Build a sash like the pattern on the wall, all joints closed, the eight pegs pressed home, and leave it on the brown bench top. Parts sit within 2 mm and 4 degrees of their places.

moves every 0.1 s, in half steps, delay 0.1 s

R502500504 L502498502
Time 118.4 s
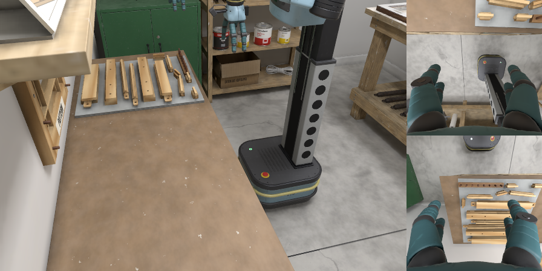C537 R471602627500600500523500403112t519434631i519566631m481566631r481434631e518559687 L527614544500600500477500597112t519566631i519434631m481434631r481566631e594570509

R512502516500496500500 L500500504500514500500
R523508536500490500500 L494502506500536498500
R543516565502482500500 L488504510500568496500
R561526593502474500500 L482504514498596492500
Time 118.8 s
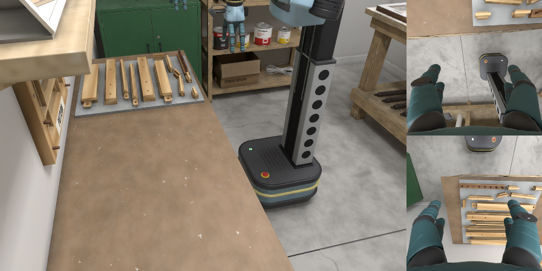C537 R474603631500600501527501404112t519434631i519566631m481566631r481434631e518559694 L526615544501600500494500600112t519566631i519434631m481434631r481566631e593570510

R574532615502468500500 L478506516498618492500
R582534625502464500500 L476508518496628492500e458492515
R586536629504462500500 L474508518496634492500
R588536629504462500500 L476508516494634494500
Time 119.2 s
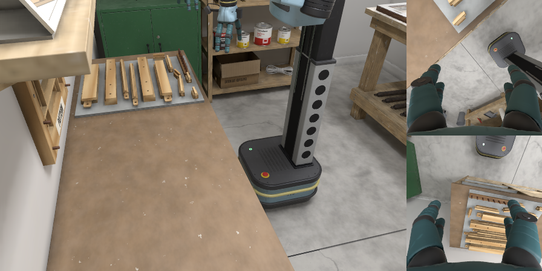C537 R485609650498600501545502411112t519434631i519566631m481566631r481434631e522561717 L522616546505600497559500581112t519566631i519434631m481434631r481566631e586570512

R588538629504462498500 L476508514492636494500
R588538627504462498500 L476508514492636496500e468496515
R588538627506460500500 L476508514490636498500e480496510
R588538629506460500500 L476508516490634500500e484498508
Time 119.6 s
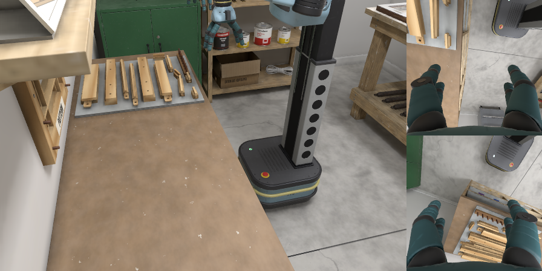C537 R499615671496600502563504422112t519434631i519566631m481566631r481434631e535568738 L517617548502599489599500517112t519566631i519434631m481434631r481566631e581569514

R588538629506462500500 L478508516490634502500e492500504
R588538627504462500500 L478508514492634504500
R586536625504462500500 L478508512492636506500
R584536621504462500500 L478508512492636508500
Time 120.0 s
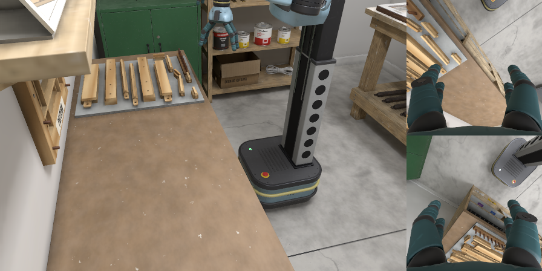C537 R512621693494600503578506438112t519434631i519566631m481566631r481434631e557579754 L513619551491599487583500444112t519566631i519434631m481434631r481566631e580570514

R576532607504468500500 L478510512494636508500
R561526587504474500500 L476510510496634510500e518512490
R541516559504482498500 L476510508498634510500e522512488
R523508532 L476510508498636510500e518512490
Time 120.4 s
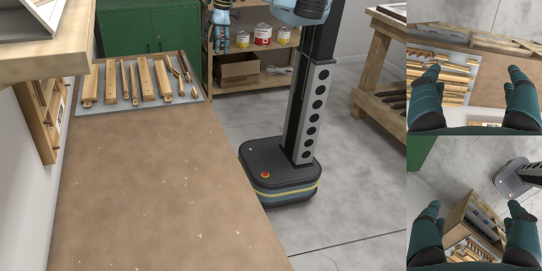C537 R522626708492600503587508452112t519434631i519566631m481566631r481434631e579588759 L508620553479598496521500402112t519566631i519434631m481434631r481566631e583572512

R510504514e514512498 L476510508500636510500e510516496
L474508508502636510500e504516496
R502500502 L474508508506634510500e492514502
L474508510508634510500
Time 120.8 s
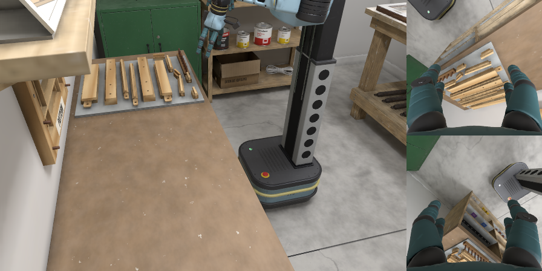C537 R523626710493600504588507453112t519434631i519566631m481566631r481434631e581589759 L504622554478597514447501415112t519566631i519434631m481434631r481566631e584574512

L474508510508634508500
L474508510510634508500
L476506510510618506500
L480506510508596504500
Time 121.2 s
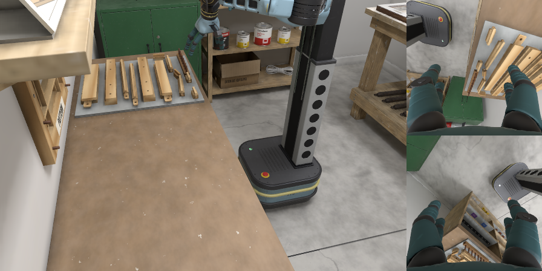C537 R523626710494600504588507453112t519434631i519566631m481566631r481434631e581589759 L499623556492595531404501473112t519566631i519434631m481434631r481566631e576577515

L488504508506566504500
Le480498514
hold
hold
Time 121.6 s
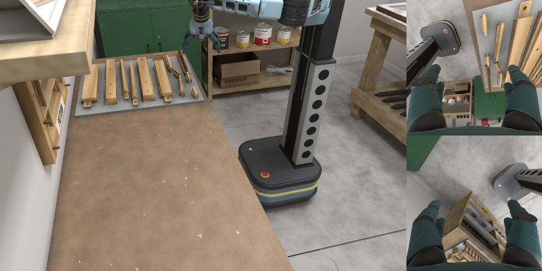C537 R523627710494600504588507453112t519434631i519566631m481566631r481434631e581590759 L498624557501594535400500501112t519566631i519434631m481434631r481566631e571578518

hold
hold
hold
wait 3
L504498498 B501501502
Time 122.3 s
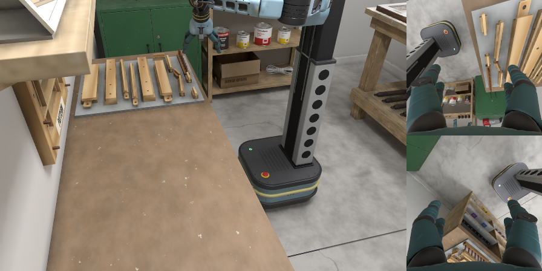C537 R523626710494600504588507453112t519434631i519566631m481566631r481434631e581590759 L498624557500594534400500502112t519566631i519434631m481434631r481566631e571578518

B507504511
B517511526
B526519542
B534525554
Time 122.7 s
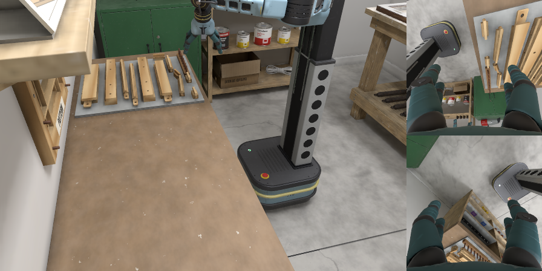C537 R516627702493600503590507458112t519434631i519566631m481566631r481434631e566590750 L499623548498594534400499496112t519566631i519434631m481434631r481566631e575578509

B539528562
B541529565
B538528562
B533524554
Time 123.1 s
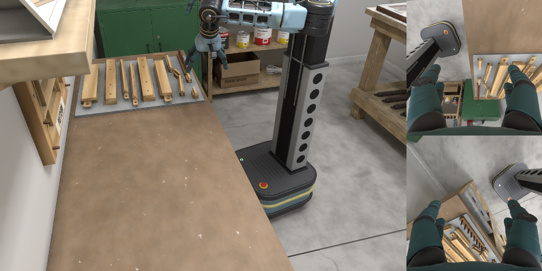C537 R491627664493600502597507476112t519434631i519566631m481566631r481434631e533590722 L504625510492594534403500477112t519566631i519434631m481434631r481566631e587578488

B526519542
B516511526
B507504511
B509502512
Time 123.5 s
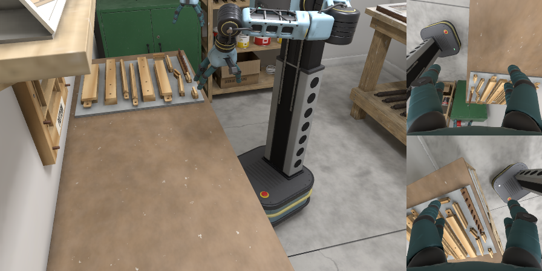C537 R482626641493600502599507486112t519434631i519566631m481566631r481434631e520590708 L511624489488594533406500467112t519566631i519434631m481434631r481566631e594577479

B520505527
B532508544
L492512484502500498500 B540511556
B546513564
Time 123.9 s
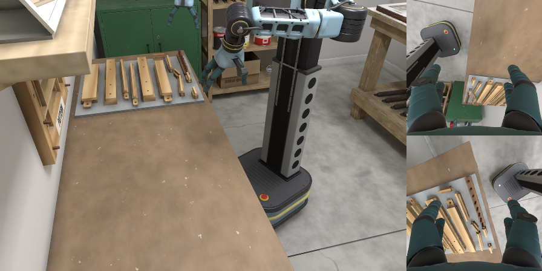C537 R472626625492600500600508496112t519434631i519566631m481566631r481434631e498589688 L516623477485594530409499458112t519566631i519434631m481434631r481566631e600578471

L502502494 B548514566
B545513562
B539511554
B530508542
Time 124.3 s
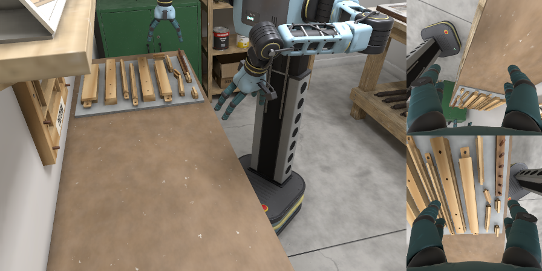C537 R457627583493600499599507515112t519434631i519566631m481566631r481434631e472590654 L529624446480594528419500441112t519566631i519434631m481434631r481566631e613578459

B518505526
hold
hold
hold
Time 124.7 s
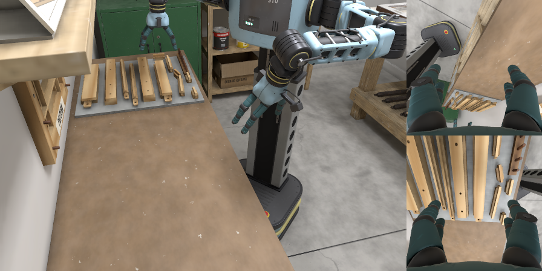C537 R455626569493600499597507522112t519434631i519566631m481566631r481434631e467590645 L535624437478594527423500436112t519566631i519434631m481434631r481566631e617577456

hold
hold
hold
hold
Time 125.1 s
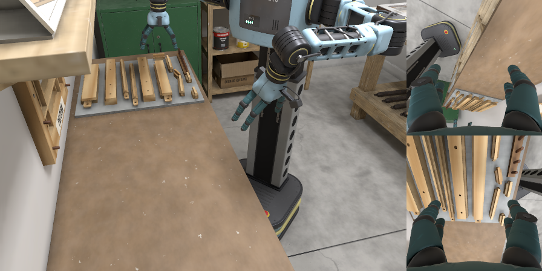C537 R454627570493600499597507522112t519434631i519566631m481566631r481434631e467590645 L535624438478594527423500436112t519566631i519434631m481434631r481566631e616578456

hold
R476506504t500502500i500498500m500498500r500502500
R444514499t500512500i500488500m500488500r500512500
R402528496
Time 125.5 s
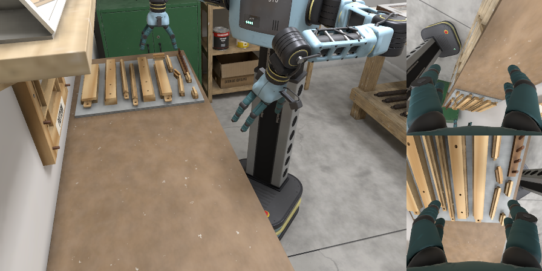C537 R453627570493600499597507522112t519436631i519564631m481564631r481436631e466589645 L535624438478594526423500436112t519566631i519434631m481434631r481566631e616578456

R372540500t500511500i500489500m500489500r500511500
R354552510500502502500t500511499i500490499m500490499r500510499
R348560520t500510500i500489500m500489500r500511500
R344562522t500503500i500494500m500494500r500506500
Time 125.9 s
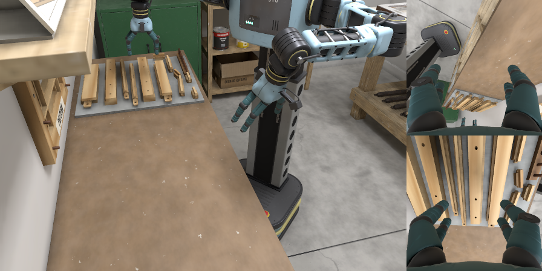C537 R432634570494600499598506521082t519452631i519550631m481550631r481450631e463587641 L535624438478594526423500436112t519566631i519434631m481434631r481566631e616578456

R342562520t500515500i500476499m500476499r500524499
R340560515500502504500t500505500i500493500m500493500r500507500
R338558511t500518498i500475496m500475496r500525496
R340556511t500494500i500508500m500509500r500491500 L502500500
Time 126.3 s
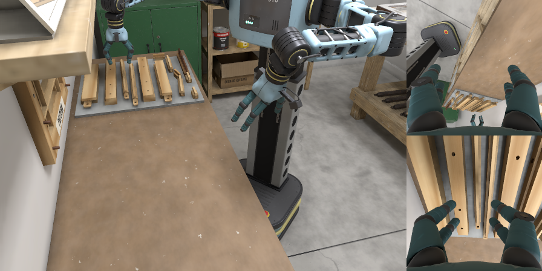C537 R406644572495600499598505521056t519463631i519534631m481534631r481466631e455583632 L535624438478594526423500436112t519566631i519434631m481434631r481566631e616578456

R348552512498502506500t500492500i500511500m500511500r500489500e446484395 Le496500502
R372544510
R400528508
R440516507500502508500
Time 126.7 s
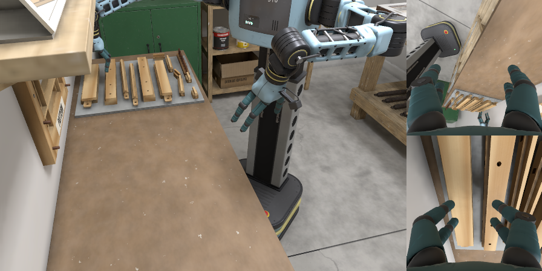C537 R383653573496600498598505520067t519457631i519541631m481541631r481459631e447581615 L535624438478594526423500436112t519566631i519434631m481434631r481566631e616577456

R470506504
hold
hold
hold
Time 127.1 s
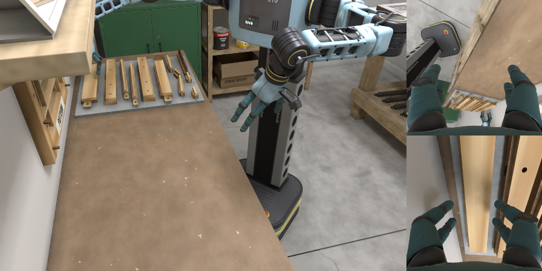C537 R377655574493600498598507519069t519457631i519543631m481543631r481457631e446582612 L535624438478594526423500436112t519566631i519434631m481434631r481566631e616577456

hold
R506514488502498494500
R510530478502498490500
R512544474502496488500
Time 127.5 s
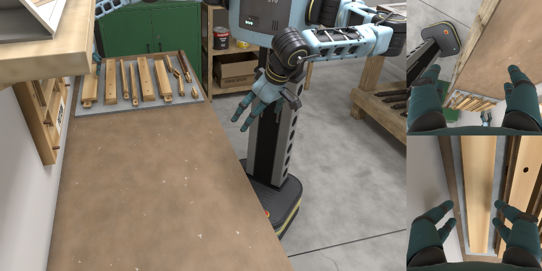C537 R377656573494600499598506520070t519457631i519543631m481543631r481457631e445582609 L535624438478594526423500436112t519566631i519434631m481434631r481566631e616577456

R510548478502498490500
R508548486502498494500
R506542494
R504528498
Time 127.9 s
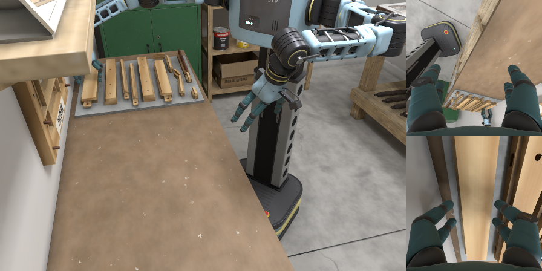C537 R378664570500600500598500521070t519457631i519543631m481543631r481457631e444586602 L535624438478594526423500436112t519566631i519434631m481434631r481566631e616577456

hold
hold
hold
hold
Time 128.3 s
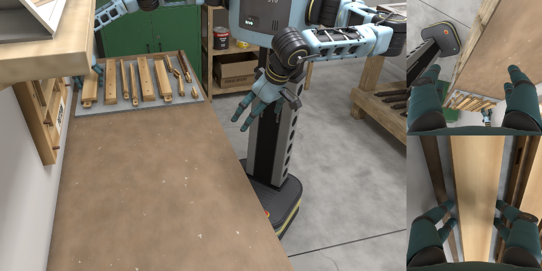C537 R378667569500600500598500521070t519457631i519543631m481543631r481457631e444587601 L535624438478594526423500436112t519566631i519434631m481434631r481566631e616577456

hold
R504498502
R506496502
R508494502
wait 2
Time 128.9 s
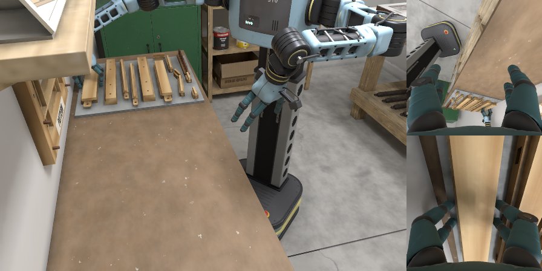C537 R379667570500600500598500521070t519457631i519543631m481543631r481457631e444586602 L535624438478594526423500436112t519566631i519434631m481434631r481566631e616577456

hold
hold
Rt500505500i500495500m500495500r500505500
hold
Rt500505500i500495500m500495500r500505500
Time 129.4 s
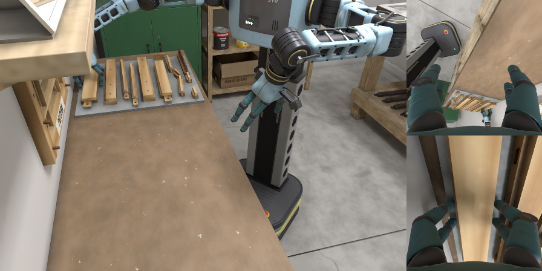C537 R379666570500600500598500521063t519460631i519540631m481540631r481460631e444586602 L535624438478594526423500436112t519566631i519434631m481434631r481566631e616577456

Rt500501500i500495500m500495500r500501500
R504498500t500499500i500495500m500495500r500499500
Rt500506499i500491499m500491499r500509499
Rt500520497i500473494m500473494r500530494
Rt500532491i500457484m500457484r500547483
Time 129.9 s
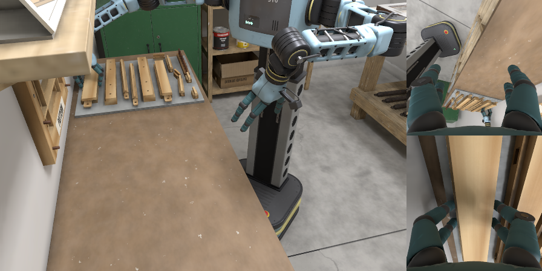C537 R379666570500600500598500521057t519463631i519535631m481535631r481463631e444586602 L535624438478594526423500436112t519566631i519434631m481434631r481566631e616577456

R502484500t500535489i500452479m500452479r500550478
R504460500t500533490r500548480
R514434496t500530491i500455481m500455481r500545482
R532418489500498500500t500528492i500457483m500457483r500543484
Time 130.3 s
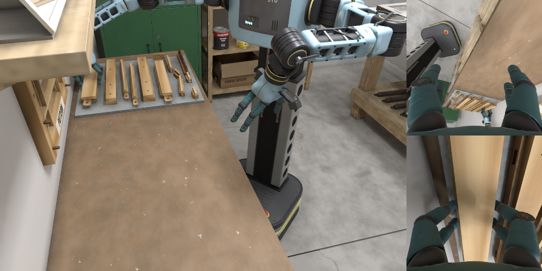C537 R379662569500600500598500521055t519464630i519535631m481535631r481464631e444584604 L535624438478594526423500436112t519566631i519434631m481434631r481566631e616577456

R562424473500494500500t500527493i500458485m500459485r500541485
R601448454500492500500t500526493i500459485
R633474438500488500500t500526494i500460486m500460486r500540487
R651488428500488498500r500539487
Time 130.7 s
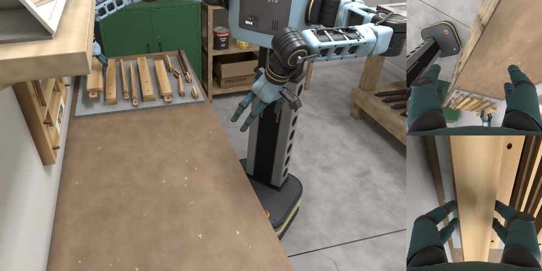C537 R392653563499600501597501525055t519464630i519536631m481536631r481464631e447581615 L535624438478594526423500436112t519566631i519434631m481434631r481566631e616577456

R657492424500486498500
R661494425500486498500e508498514
R661496425498486498500e502494500
R661496425498486496500e496490484
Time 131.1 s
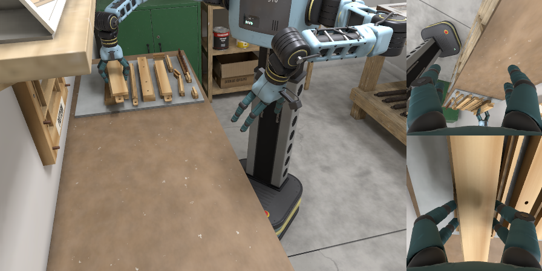C537 R417653551498600501595501532055t519464630i519536631m481535631r481464631e449581620 L535624438478594527423500436112t519566631i519434631m481434631r481566631e616577456

R661498427498486496500e489490468
R661498427500486496500e483490450
R661498427500486498500e481484436
R661498427500486498500
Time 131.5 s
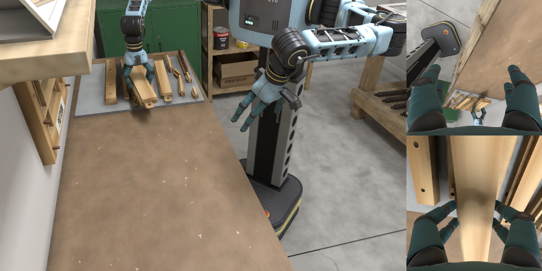C537 R442652539499600500592501539055t519464630i519536631m481535631r481464631e446579613 L535624438478594526423500436112t519566631i519434631m481434631r481566631e616577456

R661498427500486498500
R661496427500486498500
R661498427500486498500
R661498427500486496500
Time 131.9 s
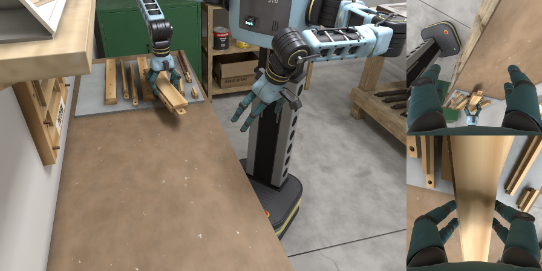C537 R468652527498600501589501546055t519464630i519536631m481536631r481464631e444576596 L535624438478594526423500436112t519566631i519434631m481434631r481566631e616578456

R659498426498486496500e516488350
R659498430498486496500e530488348
R643498438498488498500
R619500450500490498500
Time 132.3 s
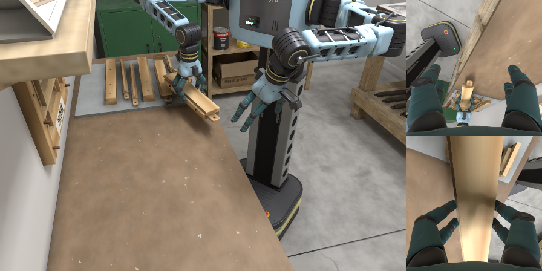C537 R492652515499600500585501552055t519464630i519536631m481535631r481464631e448574572 L535624438478594526423500436112t519566631i519434631m481434631r481566631e616577456

R583498465500492498500
R546498483
R522498494
hold
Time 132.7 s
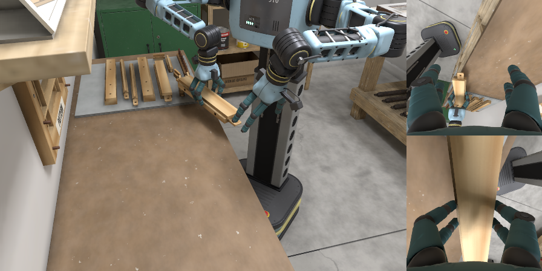C537 R503652511499600501583500555055t519464630i519536631m481535631r481464631e452574563 L535624438478594527423500436112t519566631i519434631m481434631r481566631e616577456

R502498502498500498500
hold
hold
hold
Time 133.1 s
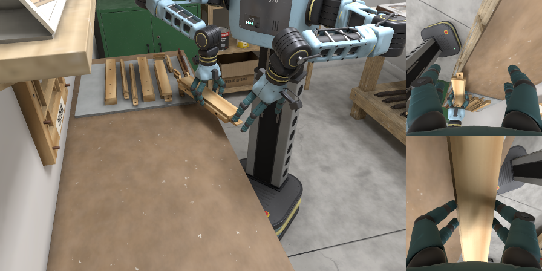C537 R503652511500600500583500555055t519464630i519536631m481535631r481464631e452575563 L535624438478594526423500436112t519566631i519434631m481434631r481566631e616577456

B503505495
B509515487
B516525478
B522533470
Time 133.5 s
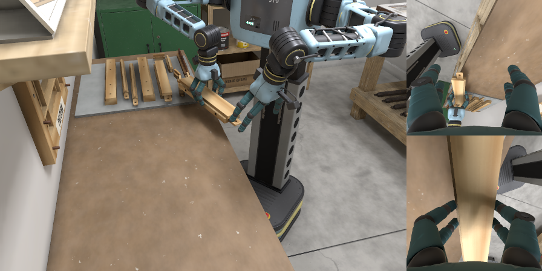C537 R503652508500600499585500552055t519464630i519536631m481535631r481464631e454575561 L532623434479594527421500439112t519566631i519434631m481434631r481566631e614578448

B527541464
B531547458
B534551454
B536553452
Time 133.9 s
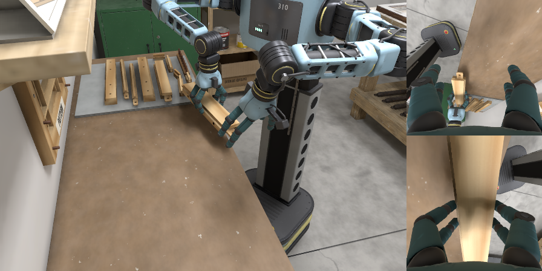C537 R503652493500600500591500541055t519464630i519536631m481535631r481464631e461575553 L523624416483594530414500449112t519566631i519434631m481434631r481566631e606578421

B536553452
B534551454
B531547458
B528541463
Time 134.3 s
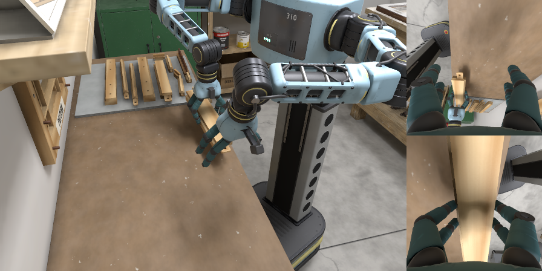C537 R501653477500600500596500528055t519464630i519536631m481535631r481464631e468575543 L510624398487594532408500462112t519566631i519434631m481434631r481566631e593577392

B523534469
B516525477
B510516486
hold
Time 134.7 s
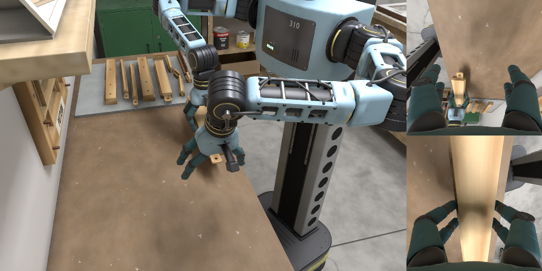C537 R499653469500600500598500521055t519464630i519536631m481535631r481464631e470575538 L502624390490594533405500469112t519566631i519434631m481434631r481566631e584577378

hold
hold
hold
hold
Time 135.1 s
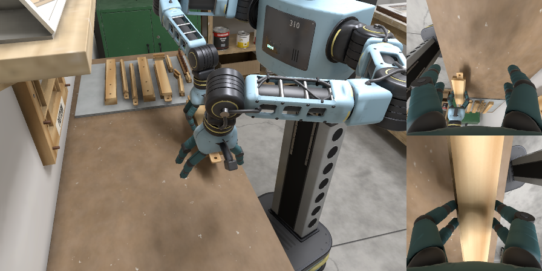C537 R499652470500600500598500521055t519464630i519536631m481535631r481464631e470575537 L502624391489594532405500469112t519566631i519434631m481434631r481566631e584577377

Rt500525494i500461486m500461486
hold
hold
R502500504
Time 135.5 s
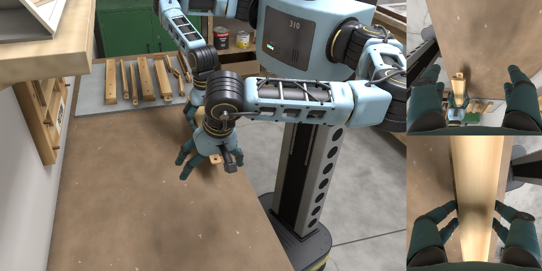C537 R499653470500600500598500521055t519464630i519536631m481536631r481464631e470575537 L502624390489594533405500469112t519566631i519434631m481434631r481566631e584577377

R508516498
R514536490500498500500
R518552484500496500500
R520558482
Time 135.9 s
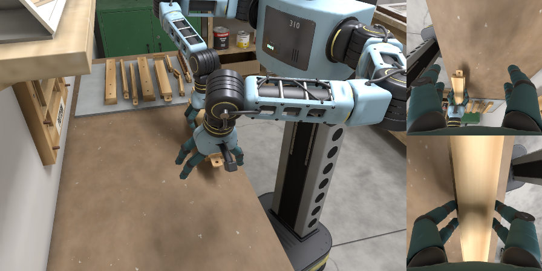C537 R500657468500600500598500522055t519464630i519536631m481536631r481464631e470577534 L502624390489594533405500469112t519566631i519434631m481434631r481566631e584577377

R518558486
R516554492500498500500
R510546496
R506536500
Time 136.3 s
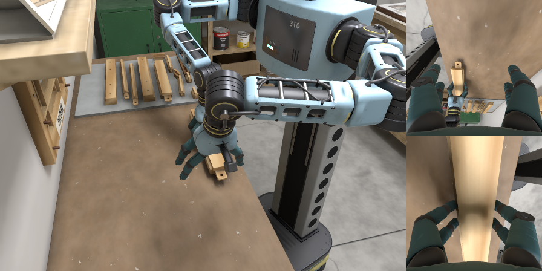C537 R503667466500600501597500523055t519464630i519536631m481536631r481464631e471583529 L502624390489594533405500469112t519566631i519434631m481434631r481566631e584577377

R502524502
hold
hold
hold
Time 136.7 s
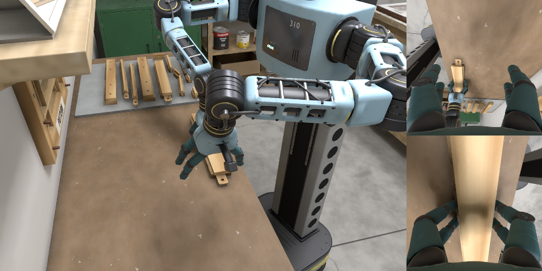C537 R503670466500600500597500523055t519464630i519536631m481535631r481464631e471584528 L502624390489594533405500469112t519566631i519434631m481434631r481566631e584577377

hold
Rt500513498i500479496m500479496r500521496
Rt500499500i500499500m500499500r500499500
Rt500498500i500502500m500502500r500498500
R502498502t500496500i500504500m500504500r500496500
R502480502t500494500i500507500m500507500r500494500
R502458502t500494501r500494500
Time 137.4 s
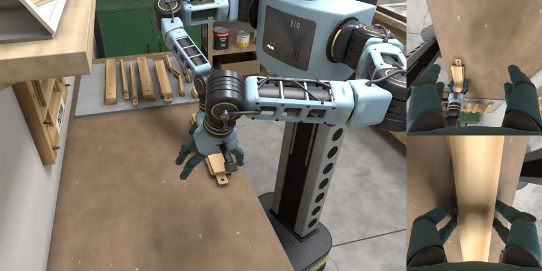C537 R503670466500600501597500523062t519460630i519539631m481539631r481461631e471584528 L502624390489594533405500469112t519566631i519434631m481434631r481566631e584578377

R500446502t500497501i500504500m500504500r500497500
R502446504i500501500m500501500
R502462502
R500478502
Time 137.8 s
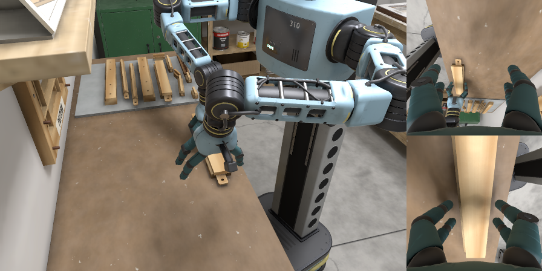C537 R503662466500600500597500523071t519456631i519544631m481544631r481457631e471580530 L502624390489594533405500469112t519566631i519434631m481434631r481566631e584577377

R500492502
hold
hold
hold
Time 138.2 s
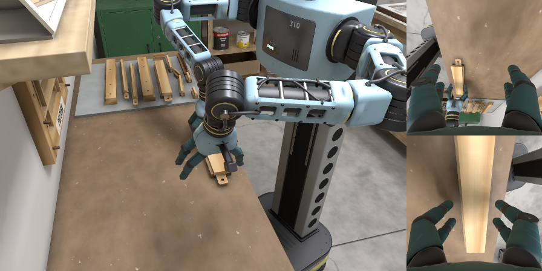C537 R503660466500600501597500523071t519456631i519544631m481544631r481457631e471580530 L502624390489594533405500469112t519566631i519434631m481434631r481566631e584577377

hold
R500500504
hold
hold
R500500504
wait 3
R492492526498498500500t500511500i500488500m500488500r500512500e498488524
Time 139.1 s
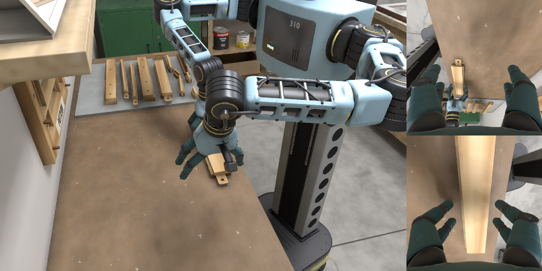C537 R503660466500600501597500523071t519456631i519544631m481544631r481457631e471580531 L502624390489594533405500469112t519566631i519434631m481434631r481566631e584577377

R481482552498496500500t500512500
R461472585500494500500t500512500i500488500m500488500r500512500
R444468611500492500500t500512500i500488500m500488500r500512500
R424472625500492500500t500512500i500488500m500488500r500512500
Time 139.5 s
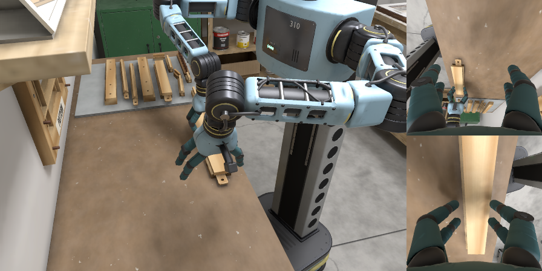C537 R498657475500600500597500525046t519469631i519532631m481532631r481468631e470576544 L502624390489594533405500469112t519566631i519434631m481434631r481566631e584578377

R412480631502490500500t500512500i500488500m500488500r500512500
R408488633502490500500t500505499i500493499m500493499r500507499e544502657
R408494635502490500500t500515495i500478492m500478492r500522492e558508649
R416498641502492500500t500505498i500493498m500493498r500507498
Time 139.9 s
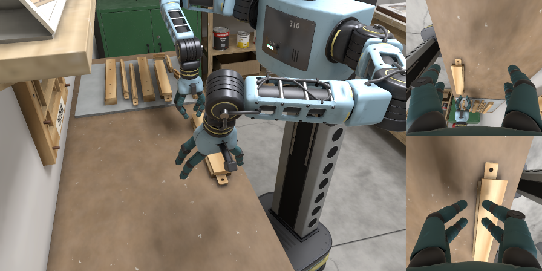C537 R484654495500600499595500530021t519482631i519519631m481519631r481481631e476576571 L502624390489594533405500469112t519566631i519434631m481434631r481566631e584577377

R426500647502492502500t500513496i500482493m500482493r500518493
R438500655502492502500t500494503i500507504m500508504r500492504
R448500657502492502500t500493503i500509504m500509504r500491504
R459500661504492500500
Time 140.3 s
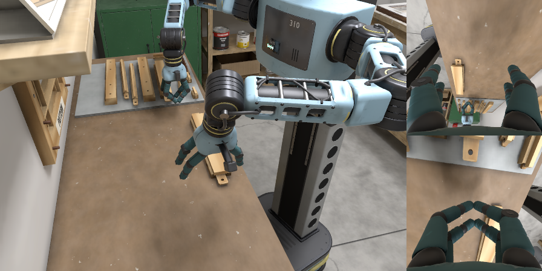C537 R471654519500600499594500535005t519488630i519509628m481510629r481490629e492582594 L502624390489594533405500469112t519566631i519434631m481434631r481566631e584577377

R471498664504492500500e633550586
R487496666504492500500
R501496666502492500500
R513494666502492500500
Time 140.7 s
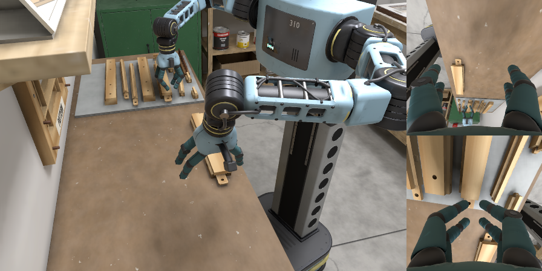C537 R466653545500600499592500539017t519483631i519517631m481517631r481483631e515590608 L502624390489594533405500469112t519566631i519434631m481434631r481566631e584578377

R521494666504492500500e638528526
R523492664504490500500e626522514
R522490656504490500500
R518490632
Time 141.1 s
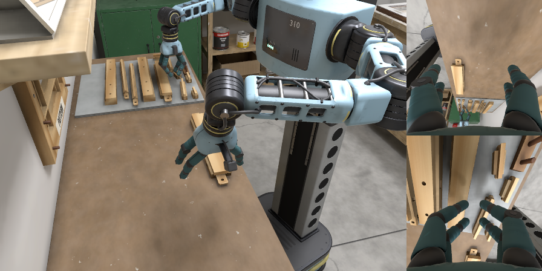C537 R468652571500600498590501544018t519483631i519517631m481517631r481483631e536594611 L502624390489594533405500469112t519566631i519434631m481434631r481566631e584578377

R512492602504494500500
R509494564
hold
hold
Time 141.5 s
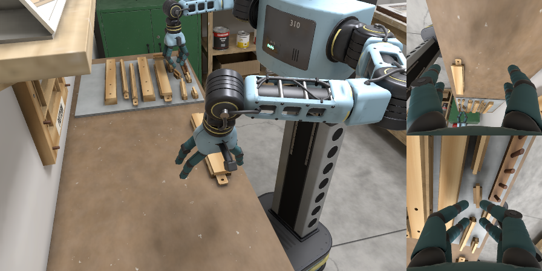C537 R470651587500600499588500547018t519483631i519517631m481517631r481483631e543593611 L502624390489594533405500469112t519566631i519434631m481434631r481566631e584578377

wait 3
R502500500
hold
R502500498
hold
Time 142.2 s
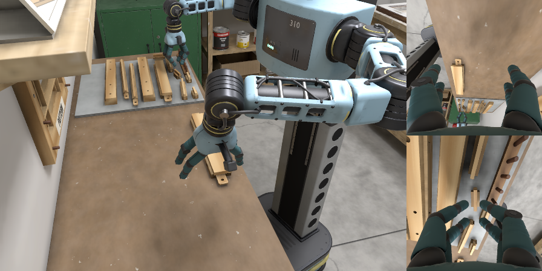C537 R470651587500600500588500547018t519483631i519517631m481517631r481483631e543593611 L502624390489594533405500469112t519566631i519434631m481434631r481566631e584578377

hold
hold
R500516508e498510498
R500534516
R500546518
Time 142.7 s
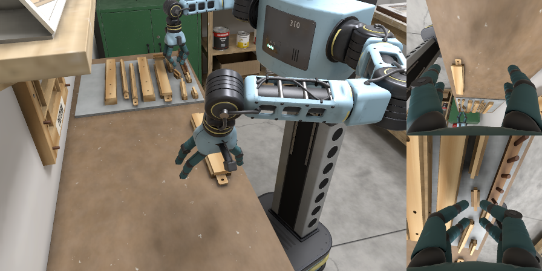C537 R470653588500600500588500547018t519483631i519517631m481517631r481483631e543594611 L502624390489594533405500469112t519566631i519434631m481434631r481566631e584577377

R502550514
R502546508
R502540504500502502500
R502526502
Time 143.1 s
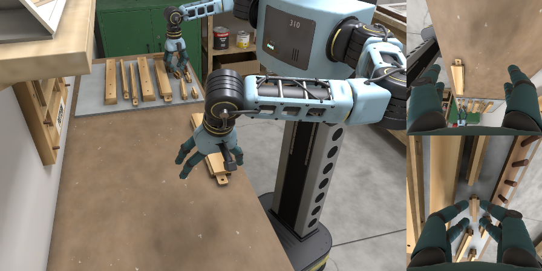C537 R470661590500600500588500547018t519483631i519517631m481517631r481483631e542594611 L502624390489594533405500469112t519566631i519434631m481434631r481566631e584577377

hold
R502504500
R502500500500500500500
hold
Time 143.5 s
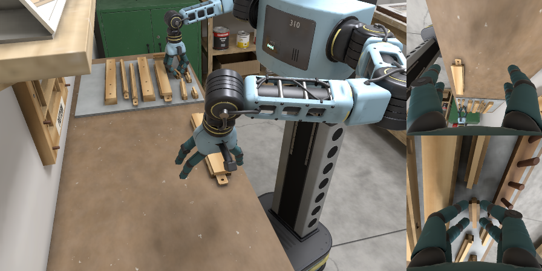C537 R469663590500600500589500546018t519483631i519517631m481517631r481483631e542594611 L502624390489594533405500469112t519566631i519434631m481434631r481566631e584577377

hold
Rt500505500i500495500m500495500r500505500
hold
Rt500505500i500495500m500495500r500505500
Rt500505500i500495500m500495500r500505500
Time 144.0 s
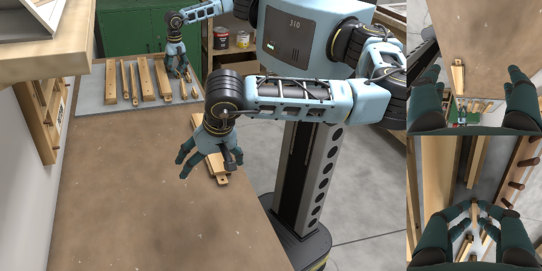C537 R469663590500600500589500546009t519488631i519513631m481513631r481488631e542594611 L502624390489594533405500469112t519566631i519434631m481434631r481566631e584577377

Rt500505500i500495500m500495500r500505500
Rt500501500i500499500m500497500r500505500
Rt500507497i500489495m500489495r500511495
Rt500515492i500477487m500477487r500522487
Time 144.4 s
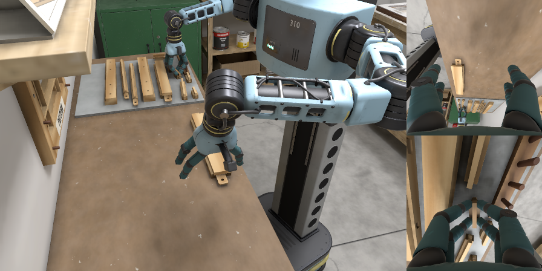C537 R469663590500600500589500546004t519490631i519511631m481511632r481490632e542594611 L502624390489594533405500469112t519566631i519434631m481434631r481566631e584577377

Rt500521488i500469480m500469480r500530480
hold
R502484500
R502460500e506500500
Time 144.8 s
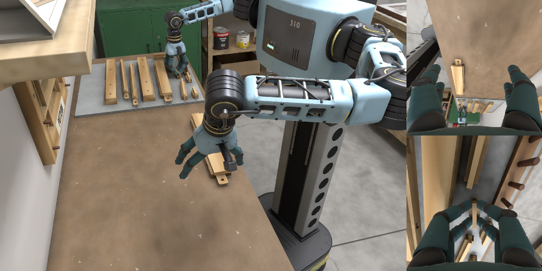C537 R469663590500600500589500546004t519490631i519511631m481511631r481490631e542594611 L502624390489594533405500469112t519566631i519434631m481434631r481566631e584577377

R502434498e508500500
R504414496500498500500e506500500
R501416468500490500500
R497434420500478500500
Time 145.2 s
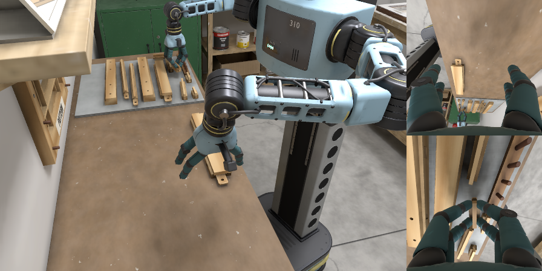C537 R470651589500600500588500547004t519490631i519511631m481510631r481490631e543594611 L502624390489594533405500469112t519566631i519434631m481434631r481566631e584578377

R492460376500468500500e436492503
R490480346500462498500e408488501
R489490332500458498500e384482494
R489496326498458500500e364476480
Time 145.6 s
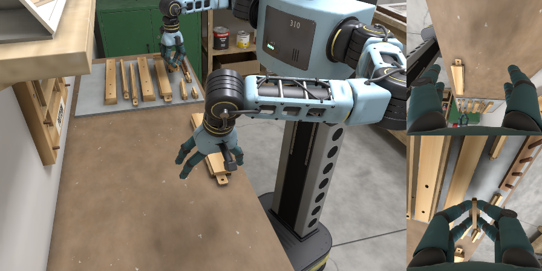C537 R468646567500600501577500563004t519490631i519511631m481510631r481490631e530592611 L502624390490594533405500469112t519566631i519434631m481434631r481566631e584578377

R495498324498458500500e354468468
R501498324498460500500e347464448
R511498324498458500500
R523498326498458500500
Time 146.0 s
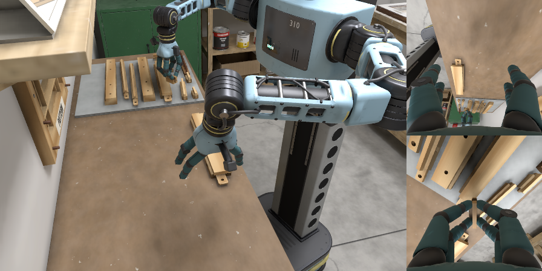C537 R467646538500600501561499579004t519490631i519511631m481510631r481490631e505586604 L502624390489594532405500469112t519566631i519434631m481434631r481566631e584577377

R541498329498458500500
R557500331496458500500
R565500333496458500500
R567500335496458500500e398462344
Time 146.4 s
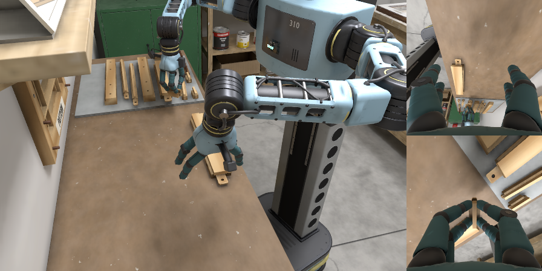C537 R474646511499600501540499591004t519490631i519511631m481510631r481490631e484579585 L502624390490594532405500469112t519566631i519434631m481434631r481566631e584577377

R563500333496458498500e415462331
R555498331496456500500e433474323
R547500329496456500500e453486319
R541502327496456500500e473496318
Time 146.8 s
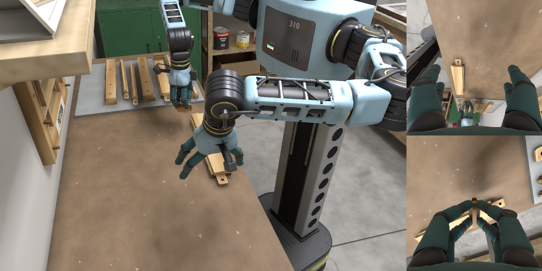C537 R482646484500600501517499598004t519490631i519511631m481510631r481490631e471574557 L502624390489594533405500469112t519566631i519434631m481434631r481566631e584577377

R537512327496456498500e493506318
R533522328496456500500
R529538332496458500500
R526552342496460500500
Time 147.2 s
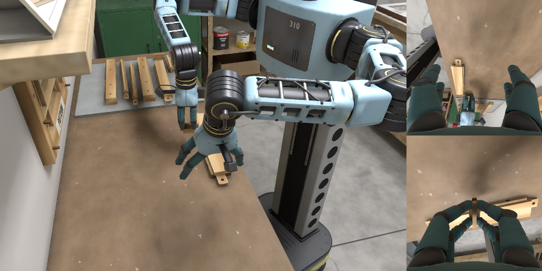C537 R488649456500600501493499600004t519490631i519511631m481510631r481490631e472576528 L502624390489594533405500469112t519566631i519434631m481434631r481566631e584578377

R522568370496468500500
R515580414496478502500
R509578454496488502500
R504566482496494502500
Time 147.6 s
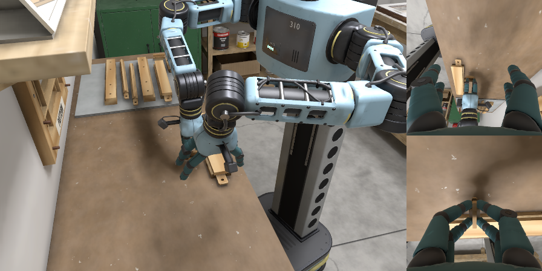C537 R491661439501600502479499598004t519490631i519511631m481510631r481490631e478584511 L502624390489594533405500469112t519566631i519434631m481434631r481566631e584578377

R500546496
hold
hold
hold
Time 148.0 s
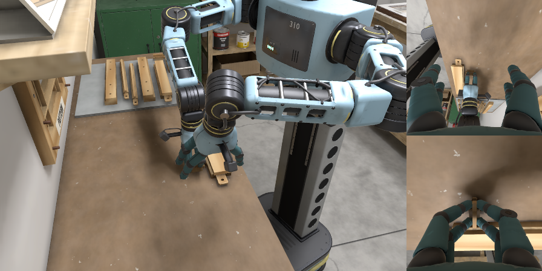C537 R491666438500600500478500597004t519490631i519511631m481511631r481490631e479587510 L502624390489594533405500469112t519566631i519434631m481434631r481566631e584578377

hold
R506506502
R512506502
R516506504
R518506504
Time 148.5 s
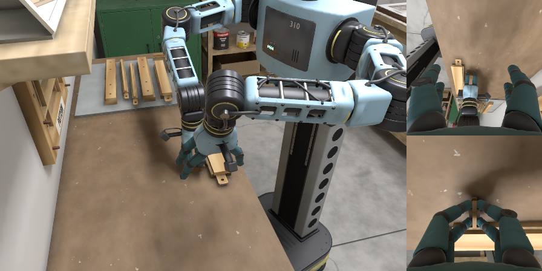C537 R491666438500600500478500597004t519490631i519511631m481511631r481490631e479587509 L502624390489594533405500469112t519566631i519434631m481434631r481566631e584578377

R516504506
R516504506
R516504506
R514504506
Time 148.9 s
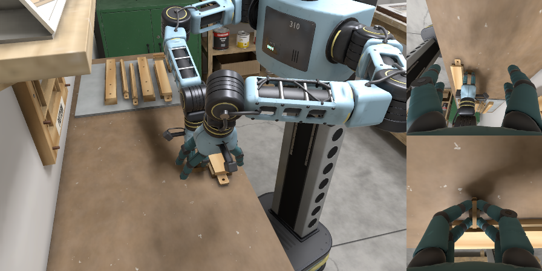C537 R493666438500600500478500597004t519490631i519511631m481510631r481490631e479587509 L502624390489594533405500469112t519566631i519434631m481434631r481566631e584578377

R510504506
R508504506500498500500
hold
hold
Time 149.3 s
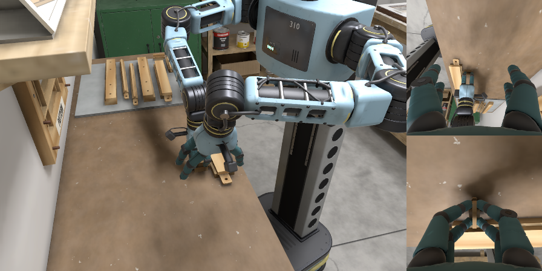C537 R495666438500600500477500597004t519490631i519511631m481510631r481490631e479586509 L502624390489594533405500469112t519566631i519434631m481434631r481566631e584578377

R502504504
hold
R498504504
R492504502
R490504502
hold
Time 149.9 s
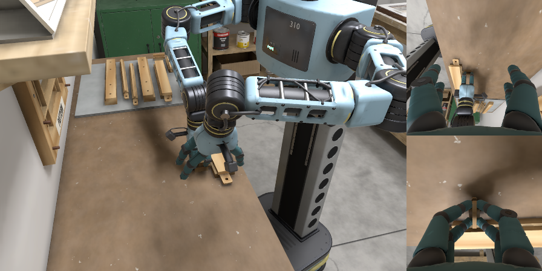C537 R495666438500600500477500597004t519490631i519511631m481510631r481490631e479587509 L502624390489594533405500469112t519566631i519434631m481434631r481566631e584578377

hold
R496504502
hold
hold
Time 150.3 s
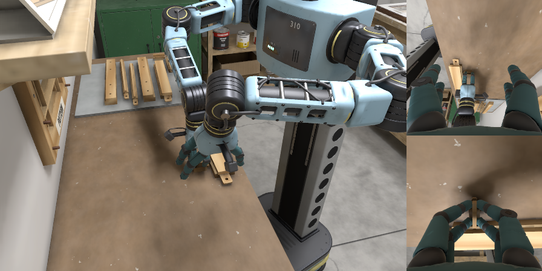C537 R494666438500600500477500597004t519490631i519511631m481510631r481490631e479587509 L502624390489594533405500469112t519566631i519434631m481434631r481566631e584578377

R502504500498496500500
R506506500498494500500
R510506500
R514506502500496500500
R516504504
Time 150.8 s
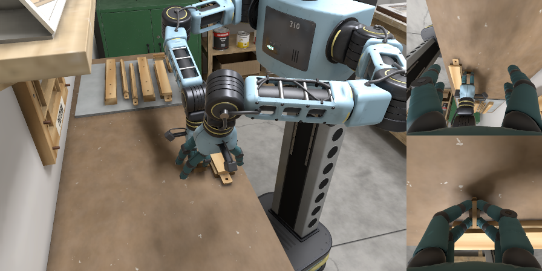C537 R494666438500600500474500597004t519490631i519511631m481510631r481490631e479587509 L502624390489594533405500469112t519566631i519434631m481434631r481566631e584578377

R516504506
R516504508
R514504508
hold
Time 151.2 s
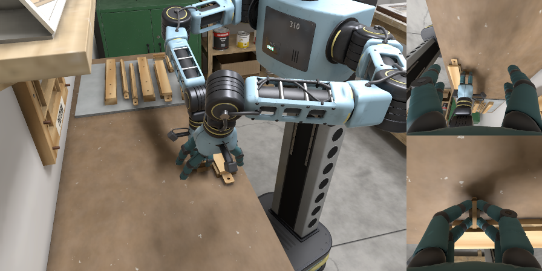C537 R497666438500600500474500596004t519490631i519511631m481510631r481490631e479587509 L502624390489594533405500469112t519566631i519434631m481434631r481566631e584578377

R506504506
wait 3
R498504502
R492504502
hold
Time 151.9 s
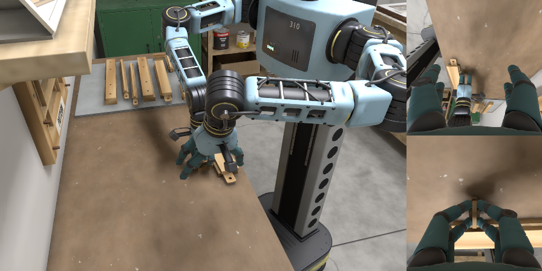C537 R497666439500600500474500596004t519490631i519511631m481510631r481490631e479587509 L502624390489594533405500469112t519566631i519434631m481434631r481566631e584578377

R492504502
hold
hold
hold
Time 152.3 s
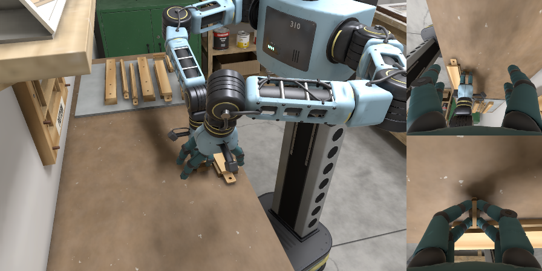C537 R496666438500600500474500596004t519490631i519511631m481510631r481490631e479587509 L502624390489594533405500469112t519566631i519434631m481434631r481566631e584578377

hold
R502504504500496500500
R504506506500494500500
R508506506
R512506508500496500500
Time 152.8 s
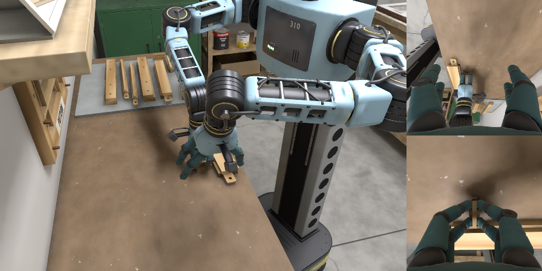C537 R496666439500600500472500596004t519490631i519511631m481510631r481490631e479587509 L502624390489594533405500469112t519566631i519434631m481434631r481566631e584578377

R514504508
R516504508
R514504508
R514504506
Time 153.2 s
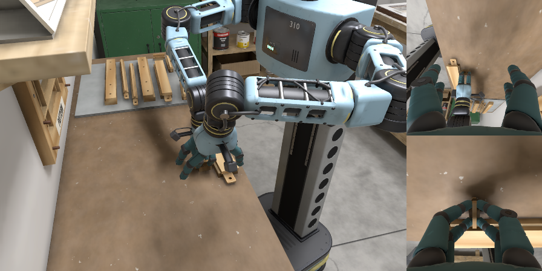C537 R498666439500600500471500596004t519490631i519511631m481510631r481490631e479586509 L502624390489594533405500469112t519566631i519434631m481434631r481566631e584578377

R510504506
hold
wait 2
R504502504t500518490i500472483m500472483r500527483
Rt500508495i500485492m500485492r500514492
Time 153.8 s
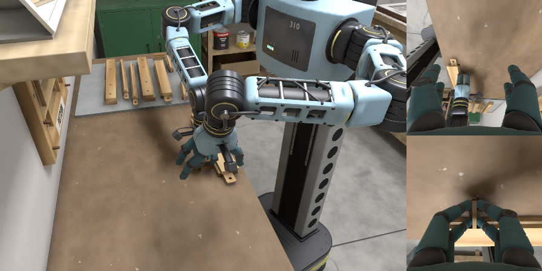C537 R499666440500600500471500596004t519490631i519511631m481510631r481490631e479586509 L502624390489594533405500469112t519566631i519434631m481434631r481566631e584578377

Rt500497499i500500498m500501498r500499498
R502496504t500493500i500507500m500507500r500493500
R500472504t500493501i500508501m500508501r500492501
R496448514i500507501m500507501r500493501
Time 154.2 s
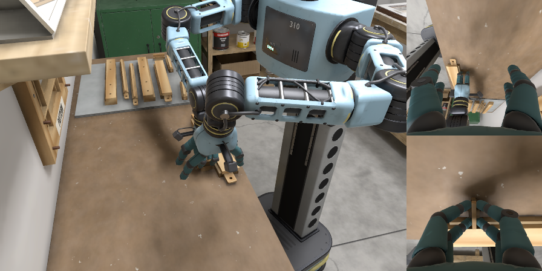C537 R500666440500600500471500596011t519486630i519513630m481513631r481487631e479586509 L502624390489594533405500469112t519566631i519434631m481434631r481566631e584578377

R485440552i500503500m500503500r500497500
R474444598500502500500m500501500
R462458635500504500500i500499500m500499500r500501500e456460627
R456472657e462468651
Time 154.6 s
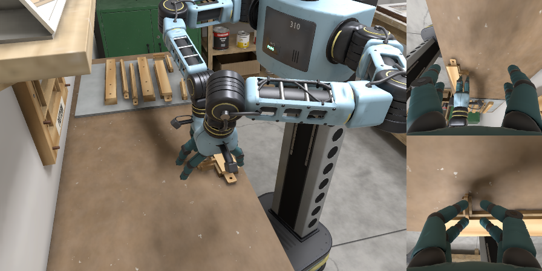C537 R497657449500600499471501596019t519482631i519518631m481518631r481482631e473580522 L502624390489594533405500469112t519566631i519434631m481434631r481566631e584578377

R449482667502504500500t500501500e475474662
R445488669502504500500e491486672
R439492667502504498500e509492676
R435496665502504498500
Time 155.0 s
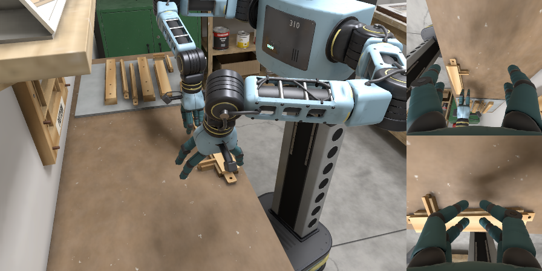C537 R488654475499600499473501596017t519483631i519517631m481517631r481483631e470576550 L502624390489594533405500469112t519566631i519434631m481434631r481566631e584577377

R435500667504504498500
R437500667504506500500
R443500669
R449500671502504500500
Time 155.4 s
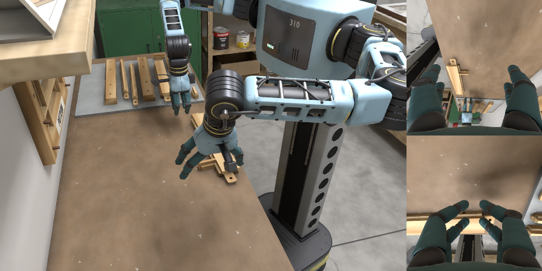C537 R476654501500600499476501597017t519483631i519517631m481517631r481483631e479578579 L502624390489594533405500469112t519566631i519434631m481434631r481566631e584577377

R459500673502504500500
R467500676502504500500e638544620
R475500678504504500500e644548602
R479500678504504500500
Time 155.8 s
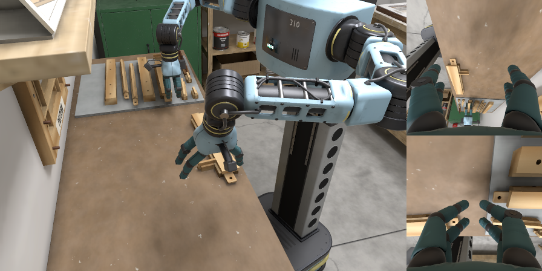C537 R469654529500600498478502598017t519483631i519517631m481517631r481483631e501585601 L502624390489594533405500469112t519566631i519434631m481434631r481566631e584577377

R479500678504504500500
R477498678504504500500e623532540
R473498678504504500500
R469498678502504500500
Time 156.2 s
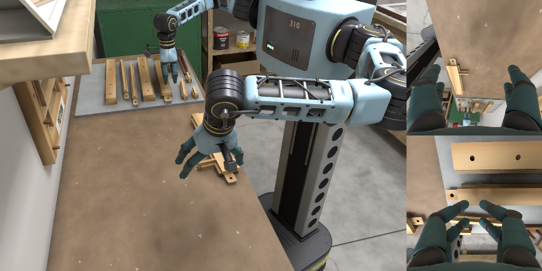C537 R464653557500600499480501598017t519483631i519517631m481517631r481483631e522591610 L502624390489594533405500469112t519566631i519434631m481434631r481566631e584577377

R465496675502504500500e556506509
R461496675502506500500e534506505 L502500500
R459494675e516502502
R459494675504504500500e498498500
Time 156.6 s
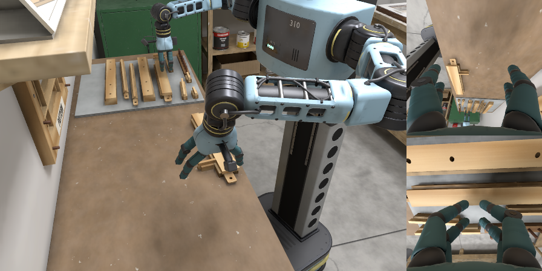C537 R457653585500600498483502598017t519483631i519517631m481517631r481483631e530592611 L502624390489594533405500469112t519566631i519434631m481434631r481566631e584578377

R457492675504504500500e478494498
R457494673504504500500e462496493
R457494669504504502500e446492491
R459494663504504502500e432484487
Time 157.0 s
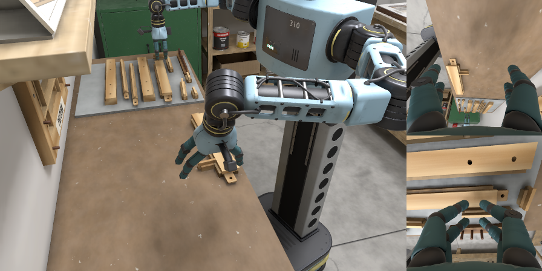C537 R450652613501600498485502599017t519483631i519517631m481517631r481483631e524591610 L502624390489594533405500469112t519566631i519434631m481434631r481566631e584577377

R468494640504504502500e430482485
R476492608e438486483
R487492566
hold
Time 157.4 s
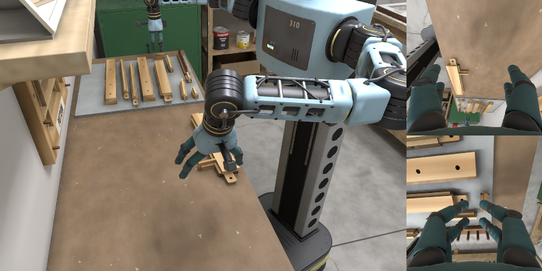C537 R444652635501600498487502599017t519483631i519517631m481517631r481483631e514589608 L502624390489594532405500469112t519566631i519434631m481434631r481566631e584578377

R500496514
hold
hold
hold
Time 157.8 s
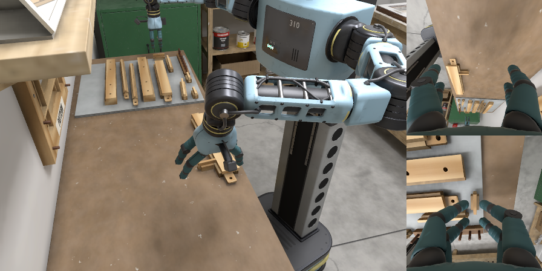C537 R443651637500600500487500599017t519483631i519517631m481517631r481483631e513589607 L502624390489594533405500469112t519566631i519434631m481434631r481566631e584578377

R502518500
R502536500
R504546502
R504548502
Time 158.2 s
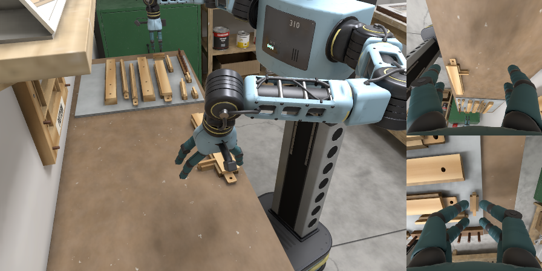C537 R443655637500600500487500599017t519483631i519517631m481517631r481483631e512589607 L502624390489594533405500469112t519566631i519434631m481434631r481566631e584578377

R504544502
R502538500
R502524500
hold
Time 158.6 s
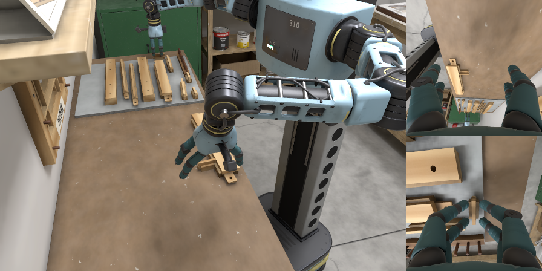C537 R443662638500600500487500599017t519483631i519517631m481517631r481483631e511589606 L502624390489594533405500469112t519566631i519434631m481434631r481566631e584578377

hold
hold
R504498498500502500500
hold
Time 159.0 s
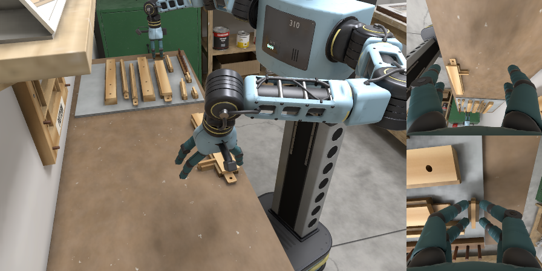C537 R443663638500600500487500599017t519483631i519517631m481517631r481483631e511589606 L502624390489594533405500469112t519566631i519434631m481434631r481566631e584578377

hold
hold
Rt500505500i500495500m500495500r500505500
hold
Rt500505500i500495500m500495500r500505500
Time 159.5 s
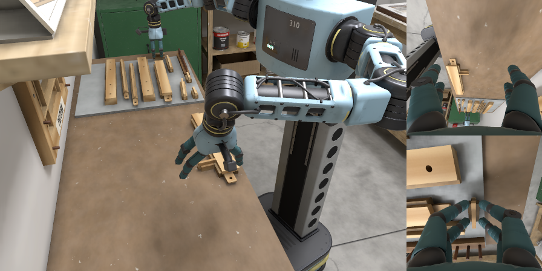C537 R443663638500600500488500599010t519487631i519514631m481514631r481486631e511589606 L502624390490594533405500469112t519566631i519434631m481434631r481566631e584578377

Rt500505500i500495500m500494500r500505500
Rt500505500i500495500m500495500r500505500
Rt500501500i500499500m500497500r500505500
Rt500508497i500488495m500488495r500511495
Rt500515492i500477487m500477487r500522487
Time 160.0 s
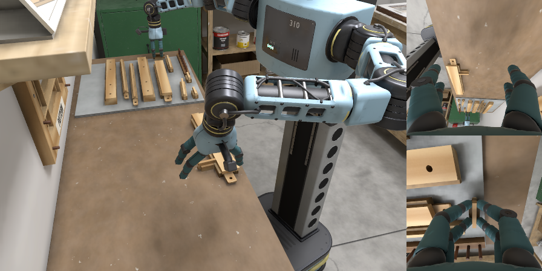C537 R443663638500600500488500599004t519490632i519511632m481510632r481490632e511589606 L502624390489594533405500469112t519566631i519434631m481434631r481566631e584578377

Rt500521487i500469480m500469479r500530480
Rt500521488m500469480
R502484500
R502460500
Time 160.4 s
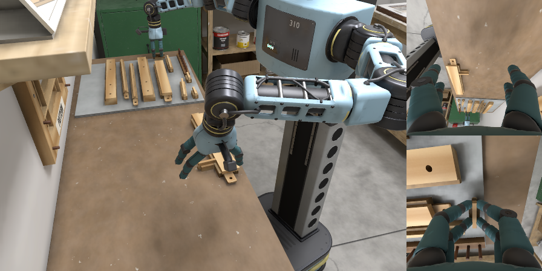C537 R443663638500600500488500599004t519490631i519511631m481510632r481490631e511589606 L502624390490594533405500469112t519566631i519434631m481434631r481566631e584578377

R504438488e524500508
R510424470500498500500e540502513
R519430434e556508517
R528452396500496500500
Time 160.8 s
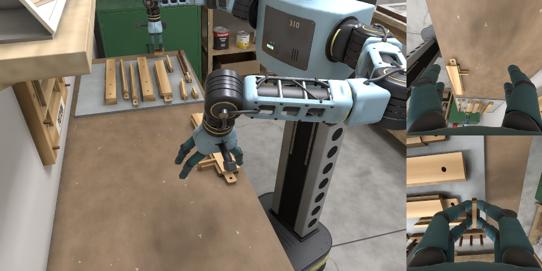C537 R444653633500600500487500599004t519490631i519510631m481510632r481490631e516590608 L502624390490594533405500469112t519566631i519434631m481434631r481566631e584578377

R534474363500496500500
R538488345500496500500e558512511
R543494337498496500500e544512507
R543496333498494500500e532506505
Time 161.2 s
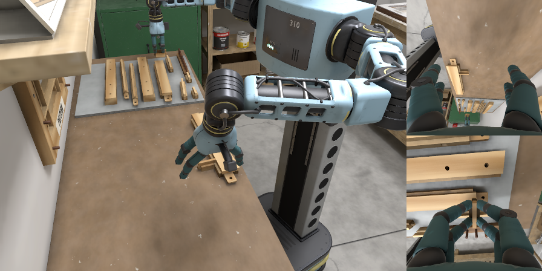C537 R450650611499600501484498599004t519490631i519510631m481510632r481490631e527591611 L502624390490594533405500469112t519566631i519434631m481434631r481566631e584578377

R543496333e514500502
R543498331496494498500e498500500
R541498331e480498498
R539500331496494498500e460496493
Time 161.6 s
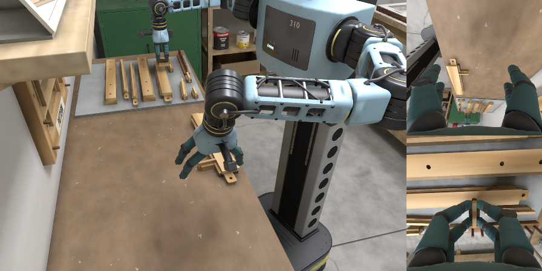C537 R456650584499600501481499598004t519490631i519510631m481510632r481490631e528591611 L502624390490594533405500469112t519566631i519434631m481434631r481566631e584578377

R537500331e442492489
R537500331498494498500e426486485
R537498331498494500500e408482475
R537498333498494500500
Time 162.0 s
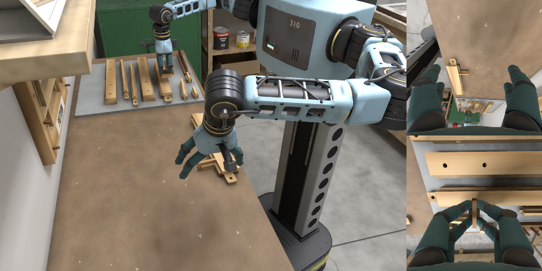C537 R461650556500600501478499598004t519490631i519510631m481510632r481490631e517589609 L502624390490594532405500469112t519566631i519434631m481434631r481566631e584577377

R539498333
R541498333496494498500
R545500333
R545502333496494500500e372458390
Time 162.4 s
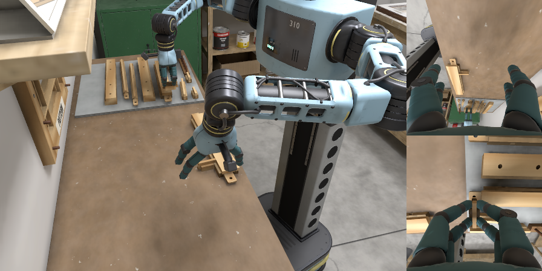C537 R467650529500600501476499597004t519490631i519510631m481510632r481490631e497584599 L502624390489594532405500469112t519566631i519434631m481434631r481566631e584578377

R547508335e378458374
R549514337498494500500
R550526343
R550538349498496498500
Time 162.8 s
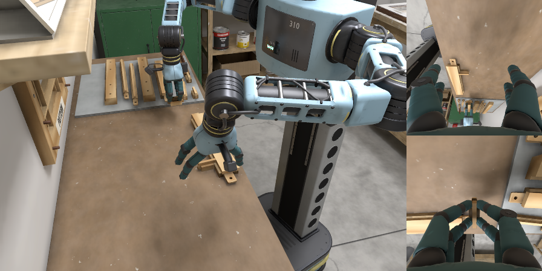C537 R474652503500600502473498596004t519490631i519510631m481510632r481490631e478578576 L502624390489594532405500469112t519566631i519434631m481434631r481566631e584578377

R544554377496496500500
R531568416
R519570456
R510560482
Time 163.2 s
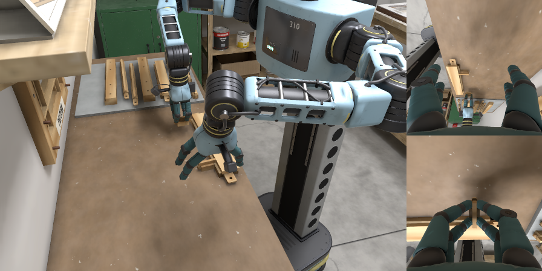C537 R480662487500600501471499596004t519490631i519510631m481510632r481490631e471580558 L502624390489594533405500469112t519566631i519434631m481434631r481566631e584578377

R506542496
R504524500
hold
hold
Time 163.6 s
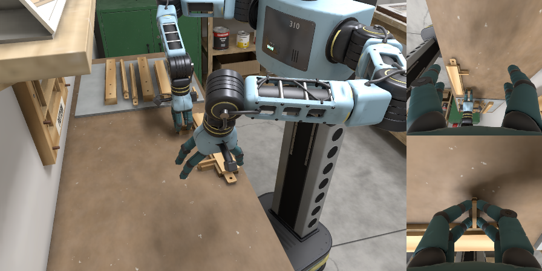C537 R480666486500600500471500596004t519490631i519511631m481510632r481490631e471582556 L502624390489594533405500469112t519566631i519434631m481434631r481566631e584578377

hold
R508506502500498500500
R514506504
R518506504
R520504506500498500500
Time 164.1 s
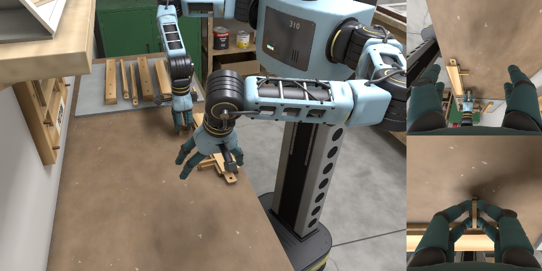C537 R481666486500600500470500595004t519490631i519511631m481510632r481490631e471582556 L502624390489594533405500469112t519566631i519434631m481434631r481566631e584578377

R518504506
R516504506
R516504506
R516504506
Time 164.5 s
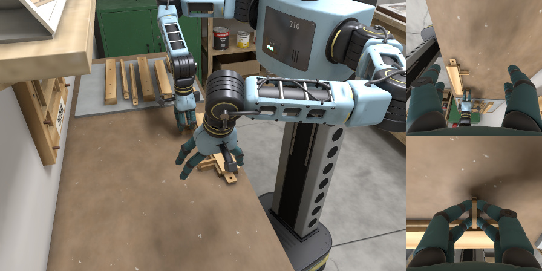C537 R483666487500600500469500595004t519490631i519511631m481510632r481490631e471582556 L502624390489594533405500469112t519566631i519434631m481434631r481566631e584578377

hold
hold
hold
hold
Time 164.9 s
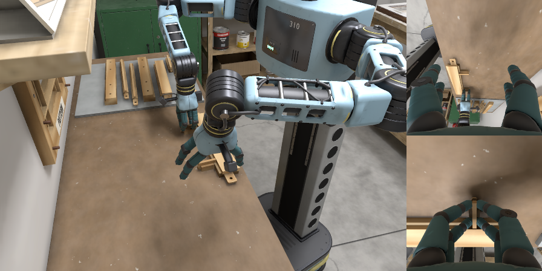C537 R485666487500600500469500595004t519490631i519511631m481510632r481490631e471583557 L502624390489594533405500469112t519566631i519434631m481434631r481566631e584578377

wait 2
R506504502498502500500
R508504504
hold
R508504504
hold
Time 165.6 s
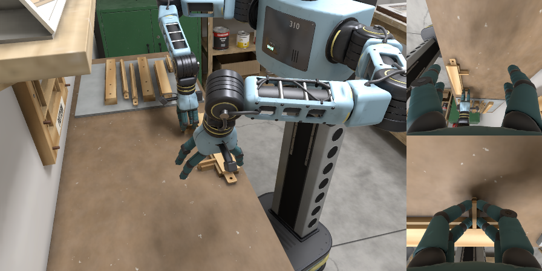C537 R485666487500600500470500595004t519490631i519510631m481510632r481490631e471583557 L502624390489594533405500469112t519566631i519434631m481434631r481566631e584578377

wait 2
R504502502i500470481
Rt500515492i500477487m500477486r500522487
Rt500503497i500493495m500493495r500507495
R504496502t500494499i500505499m500505499r500495499
R502472502t500493500i500507500m500507500r500493500e502484502
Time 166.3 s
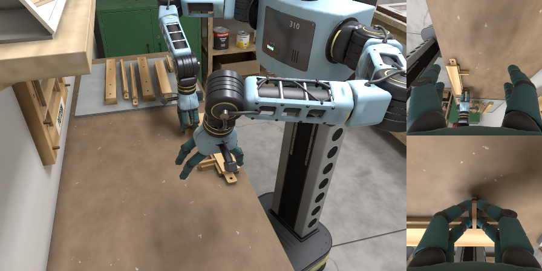C537 R486667487500600500470500595005t519490630i519511630m481510631r481489630e471583557 L502624390489594533405500469112t519566631i519434631m481434631r481566631e584578377

R496446510500506500500t500493501i500508501m500508501r500493501e504470520
R471434542500524500500t500497501i500504501m500504501r500496501 Le496498502
R445438581500544500500m500501500e534478601
R422456615500562500500t500501500
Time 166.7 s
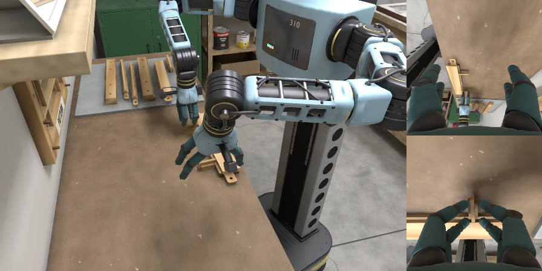C537 R483659491500600499477500597018t519483631i519517631m481517631r481483631e473579566 L502624390490594533405500469112t519566631i519434631m481434631r481566631e584577377

R408470633500572500500i500499500
R404486643502578500500
R400494646502580500500
R400498648504580500500r500501500
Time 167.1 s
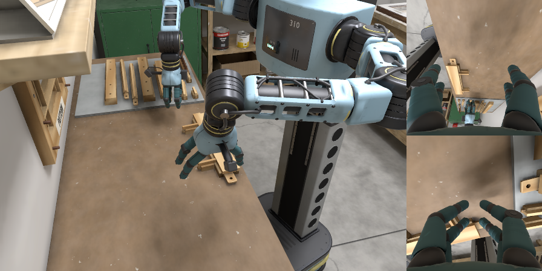C537 R468654511500600499516501599017t519483631i519517631m481517631r481483631e485580587 L502624390489594533405500469112t519566631i519434631m481434631r481566631e584577377

R400498648502580500500
R400498648502580500500
R400496648502582500500
R398494648504582500500
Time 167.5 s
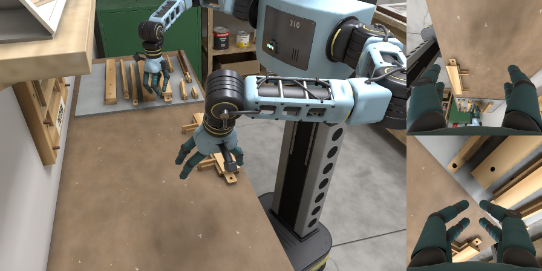C537 R451654534500600499557501582017t519484631i519517631m481517631r481484631e495583597 L502624390489594533405500469112t519566631i519434631m481434631r481566631e584577377

R398490648504580500500
R400490646502580502500
R406490641502576502500
R420490619502566502500
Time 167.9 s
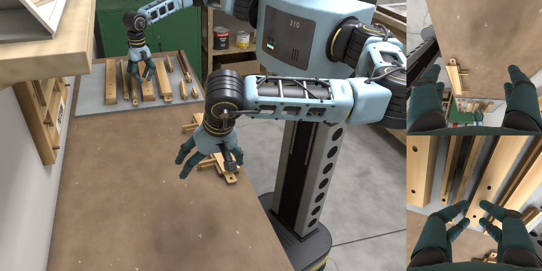C537 R434652558501600499587500549017t519483631i519517631m481517631r481484631e497583599 L502624390489594533405500469112t519566631i519434631m481434631r481566631e584577377

R439492593502550502500
R463494557504532502500
hold
R496496510
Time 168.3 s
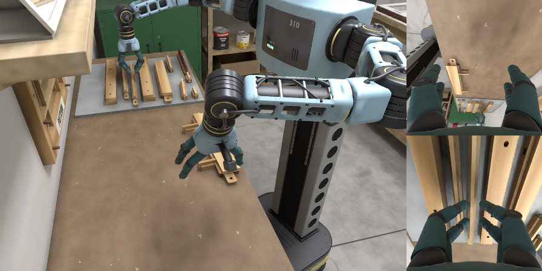C537 R424652572501600499597499524017t519483631i519517631m481517631r481484631e495583597 L502624390489594533405500469112t519566631i519434631m481434631r481566631e584577377

hold
hold
hold
hold
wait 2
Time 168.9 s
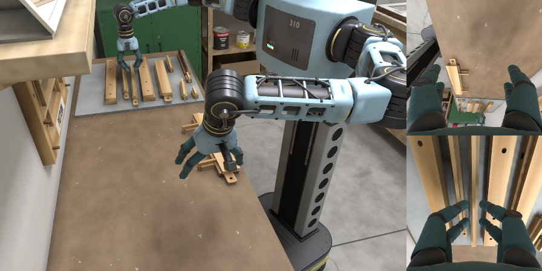C537 R423651573500600500598500522017t519483631i519517631m481517631r481484631e495583597 L502624390490594533405500469112t519566631i519434631m481434631r481566631e584577377

hold
R502516498
R502534498498502500500
R502546498
R504546498
R504542498
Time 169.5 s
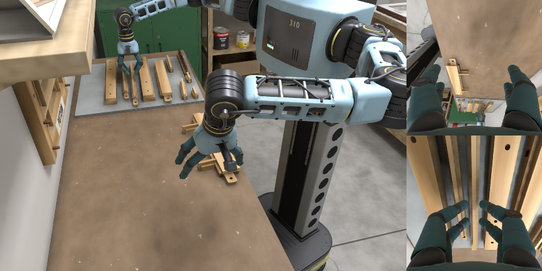C537 R423657572501600500598500521017t519484631i519517631m481517631r481484631e494583596 L502624390489594533405500469112t519566631i519434631m481434631r481566631e584577377

R504538500
R502524500
R504512500
hold
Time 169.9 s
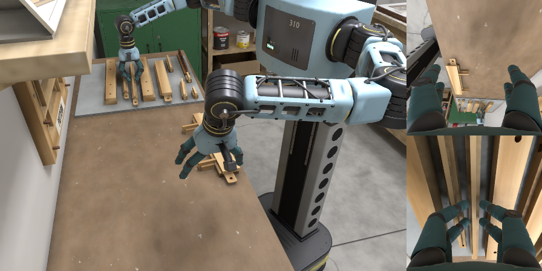C537 R423663572500600499598500521017t519484631i519517631m481517631r481484631e493584595 L502624390489594533405500469112t519566631i519434631m481434631r481566631e584577377

hold
hold
R502498500t500505500i500495500m500495500r500505500
hold
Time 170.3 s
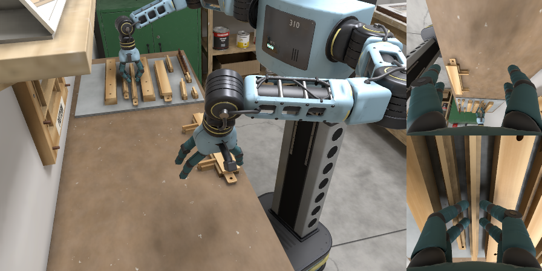C537 R423663572500600499598500521015t519485631i519516631m481516631r481485631e493584595 L502624390489594533405500469112t519566631i519434631m481434631r481566631e584577377

Rt500505500i500495500r500505500
Rt500505500i500495500m500495500r500505500
Rt500505500i500495500m500495500r500505500
Rt500499500i500500499m500495500r500501500
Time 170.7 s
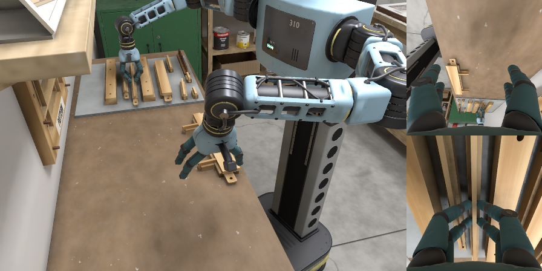C537 R423663572500600499598500521005t519490632i519511632m481511632r481490632e493584595 L502624390490594533405500469112t519566631i519434631m481434631r481566631e584577377

Rt500511494i500483491m500484492r500517491
Rt500522487i500467479m500469479r500533478
R502494498t500530480i500459467m500460466r500542465
R502474498t500528481
R504448496m500461468
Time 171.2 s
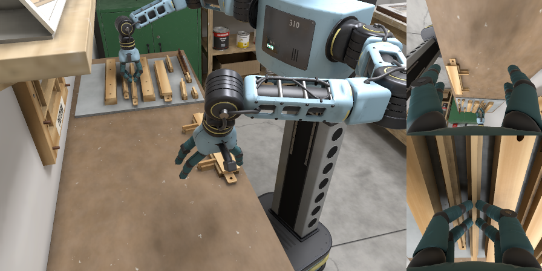C537 R423662572500600500598500521001t519492630i519509630m481508630r481491631e493584596 L502624390490594533405500469112t519566631i519434631m481434631r481566631e584577377

R510428484t500527482
R523420464
R539438427
R558462391500498500500
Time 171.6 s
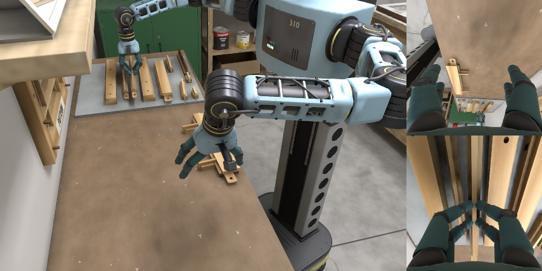C537 R426651567500600499598500521001t519492630i519509630m481508630r481491631e496583598 L502624390490594533405500469112t519566631i519434631m481434631r481566631e584577377

R570482365
R578492353500496498500
R580496349500496498500
R582498347
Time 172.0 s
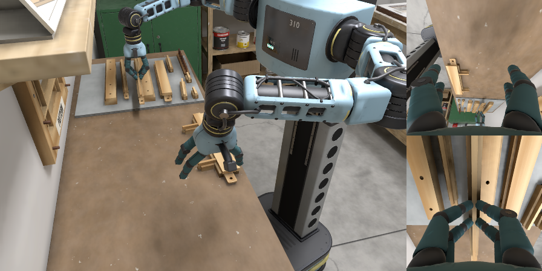C537 R437649545499600500597500523001t519492630i519509630m481508630r481491631e494583596 L502624390490594533405500469112t519566631i519434631m481434631r481566631e584577377

R582498347498496498500e449490453 Le498500502
R582500349
R582498349498496500500
R582500349498496500500
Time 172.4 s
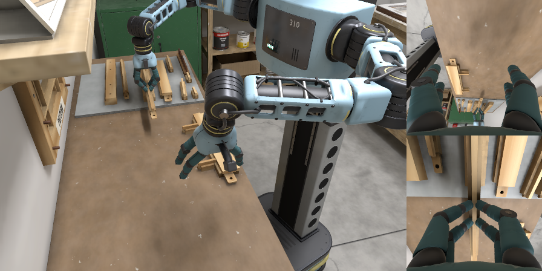C537 R450649521500600500597500524001t519492630i519509630m481508630r481491631e485581588 L502624390490594533405500469112t519566631i519434631m481434631r481566631e584577377

R582500349498496498500e434490399
R582500349498496498500e436486389
R582500349
R582502349498496500500
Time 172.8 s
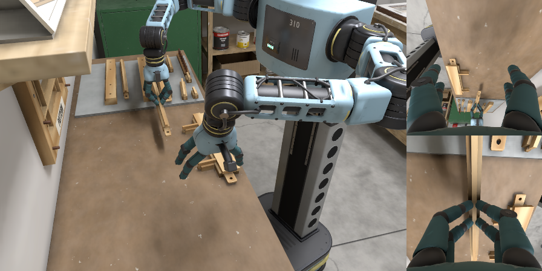C537 R463649496500600501596500526001t519492630i519509630m481508630r481491631e475580571 L502624390490594533405500469112t519566631i519434631m481434631r481566631e584577377

R582508349
R582518351498496498500
R578532359
R572548373t500527483m500461467
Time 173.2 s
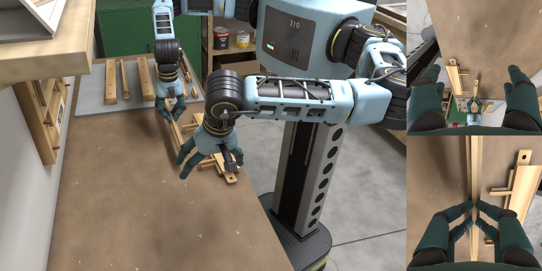C537 R475651472500600501596500528001t519492630i519509630m481508630r481491631e470581547 L502624390489594533405500469112t519566631i519434631m481434631r481566631e584577377

R553564409498498500500
R535574445e507534432
R518568476e507530462
R508554492e504522480
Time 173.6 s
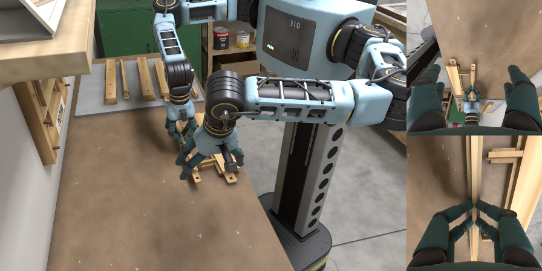C537 R482662460500600501596499529001t519492630i519509630m481508630r481491631e470586533 L502624390489594533405500469112t519566631i519434631m481434631r481566631e584577377

R504534500
hold
R502504502498500500500
hold
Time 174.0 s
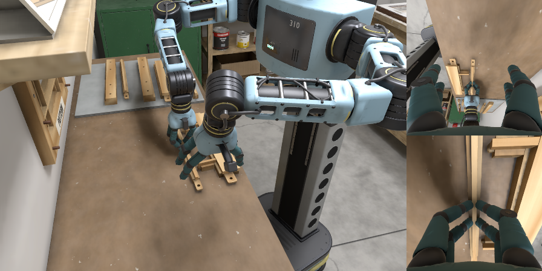C537 R482666460500600500596500529001t519492630i519509630m481508630r481491631e471587532 L502624390489594533405500469112t519566631i519434631m481434631r481566631e584577377

hold
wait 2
R506502502
R512504502
R516504502500498498500
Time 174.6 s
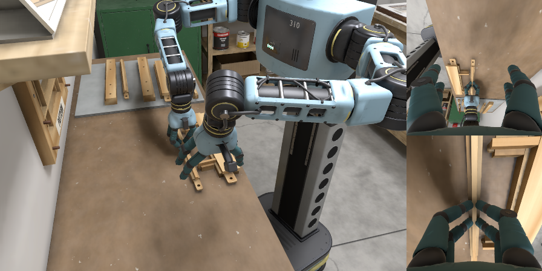C537 R483666460500600500596500529001t519492630i519509630m481508630r481491631e471588532 L502624390489594533405500469112t519566631i519434631m481434631r481566631e584577377

R516504504
R516504504
R514502506500500500500
R514502508
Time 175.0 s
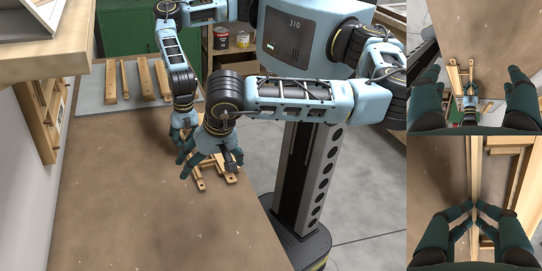C537 R485666460501600499595499530001t519492630i519509630m481508630r481491631e471588532 L502624390489594533405500469112t519566631i519434631m481434631r481566631e584577377

R512502508
R512502508
R512502506
hold
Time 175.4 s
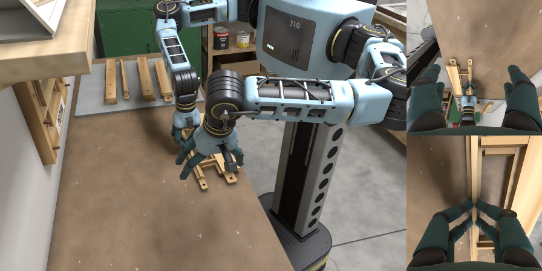C537 R486666461501600499596500530001t519492630i519509630m481508630r481491631e471588533 L502624390489594533405500469112t519566631i519434631m481434631r481566631e584577377

hold
hold
R504500504t500520488i500468478m500468476r500533476
Rt500507497i500488495m500488494r500513494
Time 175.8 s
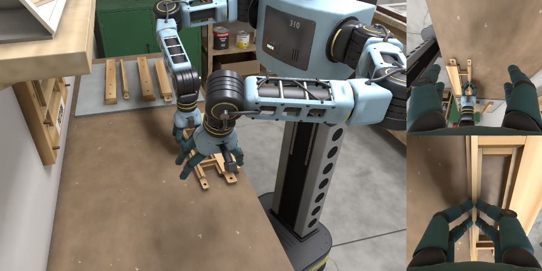C537 R487666461501600499596500530001t519492630i519509630m481508630r481491631e471588533 L502624390489594533405500469112t519566631i519434631m481434631r481566631e584577377

Rt500499500i500501500m500501500r500499500
R502496502t500497500i500503500m500503500r500497500
R502476504t500496500i500505500m500505500r500496500
R502452510t500494500i500506500m500507500r500494500
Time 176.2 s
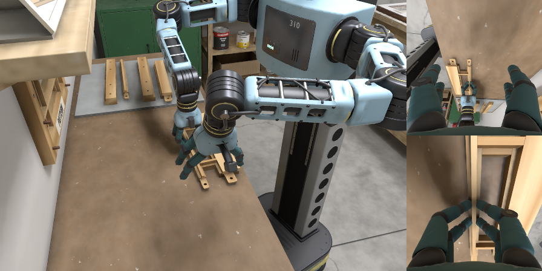C537 R487666461501600500596499530007t519488630i519511630m481511631r481488631e471587533 L502624390489594533405500469112t519566631i519434631m481434631r481566631e584577377

R497438542500502500500t500495501
R493436580500504500500t500497501r500497500
R486452620500506500500
R478468644502508500500
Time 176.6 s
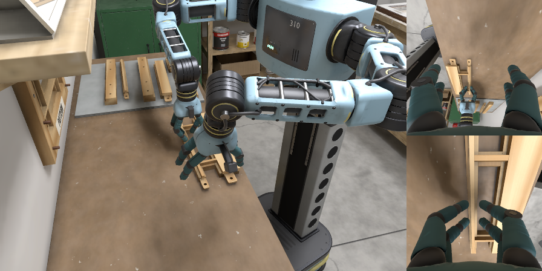C537 R486657469500600499596500528017t519483631i519517631m481517631r481483631e470582545 L502624390489594533405500469112t519566631i519434631m481434631r481566631e584577377

R470482656502510500500
R462492657502510500500e544494659
R454496657502510500500e560498657
R446498655502510500500e572502645
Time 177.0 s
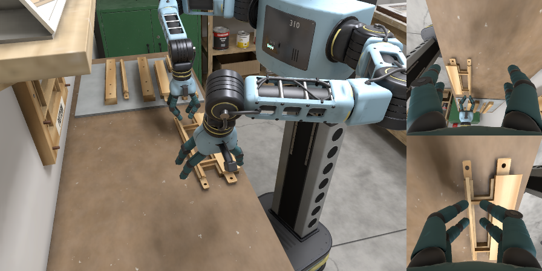C537 R480654493500600499597500523018t519483631i519517631m481517631r481483631e475581571 L502624390489594533405500469112t519566631i519434631m481434631r481566631e584577377

R444498653502508500500
R444496653502508500500
R452494657504508500500
R463494659504508500500
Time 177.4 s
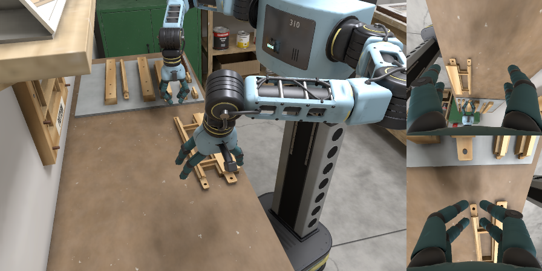C537 R471653517500600498598500519018t519483631i519517631m481517631r481483631e491583593 L502624390489594533405500469112t519566631i519434631m481434631r481566631e584577377

R483494664504508500500
R503492662502508500500e643522578
R530492654502508500500
R552492641502508500500
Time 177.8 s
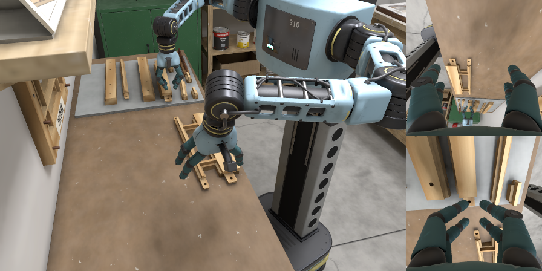C537 R467652543500600499599500514018t519483631i519517631m481517631r481483631e514585608 L502624390490594533405500469112t519566631i519434631m481434631r481566631e584577377

R558494613
R553494583504506500500
R535496551
hold
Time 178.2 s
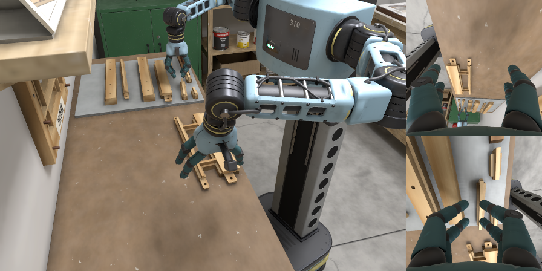C537 R475651561500600499599500511018t519483631i519517631m481517631r481483631e533586612 L502624390489594533405500469112t519566631i519434631m481434631r481566631e584577377

hold
hold
R504500502500500500500
hold
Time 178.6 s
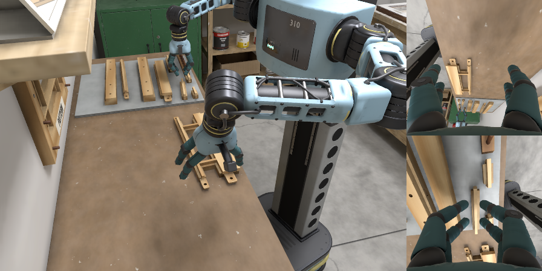C537 R476651563500600500600500510018t519483631i519517631m481517631r481483631e534586612 L502624390490594533405500469112t519566631i519434631m481434631r481566631e584577377

hold
R506498482500498500500e486508498
R509500462
R511500450
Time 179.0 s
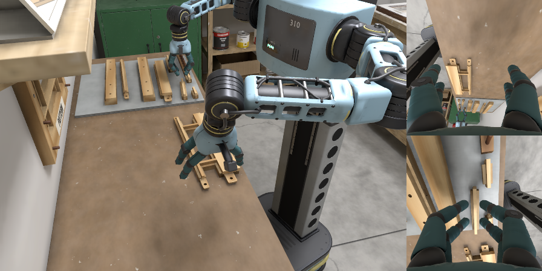C537 R477651562500600500599500510018t519483631i519517631m481517631r481483631e533587612 L502624390489594533405500469112t519566631i519434631m481434631r481566631e584577377

R511498450500498500500
R509498464
hold
hold
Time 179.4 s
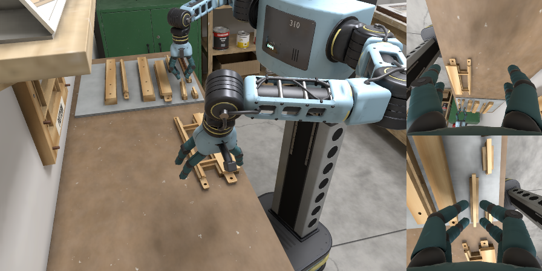C537 R478651555500600501599500511018t519483631i519517631m481517631r481483631e528586612 L502624390490594533405500469112t519566631i519434631m481434631r481566631e584577377

hold
hold
R502518500
R502536500500498500500
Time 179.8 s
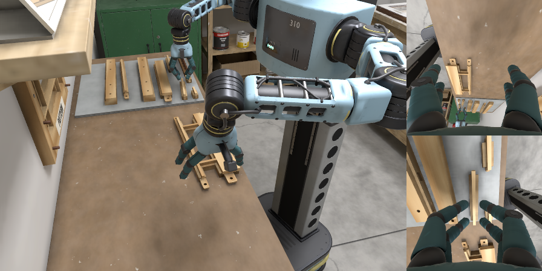C537 R478652554500600500599500511018t519483631i519517631m481517631r481483631e528586612 L502624390489594533405500469112t519566631i519434631m481434631r481566631e584577377

R502548502
R502550502
R502546502e488504498
R504540500
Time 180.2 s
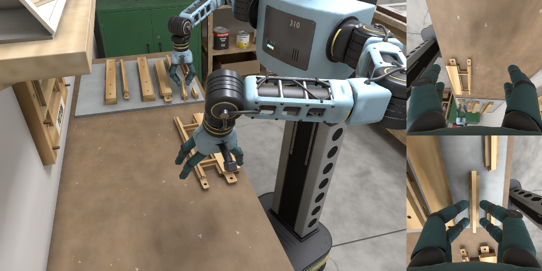C537 R478660554501600500599499512018t519483631i519517631m481518631r481483631e525586611 L502624390489594533405500469112t519566631i519434631m481434631r481566631e584577377

R504526500
hold
hold
hold
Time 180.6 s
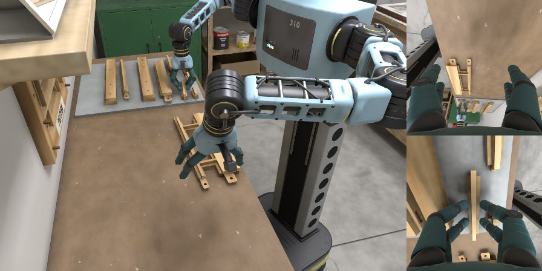C537 R478663554500600500599500512018t519483631i519517631m481518631r481483631e525586611 L502624390489594533405500469112t519566631i519434631m481434631r481566631e584577377

hold
Rt500505500i500496500m500496500r500505500
hold
Rt500505500m500496500r500505500
Rt500505500i500496500m500496500r500505500
Rt500505500i500496500m500496500r500505500
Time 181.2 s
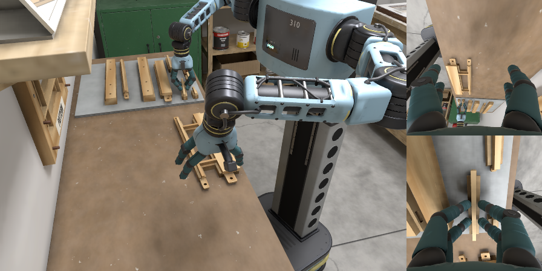C537 R478663554500600500599500512009t519488631i519513631m481514631r481488631e525586611 L502624390489594533405500469112t519566631i519434631m481434631r481566631e584577377

Rt500505500m500496500r500505500
Rt500501499i500499499m500499499r500502499
Rt500508496i500487495m500488495r500513494
Rt500516491i500476487m500477487r500523486
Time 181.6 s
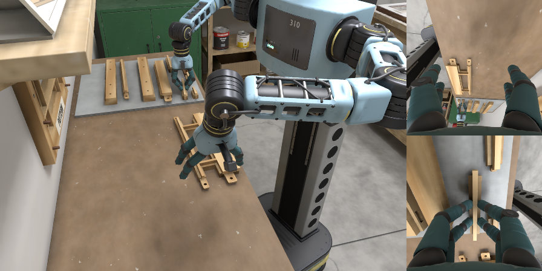C537 R478663554500600500599500512004t519491631i519512631m481512631r481491631e525586611 L502624390489594533405500469112t519566631i519434631m481434631r481566631e584577377

Rt500520489i500470482m500470482r500529481
R502486500r500528482
R502462500
R496438492498498502500m500472483
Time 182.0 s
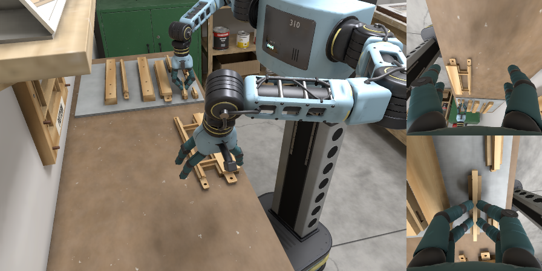C537 R478661554500600500599500512002t519493630i519510630m481510630r481492630e525586611 L502624390490594533405500469112t519566631i519434631m481434631r481566631e584577377

R488422478498492500500
R471430450500482500500
R447452413500466500500
R440476379500454500500
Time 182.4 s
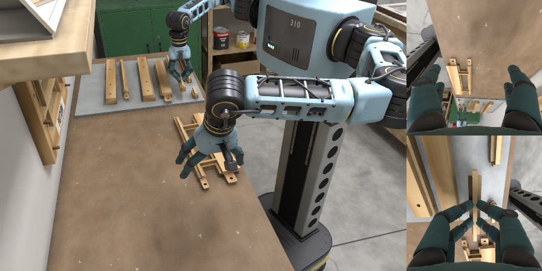C537 R474650548500600500598500521002t519493630i519510630m481510630r481492630e518585609 L502624390489594532405500469112t519566631i519434631m481434631r481566631e584577377

R454490353500442500500
R483494340500438500500
R515496334500434500500
R533496334498432500500
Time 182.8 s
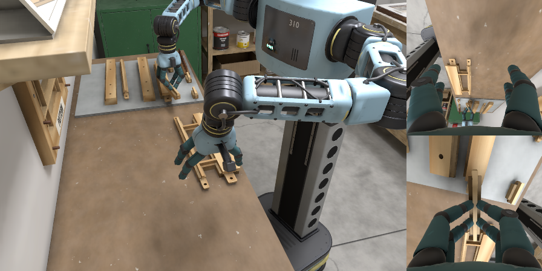C537 R469649523501600501586499552002t519493630i519510630m481510630r481492630e492583595 L502624390490594532405500469112t519566631i519434631m481434631r481566631e584577377

R537498335498430500500e386476360 Le498500502
R529498332498430500500
R519500332498430500500
R509500332498430500500
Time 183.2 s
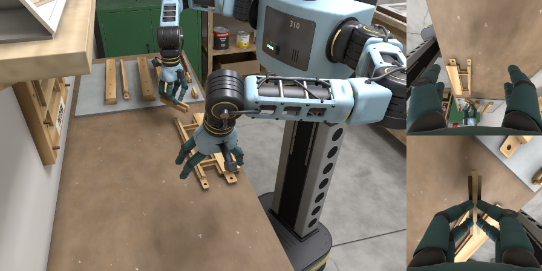C537 R473649496501600502559498581002t519493630i519510630m481510630r481492630e475579570 L502624390489594533405500469112t519566631i519434631m481434631r481566631e584577377

R505500332496430500500
R501498332496430502500
R499498332496430502500
R497504332496430502500
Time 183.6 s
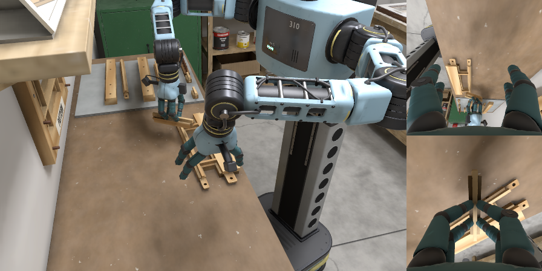C537 R473649468500600502524498597002t519493630i519510630m481510630r481492630e470579543 L502624390489594533405500469112t519566631i519434631m481434631r481566631e584577377

R495512332496432500500
R495524338496434500500
R492540348496438502500
R496556378496448502500
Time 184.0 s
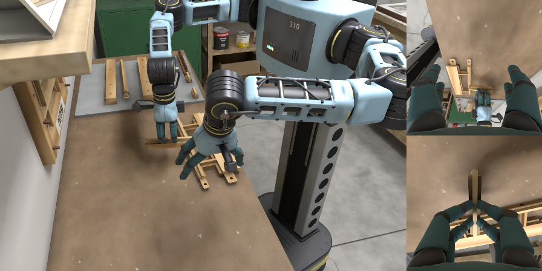C537 R472652441501600502486498599002t519493630i519510630m481510630r481492630e475584516 L502624390489594533405500469112t519566631i519434631m481434631r481566631e584577377

R497572420496466504500
R499572460496482504500
R498562488
R498542500
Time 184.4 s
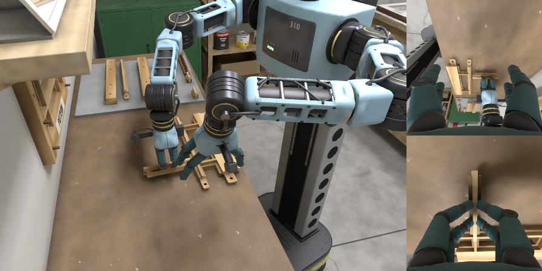C537 R472663431500600501472499596002t519493630i519510630m481510630r481492630e482591505 L502624390489594533405500469112t519566631i519434631m481434631r481566631e584577377

R500524504
hold
hold
hold
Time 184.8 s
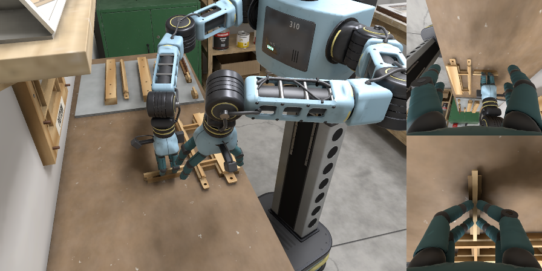C537 R472666431499600500472500596002t519493630i519510630m481510630r481492630e483592504 L502624390489594533405500469112t519566631i519434631m481434631r481566631e584577377

R500500504
hold
R506502504
R512502506500498500500
R514502508t500518490i500471481r500527483
R516502508
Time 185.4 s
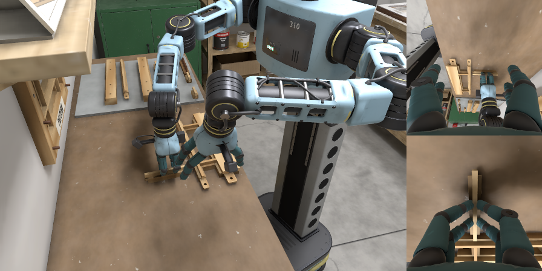C537 R473666431499600500471500596001t519493630i519510630m481510630r481492630e482592505 L502624390489594533405500469112t519566631i519434631m481434631r481566631e584577377

R516502508
R514502508
R514500508
R512500508
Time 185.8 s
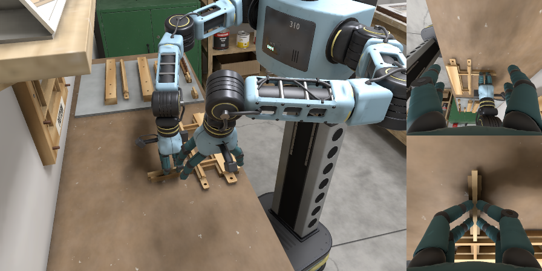C537 R475666432499600500471500596001t519492630i519510630m481510630r481492630e482592506 L502624390489594533405500469112t519566631i519434631m481434631r481566631e584577377

R510500506
hold
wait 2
Rt500509496i500484493m500485493r500515493
Rt499500500i500501500m500499500r500499500
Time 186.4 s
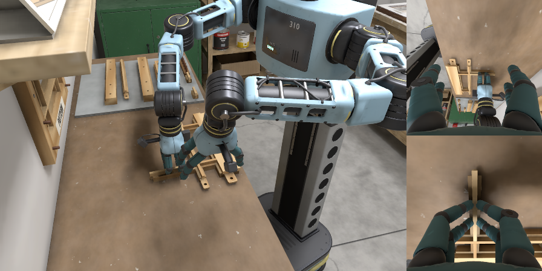C537 R476666432500600500471500596002t519492630i519511630m481511630r481492630e481591506 L502624390489594533405500469112t519566631i519434631m481434631r481566631e584577377

Rt500498500i500502500m500502500r500498500
R502496504t500496500i500504500m500504500r500496500
R502474504t500493500i500505500m500506500r500493500
R500450512500502500500t500493500i500506500m500506500r500493500
R495438550500512500500t500496500i500502500m500502500r500495500e469458546
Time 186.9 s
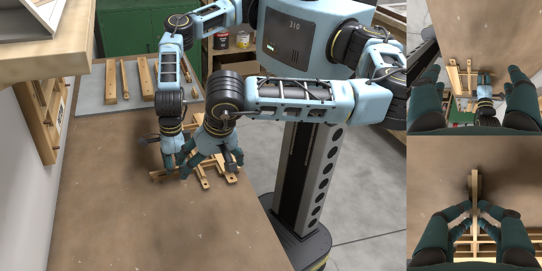C537 R476664432499600500471499596013t519486631i519515631m481516631r481486631e481590507 L502624390489594533405500469112t519566631i519434631m481434631r481566631e584577377

R493444592500522500500
R488456632500532500500
R488470656500538498500
R487480668502540498500
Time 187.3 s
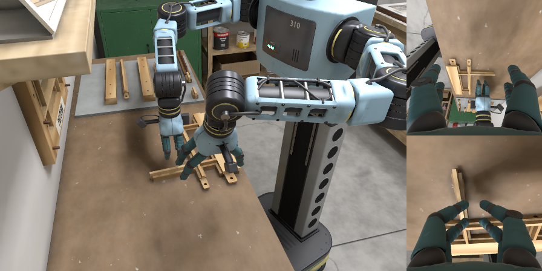C537 R475656446499600500483500599017t519483631i519517630m481517631r481483631e472583525 L502624390489594533405500469112t519566631i519434631m481434631r481566631e584576377

R487488672502540498500
R487492672502542498500
R489496674502542498500
R489498674502542498500
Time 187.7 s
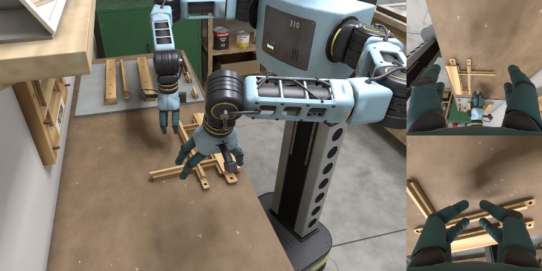C537 R472654474499600499506501600017t519483631i519517630m481517631r481483631e470581552 L502624390489594533405500469112t519566631i519434631m481434631r481566631e584576377

R487498672502542498500
R487500672502542498500
R489500672502542498500
R489500672504542498500
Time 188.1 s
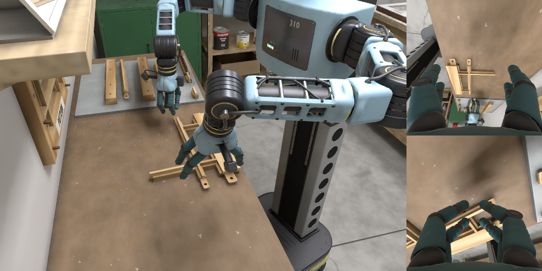C537 R469654501499600499529501596017t519483631i519517630m481517631r481483631e480582580 L502624390489594533405500469112t519566631i519434631m481434631r481566631e584576377

R489500672504542498500
R487500672502542498500
R487500672502542498500e634514600
R487498672502542500500e635516582
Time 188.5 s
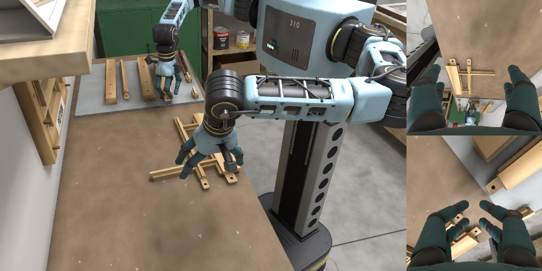C537 R466654529500600499550501586017t519483631i519517630m481517631r481483631e499584600 L502624390489594533405500469112t519566631i519434631m481434631r481566631e584576377

R489498672502542500500e633520564
R489498672502540500500e625518548
R489498672502542498500e611514534
R489496672502542500500e598512522
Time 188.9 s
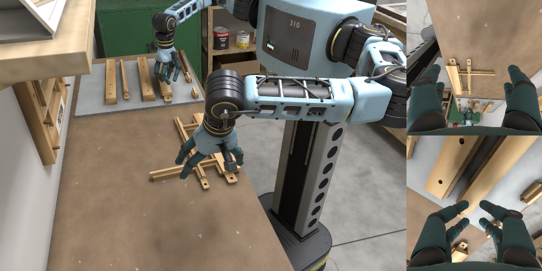C537 R463653556500600499569501573017t519483631i519517630m481517631r481483631e521587610 L502624390489594533405500469112t519566631i519434631m481434631r481566631e584576377

R489496672504542500500e578506513
R489494672504542500500e566502509
R489494674504542500500e548502505
R489494674502542500500e534500503
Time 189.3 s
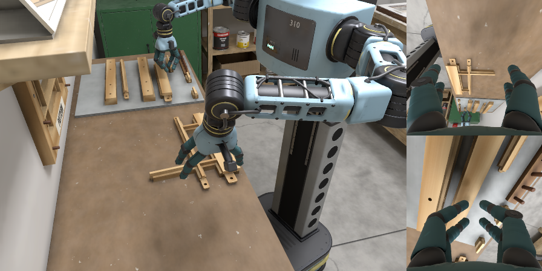C537 R461653584500600499584500554017t519483631i519517630m481517631r481483631e532588612 L502624390489594533405500469112t519566631i519434631m481434631r481566631e584576377

R489494672502542500500e516504500
R489492670502540500500e500502500
R491494662502538500500e486500500
R494494636502532500500e484500498
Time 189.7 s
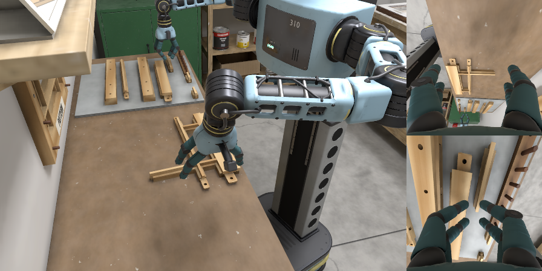C537 R458652611501600499594500534017t519483631i519517630m481517631r481483631e534588612 L502624390489594533405500469112t519566631i519434631m481434631r481566631e584577378

R496494604504526502500
R497496564504516502500
R501498534
hold
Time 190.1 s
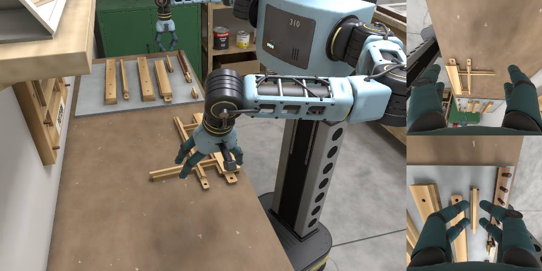C537 R457651627500600499598500521017t519483631i519517630m481517631r481483631e531588612 L502624390489594533405500469112t519566631i519434631m481434631r481566631e584576377

hold
hold
R502498500
R502508500
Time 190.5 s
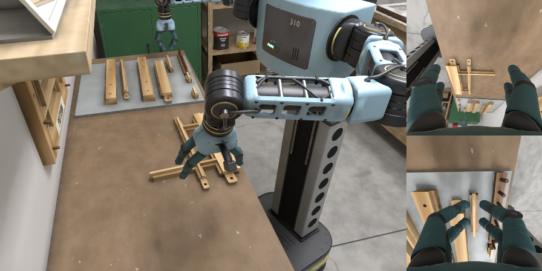C537 R457651628500600500598500520017t519483631i519517630m481517631r481483631e531588612 L502624390490594533405500469112t519566631i519434631m481434631r481566631e584576377

R502526500
R502540500
R500546500
R502546500
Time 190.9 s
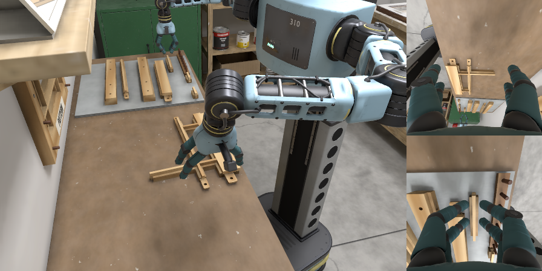C537 R456657628500600500598500520017t519483631i519517630m481517631r481483631e530588612 L502624390489594533405500469112t519566631i519434631m481434631r481566631e584576377

R502542500e494514498
R504532500e492512500
hold
hold
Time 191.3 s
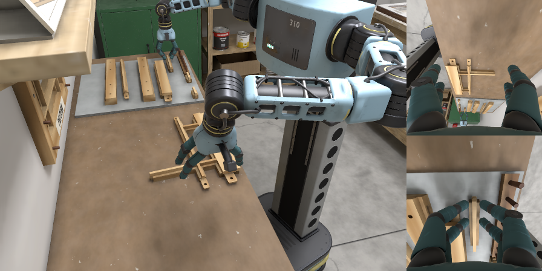C537 R456663629500600500598500520017t519483631i519517630m481517631r481483631e529590611 L502624390490594533405500469112t519566631i519434631m481434631r481566631e584577377

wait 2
Rt500504501i500496501m500496501r500504501
hold
Rt500504500i500496500m500496500r500505500
Rt500506500i500495500m500495500r500506500
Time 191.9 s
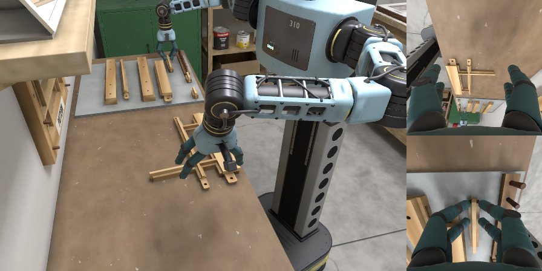C537 R456663628500600500598500520011t519487631i519514631m481514631r481486632e529590611 L502624390490594533405500469112t519566631i519434631m481434631r481566631e584577378

Rt500506500i500495500m500494500r500506500
Rt500505500i500495500r500506500
Rt500504498i500494497m500494497r500506497
Rt500512494i500482491m500482491r500517491
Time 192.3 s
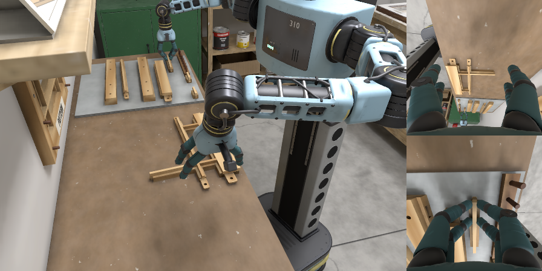C537 R457663628500600500598500520004t519491632i519511632m481510632r481490632e529590611 L502624390490594533405500469112t519566631i519434631m481434631r481566631e584577378

Rt500519489i500472483m500472483r500527483
Rt500520488i500470481m500470481r500530481
R502484498i500470481
R502460498
R502434498
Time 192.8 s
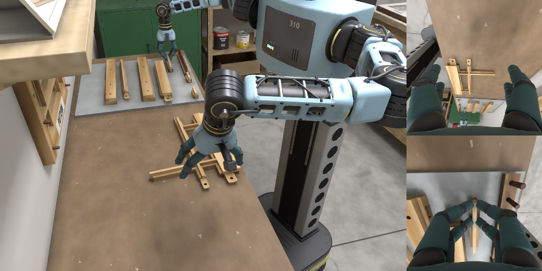C537 R456662628500600500598500520001t519492630i519510631m481509631r481492631e530589612 L502624390490594533405500469112t519566631i519434631m481434631r481566631e584577378

R504414498t500519490
R502414472500492500500e510490502
R497432426500478498500e510496500
R492456382500464498500
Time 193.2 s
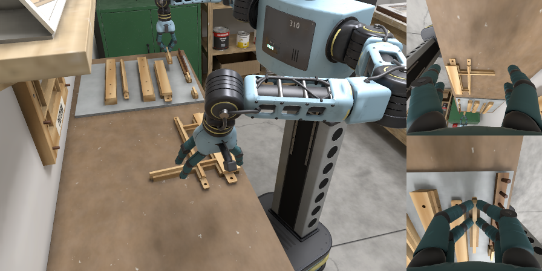C537 R456649626499600500597500523001t519492630i519510631m481509631r481492631e532587612 L502624390490594533405500469112t519566631i519434631m481434631r481566631e584576378

R490476352500454498500
R491490334500448500500e478500498
R491496326498446500500
R491498324498446500500
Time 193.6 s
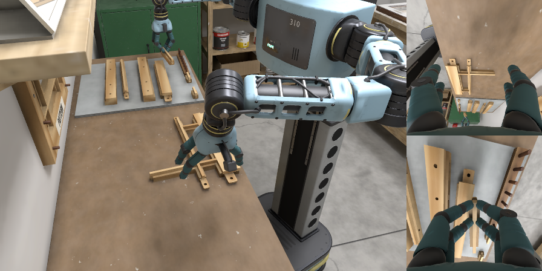C537 R454645603500600502589499546001t519492630i519510631m481509631r481492631e530587612 L502624390490594533405500469112t519566631i519434631m481434631r481566631e584576377

R491498324498446498500
R491500324498446498500e418492483
R491500324496444498500e410494477
R491500324496444500500e401494466
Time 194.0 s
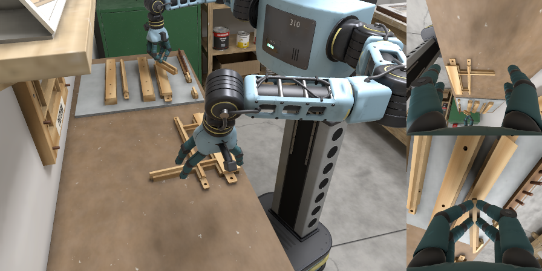C537 R452645575500600502571499571001t519492630i519510631m481509631r481492631e518585609 L502624390490594532405500469112t519566631i519434631m481434631r481566631e584576378

R491498324496444500500
R493498324498444500500
R493498322498446500500
R493500322498446500500
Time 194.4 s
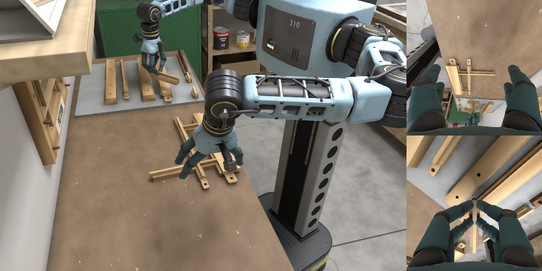C537 R451645546500600501546499589001t519492630i519510631m481509631r481492631e500583601 L502624390490594532405500469112t519566631i519434631m481434631r481566631e584576377

R491500322498446500500
R491500324498444500500
R491504324498444500500e402486370
R493512324498446500500e412488357
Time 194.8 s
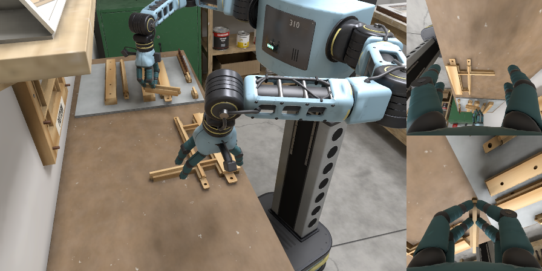C537 R449646518500600502517498599001t519492630i519510631m481509631r481492631e481581582 L502624390490594532405500469112t519566631i519434631m481434631r481566631e584576377

R493522326496446500500
R493538334496448500500
R492554342496450502500
R494570372498460502500
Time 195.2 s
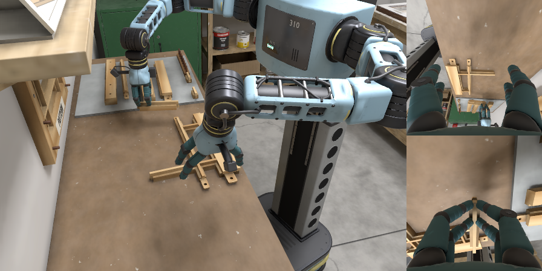C537 R447650490501600501487499599001t519492630i519510631m481509631r481492631e471581558 L502624390489594532405500469112t519566631i519434631m481434631r481566631e584576377

R497580412498472502500
R501578454
R502566480
R502546496t500518490i500469480m500470480r500528482
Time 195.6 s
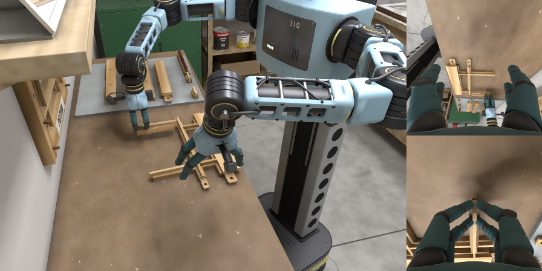C537 R446662476501600501472499596001t519492630i519510631m481509631r481492631e470587545 L502624390489594533405500469112t519566631i519434631m481434631r481566631e585576377

hold
hold
R502502500498500502500
hold
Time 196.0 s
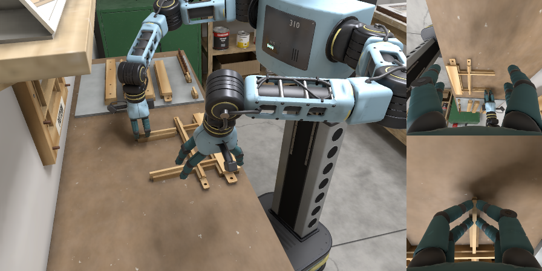C537 R446666476500600501472500596001t519492630i519510631m481509631r481491631e470588545 L502624390489594533405500469112t519566631i519434631m481434631r481566631e584576377

hold
R506504504500498500500
R510504504500496500500
R514504506
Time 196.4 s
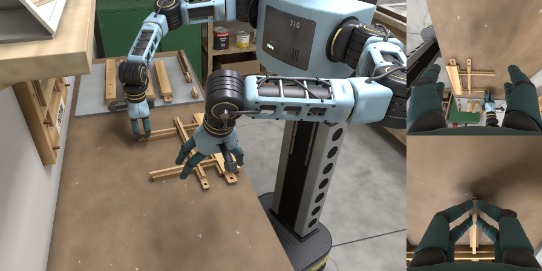C537 R447666476500600500471500596001t519492630i519510631m481509631r481491631e470588545 L502624390489594533405500469112t519566631i519434631m481434631r481566631e584576377

R516504506
R516502506
R516502506
R514502506
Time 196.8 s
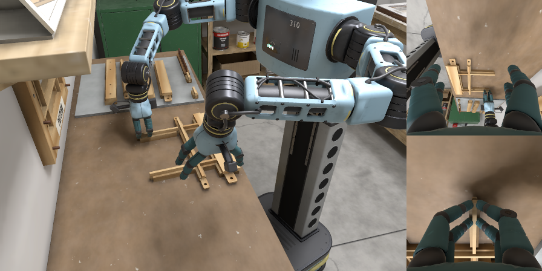C537 R449666476500600500470500595001t519492630i519510631m481509631r481491631e470588547 L502624390489594533405500469112t519566631i519434631m481434631r481566631e584576377

R514502504
hold
hold
hold
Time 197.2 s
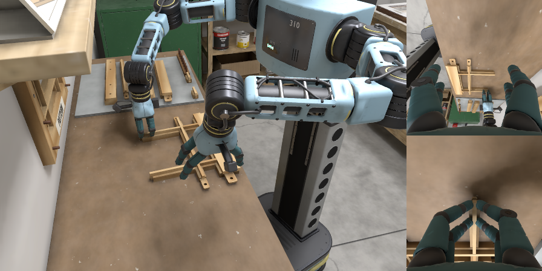C537 R450666477500600500470500595001t519492630i519510631m481509631r481491631e470588547 L502624390489594533405500469112t519566631i519434631m481434631r481566631e584576377

R504502502
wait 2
Rt500509496i500484492m500484492r500516492
R504500502t500501500i500501500m500501500r500501500
Rt500498500i500502500m500502500r500498500
R504496502t500496500i500504500m500504500r500496500
R502476504t500494500i500505500m500505500r500494500
R498450510500504500500t500494500i500505500m500505500r500494500
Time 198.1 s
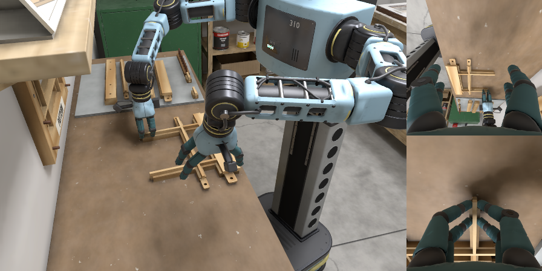C537 R451666477500600500470500595009t519488631i519513631m481513631r481488631e470588548 L502624390489594533405500469112t519566631i519434631m481434631r481566631e584576377

R487436544500518500500i500503500m500503500r500496500
R473438582500536500500i500501500
R460452619500552500500e517474594
R452470643500562498500
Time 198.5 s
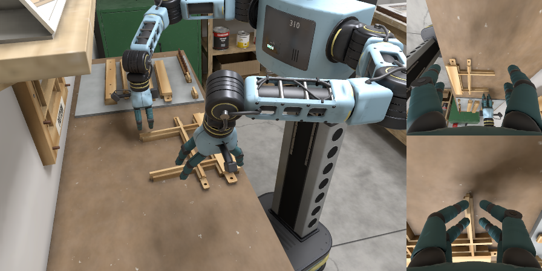C537 R448657484499600500481500598017t519483631i519517631m481517631r481483631e471583558 L502624390489594533405500469112t519566631i519434631m481434631r481566631e584576377

R448484655500568498500
R445492659500570498500
R445496659502572500500
R447498659502572500500
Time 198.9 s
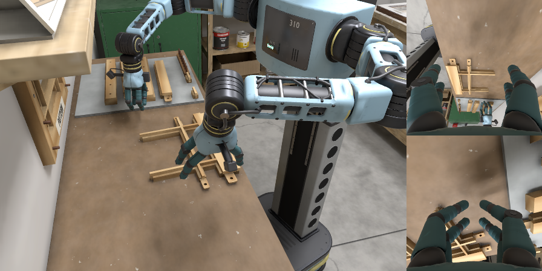C537 R438654509500600499519501598017t519483631i519517631m481517631r481483631e477582576 L502624390489594533405500469112t519566631i519434631m481434631r481566631e584576377

R447498659502572500500
R447496659502572500500
R445494659502570500500
R445494659502570500500
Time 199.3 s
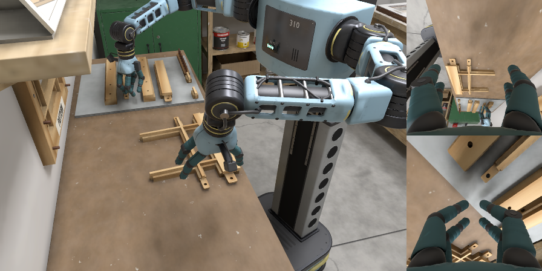C537 R429654534500600499556500583017t519483631i519517631m481517631r481483631e485583587 L502624390489594533405500469112t519566631i519434631m481434631r481566631e584576377

R447492659502570500500
R447492659502570500500
R450490655502570500500
R452488647502566502500
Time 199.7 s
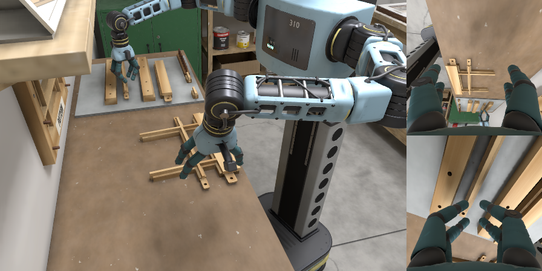C537 R420653560501600499584500555017t519483631i519517631m481517631r481483631e488583591 L502624390489594533405500469112t519566631i519434631m481434631r481566631e584576377

R460490623502556502500
R471492594502542502500
R481494558502526502500
hold
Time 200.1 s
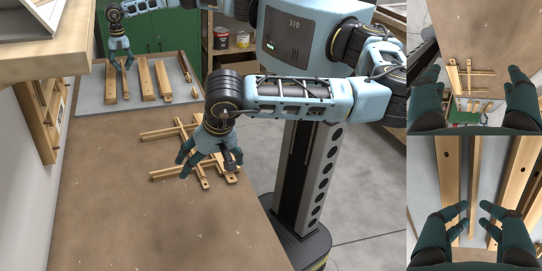C537 R413651579501600499596500527017t519483631i519517631m481517631r481483631e488584590 L502624390489594533405500469112t519566631i519434631m481434631r481566631e584576377

hold
hold
hold
R504518498502500500500
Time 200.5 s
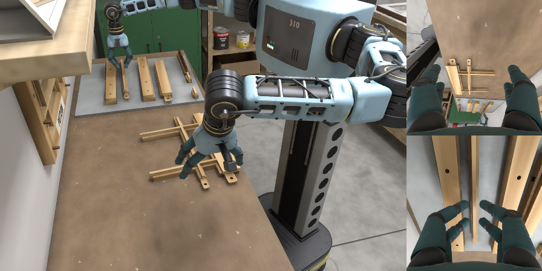C537 R412651581500600500597500524017t519483631i519517631m481517631r481483631e487584590 L502624390490594533405500469112t519566631i519434631m481434631r481566631e584576377

R504536498
R504548498
R502548500
R502544500
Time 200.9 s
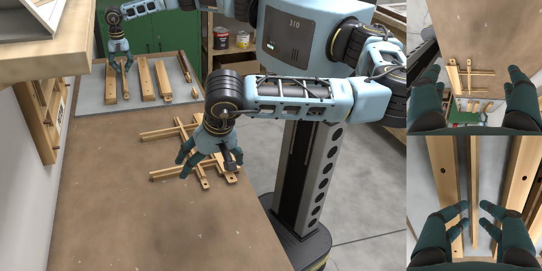C537 R412658581500600500597499524017t519483631i519517631m481517631r481483631e486585589 L502624390489594533405500469112t519566631i519434631m481434631r481566631e584576377

R504536500
R504524500
hold
hold
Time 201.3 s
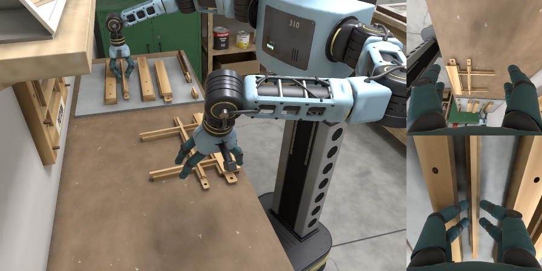C537 R412663582500600500597500524017t519483631i519517631m481517631r481483631e485587587 L502624390490594533405500469112t519566631i519434631m481434631r481566631e584576377

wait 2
Rt500504500i500495500m500495500r500505500
hold
Rt500504500i500495500m500495500r500505500
Rt500504500i500495500m500495500r500505500
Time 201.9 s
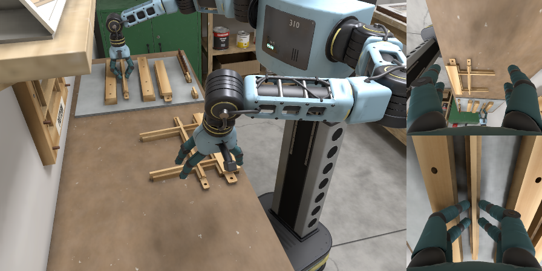C537 R412663581500600500597500524010t519487631i519513631m481513631r481487631e485587587 L502624390490594533405500469112t519566631i519434631m481434631r481566631e584576377

Rt500504500i500495500m500495500r500505500
Rt500504500i500495500m500498500r500501500
Rt500505498i500491496m500491496r500510496
Rt500516491i500474484m500474484r500527484
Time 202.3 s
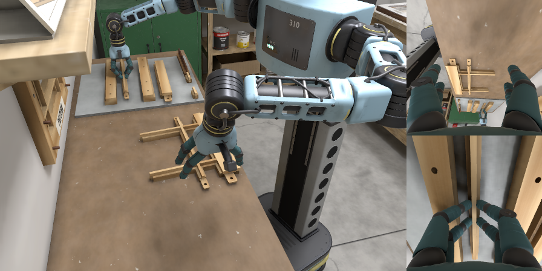C537 R412663581500600500597500524004t519490631i519510632m481510631r481489632e485587587 L502624390489594533405500469112t519566631i519434631m481434631r481566631e584576377

Rt500526483i500461470m500461470r500539470
Rt500528481i500460466m500459466r500541466
R504484498t500527482m500460467
R504460498
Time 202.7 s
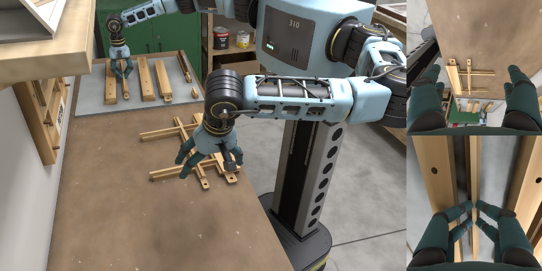C537 R412663581500600500597500524001t519491630i519508631m481509630r481491630e486586588 L502624390490594533405500469112t519566631i519434631m481434631r481566631e584576377

R506436490t500526483
R510422474
R517430438500498500500
R528454396
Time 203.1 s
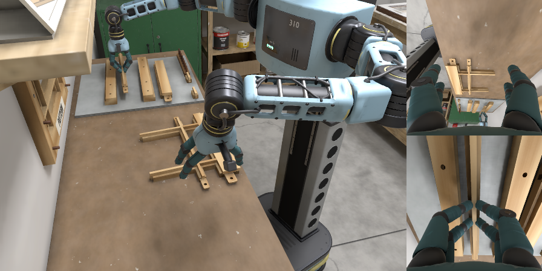C537 R413652578500600500597500524001t519491630i519508631m481509630r481491630e488584590 L502624390490594533405500469112t519566631i519434631m481434631r481566631e584576377

R534476361500496500500
R540490343500494500500
R543496335
R545498335498494498500e467500461
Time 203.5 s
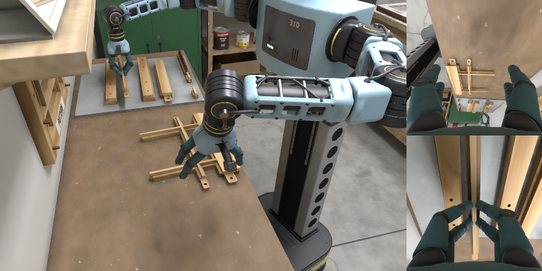C537 R418650554499600501596500526001t519491630i519508631m481509630r481492630e486584589 L502624390490594533405500469112t519566631i519434631m481434631r481566631e584576377

R545500333498494498500e457496447
R545500335498494498500
R545498333500494500500
R545498335500494500500
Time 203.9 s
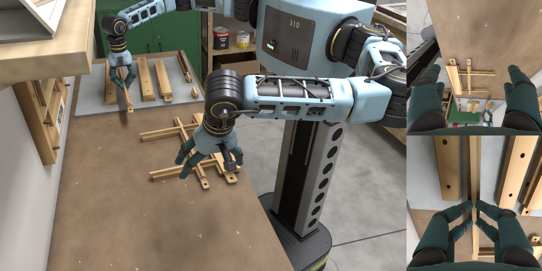C537 R425650527500600501596500530001t519491630i519508631m481509630r481492630e480583580 L502624390490594533405500469112t519566631i519434631m481434631r481566631e584576377

R545498335
R545498335498494500500
R543498337
R543498341498494500500e466502379
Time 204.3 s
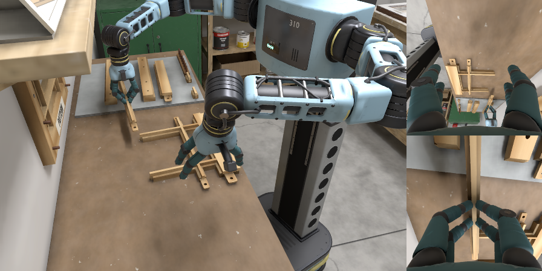C537 R432650500500600501595500532001t519491630i519508631m481509630r481492630e473584564 L502624390490594533405500469112t519566631i519434631m481434631r481566631e584576377

R538498359e476502388
R532498384498496500500e485502406
R523498422e491502430
R513498458
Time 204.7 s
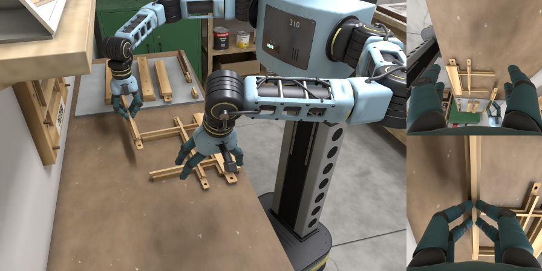C537 R437650480500600501594499534001t519491630i519508631m481509630r481492630e470584548 L502624390489594533405500469112t519566631i519434631m481434631r481566631e584576377

hold
hold
hold
hold
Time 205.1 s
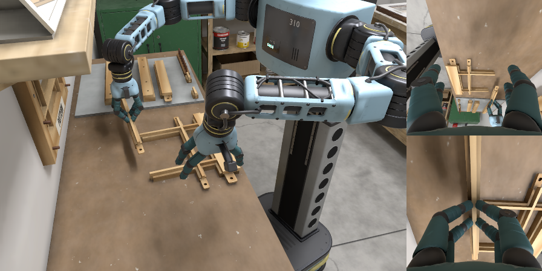C537 R438650478500600500594500535001t519491630i519508631m481509630r481492630e470584547 L502624390489594533405500469112t519566631i519434631m481434631r481566631e585576377

hold
hold
hold
R502498504
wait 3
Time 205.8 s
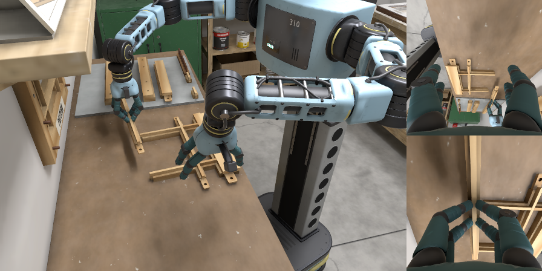C537 R438650478500600500594500535001t519491630i519508631m481509630r481492630e470584547 L502624390489594533405500469112t519566631i519434631m481434631r481566631e585576377

B500501500
B502508498
B506520495
B509534492
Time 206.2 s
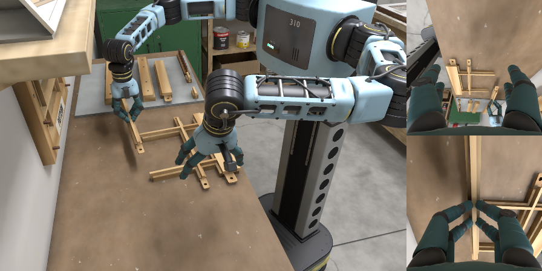C537 R438650476500600500594500534001t519491630i519508631m481509630r481492630e471584544 L502623388490594532405500470112t519566631i519434631m481434631r481566631e585576373

B512544490
B514551489
B515554488
Rt500525484i500460465 B514551488
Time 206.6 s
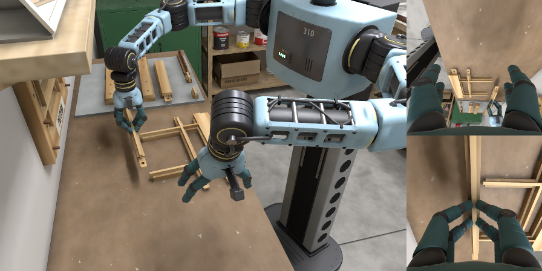C537 R444650458500600501595500531001t519491630i519508631m481509630r481492630e479584526 L505624368491594533404500473112t519566631i519434631m481434631r481566631e587576352

B512544490
B509534492
B506521495
hold
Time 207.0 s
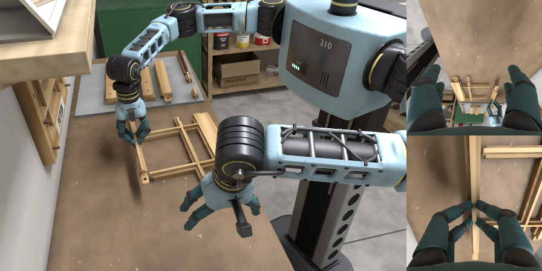C537 R448650446500600501596500528001t519491630i519508631m481509630r481492630e484584514 L506624354491594534403500475112t519566631i519434631m481434631r481566631e588576337

hold
hold
hold
hold
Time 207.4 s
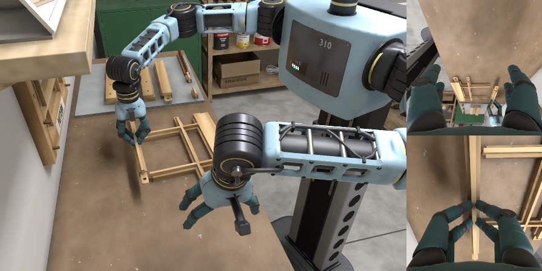C537 R448650448500600500596500528001t519491630i519508631m481509630r481492630e484584514 L506624356492594533403500475112t519566631i519434631m481434631r481566631e588576337

hold
hold
hold
hold
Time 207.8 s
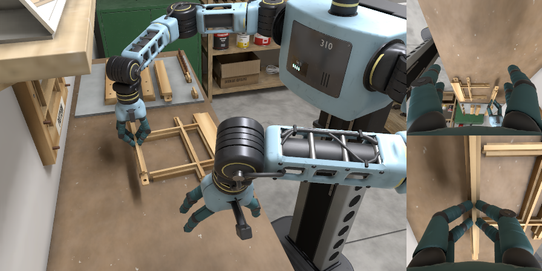C537 R448650446500600500596500528001t519491630i519508631m481509630r481492630e484584514 L506624355492594533403500475112t519566631i519434631m481434631r481566631e588576337

hold
hold
hold
R502516500
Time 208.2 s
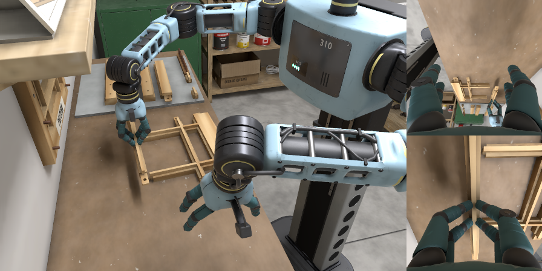C537 R448650447500600500596500528001t519491630i519508631m481509630r481492630e484584514 L506624355492594533403500475112t519566631i519434631m481434631r481566631e588576337

R504536500500500498500
R504554500
R504562500500502498500
R502560500
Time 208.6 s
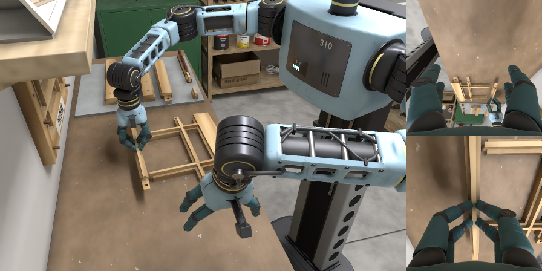C537 R448657447501600501596498528001t519491630i519508631m481509630r481492630e484587512 L506624355492594533403500475112t519566631i519434631m481434631r481566631e588576337

R502552500
R502542500
R504534502500500500500
R504522502
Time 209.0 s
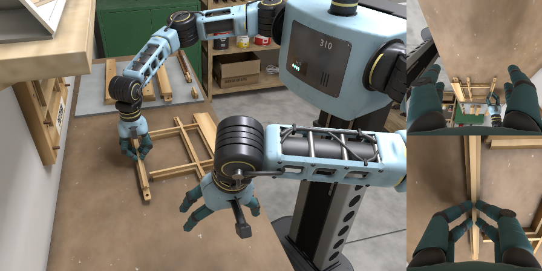C537 R448665446502600501596498528001t519491630i519508631m481509630r481492630e484591511 L506624355492594533403500475112t519566631i519434631m481434631r481566631e588576337

hold
hold
hold
R506502502
R510504504
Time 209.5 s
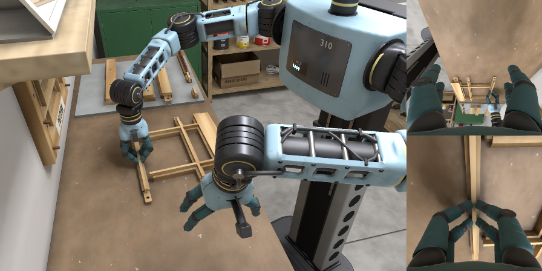C537 R448666446502600501596498528001t519491630i519508630m481509630r481492630e484591510 L506624355492594533403500475112t519566631i519434631m481434631r481566631e588576337

R514504504
R514504504
R514504506
R514504506
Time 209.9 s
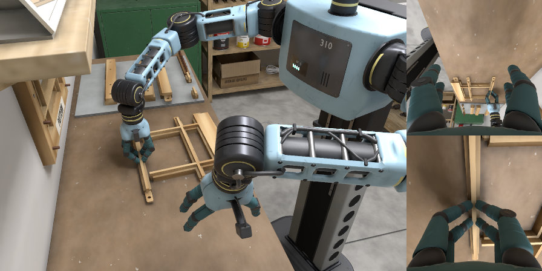C537 R450666447502600500596498528001t519491630i519508630m481509630r481491630e485591512 L506624355492594533403500475112t519566631i519434631m481434631r481566631e588576337

R514504508
R514502508
R514502506
R512502506
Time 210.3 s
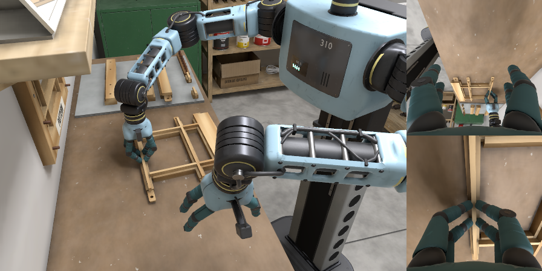C537 R451666447502600500596498528001t519491630i519508630m481508630r481491630e485591513 L506624355492594533403500475112t519566631i519434631m481434631r481566631e588576337

hold
hold
hold
Rt500520489i500467476m500467477r500533477
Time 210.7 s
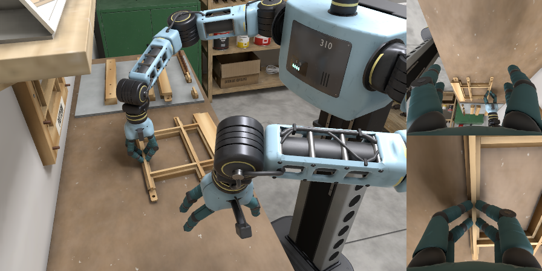C537 R452666447502600500596498528002t519490630i519508630m481509630r481491631e485591514 L506624355492594533403500475112t519566631i519434631m481434631r481566631e588576337

Rt500507497i500487494m500488494r500512494
R504500504t500499500i500501500m500501500r500499500
R504496504t500497500i500503500m500503500r500497500
R504474504t500496500i500505500m500505500r500496500
R508448514
R521434548
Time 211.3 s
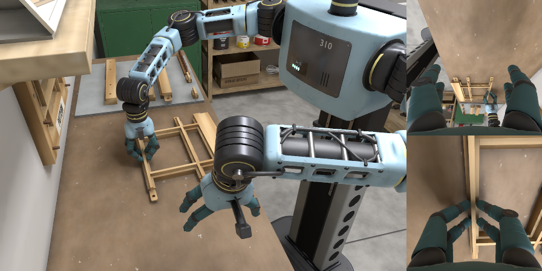C537 R452663448502600501596498528011t519486630i519513631m481513631r481486631e485590515 L506624355492594533403500475112t519566631i519434631m481434631r481566631e588576337

R539436593500502500500i500503500m500503500r500497500
R552454631t500499500i500503500
R562470653t500498501i500503500m500502500
R565486663500504498500
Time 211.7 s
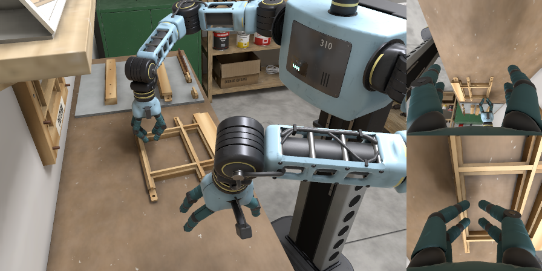C537 R459655466501600500596499527015t519485630i519516631m481516631r481484631e490585535 L506624355492594533403500475112t519566631i519434631m481434631r481566631e588576337

R567492667r500499500
R569496667
R569496667502502498500
R567496667502504500500m500501500
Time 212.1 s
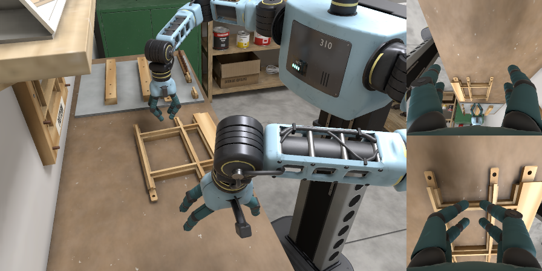C537 R469654493501600500597499525017t519483631i519517631m481516631r481483631e507583558 L506624355492594533403500475112t519566631i519434631m481434631r481566631e587576337

R565494669
R561492669e659488575 Le496500500
R561492669502502500500
R563492663500504500500
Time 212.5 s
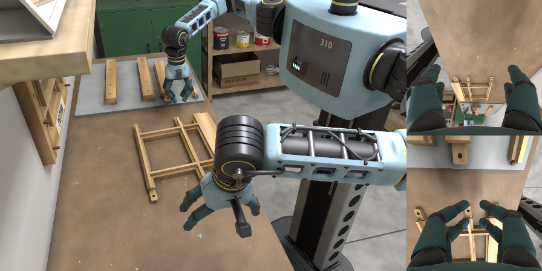C537 R478653520500600500597500524017t519483631i519517631m481517631r481483631e533581572 L506624355492594533403500475112t519566631i519434631m481434631r481566631e587576337

R568492655
R564492631
R554492601
R535494563
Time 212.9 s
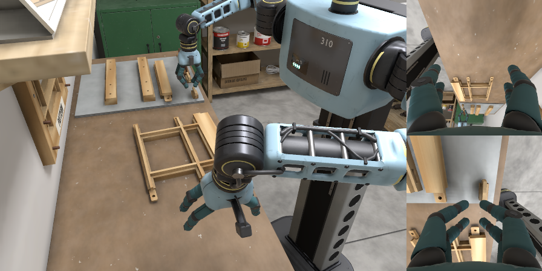C537 R488652543500600499597501522017t519483631i519517631m481517631r481483631e556578575 L506624355492594533403500475112t519566631i519434631m481434631r481566631e587576337

hold
R508498512
Re504504500
hold
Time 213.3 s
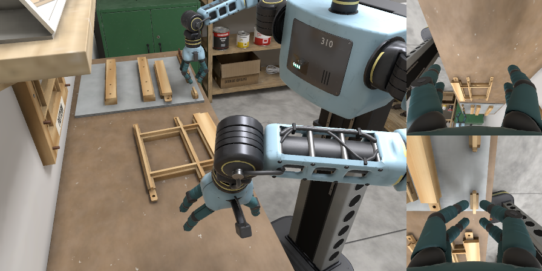C537 R490651546500600500597500522017t519483631i519517631m481517631r481483631e559578574 L506624355492594533403500475112t519566631i519434631m481434631r481566631e587576337

hold
hold
R502518502500502500500
R502536502
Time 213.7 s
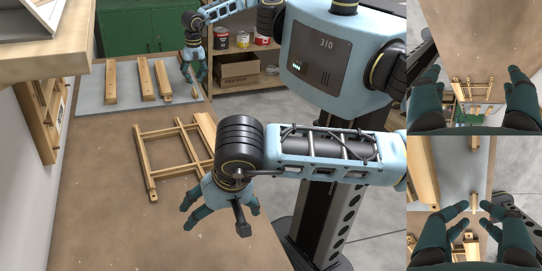C537 R490652547500600500598500522017t519483631i519517631m481517631r481483631e559578574 L506624355492594533403500475112t519566631i519434631m481434631r481566631e587576337

R502548502500504500500
R502550502
R502546502e484506502
R502538500e488510502
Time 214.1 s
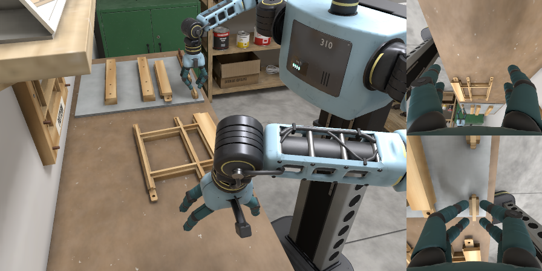C537 R490660547500600500598500520017t519483631i519517631m481517631r481483631e556578575 L506624355492594533403500475112t519566631i519434631m481434631r481566631e587576337

R504526498
hold
R502504500
hold
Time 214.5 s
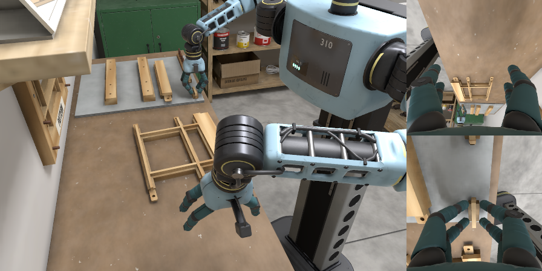C537 R490663547500600500598500520017t519483631i519517631m481517631r481483631e555579575 L506624355492594533403500475112t519566631i519434631m481434631r481566631e587576337

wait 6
Rt500505500i500496500m500496500r500505500
hold
R502498498t500505500i500496500
Rt500505500i500496500m500496500r500505500
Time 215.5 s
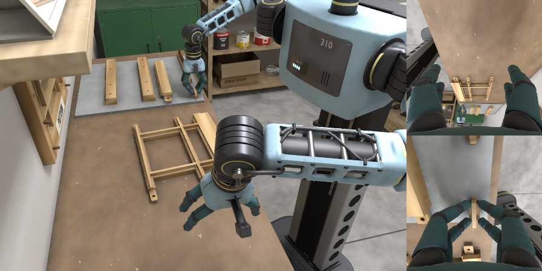C537 R490663547500600500598500520009t519488631i519513631m481514631r481487631e555579575 L506624355492594533403500475112t519566631i519434631m481434631r481566631e587576337

Rt500505500i500496500m500496500r500505500
Rt500505500i500496500m500496500r500505500
Rt500501500i500499500m500499500r500501500
Rt500508496i500487494m500488495r500512494
Rt500516491i500476487m500477488r500523487
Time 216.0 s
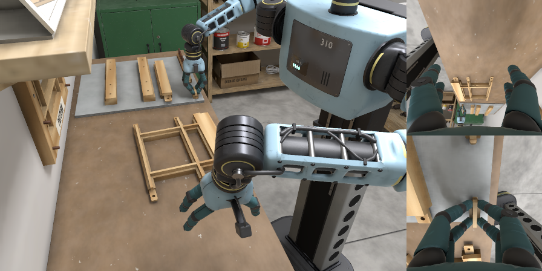C537 R490663547500600500598500520005t519491632i519512632m481512631r481490631e555579575 L506624355492594533403500475112t519566631i519434631m481434631r481566631e587576337

Rt500521488i500469481m500471482r500529481
R504486500t500519489
R504462500
R498438490500496500500r500527483
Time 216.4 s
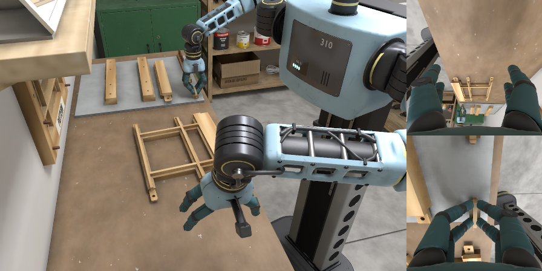C537 R490662547500600500598500520002t519493630i519511631m481510630r481492630e556579575 L506624355492594533403500475112t519566631i519434631m481434631r481566631e587576337

R486424472500488500500
R471432440500474500500e458508501
R452454399500460500500
R440476367500448500500
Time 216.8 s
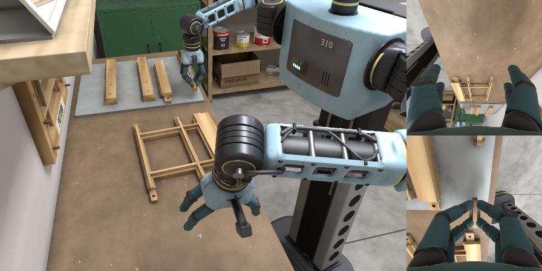C537 R487651541500600500596500528001t519493630i519511631m481510630r481492630e551579575 L506624355492594533403500475112t519566631i519434631m481434631r481566631e587576337

R438490349500442500500
R447496339500438500500
R451496335500438500500
R455498333498436500500
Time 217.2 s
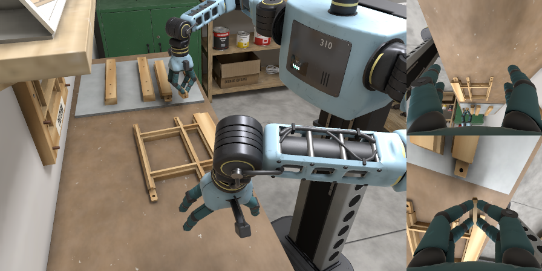C537 R477650517500600501582499557001t519493630i519511631m481510630r481492630e526581570 L506624355492594533403500475112t519566631i519434631m481434631r481566631e587576337

R453498333498436500500
R451498333498436502500
R447498333498438502500e370508380
R447498333498438502500e386504370
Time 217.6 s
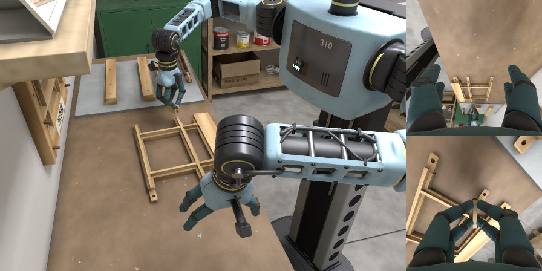C537 R469650490501600501556499583001t519493630i519511631m481510630r481492630e503584553 L506624355492594533403500475112t519566631i519434631m481434631r481566631e587576337

R445498335498438502500e400504358
R443498337498438502500e416502351
R443500337498438502500
R443502337496436502500
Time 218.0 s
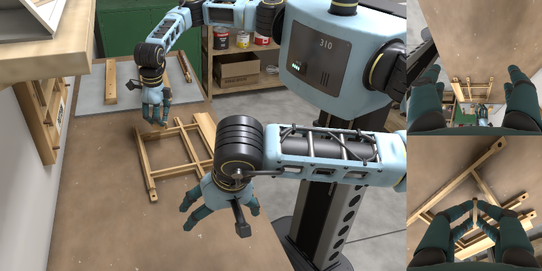C537 R460650463501600501525498597001t519493630i519511631m481510630r481492630e488584529 L506624355492594533403500475112t519566631i519434631m481434631r481566631e587576337

R443510337496436502500
R444522341496438504500
R448538349498442504500
R458554377498452504500
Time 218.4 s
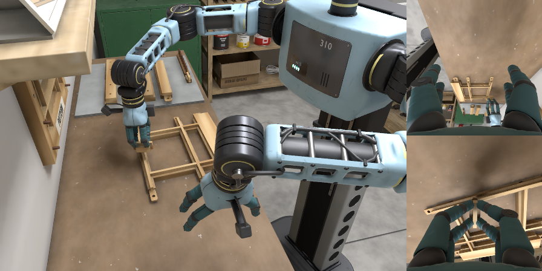C537 R450652437502600501490499599001t519493630i519511631m481510630r481492630e484587501 L506624355492594533403500475112t519566631i519434631m481434631r481566631e588576337

R473570420498468504500
R487574458
R494564486
R496544498
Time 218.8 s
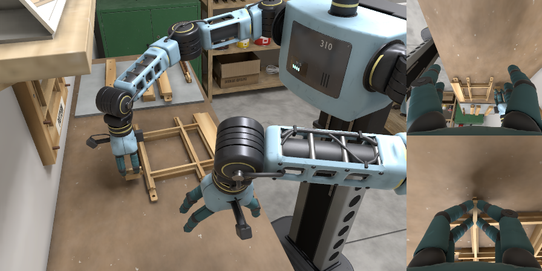C537 R446663423502600501472499596001t519493630i519511631m481510630r481492630e488593485 L506624355492594533403500475112t519566631i519434631m481434631r481566631e588576337

hold
R500510504
hold
hold
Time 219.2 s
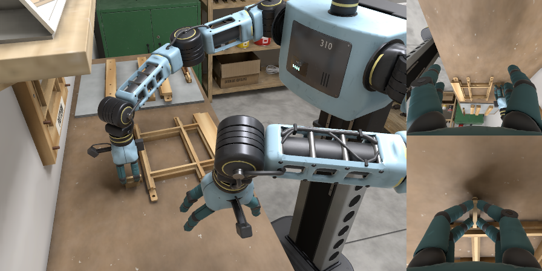C537 R446666423500600500472500596001t519493630i519511631m481510630r481492630e488594484 L506624355491594533403500475112t519566631i519434631m481434631r481566631e588576337

hold
R506504506500496500500
R512506508
R516506508
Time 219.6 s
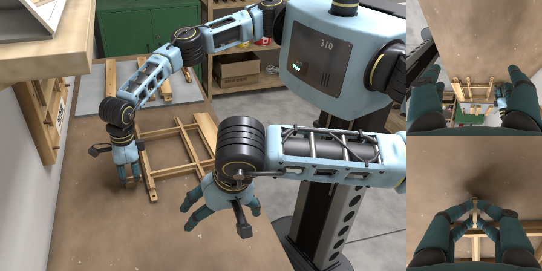C537 R446666423500600500471500596001t519493630i519511631m481510630r481492630e488594485 L506624355492594533403500475112t519566631i519434631m481434631r481566631e587576337

R518506510500498498500
R518504510
R516504510
R516504510
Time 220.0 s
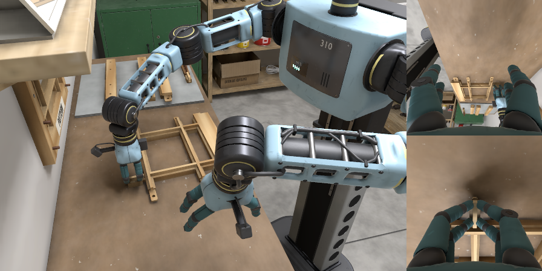C537 R448666423500600500470500595001t519493630i519511631m481510630r481492630e487594487 L506624355492594533403500475112t519566631i519434631m481434631r481566631e588576337

R514504508
hold
hold
hold
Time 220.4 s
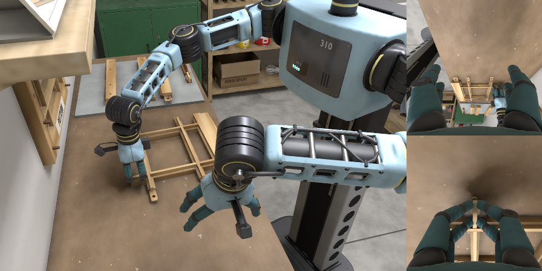C537 R450666424500600500470500595001t519493630i519511630m481510630r481492630e487594489 L506624355492594533403500475112t519566631i519434631m481434631r481566631e588576337

R504504506t500517490i500470481m500471482
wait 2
R504502506500500500500t500509496i500484492m500485492r500514493
Rt500501500i500501500m500501500r500501500
Rt500498500i500502500m500502500r500498500
R502496506t500496500i500504500m500504500r500496500
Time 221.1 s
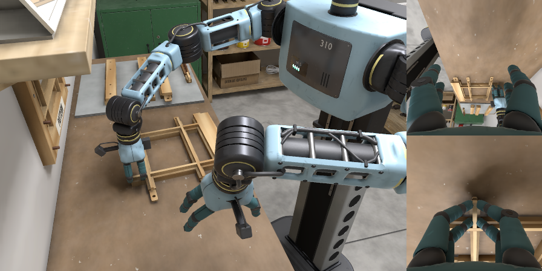C537 R450666424500600500470500595004t519492630i519512631m481512631r481491631e487594489 L506624355492594533403500475112t519566631i519434631m481434631r481566631e588576337

R502474506t500493500i500505500m500505500r500493500
R504448514500502500500t500493500i500506500m500506500r500493500
R511436550500514500500i500502500m500503500r500495500
R521442594500528500500
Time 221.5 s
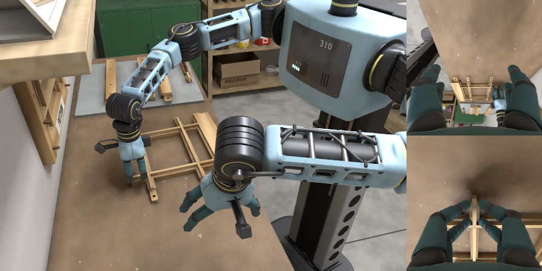C537 R450662425500600500471500596017t519484630i519517631m481517631r481484631e485591494 L506624355492594533403500475112t519566631i519434631m481434631r481566631e588576337

R530454634500540500500
R536470659500548498500t500500501
R539480669500552498500
R541490673500552496500
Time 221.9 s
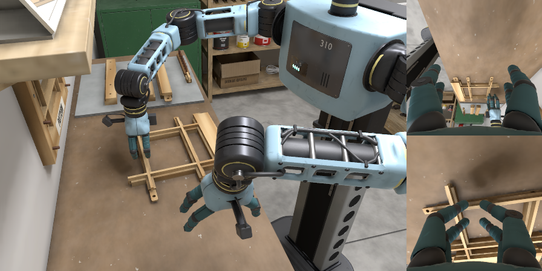C537 R454655446499600500492500600018t519483631i519517631m481517631r481483631e485587519 L506624355492594533403500475112t519566631i519434631m481434631r481566631e588576337

R541494673502552496500
R541498673502552496500
R541498673502554498500
R541500675502554498500
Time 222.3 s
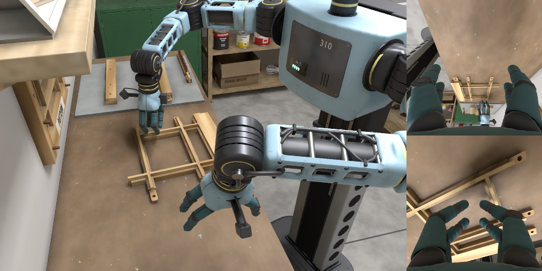C537 R460654473499600499521501598018t519483631i519517631m481517631r481483631e496585545 L506624355492594533403500475112t519566631i519434631m481434631r481566631e587577337

R541498675502554498500
R541498673502552498500
R541498673502552498500
R541498673502554498500
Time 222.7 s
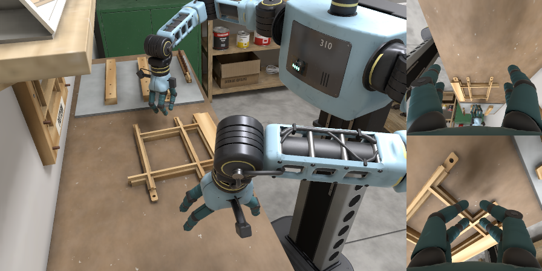C537 R466654501499600499549501587018t519483631i519517631m481517631r481483631e514583563 L506624355492594533403500475112t519566631i519434631m481434631r481566631e587577337

R541496673500554498500e629484562
R541494673502554498500e625488548
R541494673502552498500e623492536
R541494673502552498500e614492524
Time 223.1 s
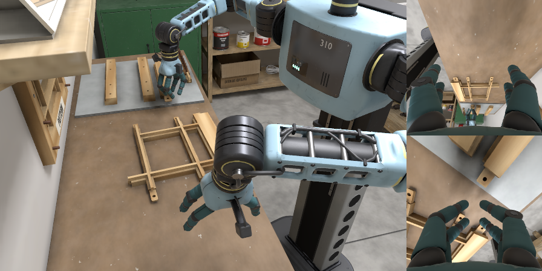C537 R471653529500600499572501569018t519483631i519517631m481517631r481483631e536580573 L506624355492594533403500475112t519566631i519434631m481434631r481566631e587576337

R541494673502552500500e600492514
R541492673502554500500e590494507
R541492669502552500500
R539492663502550500500
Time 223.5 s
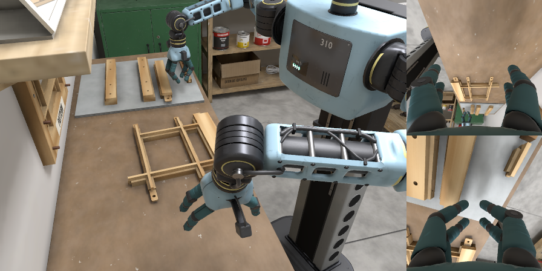C537 R477652557500600499589501545018t519483631i519517631m481517631r481483631e551579575 L506624355492594533403500475112t519566631i519434631m481434631r481566631e587576337

R536494639502542500500
R528494608502534500500
R519496566
hold
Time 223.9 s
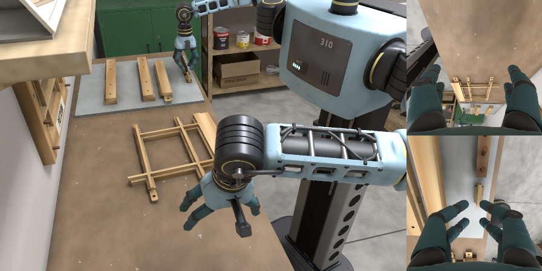C537 R482651579500600499597500524018t519483631i519517631m481517631r481483631e557578575 L506624355492594533403500475112t519566631i519434631m481434631r481566631e587576337

R504498512502504500500
hold
hold
hold
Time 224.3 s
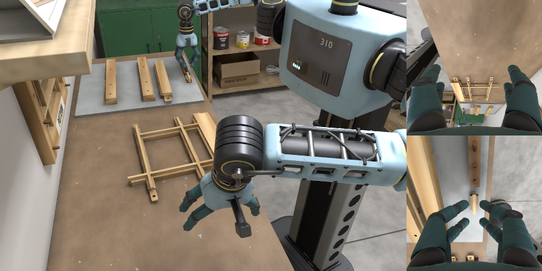C537 R482651581500600500598500521018t519483631i519517631m481517631r481483631e557578575 L506624355492594533403500475112t519566631i519434631m481434631r481566631e587576337

R502518498e498508500
R502536498e492514500 Le502498500
R502548498
R502548498
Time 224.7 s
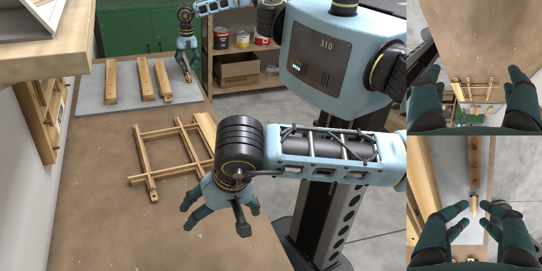C537 R482656581500600500598500521018t519483631i519517631m481517631r481483631e556580575 L506624355492594533403500475112t519566631i519434631m481434631r481566631e587576337

R504546498
R504538498
R504524500
R502512500
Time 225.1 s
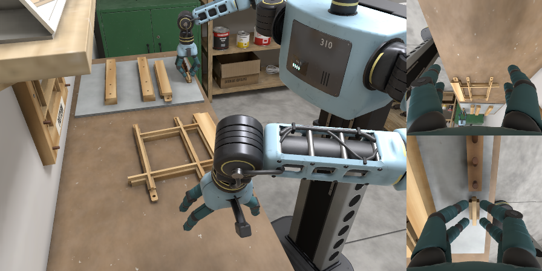C537 R482663581500600500598500521018t519483631i519517631m481517631r481483631e554580575 L506624355492594533403500475112t519566631i519434631m481434631r481566631e587576337

hold
hold
hold
Rt500506500i500496501m500496501r500504501
hold
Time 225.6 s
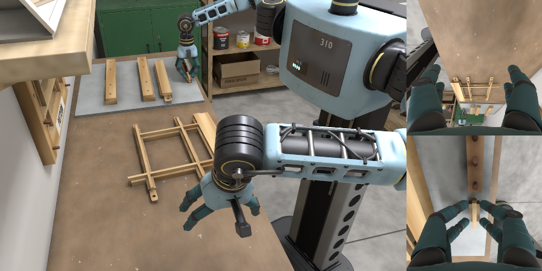C537 R482663581500600500598500521016t519484631i519516631m481517631r481483631e554580575 L506624355492594533403500475112t519566631i519434631m481434631r481566631e587576337

Rt500506499i500496500m500496500r500504500
Rt500506500i500494500m500495500r500505500
Rt500505500i500494500m500494500r500506500
Rt499500500i500499500
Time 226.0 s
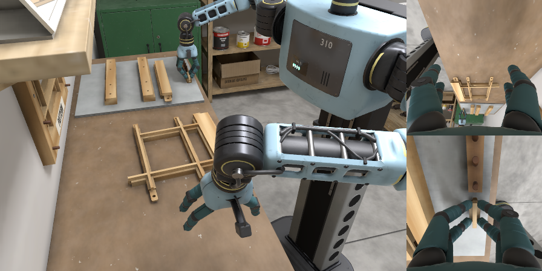C537 R482663581500600500598500521005t519491632i519512632m481511631r481489631e554580575 L506624355492594533403500475112t519566631i519434631m481434631r481566631e587576337

Rt500502499i500497499m500499500r500501500
Rt500510495i500486493m500488494r500512494
Rt500518491i500475486m500477487r500523487
Rt500522488i500468480m500469481r500530481
R504494498m500470481
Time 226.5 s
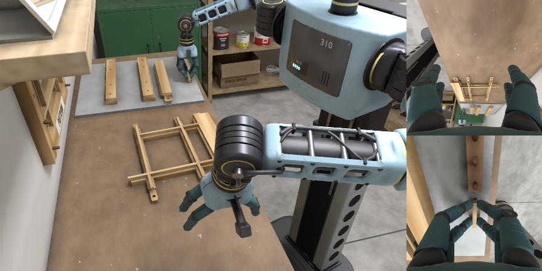C537 R482663581500600500598500521002t518492631i519511631m481510631r481491631e554580575 L506624355492594533403500475112t519566631i519434631m481434631r481566631e587576337

R504472498
R502448500
R502424498t500520489e520490498
R498412490500496500500e516490498
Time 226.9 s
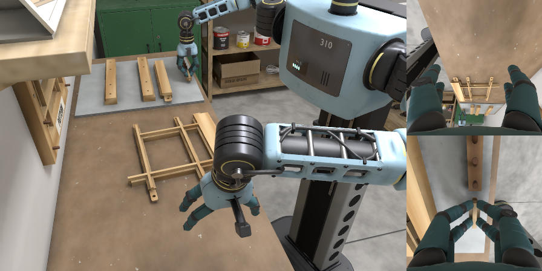C537 R482658581500600500598500521001t518493631i519510631m481509631r481491631e556579575 L506624355492594533403500475112t519566631i519434631m481434631r481566631e587576337

R483424456500480500500e498494500
R461444415500464498500e468498501
R444468379500448498500e438500501
R434484359500440498500e418504499
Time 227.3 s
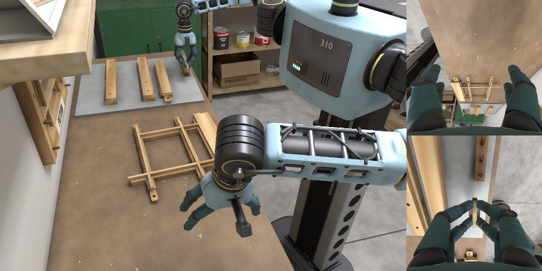C537 R479647573500600500595500532001t518493631i519510631m481509631r481491631e553578575 L506624355492594533403500475112t519566631i519434631m481434631r481566631e587576337

R430492349498434500500e408510495
R430496345498434500500
R430498345498432502500
R430498345498432502500
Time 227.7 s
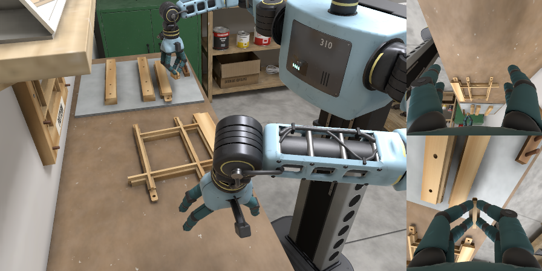C537 R467646549501600500577499564001t518493631i519510631m481509631r481491631e536580573 L506624355492594533403500475112t519566631i519434631m481434631r481566631e587576337

R428498343498432502500
R428498343498434500500
R428498343500434500500
R428498343500434502500
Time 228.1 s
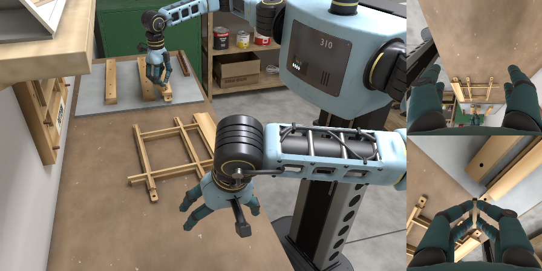C537 R455646523501600500547499588001t518493631i519510631m481509631r481491631e515581564 L506624355492594533403500475112t519566631i519434631m481434631r481566631e587576337

R430500343498434502500
R430502345498434502500
R430514345498434502500e400512378
R432526349498434502500e410510369
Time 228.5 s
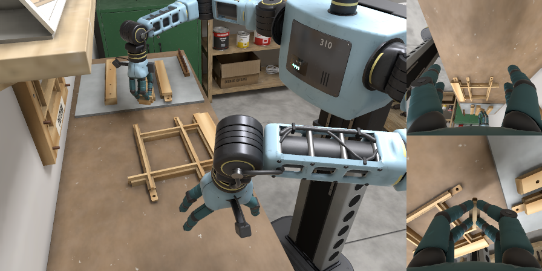C537 R443646498501600500512499599001t518493631i519510631m481509631r481491631e497584547 L506624355492594533403500475112t519566631i519434631m481434631r481566631e587576337

R436546359498438502500e426516365
R442562375500446504500e442530365
R459578411500462504500e466534395
R477584448498478504500
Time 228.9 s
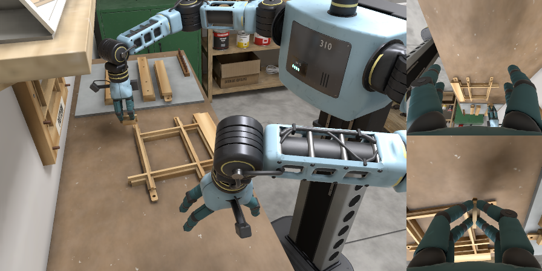C537 R433654475502600500478500598001t518493631i519510631m481509631r481491630e487588526 L506624355492594533403500475112t519566631i519434631m481434631r481566631e588576337

R490574480498490504500
R498556496
R500534502
hold
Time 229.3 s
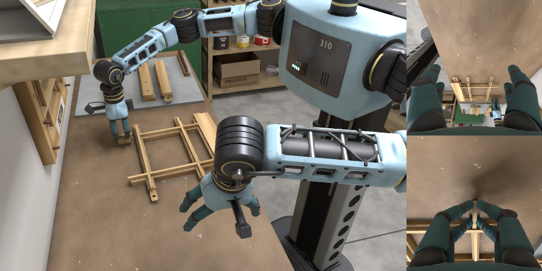C537 R431665470501600500471500596001t518493631i519510631m481509631r481491630e486592521 L506624355492594533403500475112t519566631i519434631m481434631r481566631e588576337

hold
hold
hold
R506504504500496500500
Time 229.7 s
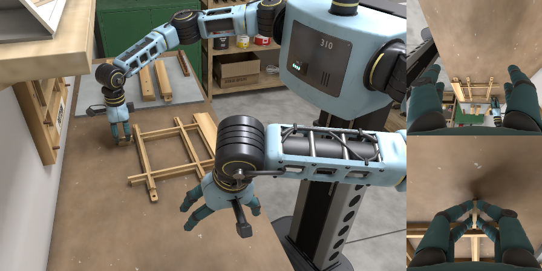C537 R431666470500600500471500596001t518493631i519510631m481509631r481491631e486592521 L506624355492594533403500475112t519566631i519434631m481434631r481566631e587576337

R510504506500494500500
R514504506
R518504508
R518502508
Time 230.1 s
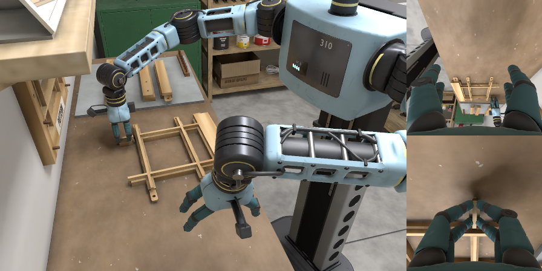C537 R432666471499600500469500595001t518493631i519510631m481509631r481491630e486592522 L506624355492594533403500475112t519566631i519434631m481434631r481566631e588576337

R516502508
R516502506
R514502506
R512502506
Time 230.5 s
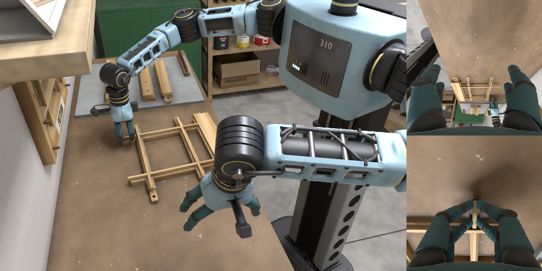C537 R434666471499600500469500595001t518493631i519510631m481509631r481491630e487592525 L506624355492594533403500475112t519566631i519434631m481434631r481566631e588576337

hold
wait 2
Rt500515493i500476487m500477487r500522488
R504500502t500505498i500491497m500492497r500508497
Rt500499500i500501500m500501500r500499500
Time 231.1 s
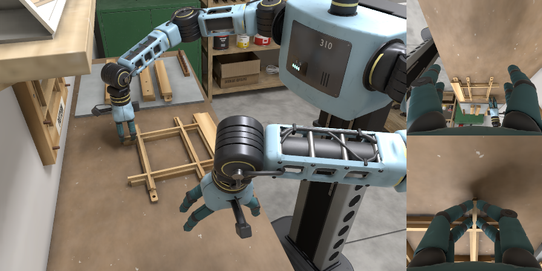C537 R435666471500600500469500595002t518492631i519510631m481509631r481491631e487592525 L506624355492594533403500475112t519566631i519434631m481434631r481566631e588576337

R504496504t500497500i500503500m500503500r500497500
R504476504t500496500i500505500m500505500r500495500
R504452512500504500500t500482499i500517499m500517499r500483499
R509438542498518500500t500474500i500523500m500524500r500476500
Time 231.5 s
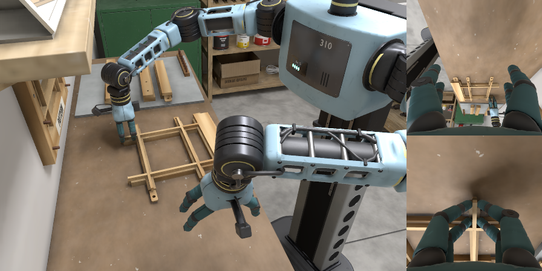C537 R435665472500600500469500595011t518488631i519515631m481514631r481487631e487590526 L506624355492594533403500475112t519566631i519434631m481434631r481566631e588576337

R517438582498536500500t500480500i500518500m500519500
R524450620496552498500r500489500
R528466646496564498500
R532482659498570498500
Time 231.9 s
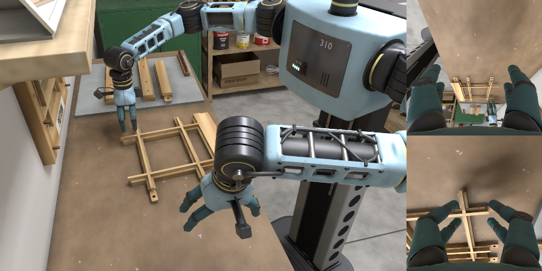C537 R437655485499600498488502599053t518465631i519534631m481534631r481466631e494586541 L506624355492594533403500475112t519566631i519434631m481434631r481566631e588576337

R533492663498574498500
R533498663498574498500
R533498665498574500500
R533498663498574500500
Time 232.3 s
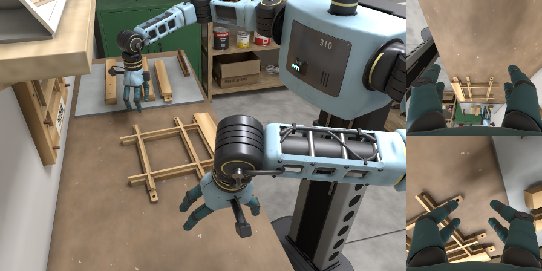C537 R442654511499600497529504596054t518465631i519535631m481535631r481465631e507584557 L506624355492594533403500475112t519566631i519434631m481434631r481566631e587576337

R535498663498574500500
R533498663498574502500
R533498663498572502500
R533500663500572502500e567488535
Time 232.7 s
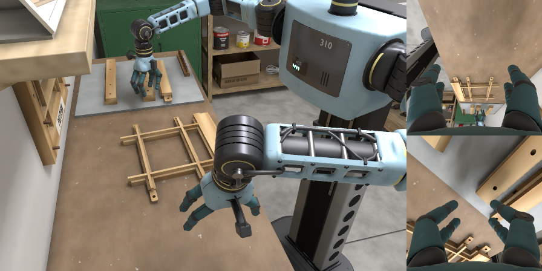C537 R446654538496600496565506575054t518465631i519535631m481535631r481465631e520581567 L506624355492594533403500475112t519566631i519434631m481434631r481566631e587576337

R533500661500572502500e558492527
R534500657500572502500e550496521
R534500649500568502500
R528502624500556502500
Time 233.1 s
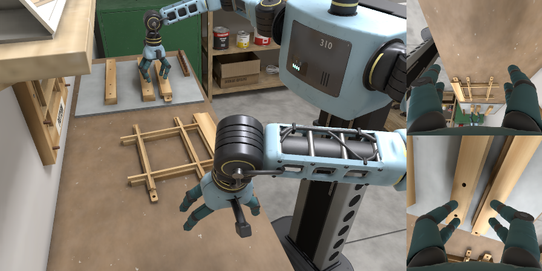C537 R451654564494600497590507543054t518465631i519535631m481535631r481465631e529580571 L506624355492594533403500475112t519566631i519434631m481434631r481566631e587576337

R523502594500542502500
R515500558502526502500
hold
hold
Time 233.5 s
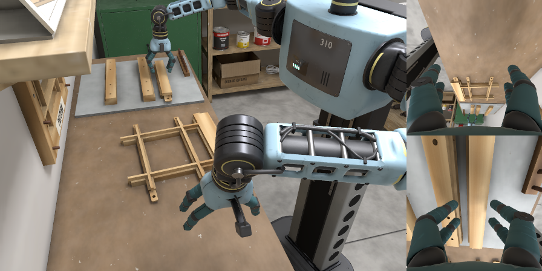C537 R454655579492600498597508521054t518465631i519535631m481535631r481465631e532579572 L506624355492594533403500475112t519566631i519434631m481434631r481566631e587576337

hold
hold
R502516496502500494500
R502532494502500488500
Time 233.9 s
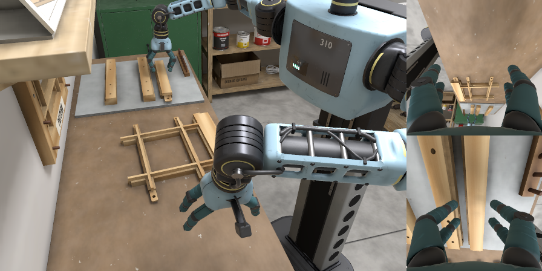C537 R454655580493600499598507520054t518465631i519535631m481535631r481465631e531579571 L506624355492594533403500475112t519566631i519434631m481434631r481566631e587576337

R500544494502500486500
R502546494502500488500
R502542496
R504536498
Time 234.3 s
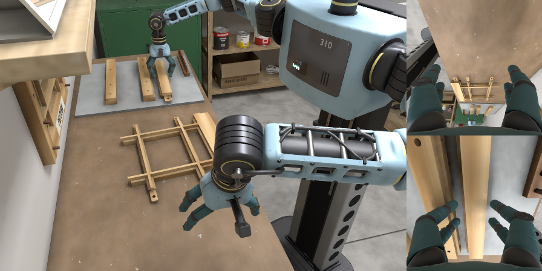C537 R454663579500600500598500520054t518465631i519535631m481535631r481465631e525581569 L506624355492594533403500475112t519566631i519434631m481434631r481566631e587576337

R504524500
hold
hold
hold
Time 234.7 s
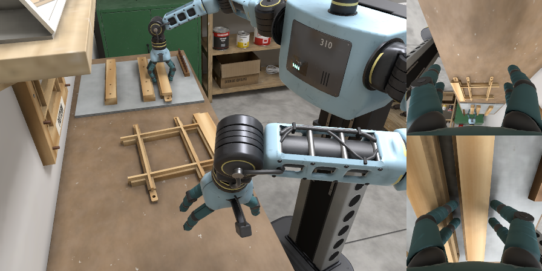C537 R454666579500600500598500520054t518465631i519535631m481535631r481465631e524581569 L506624355492594533403500475112t519566631i519434631m481434631r481566631e587576337

hold
Rt500505500i500495500m500495500r500505500
hold
Rt500505500i500495500m500495500r500505500
Rt500505500i500495500m500495500r500505500
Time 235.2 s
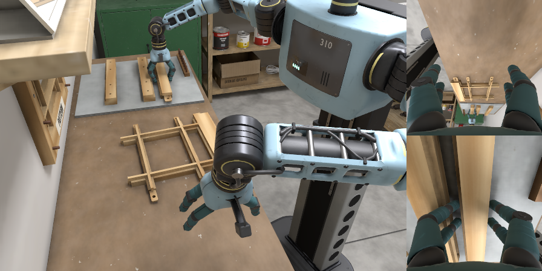C537 R454666579500600500598500520046t518469631i519531631m481531631r481469631e524581569 L506624355492594533403500475112t519566631i519434631m481434631r481566631e587576337

Rt500499500i500495500m500495500r500505500
Rt500506499i500491498m500491498r500509498
Rt500519495i500472491m500472491r500527491
Rt500530488i500457479m500458479r500543479
R502494498t500533486i500454474m500454475r500547475
R502472498t500531487r500545476
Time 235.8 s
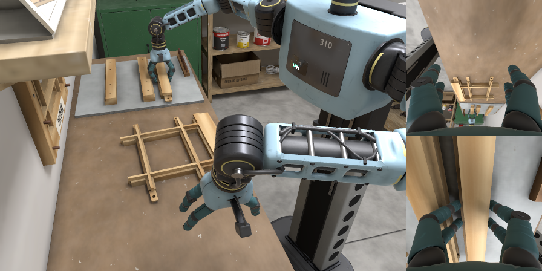C537 R454666579500600500598500520040t518472630i519528631m481528631r481472631e524581569 L506624355492594533403500475112t519566631i519434631m481434631r481566631e587576337

R502446496500498500500t500530488i500454475
R498426482500486500500t500529488i500455476m500455476r500543477
R493422462500470500500m500456477r500543478
R483442430500446500500
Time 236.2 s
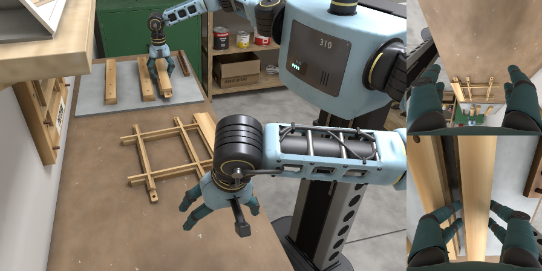C537 R454658578500600500597500524040t518472630i519528631m481528631r481472631e527580570 L506624355492594533403500475112t519566631i519434631m481434631r481566631e587576337

R474466402500426500500
R468486383500412500500
R468494375500406500500
R468498373500404500500
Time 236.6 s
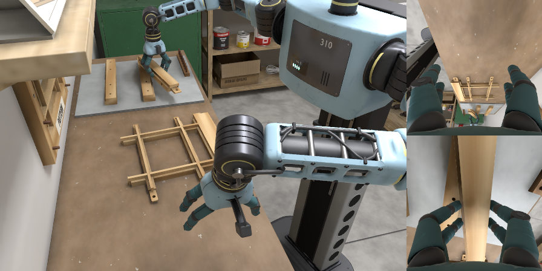C537 R449653562500600500579500561040t518472630i519528631m481528631r481472631e523580568 L506624355492594533403500475112t519566631i519434631m481434631r481566631e587576337

R468498373498404500500t500528489i500456477r500542478
R468496373498404500500
R468496373498404500500
R470496374500404500500
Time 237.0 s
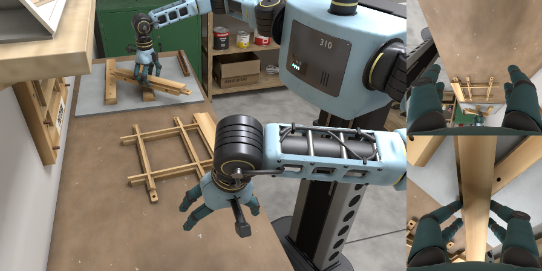C537 R444653542500600500536500593040t518472630i519528631m481528631r481472631e514582563 L506624355492594533403500475112t519566631i519434631m481434631r481566631e587576337

R472498374500404500500
R474496376500404500500e437510447
R474496376498404502500e437508443
R478496376498404502500e439504439
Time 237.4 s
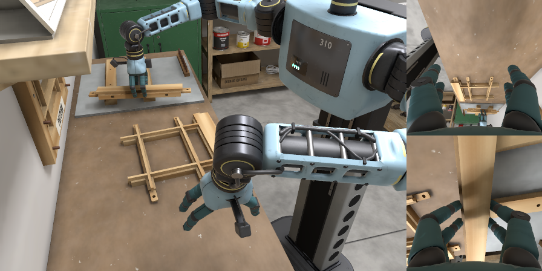C537 R439653521501600501482499598040t518472630i519528631m481528631r481472631e504584555 L506624355492594533403500475112t519566631i519434631m481434631r481566631e587576337

R480496378498404500500
R478496376500402500500
R472496376500402500500
R464498375500404502500
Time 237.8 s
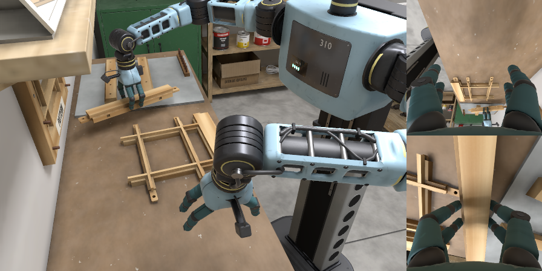C537 R435653501501600501433500574040t518472630i519528631m481528631r481472631e495586543 L506624355492594533403500475112t519566631i519434631m481434631r481566631e587576337

R458496379498410502500
R462496397498424502500
R469496420498442502500
R481496452500464502500
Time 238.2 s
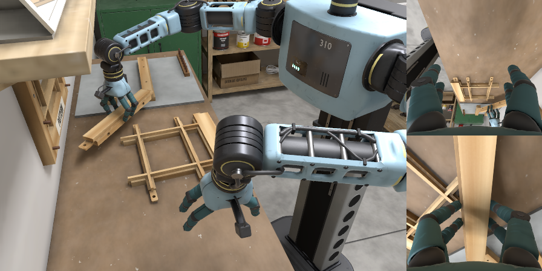C537 R428653482501600500406500534040t518472630i519528631m481528631r481472631e487587528 L506624355492594533403500475112t519566631i519434631m481434631r481566631e588576337

R492498476
hold
R502498498
hold
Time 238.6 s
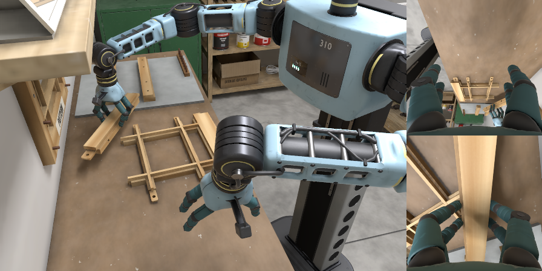C537 R426653477500600500403500522040t518472630i519528631m481528631r481472631e486587524 L506624355492594533403500475112t519566631i519434631m481434631r481566631e588576337

hold
B499498503
B495491514
B490482528
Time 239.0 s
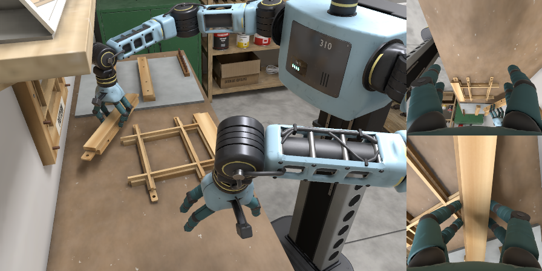C537 R425653476500600501402500521040t518472630i519528631m481528631r481472631e485587524 L508624355491594533404500474112t519566631i519434631m481434631r481566631e590576339

B486473542
B483465553
B480459562
B478455568
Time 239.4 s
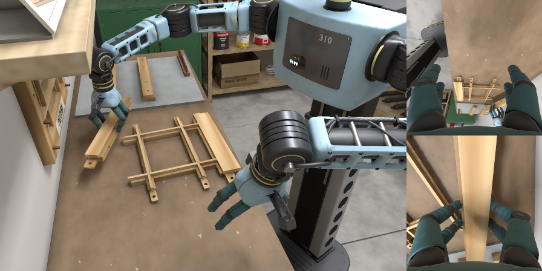C537 R425653466500600500400500506040t518472630i519528631m481528631r481472631e476587523 L525624359486594531409500459112t519566631i519434631m481434631r481566631e608576355

B477453571
B478453571
B479456567
B481461560
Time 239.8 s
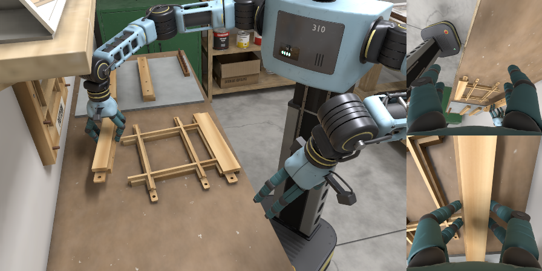C537 R426653452500600500401500484040t518472630i519528631m481528631r481472631e464587518 L546624369480594528420500440112t519566631i519434631m481434631r481566631e628576383

B484467550
B487475538
B492485525
B497494511
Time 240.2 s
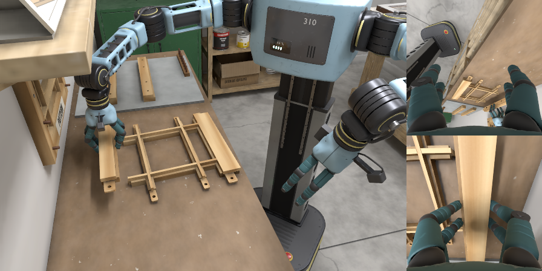C537 R427653444500600500404500472040t518472630i519528631m481528631r481472631e458587514 L557624377477594525428500431112t519566631i519434631m481434631r481566631e637576400

hold
hold
hold
hold
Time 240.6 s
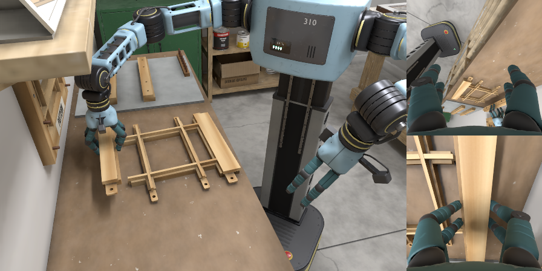C537 R428653443500600500404500472040t518472630i519528631m481528631r481472631e457587514 L558624376476594525428500431112t519566631i519434631m481434631r481566631e637576400

R504522508
R508548506500498500500
R510568506
R510572504
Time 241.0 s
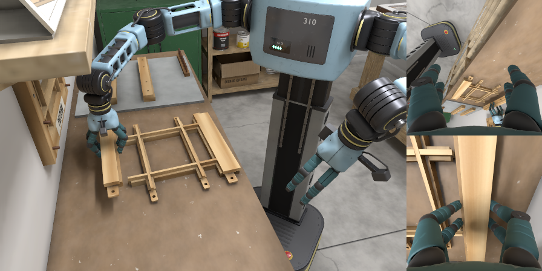C537 R428659444500600501404500471040t518472630i519528631m481528631r481472631e458590514 L557624376476594525428500431112t519566631i519434631m481434631r481566631e637576400

R508564504
R506552504
R504532504
hold
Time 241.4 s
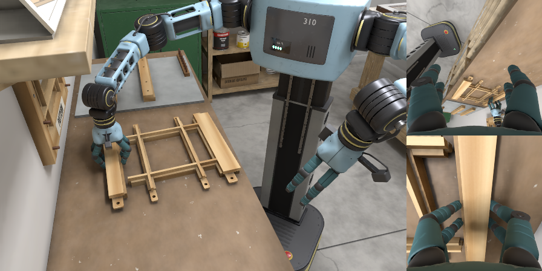C537 R429669444500600501404500471040t518472630i519528631m481528631r481472631e459594512 L557624376476594525428500431112t519566631i519434631m481434631r481566631e638576400

hold
hold
hold
R504502504
R508502506500500498500
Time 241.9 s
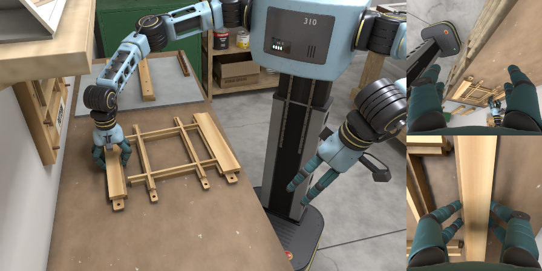C537 R429669444499600500404499471040t518472630i519528631m481528631r481472631e459594513 L558624376476594525428500431112t519566631i519434631m481434631r481566631e637576400

R512502508
R514502508
R516502506
R516502506
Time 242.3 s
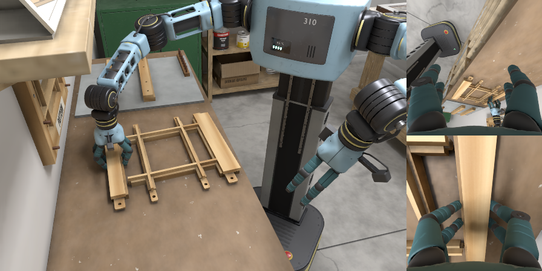C537 R430669445499600500404499471040t518472630i519528631m481528631r481472631e458594514 L557624376476594525428500431112t519566631i519434631m481434631r481566631e637576400

R516502504
R514500502
R514500502
R514500504t500527490i500456476
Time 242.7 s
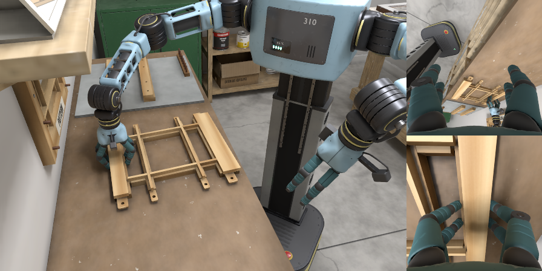C537 R432669445499600500404500471040t518472630i519528631m481528631r481472631e458593515 L557624376476594525428500431112t519566631i519434631m481434631r481566631e637576400

hold
hold
hold
hold
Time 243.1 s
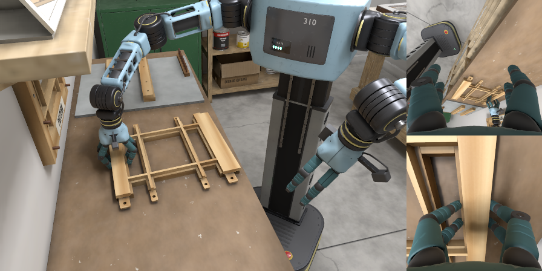C537 R433669445500600500404500471041t518472630i519529631m481529631r481472631e458593516 L557624376476594525428500431112t519566631i519434631m481434631r481566631e637576400

Rt500514497i500475492m500475492r500523493
Rt500501500i500501500m500501500r500501500
Rt500498500i500502500m500502500r500498500
R504496502t500496500i500503500m500503500r500496500
R504474502t500493500i500505500m500505500r500493500
R502450504500502500500i500505500m500505500
R498430524500516500500
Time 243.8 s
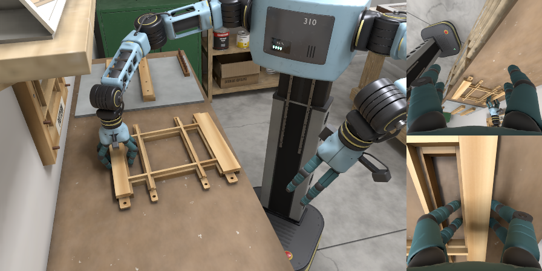C537 R433668446500600500404500471052t518466631i519534631m481534631r481467631e457592516 L557624376476594525428500431112t519566631i519434631m481434631r481566631e637576400

R489424548500534500500i500501500m500501500
R481438582500556500500
R474456608500576500500t500500501
R470474624500588498500
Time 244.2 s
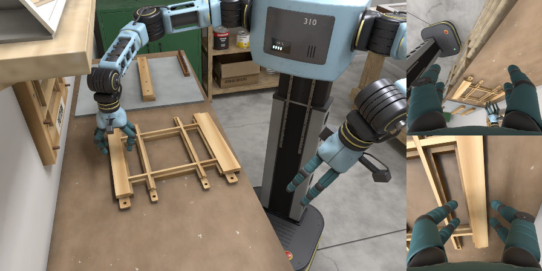C537 R431657454500600500400500491056t518464631i519536631m481536631r481464631e455588528 L558624376476594525428500431112t519566631i519434631m481434631r481566631e637576400

R468484630500594498500
R468490632500596498500
R468494634502596500500
R470496634502596500500
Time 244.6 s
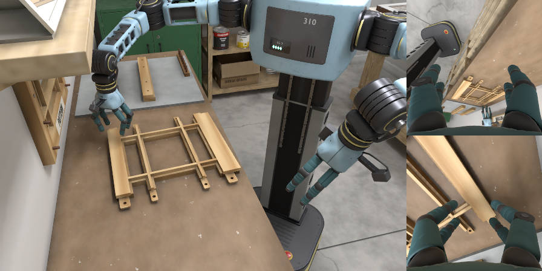C537 R426654474500600499409500542056t518464631i519536631m481536631r481464631e457585546 L557624376476594525428500431112t519566631i519434631m481434631r481566631e637576400

R470498632502596500500
R470498632500596498500
R470498632500596498500
R470498632500596500500
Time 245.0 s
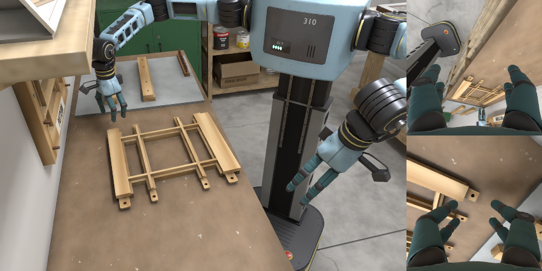C537 R420654496500600499445501583056t518464631i519536631m481536631r481464631e462583561 L557624376476594525428500431112t519566631i519434631m481434631r481566631e637576400

R470498632502594500500
R470498632502594500500e533488555
R468498632502594500500e533494551
R470498630502596500500
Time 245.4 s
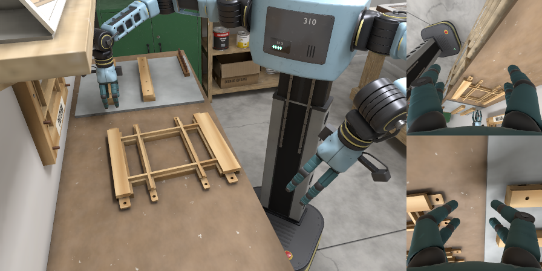C537 R414654517500600499496501600056t518464631i519536631m481536631r481464631e468580571 L557624376476594525428500431112t519566631i519434631m481434631r481566631e637576400

R470498632502596500500
R470498632502594500500
R470500632502594500500
R470500630500594500500
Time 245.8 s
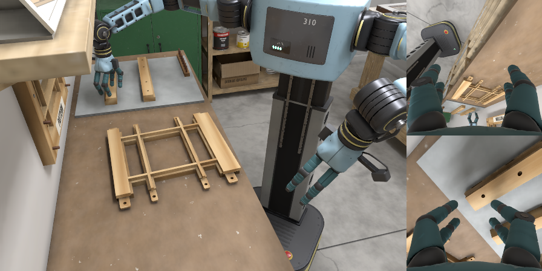C537 R408654538501600500548500588056t518464631i519536631m481536631r481464631e473579576 L557624376476594525428500431112t519566631i519434631m481434631r481566631e637576400

R470500630502594502500e516502516
R470500628502594502500
R474500624502590500500
R478500604502574500500
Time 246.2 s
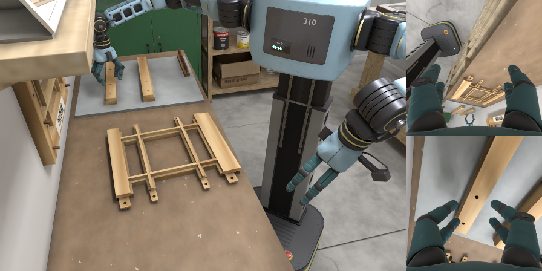C537 R403654559500600500586500551056t518464631i519536631m481536631r481464631e474579578 L557624376476594525428500431112t519566631i519434631m481434631r481566631e637576400

R483500580502556502500
R489498548502534502500
hold
hold
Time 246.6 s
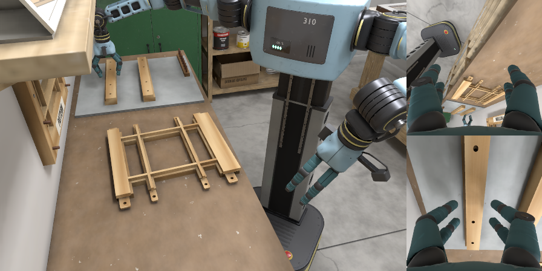C537 R400655572500600500598500522056t518464631i519536631m481536631r481464631e474580577 L557624376476594525428500431112t519566631i519434631m481434631r481566631e637576400

hold
hold
R502518498
R502536496
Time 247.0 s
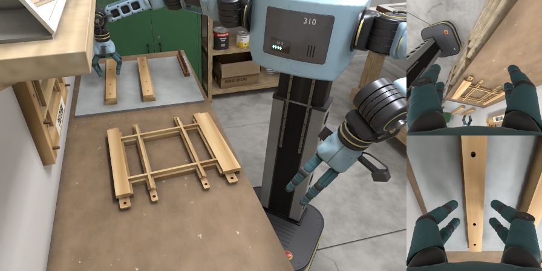C537 R399655572500600500598500521056t518464631i519536631m481536631r481464631e473580577 L557624376476594525428500431112t519566631i519434631m481434631r481566631e637576400

R502546496
R502548496
R502544498
R502538498
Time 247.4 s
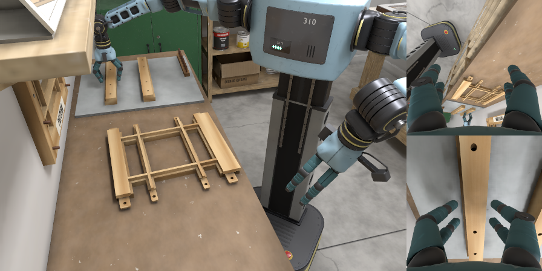C537 R399663571500600500598500521056t518464631i519536631m481536631r481464631e471581574 L557624376476594525428500431112t519566631i519434631m481434631r481566631e637576400

R504524500
hold
hold
hold
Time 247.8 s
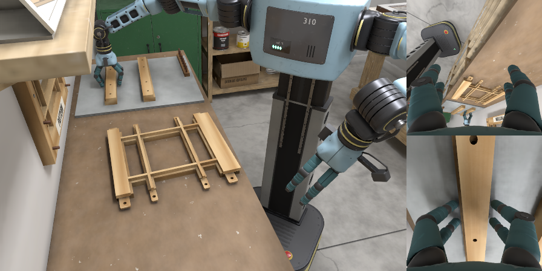C537 R400667571500600500598500521056t518464631i519536631m481536631r481464631e470582573 L557624376476594525428500431112t519566631i519434631m481434631r481566631e637576400

hold
Rt500510500i500489500m500489500r500510500
Rt500509498i500487498m500487498r500513498
Rt500504500i500496500m500496500r500504500
Rt500504499i500494499m500494499r500505499
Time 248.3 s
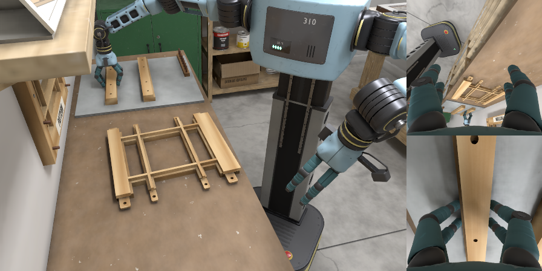C537 R399667571500600500598500521043t518470631i519530631m481530631r481470631e470582573 L557624376476594525428500431112t519566631i519434631m481434631r481566631e637576400

Rt500517496i500475493m500475493r500524494
Rt500529489i500458481m500458481r500541482
Rt500533485i500453474m500453474r500546475
Rt500532486
R502484500t500531487i500454475m500454475r500544477
R502460500t500530488i500455476m500455476r500543477
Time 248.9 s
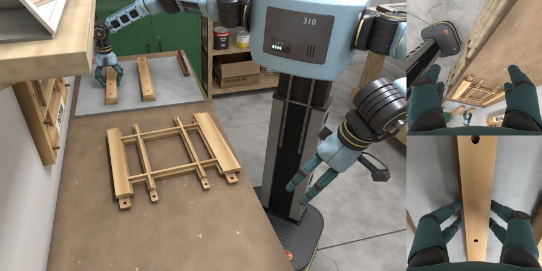C537 R399667571500600500598500521040t518473630i519529631m481529631r481473630e470582574 L557624376476594525428500431112t519566631i519434631m481434631r481566631e637576400

R508438492500494500500m500455477r500542478
R520422480500482500500
R541428457500464500500e539484541
R565452427500440500500t500529489i500456477m500456477r500542479e545484543
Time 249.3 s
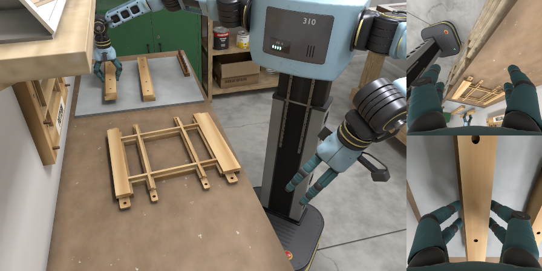C537 R401657569500600500596500526040t518473630i519529631m481529631r481473630e475579579 L557624376477594525428500431112t519566631i519434631m481434631r481566631e637576400

R584476403500422500500e543488539
R596490389500410500500e539490533
R604494386500406500500
R612498384500404498500
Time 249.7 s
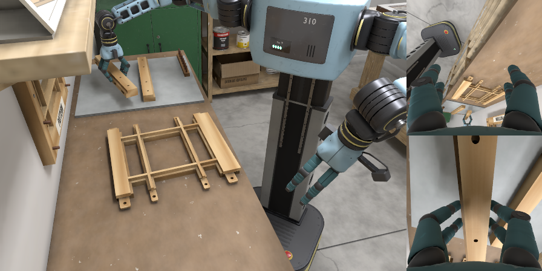C537 R413653554499600501577500564040t518473630i519529631m481529631r481473630e482577585 L557624376476594525428500431112t519566631i519434631m481434631r481566631e637576400

R616498386500404498500
R614498384498404498500e508494504
R606498382498404498500e492502494
R596500379498406496500e474508482
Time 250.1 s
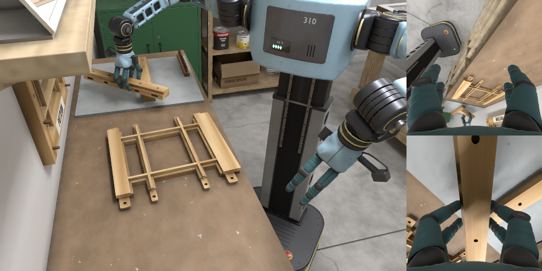C537 R431653536499600501533500594040t518473630i519529631m481529631r481473630e484575586 L557624376477594525428500431112t519566631i519434631m481434631r481566631e637576400

R586500379500406498500e460510471
R582500381500408498500e451514461
R576498395500418498500
R565498417498434498500
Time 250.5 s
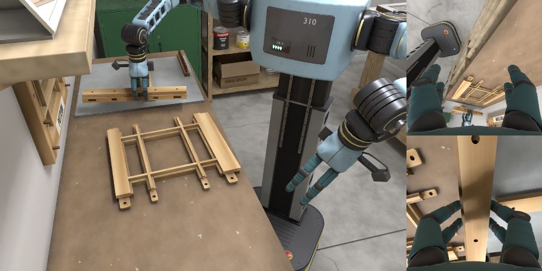C537 R445653516499600501482499598040t518473630i519529631m481529631r481473630e477577581 L557624376477594525428500431112t519566631i519434631m481434631r481566631e637576400

R547498445498454498500
R528498470
R514498488498488500500
hold
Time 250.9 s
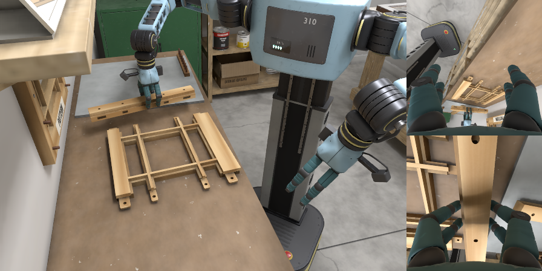C537 R452653507500600501458499591040t518473630i519529631m481529631r481473630e474578578 L557624376476594525428500431112t519566631i519434631m481434631r481566631e637576400

hold
hold
R502496500 B502503495
B509512481
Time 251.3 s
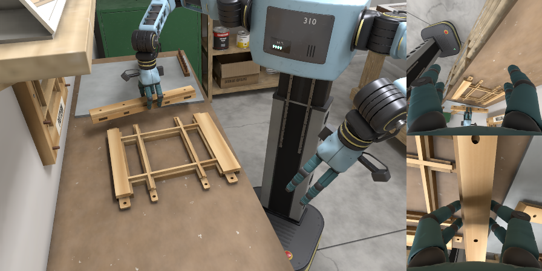C537 R452654507500600500457500590040t518473630i519529631m481529631r481473630e475578578 L557624376476594525428500431112t519566631i519434631m481434631r481566631e637576400

Rt500528489r500541479 B517523463
B522529452
B522529452
B517523463
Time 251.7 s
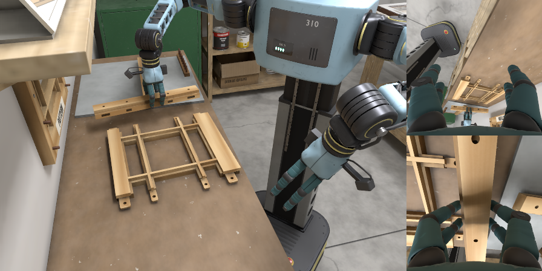C537 R457653510500600500467500594040t518473630i519529631m481529631r481473630e488578578 L546624368479594527420500440112t519566631i519434631m481434631r481566631e626576380

B508512481
hold
hold
hold
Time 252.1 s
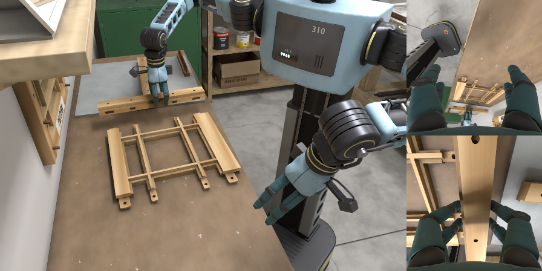C537 R459653511500600500472500596040t518473630i519529631m481529631r481473630e493578578 L541624365481594528417500444112t519566631i519434631m481434631r481566631e624576376

hold
hold
hold
hold
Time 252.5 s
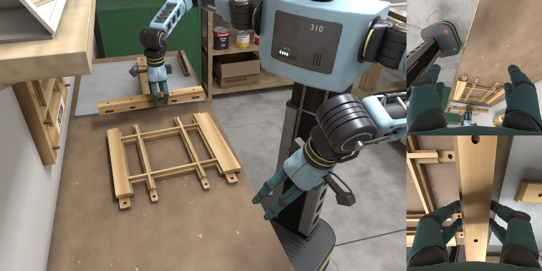C537 R459653511500600500472500596040t518473630i519529631m481529631r481473630e492578578 L541624365481594529417500444112t519566631i519434631m481434631r481566631e623576376

hold
hold
hold
hold
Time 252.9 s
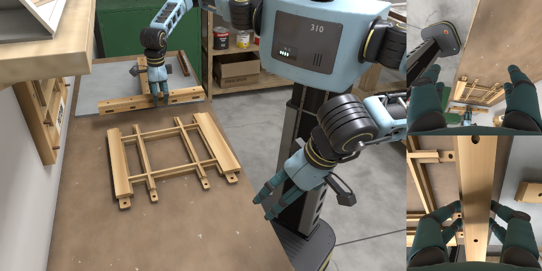C537 R459653512500600500472500596040t518473630i519529631m481529631r481473630e492578578 L541624366481594528417500444112t519566631i519434631m481434631r481566631e623576376

R502516498
R502534500
R502552500
R502560500
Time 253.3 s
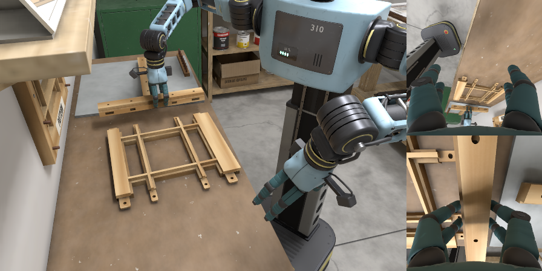C537 R459657511500600500472500596040t518473630i519529631m481529631r481473630e490578577 L541624365481594528417500444112t519566631i519434631m481434631r481566631e623576376

R502558498
R502550498
R504542500500498502500
R504532500
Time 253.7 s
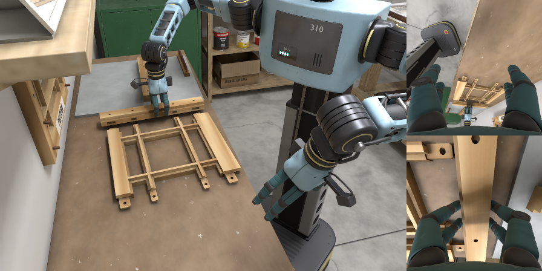C537 R458667511500600500472500596040t518473630i519529631m481529631r481473630e487579574 L541624365481594528417500444112t519566631i519434631m481434631r481566631e623576376

R504520502
hold
hold
R502502502500500500500t500528490i500455476m500456476r500542478
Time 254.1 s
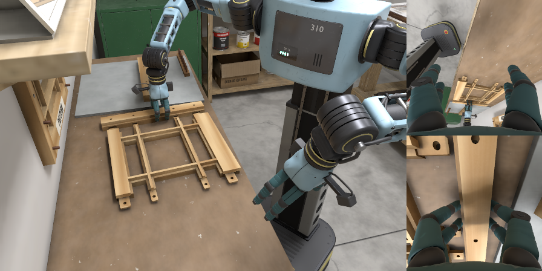C537 R459670511499600501471499596040t518473630i519529631m481529631r481473630e486580573 L541624365481594528417500444112t519566631i519434631m481434631r481566631e623576376

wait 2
R504504496
R506504492
R506504490
R506504488
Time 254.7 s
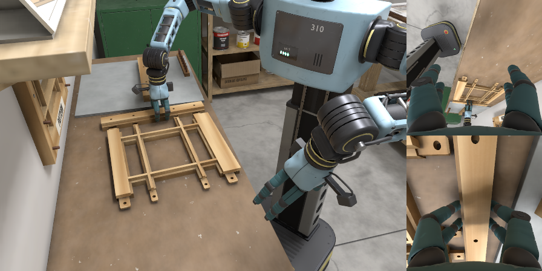C537 R459670511499600501471499596040t518473630i519529631m481529631r481473630e486580573 L541624365481594528417500444112t519566631i519434631m481434631r481566631e623576376

R506504486
R506504484
R508504482
R508504480
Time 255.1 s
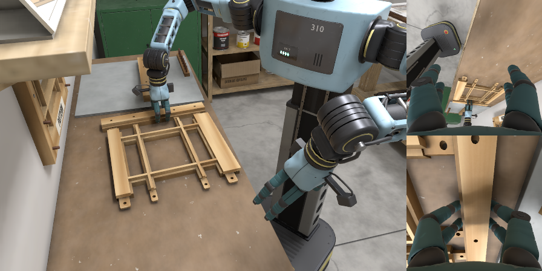C537 R459670508499600501472499596040t518473630i519529631m481529631r481473630e485580572 L541624365481594528417500444112t519566631i519434631m481434631r481566631e623576376

R510504476
R510504472
R510504472
R510504472
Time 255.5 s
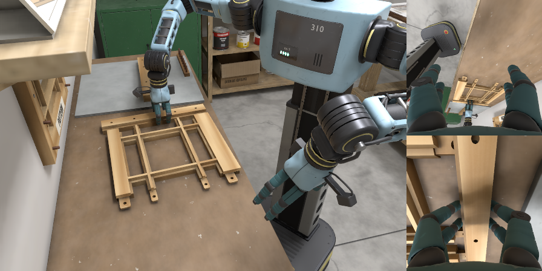C537 R461670505499600501471499596040t518473630i519529631m481529631r481473630e483582569 L541624365481594528417500444112t519566631i519434631m481434631r481566631e623576376

R510502474
R508502478
R508502480
R508502482
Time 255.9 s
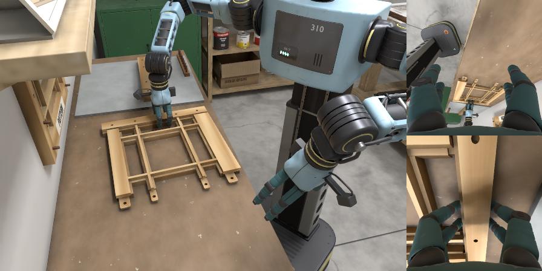C537 R462670501499600501471499596040t518473630i519529631m481529631r481473630e481583567 L541624365481594528417500444112t519566631i519434631m481434631r481566631e623576376

hold
hold
hold
Rt500521494i500465485m500465485r500533486
Rt500507499i500487497m500487497r500512497
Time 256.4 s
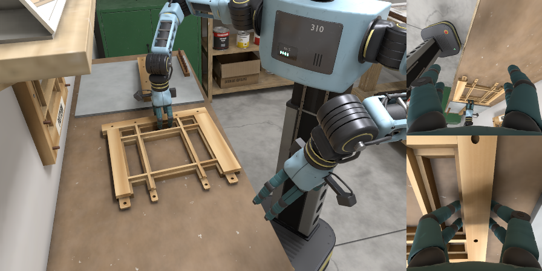C537 R462670500499600501471499596040t518472630i519529631m481529631r481473630e480583567 L541624365481594528417500444112t519566631i519434631m481434631r481566631e623576376

Rt500499500i500501500m500501500r500499500
R502496498t500497500i500503500m500503500r500497500
R502478498t500495500i500504500m500504500r500495500
R502452502500502500500t500493500i500505500m500505500r500492500
R498430516500510500500m500505500r500494501
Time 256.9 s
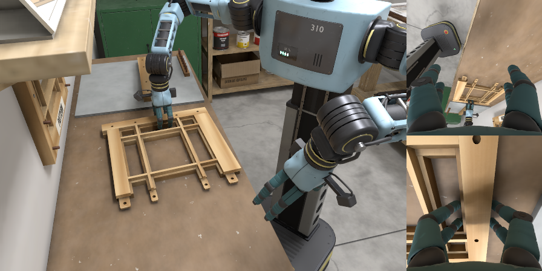C537 R462668499500600501471499596049t518468630i519534631m481534631r481469630e481582567 L541624365481594528417500444112t519566631i519434631m481434631r481566631e623576376

R491418538500520500500m500502500
R479432578500542500500i500501500e559482557
R468450614500562500500t500500501m500499500e579478565
R460472637500578498500e587478565
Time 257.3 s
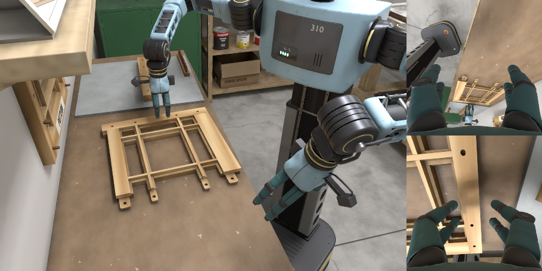C537 R460657506499600500486500599056t518464630i519536631m481537631r481464631e490579576 L541624365481594529417500444112t519566631i519434631m481434631r481566631e623576376

R458486649500584498500e583478553
R456494653500588500500e575482541
R456496655502588500500e567486533
R456498655502588500500e560490527
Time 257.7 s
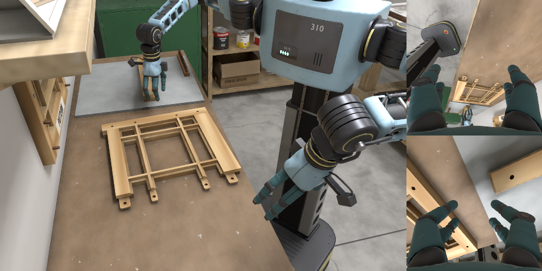C537 R452654530500600500532500595056t518464631i519536631m481536631r481464631e503575584 L541624365481594528417500444112t519566631i519434631m481434631r481566631e623576376

R456498655502586500500e546494519
R456498655502588500500e532500513
R456500655502586502500
R456500651502586502500
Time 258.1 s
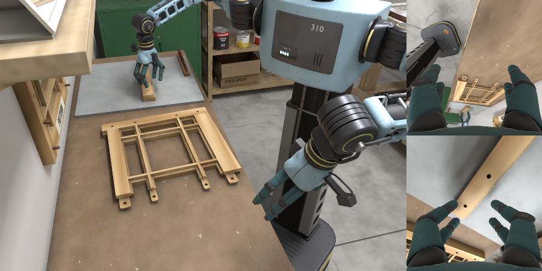C537 R444654555501600500574500568056t518464631i519536631m481536631r481464631e510575587 L541624365481594528417500444112t519566631i519434631m481434631r481566631e623576376

R460502643502580502500
R466502619502568502500
R475500592502552502500
R485500556502532500500
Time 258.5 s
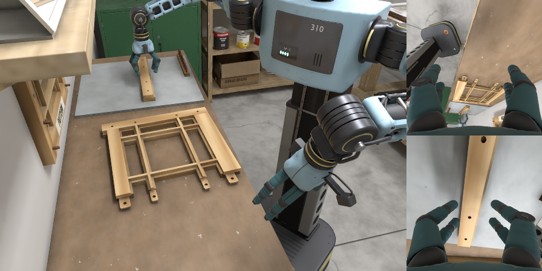C537 R437655577500600499595500531056t518464631i519536631m481536631r481464631e509575587 L541624365481594528417500444112t519566631i519434631m481434631r481566631e623576376

hold
hold
hold
hold
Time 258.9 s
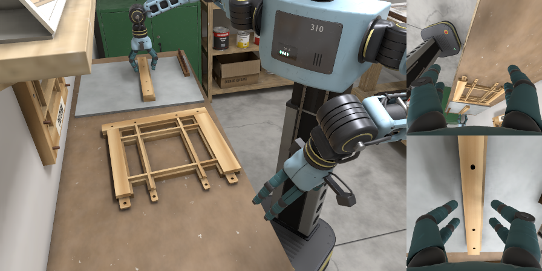C537 R435655582501600500598499521056t518464631i519536631m481536631r481464631e508575587 L541624365481594528417500444112t519566631i519434631m481434631r481566631e623576376

R502516500e500512500
R502534502500500502500
R502546502
R502548502
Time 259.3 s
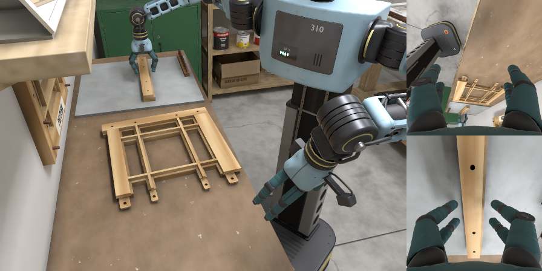C537 R435659583500600500598500521056t518464631i519536631m481536631r481464631e507577586 L541624365481594528417500444112t519566631i519434631m481434631r481566631e623576376

R502544500
R502538500
R502524500
R502512500
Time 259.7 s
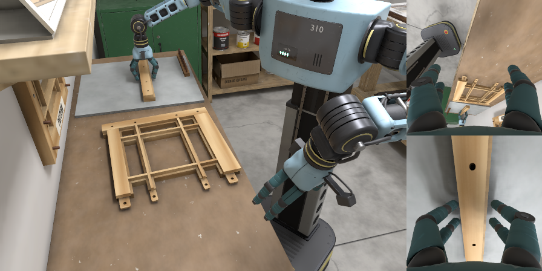C537 R435666583500600500598500521056t518464631i519536631m481536631r481464631e505579585 L541624365481594528417500444112t519566631i519434631m481434631r481566631e623576376

hold
hold
hold
Rt500506500i500494500m500494500r500506500
Rt500503500i500495500m500495500r500505500
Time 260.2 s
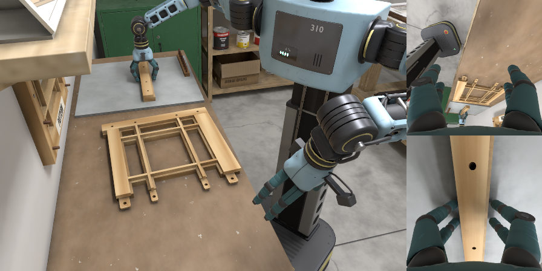C537 R435667583500600500598500521054t518466631i519536631m481535631r481465631e505579585 L541624365481594528417500444112t519566631i519434631m481434631r481566631e623576376

Rt500514497i500479496m500479496r500521496
Rt500506500i500495500m500495500r500505500
Rt500502500i500497500m500497500r500504500
Rt500515496i500478494m500478494r500523493
Rt500527490i500460482m500460482r500540481
Rt500532486i500453474m500453474r500547473
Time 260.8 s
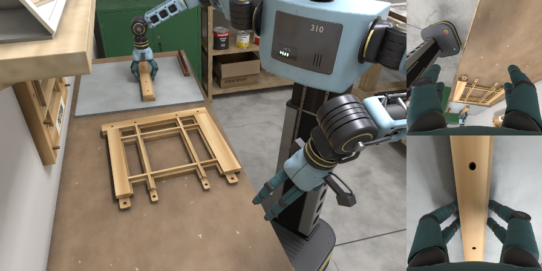C537 R435667583500600500598500521041t518472630i519529631m481529631r481472631e505579585 L541624365481594528417500444112t519566631i519434631m481434631r481566631e623576376

R504494500r500546475
R504472500t500530488i500454475m500454475r500545476
R504448496502498500500t500529488i500455476m500455476r500544476
R508428480502494500500
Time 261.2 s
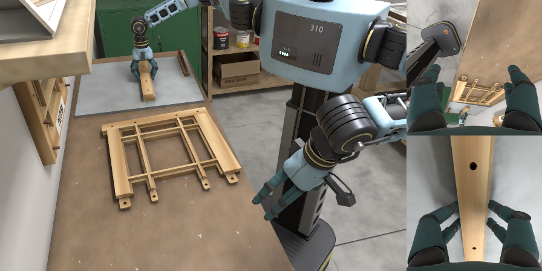C537 R435663583500600500598500521040t518473630i519529631m481529631r481473631e506578586 L541624365481594528417500444112t519566631i519434631m481434631r481566631e623576376

R515422454500488500500e524482508
R525438412500478500500r500543477e526486508
R536464375500468500500e514490504
R542484349500460500500t500528489m500455477e496494498
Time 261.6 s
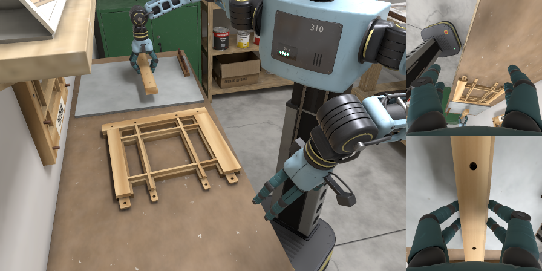C537 R438653571499600501595500531040t518473630i519529631m481529631r481473631e510575587 L541624365481594528417500444112t519566631i519434631m481434631r481566631e623576376

R547492339498456500500e484498494
R547494335498456498500e468500487
R549496333498456498500e454504481
R549498333498456498500e442508475
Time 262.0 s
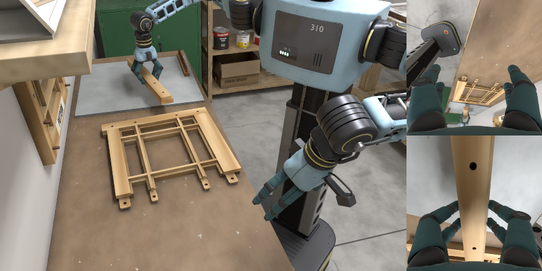C537 R445653545499600501585500553040t518473630i519529631m481529631r481473631e506574586 L541624365481594528417500444112t519566631i519434631m481434631r481566631e623576376

R549498333498456500500e431516467
R549498333498456500500e419522455
R549498333498456500500
R549498333498456498500
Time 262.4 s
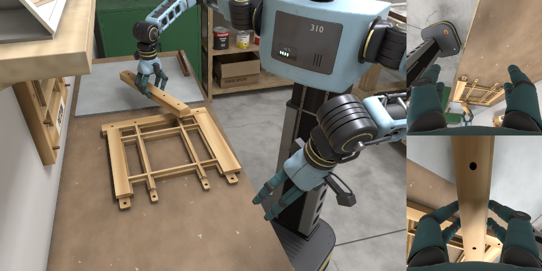C537 R453653518499600501569500572040t518473630i519529631m481529631r481473631e494577579 L541624365481594528417500444112t519566631i519434631m481434631r481566631e623576376

R549498333498456498500
R549498333498456500500
R549498335498456500500
R549496335498456500500e414534371
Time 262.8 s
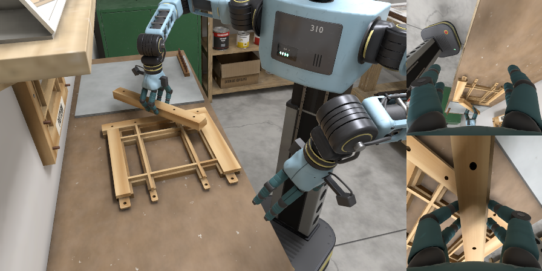C537 R460653491500600501549499587040t518473630i519529631m481529631r481473631e478583563 L541624365481594528417500444112t519566631i519434631m481434631r481566631e623576376

R549496335498456500500e424528357
R547496335498458500500
R547496335498458500500
R547498335498456500500
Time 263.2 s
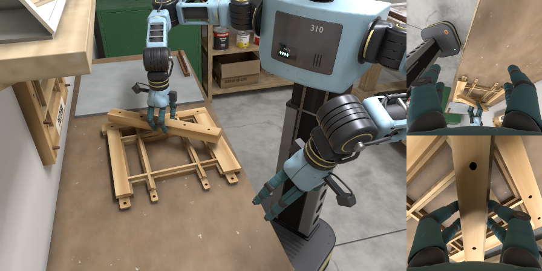C537 R468653464500600501527499596040t518473630i519529631m481529631r481473631e467588539 L541624365481594528417500444112t519566631i519434631m481434631r481566631e624576376

R547498335496456500500
R549500335496456500500
R549504335496458500500
R547510337498458502500
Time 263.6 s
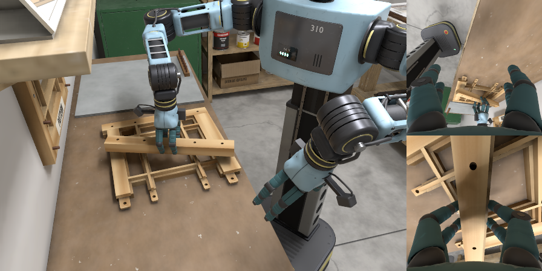C537 R475653436501600501502499600040t518473630i519529631m481529631r481473631e466591512 L541624365481594528417500444112t519566631i519434631m481434631r481566631e624576376

R545518339498458502500
R544528345498458502500
R540540359496462502500
R530556396496472502500
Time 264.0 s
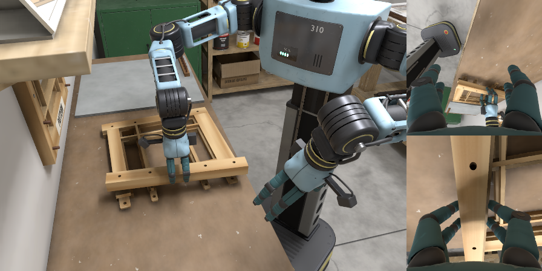C537 R483658410501600502479498598040t518473630i519529631m481529631r481473631e476594486 L541624365481594528417500444112t519566631i519434631m481434631r481566631e624576376

R517568438496482502500
R506564472
R500552492
R498532500
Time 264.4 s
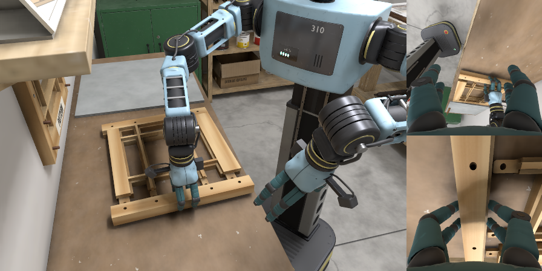C537 R486668402501600501472499596040t518473630i519529631m481529631r481473631e485598477 L541624365481594528417500444112t519566631i519434631m481434631r481566631e624576376

R498516504
hold
hold
hold
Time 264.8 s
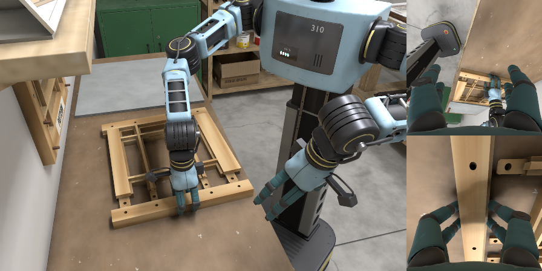C537 R485670402500600500472500596040t518473630i519529631m481529631r481473631e485599477 L541624365481594528417500444112t519566631i519434631m481434631r481566631e624576376

R498504508
R498504512498498500500
R498504514
R498504518
R496504520
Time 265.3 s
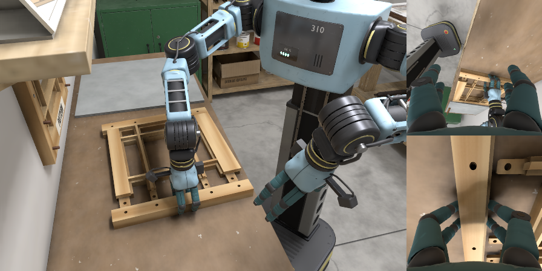C537 R485670403500600500471500596040t519473630i519529631m481529631r481473631e484599479 L541624365481594529417500444112t519566631i519434631m481434631r481566631e624576376

R494504520
R492504522
R492504524
R490506530
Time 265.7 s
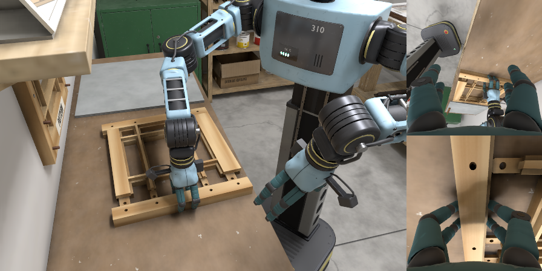C537 R485670405500600500471500596040t519473630i519529631m481529631r481472631e482599481 L541624365481594528417500444112t519566631i519434631m481434631r481566631e624576376

R489504534
R489504536
R489504534m500455476
R490504530
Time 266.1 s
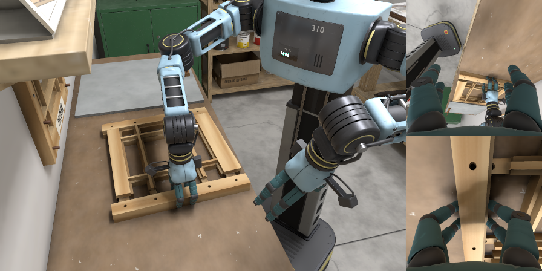C537 R484670409500600500471500596040t518473630i519529631m481529631r481473631e478599485 L541624365481594529417500444112t519566631i519434631m481434631r481566631e624576376

R490504528
R492504526
R492504522
R494504518
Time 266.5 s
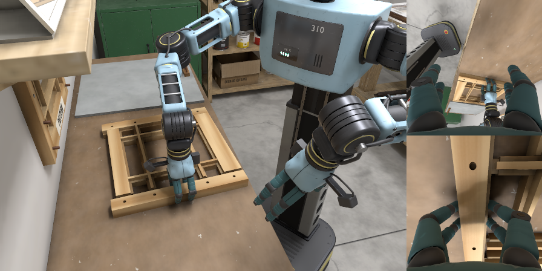C537 R483670412500600500471500596040t518473630i519529631m481529631r481472631e476599488 L541624365481594529417500444112t519566631i519434631m481434631r481566631e624576376

hold
hold
hold
hold
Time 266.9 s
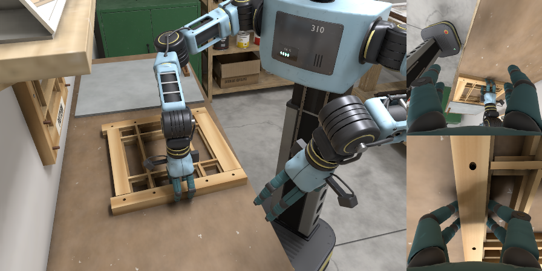C537 R482670413500600500471500596040t519472630i519529631m481529631r481472631e476599489 L541624365481594529417500444112t519566631i519434631m481434631r481566631e624576376

Rt500515496i500475491m500475491r500524492
R496502506t500501500i500501500m500501500r500501500
Rt500498500i500502500m500502500r500498500
R496498506t500497500i500504500m500504500r500497500
R496482506t500494500i500506500m500506500r500494500
R498460506t500494500r500493500
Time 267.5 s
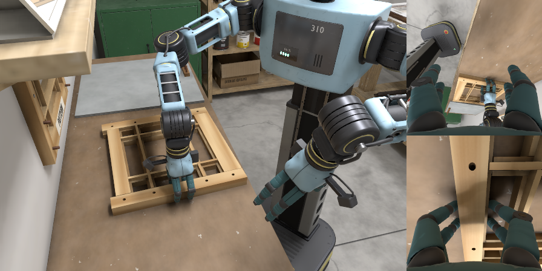C537 R482669414500600500471500596049t518468630i519533631m481533631r481468631e476598489 L541624365481594529417500444112t519566631i519434631m481434631r481566631e624576376

R500446504r500495500
R502446504i500501500m500501500r500498500
R502462502
R500478502
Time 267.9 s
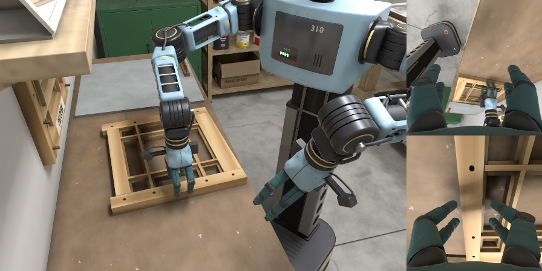C537 R482661414500600499471501596056t518463630i519536631m481536631r481464631e474595490 L541624365481594528417500444112t519566631i519434631m481434631r481566631e624576376

hold
Rt500500501
hold
hold
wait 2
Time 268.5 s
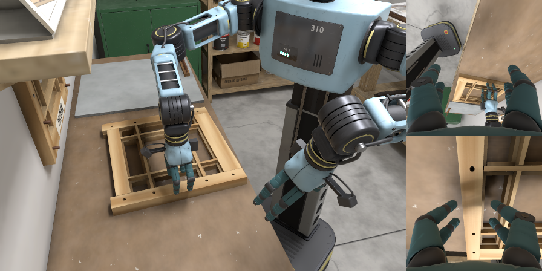C537 R482660414500600500471500596056t518463631i519536631m481536631r481464631e474594490 L541624365481594528417500444112t519566631i519434631m481434631r481566631e624576376

R500500504
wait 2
R496486520500512500500t500512500i500488500m500488500r500512500
R489472540500526500500
R477468576500550500500t500512500i500488500m500488500r500512500
R468474608500572500500t500511500i500489500m500489500r500512500e460482597
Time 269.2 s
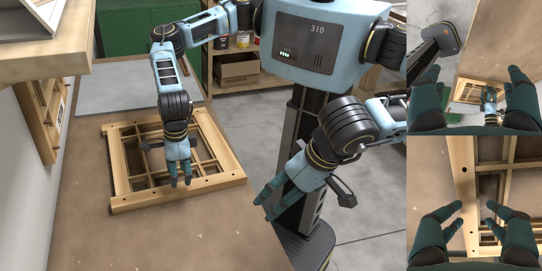C537 R480657419500600499483501599034t518475631i519525631m481525631r481474631e471593496 L541624365481594529417500444112t519566631i519434631m481434631r481566631e624576376

R460480633500588500500t500508497i500488497m500489497r500512497
R458484645502596498500t500505500i500496500m500497500r500504500
R458488647502600498500t500508498i500489497m500489497r500511497
R458492647502600498500t500517493i500476489m500476489r500524489
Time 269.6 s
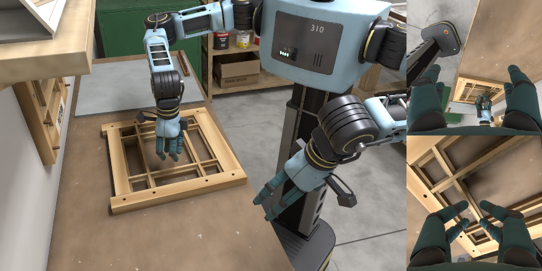C537 R473654441500600499533501594015t518484630i519516630m481516630r481484630e465591517 L541624365481594529417500444112t519566631i519434631m481434631r481566631e624576376

R458496647502600498500t500503499i500495499m500495499r500505499
R458498649502600498500t500493503i500509504m500509504r500491504
R458498649502600498500t500491504m500511505
R458498649502602498500
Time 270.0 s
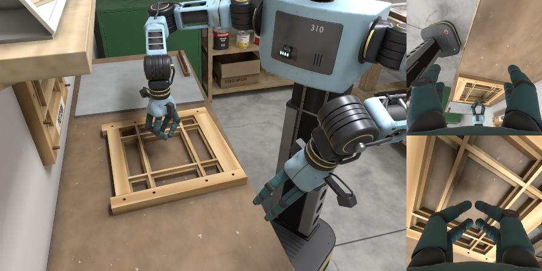C537 R466654464500600499578501562012t518485631i519513630m481514630r481486630e467588541 L541624365481594529417500444112t519566631i519434631m481434631r481566631e624576376

R458498647502602498500m500503501r500497501
R460498647502602498500
R458498647502600498500
R458498647502600500500
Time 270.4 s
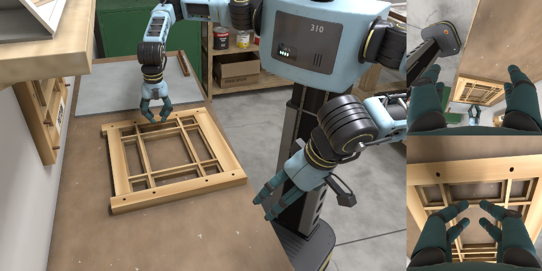C537 R458654488500600499600500510017t518483631i519517631m481517631r481483631e476583562 L541624365481594529417500444112t519566631i519434631m481434631r481566631e624576376

R458496647502600500500
R460496647502600500500e575474575
R460494647502600500500e577478567
R460494645502600500500
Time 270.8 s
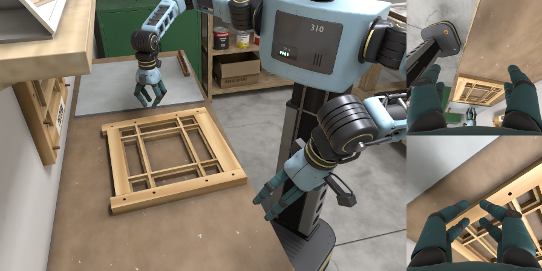C537 R451653512500600499589500455017t518483631i519517631m481517631r481483631e489578576 L541624365481594528417500444112t519566631i519434631m481434631r481566631e623576376

R460494645502600500500
R460494645502600500500
R460494645502598500500
R458494645502598500500e544492523
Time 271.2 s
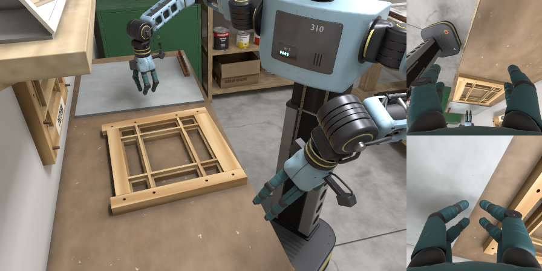C537 R443653535500600500551500414017t518483631i519517631m481517631r481483631e500575582 L541624365481594528417500444112t519566631i519434631m481434631r481566631e623576376

R458494645500598500500e534498517
R458492645500600500500e526502512
R460492645502600500500e512502506
R460492645502600500500e504502502
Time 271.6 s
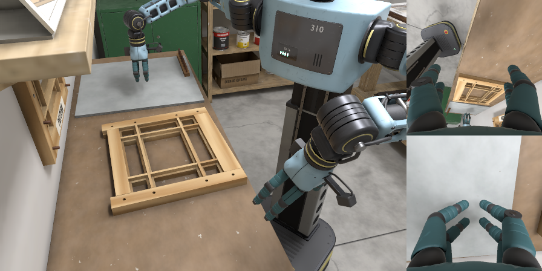C537 R436652559501600499497499400017t518483631i519517631m481517631r481483631e504575585 L541624365481594528417500444112t519566631i519434631m481434631r481566631e623576376

R460492645502598500500e490504496
R460492645502598502500e480506492
R460492641502598502500e472512488
R462492635502594502500
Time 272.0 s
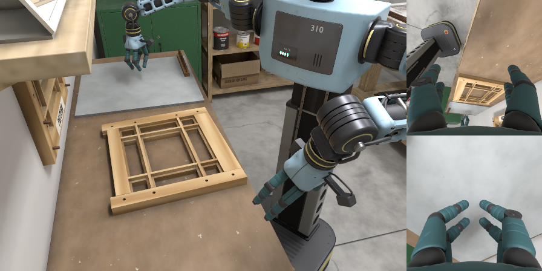C537 R428651582501600499444499417017t518483631i519517631m481517631r481483631e502576584 L541624365481594528417500444112t519566631i519434631m481434631r481566631e623576376

R468494614502578502500
R477494588504560502500
R485496554504538500500
R494496526
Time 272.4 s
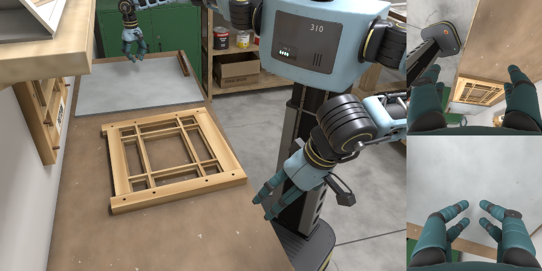C537 R424650599500600499417500445017t518483631i519517631m481517631r481483631e496578581 L541624365481594528417500444112t519566631i519434631m481434631r481566631e623576376

hold
hold
hold
hold
hold
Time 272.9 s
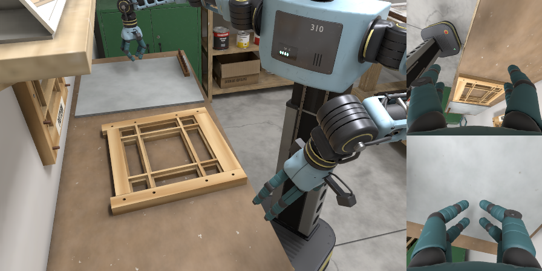C537 R423650600501600500415501447017t518483631i519517631m481517631r481483631e495578580 L541624365481594528417500444112t519566631i519434631m481434631r481566631e623576376

hold
R504498498
hold
R504498498
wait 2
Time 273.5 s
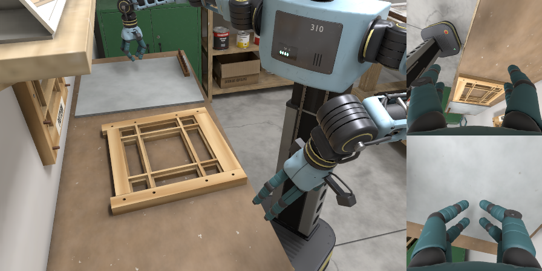C537 R423650599500600500415500447017t518483631i519517631m481517631r481483631e495578580 L541624365481594528417500444112t519566631i519434631m481434631r481566631e623576376

B500500499
B500500491
B500500475
B500501459
B501501446
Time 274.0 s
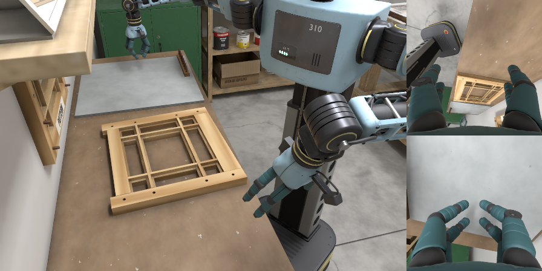C537 R431650610501600500412501453017t518483631i519517631m481517631r481483631e502578586 L532624369483594530414500450112t519566631i519434631m481434631r481566631e615576374

B501501438
B500500435
B500500438
B501501446
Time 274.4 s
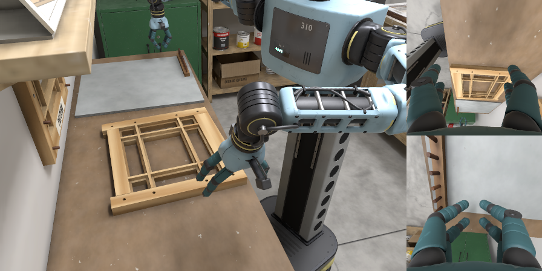C537 R455650638501600500404501471017t518483631i519517631m481517631r481483631e520578601 L508624382489594532406500467112t519566631i519434631m481434631r481566631e591576371

B500501458
B500500474
B500500490
hold
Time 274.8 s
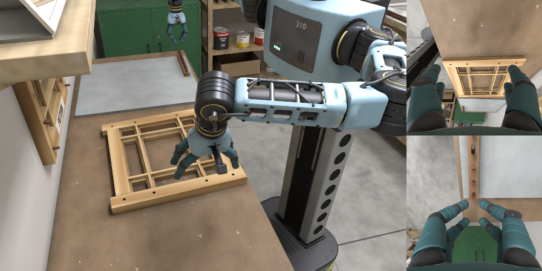C537 R468650649500600500402500479017t518483631i519517631m481517631r481483631e530578606 L499624389492594533403500476112t519566631i519434631m481434631r481566631e580576371

hold
hold
hold
R504518500
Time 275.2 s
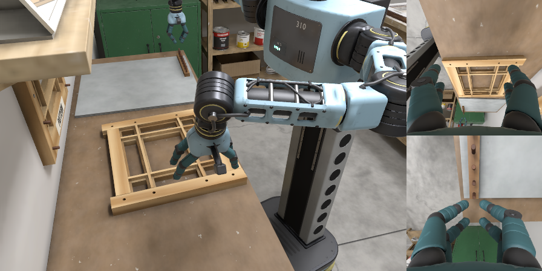C537 R468650649501600500402501479017t518483631i519517631m481517631r481483631e530578606 L499624389492594533403500475112t519566631i519434631m481434631r481566631e580576371

R504538498
R502550498
R502550500
R502546498
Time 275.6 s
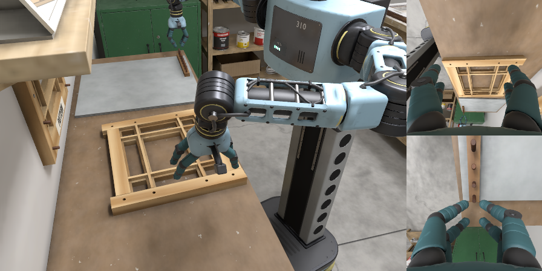C537 R468657649501600500402500479017t518483631i519517631m481517631r481483631e527580606 L499624389492594533403500475112t519566631i519434631m481434631r481566631e580576371

R504538500
R504524498
hold
R504502500500500502500
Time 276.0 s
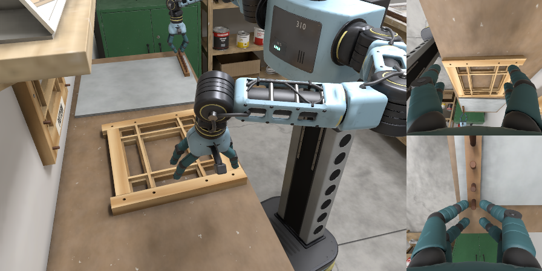C537 R468662649501600500402501479017t518483631i519517631m481517631r481483631e526581605 L499624389492594533403500475112t519566631i519434631m481434631r481566631e580576371

hold
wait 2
R502498498
Rt500505500i500495500m500495500r500505500
hold
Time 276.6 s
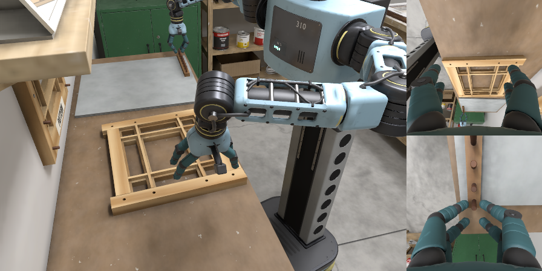C537 R468662649500600500402500479017t518483631i519517631m481517631r481483631e526581605 L499624389492594533403500475112t519566631i519434631m481434631r481566631e580576371

R502498498t500505500i500495500m500495500r500505500
Rt500504499i500494498m500494498r500506498
Rt500511496i500484493m500484493r500516493
Rt500502499i500496499m500497499r500503499
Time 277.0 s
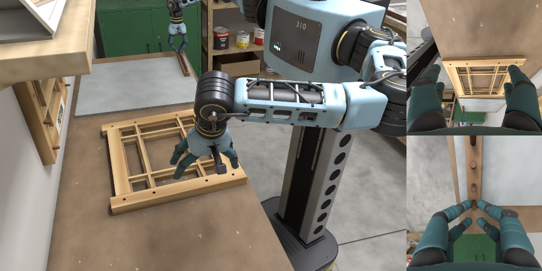C537 R468662649500600500402500479005t518489631i519511631m481510630r481490630e526581605 L499624389492594533403500475112t519566631i519434631m481434631r481566631e580576371

R502494498t500505498i500492497m500495498r500505498
R502472498t500508496i500487494m500492496r500509496
R502446498t500507497i500489495m500492497r500508497
R502422496500498500500i500490496m500494498
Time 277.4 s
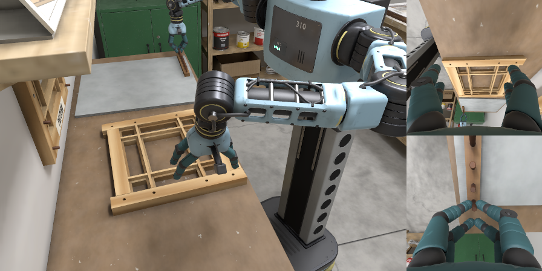C537 R468660649500600500402500479003t518490630i519510630m481506629r481494629e527580606 L499624389492594533403500475112t519566631i519434631m481434631r481566631e580576371

R498412486500492500500r500506498e526482506
R483426450500468500500t500506498
R463450407500442500500i500491497m500495498r500505498
R452472373500420500500t500505499i500492497m500496498r500504498
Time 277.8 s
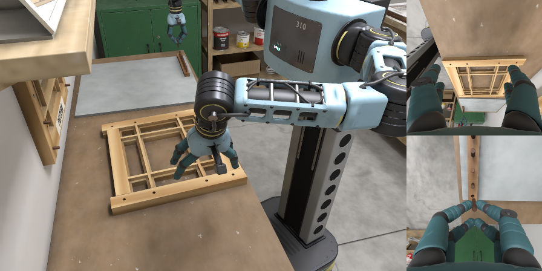C537 R466648644500600500405500470003t518490630i519510631m481507629r481494630e532576607 L499624389492594533403500475112t519566631i519434631m481434631r481566631e580576371

R448486355500410500500t500504499i500494498m500497499r500502499
R452494349500404500500t500503499i500495498m500499499r500501499e492502500
R458498347498404500500t500502499i500496499m500501500r500499500
R464498347498402500500t500501499i500497499
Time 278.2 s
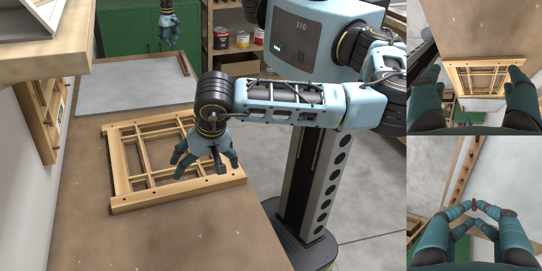C537 R458646622500600501431501428004t518490631i519510631m481507629r481493630e532575607 L499624389492594533403500475112t519566631i519434631m481434631r481566631e580576371

R468498349498402500500i500498499m500501501r500499501
R470498350498402500500t500501500m500501501
R470498350498402500500t500503499i500495498m500498499r500502499
R470498350498404500500t500504499i500494498m500497499
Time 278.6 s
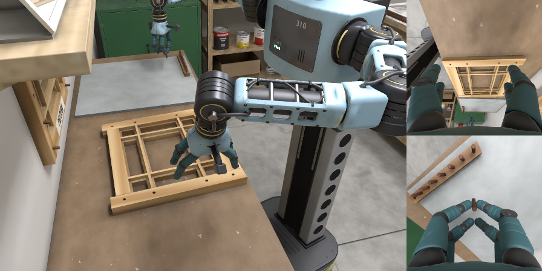C537 R453646597500600501479501402005t518489631i519511631m481509630r481492630e527576605 L499624389492594533403500475112t519566631i519434631m481434631r481566631e580576371

R468498349498404500500i500495498m500498499
R466498351500404500500t500503499i500496499m500499500r500501500
R462498351500404500500t500502499i500497499m500501500r500499500
R460498349498404500500
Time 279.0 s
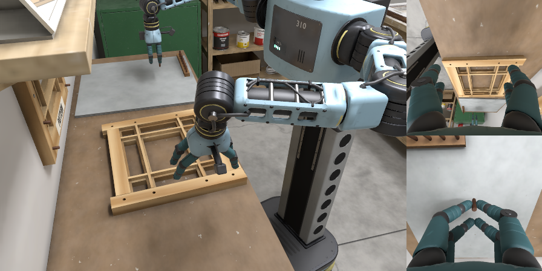C537 R447646573500600501533501406004t518490631i519510631m481508630r481493630e515579601 L499624389492594533403500475112t519566631i519434631m481434631r481566631e580576371

R460498349498404500500t500501500i500498499
R460498349498404500500
R460498349498404502500t500503499i500495498m500499500r500501500
R460498349498404502500i500496498
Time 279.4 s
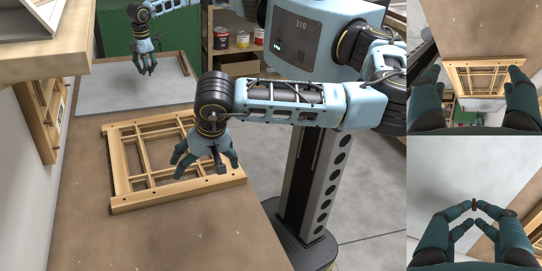C537 R440646548501600500577500437005t518489631i519511631m481508630r481492630e500584591 L499624389492594533403500475112t519566631i519434631m481434631r481566631e580576371

R460498349500404502500t500502499i500497499e413520405
R460500349500404502500m500501500r500499500
R460500349500404502500i500498499
R460502351500404502500t500501500
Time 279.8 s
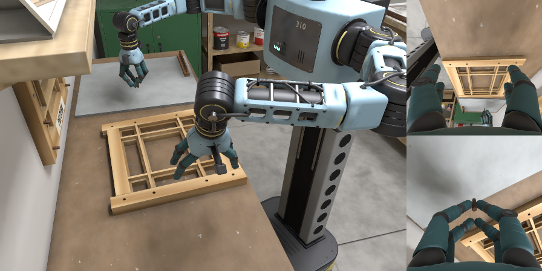C537 R433646523501600500599499486005t518490631i519511631m481508630r481492630e487587574 L499624389492594533403500475112t519566631i519434631m481434631r481566631e581576371

R460504351500404502500t500502499i500496499m500499500r500501500
R460508351498404502500t500504499i500494498m500497499r500503499
R460514355498406502500
R468528375498420502500t500503499
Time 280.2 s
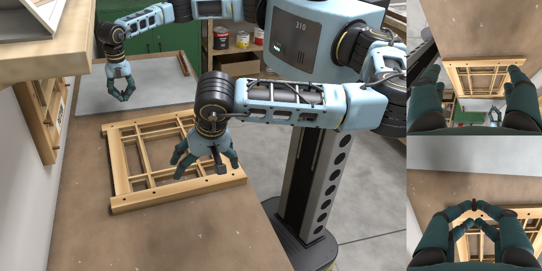C537 R427647499501600500592499540004t518490631i519510631m481508630r481493630e478589551 L499624389492594533403500475112t519566631i519434631m481434631r481566631e581576371

R475542406500440504500t500502499i500496499m500499500r500501500
R487548444500464504500i500497499m500501500r500499500
R494544474500482504500t500501499
R498530494i500498499m500501501r500499501
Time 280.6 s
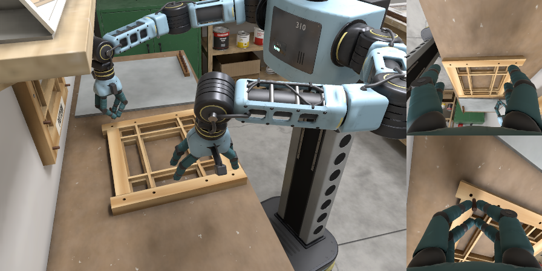C537 R423653484501600501574499568004t518490631i519510631m481508630r481493630e478591536 L499624388492594533403500475112t519566631i519434631m481434631r481566631e581576370

Rt500501500
Rt500504499i500495498m500498499r500502499
Rm500497499r500503499
hold
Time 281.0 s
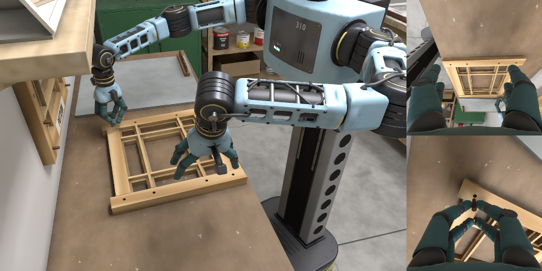C537 R422656483500600500572500569004t518490631i519510631m481508630r481493630e478592536 L499624389492594533403500475112t519566631i519434631m481434631r481566631e581576371

Rt500502500m500499500r500501500
Ri500496499m500501500r500499500
Ri500497499
R504498506t500501499i500498499m500501500r500499500
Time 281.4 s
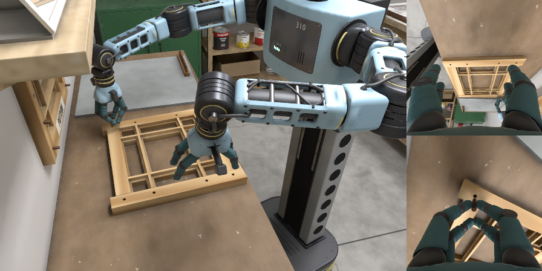C537 R422656483500600500573500569004t518490632i519510631m481508630r481493630e478592536 L499624389492594533403500475112t519566631i519434631m481434631r481566631e581576371

hold
hold
Ri500498500m500501501r500499501
hold
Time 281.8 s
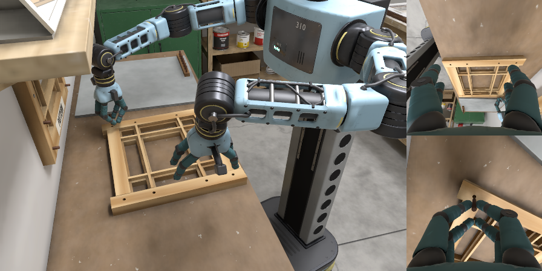C537 R422656484500600500573500569005t518489631i519511631m481508630r481492630e478592537 L499624389492594533403500475112t519566631i519434631m481434631r481566631e581576370

Rt500502499i500497499m500499500r500501500
Rm500499500r500501500
R502500504t500501500i500498499
R500502506m500501500r500499500
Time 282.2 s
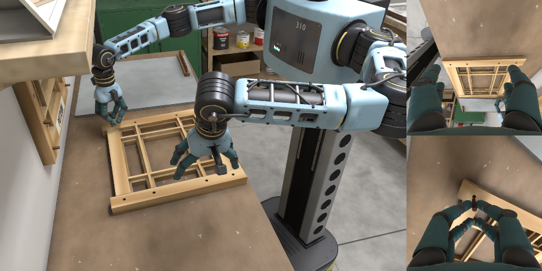C537 R422656484500600500573500569005t518490631i519511631m481508631r481492631e478592537 L499624389492594533403500475112t519566631i519434631m481434631r481566631e581576370

R500504506
R502506504
R502506502
R502506502
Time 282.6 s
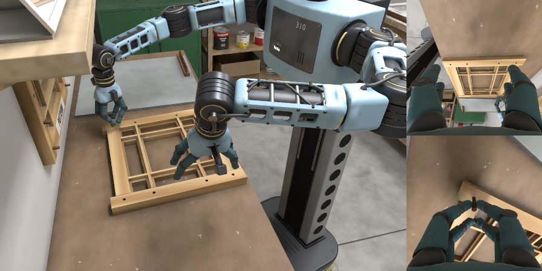C537 R422657484500600500573500569005t518489631i519511631m481509631r481491631e478593537 L499624389492594533403500475112t519566631i519434631m481434631r481566631e581576370

R502508502
R502512502
R502512502
R504508502
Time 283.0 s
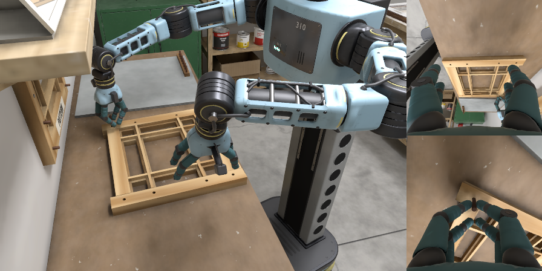C537 R422659484500600500573500569005t518489631i519511631m481510631r481491631e478593536 L499624389492594533403500475112t519566631i519434631m481434631r481566631e581576370

R504504502
hold
hold
hold
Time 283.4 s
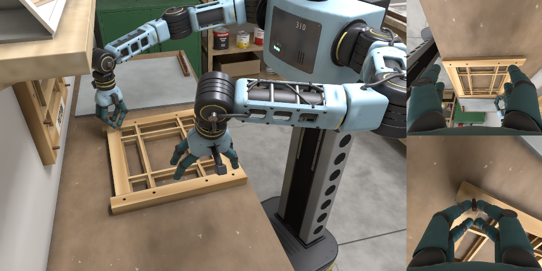C537 R422660484500600500573500569005t518489631i519511631m481510631r481491631e478594536 L499624389492594533403500475112t519566631i519434631m481434631r481566631e581576370

R502506502t500501500i500499500
R502510502t500501500i500499500
R504496502t500498500i500502500m500502500r500498500
R504476500t500496500i500504500m500504500r500496500
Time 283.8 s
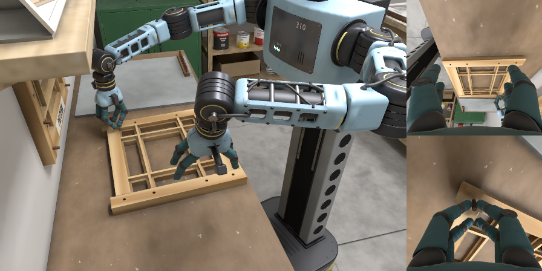C537 R422661484500600500573500569006t518489632i519511632m481510631r481491631e478594536 L499624389492594533403500475112t519566631i519434631m481434631r481566631e581576370

R504472500
Rm500503500r500497500
R502492502r500498500
hold
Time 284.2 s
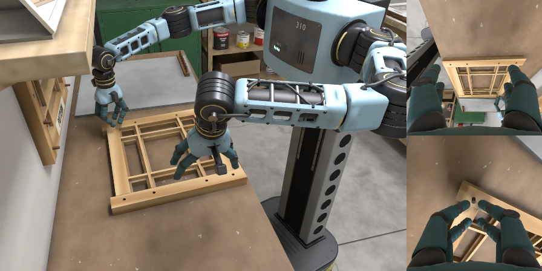C537 R422658484500600500573500569013t518485632i519515632m481513631r481487631e478593537 L499624389492594533403500475112t519566631i519434631m481434631r481566631e581576370

hold
Rr500499500
R508498506
R520498516
R522502518
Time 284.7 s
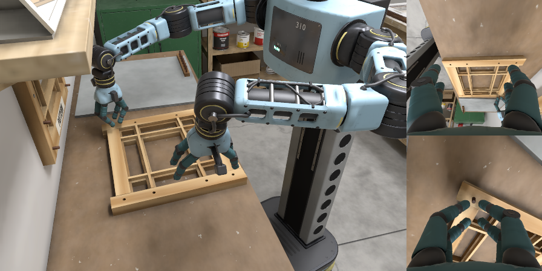C537 R422658485500600500573500569014t518485632i519515632m481514631r481486631e478593538 L499624389492594533403500475112t519566631i519434631m481434631r481566631e581576370

R518506514
R510510508
R504514504
R502516500
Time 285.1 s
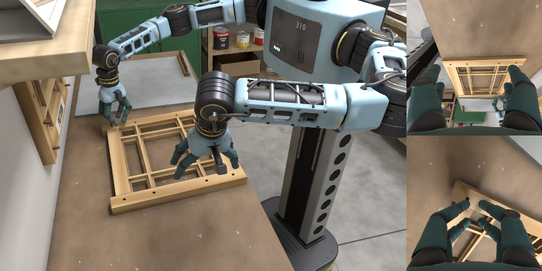C537 R425659487500600500573500569013t518485631i519515632m481514631r481486631e478593541 L499624389492594533403500475112t519566631i519434631m481434631r481566631e581576371

R502520500
R502522502
hold
R502512504t500497501
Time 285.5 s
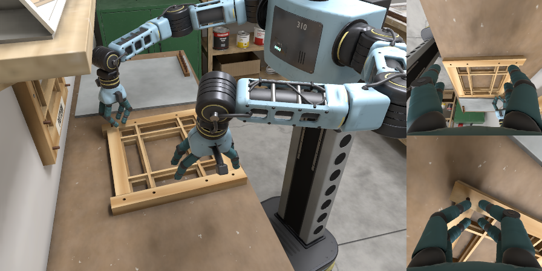C537 R425660486498600500573501569011t519488630i519515632m481514631r481486631e478594541 L500624389491594533403500475112t519566631i519434631m481434631r481566631e580576371

R504498506t500496502
R498490502t500495502
R488486492t500495502
R484486488
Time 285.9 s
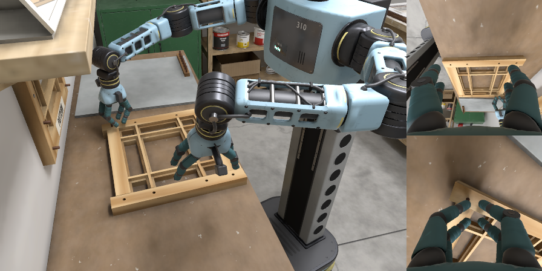C537 R424659486499600500573500569014t519485631i519515632m481514631r481486631e478593540 L499624389492594533403500475112t519566631i519434631m481434631r481566631e580576371

R490488488t500500501
Rt500502499
Rt500502499
R502498502
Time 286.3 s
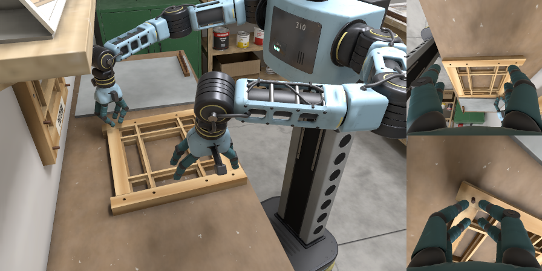C537 R422658484500600500573500569014t519485631i519515632m481514631r481486631e478593537 L499624389492594533403500475112t519566631i519434631m481434631r481566631e581576371

hold
R502496504t500498500i500502499m500503500r500497500
R506482514500508500500
R511470532500520500500
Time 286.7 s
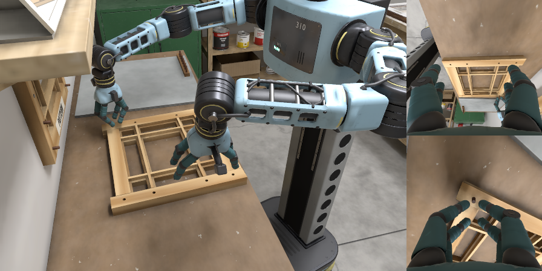C537 R422657484500600500573500569015t519484631i519516631m481515631r481484631e478593537 L499624389492594533403500475112t519566631i519434631m481434631r481566631e581576370

R523470568500544500500i500501500
R534480605498568500500
R544490629498586500500
R548496641500594498500
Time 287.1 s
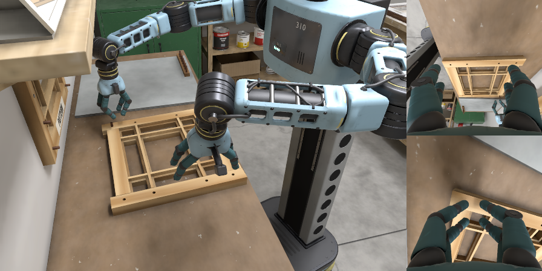C537 R425653495499600500588501548018t519483631i519517631m481517631r481483631e479591555 L499624389492594533403500475112t519566631i519434631m481434631r481566631e581576370

R550498645500596498500
R550498645500598498500
R548496645500598498500
R550496647500598496500
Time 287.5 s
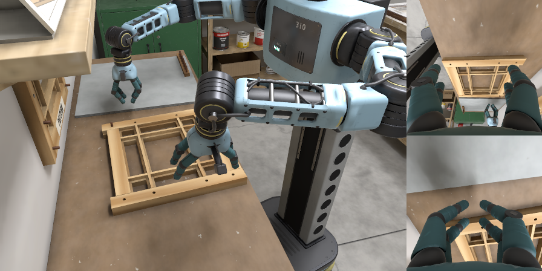C537 R432653519499600500600501496018t519483631i519517631m481517631r481483631e488589576 L499624389492594533403500475112t519566631i519434631m481434631r481566631e581576371

R550496647500598496500
R550496647500598498500
R548496645500598498500
R548496645500600498500
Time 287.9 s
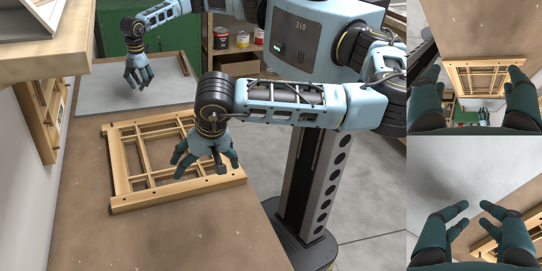C537 R440653542499600500583500444018t519483631i519517631m481517631r481483631e501585592 L499624389492594533403500475112t519566631i519434631m481434631r481566631e581576371

R548496645500600498500
R550496645500598498500
R550496645500598498500
R550496645502596498500e579474535
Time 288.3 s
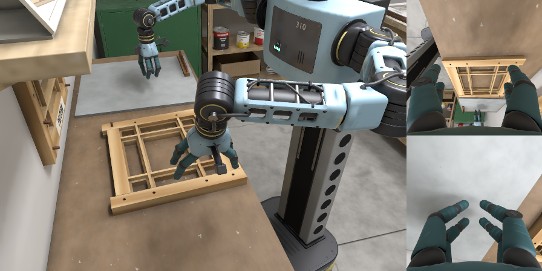C537 R447652566500600499540500408018t519483631i519517631m481517631r481483631e516579601 L499624389492594533403500475112t519566631i519434631m481434631r481566631e580576371

R548496643502596500500e574478527
R548496643502596500500e568480521
R548496643500598500500e564482517
R548496643500598500500e554488513
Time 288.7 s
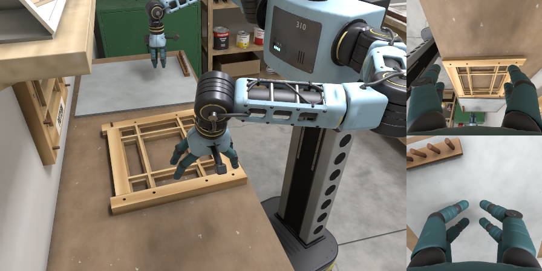C537 R454652590500600500486500401018t519483631i519517631m481517631r481483631e528575606 L499624389492594533403500475112t519566631i519434631m481434631r481566631e580576371

R548496643500596500500
R550496643502596500500
R550496643502596500500
R550496643502596498500
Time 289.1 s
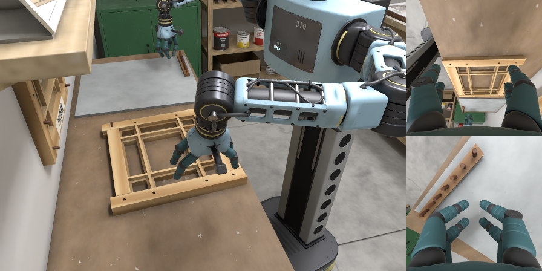C537 R461652613500600499436499423018t519483631i519517631m481517631r481483631e535573607 L499624389492594533403500475112t519566631i519434631m481434631r481566631e580576371

R548498641502596500500
R544506633502590500500e496510500
R534530601502568500500e484520500
R523554564502544500500
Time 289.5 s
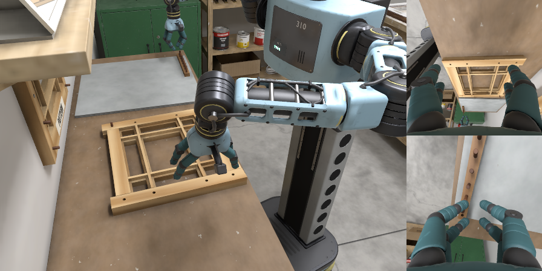C537 R468652636500600499406500466018t519483631i519517631m481517631r481483631e535574607 L499624389492594533403500475112t519566631i519434631m481434631r481566631e580576371

R512560530
R506550510
R502530502
hold
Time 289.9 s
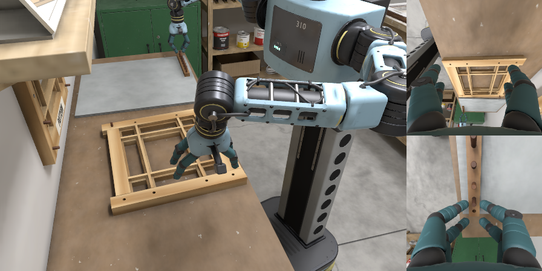C537 R470661642500600500402500479018t519483631i519517631m481517631r481483631e531577607 L499624389492594533403500475112t519566631i519434631m481434631r481566631e580576371

hold
hold
hold
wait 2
R504498496
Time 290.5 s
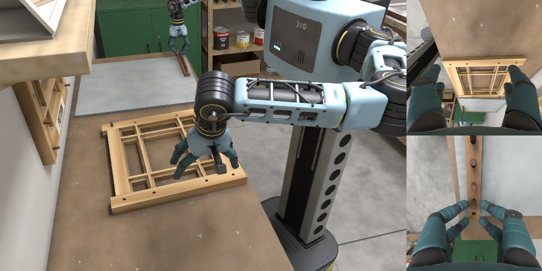C537 R470662642500600500402500479018t519483631i519517631m481517631r481483631e531577607 L499624389492594533403500475112t519566631i519434631m481434631r481566631e580576371

R504498494
hold
hold
hold
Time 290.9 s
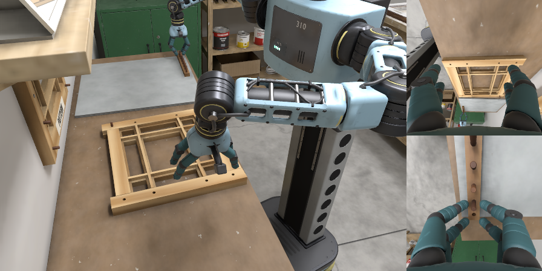C537 R470662641500600500402500479018t519483631i519517631m481517631r481483631e531577607 L499624389492594533403500475112t519566631i519434631m481434631r481566631e580576371

R502498500t500505500i500496500m500496500r500504500
hold
Rt500505500i500496500m500496500r500504500
Rt500503500i500496500m500496500r500504500
Rt500504498i500495498m500495498r500505498
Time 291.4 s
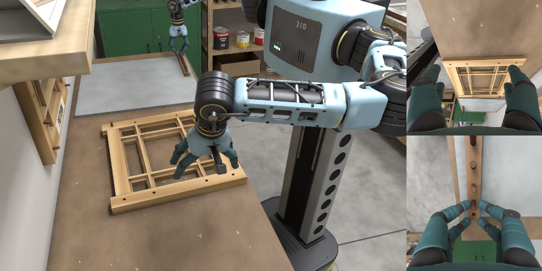C537 R470662641500600500402500479009t519488631i519513631m481513631r481487631e531577607 L499624389492594533403500475112t519566631i519434631m481434631r481566631e580576371

R504494500t500511495i500484493m500484493r500516493
R504474500t500515493i500478489m500479489r500521489
R504448498t500515493i500477488m500481490r500519490
R502424496t500513494i500478489m500484491r500516491
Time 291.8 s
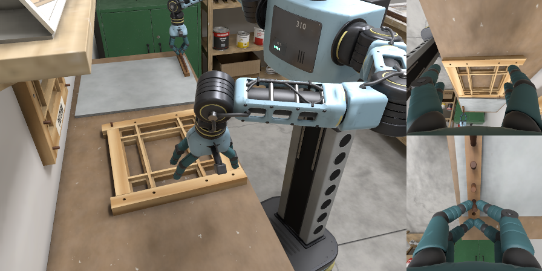C537 R470660642500600500402500479002t519492630i519510630m481505628r481494628e532576607 L499624389492594533403500475112t519566631i519434631m481434631r481566631e580576371

R498414486500496500500t500511495i500482491m500487493r500513493e524480502
R483426452500484500500e522482500
R465448409498468500500m500488494r500512494e510490500
R454472373498456500500t500510496i500483492
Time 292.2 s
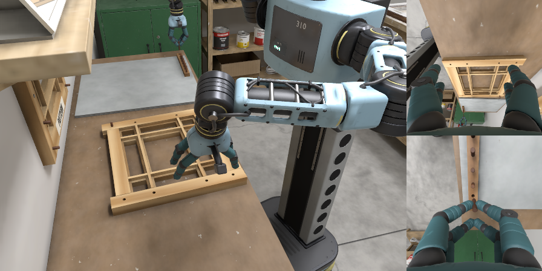C537 R468648637500600500403500474002t519492630i519510630m481505628r481494628e536573607 L499624389492594533403500475112t519566631i519434631m481434631r481566631e580576371

R450486353498448500500
R456494341500442500500t500509496i500484493m500489495r500511495
R465496335500438500500i500485493m500490495r500510495
R471498332498438500500t500508497i500486494m500491496r500509496
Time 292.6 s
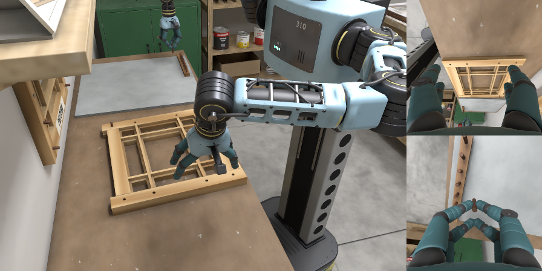C537 R460646614500600501415500447002t519491630i519510630m481505628r481494628e534571607 L499624389492594533403500475112t519566631i519434631m481434631r481566631e580576371

R475498332498438500500i500487494m500492496r500508496e458514493
R475500332498436500500t500507497i500488495e448524491
R473500332498436500500i500489495m500493497r500507497
R471498334498438500500t500506497i500490495m500494497r500506497
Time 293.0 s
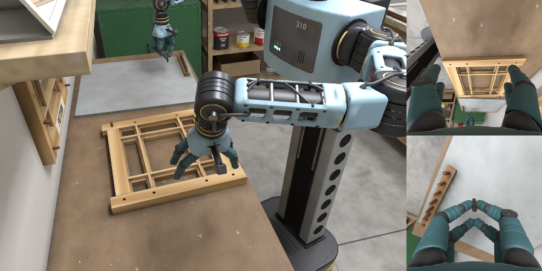C537 R456646587500600501438501421002t519491630i519510630m481506628r481494628e527574605 L499624389492594533403500475112t519566631i519434631m481434631r481566631e580576371

R469498335498438500500t500505498i500492496m500497498r500503498
R467498335498438500500t500504498i500494497m500498499r500502499
R467498335498440500500t500505498i500491496m500495498r500505498
R465498335498440500500t500508497i500487494m500491496r500509496
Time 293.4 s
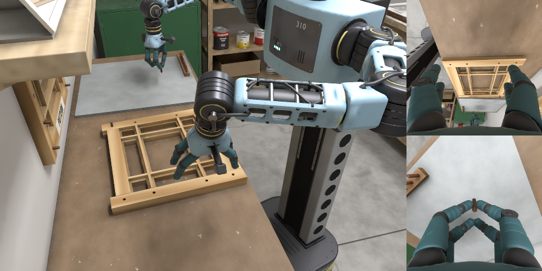C537 R450646560501600501470501405003t519491630i519510630m481506629r481493628e512580600 L499624389492594533403500475112t519566631i519434631m481434631r481566631e580576371

R465498335498440502500
R465500335498440502500t500504499i500492497m500497499r500503499
R465500337498440502500t500505498i500491496m500496498r500504498
R465502337498440500500i500490496m500495498r500505498e408530389
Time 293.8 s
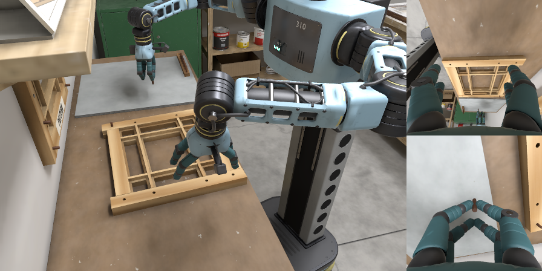C537 R444646533501600500503500400003t519491630i519510630m481506629r481493629e495587586 L499624389492594533403500475112t519566631i519434631m481434631r481566631e580576371

R463504337500440502500t500507497i500489496m500494497r500506497e414526375
R463508337500440502500m500493497r500507497
R464514343500442502500
R472530368498450502500m500494498r500506498
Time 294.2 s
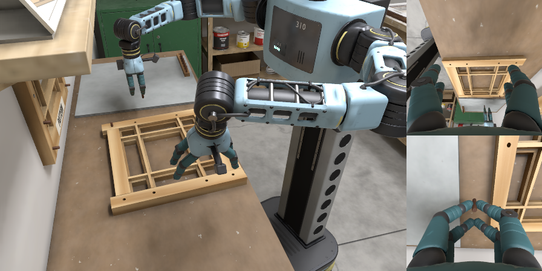C537 R438647507501600501537500407003t519491630i519510630m481506629r481494628e482591565 L499624389492594533403500475112t519566631i519434631m481434631r481566631e581576371

R480542402498462504500
R489546444t500506498i500491496m500496498r500505498
R496542476t500505498i500492496m500497498r500504498
R498528494t500504499i500493498m500498499r500502499
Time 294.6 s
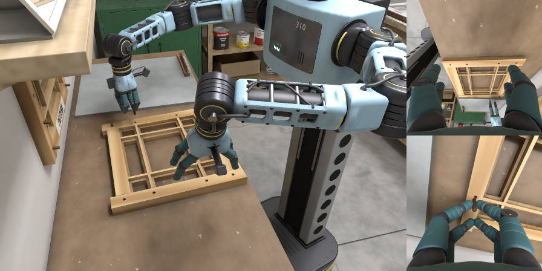C537 R435653491501600500555500416003t519491630i519510630m481506629r481493629e479594553 L499624389492594533403500475112t519566631i519434631m481434631r481566631e581576370

Ri500495498m500499500r500501500
R500506502500500500500t500502499i500497499m500501500r500499500
hold
R502500502
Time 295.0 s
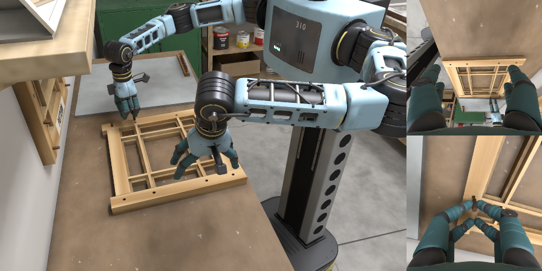C537 R434656490500600500555500417004t519491631i519511631m481507629r481492629e479595552 L499624389492594533403500475112t519566631i519434631m481434631r481566631e581576371

hold
hold
Ri500496498m500499500
R502498504t500503499i500495498r500501500
hold
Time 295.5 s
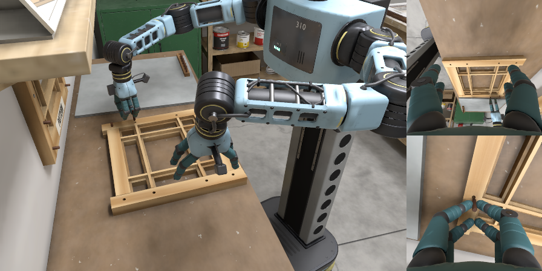C537 R434656490500600500555500417004t519490631i519511631m481508629r481492629e480595552 L499624389492594533403500475112t519566631i519434631m481434631r481566631e581576371

R502498504m500499500
hold
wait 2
R502504502i500496499
R504508502
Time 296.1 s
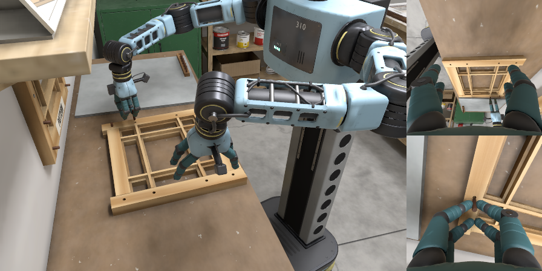C537 R434656491500600500555500417004t519490631i519511630m481507629r481492629e480595553 L499624389492594533403500475112t519566631i519434631m481434631r481566631e581576371

R504510502
R504510500
R502512502
R502514502
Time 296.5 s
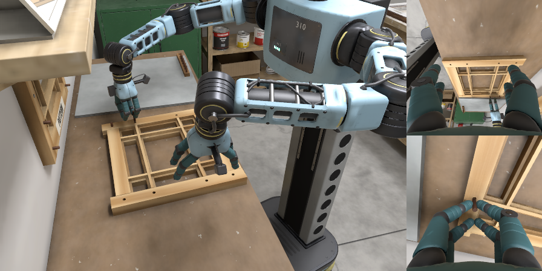C537 R435658491500600500555500417004t519491631i519511631m481507629r481492629e480596553 L499624389492594533403500475112t519566631i519434631m481434631r481566631e581576371

R502510502
hold
hold
hold
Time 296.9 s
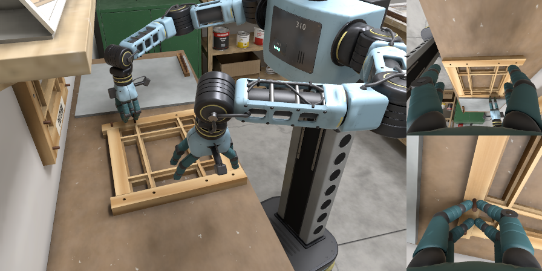C537 R435660491500600500555500417004t519491631i519511631m481507629r481492629e480596552 L499624389492594533403500475112t519566631i519434631m481434631r481566631e581576371

R502508500t500502500i500497499
R502512500t500501500i500499500m500499500r500501500
R502496500t500499500i500501500m500501500r500499500
R502476502t500497500i500503500m500504500r500496500
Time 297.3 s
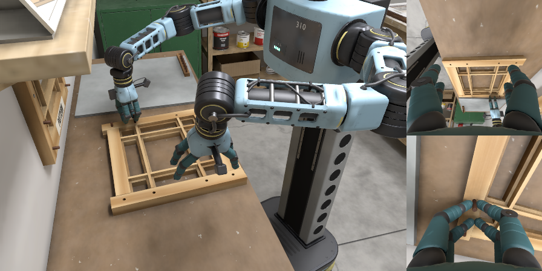C537 R435661491500600500555500417005t519490631i519512631m481507630r481492629e480597552 L499624389492594533403500475112t519566631i519434631m481434631r481566631e581576371

R502472502r500497500
Rt500498500
Rt500498500m500503501r500498501
Rm500503501r500497501
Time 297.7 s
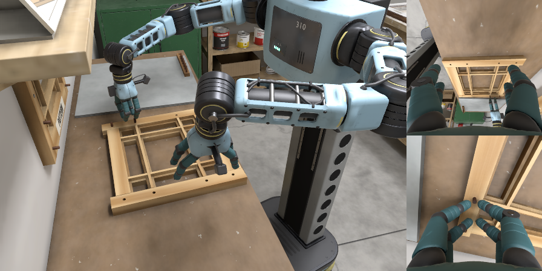C537 R435658491500600500555500417011t519487631i519514631m481511630r481489630e480596553 L499624389492594533403500475112t519566631i519434631m481434631r481566631e581576371

Rm500503501r500497501
Rt500499500
R506498494r500498501
R512498484
R514502480
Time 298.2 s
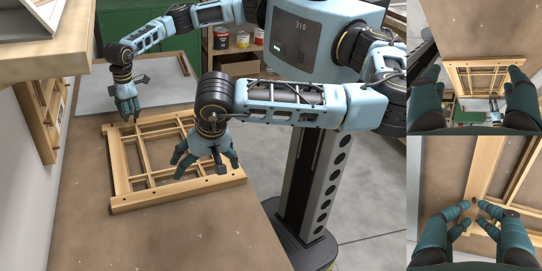C537 R435658490500600500555500417012t519485631i519514631m481514631r481486631e480596552 L499624389492594533403500475112t519566631i519434631m481434631r481566631e581576371

R512506486
R508510494
R504514498
R502516502
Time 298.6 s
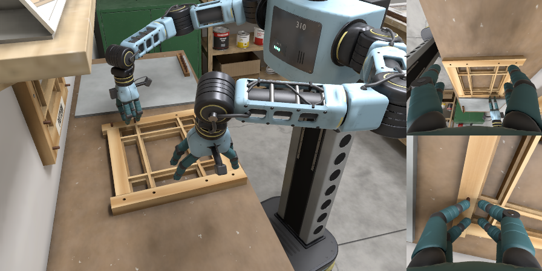C537 R436659488500600500555500417012t519486631i519514631m481514631r481486631e480596551 L499624389492594533403500475112t519566631i519434631m481434631r481566631e581576371

R502518502
R502520502
hold
R500510500
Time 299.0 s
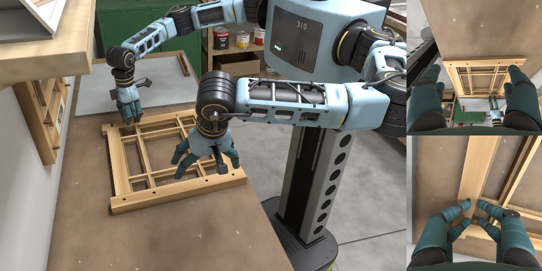C537 R436660488500600501555501417010t519487630i519514631m481514631r481486631e480597550 L500624389491594533403500475112t519566631i519434631m481434631r481566631e580576371

R502498500498500500500t500497502
R500490506
R494486518t500497502
R492486522
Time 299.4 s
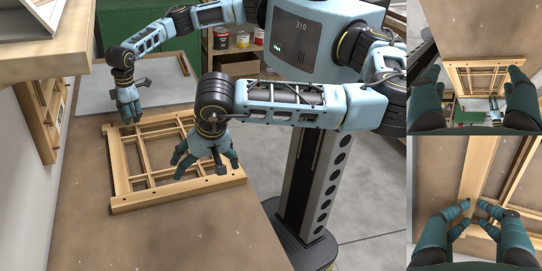C537 R436659489500600501555500417013t519485632i519514631m481514631r481486631e480596551 L499624389492594533403500475112t519566631i519434631m481434631r481566631e580576371

R494488518t500501500
hold
hold
hold
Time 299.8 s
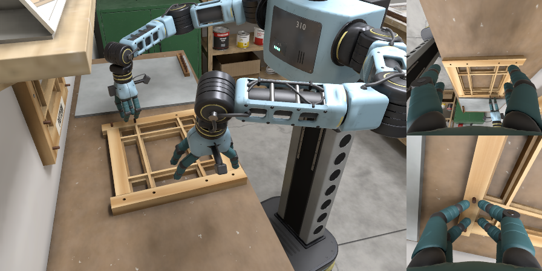C537 R435657491500600500555500417013t519485632i519514631m481514631r481486631e480596553 L499624389492594533403500475112t519566631i519434631m481434631r481566631e581576370

hold
R506482516500506500500t500498500i500503500m500503501r500497500
R513468538500514500500
R523470580500530500500
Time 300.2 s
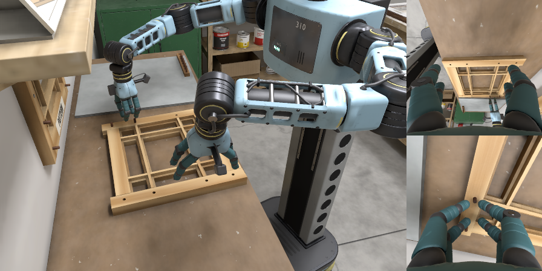C537 R435655493500600500553500415016t519484632i519516631m481516631r481484631e480595555 L499624389492594533403500475112t519566631i519434631m481434631r481566631e581576371

R534480621500546500500
R542490651500558500500m500501500
R547494667500564498500
R549496671500566498500
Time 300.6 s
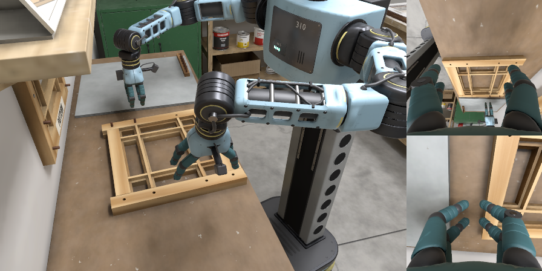C537 R440653514499600500527500404017t519483632i519517631m481517631r481483631e488592575 L499624389492594533403500475112t519566631i519434631m481434631r481566631e581576371

R549496671500566498500
R549496669500566498500
R549496671500566498500
R549496671502568498500
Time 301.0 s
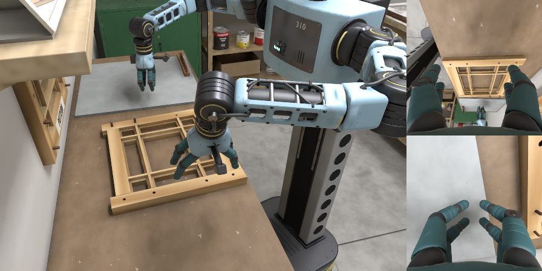C537 R447653542499600499490499401017t519483632i519517631m481517631r481483631e503584594 L499624389492594533403500475112t519566631i519434631m481434631r481566631e581576371

R549494671502568498500
R549494671502566498500e601452550
R547494669500566498500
R549496669500566498500
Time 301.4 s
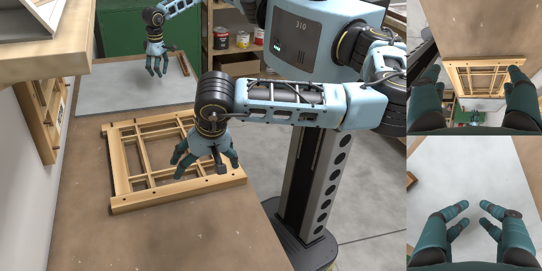C537 R455652570500600500454500411017t519483632i519517631m481517631r481483631e521576603 L499624389492594533403500475112t519566631i519434631m481434631r481566631e580576371

R549496669500566500500
R549494669502566500500
R547494669502566500500e562478509
R549494669502566500500e550490507
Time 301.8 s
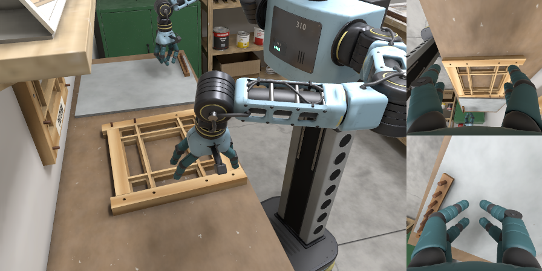C537 R462652597500600499424500435017t519483632i519517631m481517631r481483631e533570606 L499624389492594533403500475112t519566631i519434631m481434631r481566631e580576371

R547496669502566500500
R547500667502564500500
R546506655502560500500
R536530619502546500500
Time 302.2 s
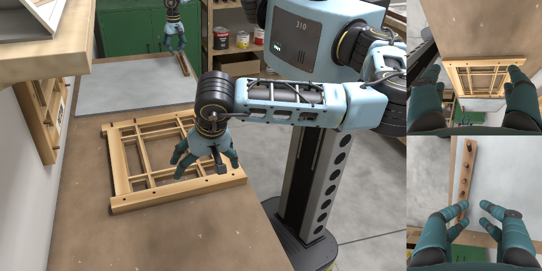C537 R469652625500600499406500466017t519483632i519517631m481517631r481483631e538570607 L499624389492594533403500475112t519566631i519434631m481434631r481566631e580576371

R525552576502530500500
R513558538
R506550514e482524502
R502532502e490514500
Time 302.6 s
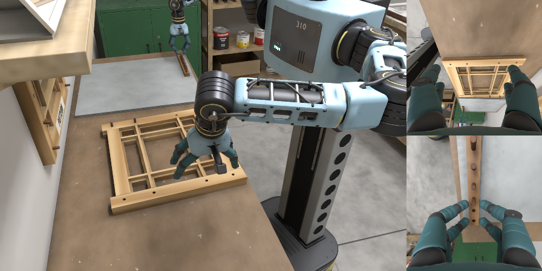C537 R471660635500600499402500479017t519483632i519517631m481517631r481483631e535573607 L499624389492594533403500475112t519566631i519434631m481434631r481566631e580576371

R502516498502500500500e494508500
hold
hold
hold
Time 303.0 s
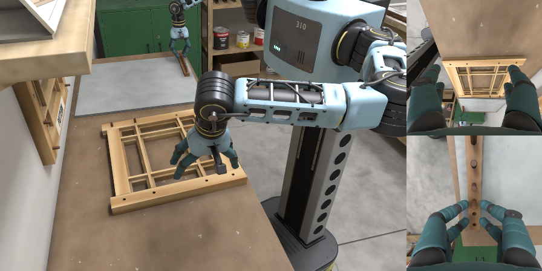C537 R471662635500600500402500479017t519483632i519517631m481517631r481483631e535574607 L499624389492594533403500475112t519566631i519434631m481434631r481566631e580576371

hold
hold
R502498498
R502498496
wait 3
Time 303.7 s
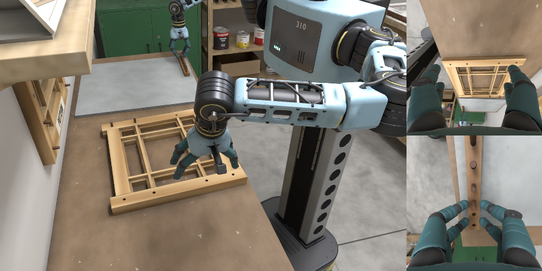C537 R471662634500600500402500479017t519483632i519517631m481517631r481483631e535573607 L499624389492594533403500475112t519566631i519434631m481434631r481566631e580576371

Rt500506500i500495500m500494500r500505500
R504496500
Ri500495500r500505500
Rt500504498i500495498m500495498r500505498
Rt500501500i500498500m500498500r500502500
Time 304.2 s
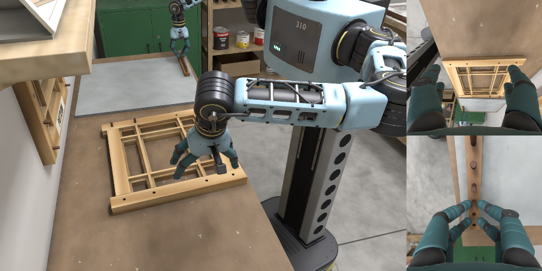C537 R471662634500600500402500479006t519489631i519512631m481511631r481488631e535573607 L499624389492594533403500475112t519566631i519434631m481434631r481566631e580576371

R502494498r500501500
R502472498
R502446498t500500499i500498500
R502420494500498500500
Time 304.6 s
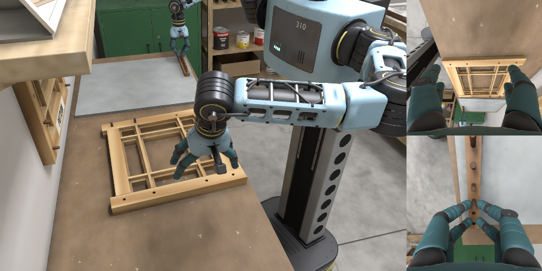C537 R471659634500600500402500479006t519489632i519512631m481510631r481489631e536572607 L499624389492594533403500475112t519566631i519434631m481434631r481566631e580576371

R496410482500492500500t500501499
R475426440500472500500e514484498
R456454395500452500500e496492498
R444478359498434500500i500498499e480502498
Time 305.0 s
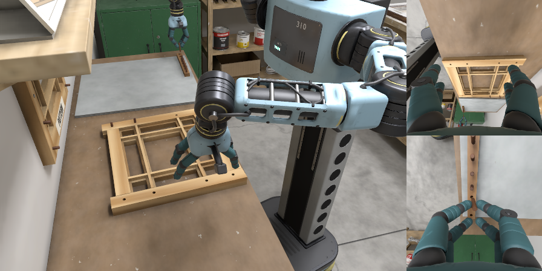C537 R468647626500600500406500467006t519489631i519511632m481510631r481489631e539569607 L499624389492594533403500475112t519566631i519434631m481434631r481566631e580576371

R444490341498424500500e470506498
R455496331498418500500e464512497
R465496327498414500500e456514495
R477498326498410500500t500502500e452516493
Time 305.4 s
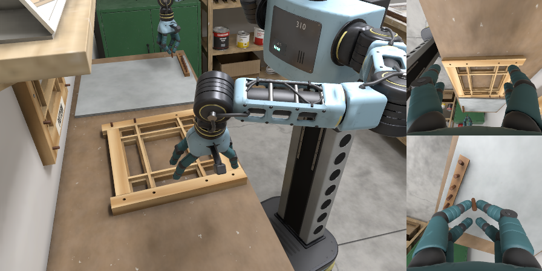C537 R460646600500600500429500429006t519489631i519511631m481510631r481489631e533570606 L499624389492594533403500475112t519566631i519434631m481434631r481566631e580576371

R489498324498408500500e448520491
R501498322498406500500e450522491
R515498322498406500500
R527498324498404500500
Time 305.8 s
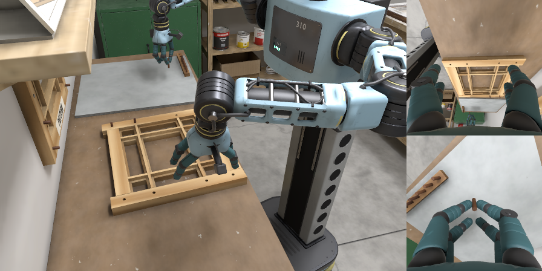C537 R459646571500600501474501403005t519489631i519511631m481510631r481489631e525573605 L499624389492594533403500475112t519566631i519434631m481434631r481566631e580576371

R537498327498404500500
R543500327498404500500i500497499
R547500329498404500500
R547500329498404500500
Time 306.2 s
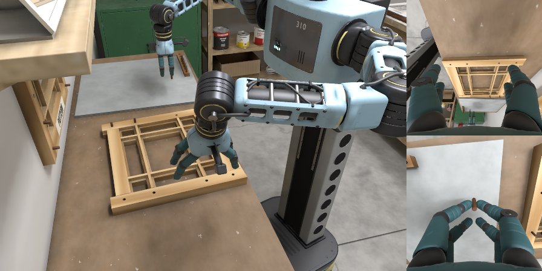C537 R465646543500600501528501404005t519489631i519511631m481510631r481489631e514578600 L499624389492594533403500475112t519566631i519434631m481434631r481566631e580576371

R545502329498404500500
R537508329498406500500
R527514330498408500500e392562392
R516530354498422500500
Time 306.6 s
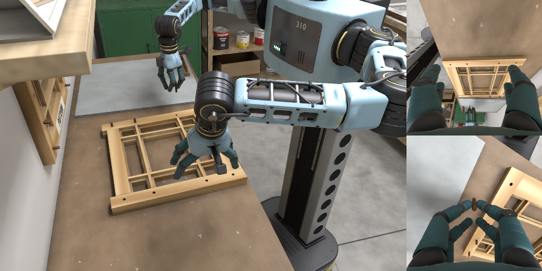C537 R471647515500600501573500432005t519489631i519511631m481510631r481489631e496589587 L499624389492594533403500475112t519566631i519434631m481434631r481566631e580576371

R510544384498438500500
R505548430498462500500
R505544466t500502499
R502530490
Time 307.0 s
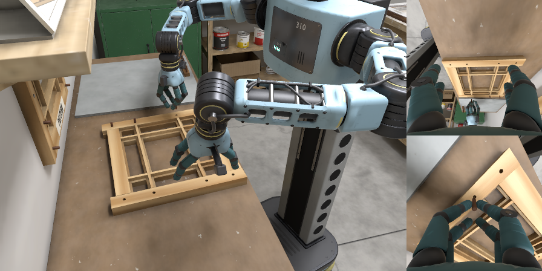C537 R472654500501600501589500455005t519489631i519511631m481510631r481489631e488595575 L499624389492594533403500475112t519566631i519434631m481434631r481566631e581576371

Ri500497499
hold
hold
Rt500501499
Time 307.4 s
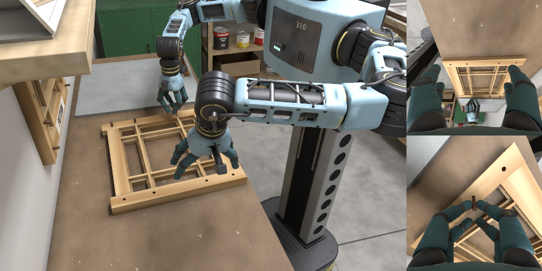C537 R472656500500600500589500455005t519490631i519511631m481510631r481489631e488596574 L499624389492594533403500475112t519566631i519434631m481434631r481566631e581576371

hold
hold
hold
R502500504i500497499
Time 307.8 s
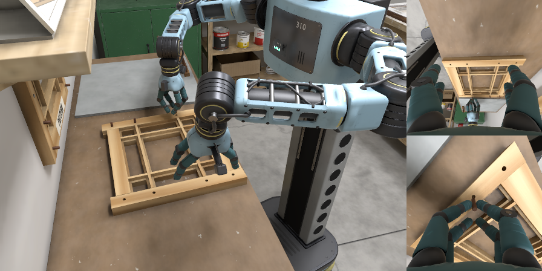C537 R472656500500600500589500455005t519489631i519511631m481510631r481489631e488596574 L499624389492594533403500475112t519566631i519434631m481434631r481566631e581576371

Rt500502500
hold
hold
hold
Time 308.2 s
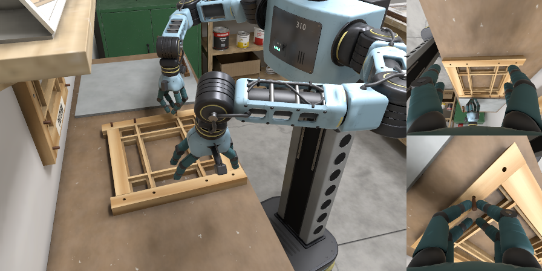C537 R472656500500600500589500455005t519489631i519511631m481510631r481489631e488595575 L499624389492594533403500475112t519566631i519434631m481434631r481566631e581576371

R502502502
R502508502
R502510502
R502510500
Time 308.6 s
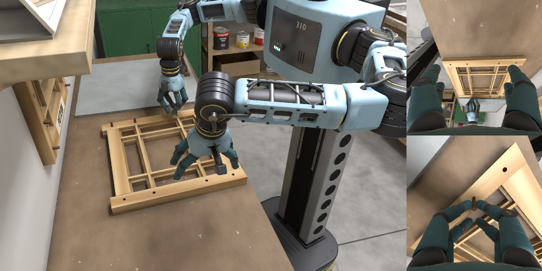C537 R472657500500600500589500455005t519489631i519511631m481510631r481489631e488596575 L499624389492594533403500475112t519566631i519434631m481434631r481566631e581576371

R502512500
R502514500
hold
R502506502
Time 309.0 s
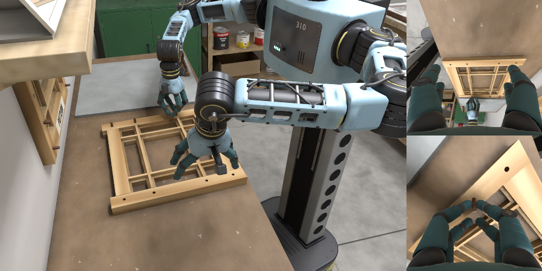C537 R472659500500600500589500455005t519489631i519511631m481510631r481489631e488596575 L499624389492594533403500475112t519566631i519434631m481434631r481566631e581576371

hold
Rt500502499
hold
hold
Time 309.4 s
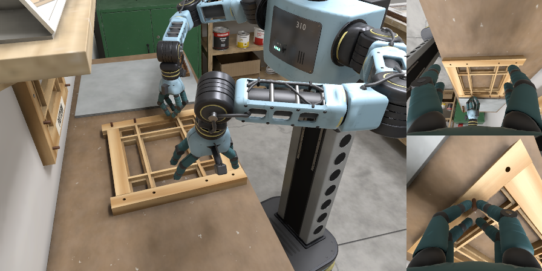C537 R472660500500600500589500455005t519490631i519511631m481510631r481489631e489597575 L499624389492594533403500475112t519566631i519434631m481434631r481566631e581576371

hold
R502508500t500497499i500501499m500504500r500496500
R502512500t500496499i500502499
R502496500i500503499
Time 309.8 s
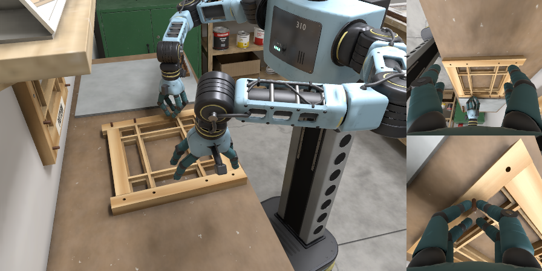C537 R472661500500600500589500455008t519487630i519511630m481513631r481487631e489597574 L499624389492594533403500475112t519566631i519434631m481434631r481566631e581576371

R502476500t500498500i500503500
R502472500t500499501
hold
R502492502i500501501
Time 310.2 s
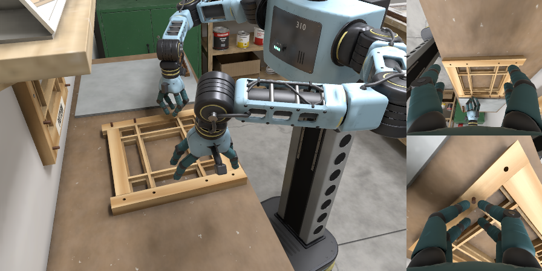C537 R472658500500600500589500455012t519485631i519514630m481514631r481485631e488596575 L499624389492594533403500475112t519566631i519434631m481434631r481566631e581576371

hold
hold
hold
R514500494
R524500488
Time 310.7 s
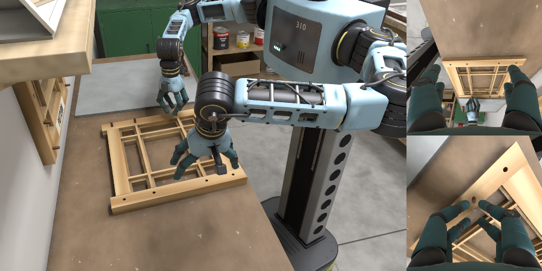C537 R473658500500600500589500455013t519485631i519515631m481514631r481485631e488596575 L499624389492594533403500475112t519566631i519434631m481434631r481566631e581576371

R524504490
R516508494
R508512498
R502516500
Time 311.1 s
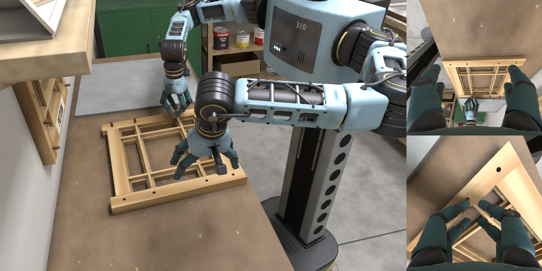C537 R475659498500600500589500455013t519485631i519515631m481514631r481485631e488597574 L499624389492594533403500475112t519566631i519434631m481434631r481566631e581576371

R500518502
R500520502
R500520502500500500500
R500516502
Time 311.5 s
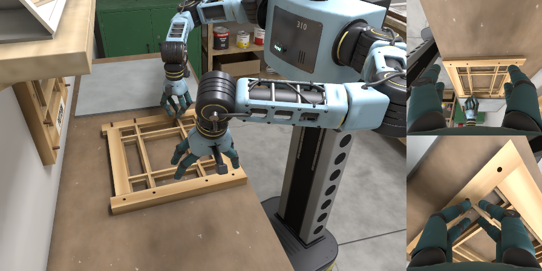C537 R475660498500600501589501455010t519488629i519515631m481514631r481485631e488597573 L499624389491594533403500475112t519566631i519434631m481434631r481566631e580576371

R502504500t500496503
R502492502
R492488506t500495504
R480486512
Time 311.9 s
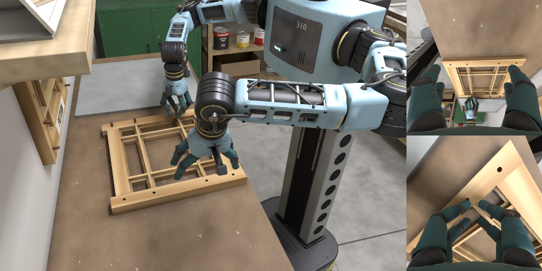C537 R475659499500600501589500455013t519485632i519515631m481514631r481485631e488597573 L499624389492594533403500475112t519566631i519434631m481434631r481566631e580576371

R480488512t500497501
Rt500501499
R498496504t500502498
hold
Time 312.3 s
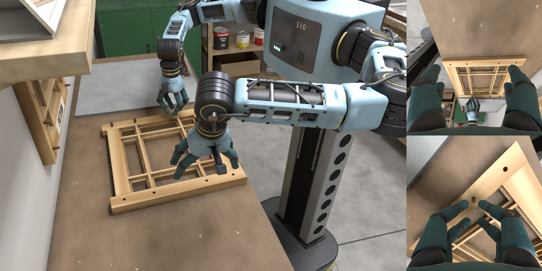C537 R472658500500600500589500455014t519485631i519515631m481514631r481485631e488596575 L499624389492594533403500475112t519566631i519434631m481434631r481566631e581576371

hold
hold
R502484516500508500500t500498500i500502500m500503500r500498500
R503470536500518500500
R503468578500542500500i500502500r500498500
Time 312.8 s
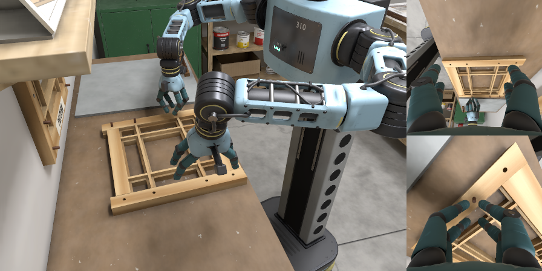C537 R472656502500600500588500452016t519484631i519516631m481516631r481484631e489595577 L499624389492594533403500475112t519566631i519434631m481434631r481566631e581576371

R504478616500564500500
R504490648500582500500
R503494662500590500500
R503494668500592498500
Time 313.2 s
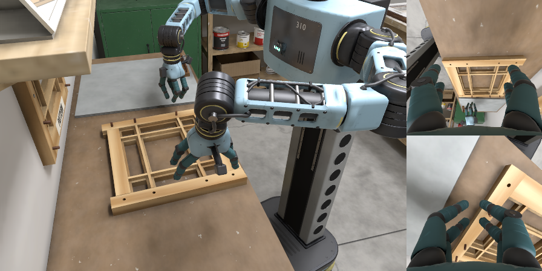C537 R472653523500600499561500421017t519483631i519517631m481517631r481483631e502586593 L499624389492594533403500475112t519566631i519434631m481434631r481566631e581576371

R503494668502592498500
R505494668502594498500e615430554
R505494668502594500500e613438540
R507494668502594500500e610448530
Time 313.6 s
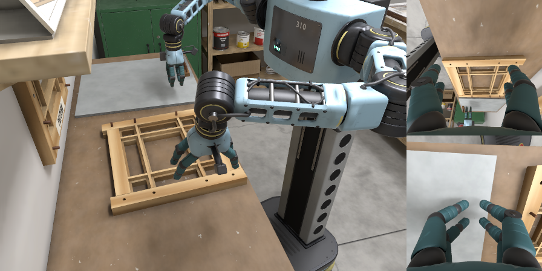C537 R472652550500600500513500401017t519483631i519517631m481517631r481483631e522574604 L499624389492594533403500475112t519566631i519434631m481434631r481566631e580576371

R507494668502594500500
R507494668502594500500
R507494668502594500500
R507496668502594500500
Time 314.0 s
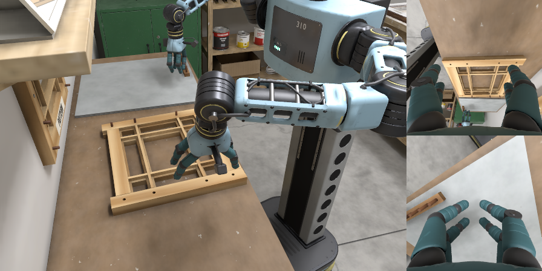C537 R472652578500600499461500408017t519483631i519517631m481517631r481483631e537566606 L499624389492594533403500475112t519566631i519434631m481434631r481566631e580576371

R507494668502592500500e544488501
R507494668502592500500e528496500
R507496668502592500500e516504502
R507500664502592500500e500508502
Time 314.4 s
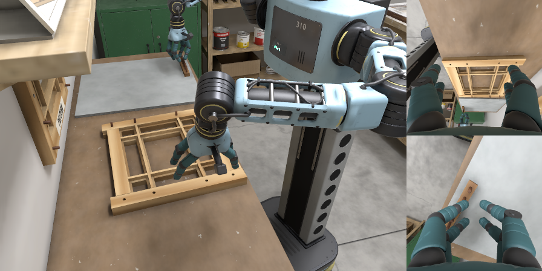C537 R473651605501600499420500440017t519483631i519517631m481517631r481483631e543565606 L499624389492594533403500475112t519566631i519434631m481434631r481566631e580576371

R506510652502586500500e484518504
R504532612502564502500
R503554568504538502500
R503558532
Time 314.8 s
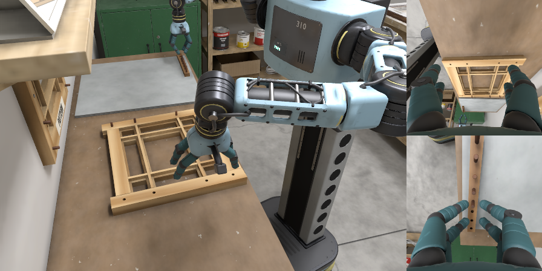C537 R473656626500600499403500477017t519483631i519517631m481517631r481483631e540568607 L499624389492594533403500475112t519566631i519434631m481434631r481566631e580576371

R502548510
R502530500
R502514498500500500500
R502504498500500500500
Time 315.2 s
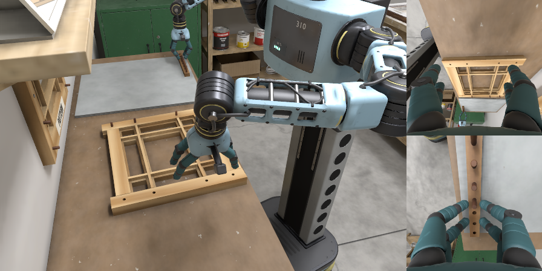C537 R473662627500600500402500479017t519483631i519517631m481517631r481483631e537570607 L499624389492594533403500475112t519566631i519434631m481434631r481566631e580576371

hold
hold
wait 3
R504498496
hold
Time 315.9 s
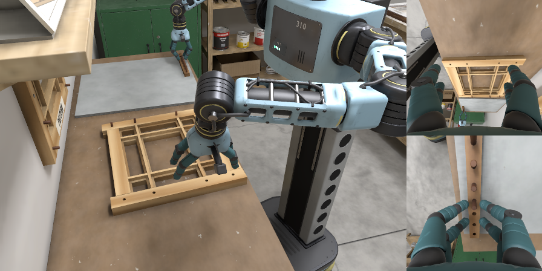C537 R473662627500600500402500479017t519483631i519517631m481517631r481483631e537570607 L499624389492594533403500475112t519566631i519434631m481434631r481566631e580576371

hold
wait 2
Rt500505500i500494500m500494500r500505500
hold
Rt500505500r500505500
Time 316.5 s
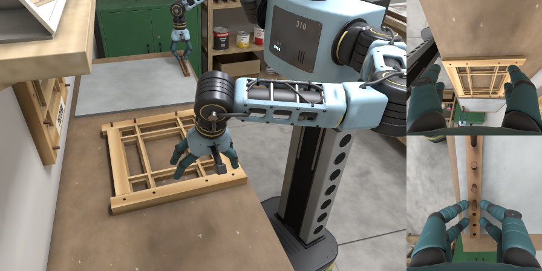C537 R473662627500600500402500479012t519486631i519514631m481514632r481485631e537570607 L499624389492594533403500475112t519566631i519434631m481434631r481566631e580576371

Rt500503499i500495498m500494498r500505499
Rt500510496i500485493m500484493r500515494
R502494500t500502499i500496499m500496499r500503499
R502472500t500504498i500493497m500496498r500504498
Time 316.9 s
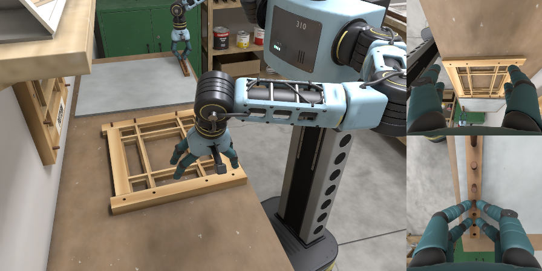C537 R473662627500600500402500479003t519490630i519509630m481505629r481493629e537570607 L499624389492594533403500475112t519566631i519434631m481434631r481566631e580576371

R502446498t500507497i500489495m500492496r500507496
R500420494500498500500i500489495m500492496
R494410482500492500500i500488495m500492496r500508496e524482498
R475426442500470500500t500508497i500486494m500490495r500510496
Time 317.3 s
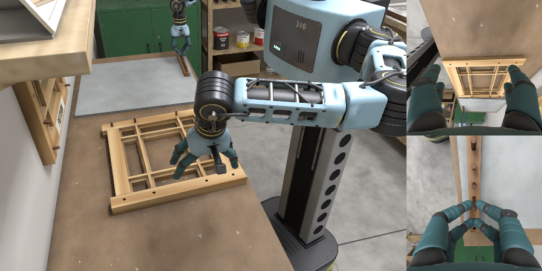C537 R473653627500600500402500478003t519490630i519509630m481505629r481493629e541566607 L499624389492594533403500475112t519566631i519434631m481434631r481566631e580576371

R454452397500448500500t500509497
R442478361500430500500
R442490343500420500500t500508496i500487494
R453496333498412500500t500506497i500489495m500492496r500507496e450520497
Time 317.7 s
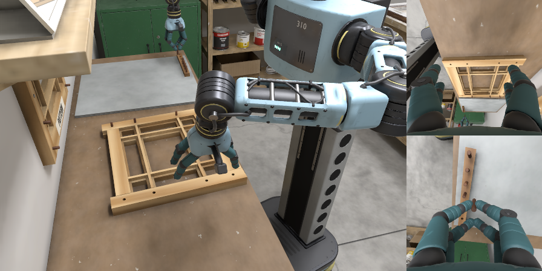C537 R466646610500600501412500452002t519491630i519509630m481505629r481494629e537566606 L499624389492594533403500475112t519566631i519434631m481434631r481566631e580576371

R463498329498408500500t500505498i500491496m500495498r500505498e444526495
R475498330498406500500t500504499i500492497r500504498e442526493
R487498332498404500500t500506498i500490496m500494497r500506497e440530491
R501498338498402500500i500491496m500494497
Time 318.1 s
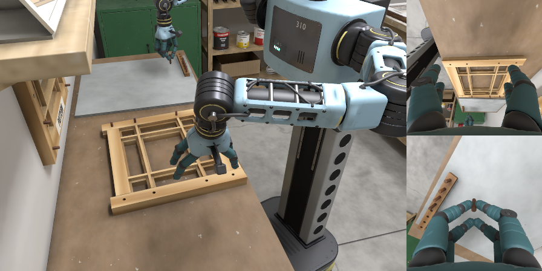C537 R459646583501600501448501415003t519490630i519509630m481505629r481493629e528570605 L499624389492594533403500475112t519566631i519434631m481434631r481566631e580576371

R514498346498400500500t500506498m500494498r500505498
R528498346498400500500t500505498i500492497m500495498r500504498
R538498345498402500500i500493497m500496498
R549498341498404500500t500504499i500494498m500497499r500503499
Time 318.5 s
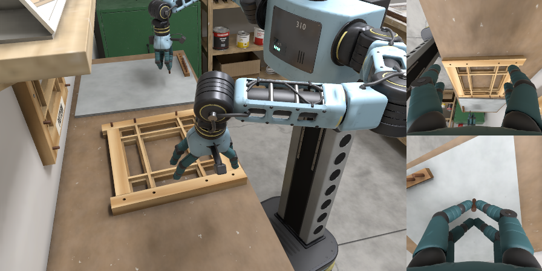C537 R462646557500600501502501400003t519490630i519509631m481505629r481493629e519575603 L499624389492594533403500475112t519566631i519434631m481434631r481566631e580576371

R555498337498408500500t500503499m500498499r500502499
R565502337498410500500i500495498
R577504341498412500500t500503499m500499500r500501500
R592508351498414500500t500502499i500497499m500499500r500501500
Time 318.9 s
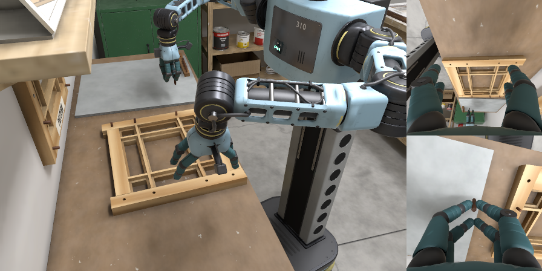C537 R471646530500600501552501415003t519490631i519510631m481506629r481492629e506583595 L499624389492594533403500475112t519566631i519434631m481434631r481566631e580576371

R604514368498416500500m500501500r500500501e421556425
R600528394498428500500t500501499i500498499r500499500
R585542421498444500500t500501500m500501500r500499500
R555548453498466498500t500502500i500497499r500500499
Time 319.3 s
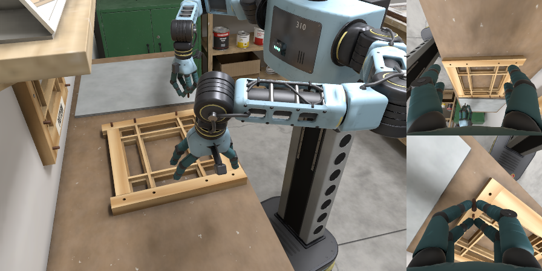C537 R486649510499600501584501446005t519489631i519510631m481507630r481491630e494592584 L499624389492594533403500475112t519566631i519434631m481434631r481566631e580576371

R530544478t500505498i500493497m500495498r500505498
R512530494i500492497
Rt500504498i500493497r500504499
Rt500503499i500494498m500497499r500502499
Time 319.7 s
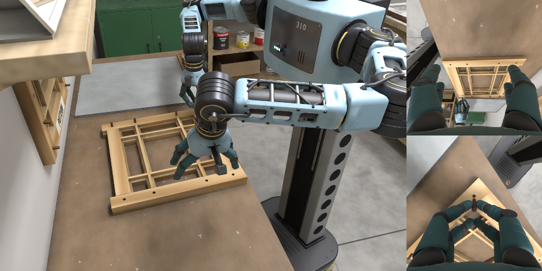C537 R491656505500600500589500455003t519490630i519510631m481506629r481493629e493595582 L499624389492594533403500475112t519566631i519434631m481434631r481566631e580576371

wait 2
Rm500498499
Ri500495498
R500500502t500503499r500502500
Rm500499500r500501500
hold
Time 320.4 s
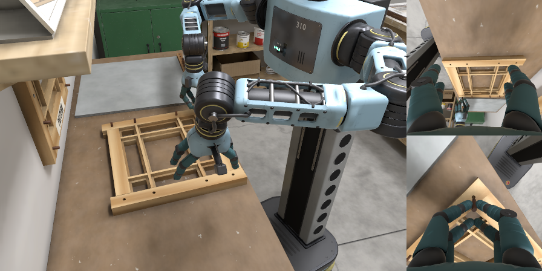C537 R491656506500600500589500455004t519490631i519510631m481506630r481492630e493595582 L499624389492594533403500475112t519566631i519434631m481434631r481566631e580576371

Ri500496499
R502498502t500502500m500499500
Ri500497499m500500499r500499500
Rt500501499i500497499m500501500
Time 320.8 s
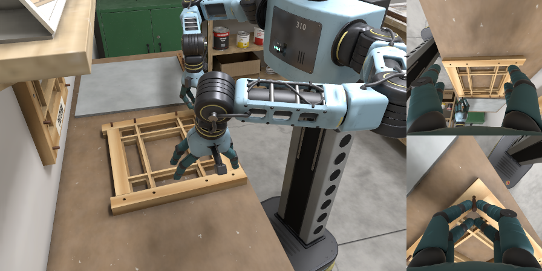C537 R491656506501600500589500455004t519490631i519510631m481507630r481492630e493595582 L499624389492594533403500475112t519566631i519434631m481434631r481566631e580576371

R502502502t500501499i500498499
R504506504m500501501r500499501
R504510504t500502499i500497499m500499500r500501500
R504510504t500504499i500494498m500496499r500504499
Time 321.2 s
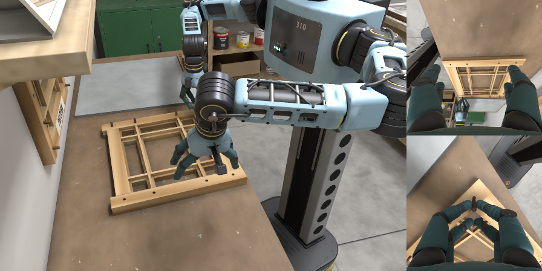C537 R491657506501600500589500455005t519489631i519510631m481507630r481491630e493595582 L499624389492594533403500475112t519566631i519434631m481434631r481566631e580576371

R502512502
R502514502r500503499
R502514500t500502499i500496498m500499499r500501499
Ri500497499m500501500r500499500
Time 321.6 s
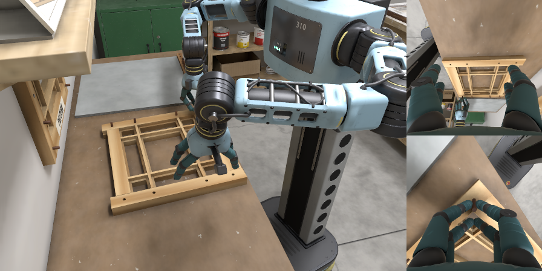C537 R491659506501600500589500455004t519490631i519510631m481506630r481492630e494596582 L499624389492594533403500475112t519566631i519434631m481434631r481566631e580576371

Ri500498499
Rt500501499
Rt500501500
Rt500502500i500496499m500499500r500501500
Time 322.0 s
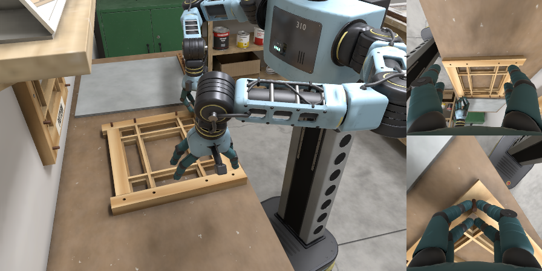C537 R492660506501600500589500455005t519489631i519510631m481507630r481491630e494596582 L499624389492594533403500475112t519566631i519434631m481434631r481566631e580576371

Rt500503499i500496498m500498499r500502499
R502508502t500501500i500499500m500499500r500501500
R502512502t500499500i500501500m500502500r500499500
R502496502t500496500i500504500m500504500r500496500
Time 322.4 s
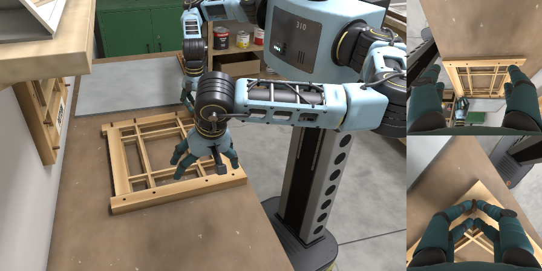C537 R492661506501600500589500455005t519489631i519511631m481507630r481491630e494596582 L499624389492594533403500475112t519566631i519434631m481434631r481566631e580576371

R502476500i500503500
R502472500t500498500i500503500m500504500
Rm500504501r500498501
Rm500504501r500498501
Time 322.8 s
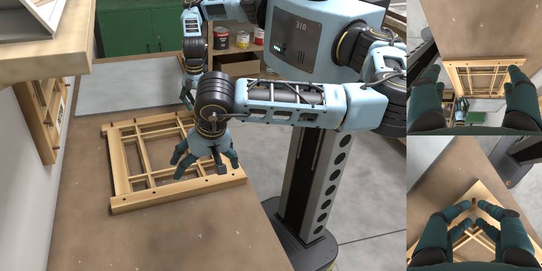C537 R492658506500600500589500455012t519486631i519514631m481511630r481488630e494595582 L499624389492594533403500475112t519566631i519434631m481434631r481566631e580576371

Rr500498501
hold
Rt500499500
R506498496r500499500
R516500490
R520502486
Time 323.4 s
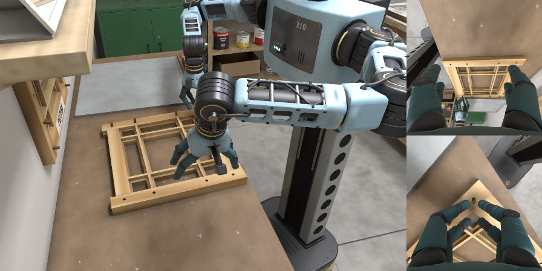C537 R492657506500600500589500455013t519485631i519514631m481514631r481486631e493596582 L499624389492594533403500475112t519566631i519434631m481434631r481566631e580576371

R518506490
R510510496
R504514500
R502518502
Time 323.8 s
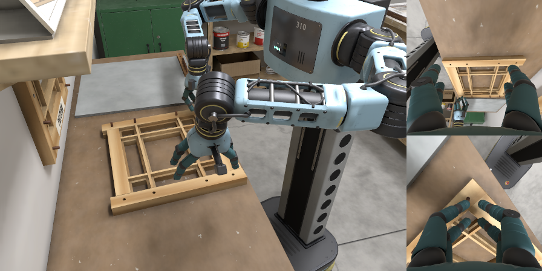C537 R494659504500600500589500455013t519485631i519514631m481514631r481486631e493597580 L499624389492594533403500475112t519566631i519434631m481434631r481566631e580576371

R502520502
R502520502
Rt500498502
R502510500498500500500t500497503
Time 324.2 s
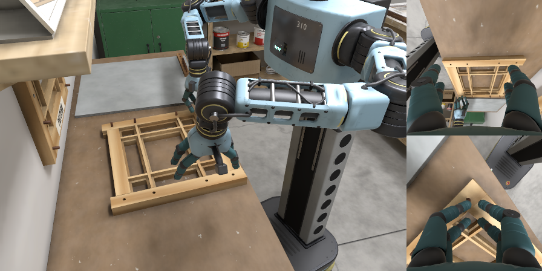C537 R494660504500600501589501455010t519488629i519514631m481514631r481486631e492598580 L499624389492594533403500475112t519566631i519434631m481434631r481566631e580576371

R504498500t500496503
R498490504t500495503
R488486512t500495503
R484486516t500496502
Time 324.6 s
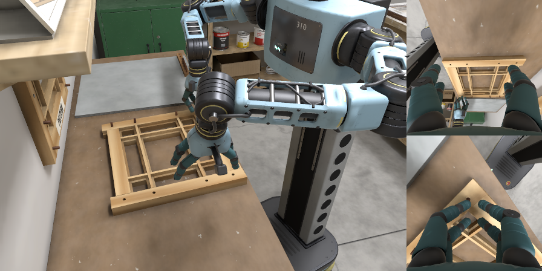C537 R494659504500600501589501455013t519485632i519514631m481514631r481486631e493597581 L499624389492594533403500475112t519566631i519434631m481434631r481566631e580576371

R488490512t500500499
Rt500502498
hold
hold
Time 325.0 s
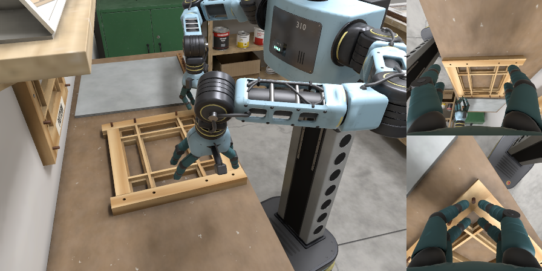C537 R492658506500600500589500455013t519485631i519514631m481514631r481486631e494596582 L499624389492594533403500475112t519566631i519434631m481434631r481566631e580576371

hold
R492482512500506500500t500498500i500503500m500503500r500497500
R480470528500514500500
R451470559500532500500i500502500r500498500
R429480591500550500500
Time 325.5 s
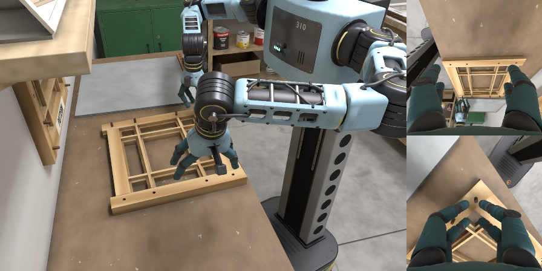C537 R489655508500600500587500451017t519484631i519517631m481516631r481483631e496592586 L499624389492594533403500475112t519566631i519434631m481434631r481566631e580576371

R424490625500562500500
R434494645500568500500
R461494659500568500500
R487494666502568500500e617418560
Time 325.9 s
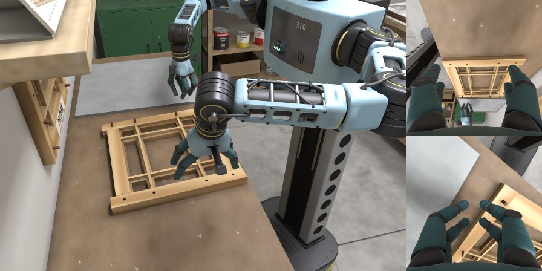C537 R477653528501600499566499425017t519483631i519517631m481517631r481483631e510581598 L499624389492594533403500475112t519566631i519434631m481434631r481566631e580576371

R509494668502564500500e627418548
R525494666502562500500e633424536
R537494665502562500500
R545494663502564500500
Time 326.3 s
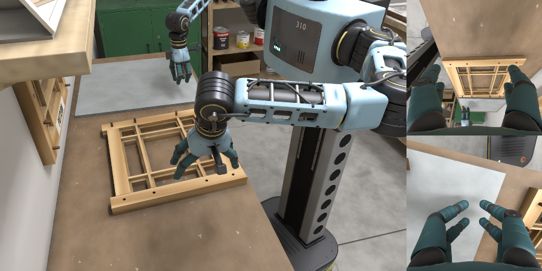C537 R478653555501600499535499406017t519483631i519517631m481517631r481483631e532567605 L499624389492594533403500475112t519566631i519434631m481434631r481566631e580576371

R555494661502568500500
R566494657502572500500e618452488
R580494651502578500500e614460480
R590494645502582500500e608466474
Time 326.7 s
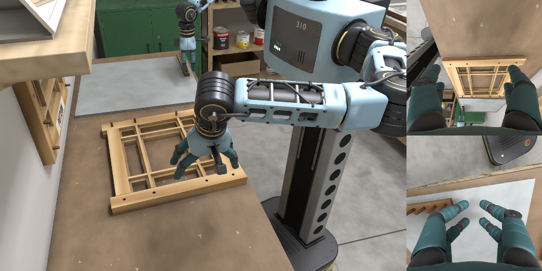C537 R486652582500600500496500400017t519483631i519517631m481517631r481483631e552559604 L499624389492594533403500475112t519566631i519434631m481434631r481566631e580576371

R592494643502584500500e594474471
R588496645500586500500e562464469
R574496651500586500500e524458474
R560494659502586498500e502472486
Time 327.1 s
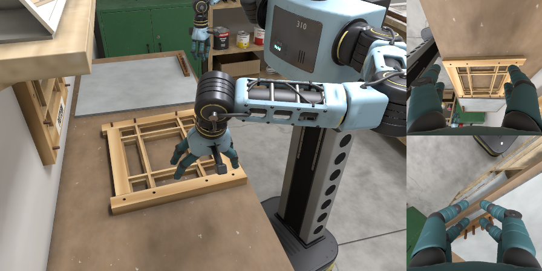C537 R500651605500600499451499413017t519483631i519517631m481517631r481483631e564553600 L499624389492594533403500475112t519566631i519434631m481434631r481566631e580576371

R545492665502584498500e492498502
R535492669502584500500e484520514
R529494668502582500500e474534522
R527496668504580500500e464546527
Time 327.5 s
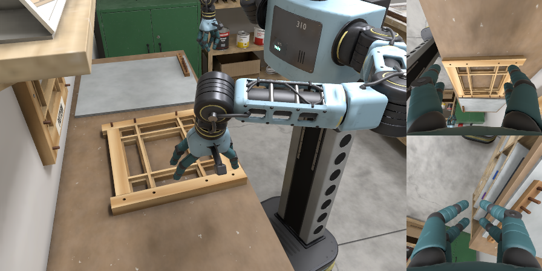C537 R507650632500600499416499446017t519483631i519517631m481517631r481483631e562555601 L499624389492594533403500475112t519566631i519434631m481434631r481566631e580576371

R525496664504578498500
R524496654502576498500
R518496630502564500500
R512496600504548500500
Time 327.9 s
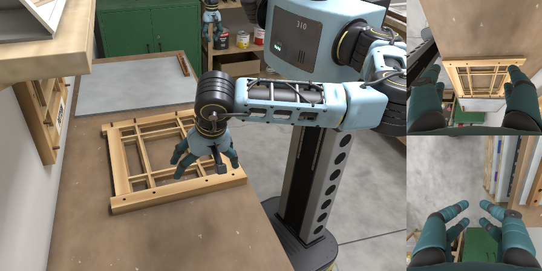C537 R511650659500600499401500487017t519483631i519517631m481517631r481483631e553565606 L499624389492594533403500475112t519566631i519434631m481434631r481566631e580576371

R507496560504530500500
hold
R502498508
hold
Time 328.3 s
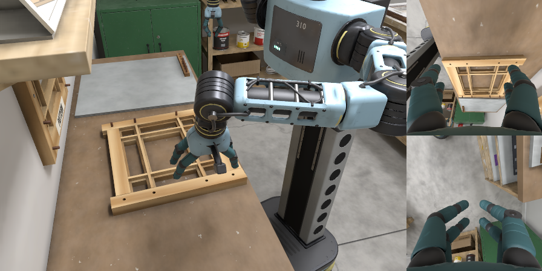C537 R512650669500600499400500505017t519483631i519517631m481517631r481483631e548569607 L499624389492594533403500475112t519566631i519434631m481434631r481566631e580576371

hold
hold
B501503504
B505511518
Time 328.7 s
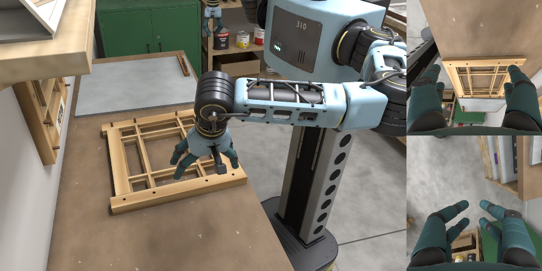C537 R512650669500600500400500505017t519483631i519517631m481517631r481483631e548569607 L499624389492594533403500475112t519566631i519434631m481434631r481566631e581576370

B509522536
B513531550
B515536557
B514536558
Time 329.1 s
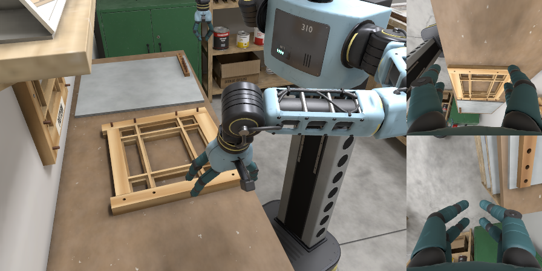C537 R493650648500600500400500493017t519483631i519517631m481517631r481483631e535568587 L514624368488594532407500464112t519566631i519434631m481434631r481566631e600576357

B512531551
B509522537
B505511519
hold
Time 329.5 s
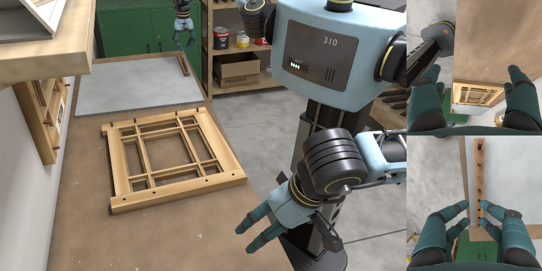C537 R476649619500600501402500480017t519483631i519517631m481517631r481483631e526569569 L534624345483594530413500452112t519566631i519434631m481434631r481566631e618576348

hold
hold
hold
hold
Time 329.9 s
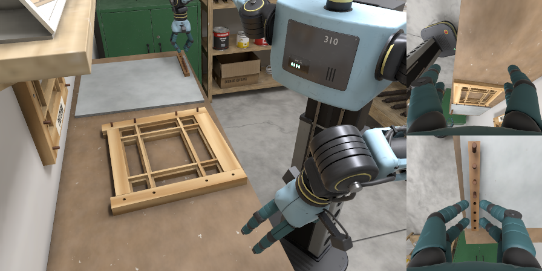C537 R475650621500600500402500479017t519483631i519517631m481517631r481483631e526569569 L534624346484594530413500451112t519566631i519434631m481434631r481566631e617576349

hold
hold
hold
hold
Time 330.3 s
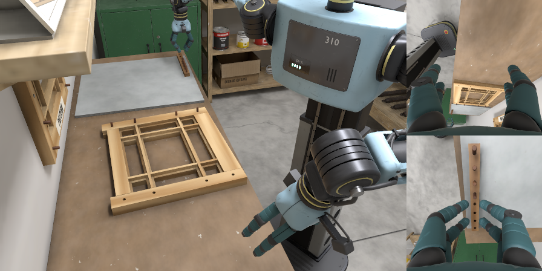C537 R475650620500600500402500479017t519483631i519517631m481517631r481483631e526569569 L534624346484594530413500451112t519566631i519434631m481434631r481566631e617576349

hold
hold
R502516498
R502538500
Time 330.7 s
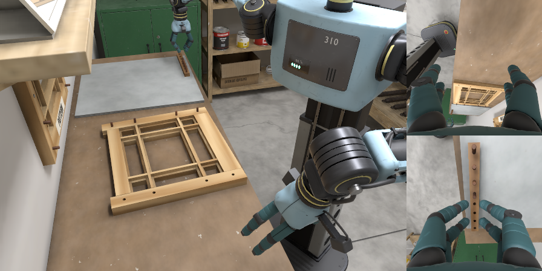C537 R475650620500600500402500479017t519483631i519517631m481517631r481483631e526569569 L534624346484594530413500451112t519566631i519434631m481434631r481566631e617576349

R500552500
R502552500
R502546500
R502536498
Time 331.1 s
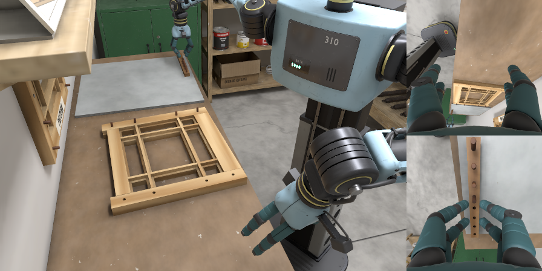C537 R474658620500600500402500479017t519483631i519517631m481517631r481483631e524574569 L534624346484594530413500451112t519566631i519434631m481434631r481566631e617576349

R502522498
hold
hold
hold
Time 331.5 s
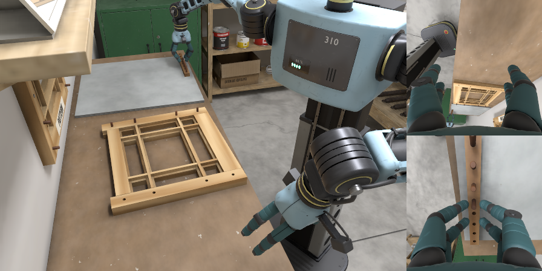C537 R474662620500600500402500479017t519483631i519517631m481517631r481483631e523576569 L534624346484594530413500451112t519566631i519434631m481434631r481566631e617576349

R504500500
hold
Rt500504500i500494500m500496500r500505500
R504500500
Rt500504500m500496500
R504500500500498500500t500502499i500495498m500496499r500504499
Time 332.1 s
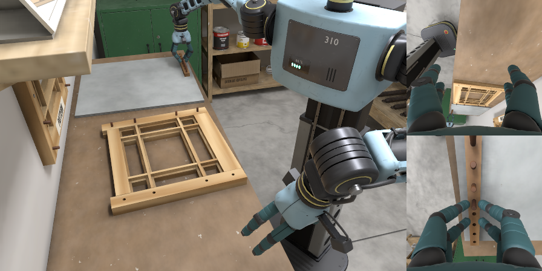C537 R475662620500600500402500479010t519487631i519512631m481514631r481487631e523576569 L534624346484594530413500451112t519566631i519434631m481434631r481566631e617576349

Rt500511495i500482491m500483492r500517492
Rt500503499i500494498m500495498r500506498
R502484500t500510496i500484493m500487494r500513494
R502458500t500518491i500474484m500478487r500522487
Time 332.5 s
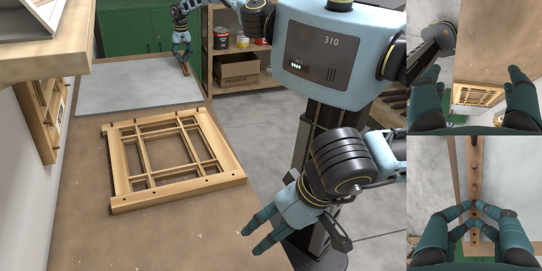C537 R475662620500600500402500478004t519489630i519509630m481507628r481494629e523576569 L534624346484594530413500451112t519566631i519434631m481434631r481566631e617576349

R502432496t500520489i500471481m500475484r500524484
R502410492500496500500t500516492i500475485m500480488r500520488
R493416462500478500500e532440495
R479440414498452500500
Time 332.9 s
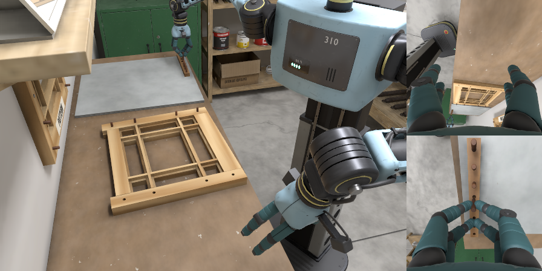C537 R475652619500600500403501477001t519490629i519508630m481505628r481495628e526567569 L534624346484594530413500451112t519566631i519434631m481434631r481566631e617576349

R468466369498428502500
R464484341498412502500
R467492329498404500500e526454488
R473496326498400500500e518468490
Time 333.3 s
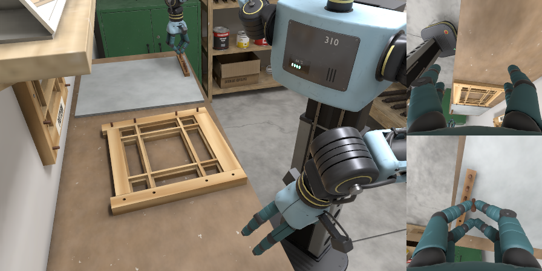C537 R470646599500600501418500442001t519490629i519508630m481505628r481495628e532557567 L534624346484594530413500451112t519566631i519434631m481434631r481566631e617576349

R479496326498400500500t500515493i500476486m500481489r500519489e512476492
R485498326498400500500e504484494
R491498328498400500500
R495500328498398500500
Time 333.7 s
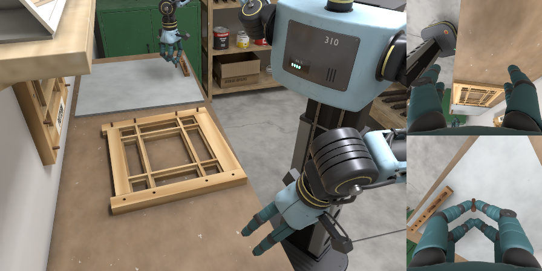C537 R466646571500600501461501408001t519490629i519508630m481505628r481495628e533553566 L534624346484594530413500451112t519566631i519434631m481434631r481566631e617576349

R497500328496398500500
R495500328496398500500e460512497
R493498328498398500500e444522497
R489498328498398500500t500514494i500477487m500482490e428532495
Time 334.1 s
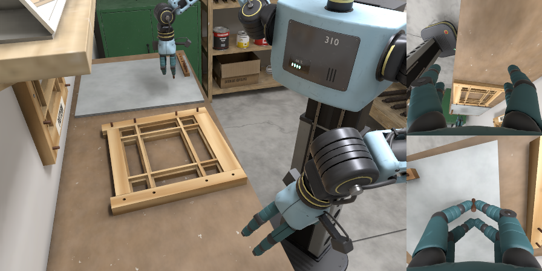C537 R465646543500600501517501401001t519490629i519508630m481505628r481495628e527554565 L534624346484594530413500451112t519566631i519434631m481434631r481566631e617576349

R487498326498400500500e412542491
R485500326498400500500
R483500328498400500500m500483490r500517490
R483500328498400500500t500513494i500478488m500484491r500516491
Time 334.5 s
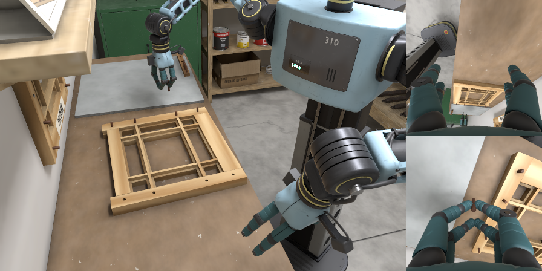C537 R462646515500600501568501426001t519490630i519508630m481506628r481495628e511562562 L534624346484594530413500451112t519566631i519434631m481434631r481566631e617576349

R483498328496400500500i500479488
R483498328496400500500t500512495i500480489m500485492r500515492
R483498328496402500500
R483498328498402502500
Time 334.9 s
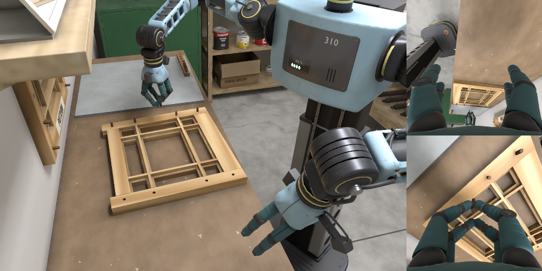C537 R459646487501600501597499475002t519490630i519508630m481506628r481495628e492578551 L534624346484594530413500451112t519566631i519434631m481434631r481566631e617576349

R483498326498402502500e408612365
R483498326498402502500t500511495i500481490m500486493r500514492
R483498326498400502500i500482491m500487493r500513493
R483500326498400502500
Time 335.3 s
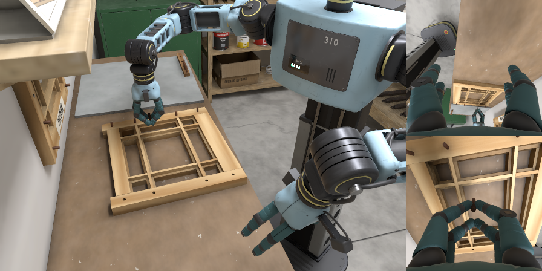C537 R456646459501600500595499530002t519490630i519508630m481506628r481495628e478595528 L534624346484594530413500451112t519566631i519434631m481434631r481566631e617576349

R483502328498400504500
R483504328498400504500
R483508330498400504500
R483510330498400504500
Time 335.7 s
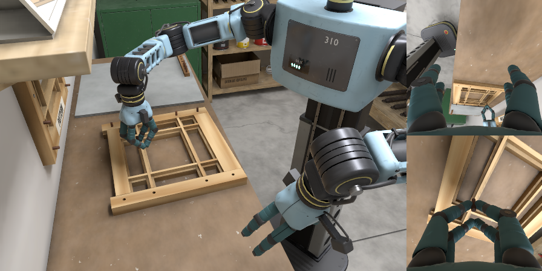C537 R453646430502600500564498577002t519490630i519508630m481506628r481495628e475600499 L534624345484594530413500451112t519566631i519434631m481434631r481566631e617576349

R482520346498408504500
R486534372498424504500t500510496i500482491m500488494r500512494
R489542410498446504500
R493544452
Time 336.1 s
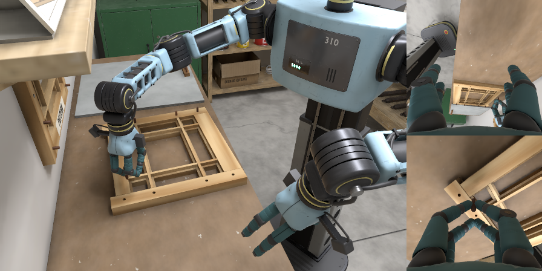C537 R451650405502600501520498598002t519490630i519508630m481506628r481495629e481597474 L534624345483594530413500451112t519566631i519434631m481434631r481566631e618576349

R494534484i500483491
R496522500m500489494
Rt500508497i500486494m500492496r500509496
R498504504498500502500t500504499i500492497m500497499r500503499
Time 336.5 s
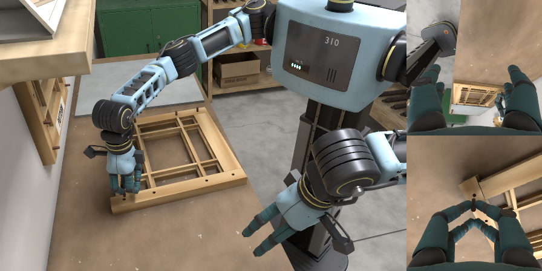C537 R450656401501600501511499599002t519490630i519508630m481506628r481495629e483598471 L534624345483594530413500451112t519566631i519434631m481434631r481566631e618576349

R500500502498500502500t500503499i500494497m500499499r500501499
hold
R500498504i500494497m500499499
Rr500502499
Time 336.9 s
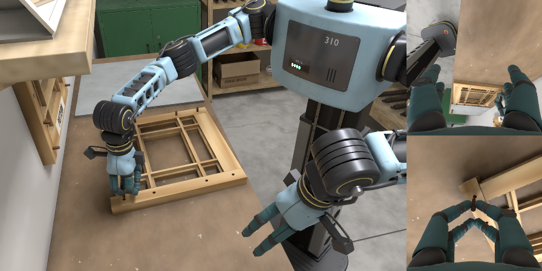C537 R450656401500600500511500599003t519489630i519509630m481507629r481494629e482598471 L534624345483594530413500451112t519566631i519434631m481434631r481566631e618576349

R500502506i500493497m500497499r500503499
R498504506t500504498i500492497m500496499r500504499
R500506506t500505498i500491497
R500506506
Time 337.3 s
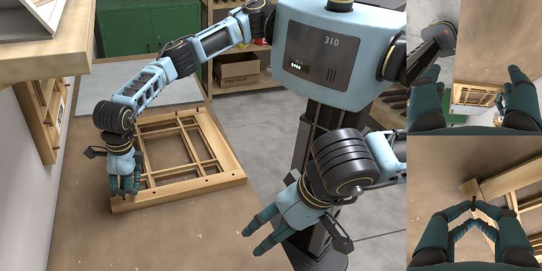C537 R450657401500600500511500599003t519489630i519509630m481507629r481494629e482599471 L534624345483594530413500451112t519566631i519434631m481434631r481566631e618576349

R502506504
R502508504
R502512502
R502514504t500504499i500493497m500497499r500502499
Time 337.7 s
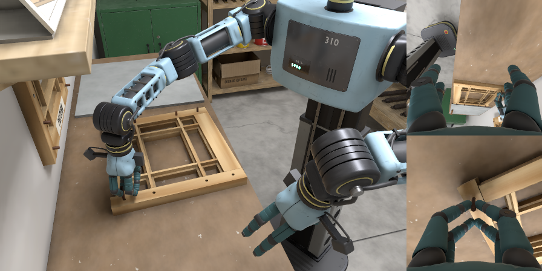C537 R449658402500600500511500599003t519489630i519509631m481507629r481494629e482599471 L534624345483594530413500451112t519566631i519434631m481434631r481566631e618576349

hold
Rm500498499
Ri500494497r500502499
Rt500503499m500499500r500501500
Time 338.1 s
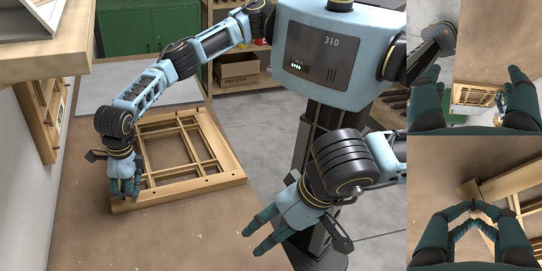C537 R449660402500600500511500599003t519489631i519509631m481507629r481494629e483600471 L534624345483594530413500451112t519566631i519434631m481434631r481566631e618576349

Ri500495498
Rm500499500
Rr500501499
Rt500502499i500496498m500500499r500500499
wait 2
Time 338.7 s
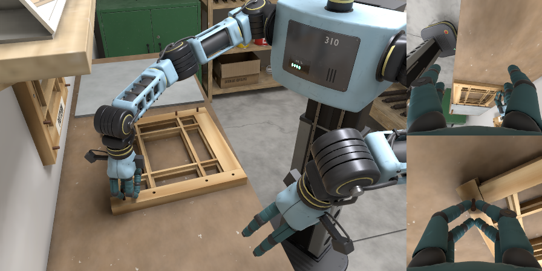C537 R449660402500600500511500599004t519489631i519509631m481508629r481493629e483600471 L534624345483594530413500451112t519566631i519434631m481434631r481566631e618576349

Rt500504498i500494497m500498499r500502499
Rt500505498i500492496m500495498r500505498
Rt500506498i500490496m500494498r500506498
Rt500506498m500494498r500506498
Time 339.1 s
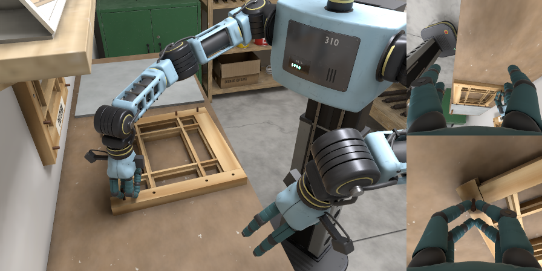C537 R449660402500600500511500599003t519489630i519509630m481507628r481494629e483600471 L534624345483594530413500451112t519566631i519434631m481434631r481566631e618576349

Ri500490496
R502502504t500503499i500495498m500497499r500503499
R502510504t500499500i500500499m500500499r500500499
R502504504t500498500i500502500m500502500r500498500
R502484502t500498500r500498500
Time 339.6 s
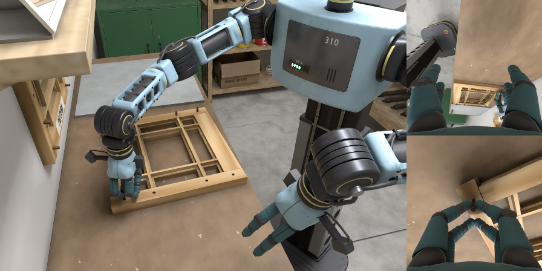C537 R449661402500600500511500599005t519488630i519510630m481507629r481493629e483600471 L534624345483594530413500451112t519566631i519434631m481434631r481566631e618576349

R502472504i500501500
hold
Ri500503500m500503501r500497501
Rt500499500m500504501r500495501
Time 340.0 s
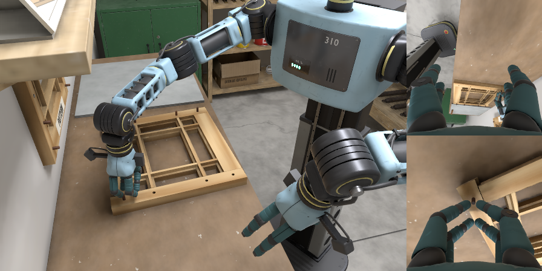C537 R450658402500600500511500599008t519487630i519511630m481509629r481492629e482599472 L534624345483594530413500451112t519566631i519434631m481434631r481566631e618576349

R502498502m500505502r500495502
Ri500502500
R502498504t500499501r500498501
R504500514
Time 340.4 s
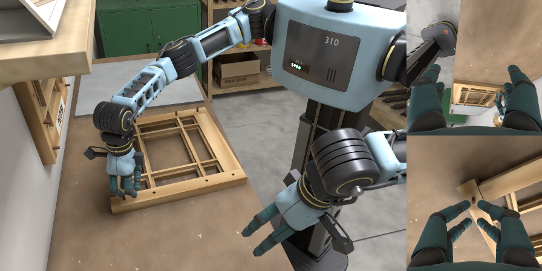C537 R449657402500600500511500599012t519486630i519514631m481513631r481487631e482599472 L534624345483594530413500451112t519566631i519434631m481434631r481566631e618576349

R508502522m500501500r500499500
R506504522r500499500
R504508514
R502512508
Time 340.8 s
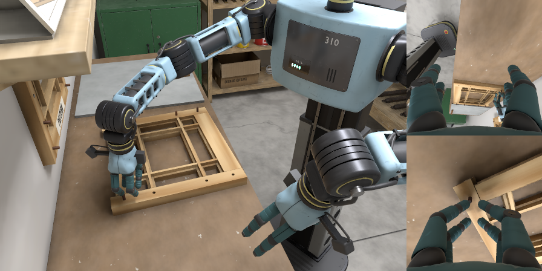C537 R450658404500600500511500599013t519485631i519514631m481514631r481486631e481600475 L534624345483594530413500451112t519566631i519434631m481434631r481566631e618576349

R502516502
R502516502
R502520502
R502520504
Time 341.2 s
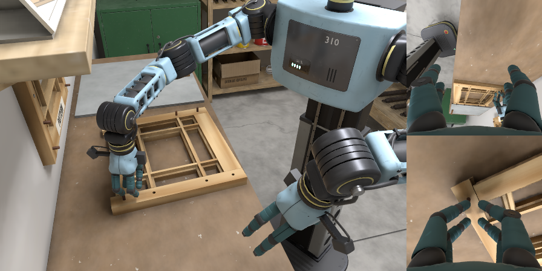C537 R450659404499600499511501599011t519487630i519514631m481514631r481486631e481600475 L534624345483594530413500451112t519566631i519434631m481434631r481566631e617576349

R502518504
R500504506
R500492506t500496502
R498488496
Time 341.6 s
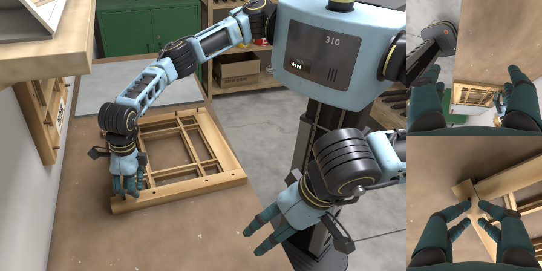C537 R450659404499600499511501599011t519487630i519514631m481514631r481486631e481600475 L534624345483594530413500451112t519566631i519434631m481434631r481566631e617576349

R496486486
R498486486
Rt500501499
hold
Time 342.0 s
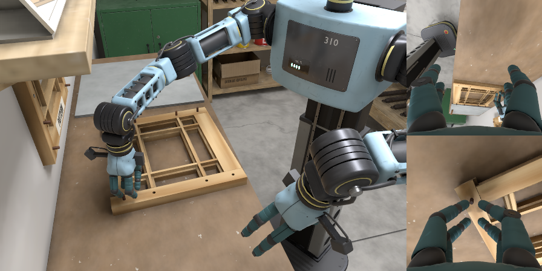C537 R449658402500600500511500599014t519484632i519514631m481514631r481486631e482599472 L534624345483594530413500451112t519566631i519434631m481434631r481566631e618576349

R502498502
hold
hold
R502482516500508500500t500498500i500503500m500503500r500497500
R501468536500522500500
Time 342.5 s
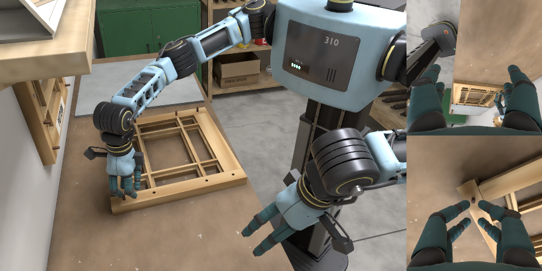C537 R449657402500600500512500599013t519485631i519514631m481514631r481486631e482599472 L534624345483594530413500451112t519566631i519434631m481434631r481566631e618576349

R499468574500546500500
R498478610500570500500
R496490638500586500500
R496494650500596498500
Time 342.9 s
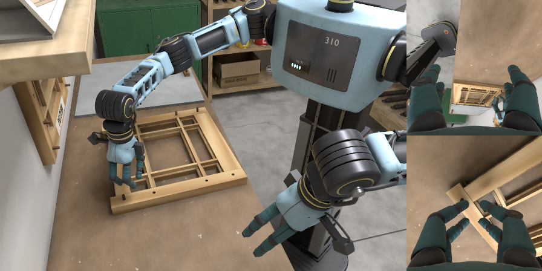C537 R449653413499600500538501593017t519483631i519517631m481517631r481483631e476600489 L534624345483594530413500451112t519566631i519434631m481434631r481566631e618576349

R496496654502598498500
R498496654502600498500
R498496654502600498500
R498496654502600498500
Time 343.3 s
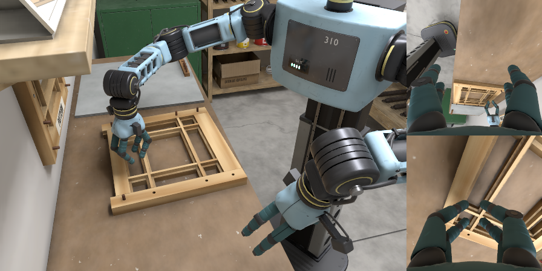C537 R448652438499600499581501559018t519483631i519517631m481517631r481483631e475600513 L534624345483594530413500451112t519566631i519434631m481434631r481566631e617576349

R498494654500600498500
R498494654500600498500
R496494654502600498500
R496494654502600498500
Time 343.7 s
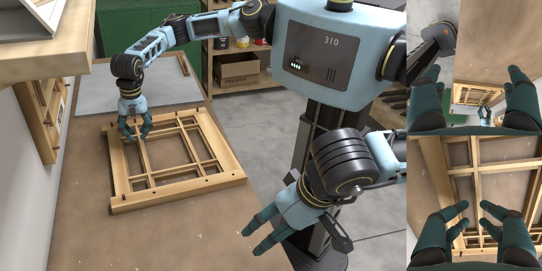C537 R447652463499600499600501507018t519483631i519517631m481517631r481483631e481593535 L534624346483594530413500451112t519566631i519434631m481434631r481566631e617576349

R498494652502600498500
R498494652500600498500
R498494652500600498500
R498494652500600498500
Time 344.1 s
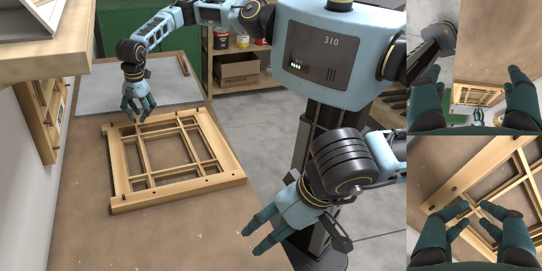C537 R446652487500600499588500453018t519483631i519517631m481517631r481483631e491579550 L534624346483594530413500451112t519566631i519434631m481434631r481566631e617576349

R498494652502600498500
R498494652502600500500e563434539
R498494652502600500500
R498494652500600500500
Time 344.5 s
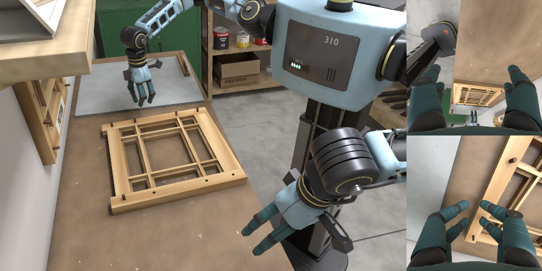C537 R445651512500600500549500413018t519483631i519517631m481517631r481483631e501567558 L534624346483594530413500451112t519566631i519434631m481434631r481566631e617576349

R498494650500598500500
R498494650502598500500
R498494650502598500500
R498494652502598500500e528488510
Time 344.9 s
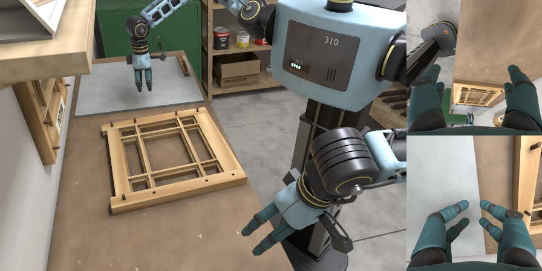C537 R443651536500600499495499400018t519483631i519517631m481517631r481483631e508561560 L534624346483594530413500451112t519566631i519434631m481434631r481566631e617576349

R498494652502600500500
R498494650502598500500
R498494648502598500500
R498494642502592500500
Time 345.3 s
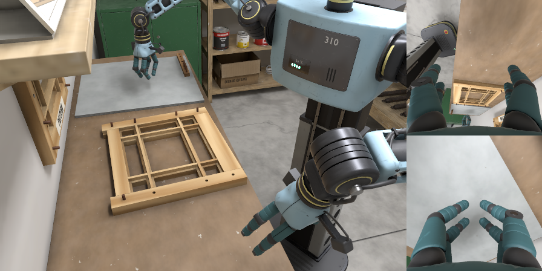C537 R442650561501600499442500419018t519483631i519517631m481517631r481483631e511561562 L534624346483594530413500451112t519566631i519434631m481434631r481566631e617576349

R500494620502578502500
R501496592502560502500
R501496556502538502500
hold
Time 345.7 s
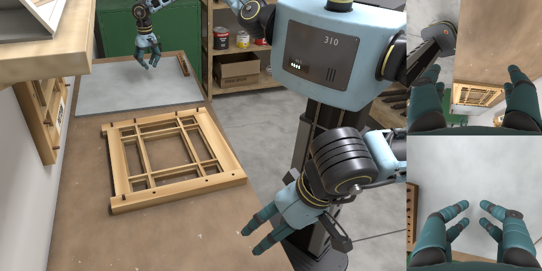C537 R441649580500600499413500450018t519483631i519517631m481517631r481483631e509563561 L534624346484594530413500451112t519566631i519434631m481434631r481566631e617576349

R502498508502506500500
hold
hold
hold
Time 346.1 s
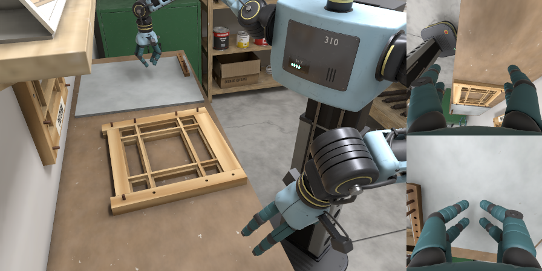C537 R441649582500600500411500455018t519483631i519517631m481517631r481483631e508563561 L534624346484594530413500451112t519566631i519434631m481434631r481566631e617576349

R504498500
B500500499
B500501490
B501503473
B502505456
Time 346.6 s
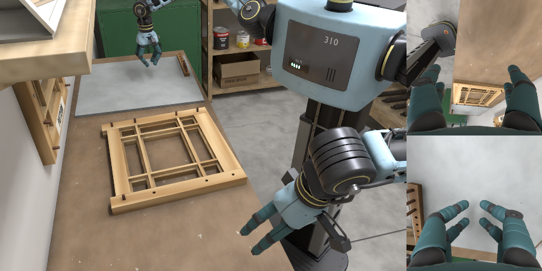C537 R444649585500600500410500456018t519483631i519517631m481517631r481483631e512563564 L531624347484594530412500453112t519566631i519434631m481434631r481566631e613576347

B502507445
B502507441
B502506443
B502505453
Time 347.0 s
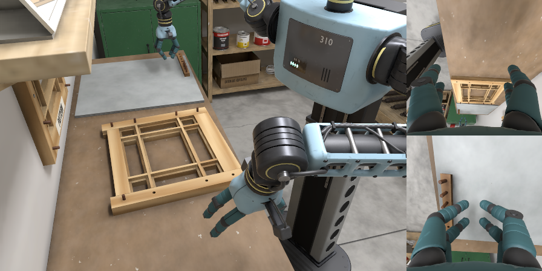C537 R466649606500600500404500472018t519483631i519517631m481517631r481483631e530563574 L512624356489594533405500469112t519566631i519434631m481434631r481566631e592576343

B501504470
B501502488
hold
hold
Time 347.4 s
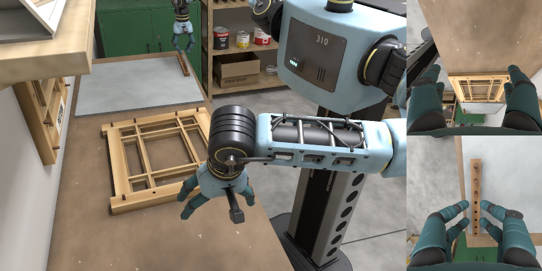C537 R477649614500600500402500479018t519483631i519517631m481517631r481483631e536563576 L504624361492594533403500476112t519566631i519434631m481434631r481566631e585576342

hold
hold
R502518498
R498538496
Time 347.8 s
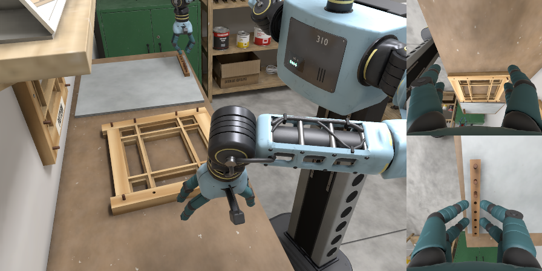C537 R477649614500600500402500479018t519483631i519517631m481517631r481483631e536563576 L504624361492594533403500476112t519566631i519434631m481434631r481566631e586576342

R498552496
R498554496
R500548498
R502540498
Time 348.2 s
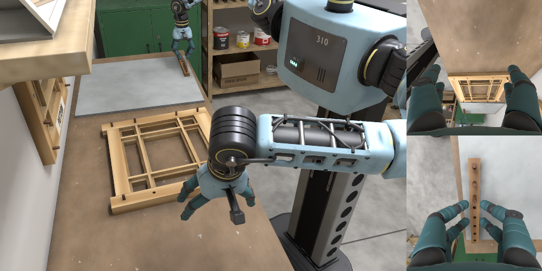C537 R476658613500600500402500479018t519483631i519517631m481517631r481483631e533567576 L504624361492594533403500476112t519566631i519434631m481434631r481566631e586576342

R502526500
hold
hold
hold
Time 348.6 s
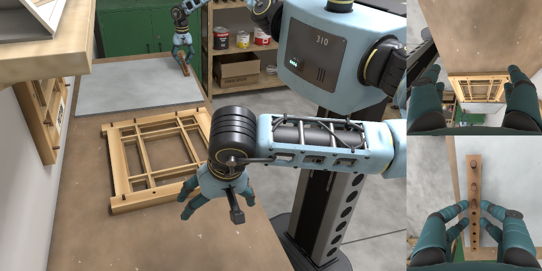C537 R476662613500600500402500479018t519483631i519517631m481517631r481483631e531569576 L504624361492594533403500476112t519566631i519434631m481434631r481566631e586576342

hold
hold
R504498498
R504498496
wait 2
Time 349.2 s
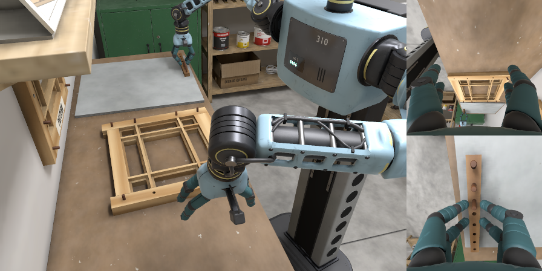C537 R476662613500600500402500479018t519483631i519517631m481517631r481483631e532569576 L504624361492594533403500476112t519566631i519434631m481434631r481566631e586576342

hold
Rt500504500i500496500m500496500r500505500
hold
Rt500504500m500496500r500505500
Rt500503500i500496500m500496500r500504500
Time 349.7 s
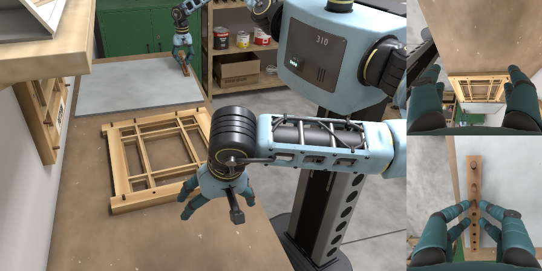C537 R476662613500600500402500479010t519487631i519514631m481514631r481487631e532569576 L504624361492594533403500476112t519566631i519434631m481434631r481566631e586576342

Rt500502499i500496498m500495498r500505498
Rt500511495i500482492m500482492r500518491
Rt500503499i500496498m500496498r500505498
Rt500509497i500487495m500489495r500512495
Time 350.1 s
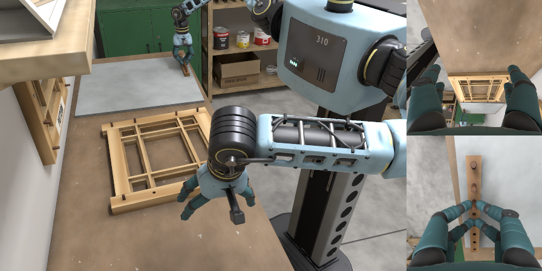C537 R476662613500600500402500479003t519490630i519510629m481507628r481494628e532569576 L504624361492594533403500476112t519566631i519434631m481434631r481566631e586576342

Rt500516492i500477488m500479488r500521488
Rt500518491i500474485m500476486r500524485
R502494498t500516492i500476486m500478487r500521487
R502472498t500514493i500478488m500481489r500519489
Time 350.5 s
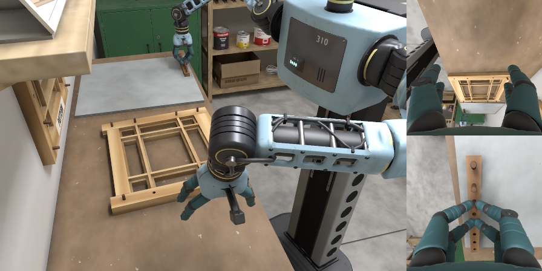C537 R476662613500600500402500479001t519492629i519509629m481506628r481496628e532568576 L504624361492594533403500476112t519566631i519434631m481434631r481566631e586576342

R502448498t500508497i500486494m500489495r500511495
R502422494500496500500t500503499i500494498m500496499r500504499
R498412484500490500500
R489426442500468500500t500505498i500492496m500494497r500506497e530462496
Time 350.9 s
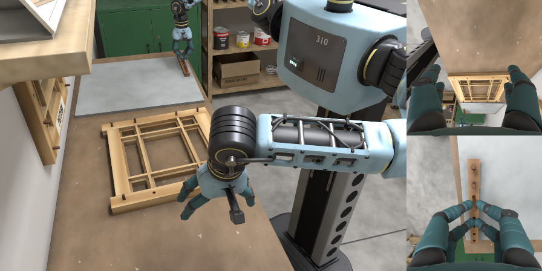C537 R476652612500600500403500477003t519491630i519510630m481507629r481494629e535563576 L504624361492594533403500476112t519566631i519434631m481434631r481566631e586576342

R476452398500444500500i500491496m500493497r500507497e526468496
R468474361498424500500t500506498i500490496m500492497r500508496
R464488343498412500500t500507497i500489495m500491496r500509495
R469496335498406500500t500508497i500488495r500510495
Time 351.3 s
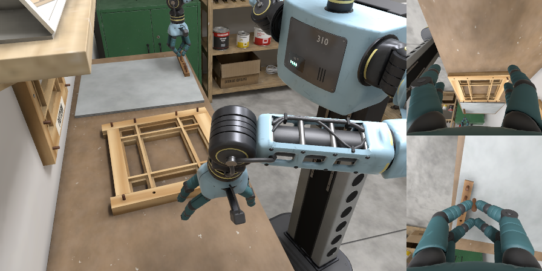C537 R471646593500600501417500444003t519491630i519510630m481506629r481495629e539558575 L504624361492594533403500476112t519566631i519434631m481434631r481566631e586576342

R475498332498404500500
R483498332498404500500t500507497i500489495r500509496e486508500
R491498332498402500500t500506498i500490496m500492497r500508497
R495500334498402500500t500505498i500491496m500493497r500507497
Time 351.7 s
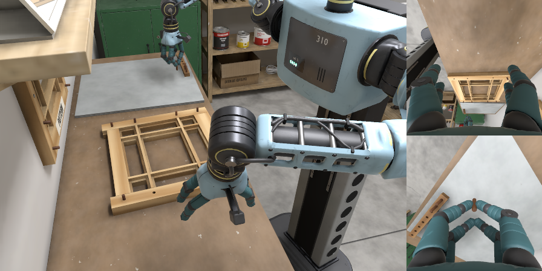C537 R468646566500600501458501409002t519491630i519510630m481507629r481495629e537558574 L504624361492594533403500476112t519566631i519434631m481434631r481566631e586576342

R497500334498402500500i500492497m500494497r500506497
R501500334498404500500t500504499i500493498m500495498r500505498
R503500336498404500500i500494498m500496498r500504498
R507498338498404500500t500503499i500494498m500497499r500503499
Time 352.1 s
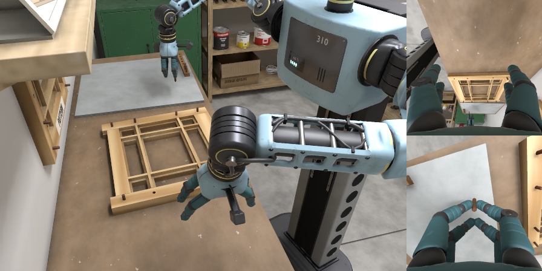C537 R467646539500600501511501401003t519490631i519510630m481507630r481494630e529563574 L504624361492594533403500476112t519566631i519434631m481434631r481566631e586576342

R509498340498404500500i500496498m500498499r500502499
R513498340498404500500t500502499i500497499m500499500r500501500
R514498342498404500500t500501499i500498499m500501500r500499500
R514498342498404500500i500499500
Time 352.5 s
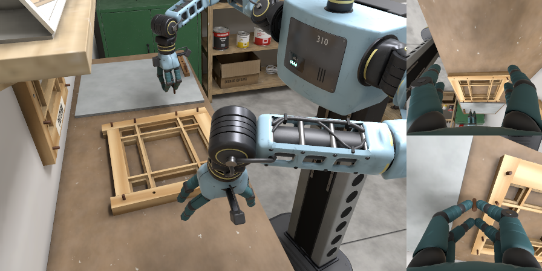C537 R469646513501600501562500421004t519490631i519511630m481508630r481493630e517577570 L504624361492594533403500476112t519566631i519434631m481434631r481566631e586576342

R513498340498406500500t500501500m500501500e407626423
R511498340498406500500t500503499i500495498m500497499r500503499
R509498338498404502500t500506498i500490496m500492497r500508497
R507498336498404502500i500491496m500493497r500507497
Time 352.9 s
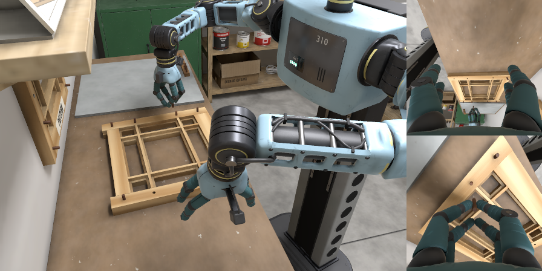C537 R470646487501600500593499464003t519490630i519510630m481507630r481494630e502597556 L504624361492594533403500476112t519566631i519434631m481434631r481566631e586576342

R503498336498404502500t500505498i500493497m500495498r500505498
R501498336500404502500t500503499i500495498m500497499r500503499
R499498336500404502500t500502499i500496498m500498499r500502499
R497500336498404502500t500501500i500497499m500499500r500501500
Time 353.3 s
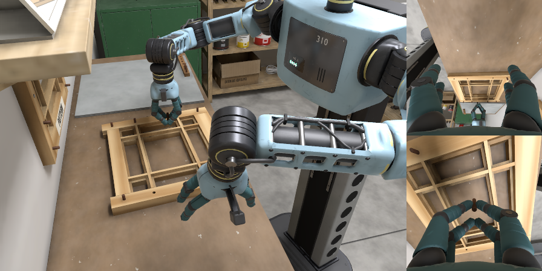C537 R470646460501600501598499518003t519491630i519510630m481507630r481494630e491606532 L504624361492594533403500476112t519566631i519434631m481434631r481566631e586576342

R497502338498404502500i500498499m500501500r500499500
R497504338498404502500
R497506338498404502500
R495510338496404502500t500501500i500499500
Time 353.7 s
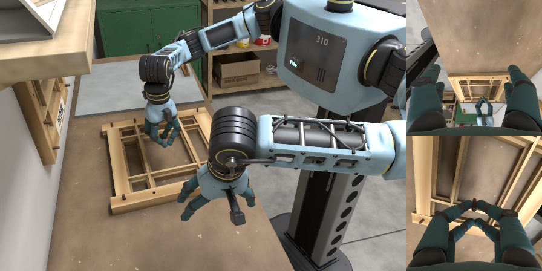C537 R470646433501600501574498567004t519490631i519511630m481508630r481493630e488605506 L505624361492594533403500476112t519566631i519434631m481434631r481566631e586576342

R494516344496408502500
R494528370496422502500
R496542402496440504500
R497546442496462504500m500501501r500499501
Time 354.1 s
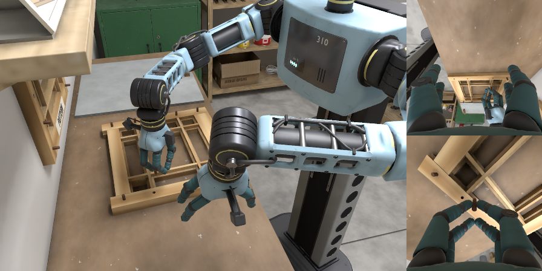C537 R469650410501600502536498593005t519490631i519511631m481508630r481493630e493600482 L505624361492594533403500476112t519566631i519434631m481434631r481566631e586576342

R498542474
R498530494i500499500
hold
hold
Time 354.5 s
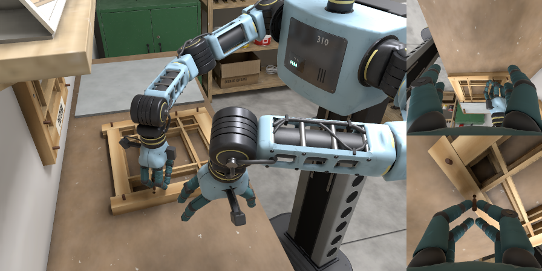C537 R469656406500600501528499596005t519490631i519512631m481510631r481492631e495600478 L505624361492594533403500476112t519566631i519434631m481434631r481566631e586576342

Rt499500500
hold
hold
hold
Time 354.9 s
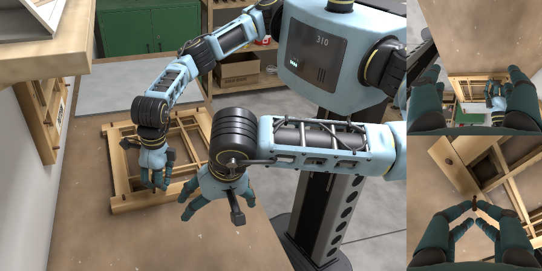C537 R469656406500600500528500596006t518490631i519511631m481510631r481492631e495601479 L505624361492594533403500476112t519566631i519434631m481434631r481566631e586576342

hold
R500500508t501500500
hold
R500500508
hold
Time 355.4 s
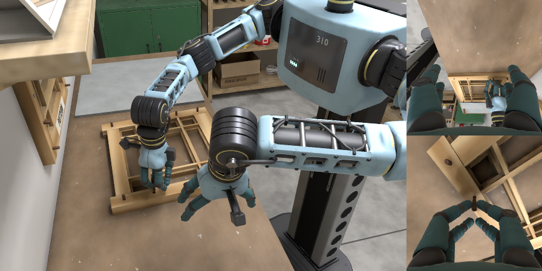C537 R469656406500600500528500596006t519489631i519511631m481510631r481492631e495601479 L505624361492594533403500476112t519566631i519434631m481434631r481566631e586576342

hold
hold
R500502502
R500506502
R502510502
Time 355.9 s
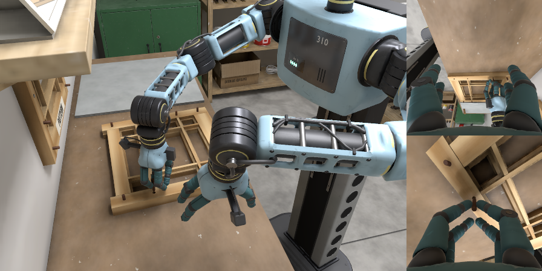C537 R468657407500600500528500596006t519489631i519511631m481510631r481492631e495601479 L505624361492594533403500476112t519566631i519434631m481434631r481566631e586576342

R502510502
R502512502
R502514504
hold
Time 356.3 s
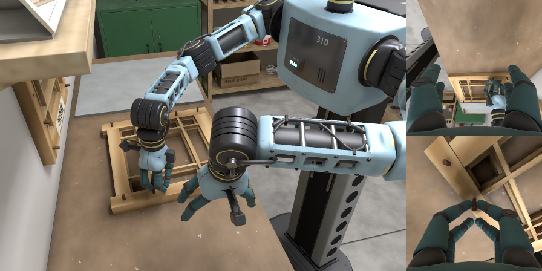C537 R468659406500600500528500596006t519489631i519511631m481510631r481492631e495602479 L505624361492594533403500476112t519566631i519434631m481434631r481566631e586576342

R502506504
hold
hold
hold
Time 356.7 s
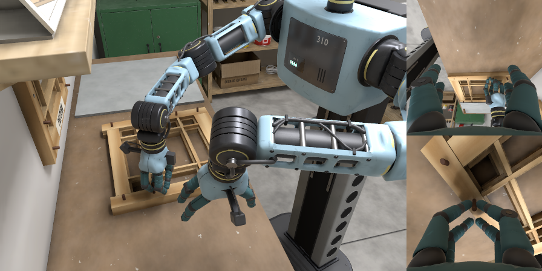C537 R468660407500600500528500596006t519489631i519511631m481510631r481492631e495602479 L505624361492594533403500476112t519566631i519434631m481434631r481566631e586576342

R502506502
R502510502i500499500
R502496504t500499500i500501500m500501500r500499500
R502476504t500496500i500504500m500504500r500496500
R502472504t500496500i500505500r500495500
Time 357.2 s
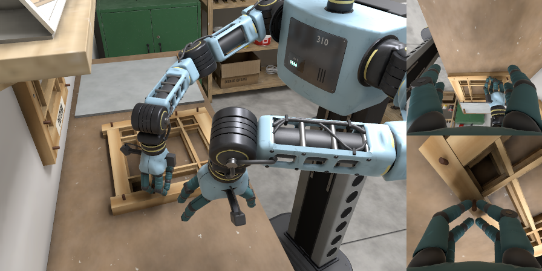C537 R468660406500600500528500596007t519489631i519512631m481510631r481491631e495602479 L505624361492594533403500476112t519566631i519434631m481434631r481566631e586576342

Ri500502500m500504500r500495500
hold
hold
hold
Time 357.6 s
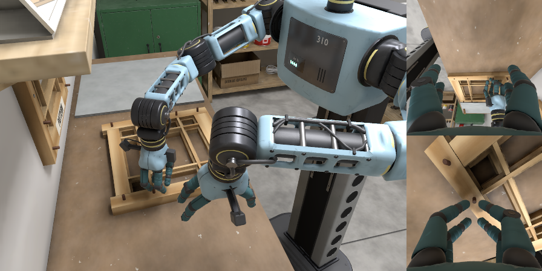C537 R469658407500600500529500596013t519485631i519515631m481514631r481486631e495601479 L505624361492594533403500476112t519566631i519434631m481434631r481566631e586576342

R506498518
R510500530
R510504530
R506508520
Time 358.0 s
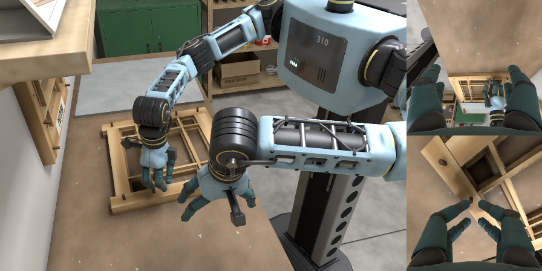C537 R469658409500600500529500596013t519485631i519514631m481515631r481486631e493602483 L505624361492594533403500476112t519566631i519434631m481434631r481566631e586576342

R504512508
R502514502
R502516500
R502520502
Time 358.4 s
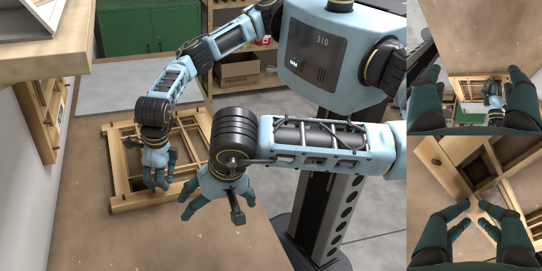C537 R470659410499600500529501596012t519487631i519514631m481515631r481486631e493603483 L505624361492594533403500476112t519566631i519434631m481434631r481566631e586576342

R502520504
R502516504t499498501
R500504506t499497502
R500492504t499496502
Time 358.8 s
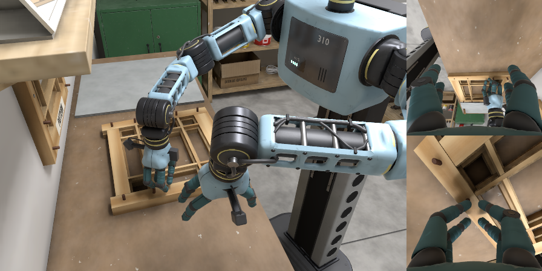C537 R469660410499600499528501596010t519488630i519514631m481515631r481486631e493603483 L505624361492594533403500476112t519566631i519434631m481434631r481566631e586576342

R498486492t499496502
R494484480t500496502
R496486480t500499501
Rt500501500
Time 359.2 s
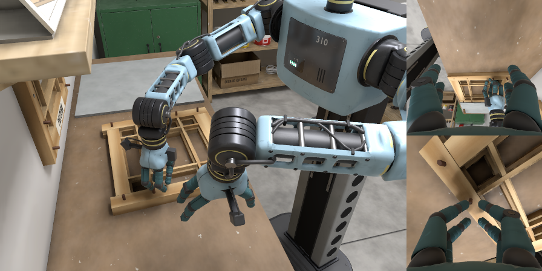C537 R469658407500600500529500596015t518484632i519514631m481515631r481486631e494601480 L505624361492594533403500476112t519566631i519434631m481434631r481566631e586576342

Rt500502499
hold
hold
hold
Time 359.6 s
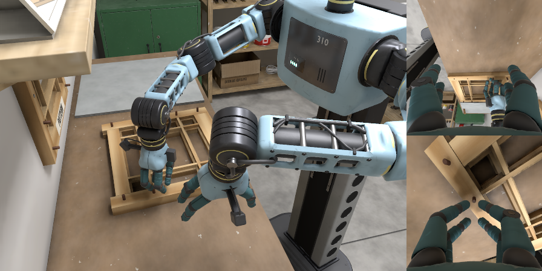C537 R469657407500600500528500596013t518486631i519514631m481515631r481486631e495601479 L505624361492594533403500476112t519566631i519434631m481434631r481566631e586576342

R502484516500508500500t500497500i500503500m500502500r500497500
R503470536500520500500
R505470576500546500500i500502500m500502500
R506480616500568500500e468532616
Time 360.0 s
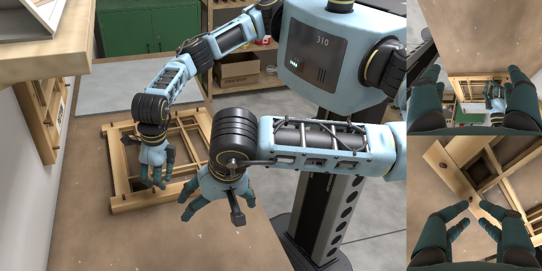C537 R469654411500600500538500592018t518483631i519517631m481516631r481483631e492601485 L505624360492594534403500476112t519566631i519434631m481434631r481566631e586576342

R508492644500584498500
R510496658500592498500
R511496662502596498500
R511498662502598498500
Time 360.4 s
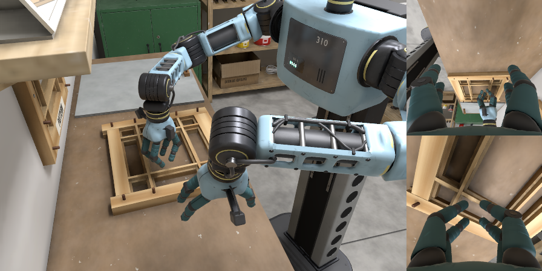C537 R470653435499600499577501564018t518483631i519517631m481517631r481483631e488607509 L505624361492594533403500476112t519566631i519434631m481434631r481566631e586576342

R511498662502598498500
R511498662502598498500
R511498662502598496500
R511498664502598496500
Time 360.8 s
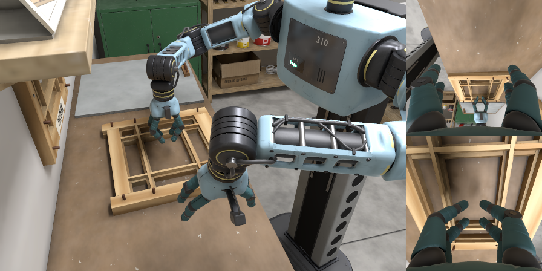C537 R471653461499600499599501514018t518483631i519517631m481517631r481483631e493608534 L505624361492594533403500476112t519566631i519434631m481434631r481566631e586576342

R511498664502598496500
R511496662502598498500
R511496660502598498500
R511496660502598498500
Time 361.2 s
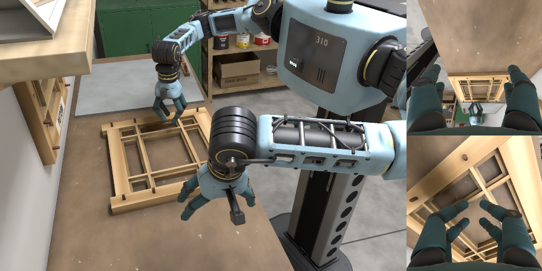C537 R472653487500600499592500460018t518483631i519517631m481517631r481483631e504598557 L505624361492594533403500476112t519566631i519434631m481434631r481566631e586576342

R511496660502598498500
R513494660502596498500
R511494660502596498500
R511494660502596500500
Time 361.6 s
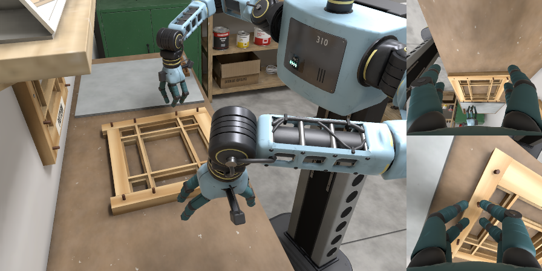C537 R473652513500600500557500418018t518483631i519517631m481517631r481483631e518575571 L505624361492594533403500476112t519566631i519434631m481434631r481566631e586576342

R511494660500598500500
R511494660500598500500e580414509
R511494660500598500500
R511494660502596500500
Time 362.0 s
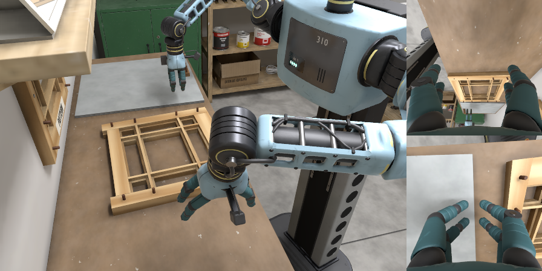C537 R474652539500600499505499400018t518483631i519517631m481517631r481483631e532559573 L505624361492594533403500476112t519566631i519434631m481434631r481566631e586576342

R511494660502596500500
R512494658502596500500
R512496658502596500500
R512496658502596500500e518498502
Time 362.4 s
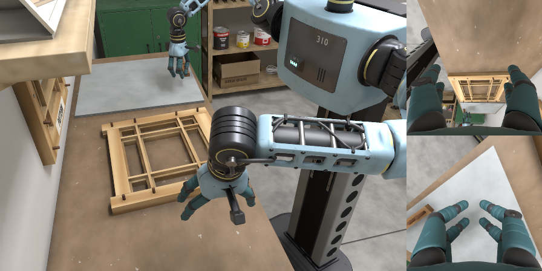C537 R475651565500600499453499412018t518483631i519517631m481517631r481483631e539554573 L504624361492594533403500476112t519566631i519434631m481434631r481566631e586576342

R511496660502596500500e510508506
R514496658502596500500e500514506
R514500654502594500500e488522508
R512508644502588500500e478532508
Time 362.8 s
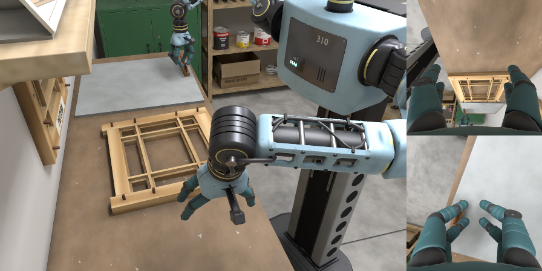C537 R477651591500600499414499450018t518483631i519517631m481517631r481483631e540556574 L504624361492594533403500476112t519566631i519434631m481434631r481566631e586576342

R508532610502566500500
R505554568502542500500
R503560532504520500500
R502550512
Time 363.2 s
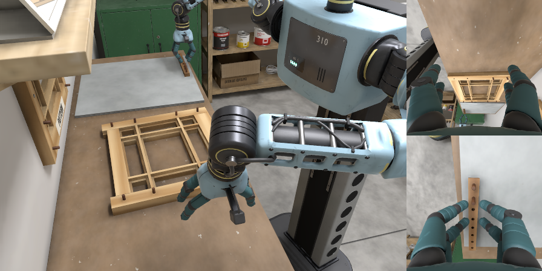C537 R477658606500600499402500478018t518483631i519517631m481517631r481483631e535562575 L504624361492594533403500476112t519566631i519434631m481434631r481566631e586576342

R502532500502502500500
hold
hold
hold
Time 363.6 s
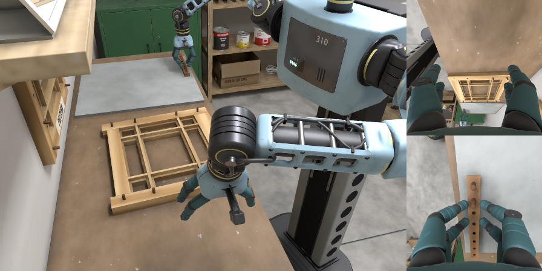C537 R477662606500600500402500479018t518483631i519517631m481517631r481483631e533564575 L504624361492594533403500476112t519566631i519434631m481434631r481566631e586576342

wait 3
R504498498
R504498494
hold
R504498496
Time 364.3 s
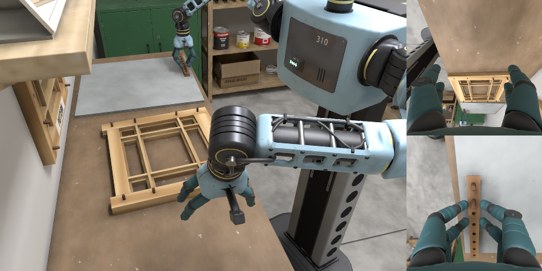C537 R477662606500600500402500479018t518483631i519517631m481517631r481483631e533564575 L504624361492594533403500476112t519566631i519434631m481434631r481566631e586576342

hold
hold
Rt500505500i500495500m500495500r500505500
hold
Rt500505500i500494500m500495500r500505500
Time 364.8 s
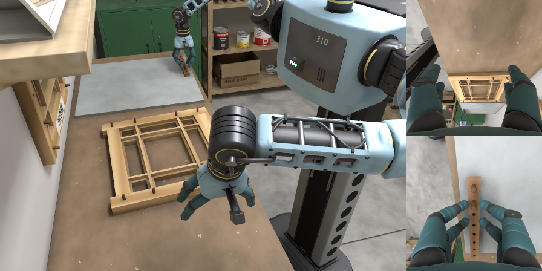C537 R478662605500600500402500479014t518485631i519515631m481515631r481485631e533564575 L504624361492594533403500476112t519566631i519434631m481434631r481566631e586576342

Rt500504499i500494498m500495498r500505498
Rt500512495i500482492m500483492r500517492
R504494500t500503499i500495498m500495499r500504499
R504472500t500507497i500490495m500493497r500507497
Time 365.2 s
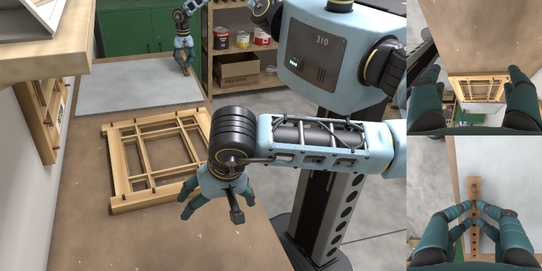C537 R478662605500600500402500479003t518490630i519509630m481506628r481494628e533564575 L504624361492594533403500476112t519566631i519434631m481434631r481566631e586576342

R502444498t500511495i500483492m500487494r500513494
R500418492500498500500i500484492m500488494r500512494
R498408478500492500500t500510496i500485493m500489495r500511495e532458493
R487426436500476500500t500509496m500490495r500510495e528462492
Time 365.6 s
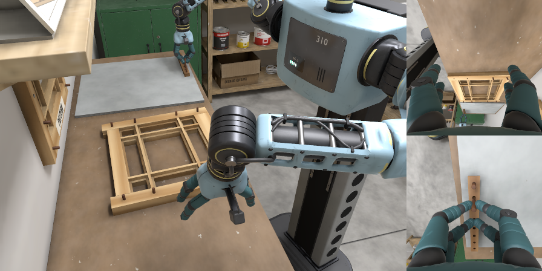C537 R477653605500600500402500478002t518490630i519509630m481505629r481494629e537558575 L504624361492594533403500476112t519566631i519434631m481434631r481566631e586576342

R476454390500458500500i500486494
R466478353500442500500t500508497i500487494m500491496r500509496
R465492333500434500500
R469498325498430500500
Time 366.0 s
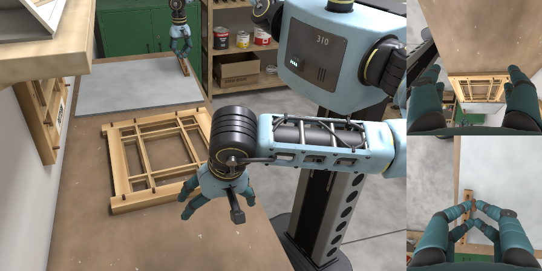C537 R473646588500600501410500456002t518490630i519509630m481506629r481494629e539553573 L505624361492594533403500476112t519566631i519434631m481434631r481566631e586576342

R475498322498428500500i500488495m500492496r500508496e478506498
R483498322498426500500t500507497m500493497r500507497
R489498322498424500500i500489495
R495500322498424500500t500506497m500494497r500506497
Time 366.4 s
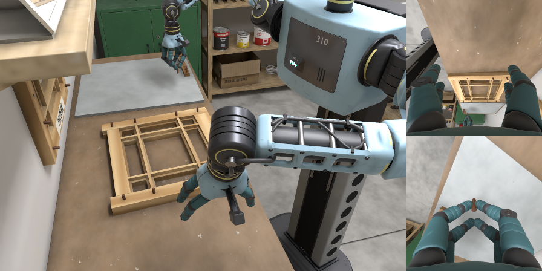C537 R469646559500600501435501424002t518490630i519509630m481506629r481494629e534554572 L504624361492594533403500476112t519566631i519434631m481434631r481566631e586576342

R501500320498424500500t500506498i500490496
R509500322498424500500m500495498r500505498
R517498322496426500500m500494497r500506497
R525498324496428500500
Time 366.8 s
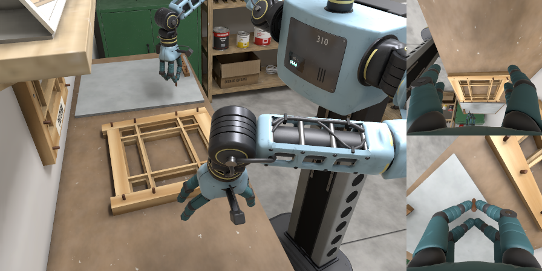C537 R469646530501600501472502404003t518490630i519509630m481506629r481494629e524563572 L504624361492594533403500476112t519566631i519434631m481434631r481566631e586576342

R533498326496430500500t500505498i500491496m500495498r500505498
R539498329498430502500i500492496m500496498r500504498
R541498329498432502500t500504498i500493497m500497499r500503499e411686423
R545498329498432502500
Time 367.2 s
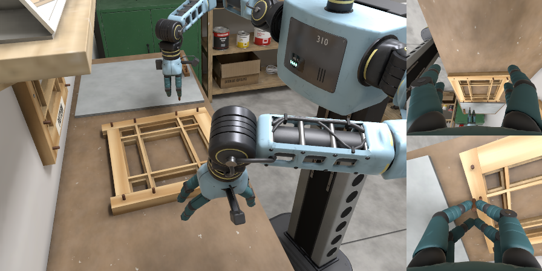C537 R475646501501600501513501401003t518490630i519509630m481506629r481493629e511589566 L504624361492594533403500476112t519566631i519434631m481434631r481566631e586576342

R551498327498428502500
R559496329498426502500t500505498i500491496m500495498r500505498e420598355
R565496331500424500500t500506498i500490496m500494497r500506497e420546351
R569496333500424500500r500507497e424508349
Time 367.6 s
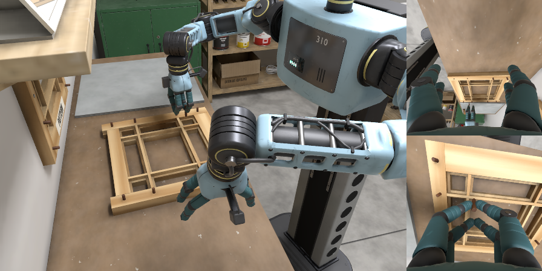C537 R483646474501600500550500414003t518490630i519509630m481506629r481493629e497608544 L504624361492594533403500476112t519566631i519434631m481434631r481566631e586576342

R567498335500424500500t500507498i500489496m500493497e432484347
R563502335498424500500m500494497e446476341
R555506335498424500500t500506498i500490496m500495498r500505498e463470337
R543510333498424500500t500504498i500492497m500497499r500503499e483474336
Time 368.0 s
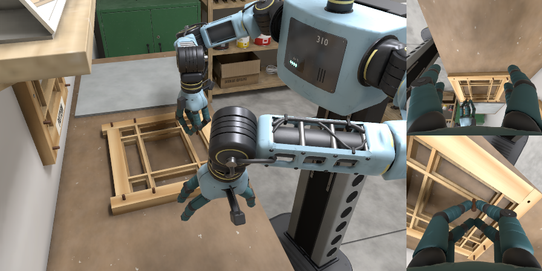C537 R493646446501600501582500443003t518490631i519509631m481506629r481494629e488605517 L505624361492594533403500476112t519566631i519434631m481434631r481566631e586576342

R533514334496426500500t500503499i500495498m500499500r500501500
R524528356496438500500t500502499i500496498m500501500r500499500
R518542386496452500500i500497498r500499500
R511548430496470502500t500501499i500498499m500501500r500499500
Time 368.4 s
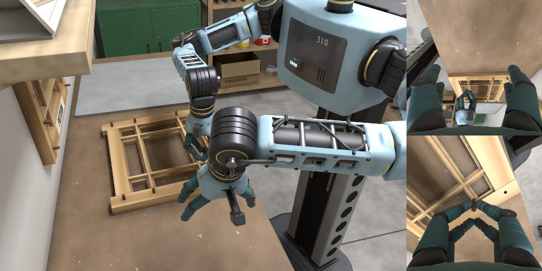C537 R499649420501600502598500479004t518489631i519510631m481507630r481492630e489603493 L505624361492594533403500476112t519566631i519434631m481434631r481566631e586576342

R505544468t500502499i500496499m500499500r500501500
R500532492t500505498i500492497m500496498r500505498
Rt500508497i500487495m500491496r500509496
hold
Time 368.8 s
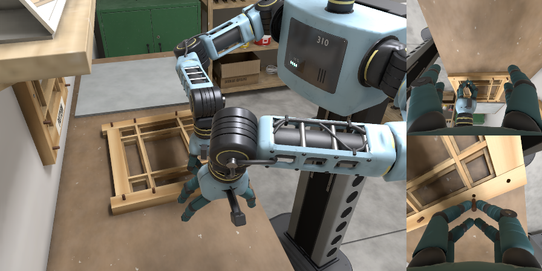C537 R500656414500600501599500489003t518490630i519509631m481507629r481493629e491604490 L505624361492594533403500476112t519566631i519434631m481434631r481566631e586576342

Ri500489495m500493497r500507497
Rt500506498i500491496m500495498r500505498
Rt500505498i500492496m500496498r500504498
Ri500493497
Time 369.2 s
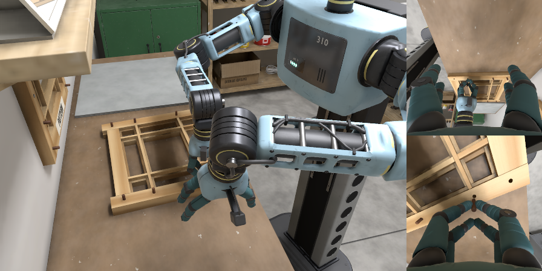C537 R500656414500600500599500488003t518490630i519509631m481506629r481494629e491605490 L505624361492594533403500476112t519566631i519434631m481434631r481566631e586576342

Rt500504499m500497499r500503499
R500500506i500494497r500502499
Rm500498499
R500500506t500503499i500495498r500501500
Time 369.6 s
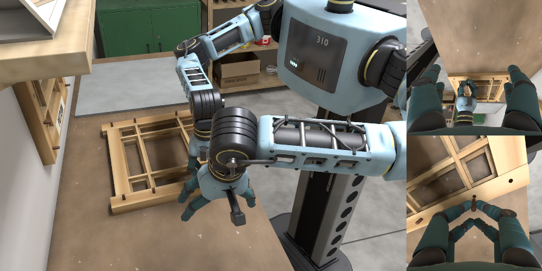C537 R500656414500600500599500488003t518490631i519509631m481506629r481493629e491605490 L505624361492594533403500476112t519566631i519434631m481434631r481566631e586576342

Ri500496499m500499500r500501500
R500498504t500502499m500501500r500500501
Ri500497499
Rt500501500i500497499r500499500
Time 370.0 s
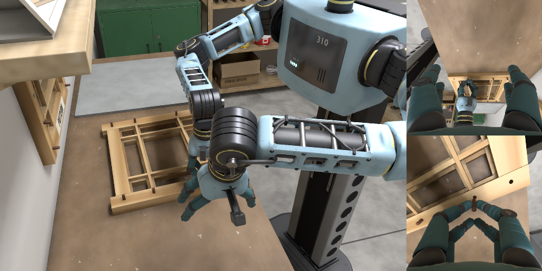C537 R499656414500600500599500488004t518490631i519510631m481507630r481492630e491605491 L505624361492594533403500476112t519566631i519434631m481434631r481566631e586576342

R502500504i500498499m500501501
R504502506
R504504506r500499500
R504506506m500501500r500498500
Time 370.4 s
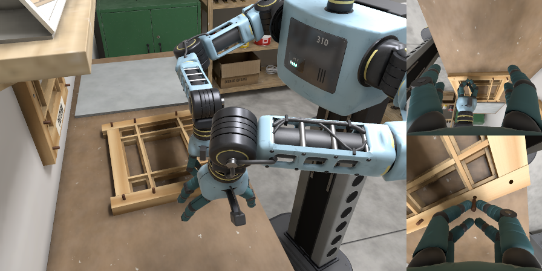C537 R500657415500600500599500488005t518489631i519510631m481509630r481492630e491605491 L505624361492594533403500476112t519566631i519434631m481434631r481566631e586576342

R502506504t500501499i500499499
R502506504m500501500
R502508502i500498499
R502512502t500504499i500493498m500496499r500505499
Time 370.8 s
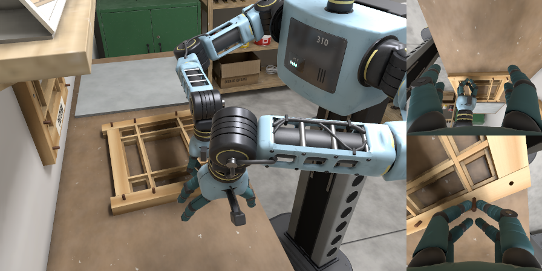C537 R500658415500600500599500488005t518489631i519511631m481509630r481490630e491606491 L505624361492594533403500476112t519566631i519434631m481434631r481566631e586576342

R502514502t500507497i500488495m500491496r500510496
Rt500509496i500485493m500487494r500513494
Rt500507497i500488495m500492496r500508497
Rt500506498i500491496m500494498r500505498
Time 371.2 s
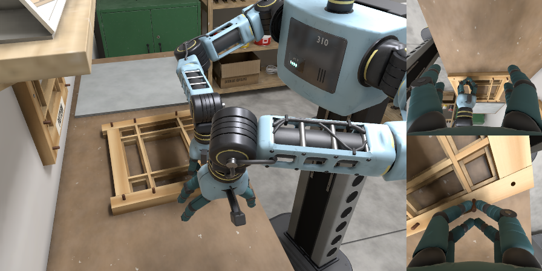C537 R500660415500600500599500488002t518490630i519509630m481506629r481494629e491606491 L505624361492594533403500476112t519566631i519434631m481434631r481566631e586576342

Rt500505498m500495498r500504498
Ri500492497m500496498r500503498
Rt500504499i500494498m500497499r500503499
R500504502t500502500i500497499m500499500r500501500
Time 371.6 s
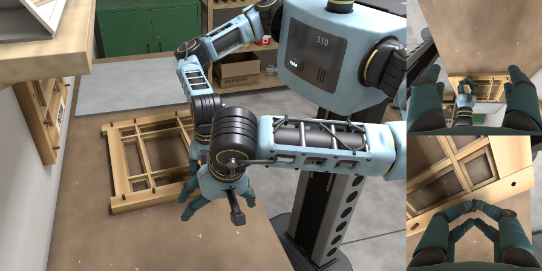C537 R500660415500600500599500488003t518490630i519509630m481506629r481493629e491606491 L505624361492594533403500476112t519566631i519434631m481434631r481566631e586576342

R500512502t500499500i500500499m500501500r500500501
R500502502t500498500i500502500m500503500r500498500
R502482504t500497500i500503500r500497500
R502472504i500502500m500502500
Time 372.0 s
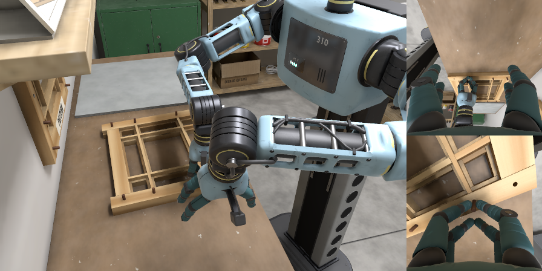C537 R500661415500600500599500488006t518488631i519511631m481508630r481492630e491606491 L505624361492594533403500476112t519566631i519434631m481434631r481566631e586576342

Ri500502500m500503500r500497500
R500488502i500502500m500504501r500497501
Rt500499500m500504501r500497501
Rm500503501r500497501
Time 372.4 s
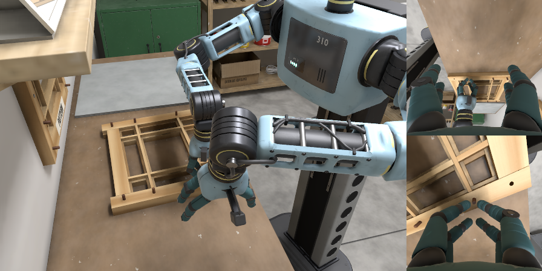C537 R500658415500600500599500488011t518486631i519513631m481512630r481489630e491605491 L505624361492594533403500476112t519566631i519434631m481434631r481566631e586576342

hold
R506500502i500501500
R516500500
R524502498m500501500
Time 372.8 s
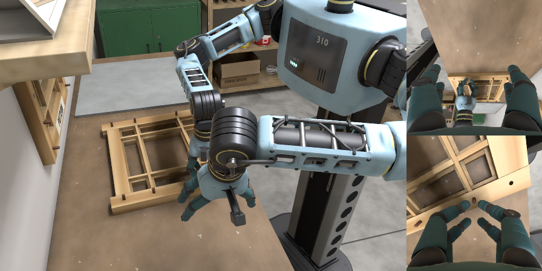C537 R500658415500600500599500488013t518486631i519514631m481514631r481486631e491605491 L505624361492594533403500476112t519566631i519434631m481434631r481566631e586576342

R522504498r500499500
R514508498
R504512500
R500516502
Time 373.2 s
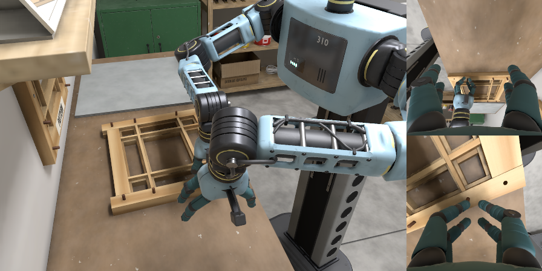C537 R503659414500600500599500488013t518486631i519515631m481514631r481486631e492606490 L505624361492594533403500476112t519566631i519434631m481434631r481566631e586576342

R500518504
R500520504
R500520504t501498501
R500514504t501497502
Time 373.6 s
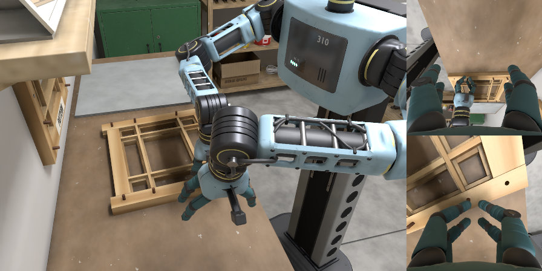C537 R503660414499600500599501488010t518488629i519515631m481514631r481486631e492606490 L505624361492594533403500476112t519566631i519434631m481434631r481566631e586576342

R502500504
R500490504t500495503
R488486508
R478486510t500496502
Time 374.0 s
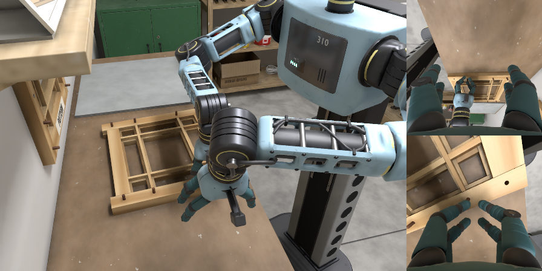C537 R502659414499600500599501488014t519484632i519515631m481514631r481486631e492606490 L505624361492594533403500476112t519566631i519434631m481434631r481566631e586576342

Rt500499500
R490492506t500502499
hold
hold
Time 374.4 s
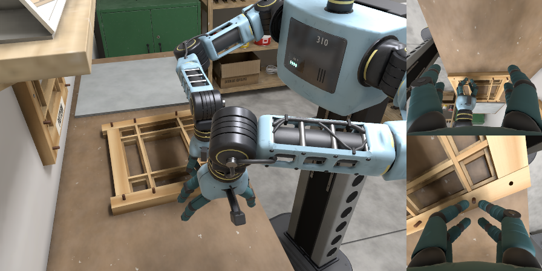C537 R500657415500600500599500488014t519485631i519515631m481514631r481486631e491605491 L505624361492594533403500476112t519566631i519434631m481434631r481566631e586576342

hold
R500484518500506500500t500498499i500502500m500503500r500497500
R497470538500516500500t500498500
R493470582500534500500
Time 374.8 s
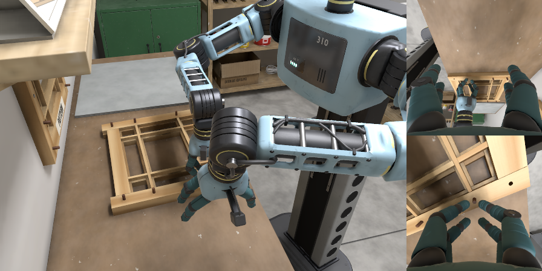C537 R500655417500600500599500485016t519484631i519516631m481516631r481484631e490605493 L505624361492594533403500476112t519566631i519434631m481434631r481566631e586576342

R488482622500552500500i500501500
R482492652500566498500
R475496666502572498500
R467496670502576498500
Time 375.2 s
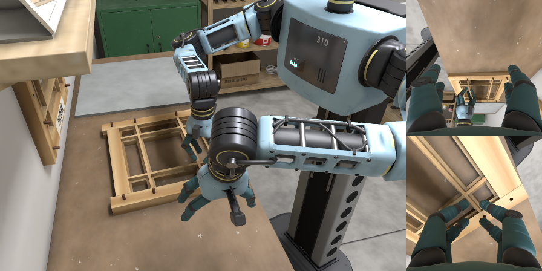C537 R496653438500600499589500454017t519483631i519517631m481517631r481483631e488606514 L505624361492594533403500476112t519566631i519434631m481434631r481566631e586576342

R461496669502578498500
R459498669502578498500
R457498669504578500500
R459498671504576500500
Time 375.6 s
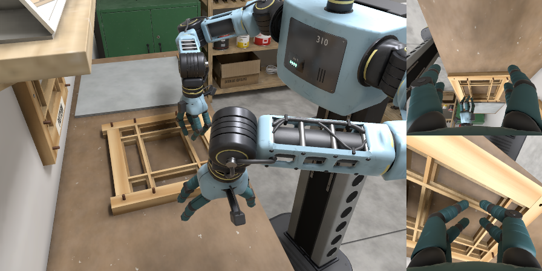C537 R489653465500600499561499421017t519483631i519517631m481517631r481483631e494601542 L505624361492594533403500476112t519566631i519434631m481434631r481566631e586576342

R463496671504576500500
R471496672502574500500
R475496672502572500500
R481496672502570500500
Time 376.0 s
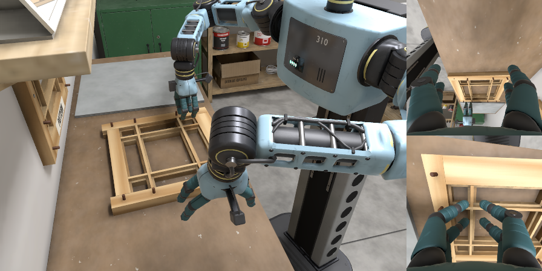C537 R483652492500600499524499403017t519483631i519517631m481517631r481483631e509588564 L504624361492594533403500476112t519566631i519434631m481434631r481566631e586576342

R485494672502568500500
R489494672502568500500e615404552
R493494672502570500500e611416536
R499494670500572500500e604430522
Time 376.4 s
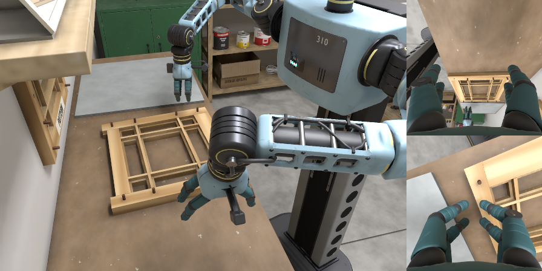C537 R481652520500600500485500401017t519483631i519517631m481517631r481483631e528571575 L505624361492594533403500476112t519566631i519434631m481434631r481566631e586576342

R503494670500574500500e598438514
R507496670502574500500e584450505
R509496672502576500500e572462501
R509494672502576500500e558474499
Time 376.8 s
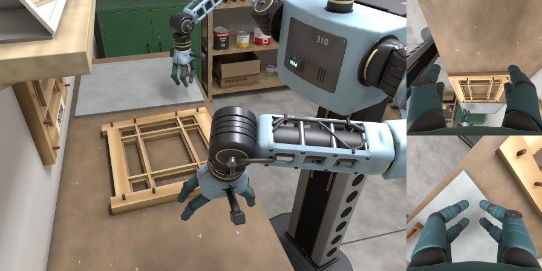C537 R481652548500600499446499416017t519483631i519517631m481517631r481483631e543562577 L505624361492594533403500476112t519566631i519434631m481434631r481566631e586576342

R509494672502578500500e544484499
R507496670502578500500e526494500
R501496670502576500500e508504502
R495500666502574500500e490514504
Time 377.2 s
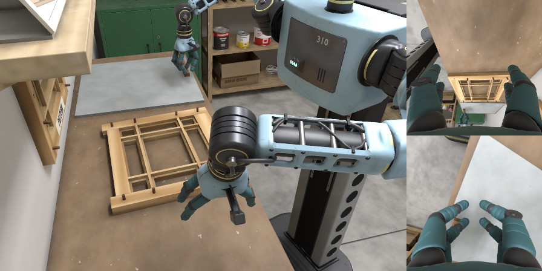C537 R481651576500600499415500447017t519483631i519517631m481517631r481483631e549560577 L505624361492594533403500476112t519566631i519434631m481434631r481566631e586576342

R492508654502568500500e474524506
R492532616502552500500e466530505
R495554572504532500500e462534505
R497560534e470530504
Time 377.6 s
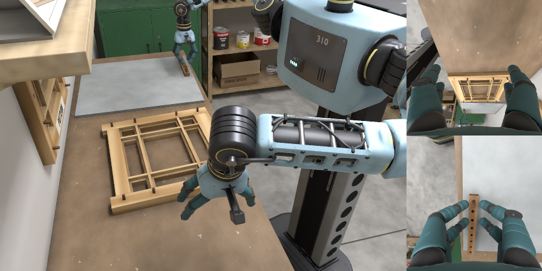C537 R479655597500600499403500477017t519483631i519517631m481517631r481483631e544565578 L504624361492594533403500476112t519566631i519434631m481434631r481566631e586576342

R500550510e476520502
R502532500
hold
hold
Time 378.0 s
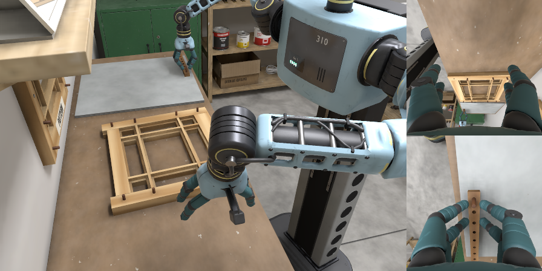C537 R479662599500600500402500479017t519483631i519517631m481517631r481483631e541567578 L504624361492594533403500476112t519566631i519434631m481434631r481566631e586576342

R502500498
hold
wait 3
R504498496
hold
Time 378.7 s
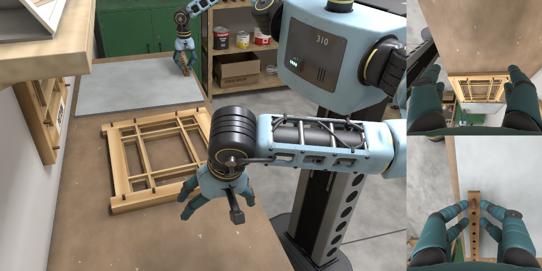C537 R479662599500600500402500479017t519483631i519517631m481517631r481483631e541567578 L504624361492594533403500476112t519566631i519434631m481434631r481566631e586576342

R504498496
hold
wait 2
Rt500505500i500496500m500496500r500504500
hold
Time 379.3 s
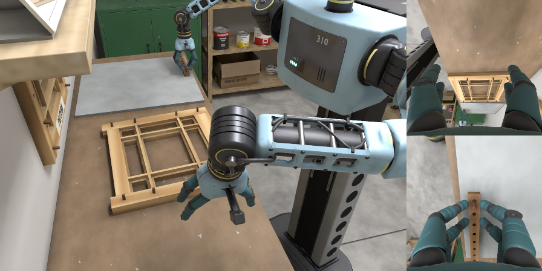C537 R479662598500600500402500479017t519483631i519517631m481517631r481483631e541567578 L504624361492594533403500476112t519566631i519434631m481434631r481566631e586576342

Rt500505500i500496500m500496500r500504500
Ri500496500m500496500r500504500
Rt500505498i500494498m500494498r500506498
Rt500501500i500499500m500499500r500501500
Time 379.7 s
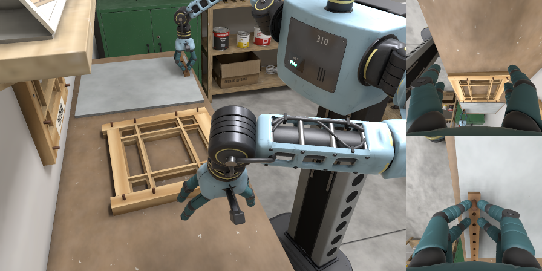C537 R479662598500600500402500479007t519489631i519512631m481512631r481488631e541567578 L504624361492594533403500476112t519566631i519434631m481434631r481566631e586576342

Rt500503499i500496499m500496499r500503499
Rt500507497i500490496m500492497r500508497
R502490498t500510495i500485493m500487494r500513494
R502468498t500508497i500488495m500492496r500509496
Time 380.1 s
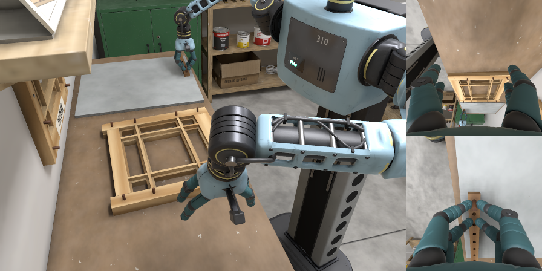C537 R479662598500600500402500479003t519491630i519510631m481507629r481493629e542567578 L504624361492594533403500476112t519566631i519434631m481434631r481566631e586576342

R500444492500498500500i500489496r500506498
R494430470498488500500t500506498i500490496m500495498r500505498
R487432438498474500500
R476452398498456500500t500505498i500492497m500497499r500503499
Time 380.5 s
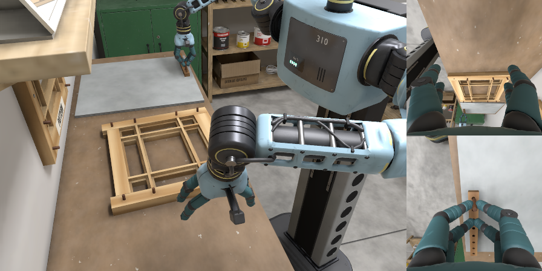C537 R478654596500600500403500475003t519491630i519510631m481506629r481494629e545563577 L504624361492594533403500476112t519566631i519434631m481434631r481566631e586576342

R468474365500442500500t500503499i500494498m500499500r500501500e492496498
R464490345500430500500i500495498m500501500r500499500
R467494335500424500500t500502499i500496498m500501500r500499500
R471496334498418500500t500501500i500497499m500502501r500498501
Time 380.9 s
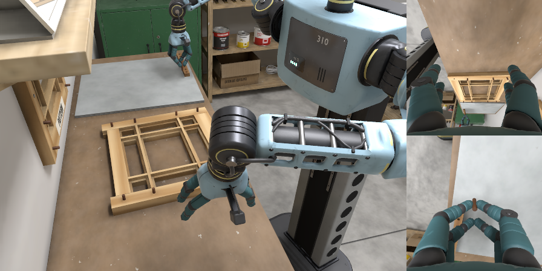C537 R473649574500600501416501446004t519491631i519511631m481507629r481492629e542562577 L504624361492594533403500476112t519566631i519434631m481434631r481566631e586576342

R477498332498416500500
R483498332498414500500t500503499i500495498m500499500r500501500
R491498332498414500500t500503499i500496499m500499500r500501500
R499498332498418500500m500499500
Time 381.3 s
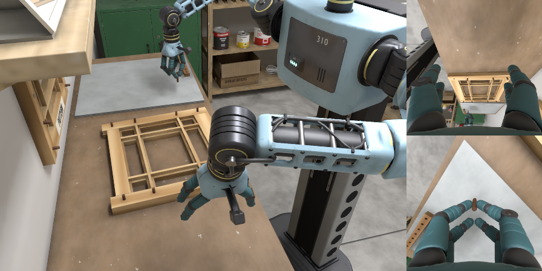C537 R469649547500600501450501413004t519490631i519511631m481508630r481492630e533567576 L504624361492594533403500476112t519566631i519434631m481434631r481566631e586576342

R509500332498422500500t500502499i500497499m500501500r500499500
R519498330498426500500i500498499
R527498332498430500500m500502500r500498500
R535498333498434500500t500501500m500502501
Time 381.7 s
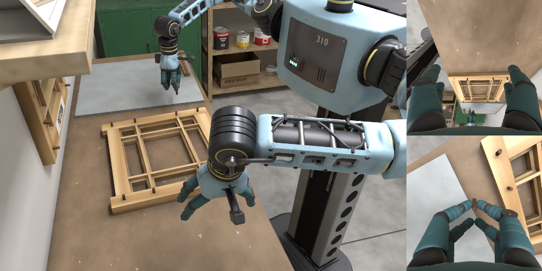C537 R471649519501600501493501400005t519490631i519511631m481508630r481491630e520577572 L504624361492594533403500476112t519566631i519434631m481434631r481566631e586576342

R539498335498436500500i500496499m500501500
R543498335498436502500t500503499i500494498m500497499r500503499e405582422
R545498337498434502500i500495498m500498499r500502500e407580407
R553498339498430502500t500503499i500497499m500499500r500501500
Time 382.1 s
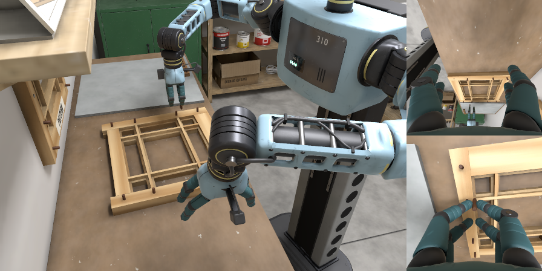C537 R477649492501600501529501404004t519490631i519511631m481508630r481491630e504590560 L504624361492594533403500476112t519566631i519434631m481434631r481566631e586576342

R560498343498428500500t500502499
R570498347498424500500m500501501r500499501
R578496349498420500500i500498500m500502501r500498501
R586496353498418500500t500501500
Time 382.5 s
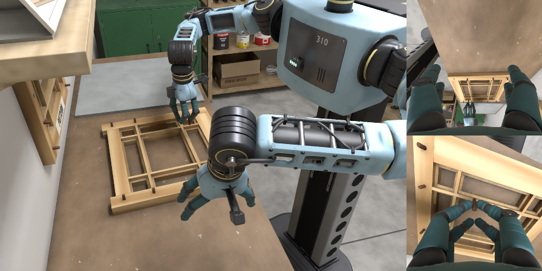C537 R486649467500600501565500424004t519490631i519511631m481509630r481491630e493601539 L504624361492594533403500476112t519566631i519434631m481434631r481566631e586576342

R590496355498418500500i500498499
R594498359498420500500
R598498362498422500500r500499500e488510342
R604498366498424500500
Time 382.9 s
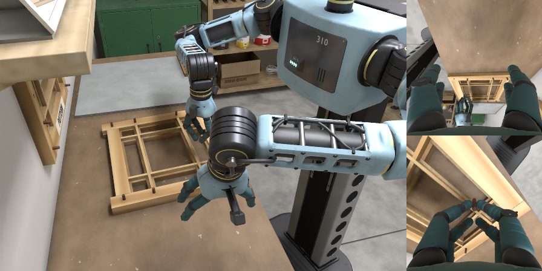C537 R501649443500600501592500461005t519490631i519511631m481510631r481490631e488606514 L505624361492594533403500476112t519566631i519434631m481434631r481566631e586576342

R602502376498430500500m500501500
R586518399498442500500
R563532427498458500500
R537540461498476500500
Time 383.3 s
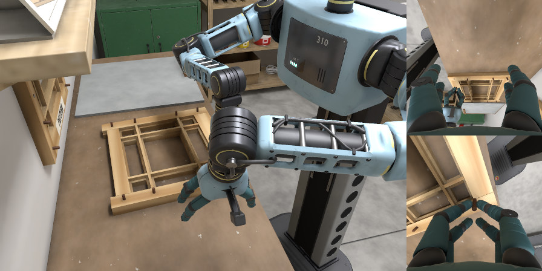C537 R516650423500600501600500498005t519490631i519511631m481510631r481490631e491606492 L505624361492594533403500476112t519566631i519434631m481434631r481566631e586576342

R518538484
R506526498
hold
R500504504498500500500
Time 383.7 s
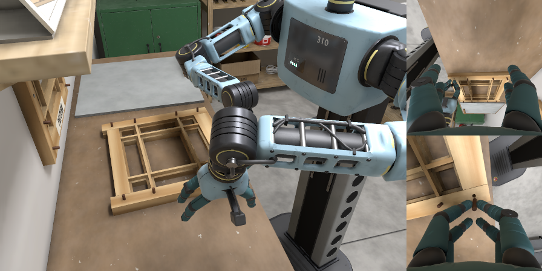C537 R520656420500600501600500506005t519490631i519511631m481511631r481489631e493608490 L505624361492594533403500476112t519566631i519434631m481434631r481566631e586576342

R500500502
hold
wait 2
R500500504
R498500506
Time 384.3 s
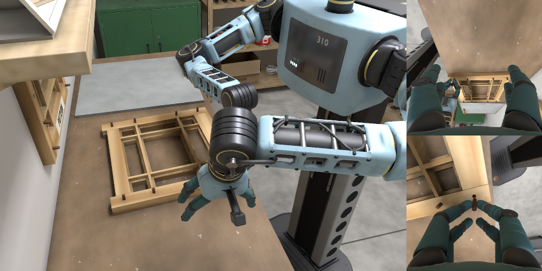C537 R520656420500600500600500506005t519490631i519511631m481511631r481489631e492608491 L505624361492594533403500476112t519566631i519434631m481434631r481566631e586576342

hold
hold
hold
hold
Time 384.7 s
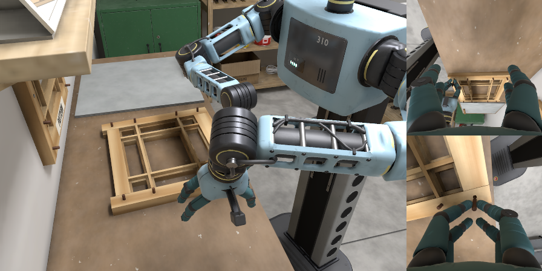C537 R519656420500600500600500506005t519490631i519511631m481511631r481489631e492608491 L505624361492594533403500476112t519566631i519434631m481434631r481566631e586576342

R502504504
R502508506
R500510506
R500510506
R500512504
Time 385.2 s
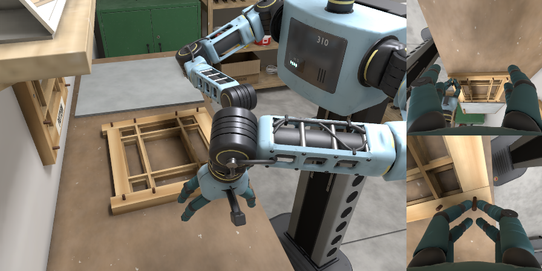C537 R519658420500600500600500506005t519490631i519511631m481511631r481489631e492609492 L505624361492594533403500476112t519566631i519434631m481434631r481566631e586576342

R502514504
R502512504
hold
hold
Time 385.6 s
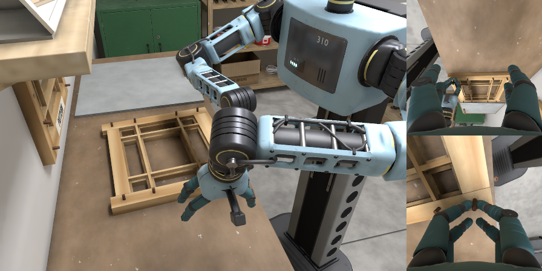C537 R519660421500600500600500506005t519490631i519511631m481511631r481489631e493610492 L505624361492594533403500476112t519566631i519434631m481434631r481566631e586576342

hold
hold
R500508502t500501500i500499500
R500512502t500501500i500501500
R502496502t500498500i500502500m500502500r500498500
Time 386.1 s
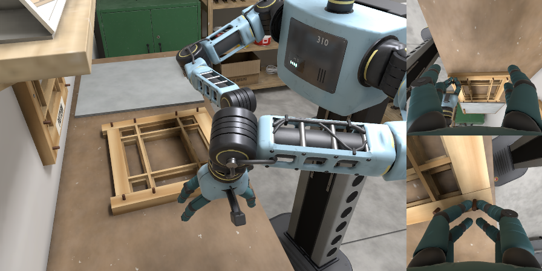C537 R519661421500600500600500506006t519490632i519512631m481511631r481489631e493610492 L505624361492594533403500476112t519566631i519434631m481434631r481566631e586576342

R502476502t500496500i500504500m500503500r500497500
R502472502
Rt500497500i500501500r500498500
Rm500501500
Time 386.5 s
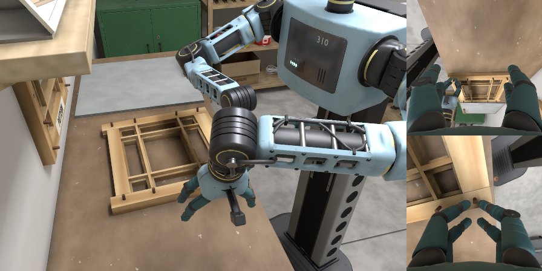C537 R519658420500600500600500506013t519486632i519515631m481513631r481487631e492609492 L505624361492594533403500476112t519566631i519434631m481434631r481566631e586576342

hold
hold
R516498502m500501500r500499500
R528500502
R528504502
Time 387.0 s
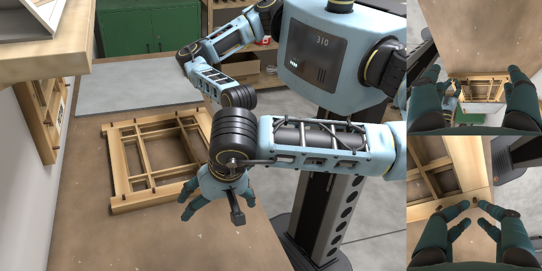C537 R520657420500600500600500506013t519485632i519514631m481514631r481486631e493609491 L505624361492594533403500476112t519566631i519434631m481434631r481566631e586576342

R518508502
R506512502
R500514502
R498516504
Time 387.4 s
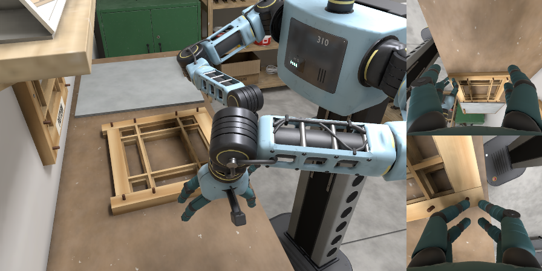C537 R523659420500600500600500506013t519486631i519514631m481515631r481485631e493610490 L505624361492594533403500476112t519566631i519434631m481434631r481566631e586576342

R500520504t500499500
R500520504
R500514502
R502502504t500496502
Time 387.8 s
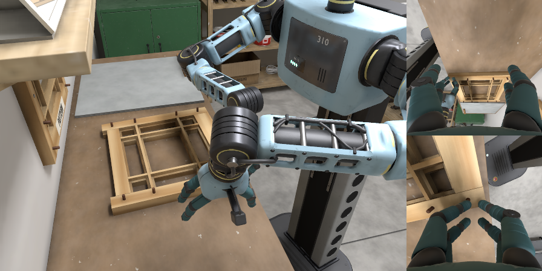C537 R523660420499600501600501506010t518488629i519514631m481515631r481485631e493610490 L505624361492594533403500476112t519566631i519434631m481434631r481566631e586576342

R500492504
R488486504t500495503
R476484504
R476486504t500499501
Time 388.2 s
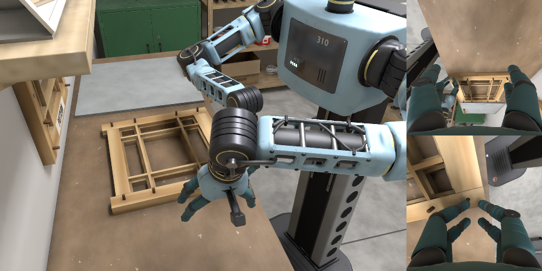C537 R522659420500600501600500506014t518484632i519514631m481515631r481485631e493609491 L505624361492594533403500476112t519566631i519434631m481434631r481566631e586576342

Rt500502499
hold
hold
hold
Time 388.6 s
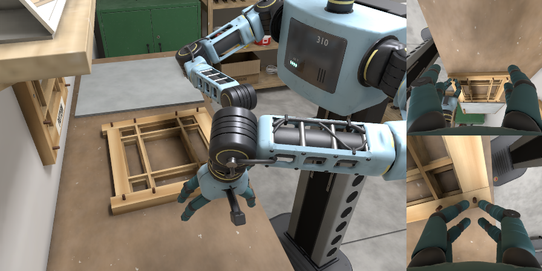C537 R519657420500600500600500506013t518485631i519514631m481515631r481485631e492609492 L505624361492594533403500476112t519566631i519434631m481434631r481566631e586576342

R500474502t500488500i500512500m500512500r500488500
R500446504t500476500i500524500m500524500r500476500
R498414504t500467500i500534500m500534500r500466500e482446492
R492396512502502500500t500464500i500538500m500538500r500462500e474418494
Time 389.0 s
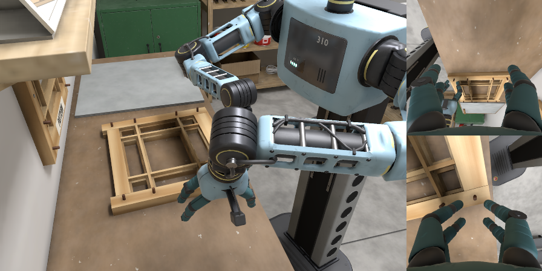C537 R519650421500600500600500506056t518462632i519535632m481535632r481465632e491605491 L505624361492594533403500476112t519566631i519434631m481434631r481566631e586576342

R474390530504506502500t500474500i500531499m500531500r500469500e466392513
R451390551508508504500t500483499e465388537
R433394571510512506500t500493499m500509499r500491499e469380560
R423396583512514506500e477380576 Le494502502
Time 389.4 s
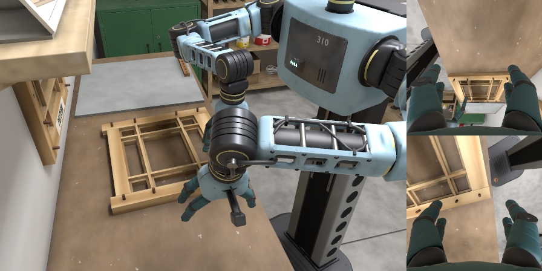C537 R513633427498600503600502502112t518434631i519564631m481565632r481435632e485588496 L505624361492594533403500476112t519566631i519434631m481434631r481566631e586576342

R417398589512516506500e489380584
R415398589514516506500i500501500e499394582
R415398589514516506500e509402580
R415400589514514506500e521400576
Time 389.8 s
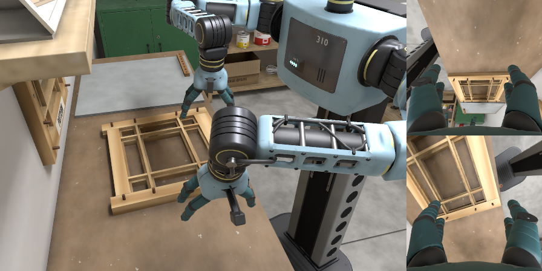C537 R498617441494599510600506494112t518434631i519566631m481566631r481434631e484570509 L505624361492594533403500476112t519566631i519434631m481434631r481566631e586576342

R417400587514514506500e529402572
R419404585514514506500e535408563
R431416573512514504500e535424549
R447434557508510504500e529442534
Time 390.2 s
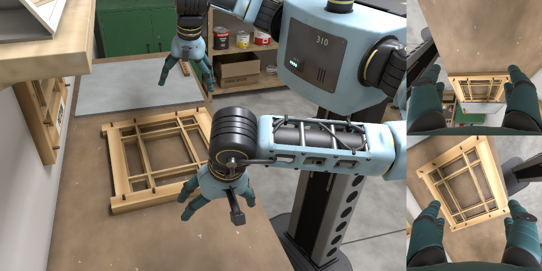C537 R485602454492598517599510487112t518434631i519566631m481566631r481434631e489555521 L505624361492594533403500476112t519566631i519434631m481434631r481566631e586576342

R467458535e520464518
R484478520504504502500
hold
hold
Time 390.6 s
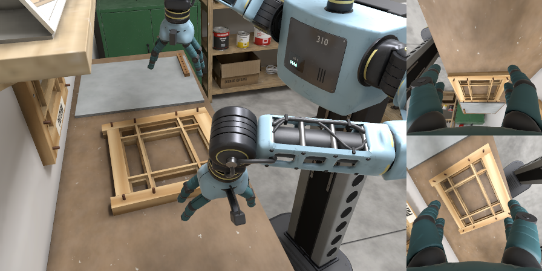C537 R481596458492598519598511484112t518434631i519566631m481566631r481434631e491551524 L505624361492594533403500476112t519566631i519434631m481434631r481566631e586576342

hold
hold
hold
hold
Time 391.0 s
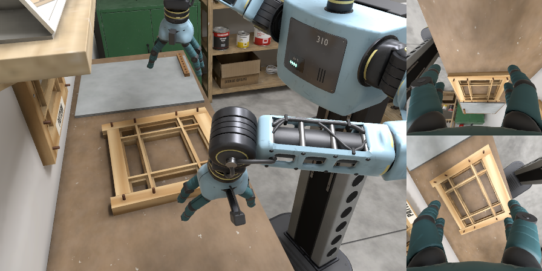C537 R481596458492598520598511484112t518434631i519566631m481566631r481434631e492550523 L505624361492594533403500476112t519566631i519434631m481434631r481566631e586576342

hold
hold
hold
hold
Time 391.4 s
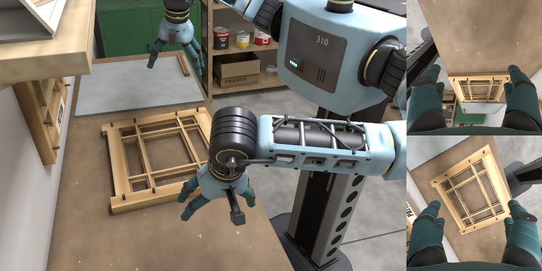C537 R481596458492598520598511484112t518434631i519566631m481566631r481434631e492550523 L505624361492594533403500476112t519566631i519434631m481434631r481566631e586576342

done
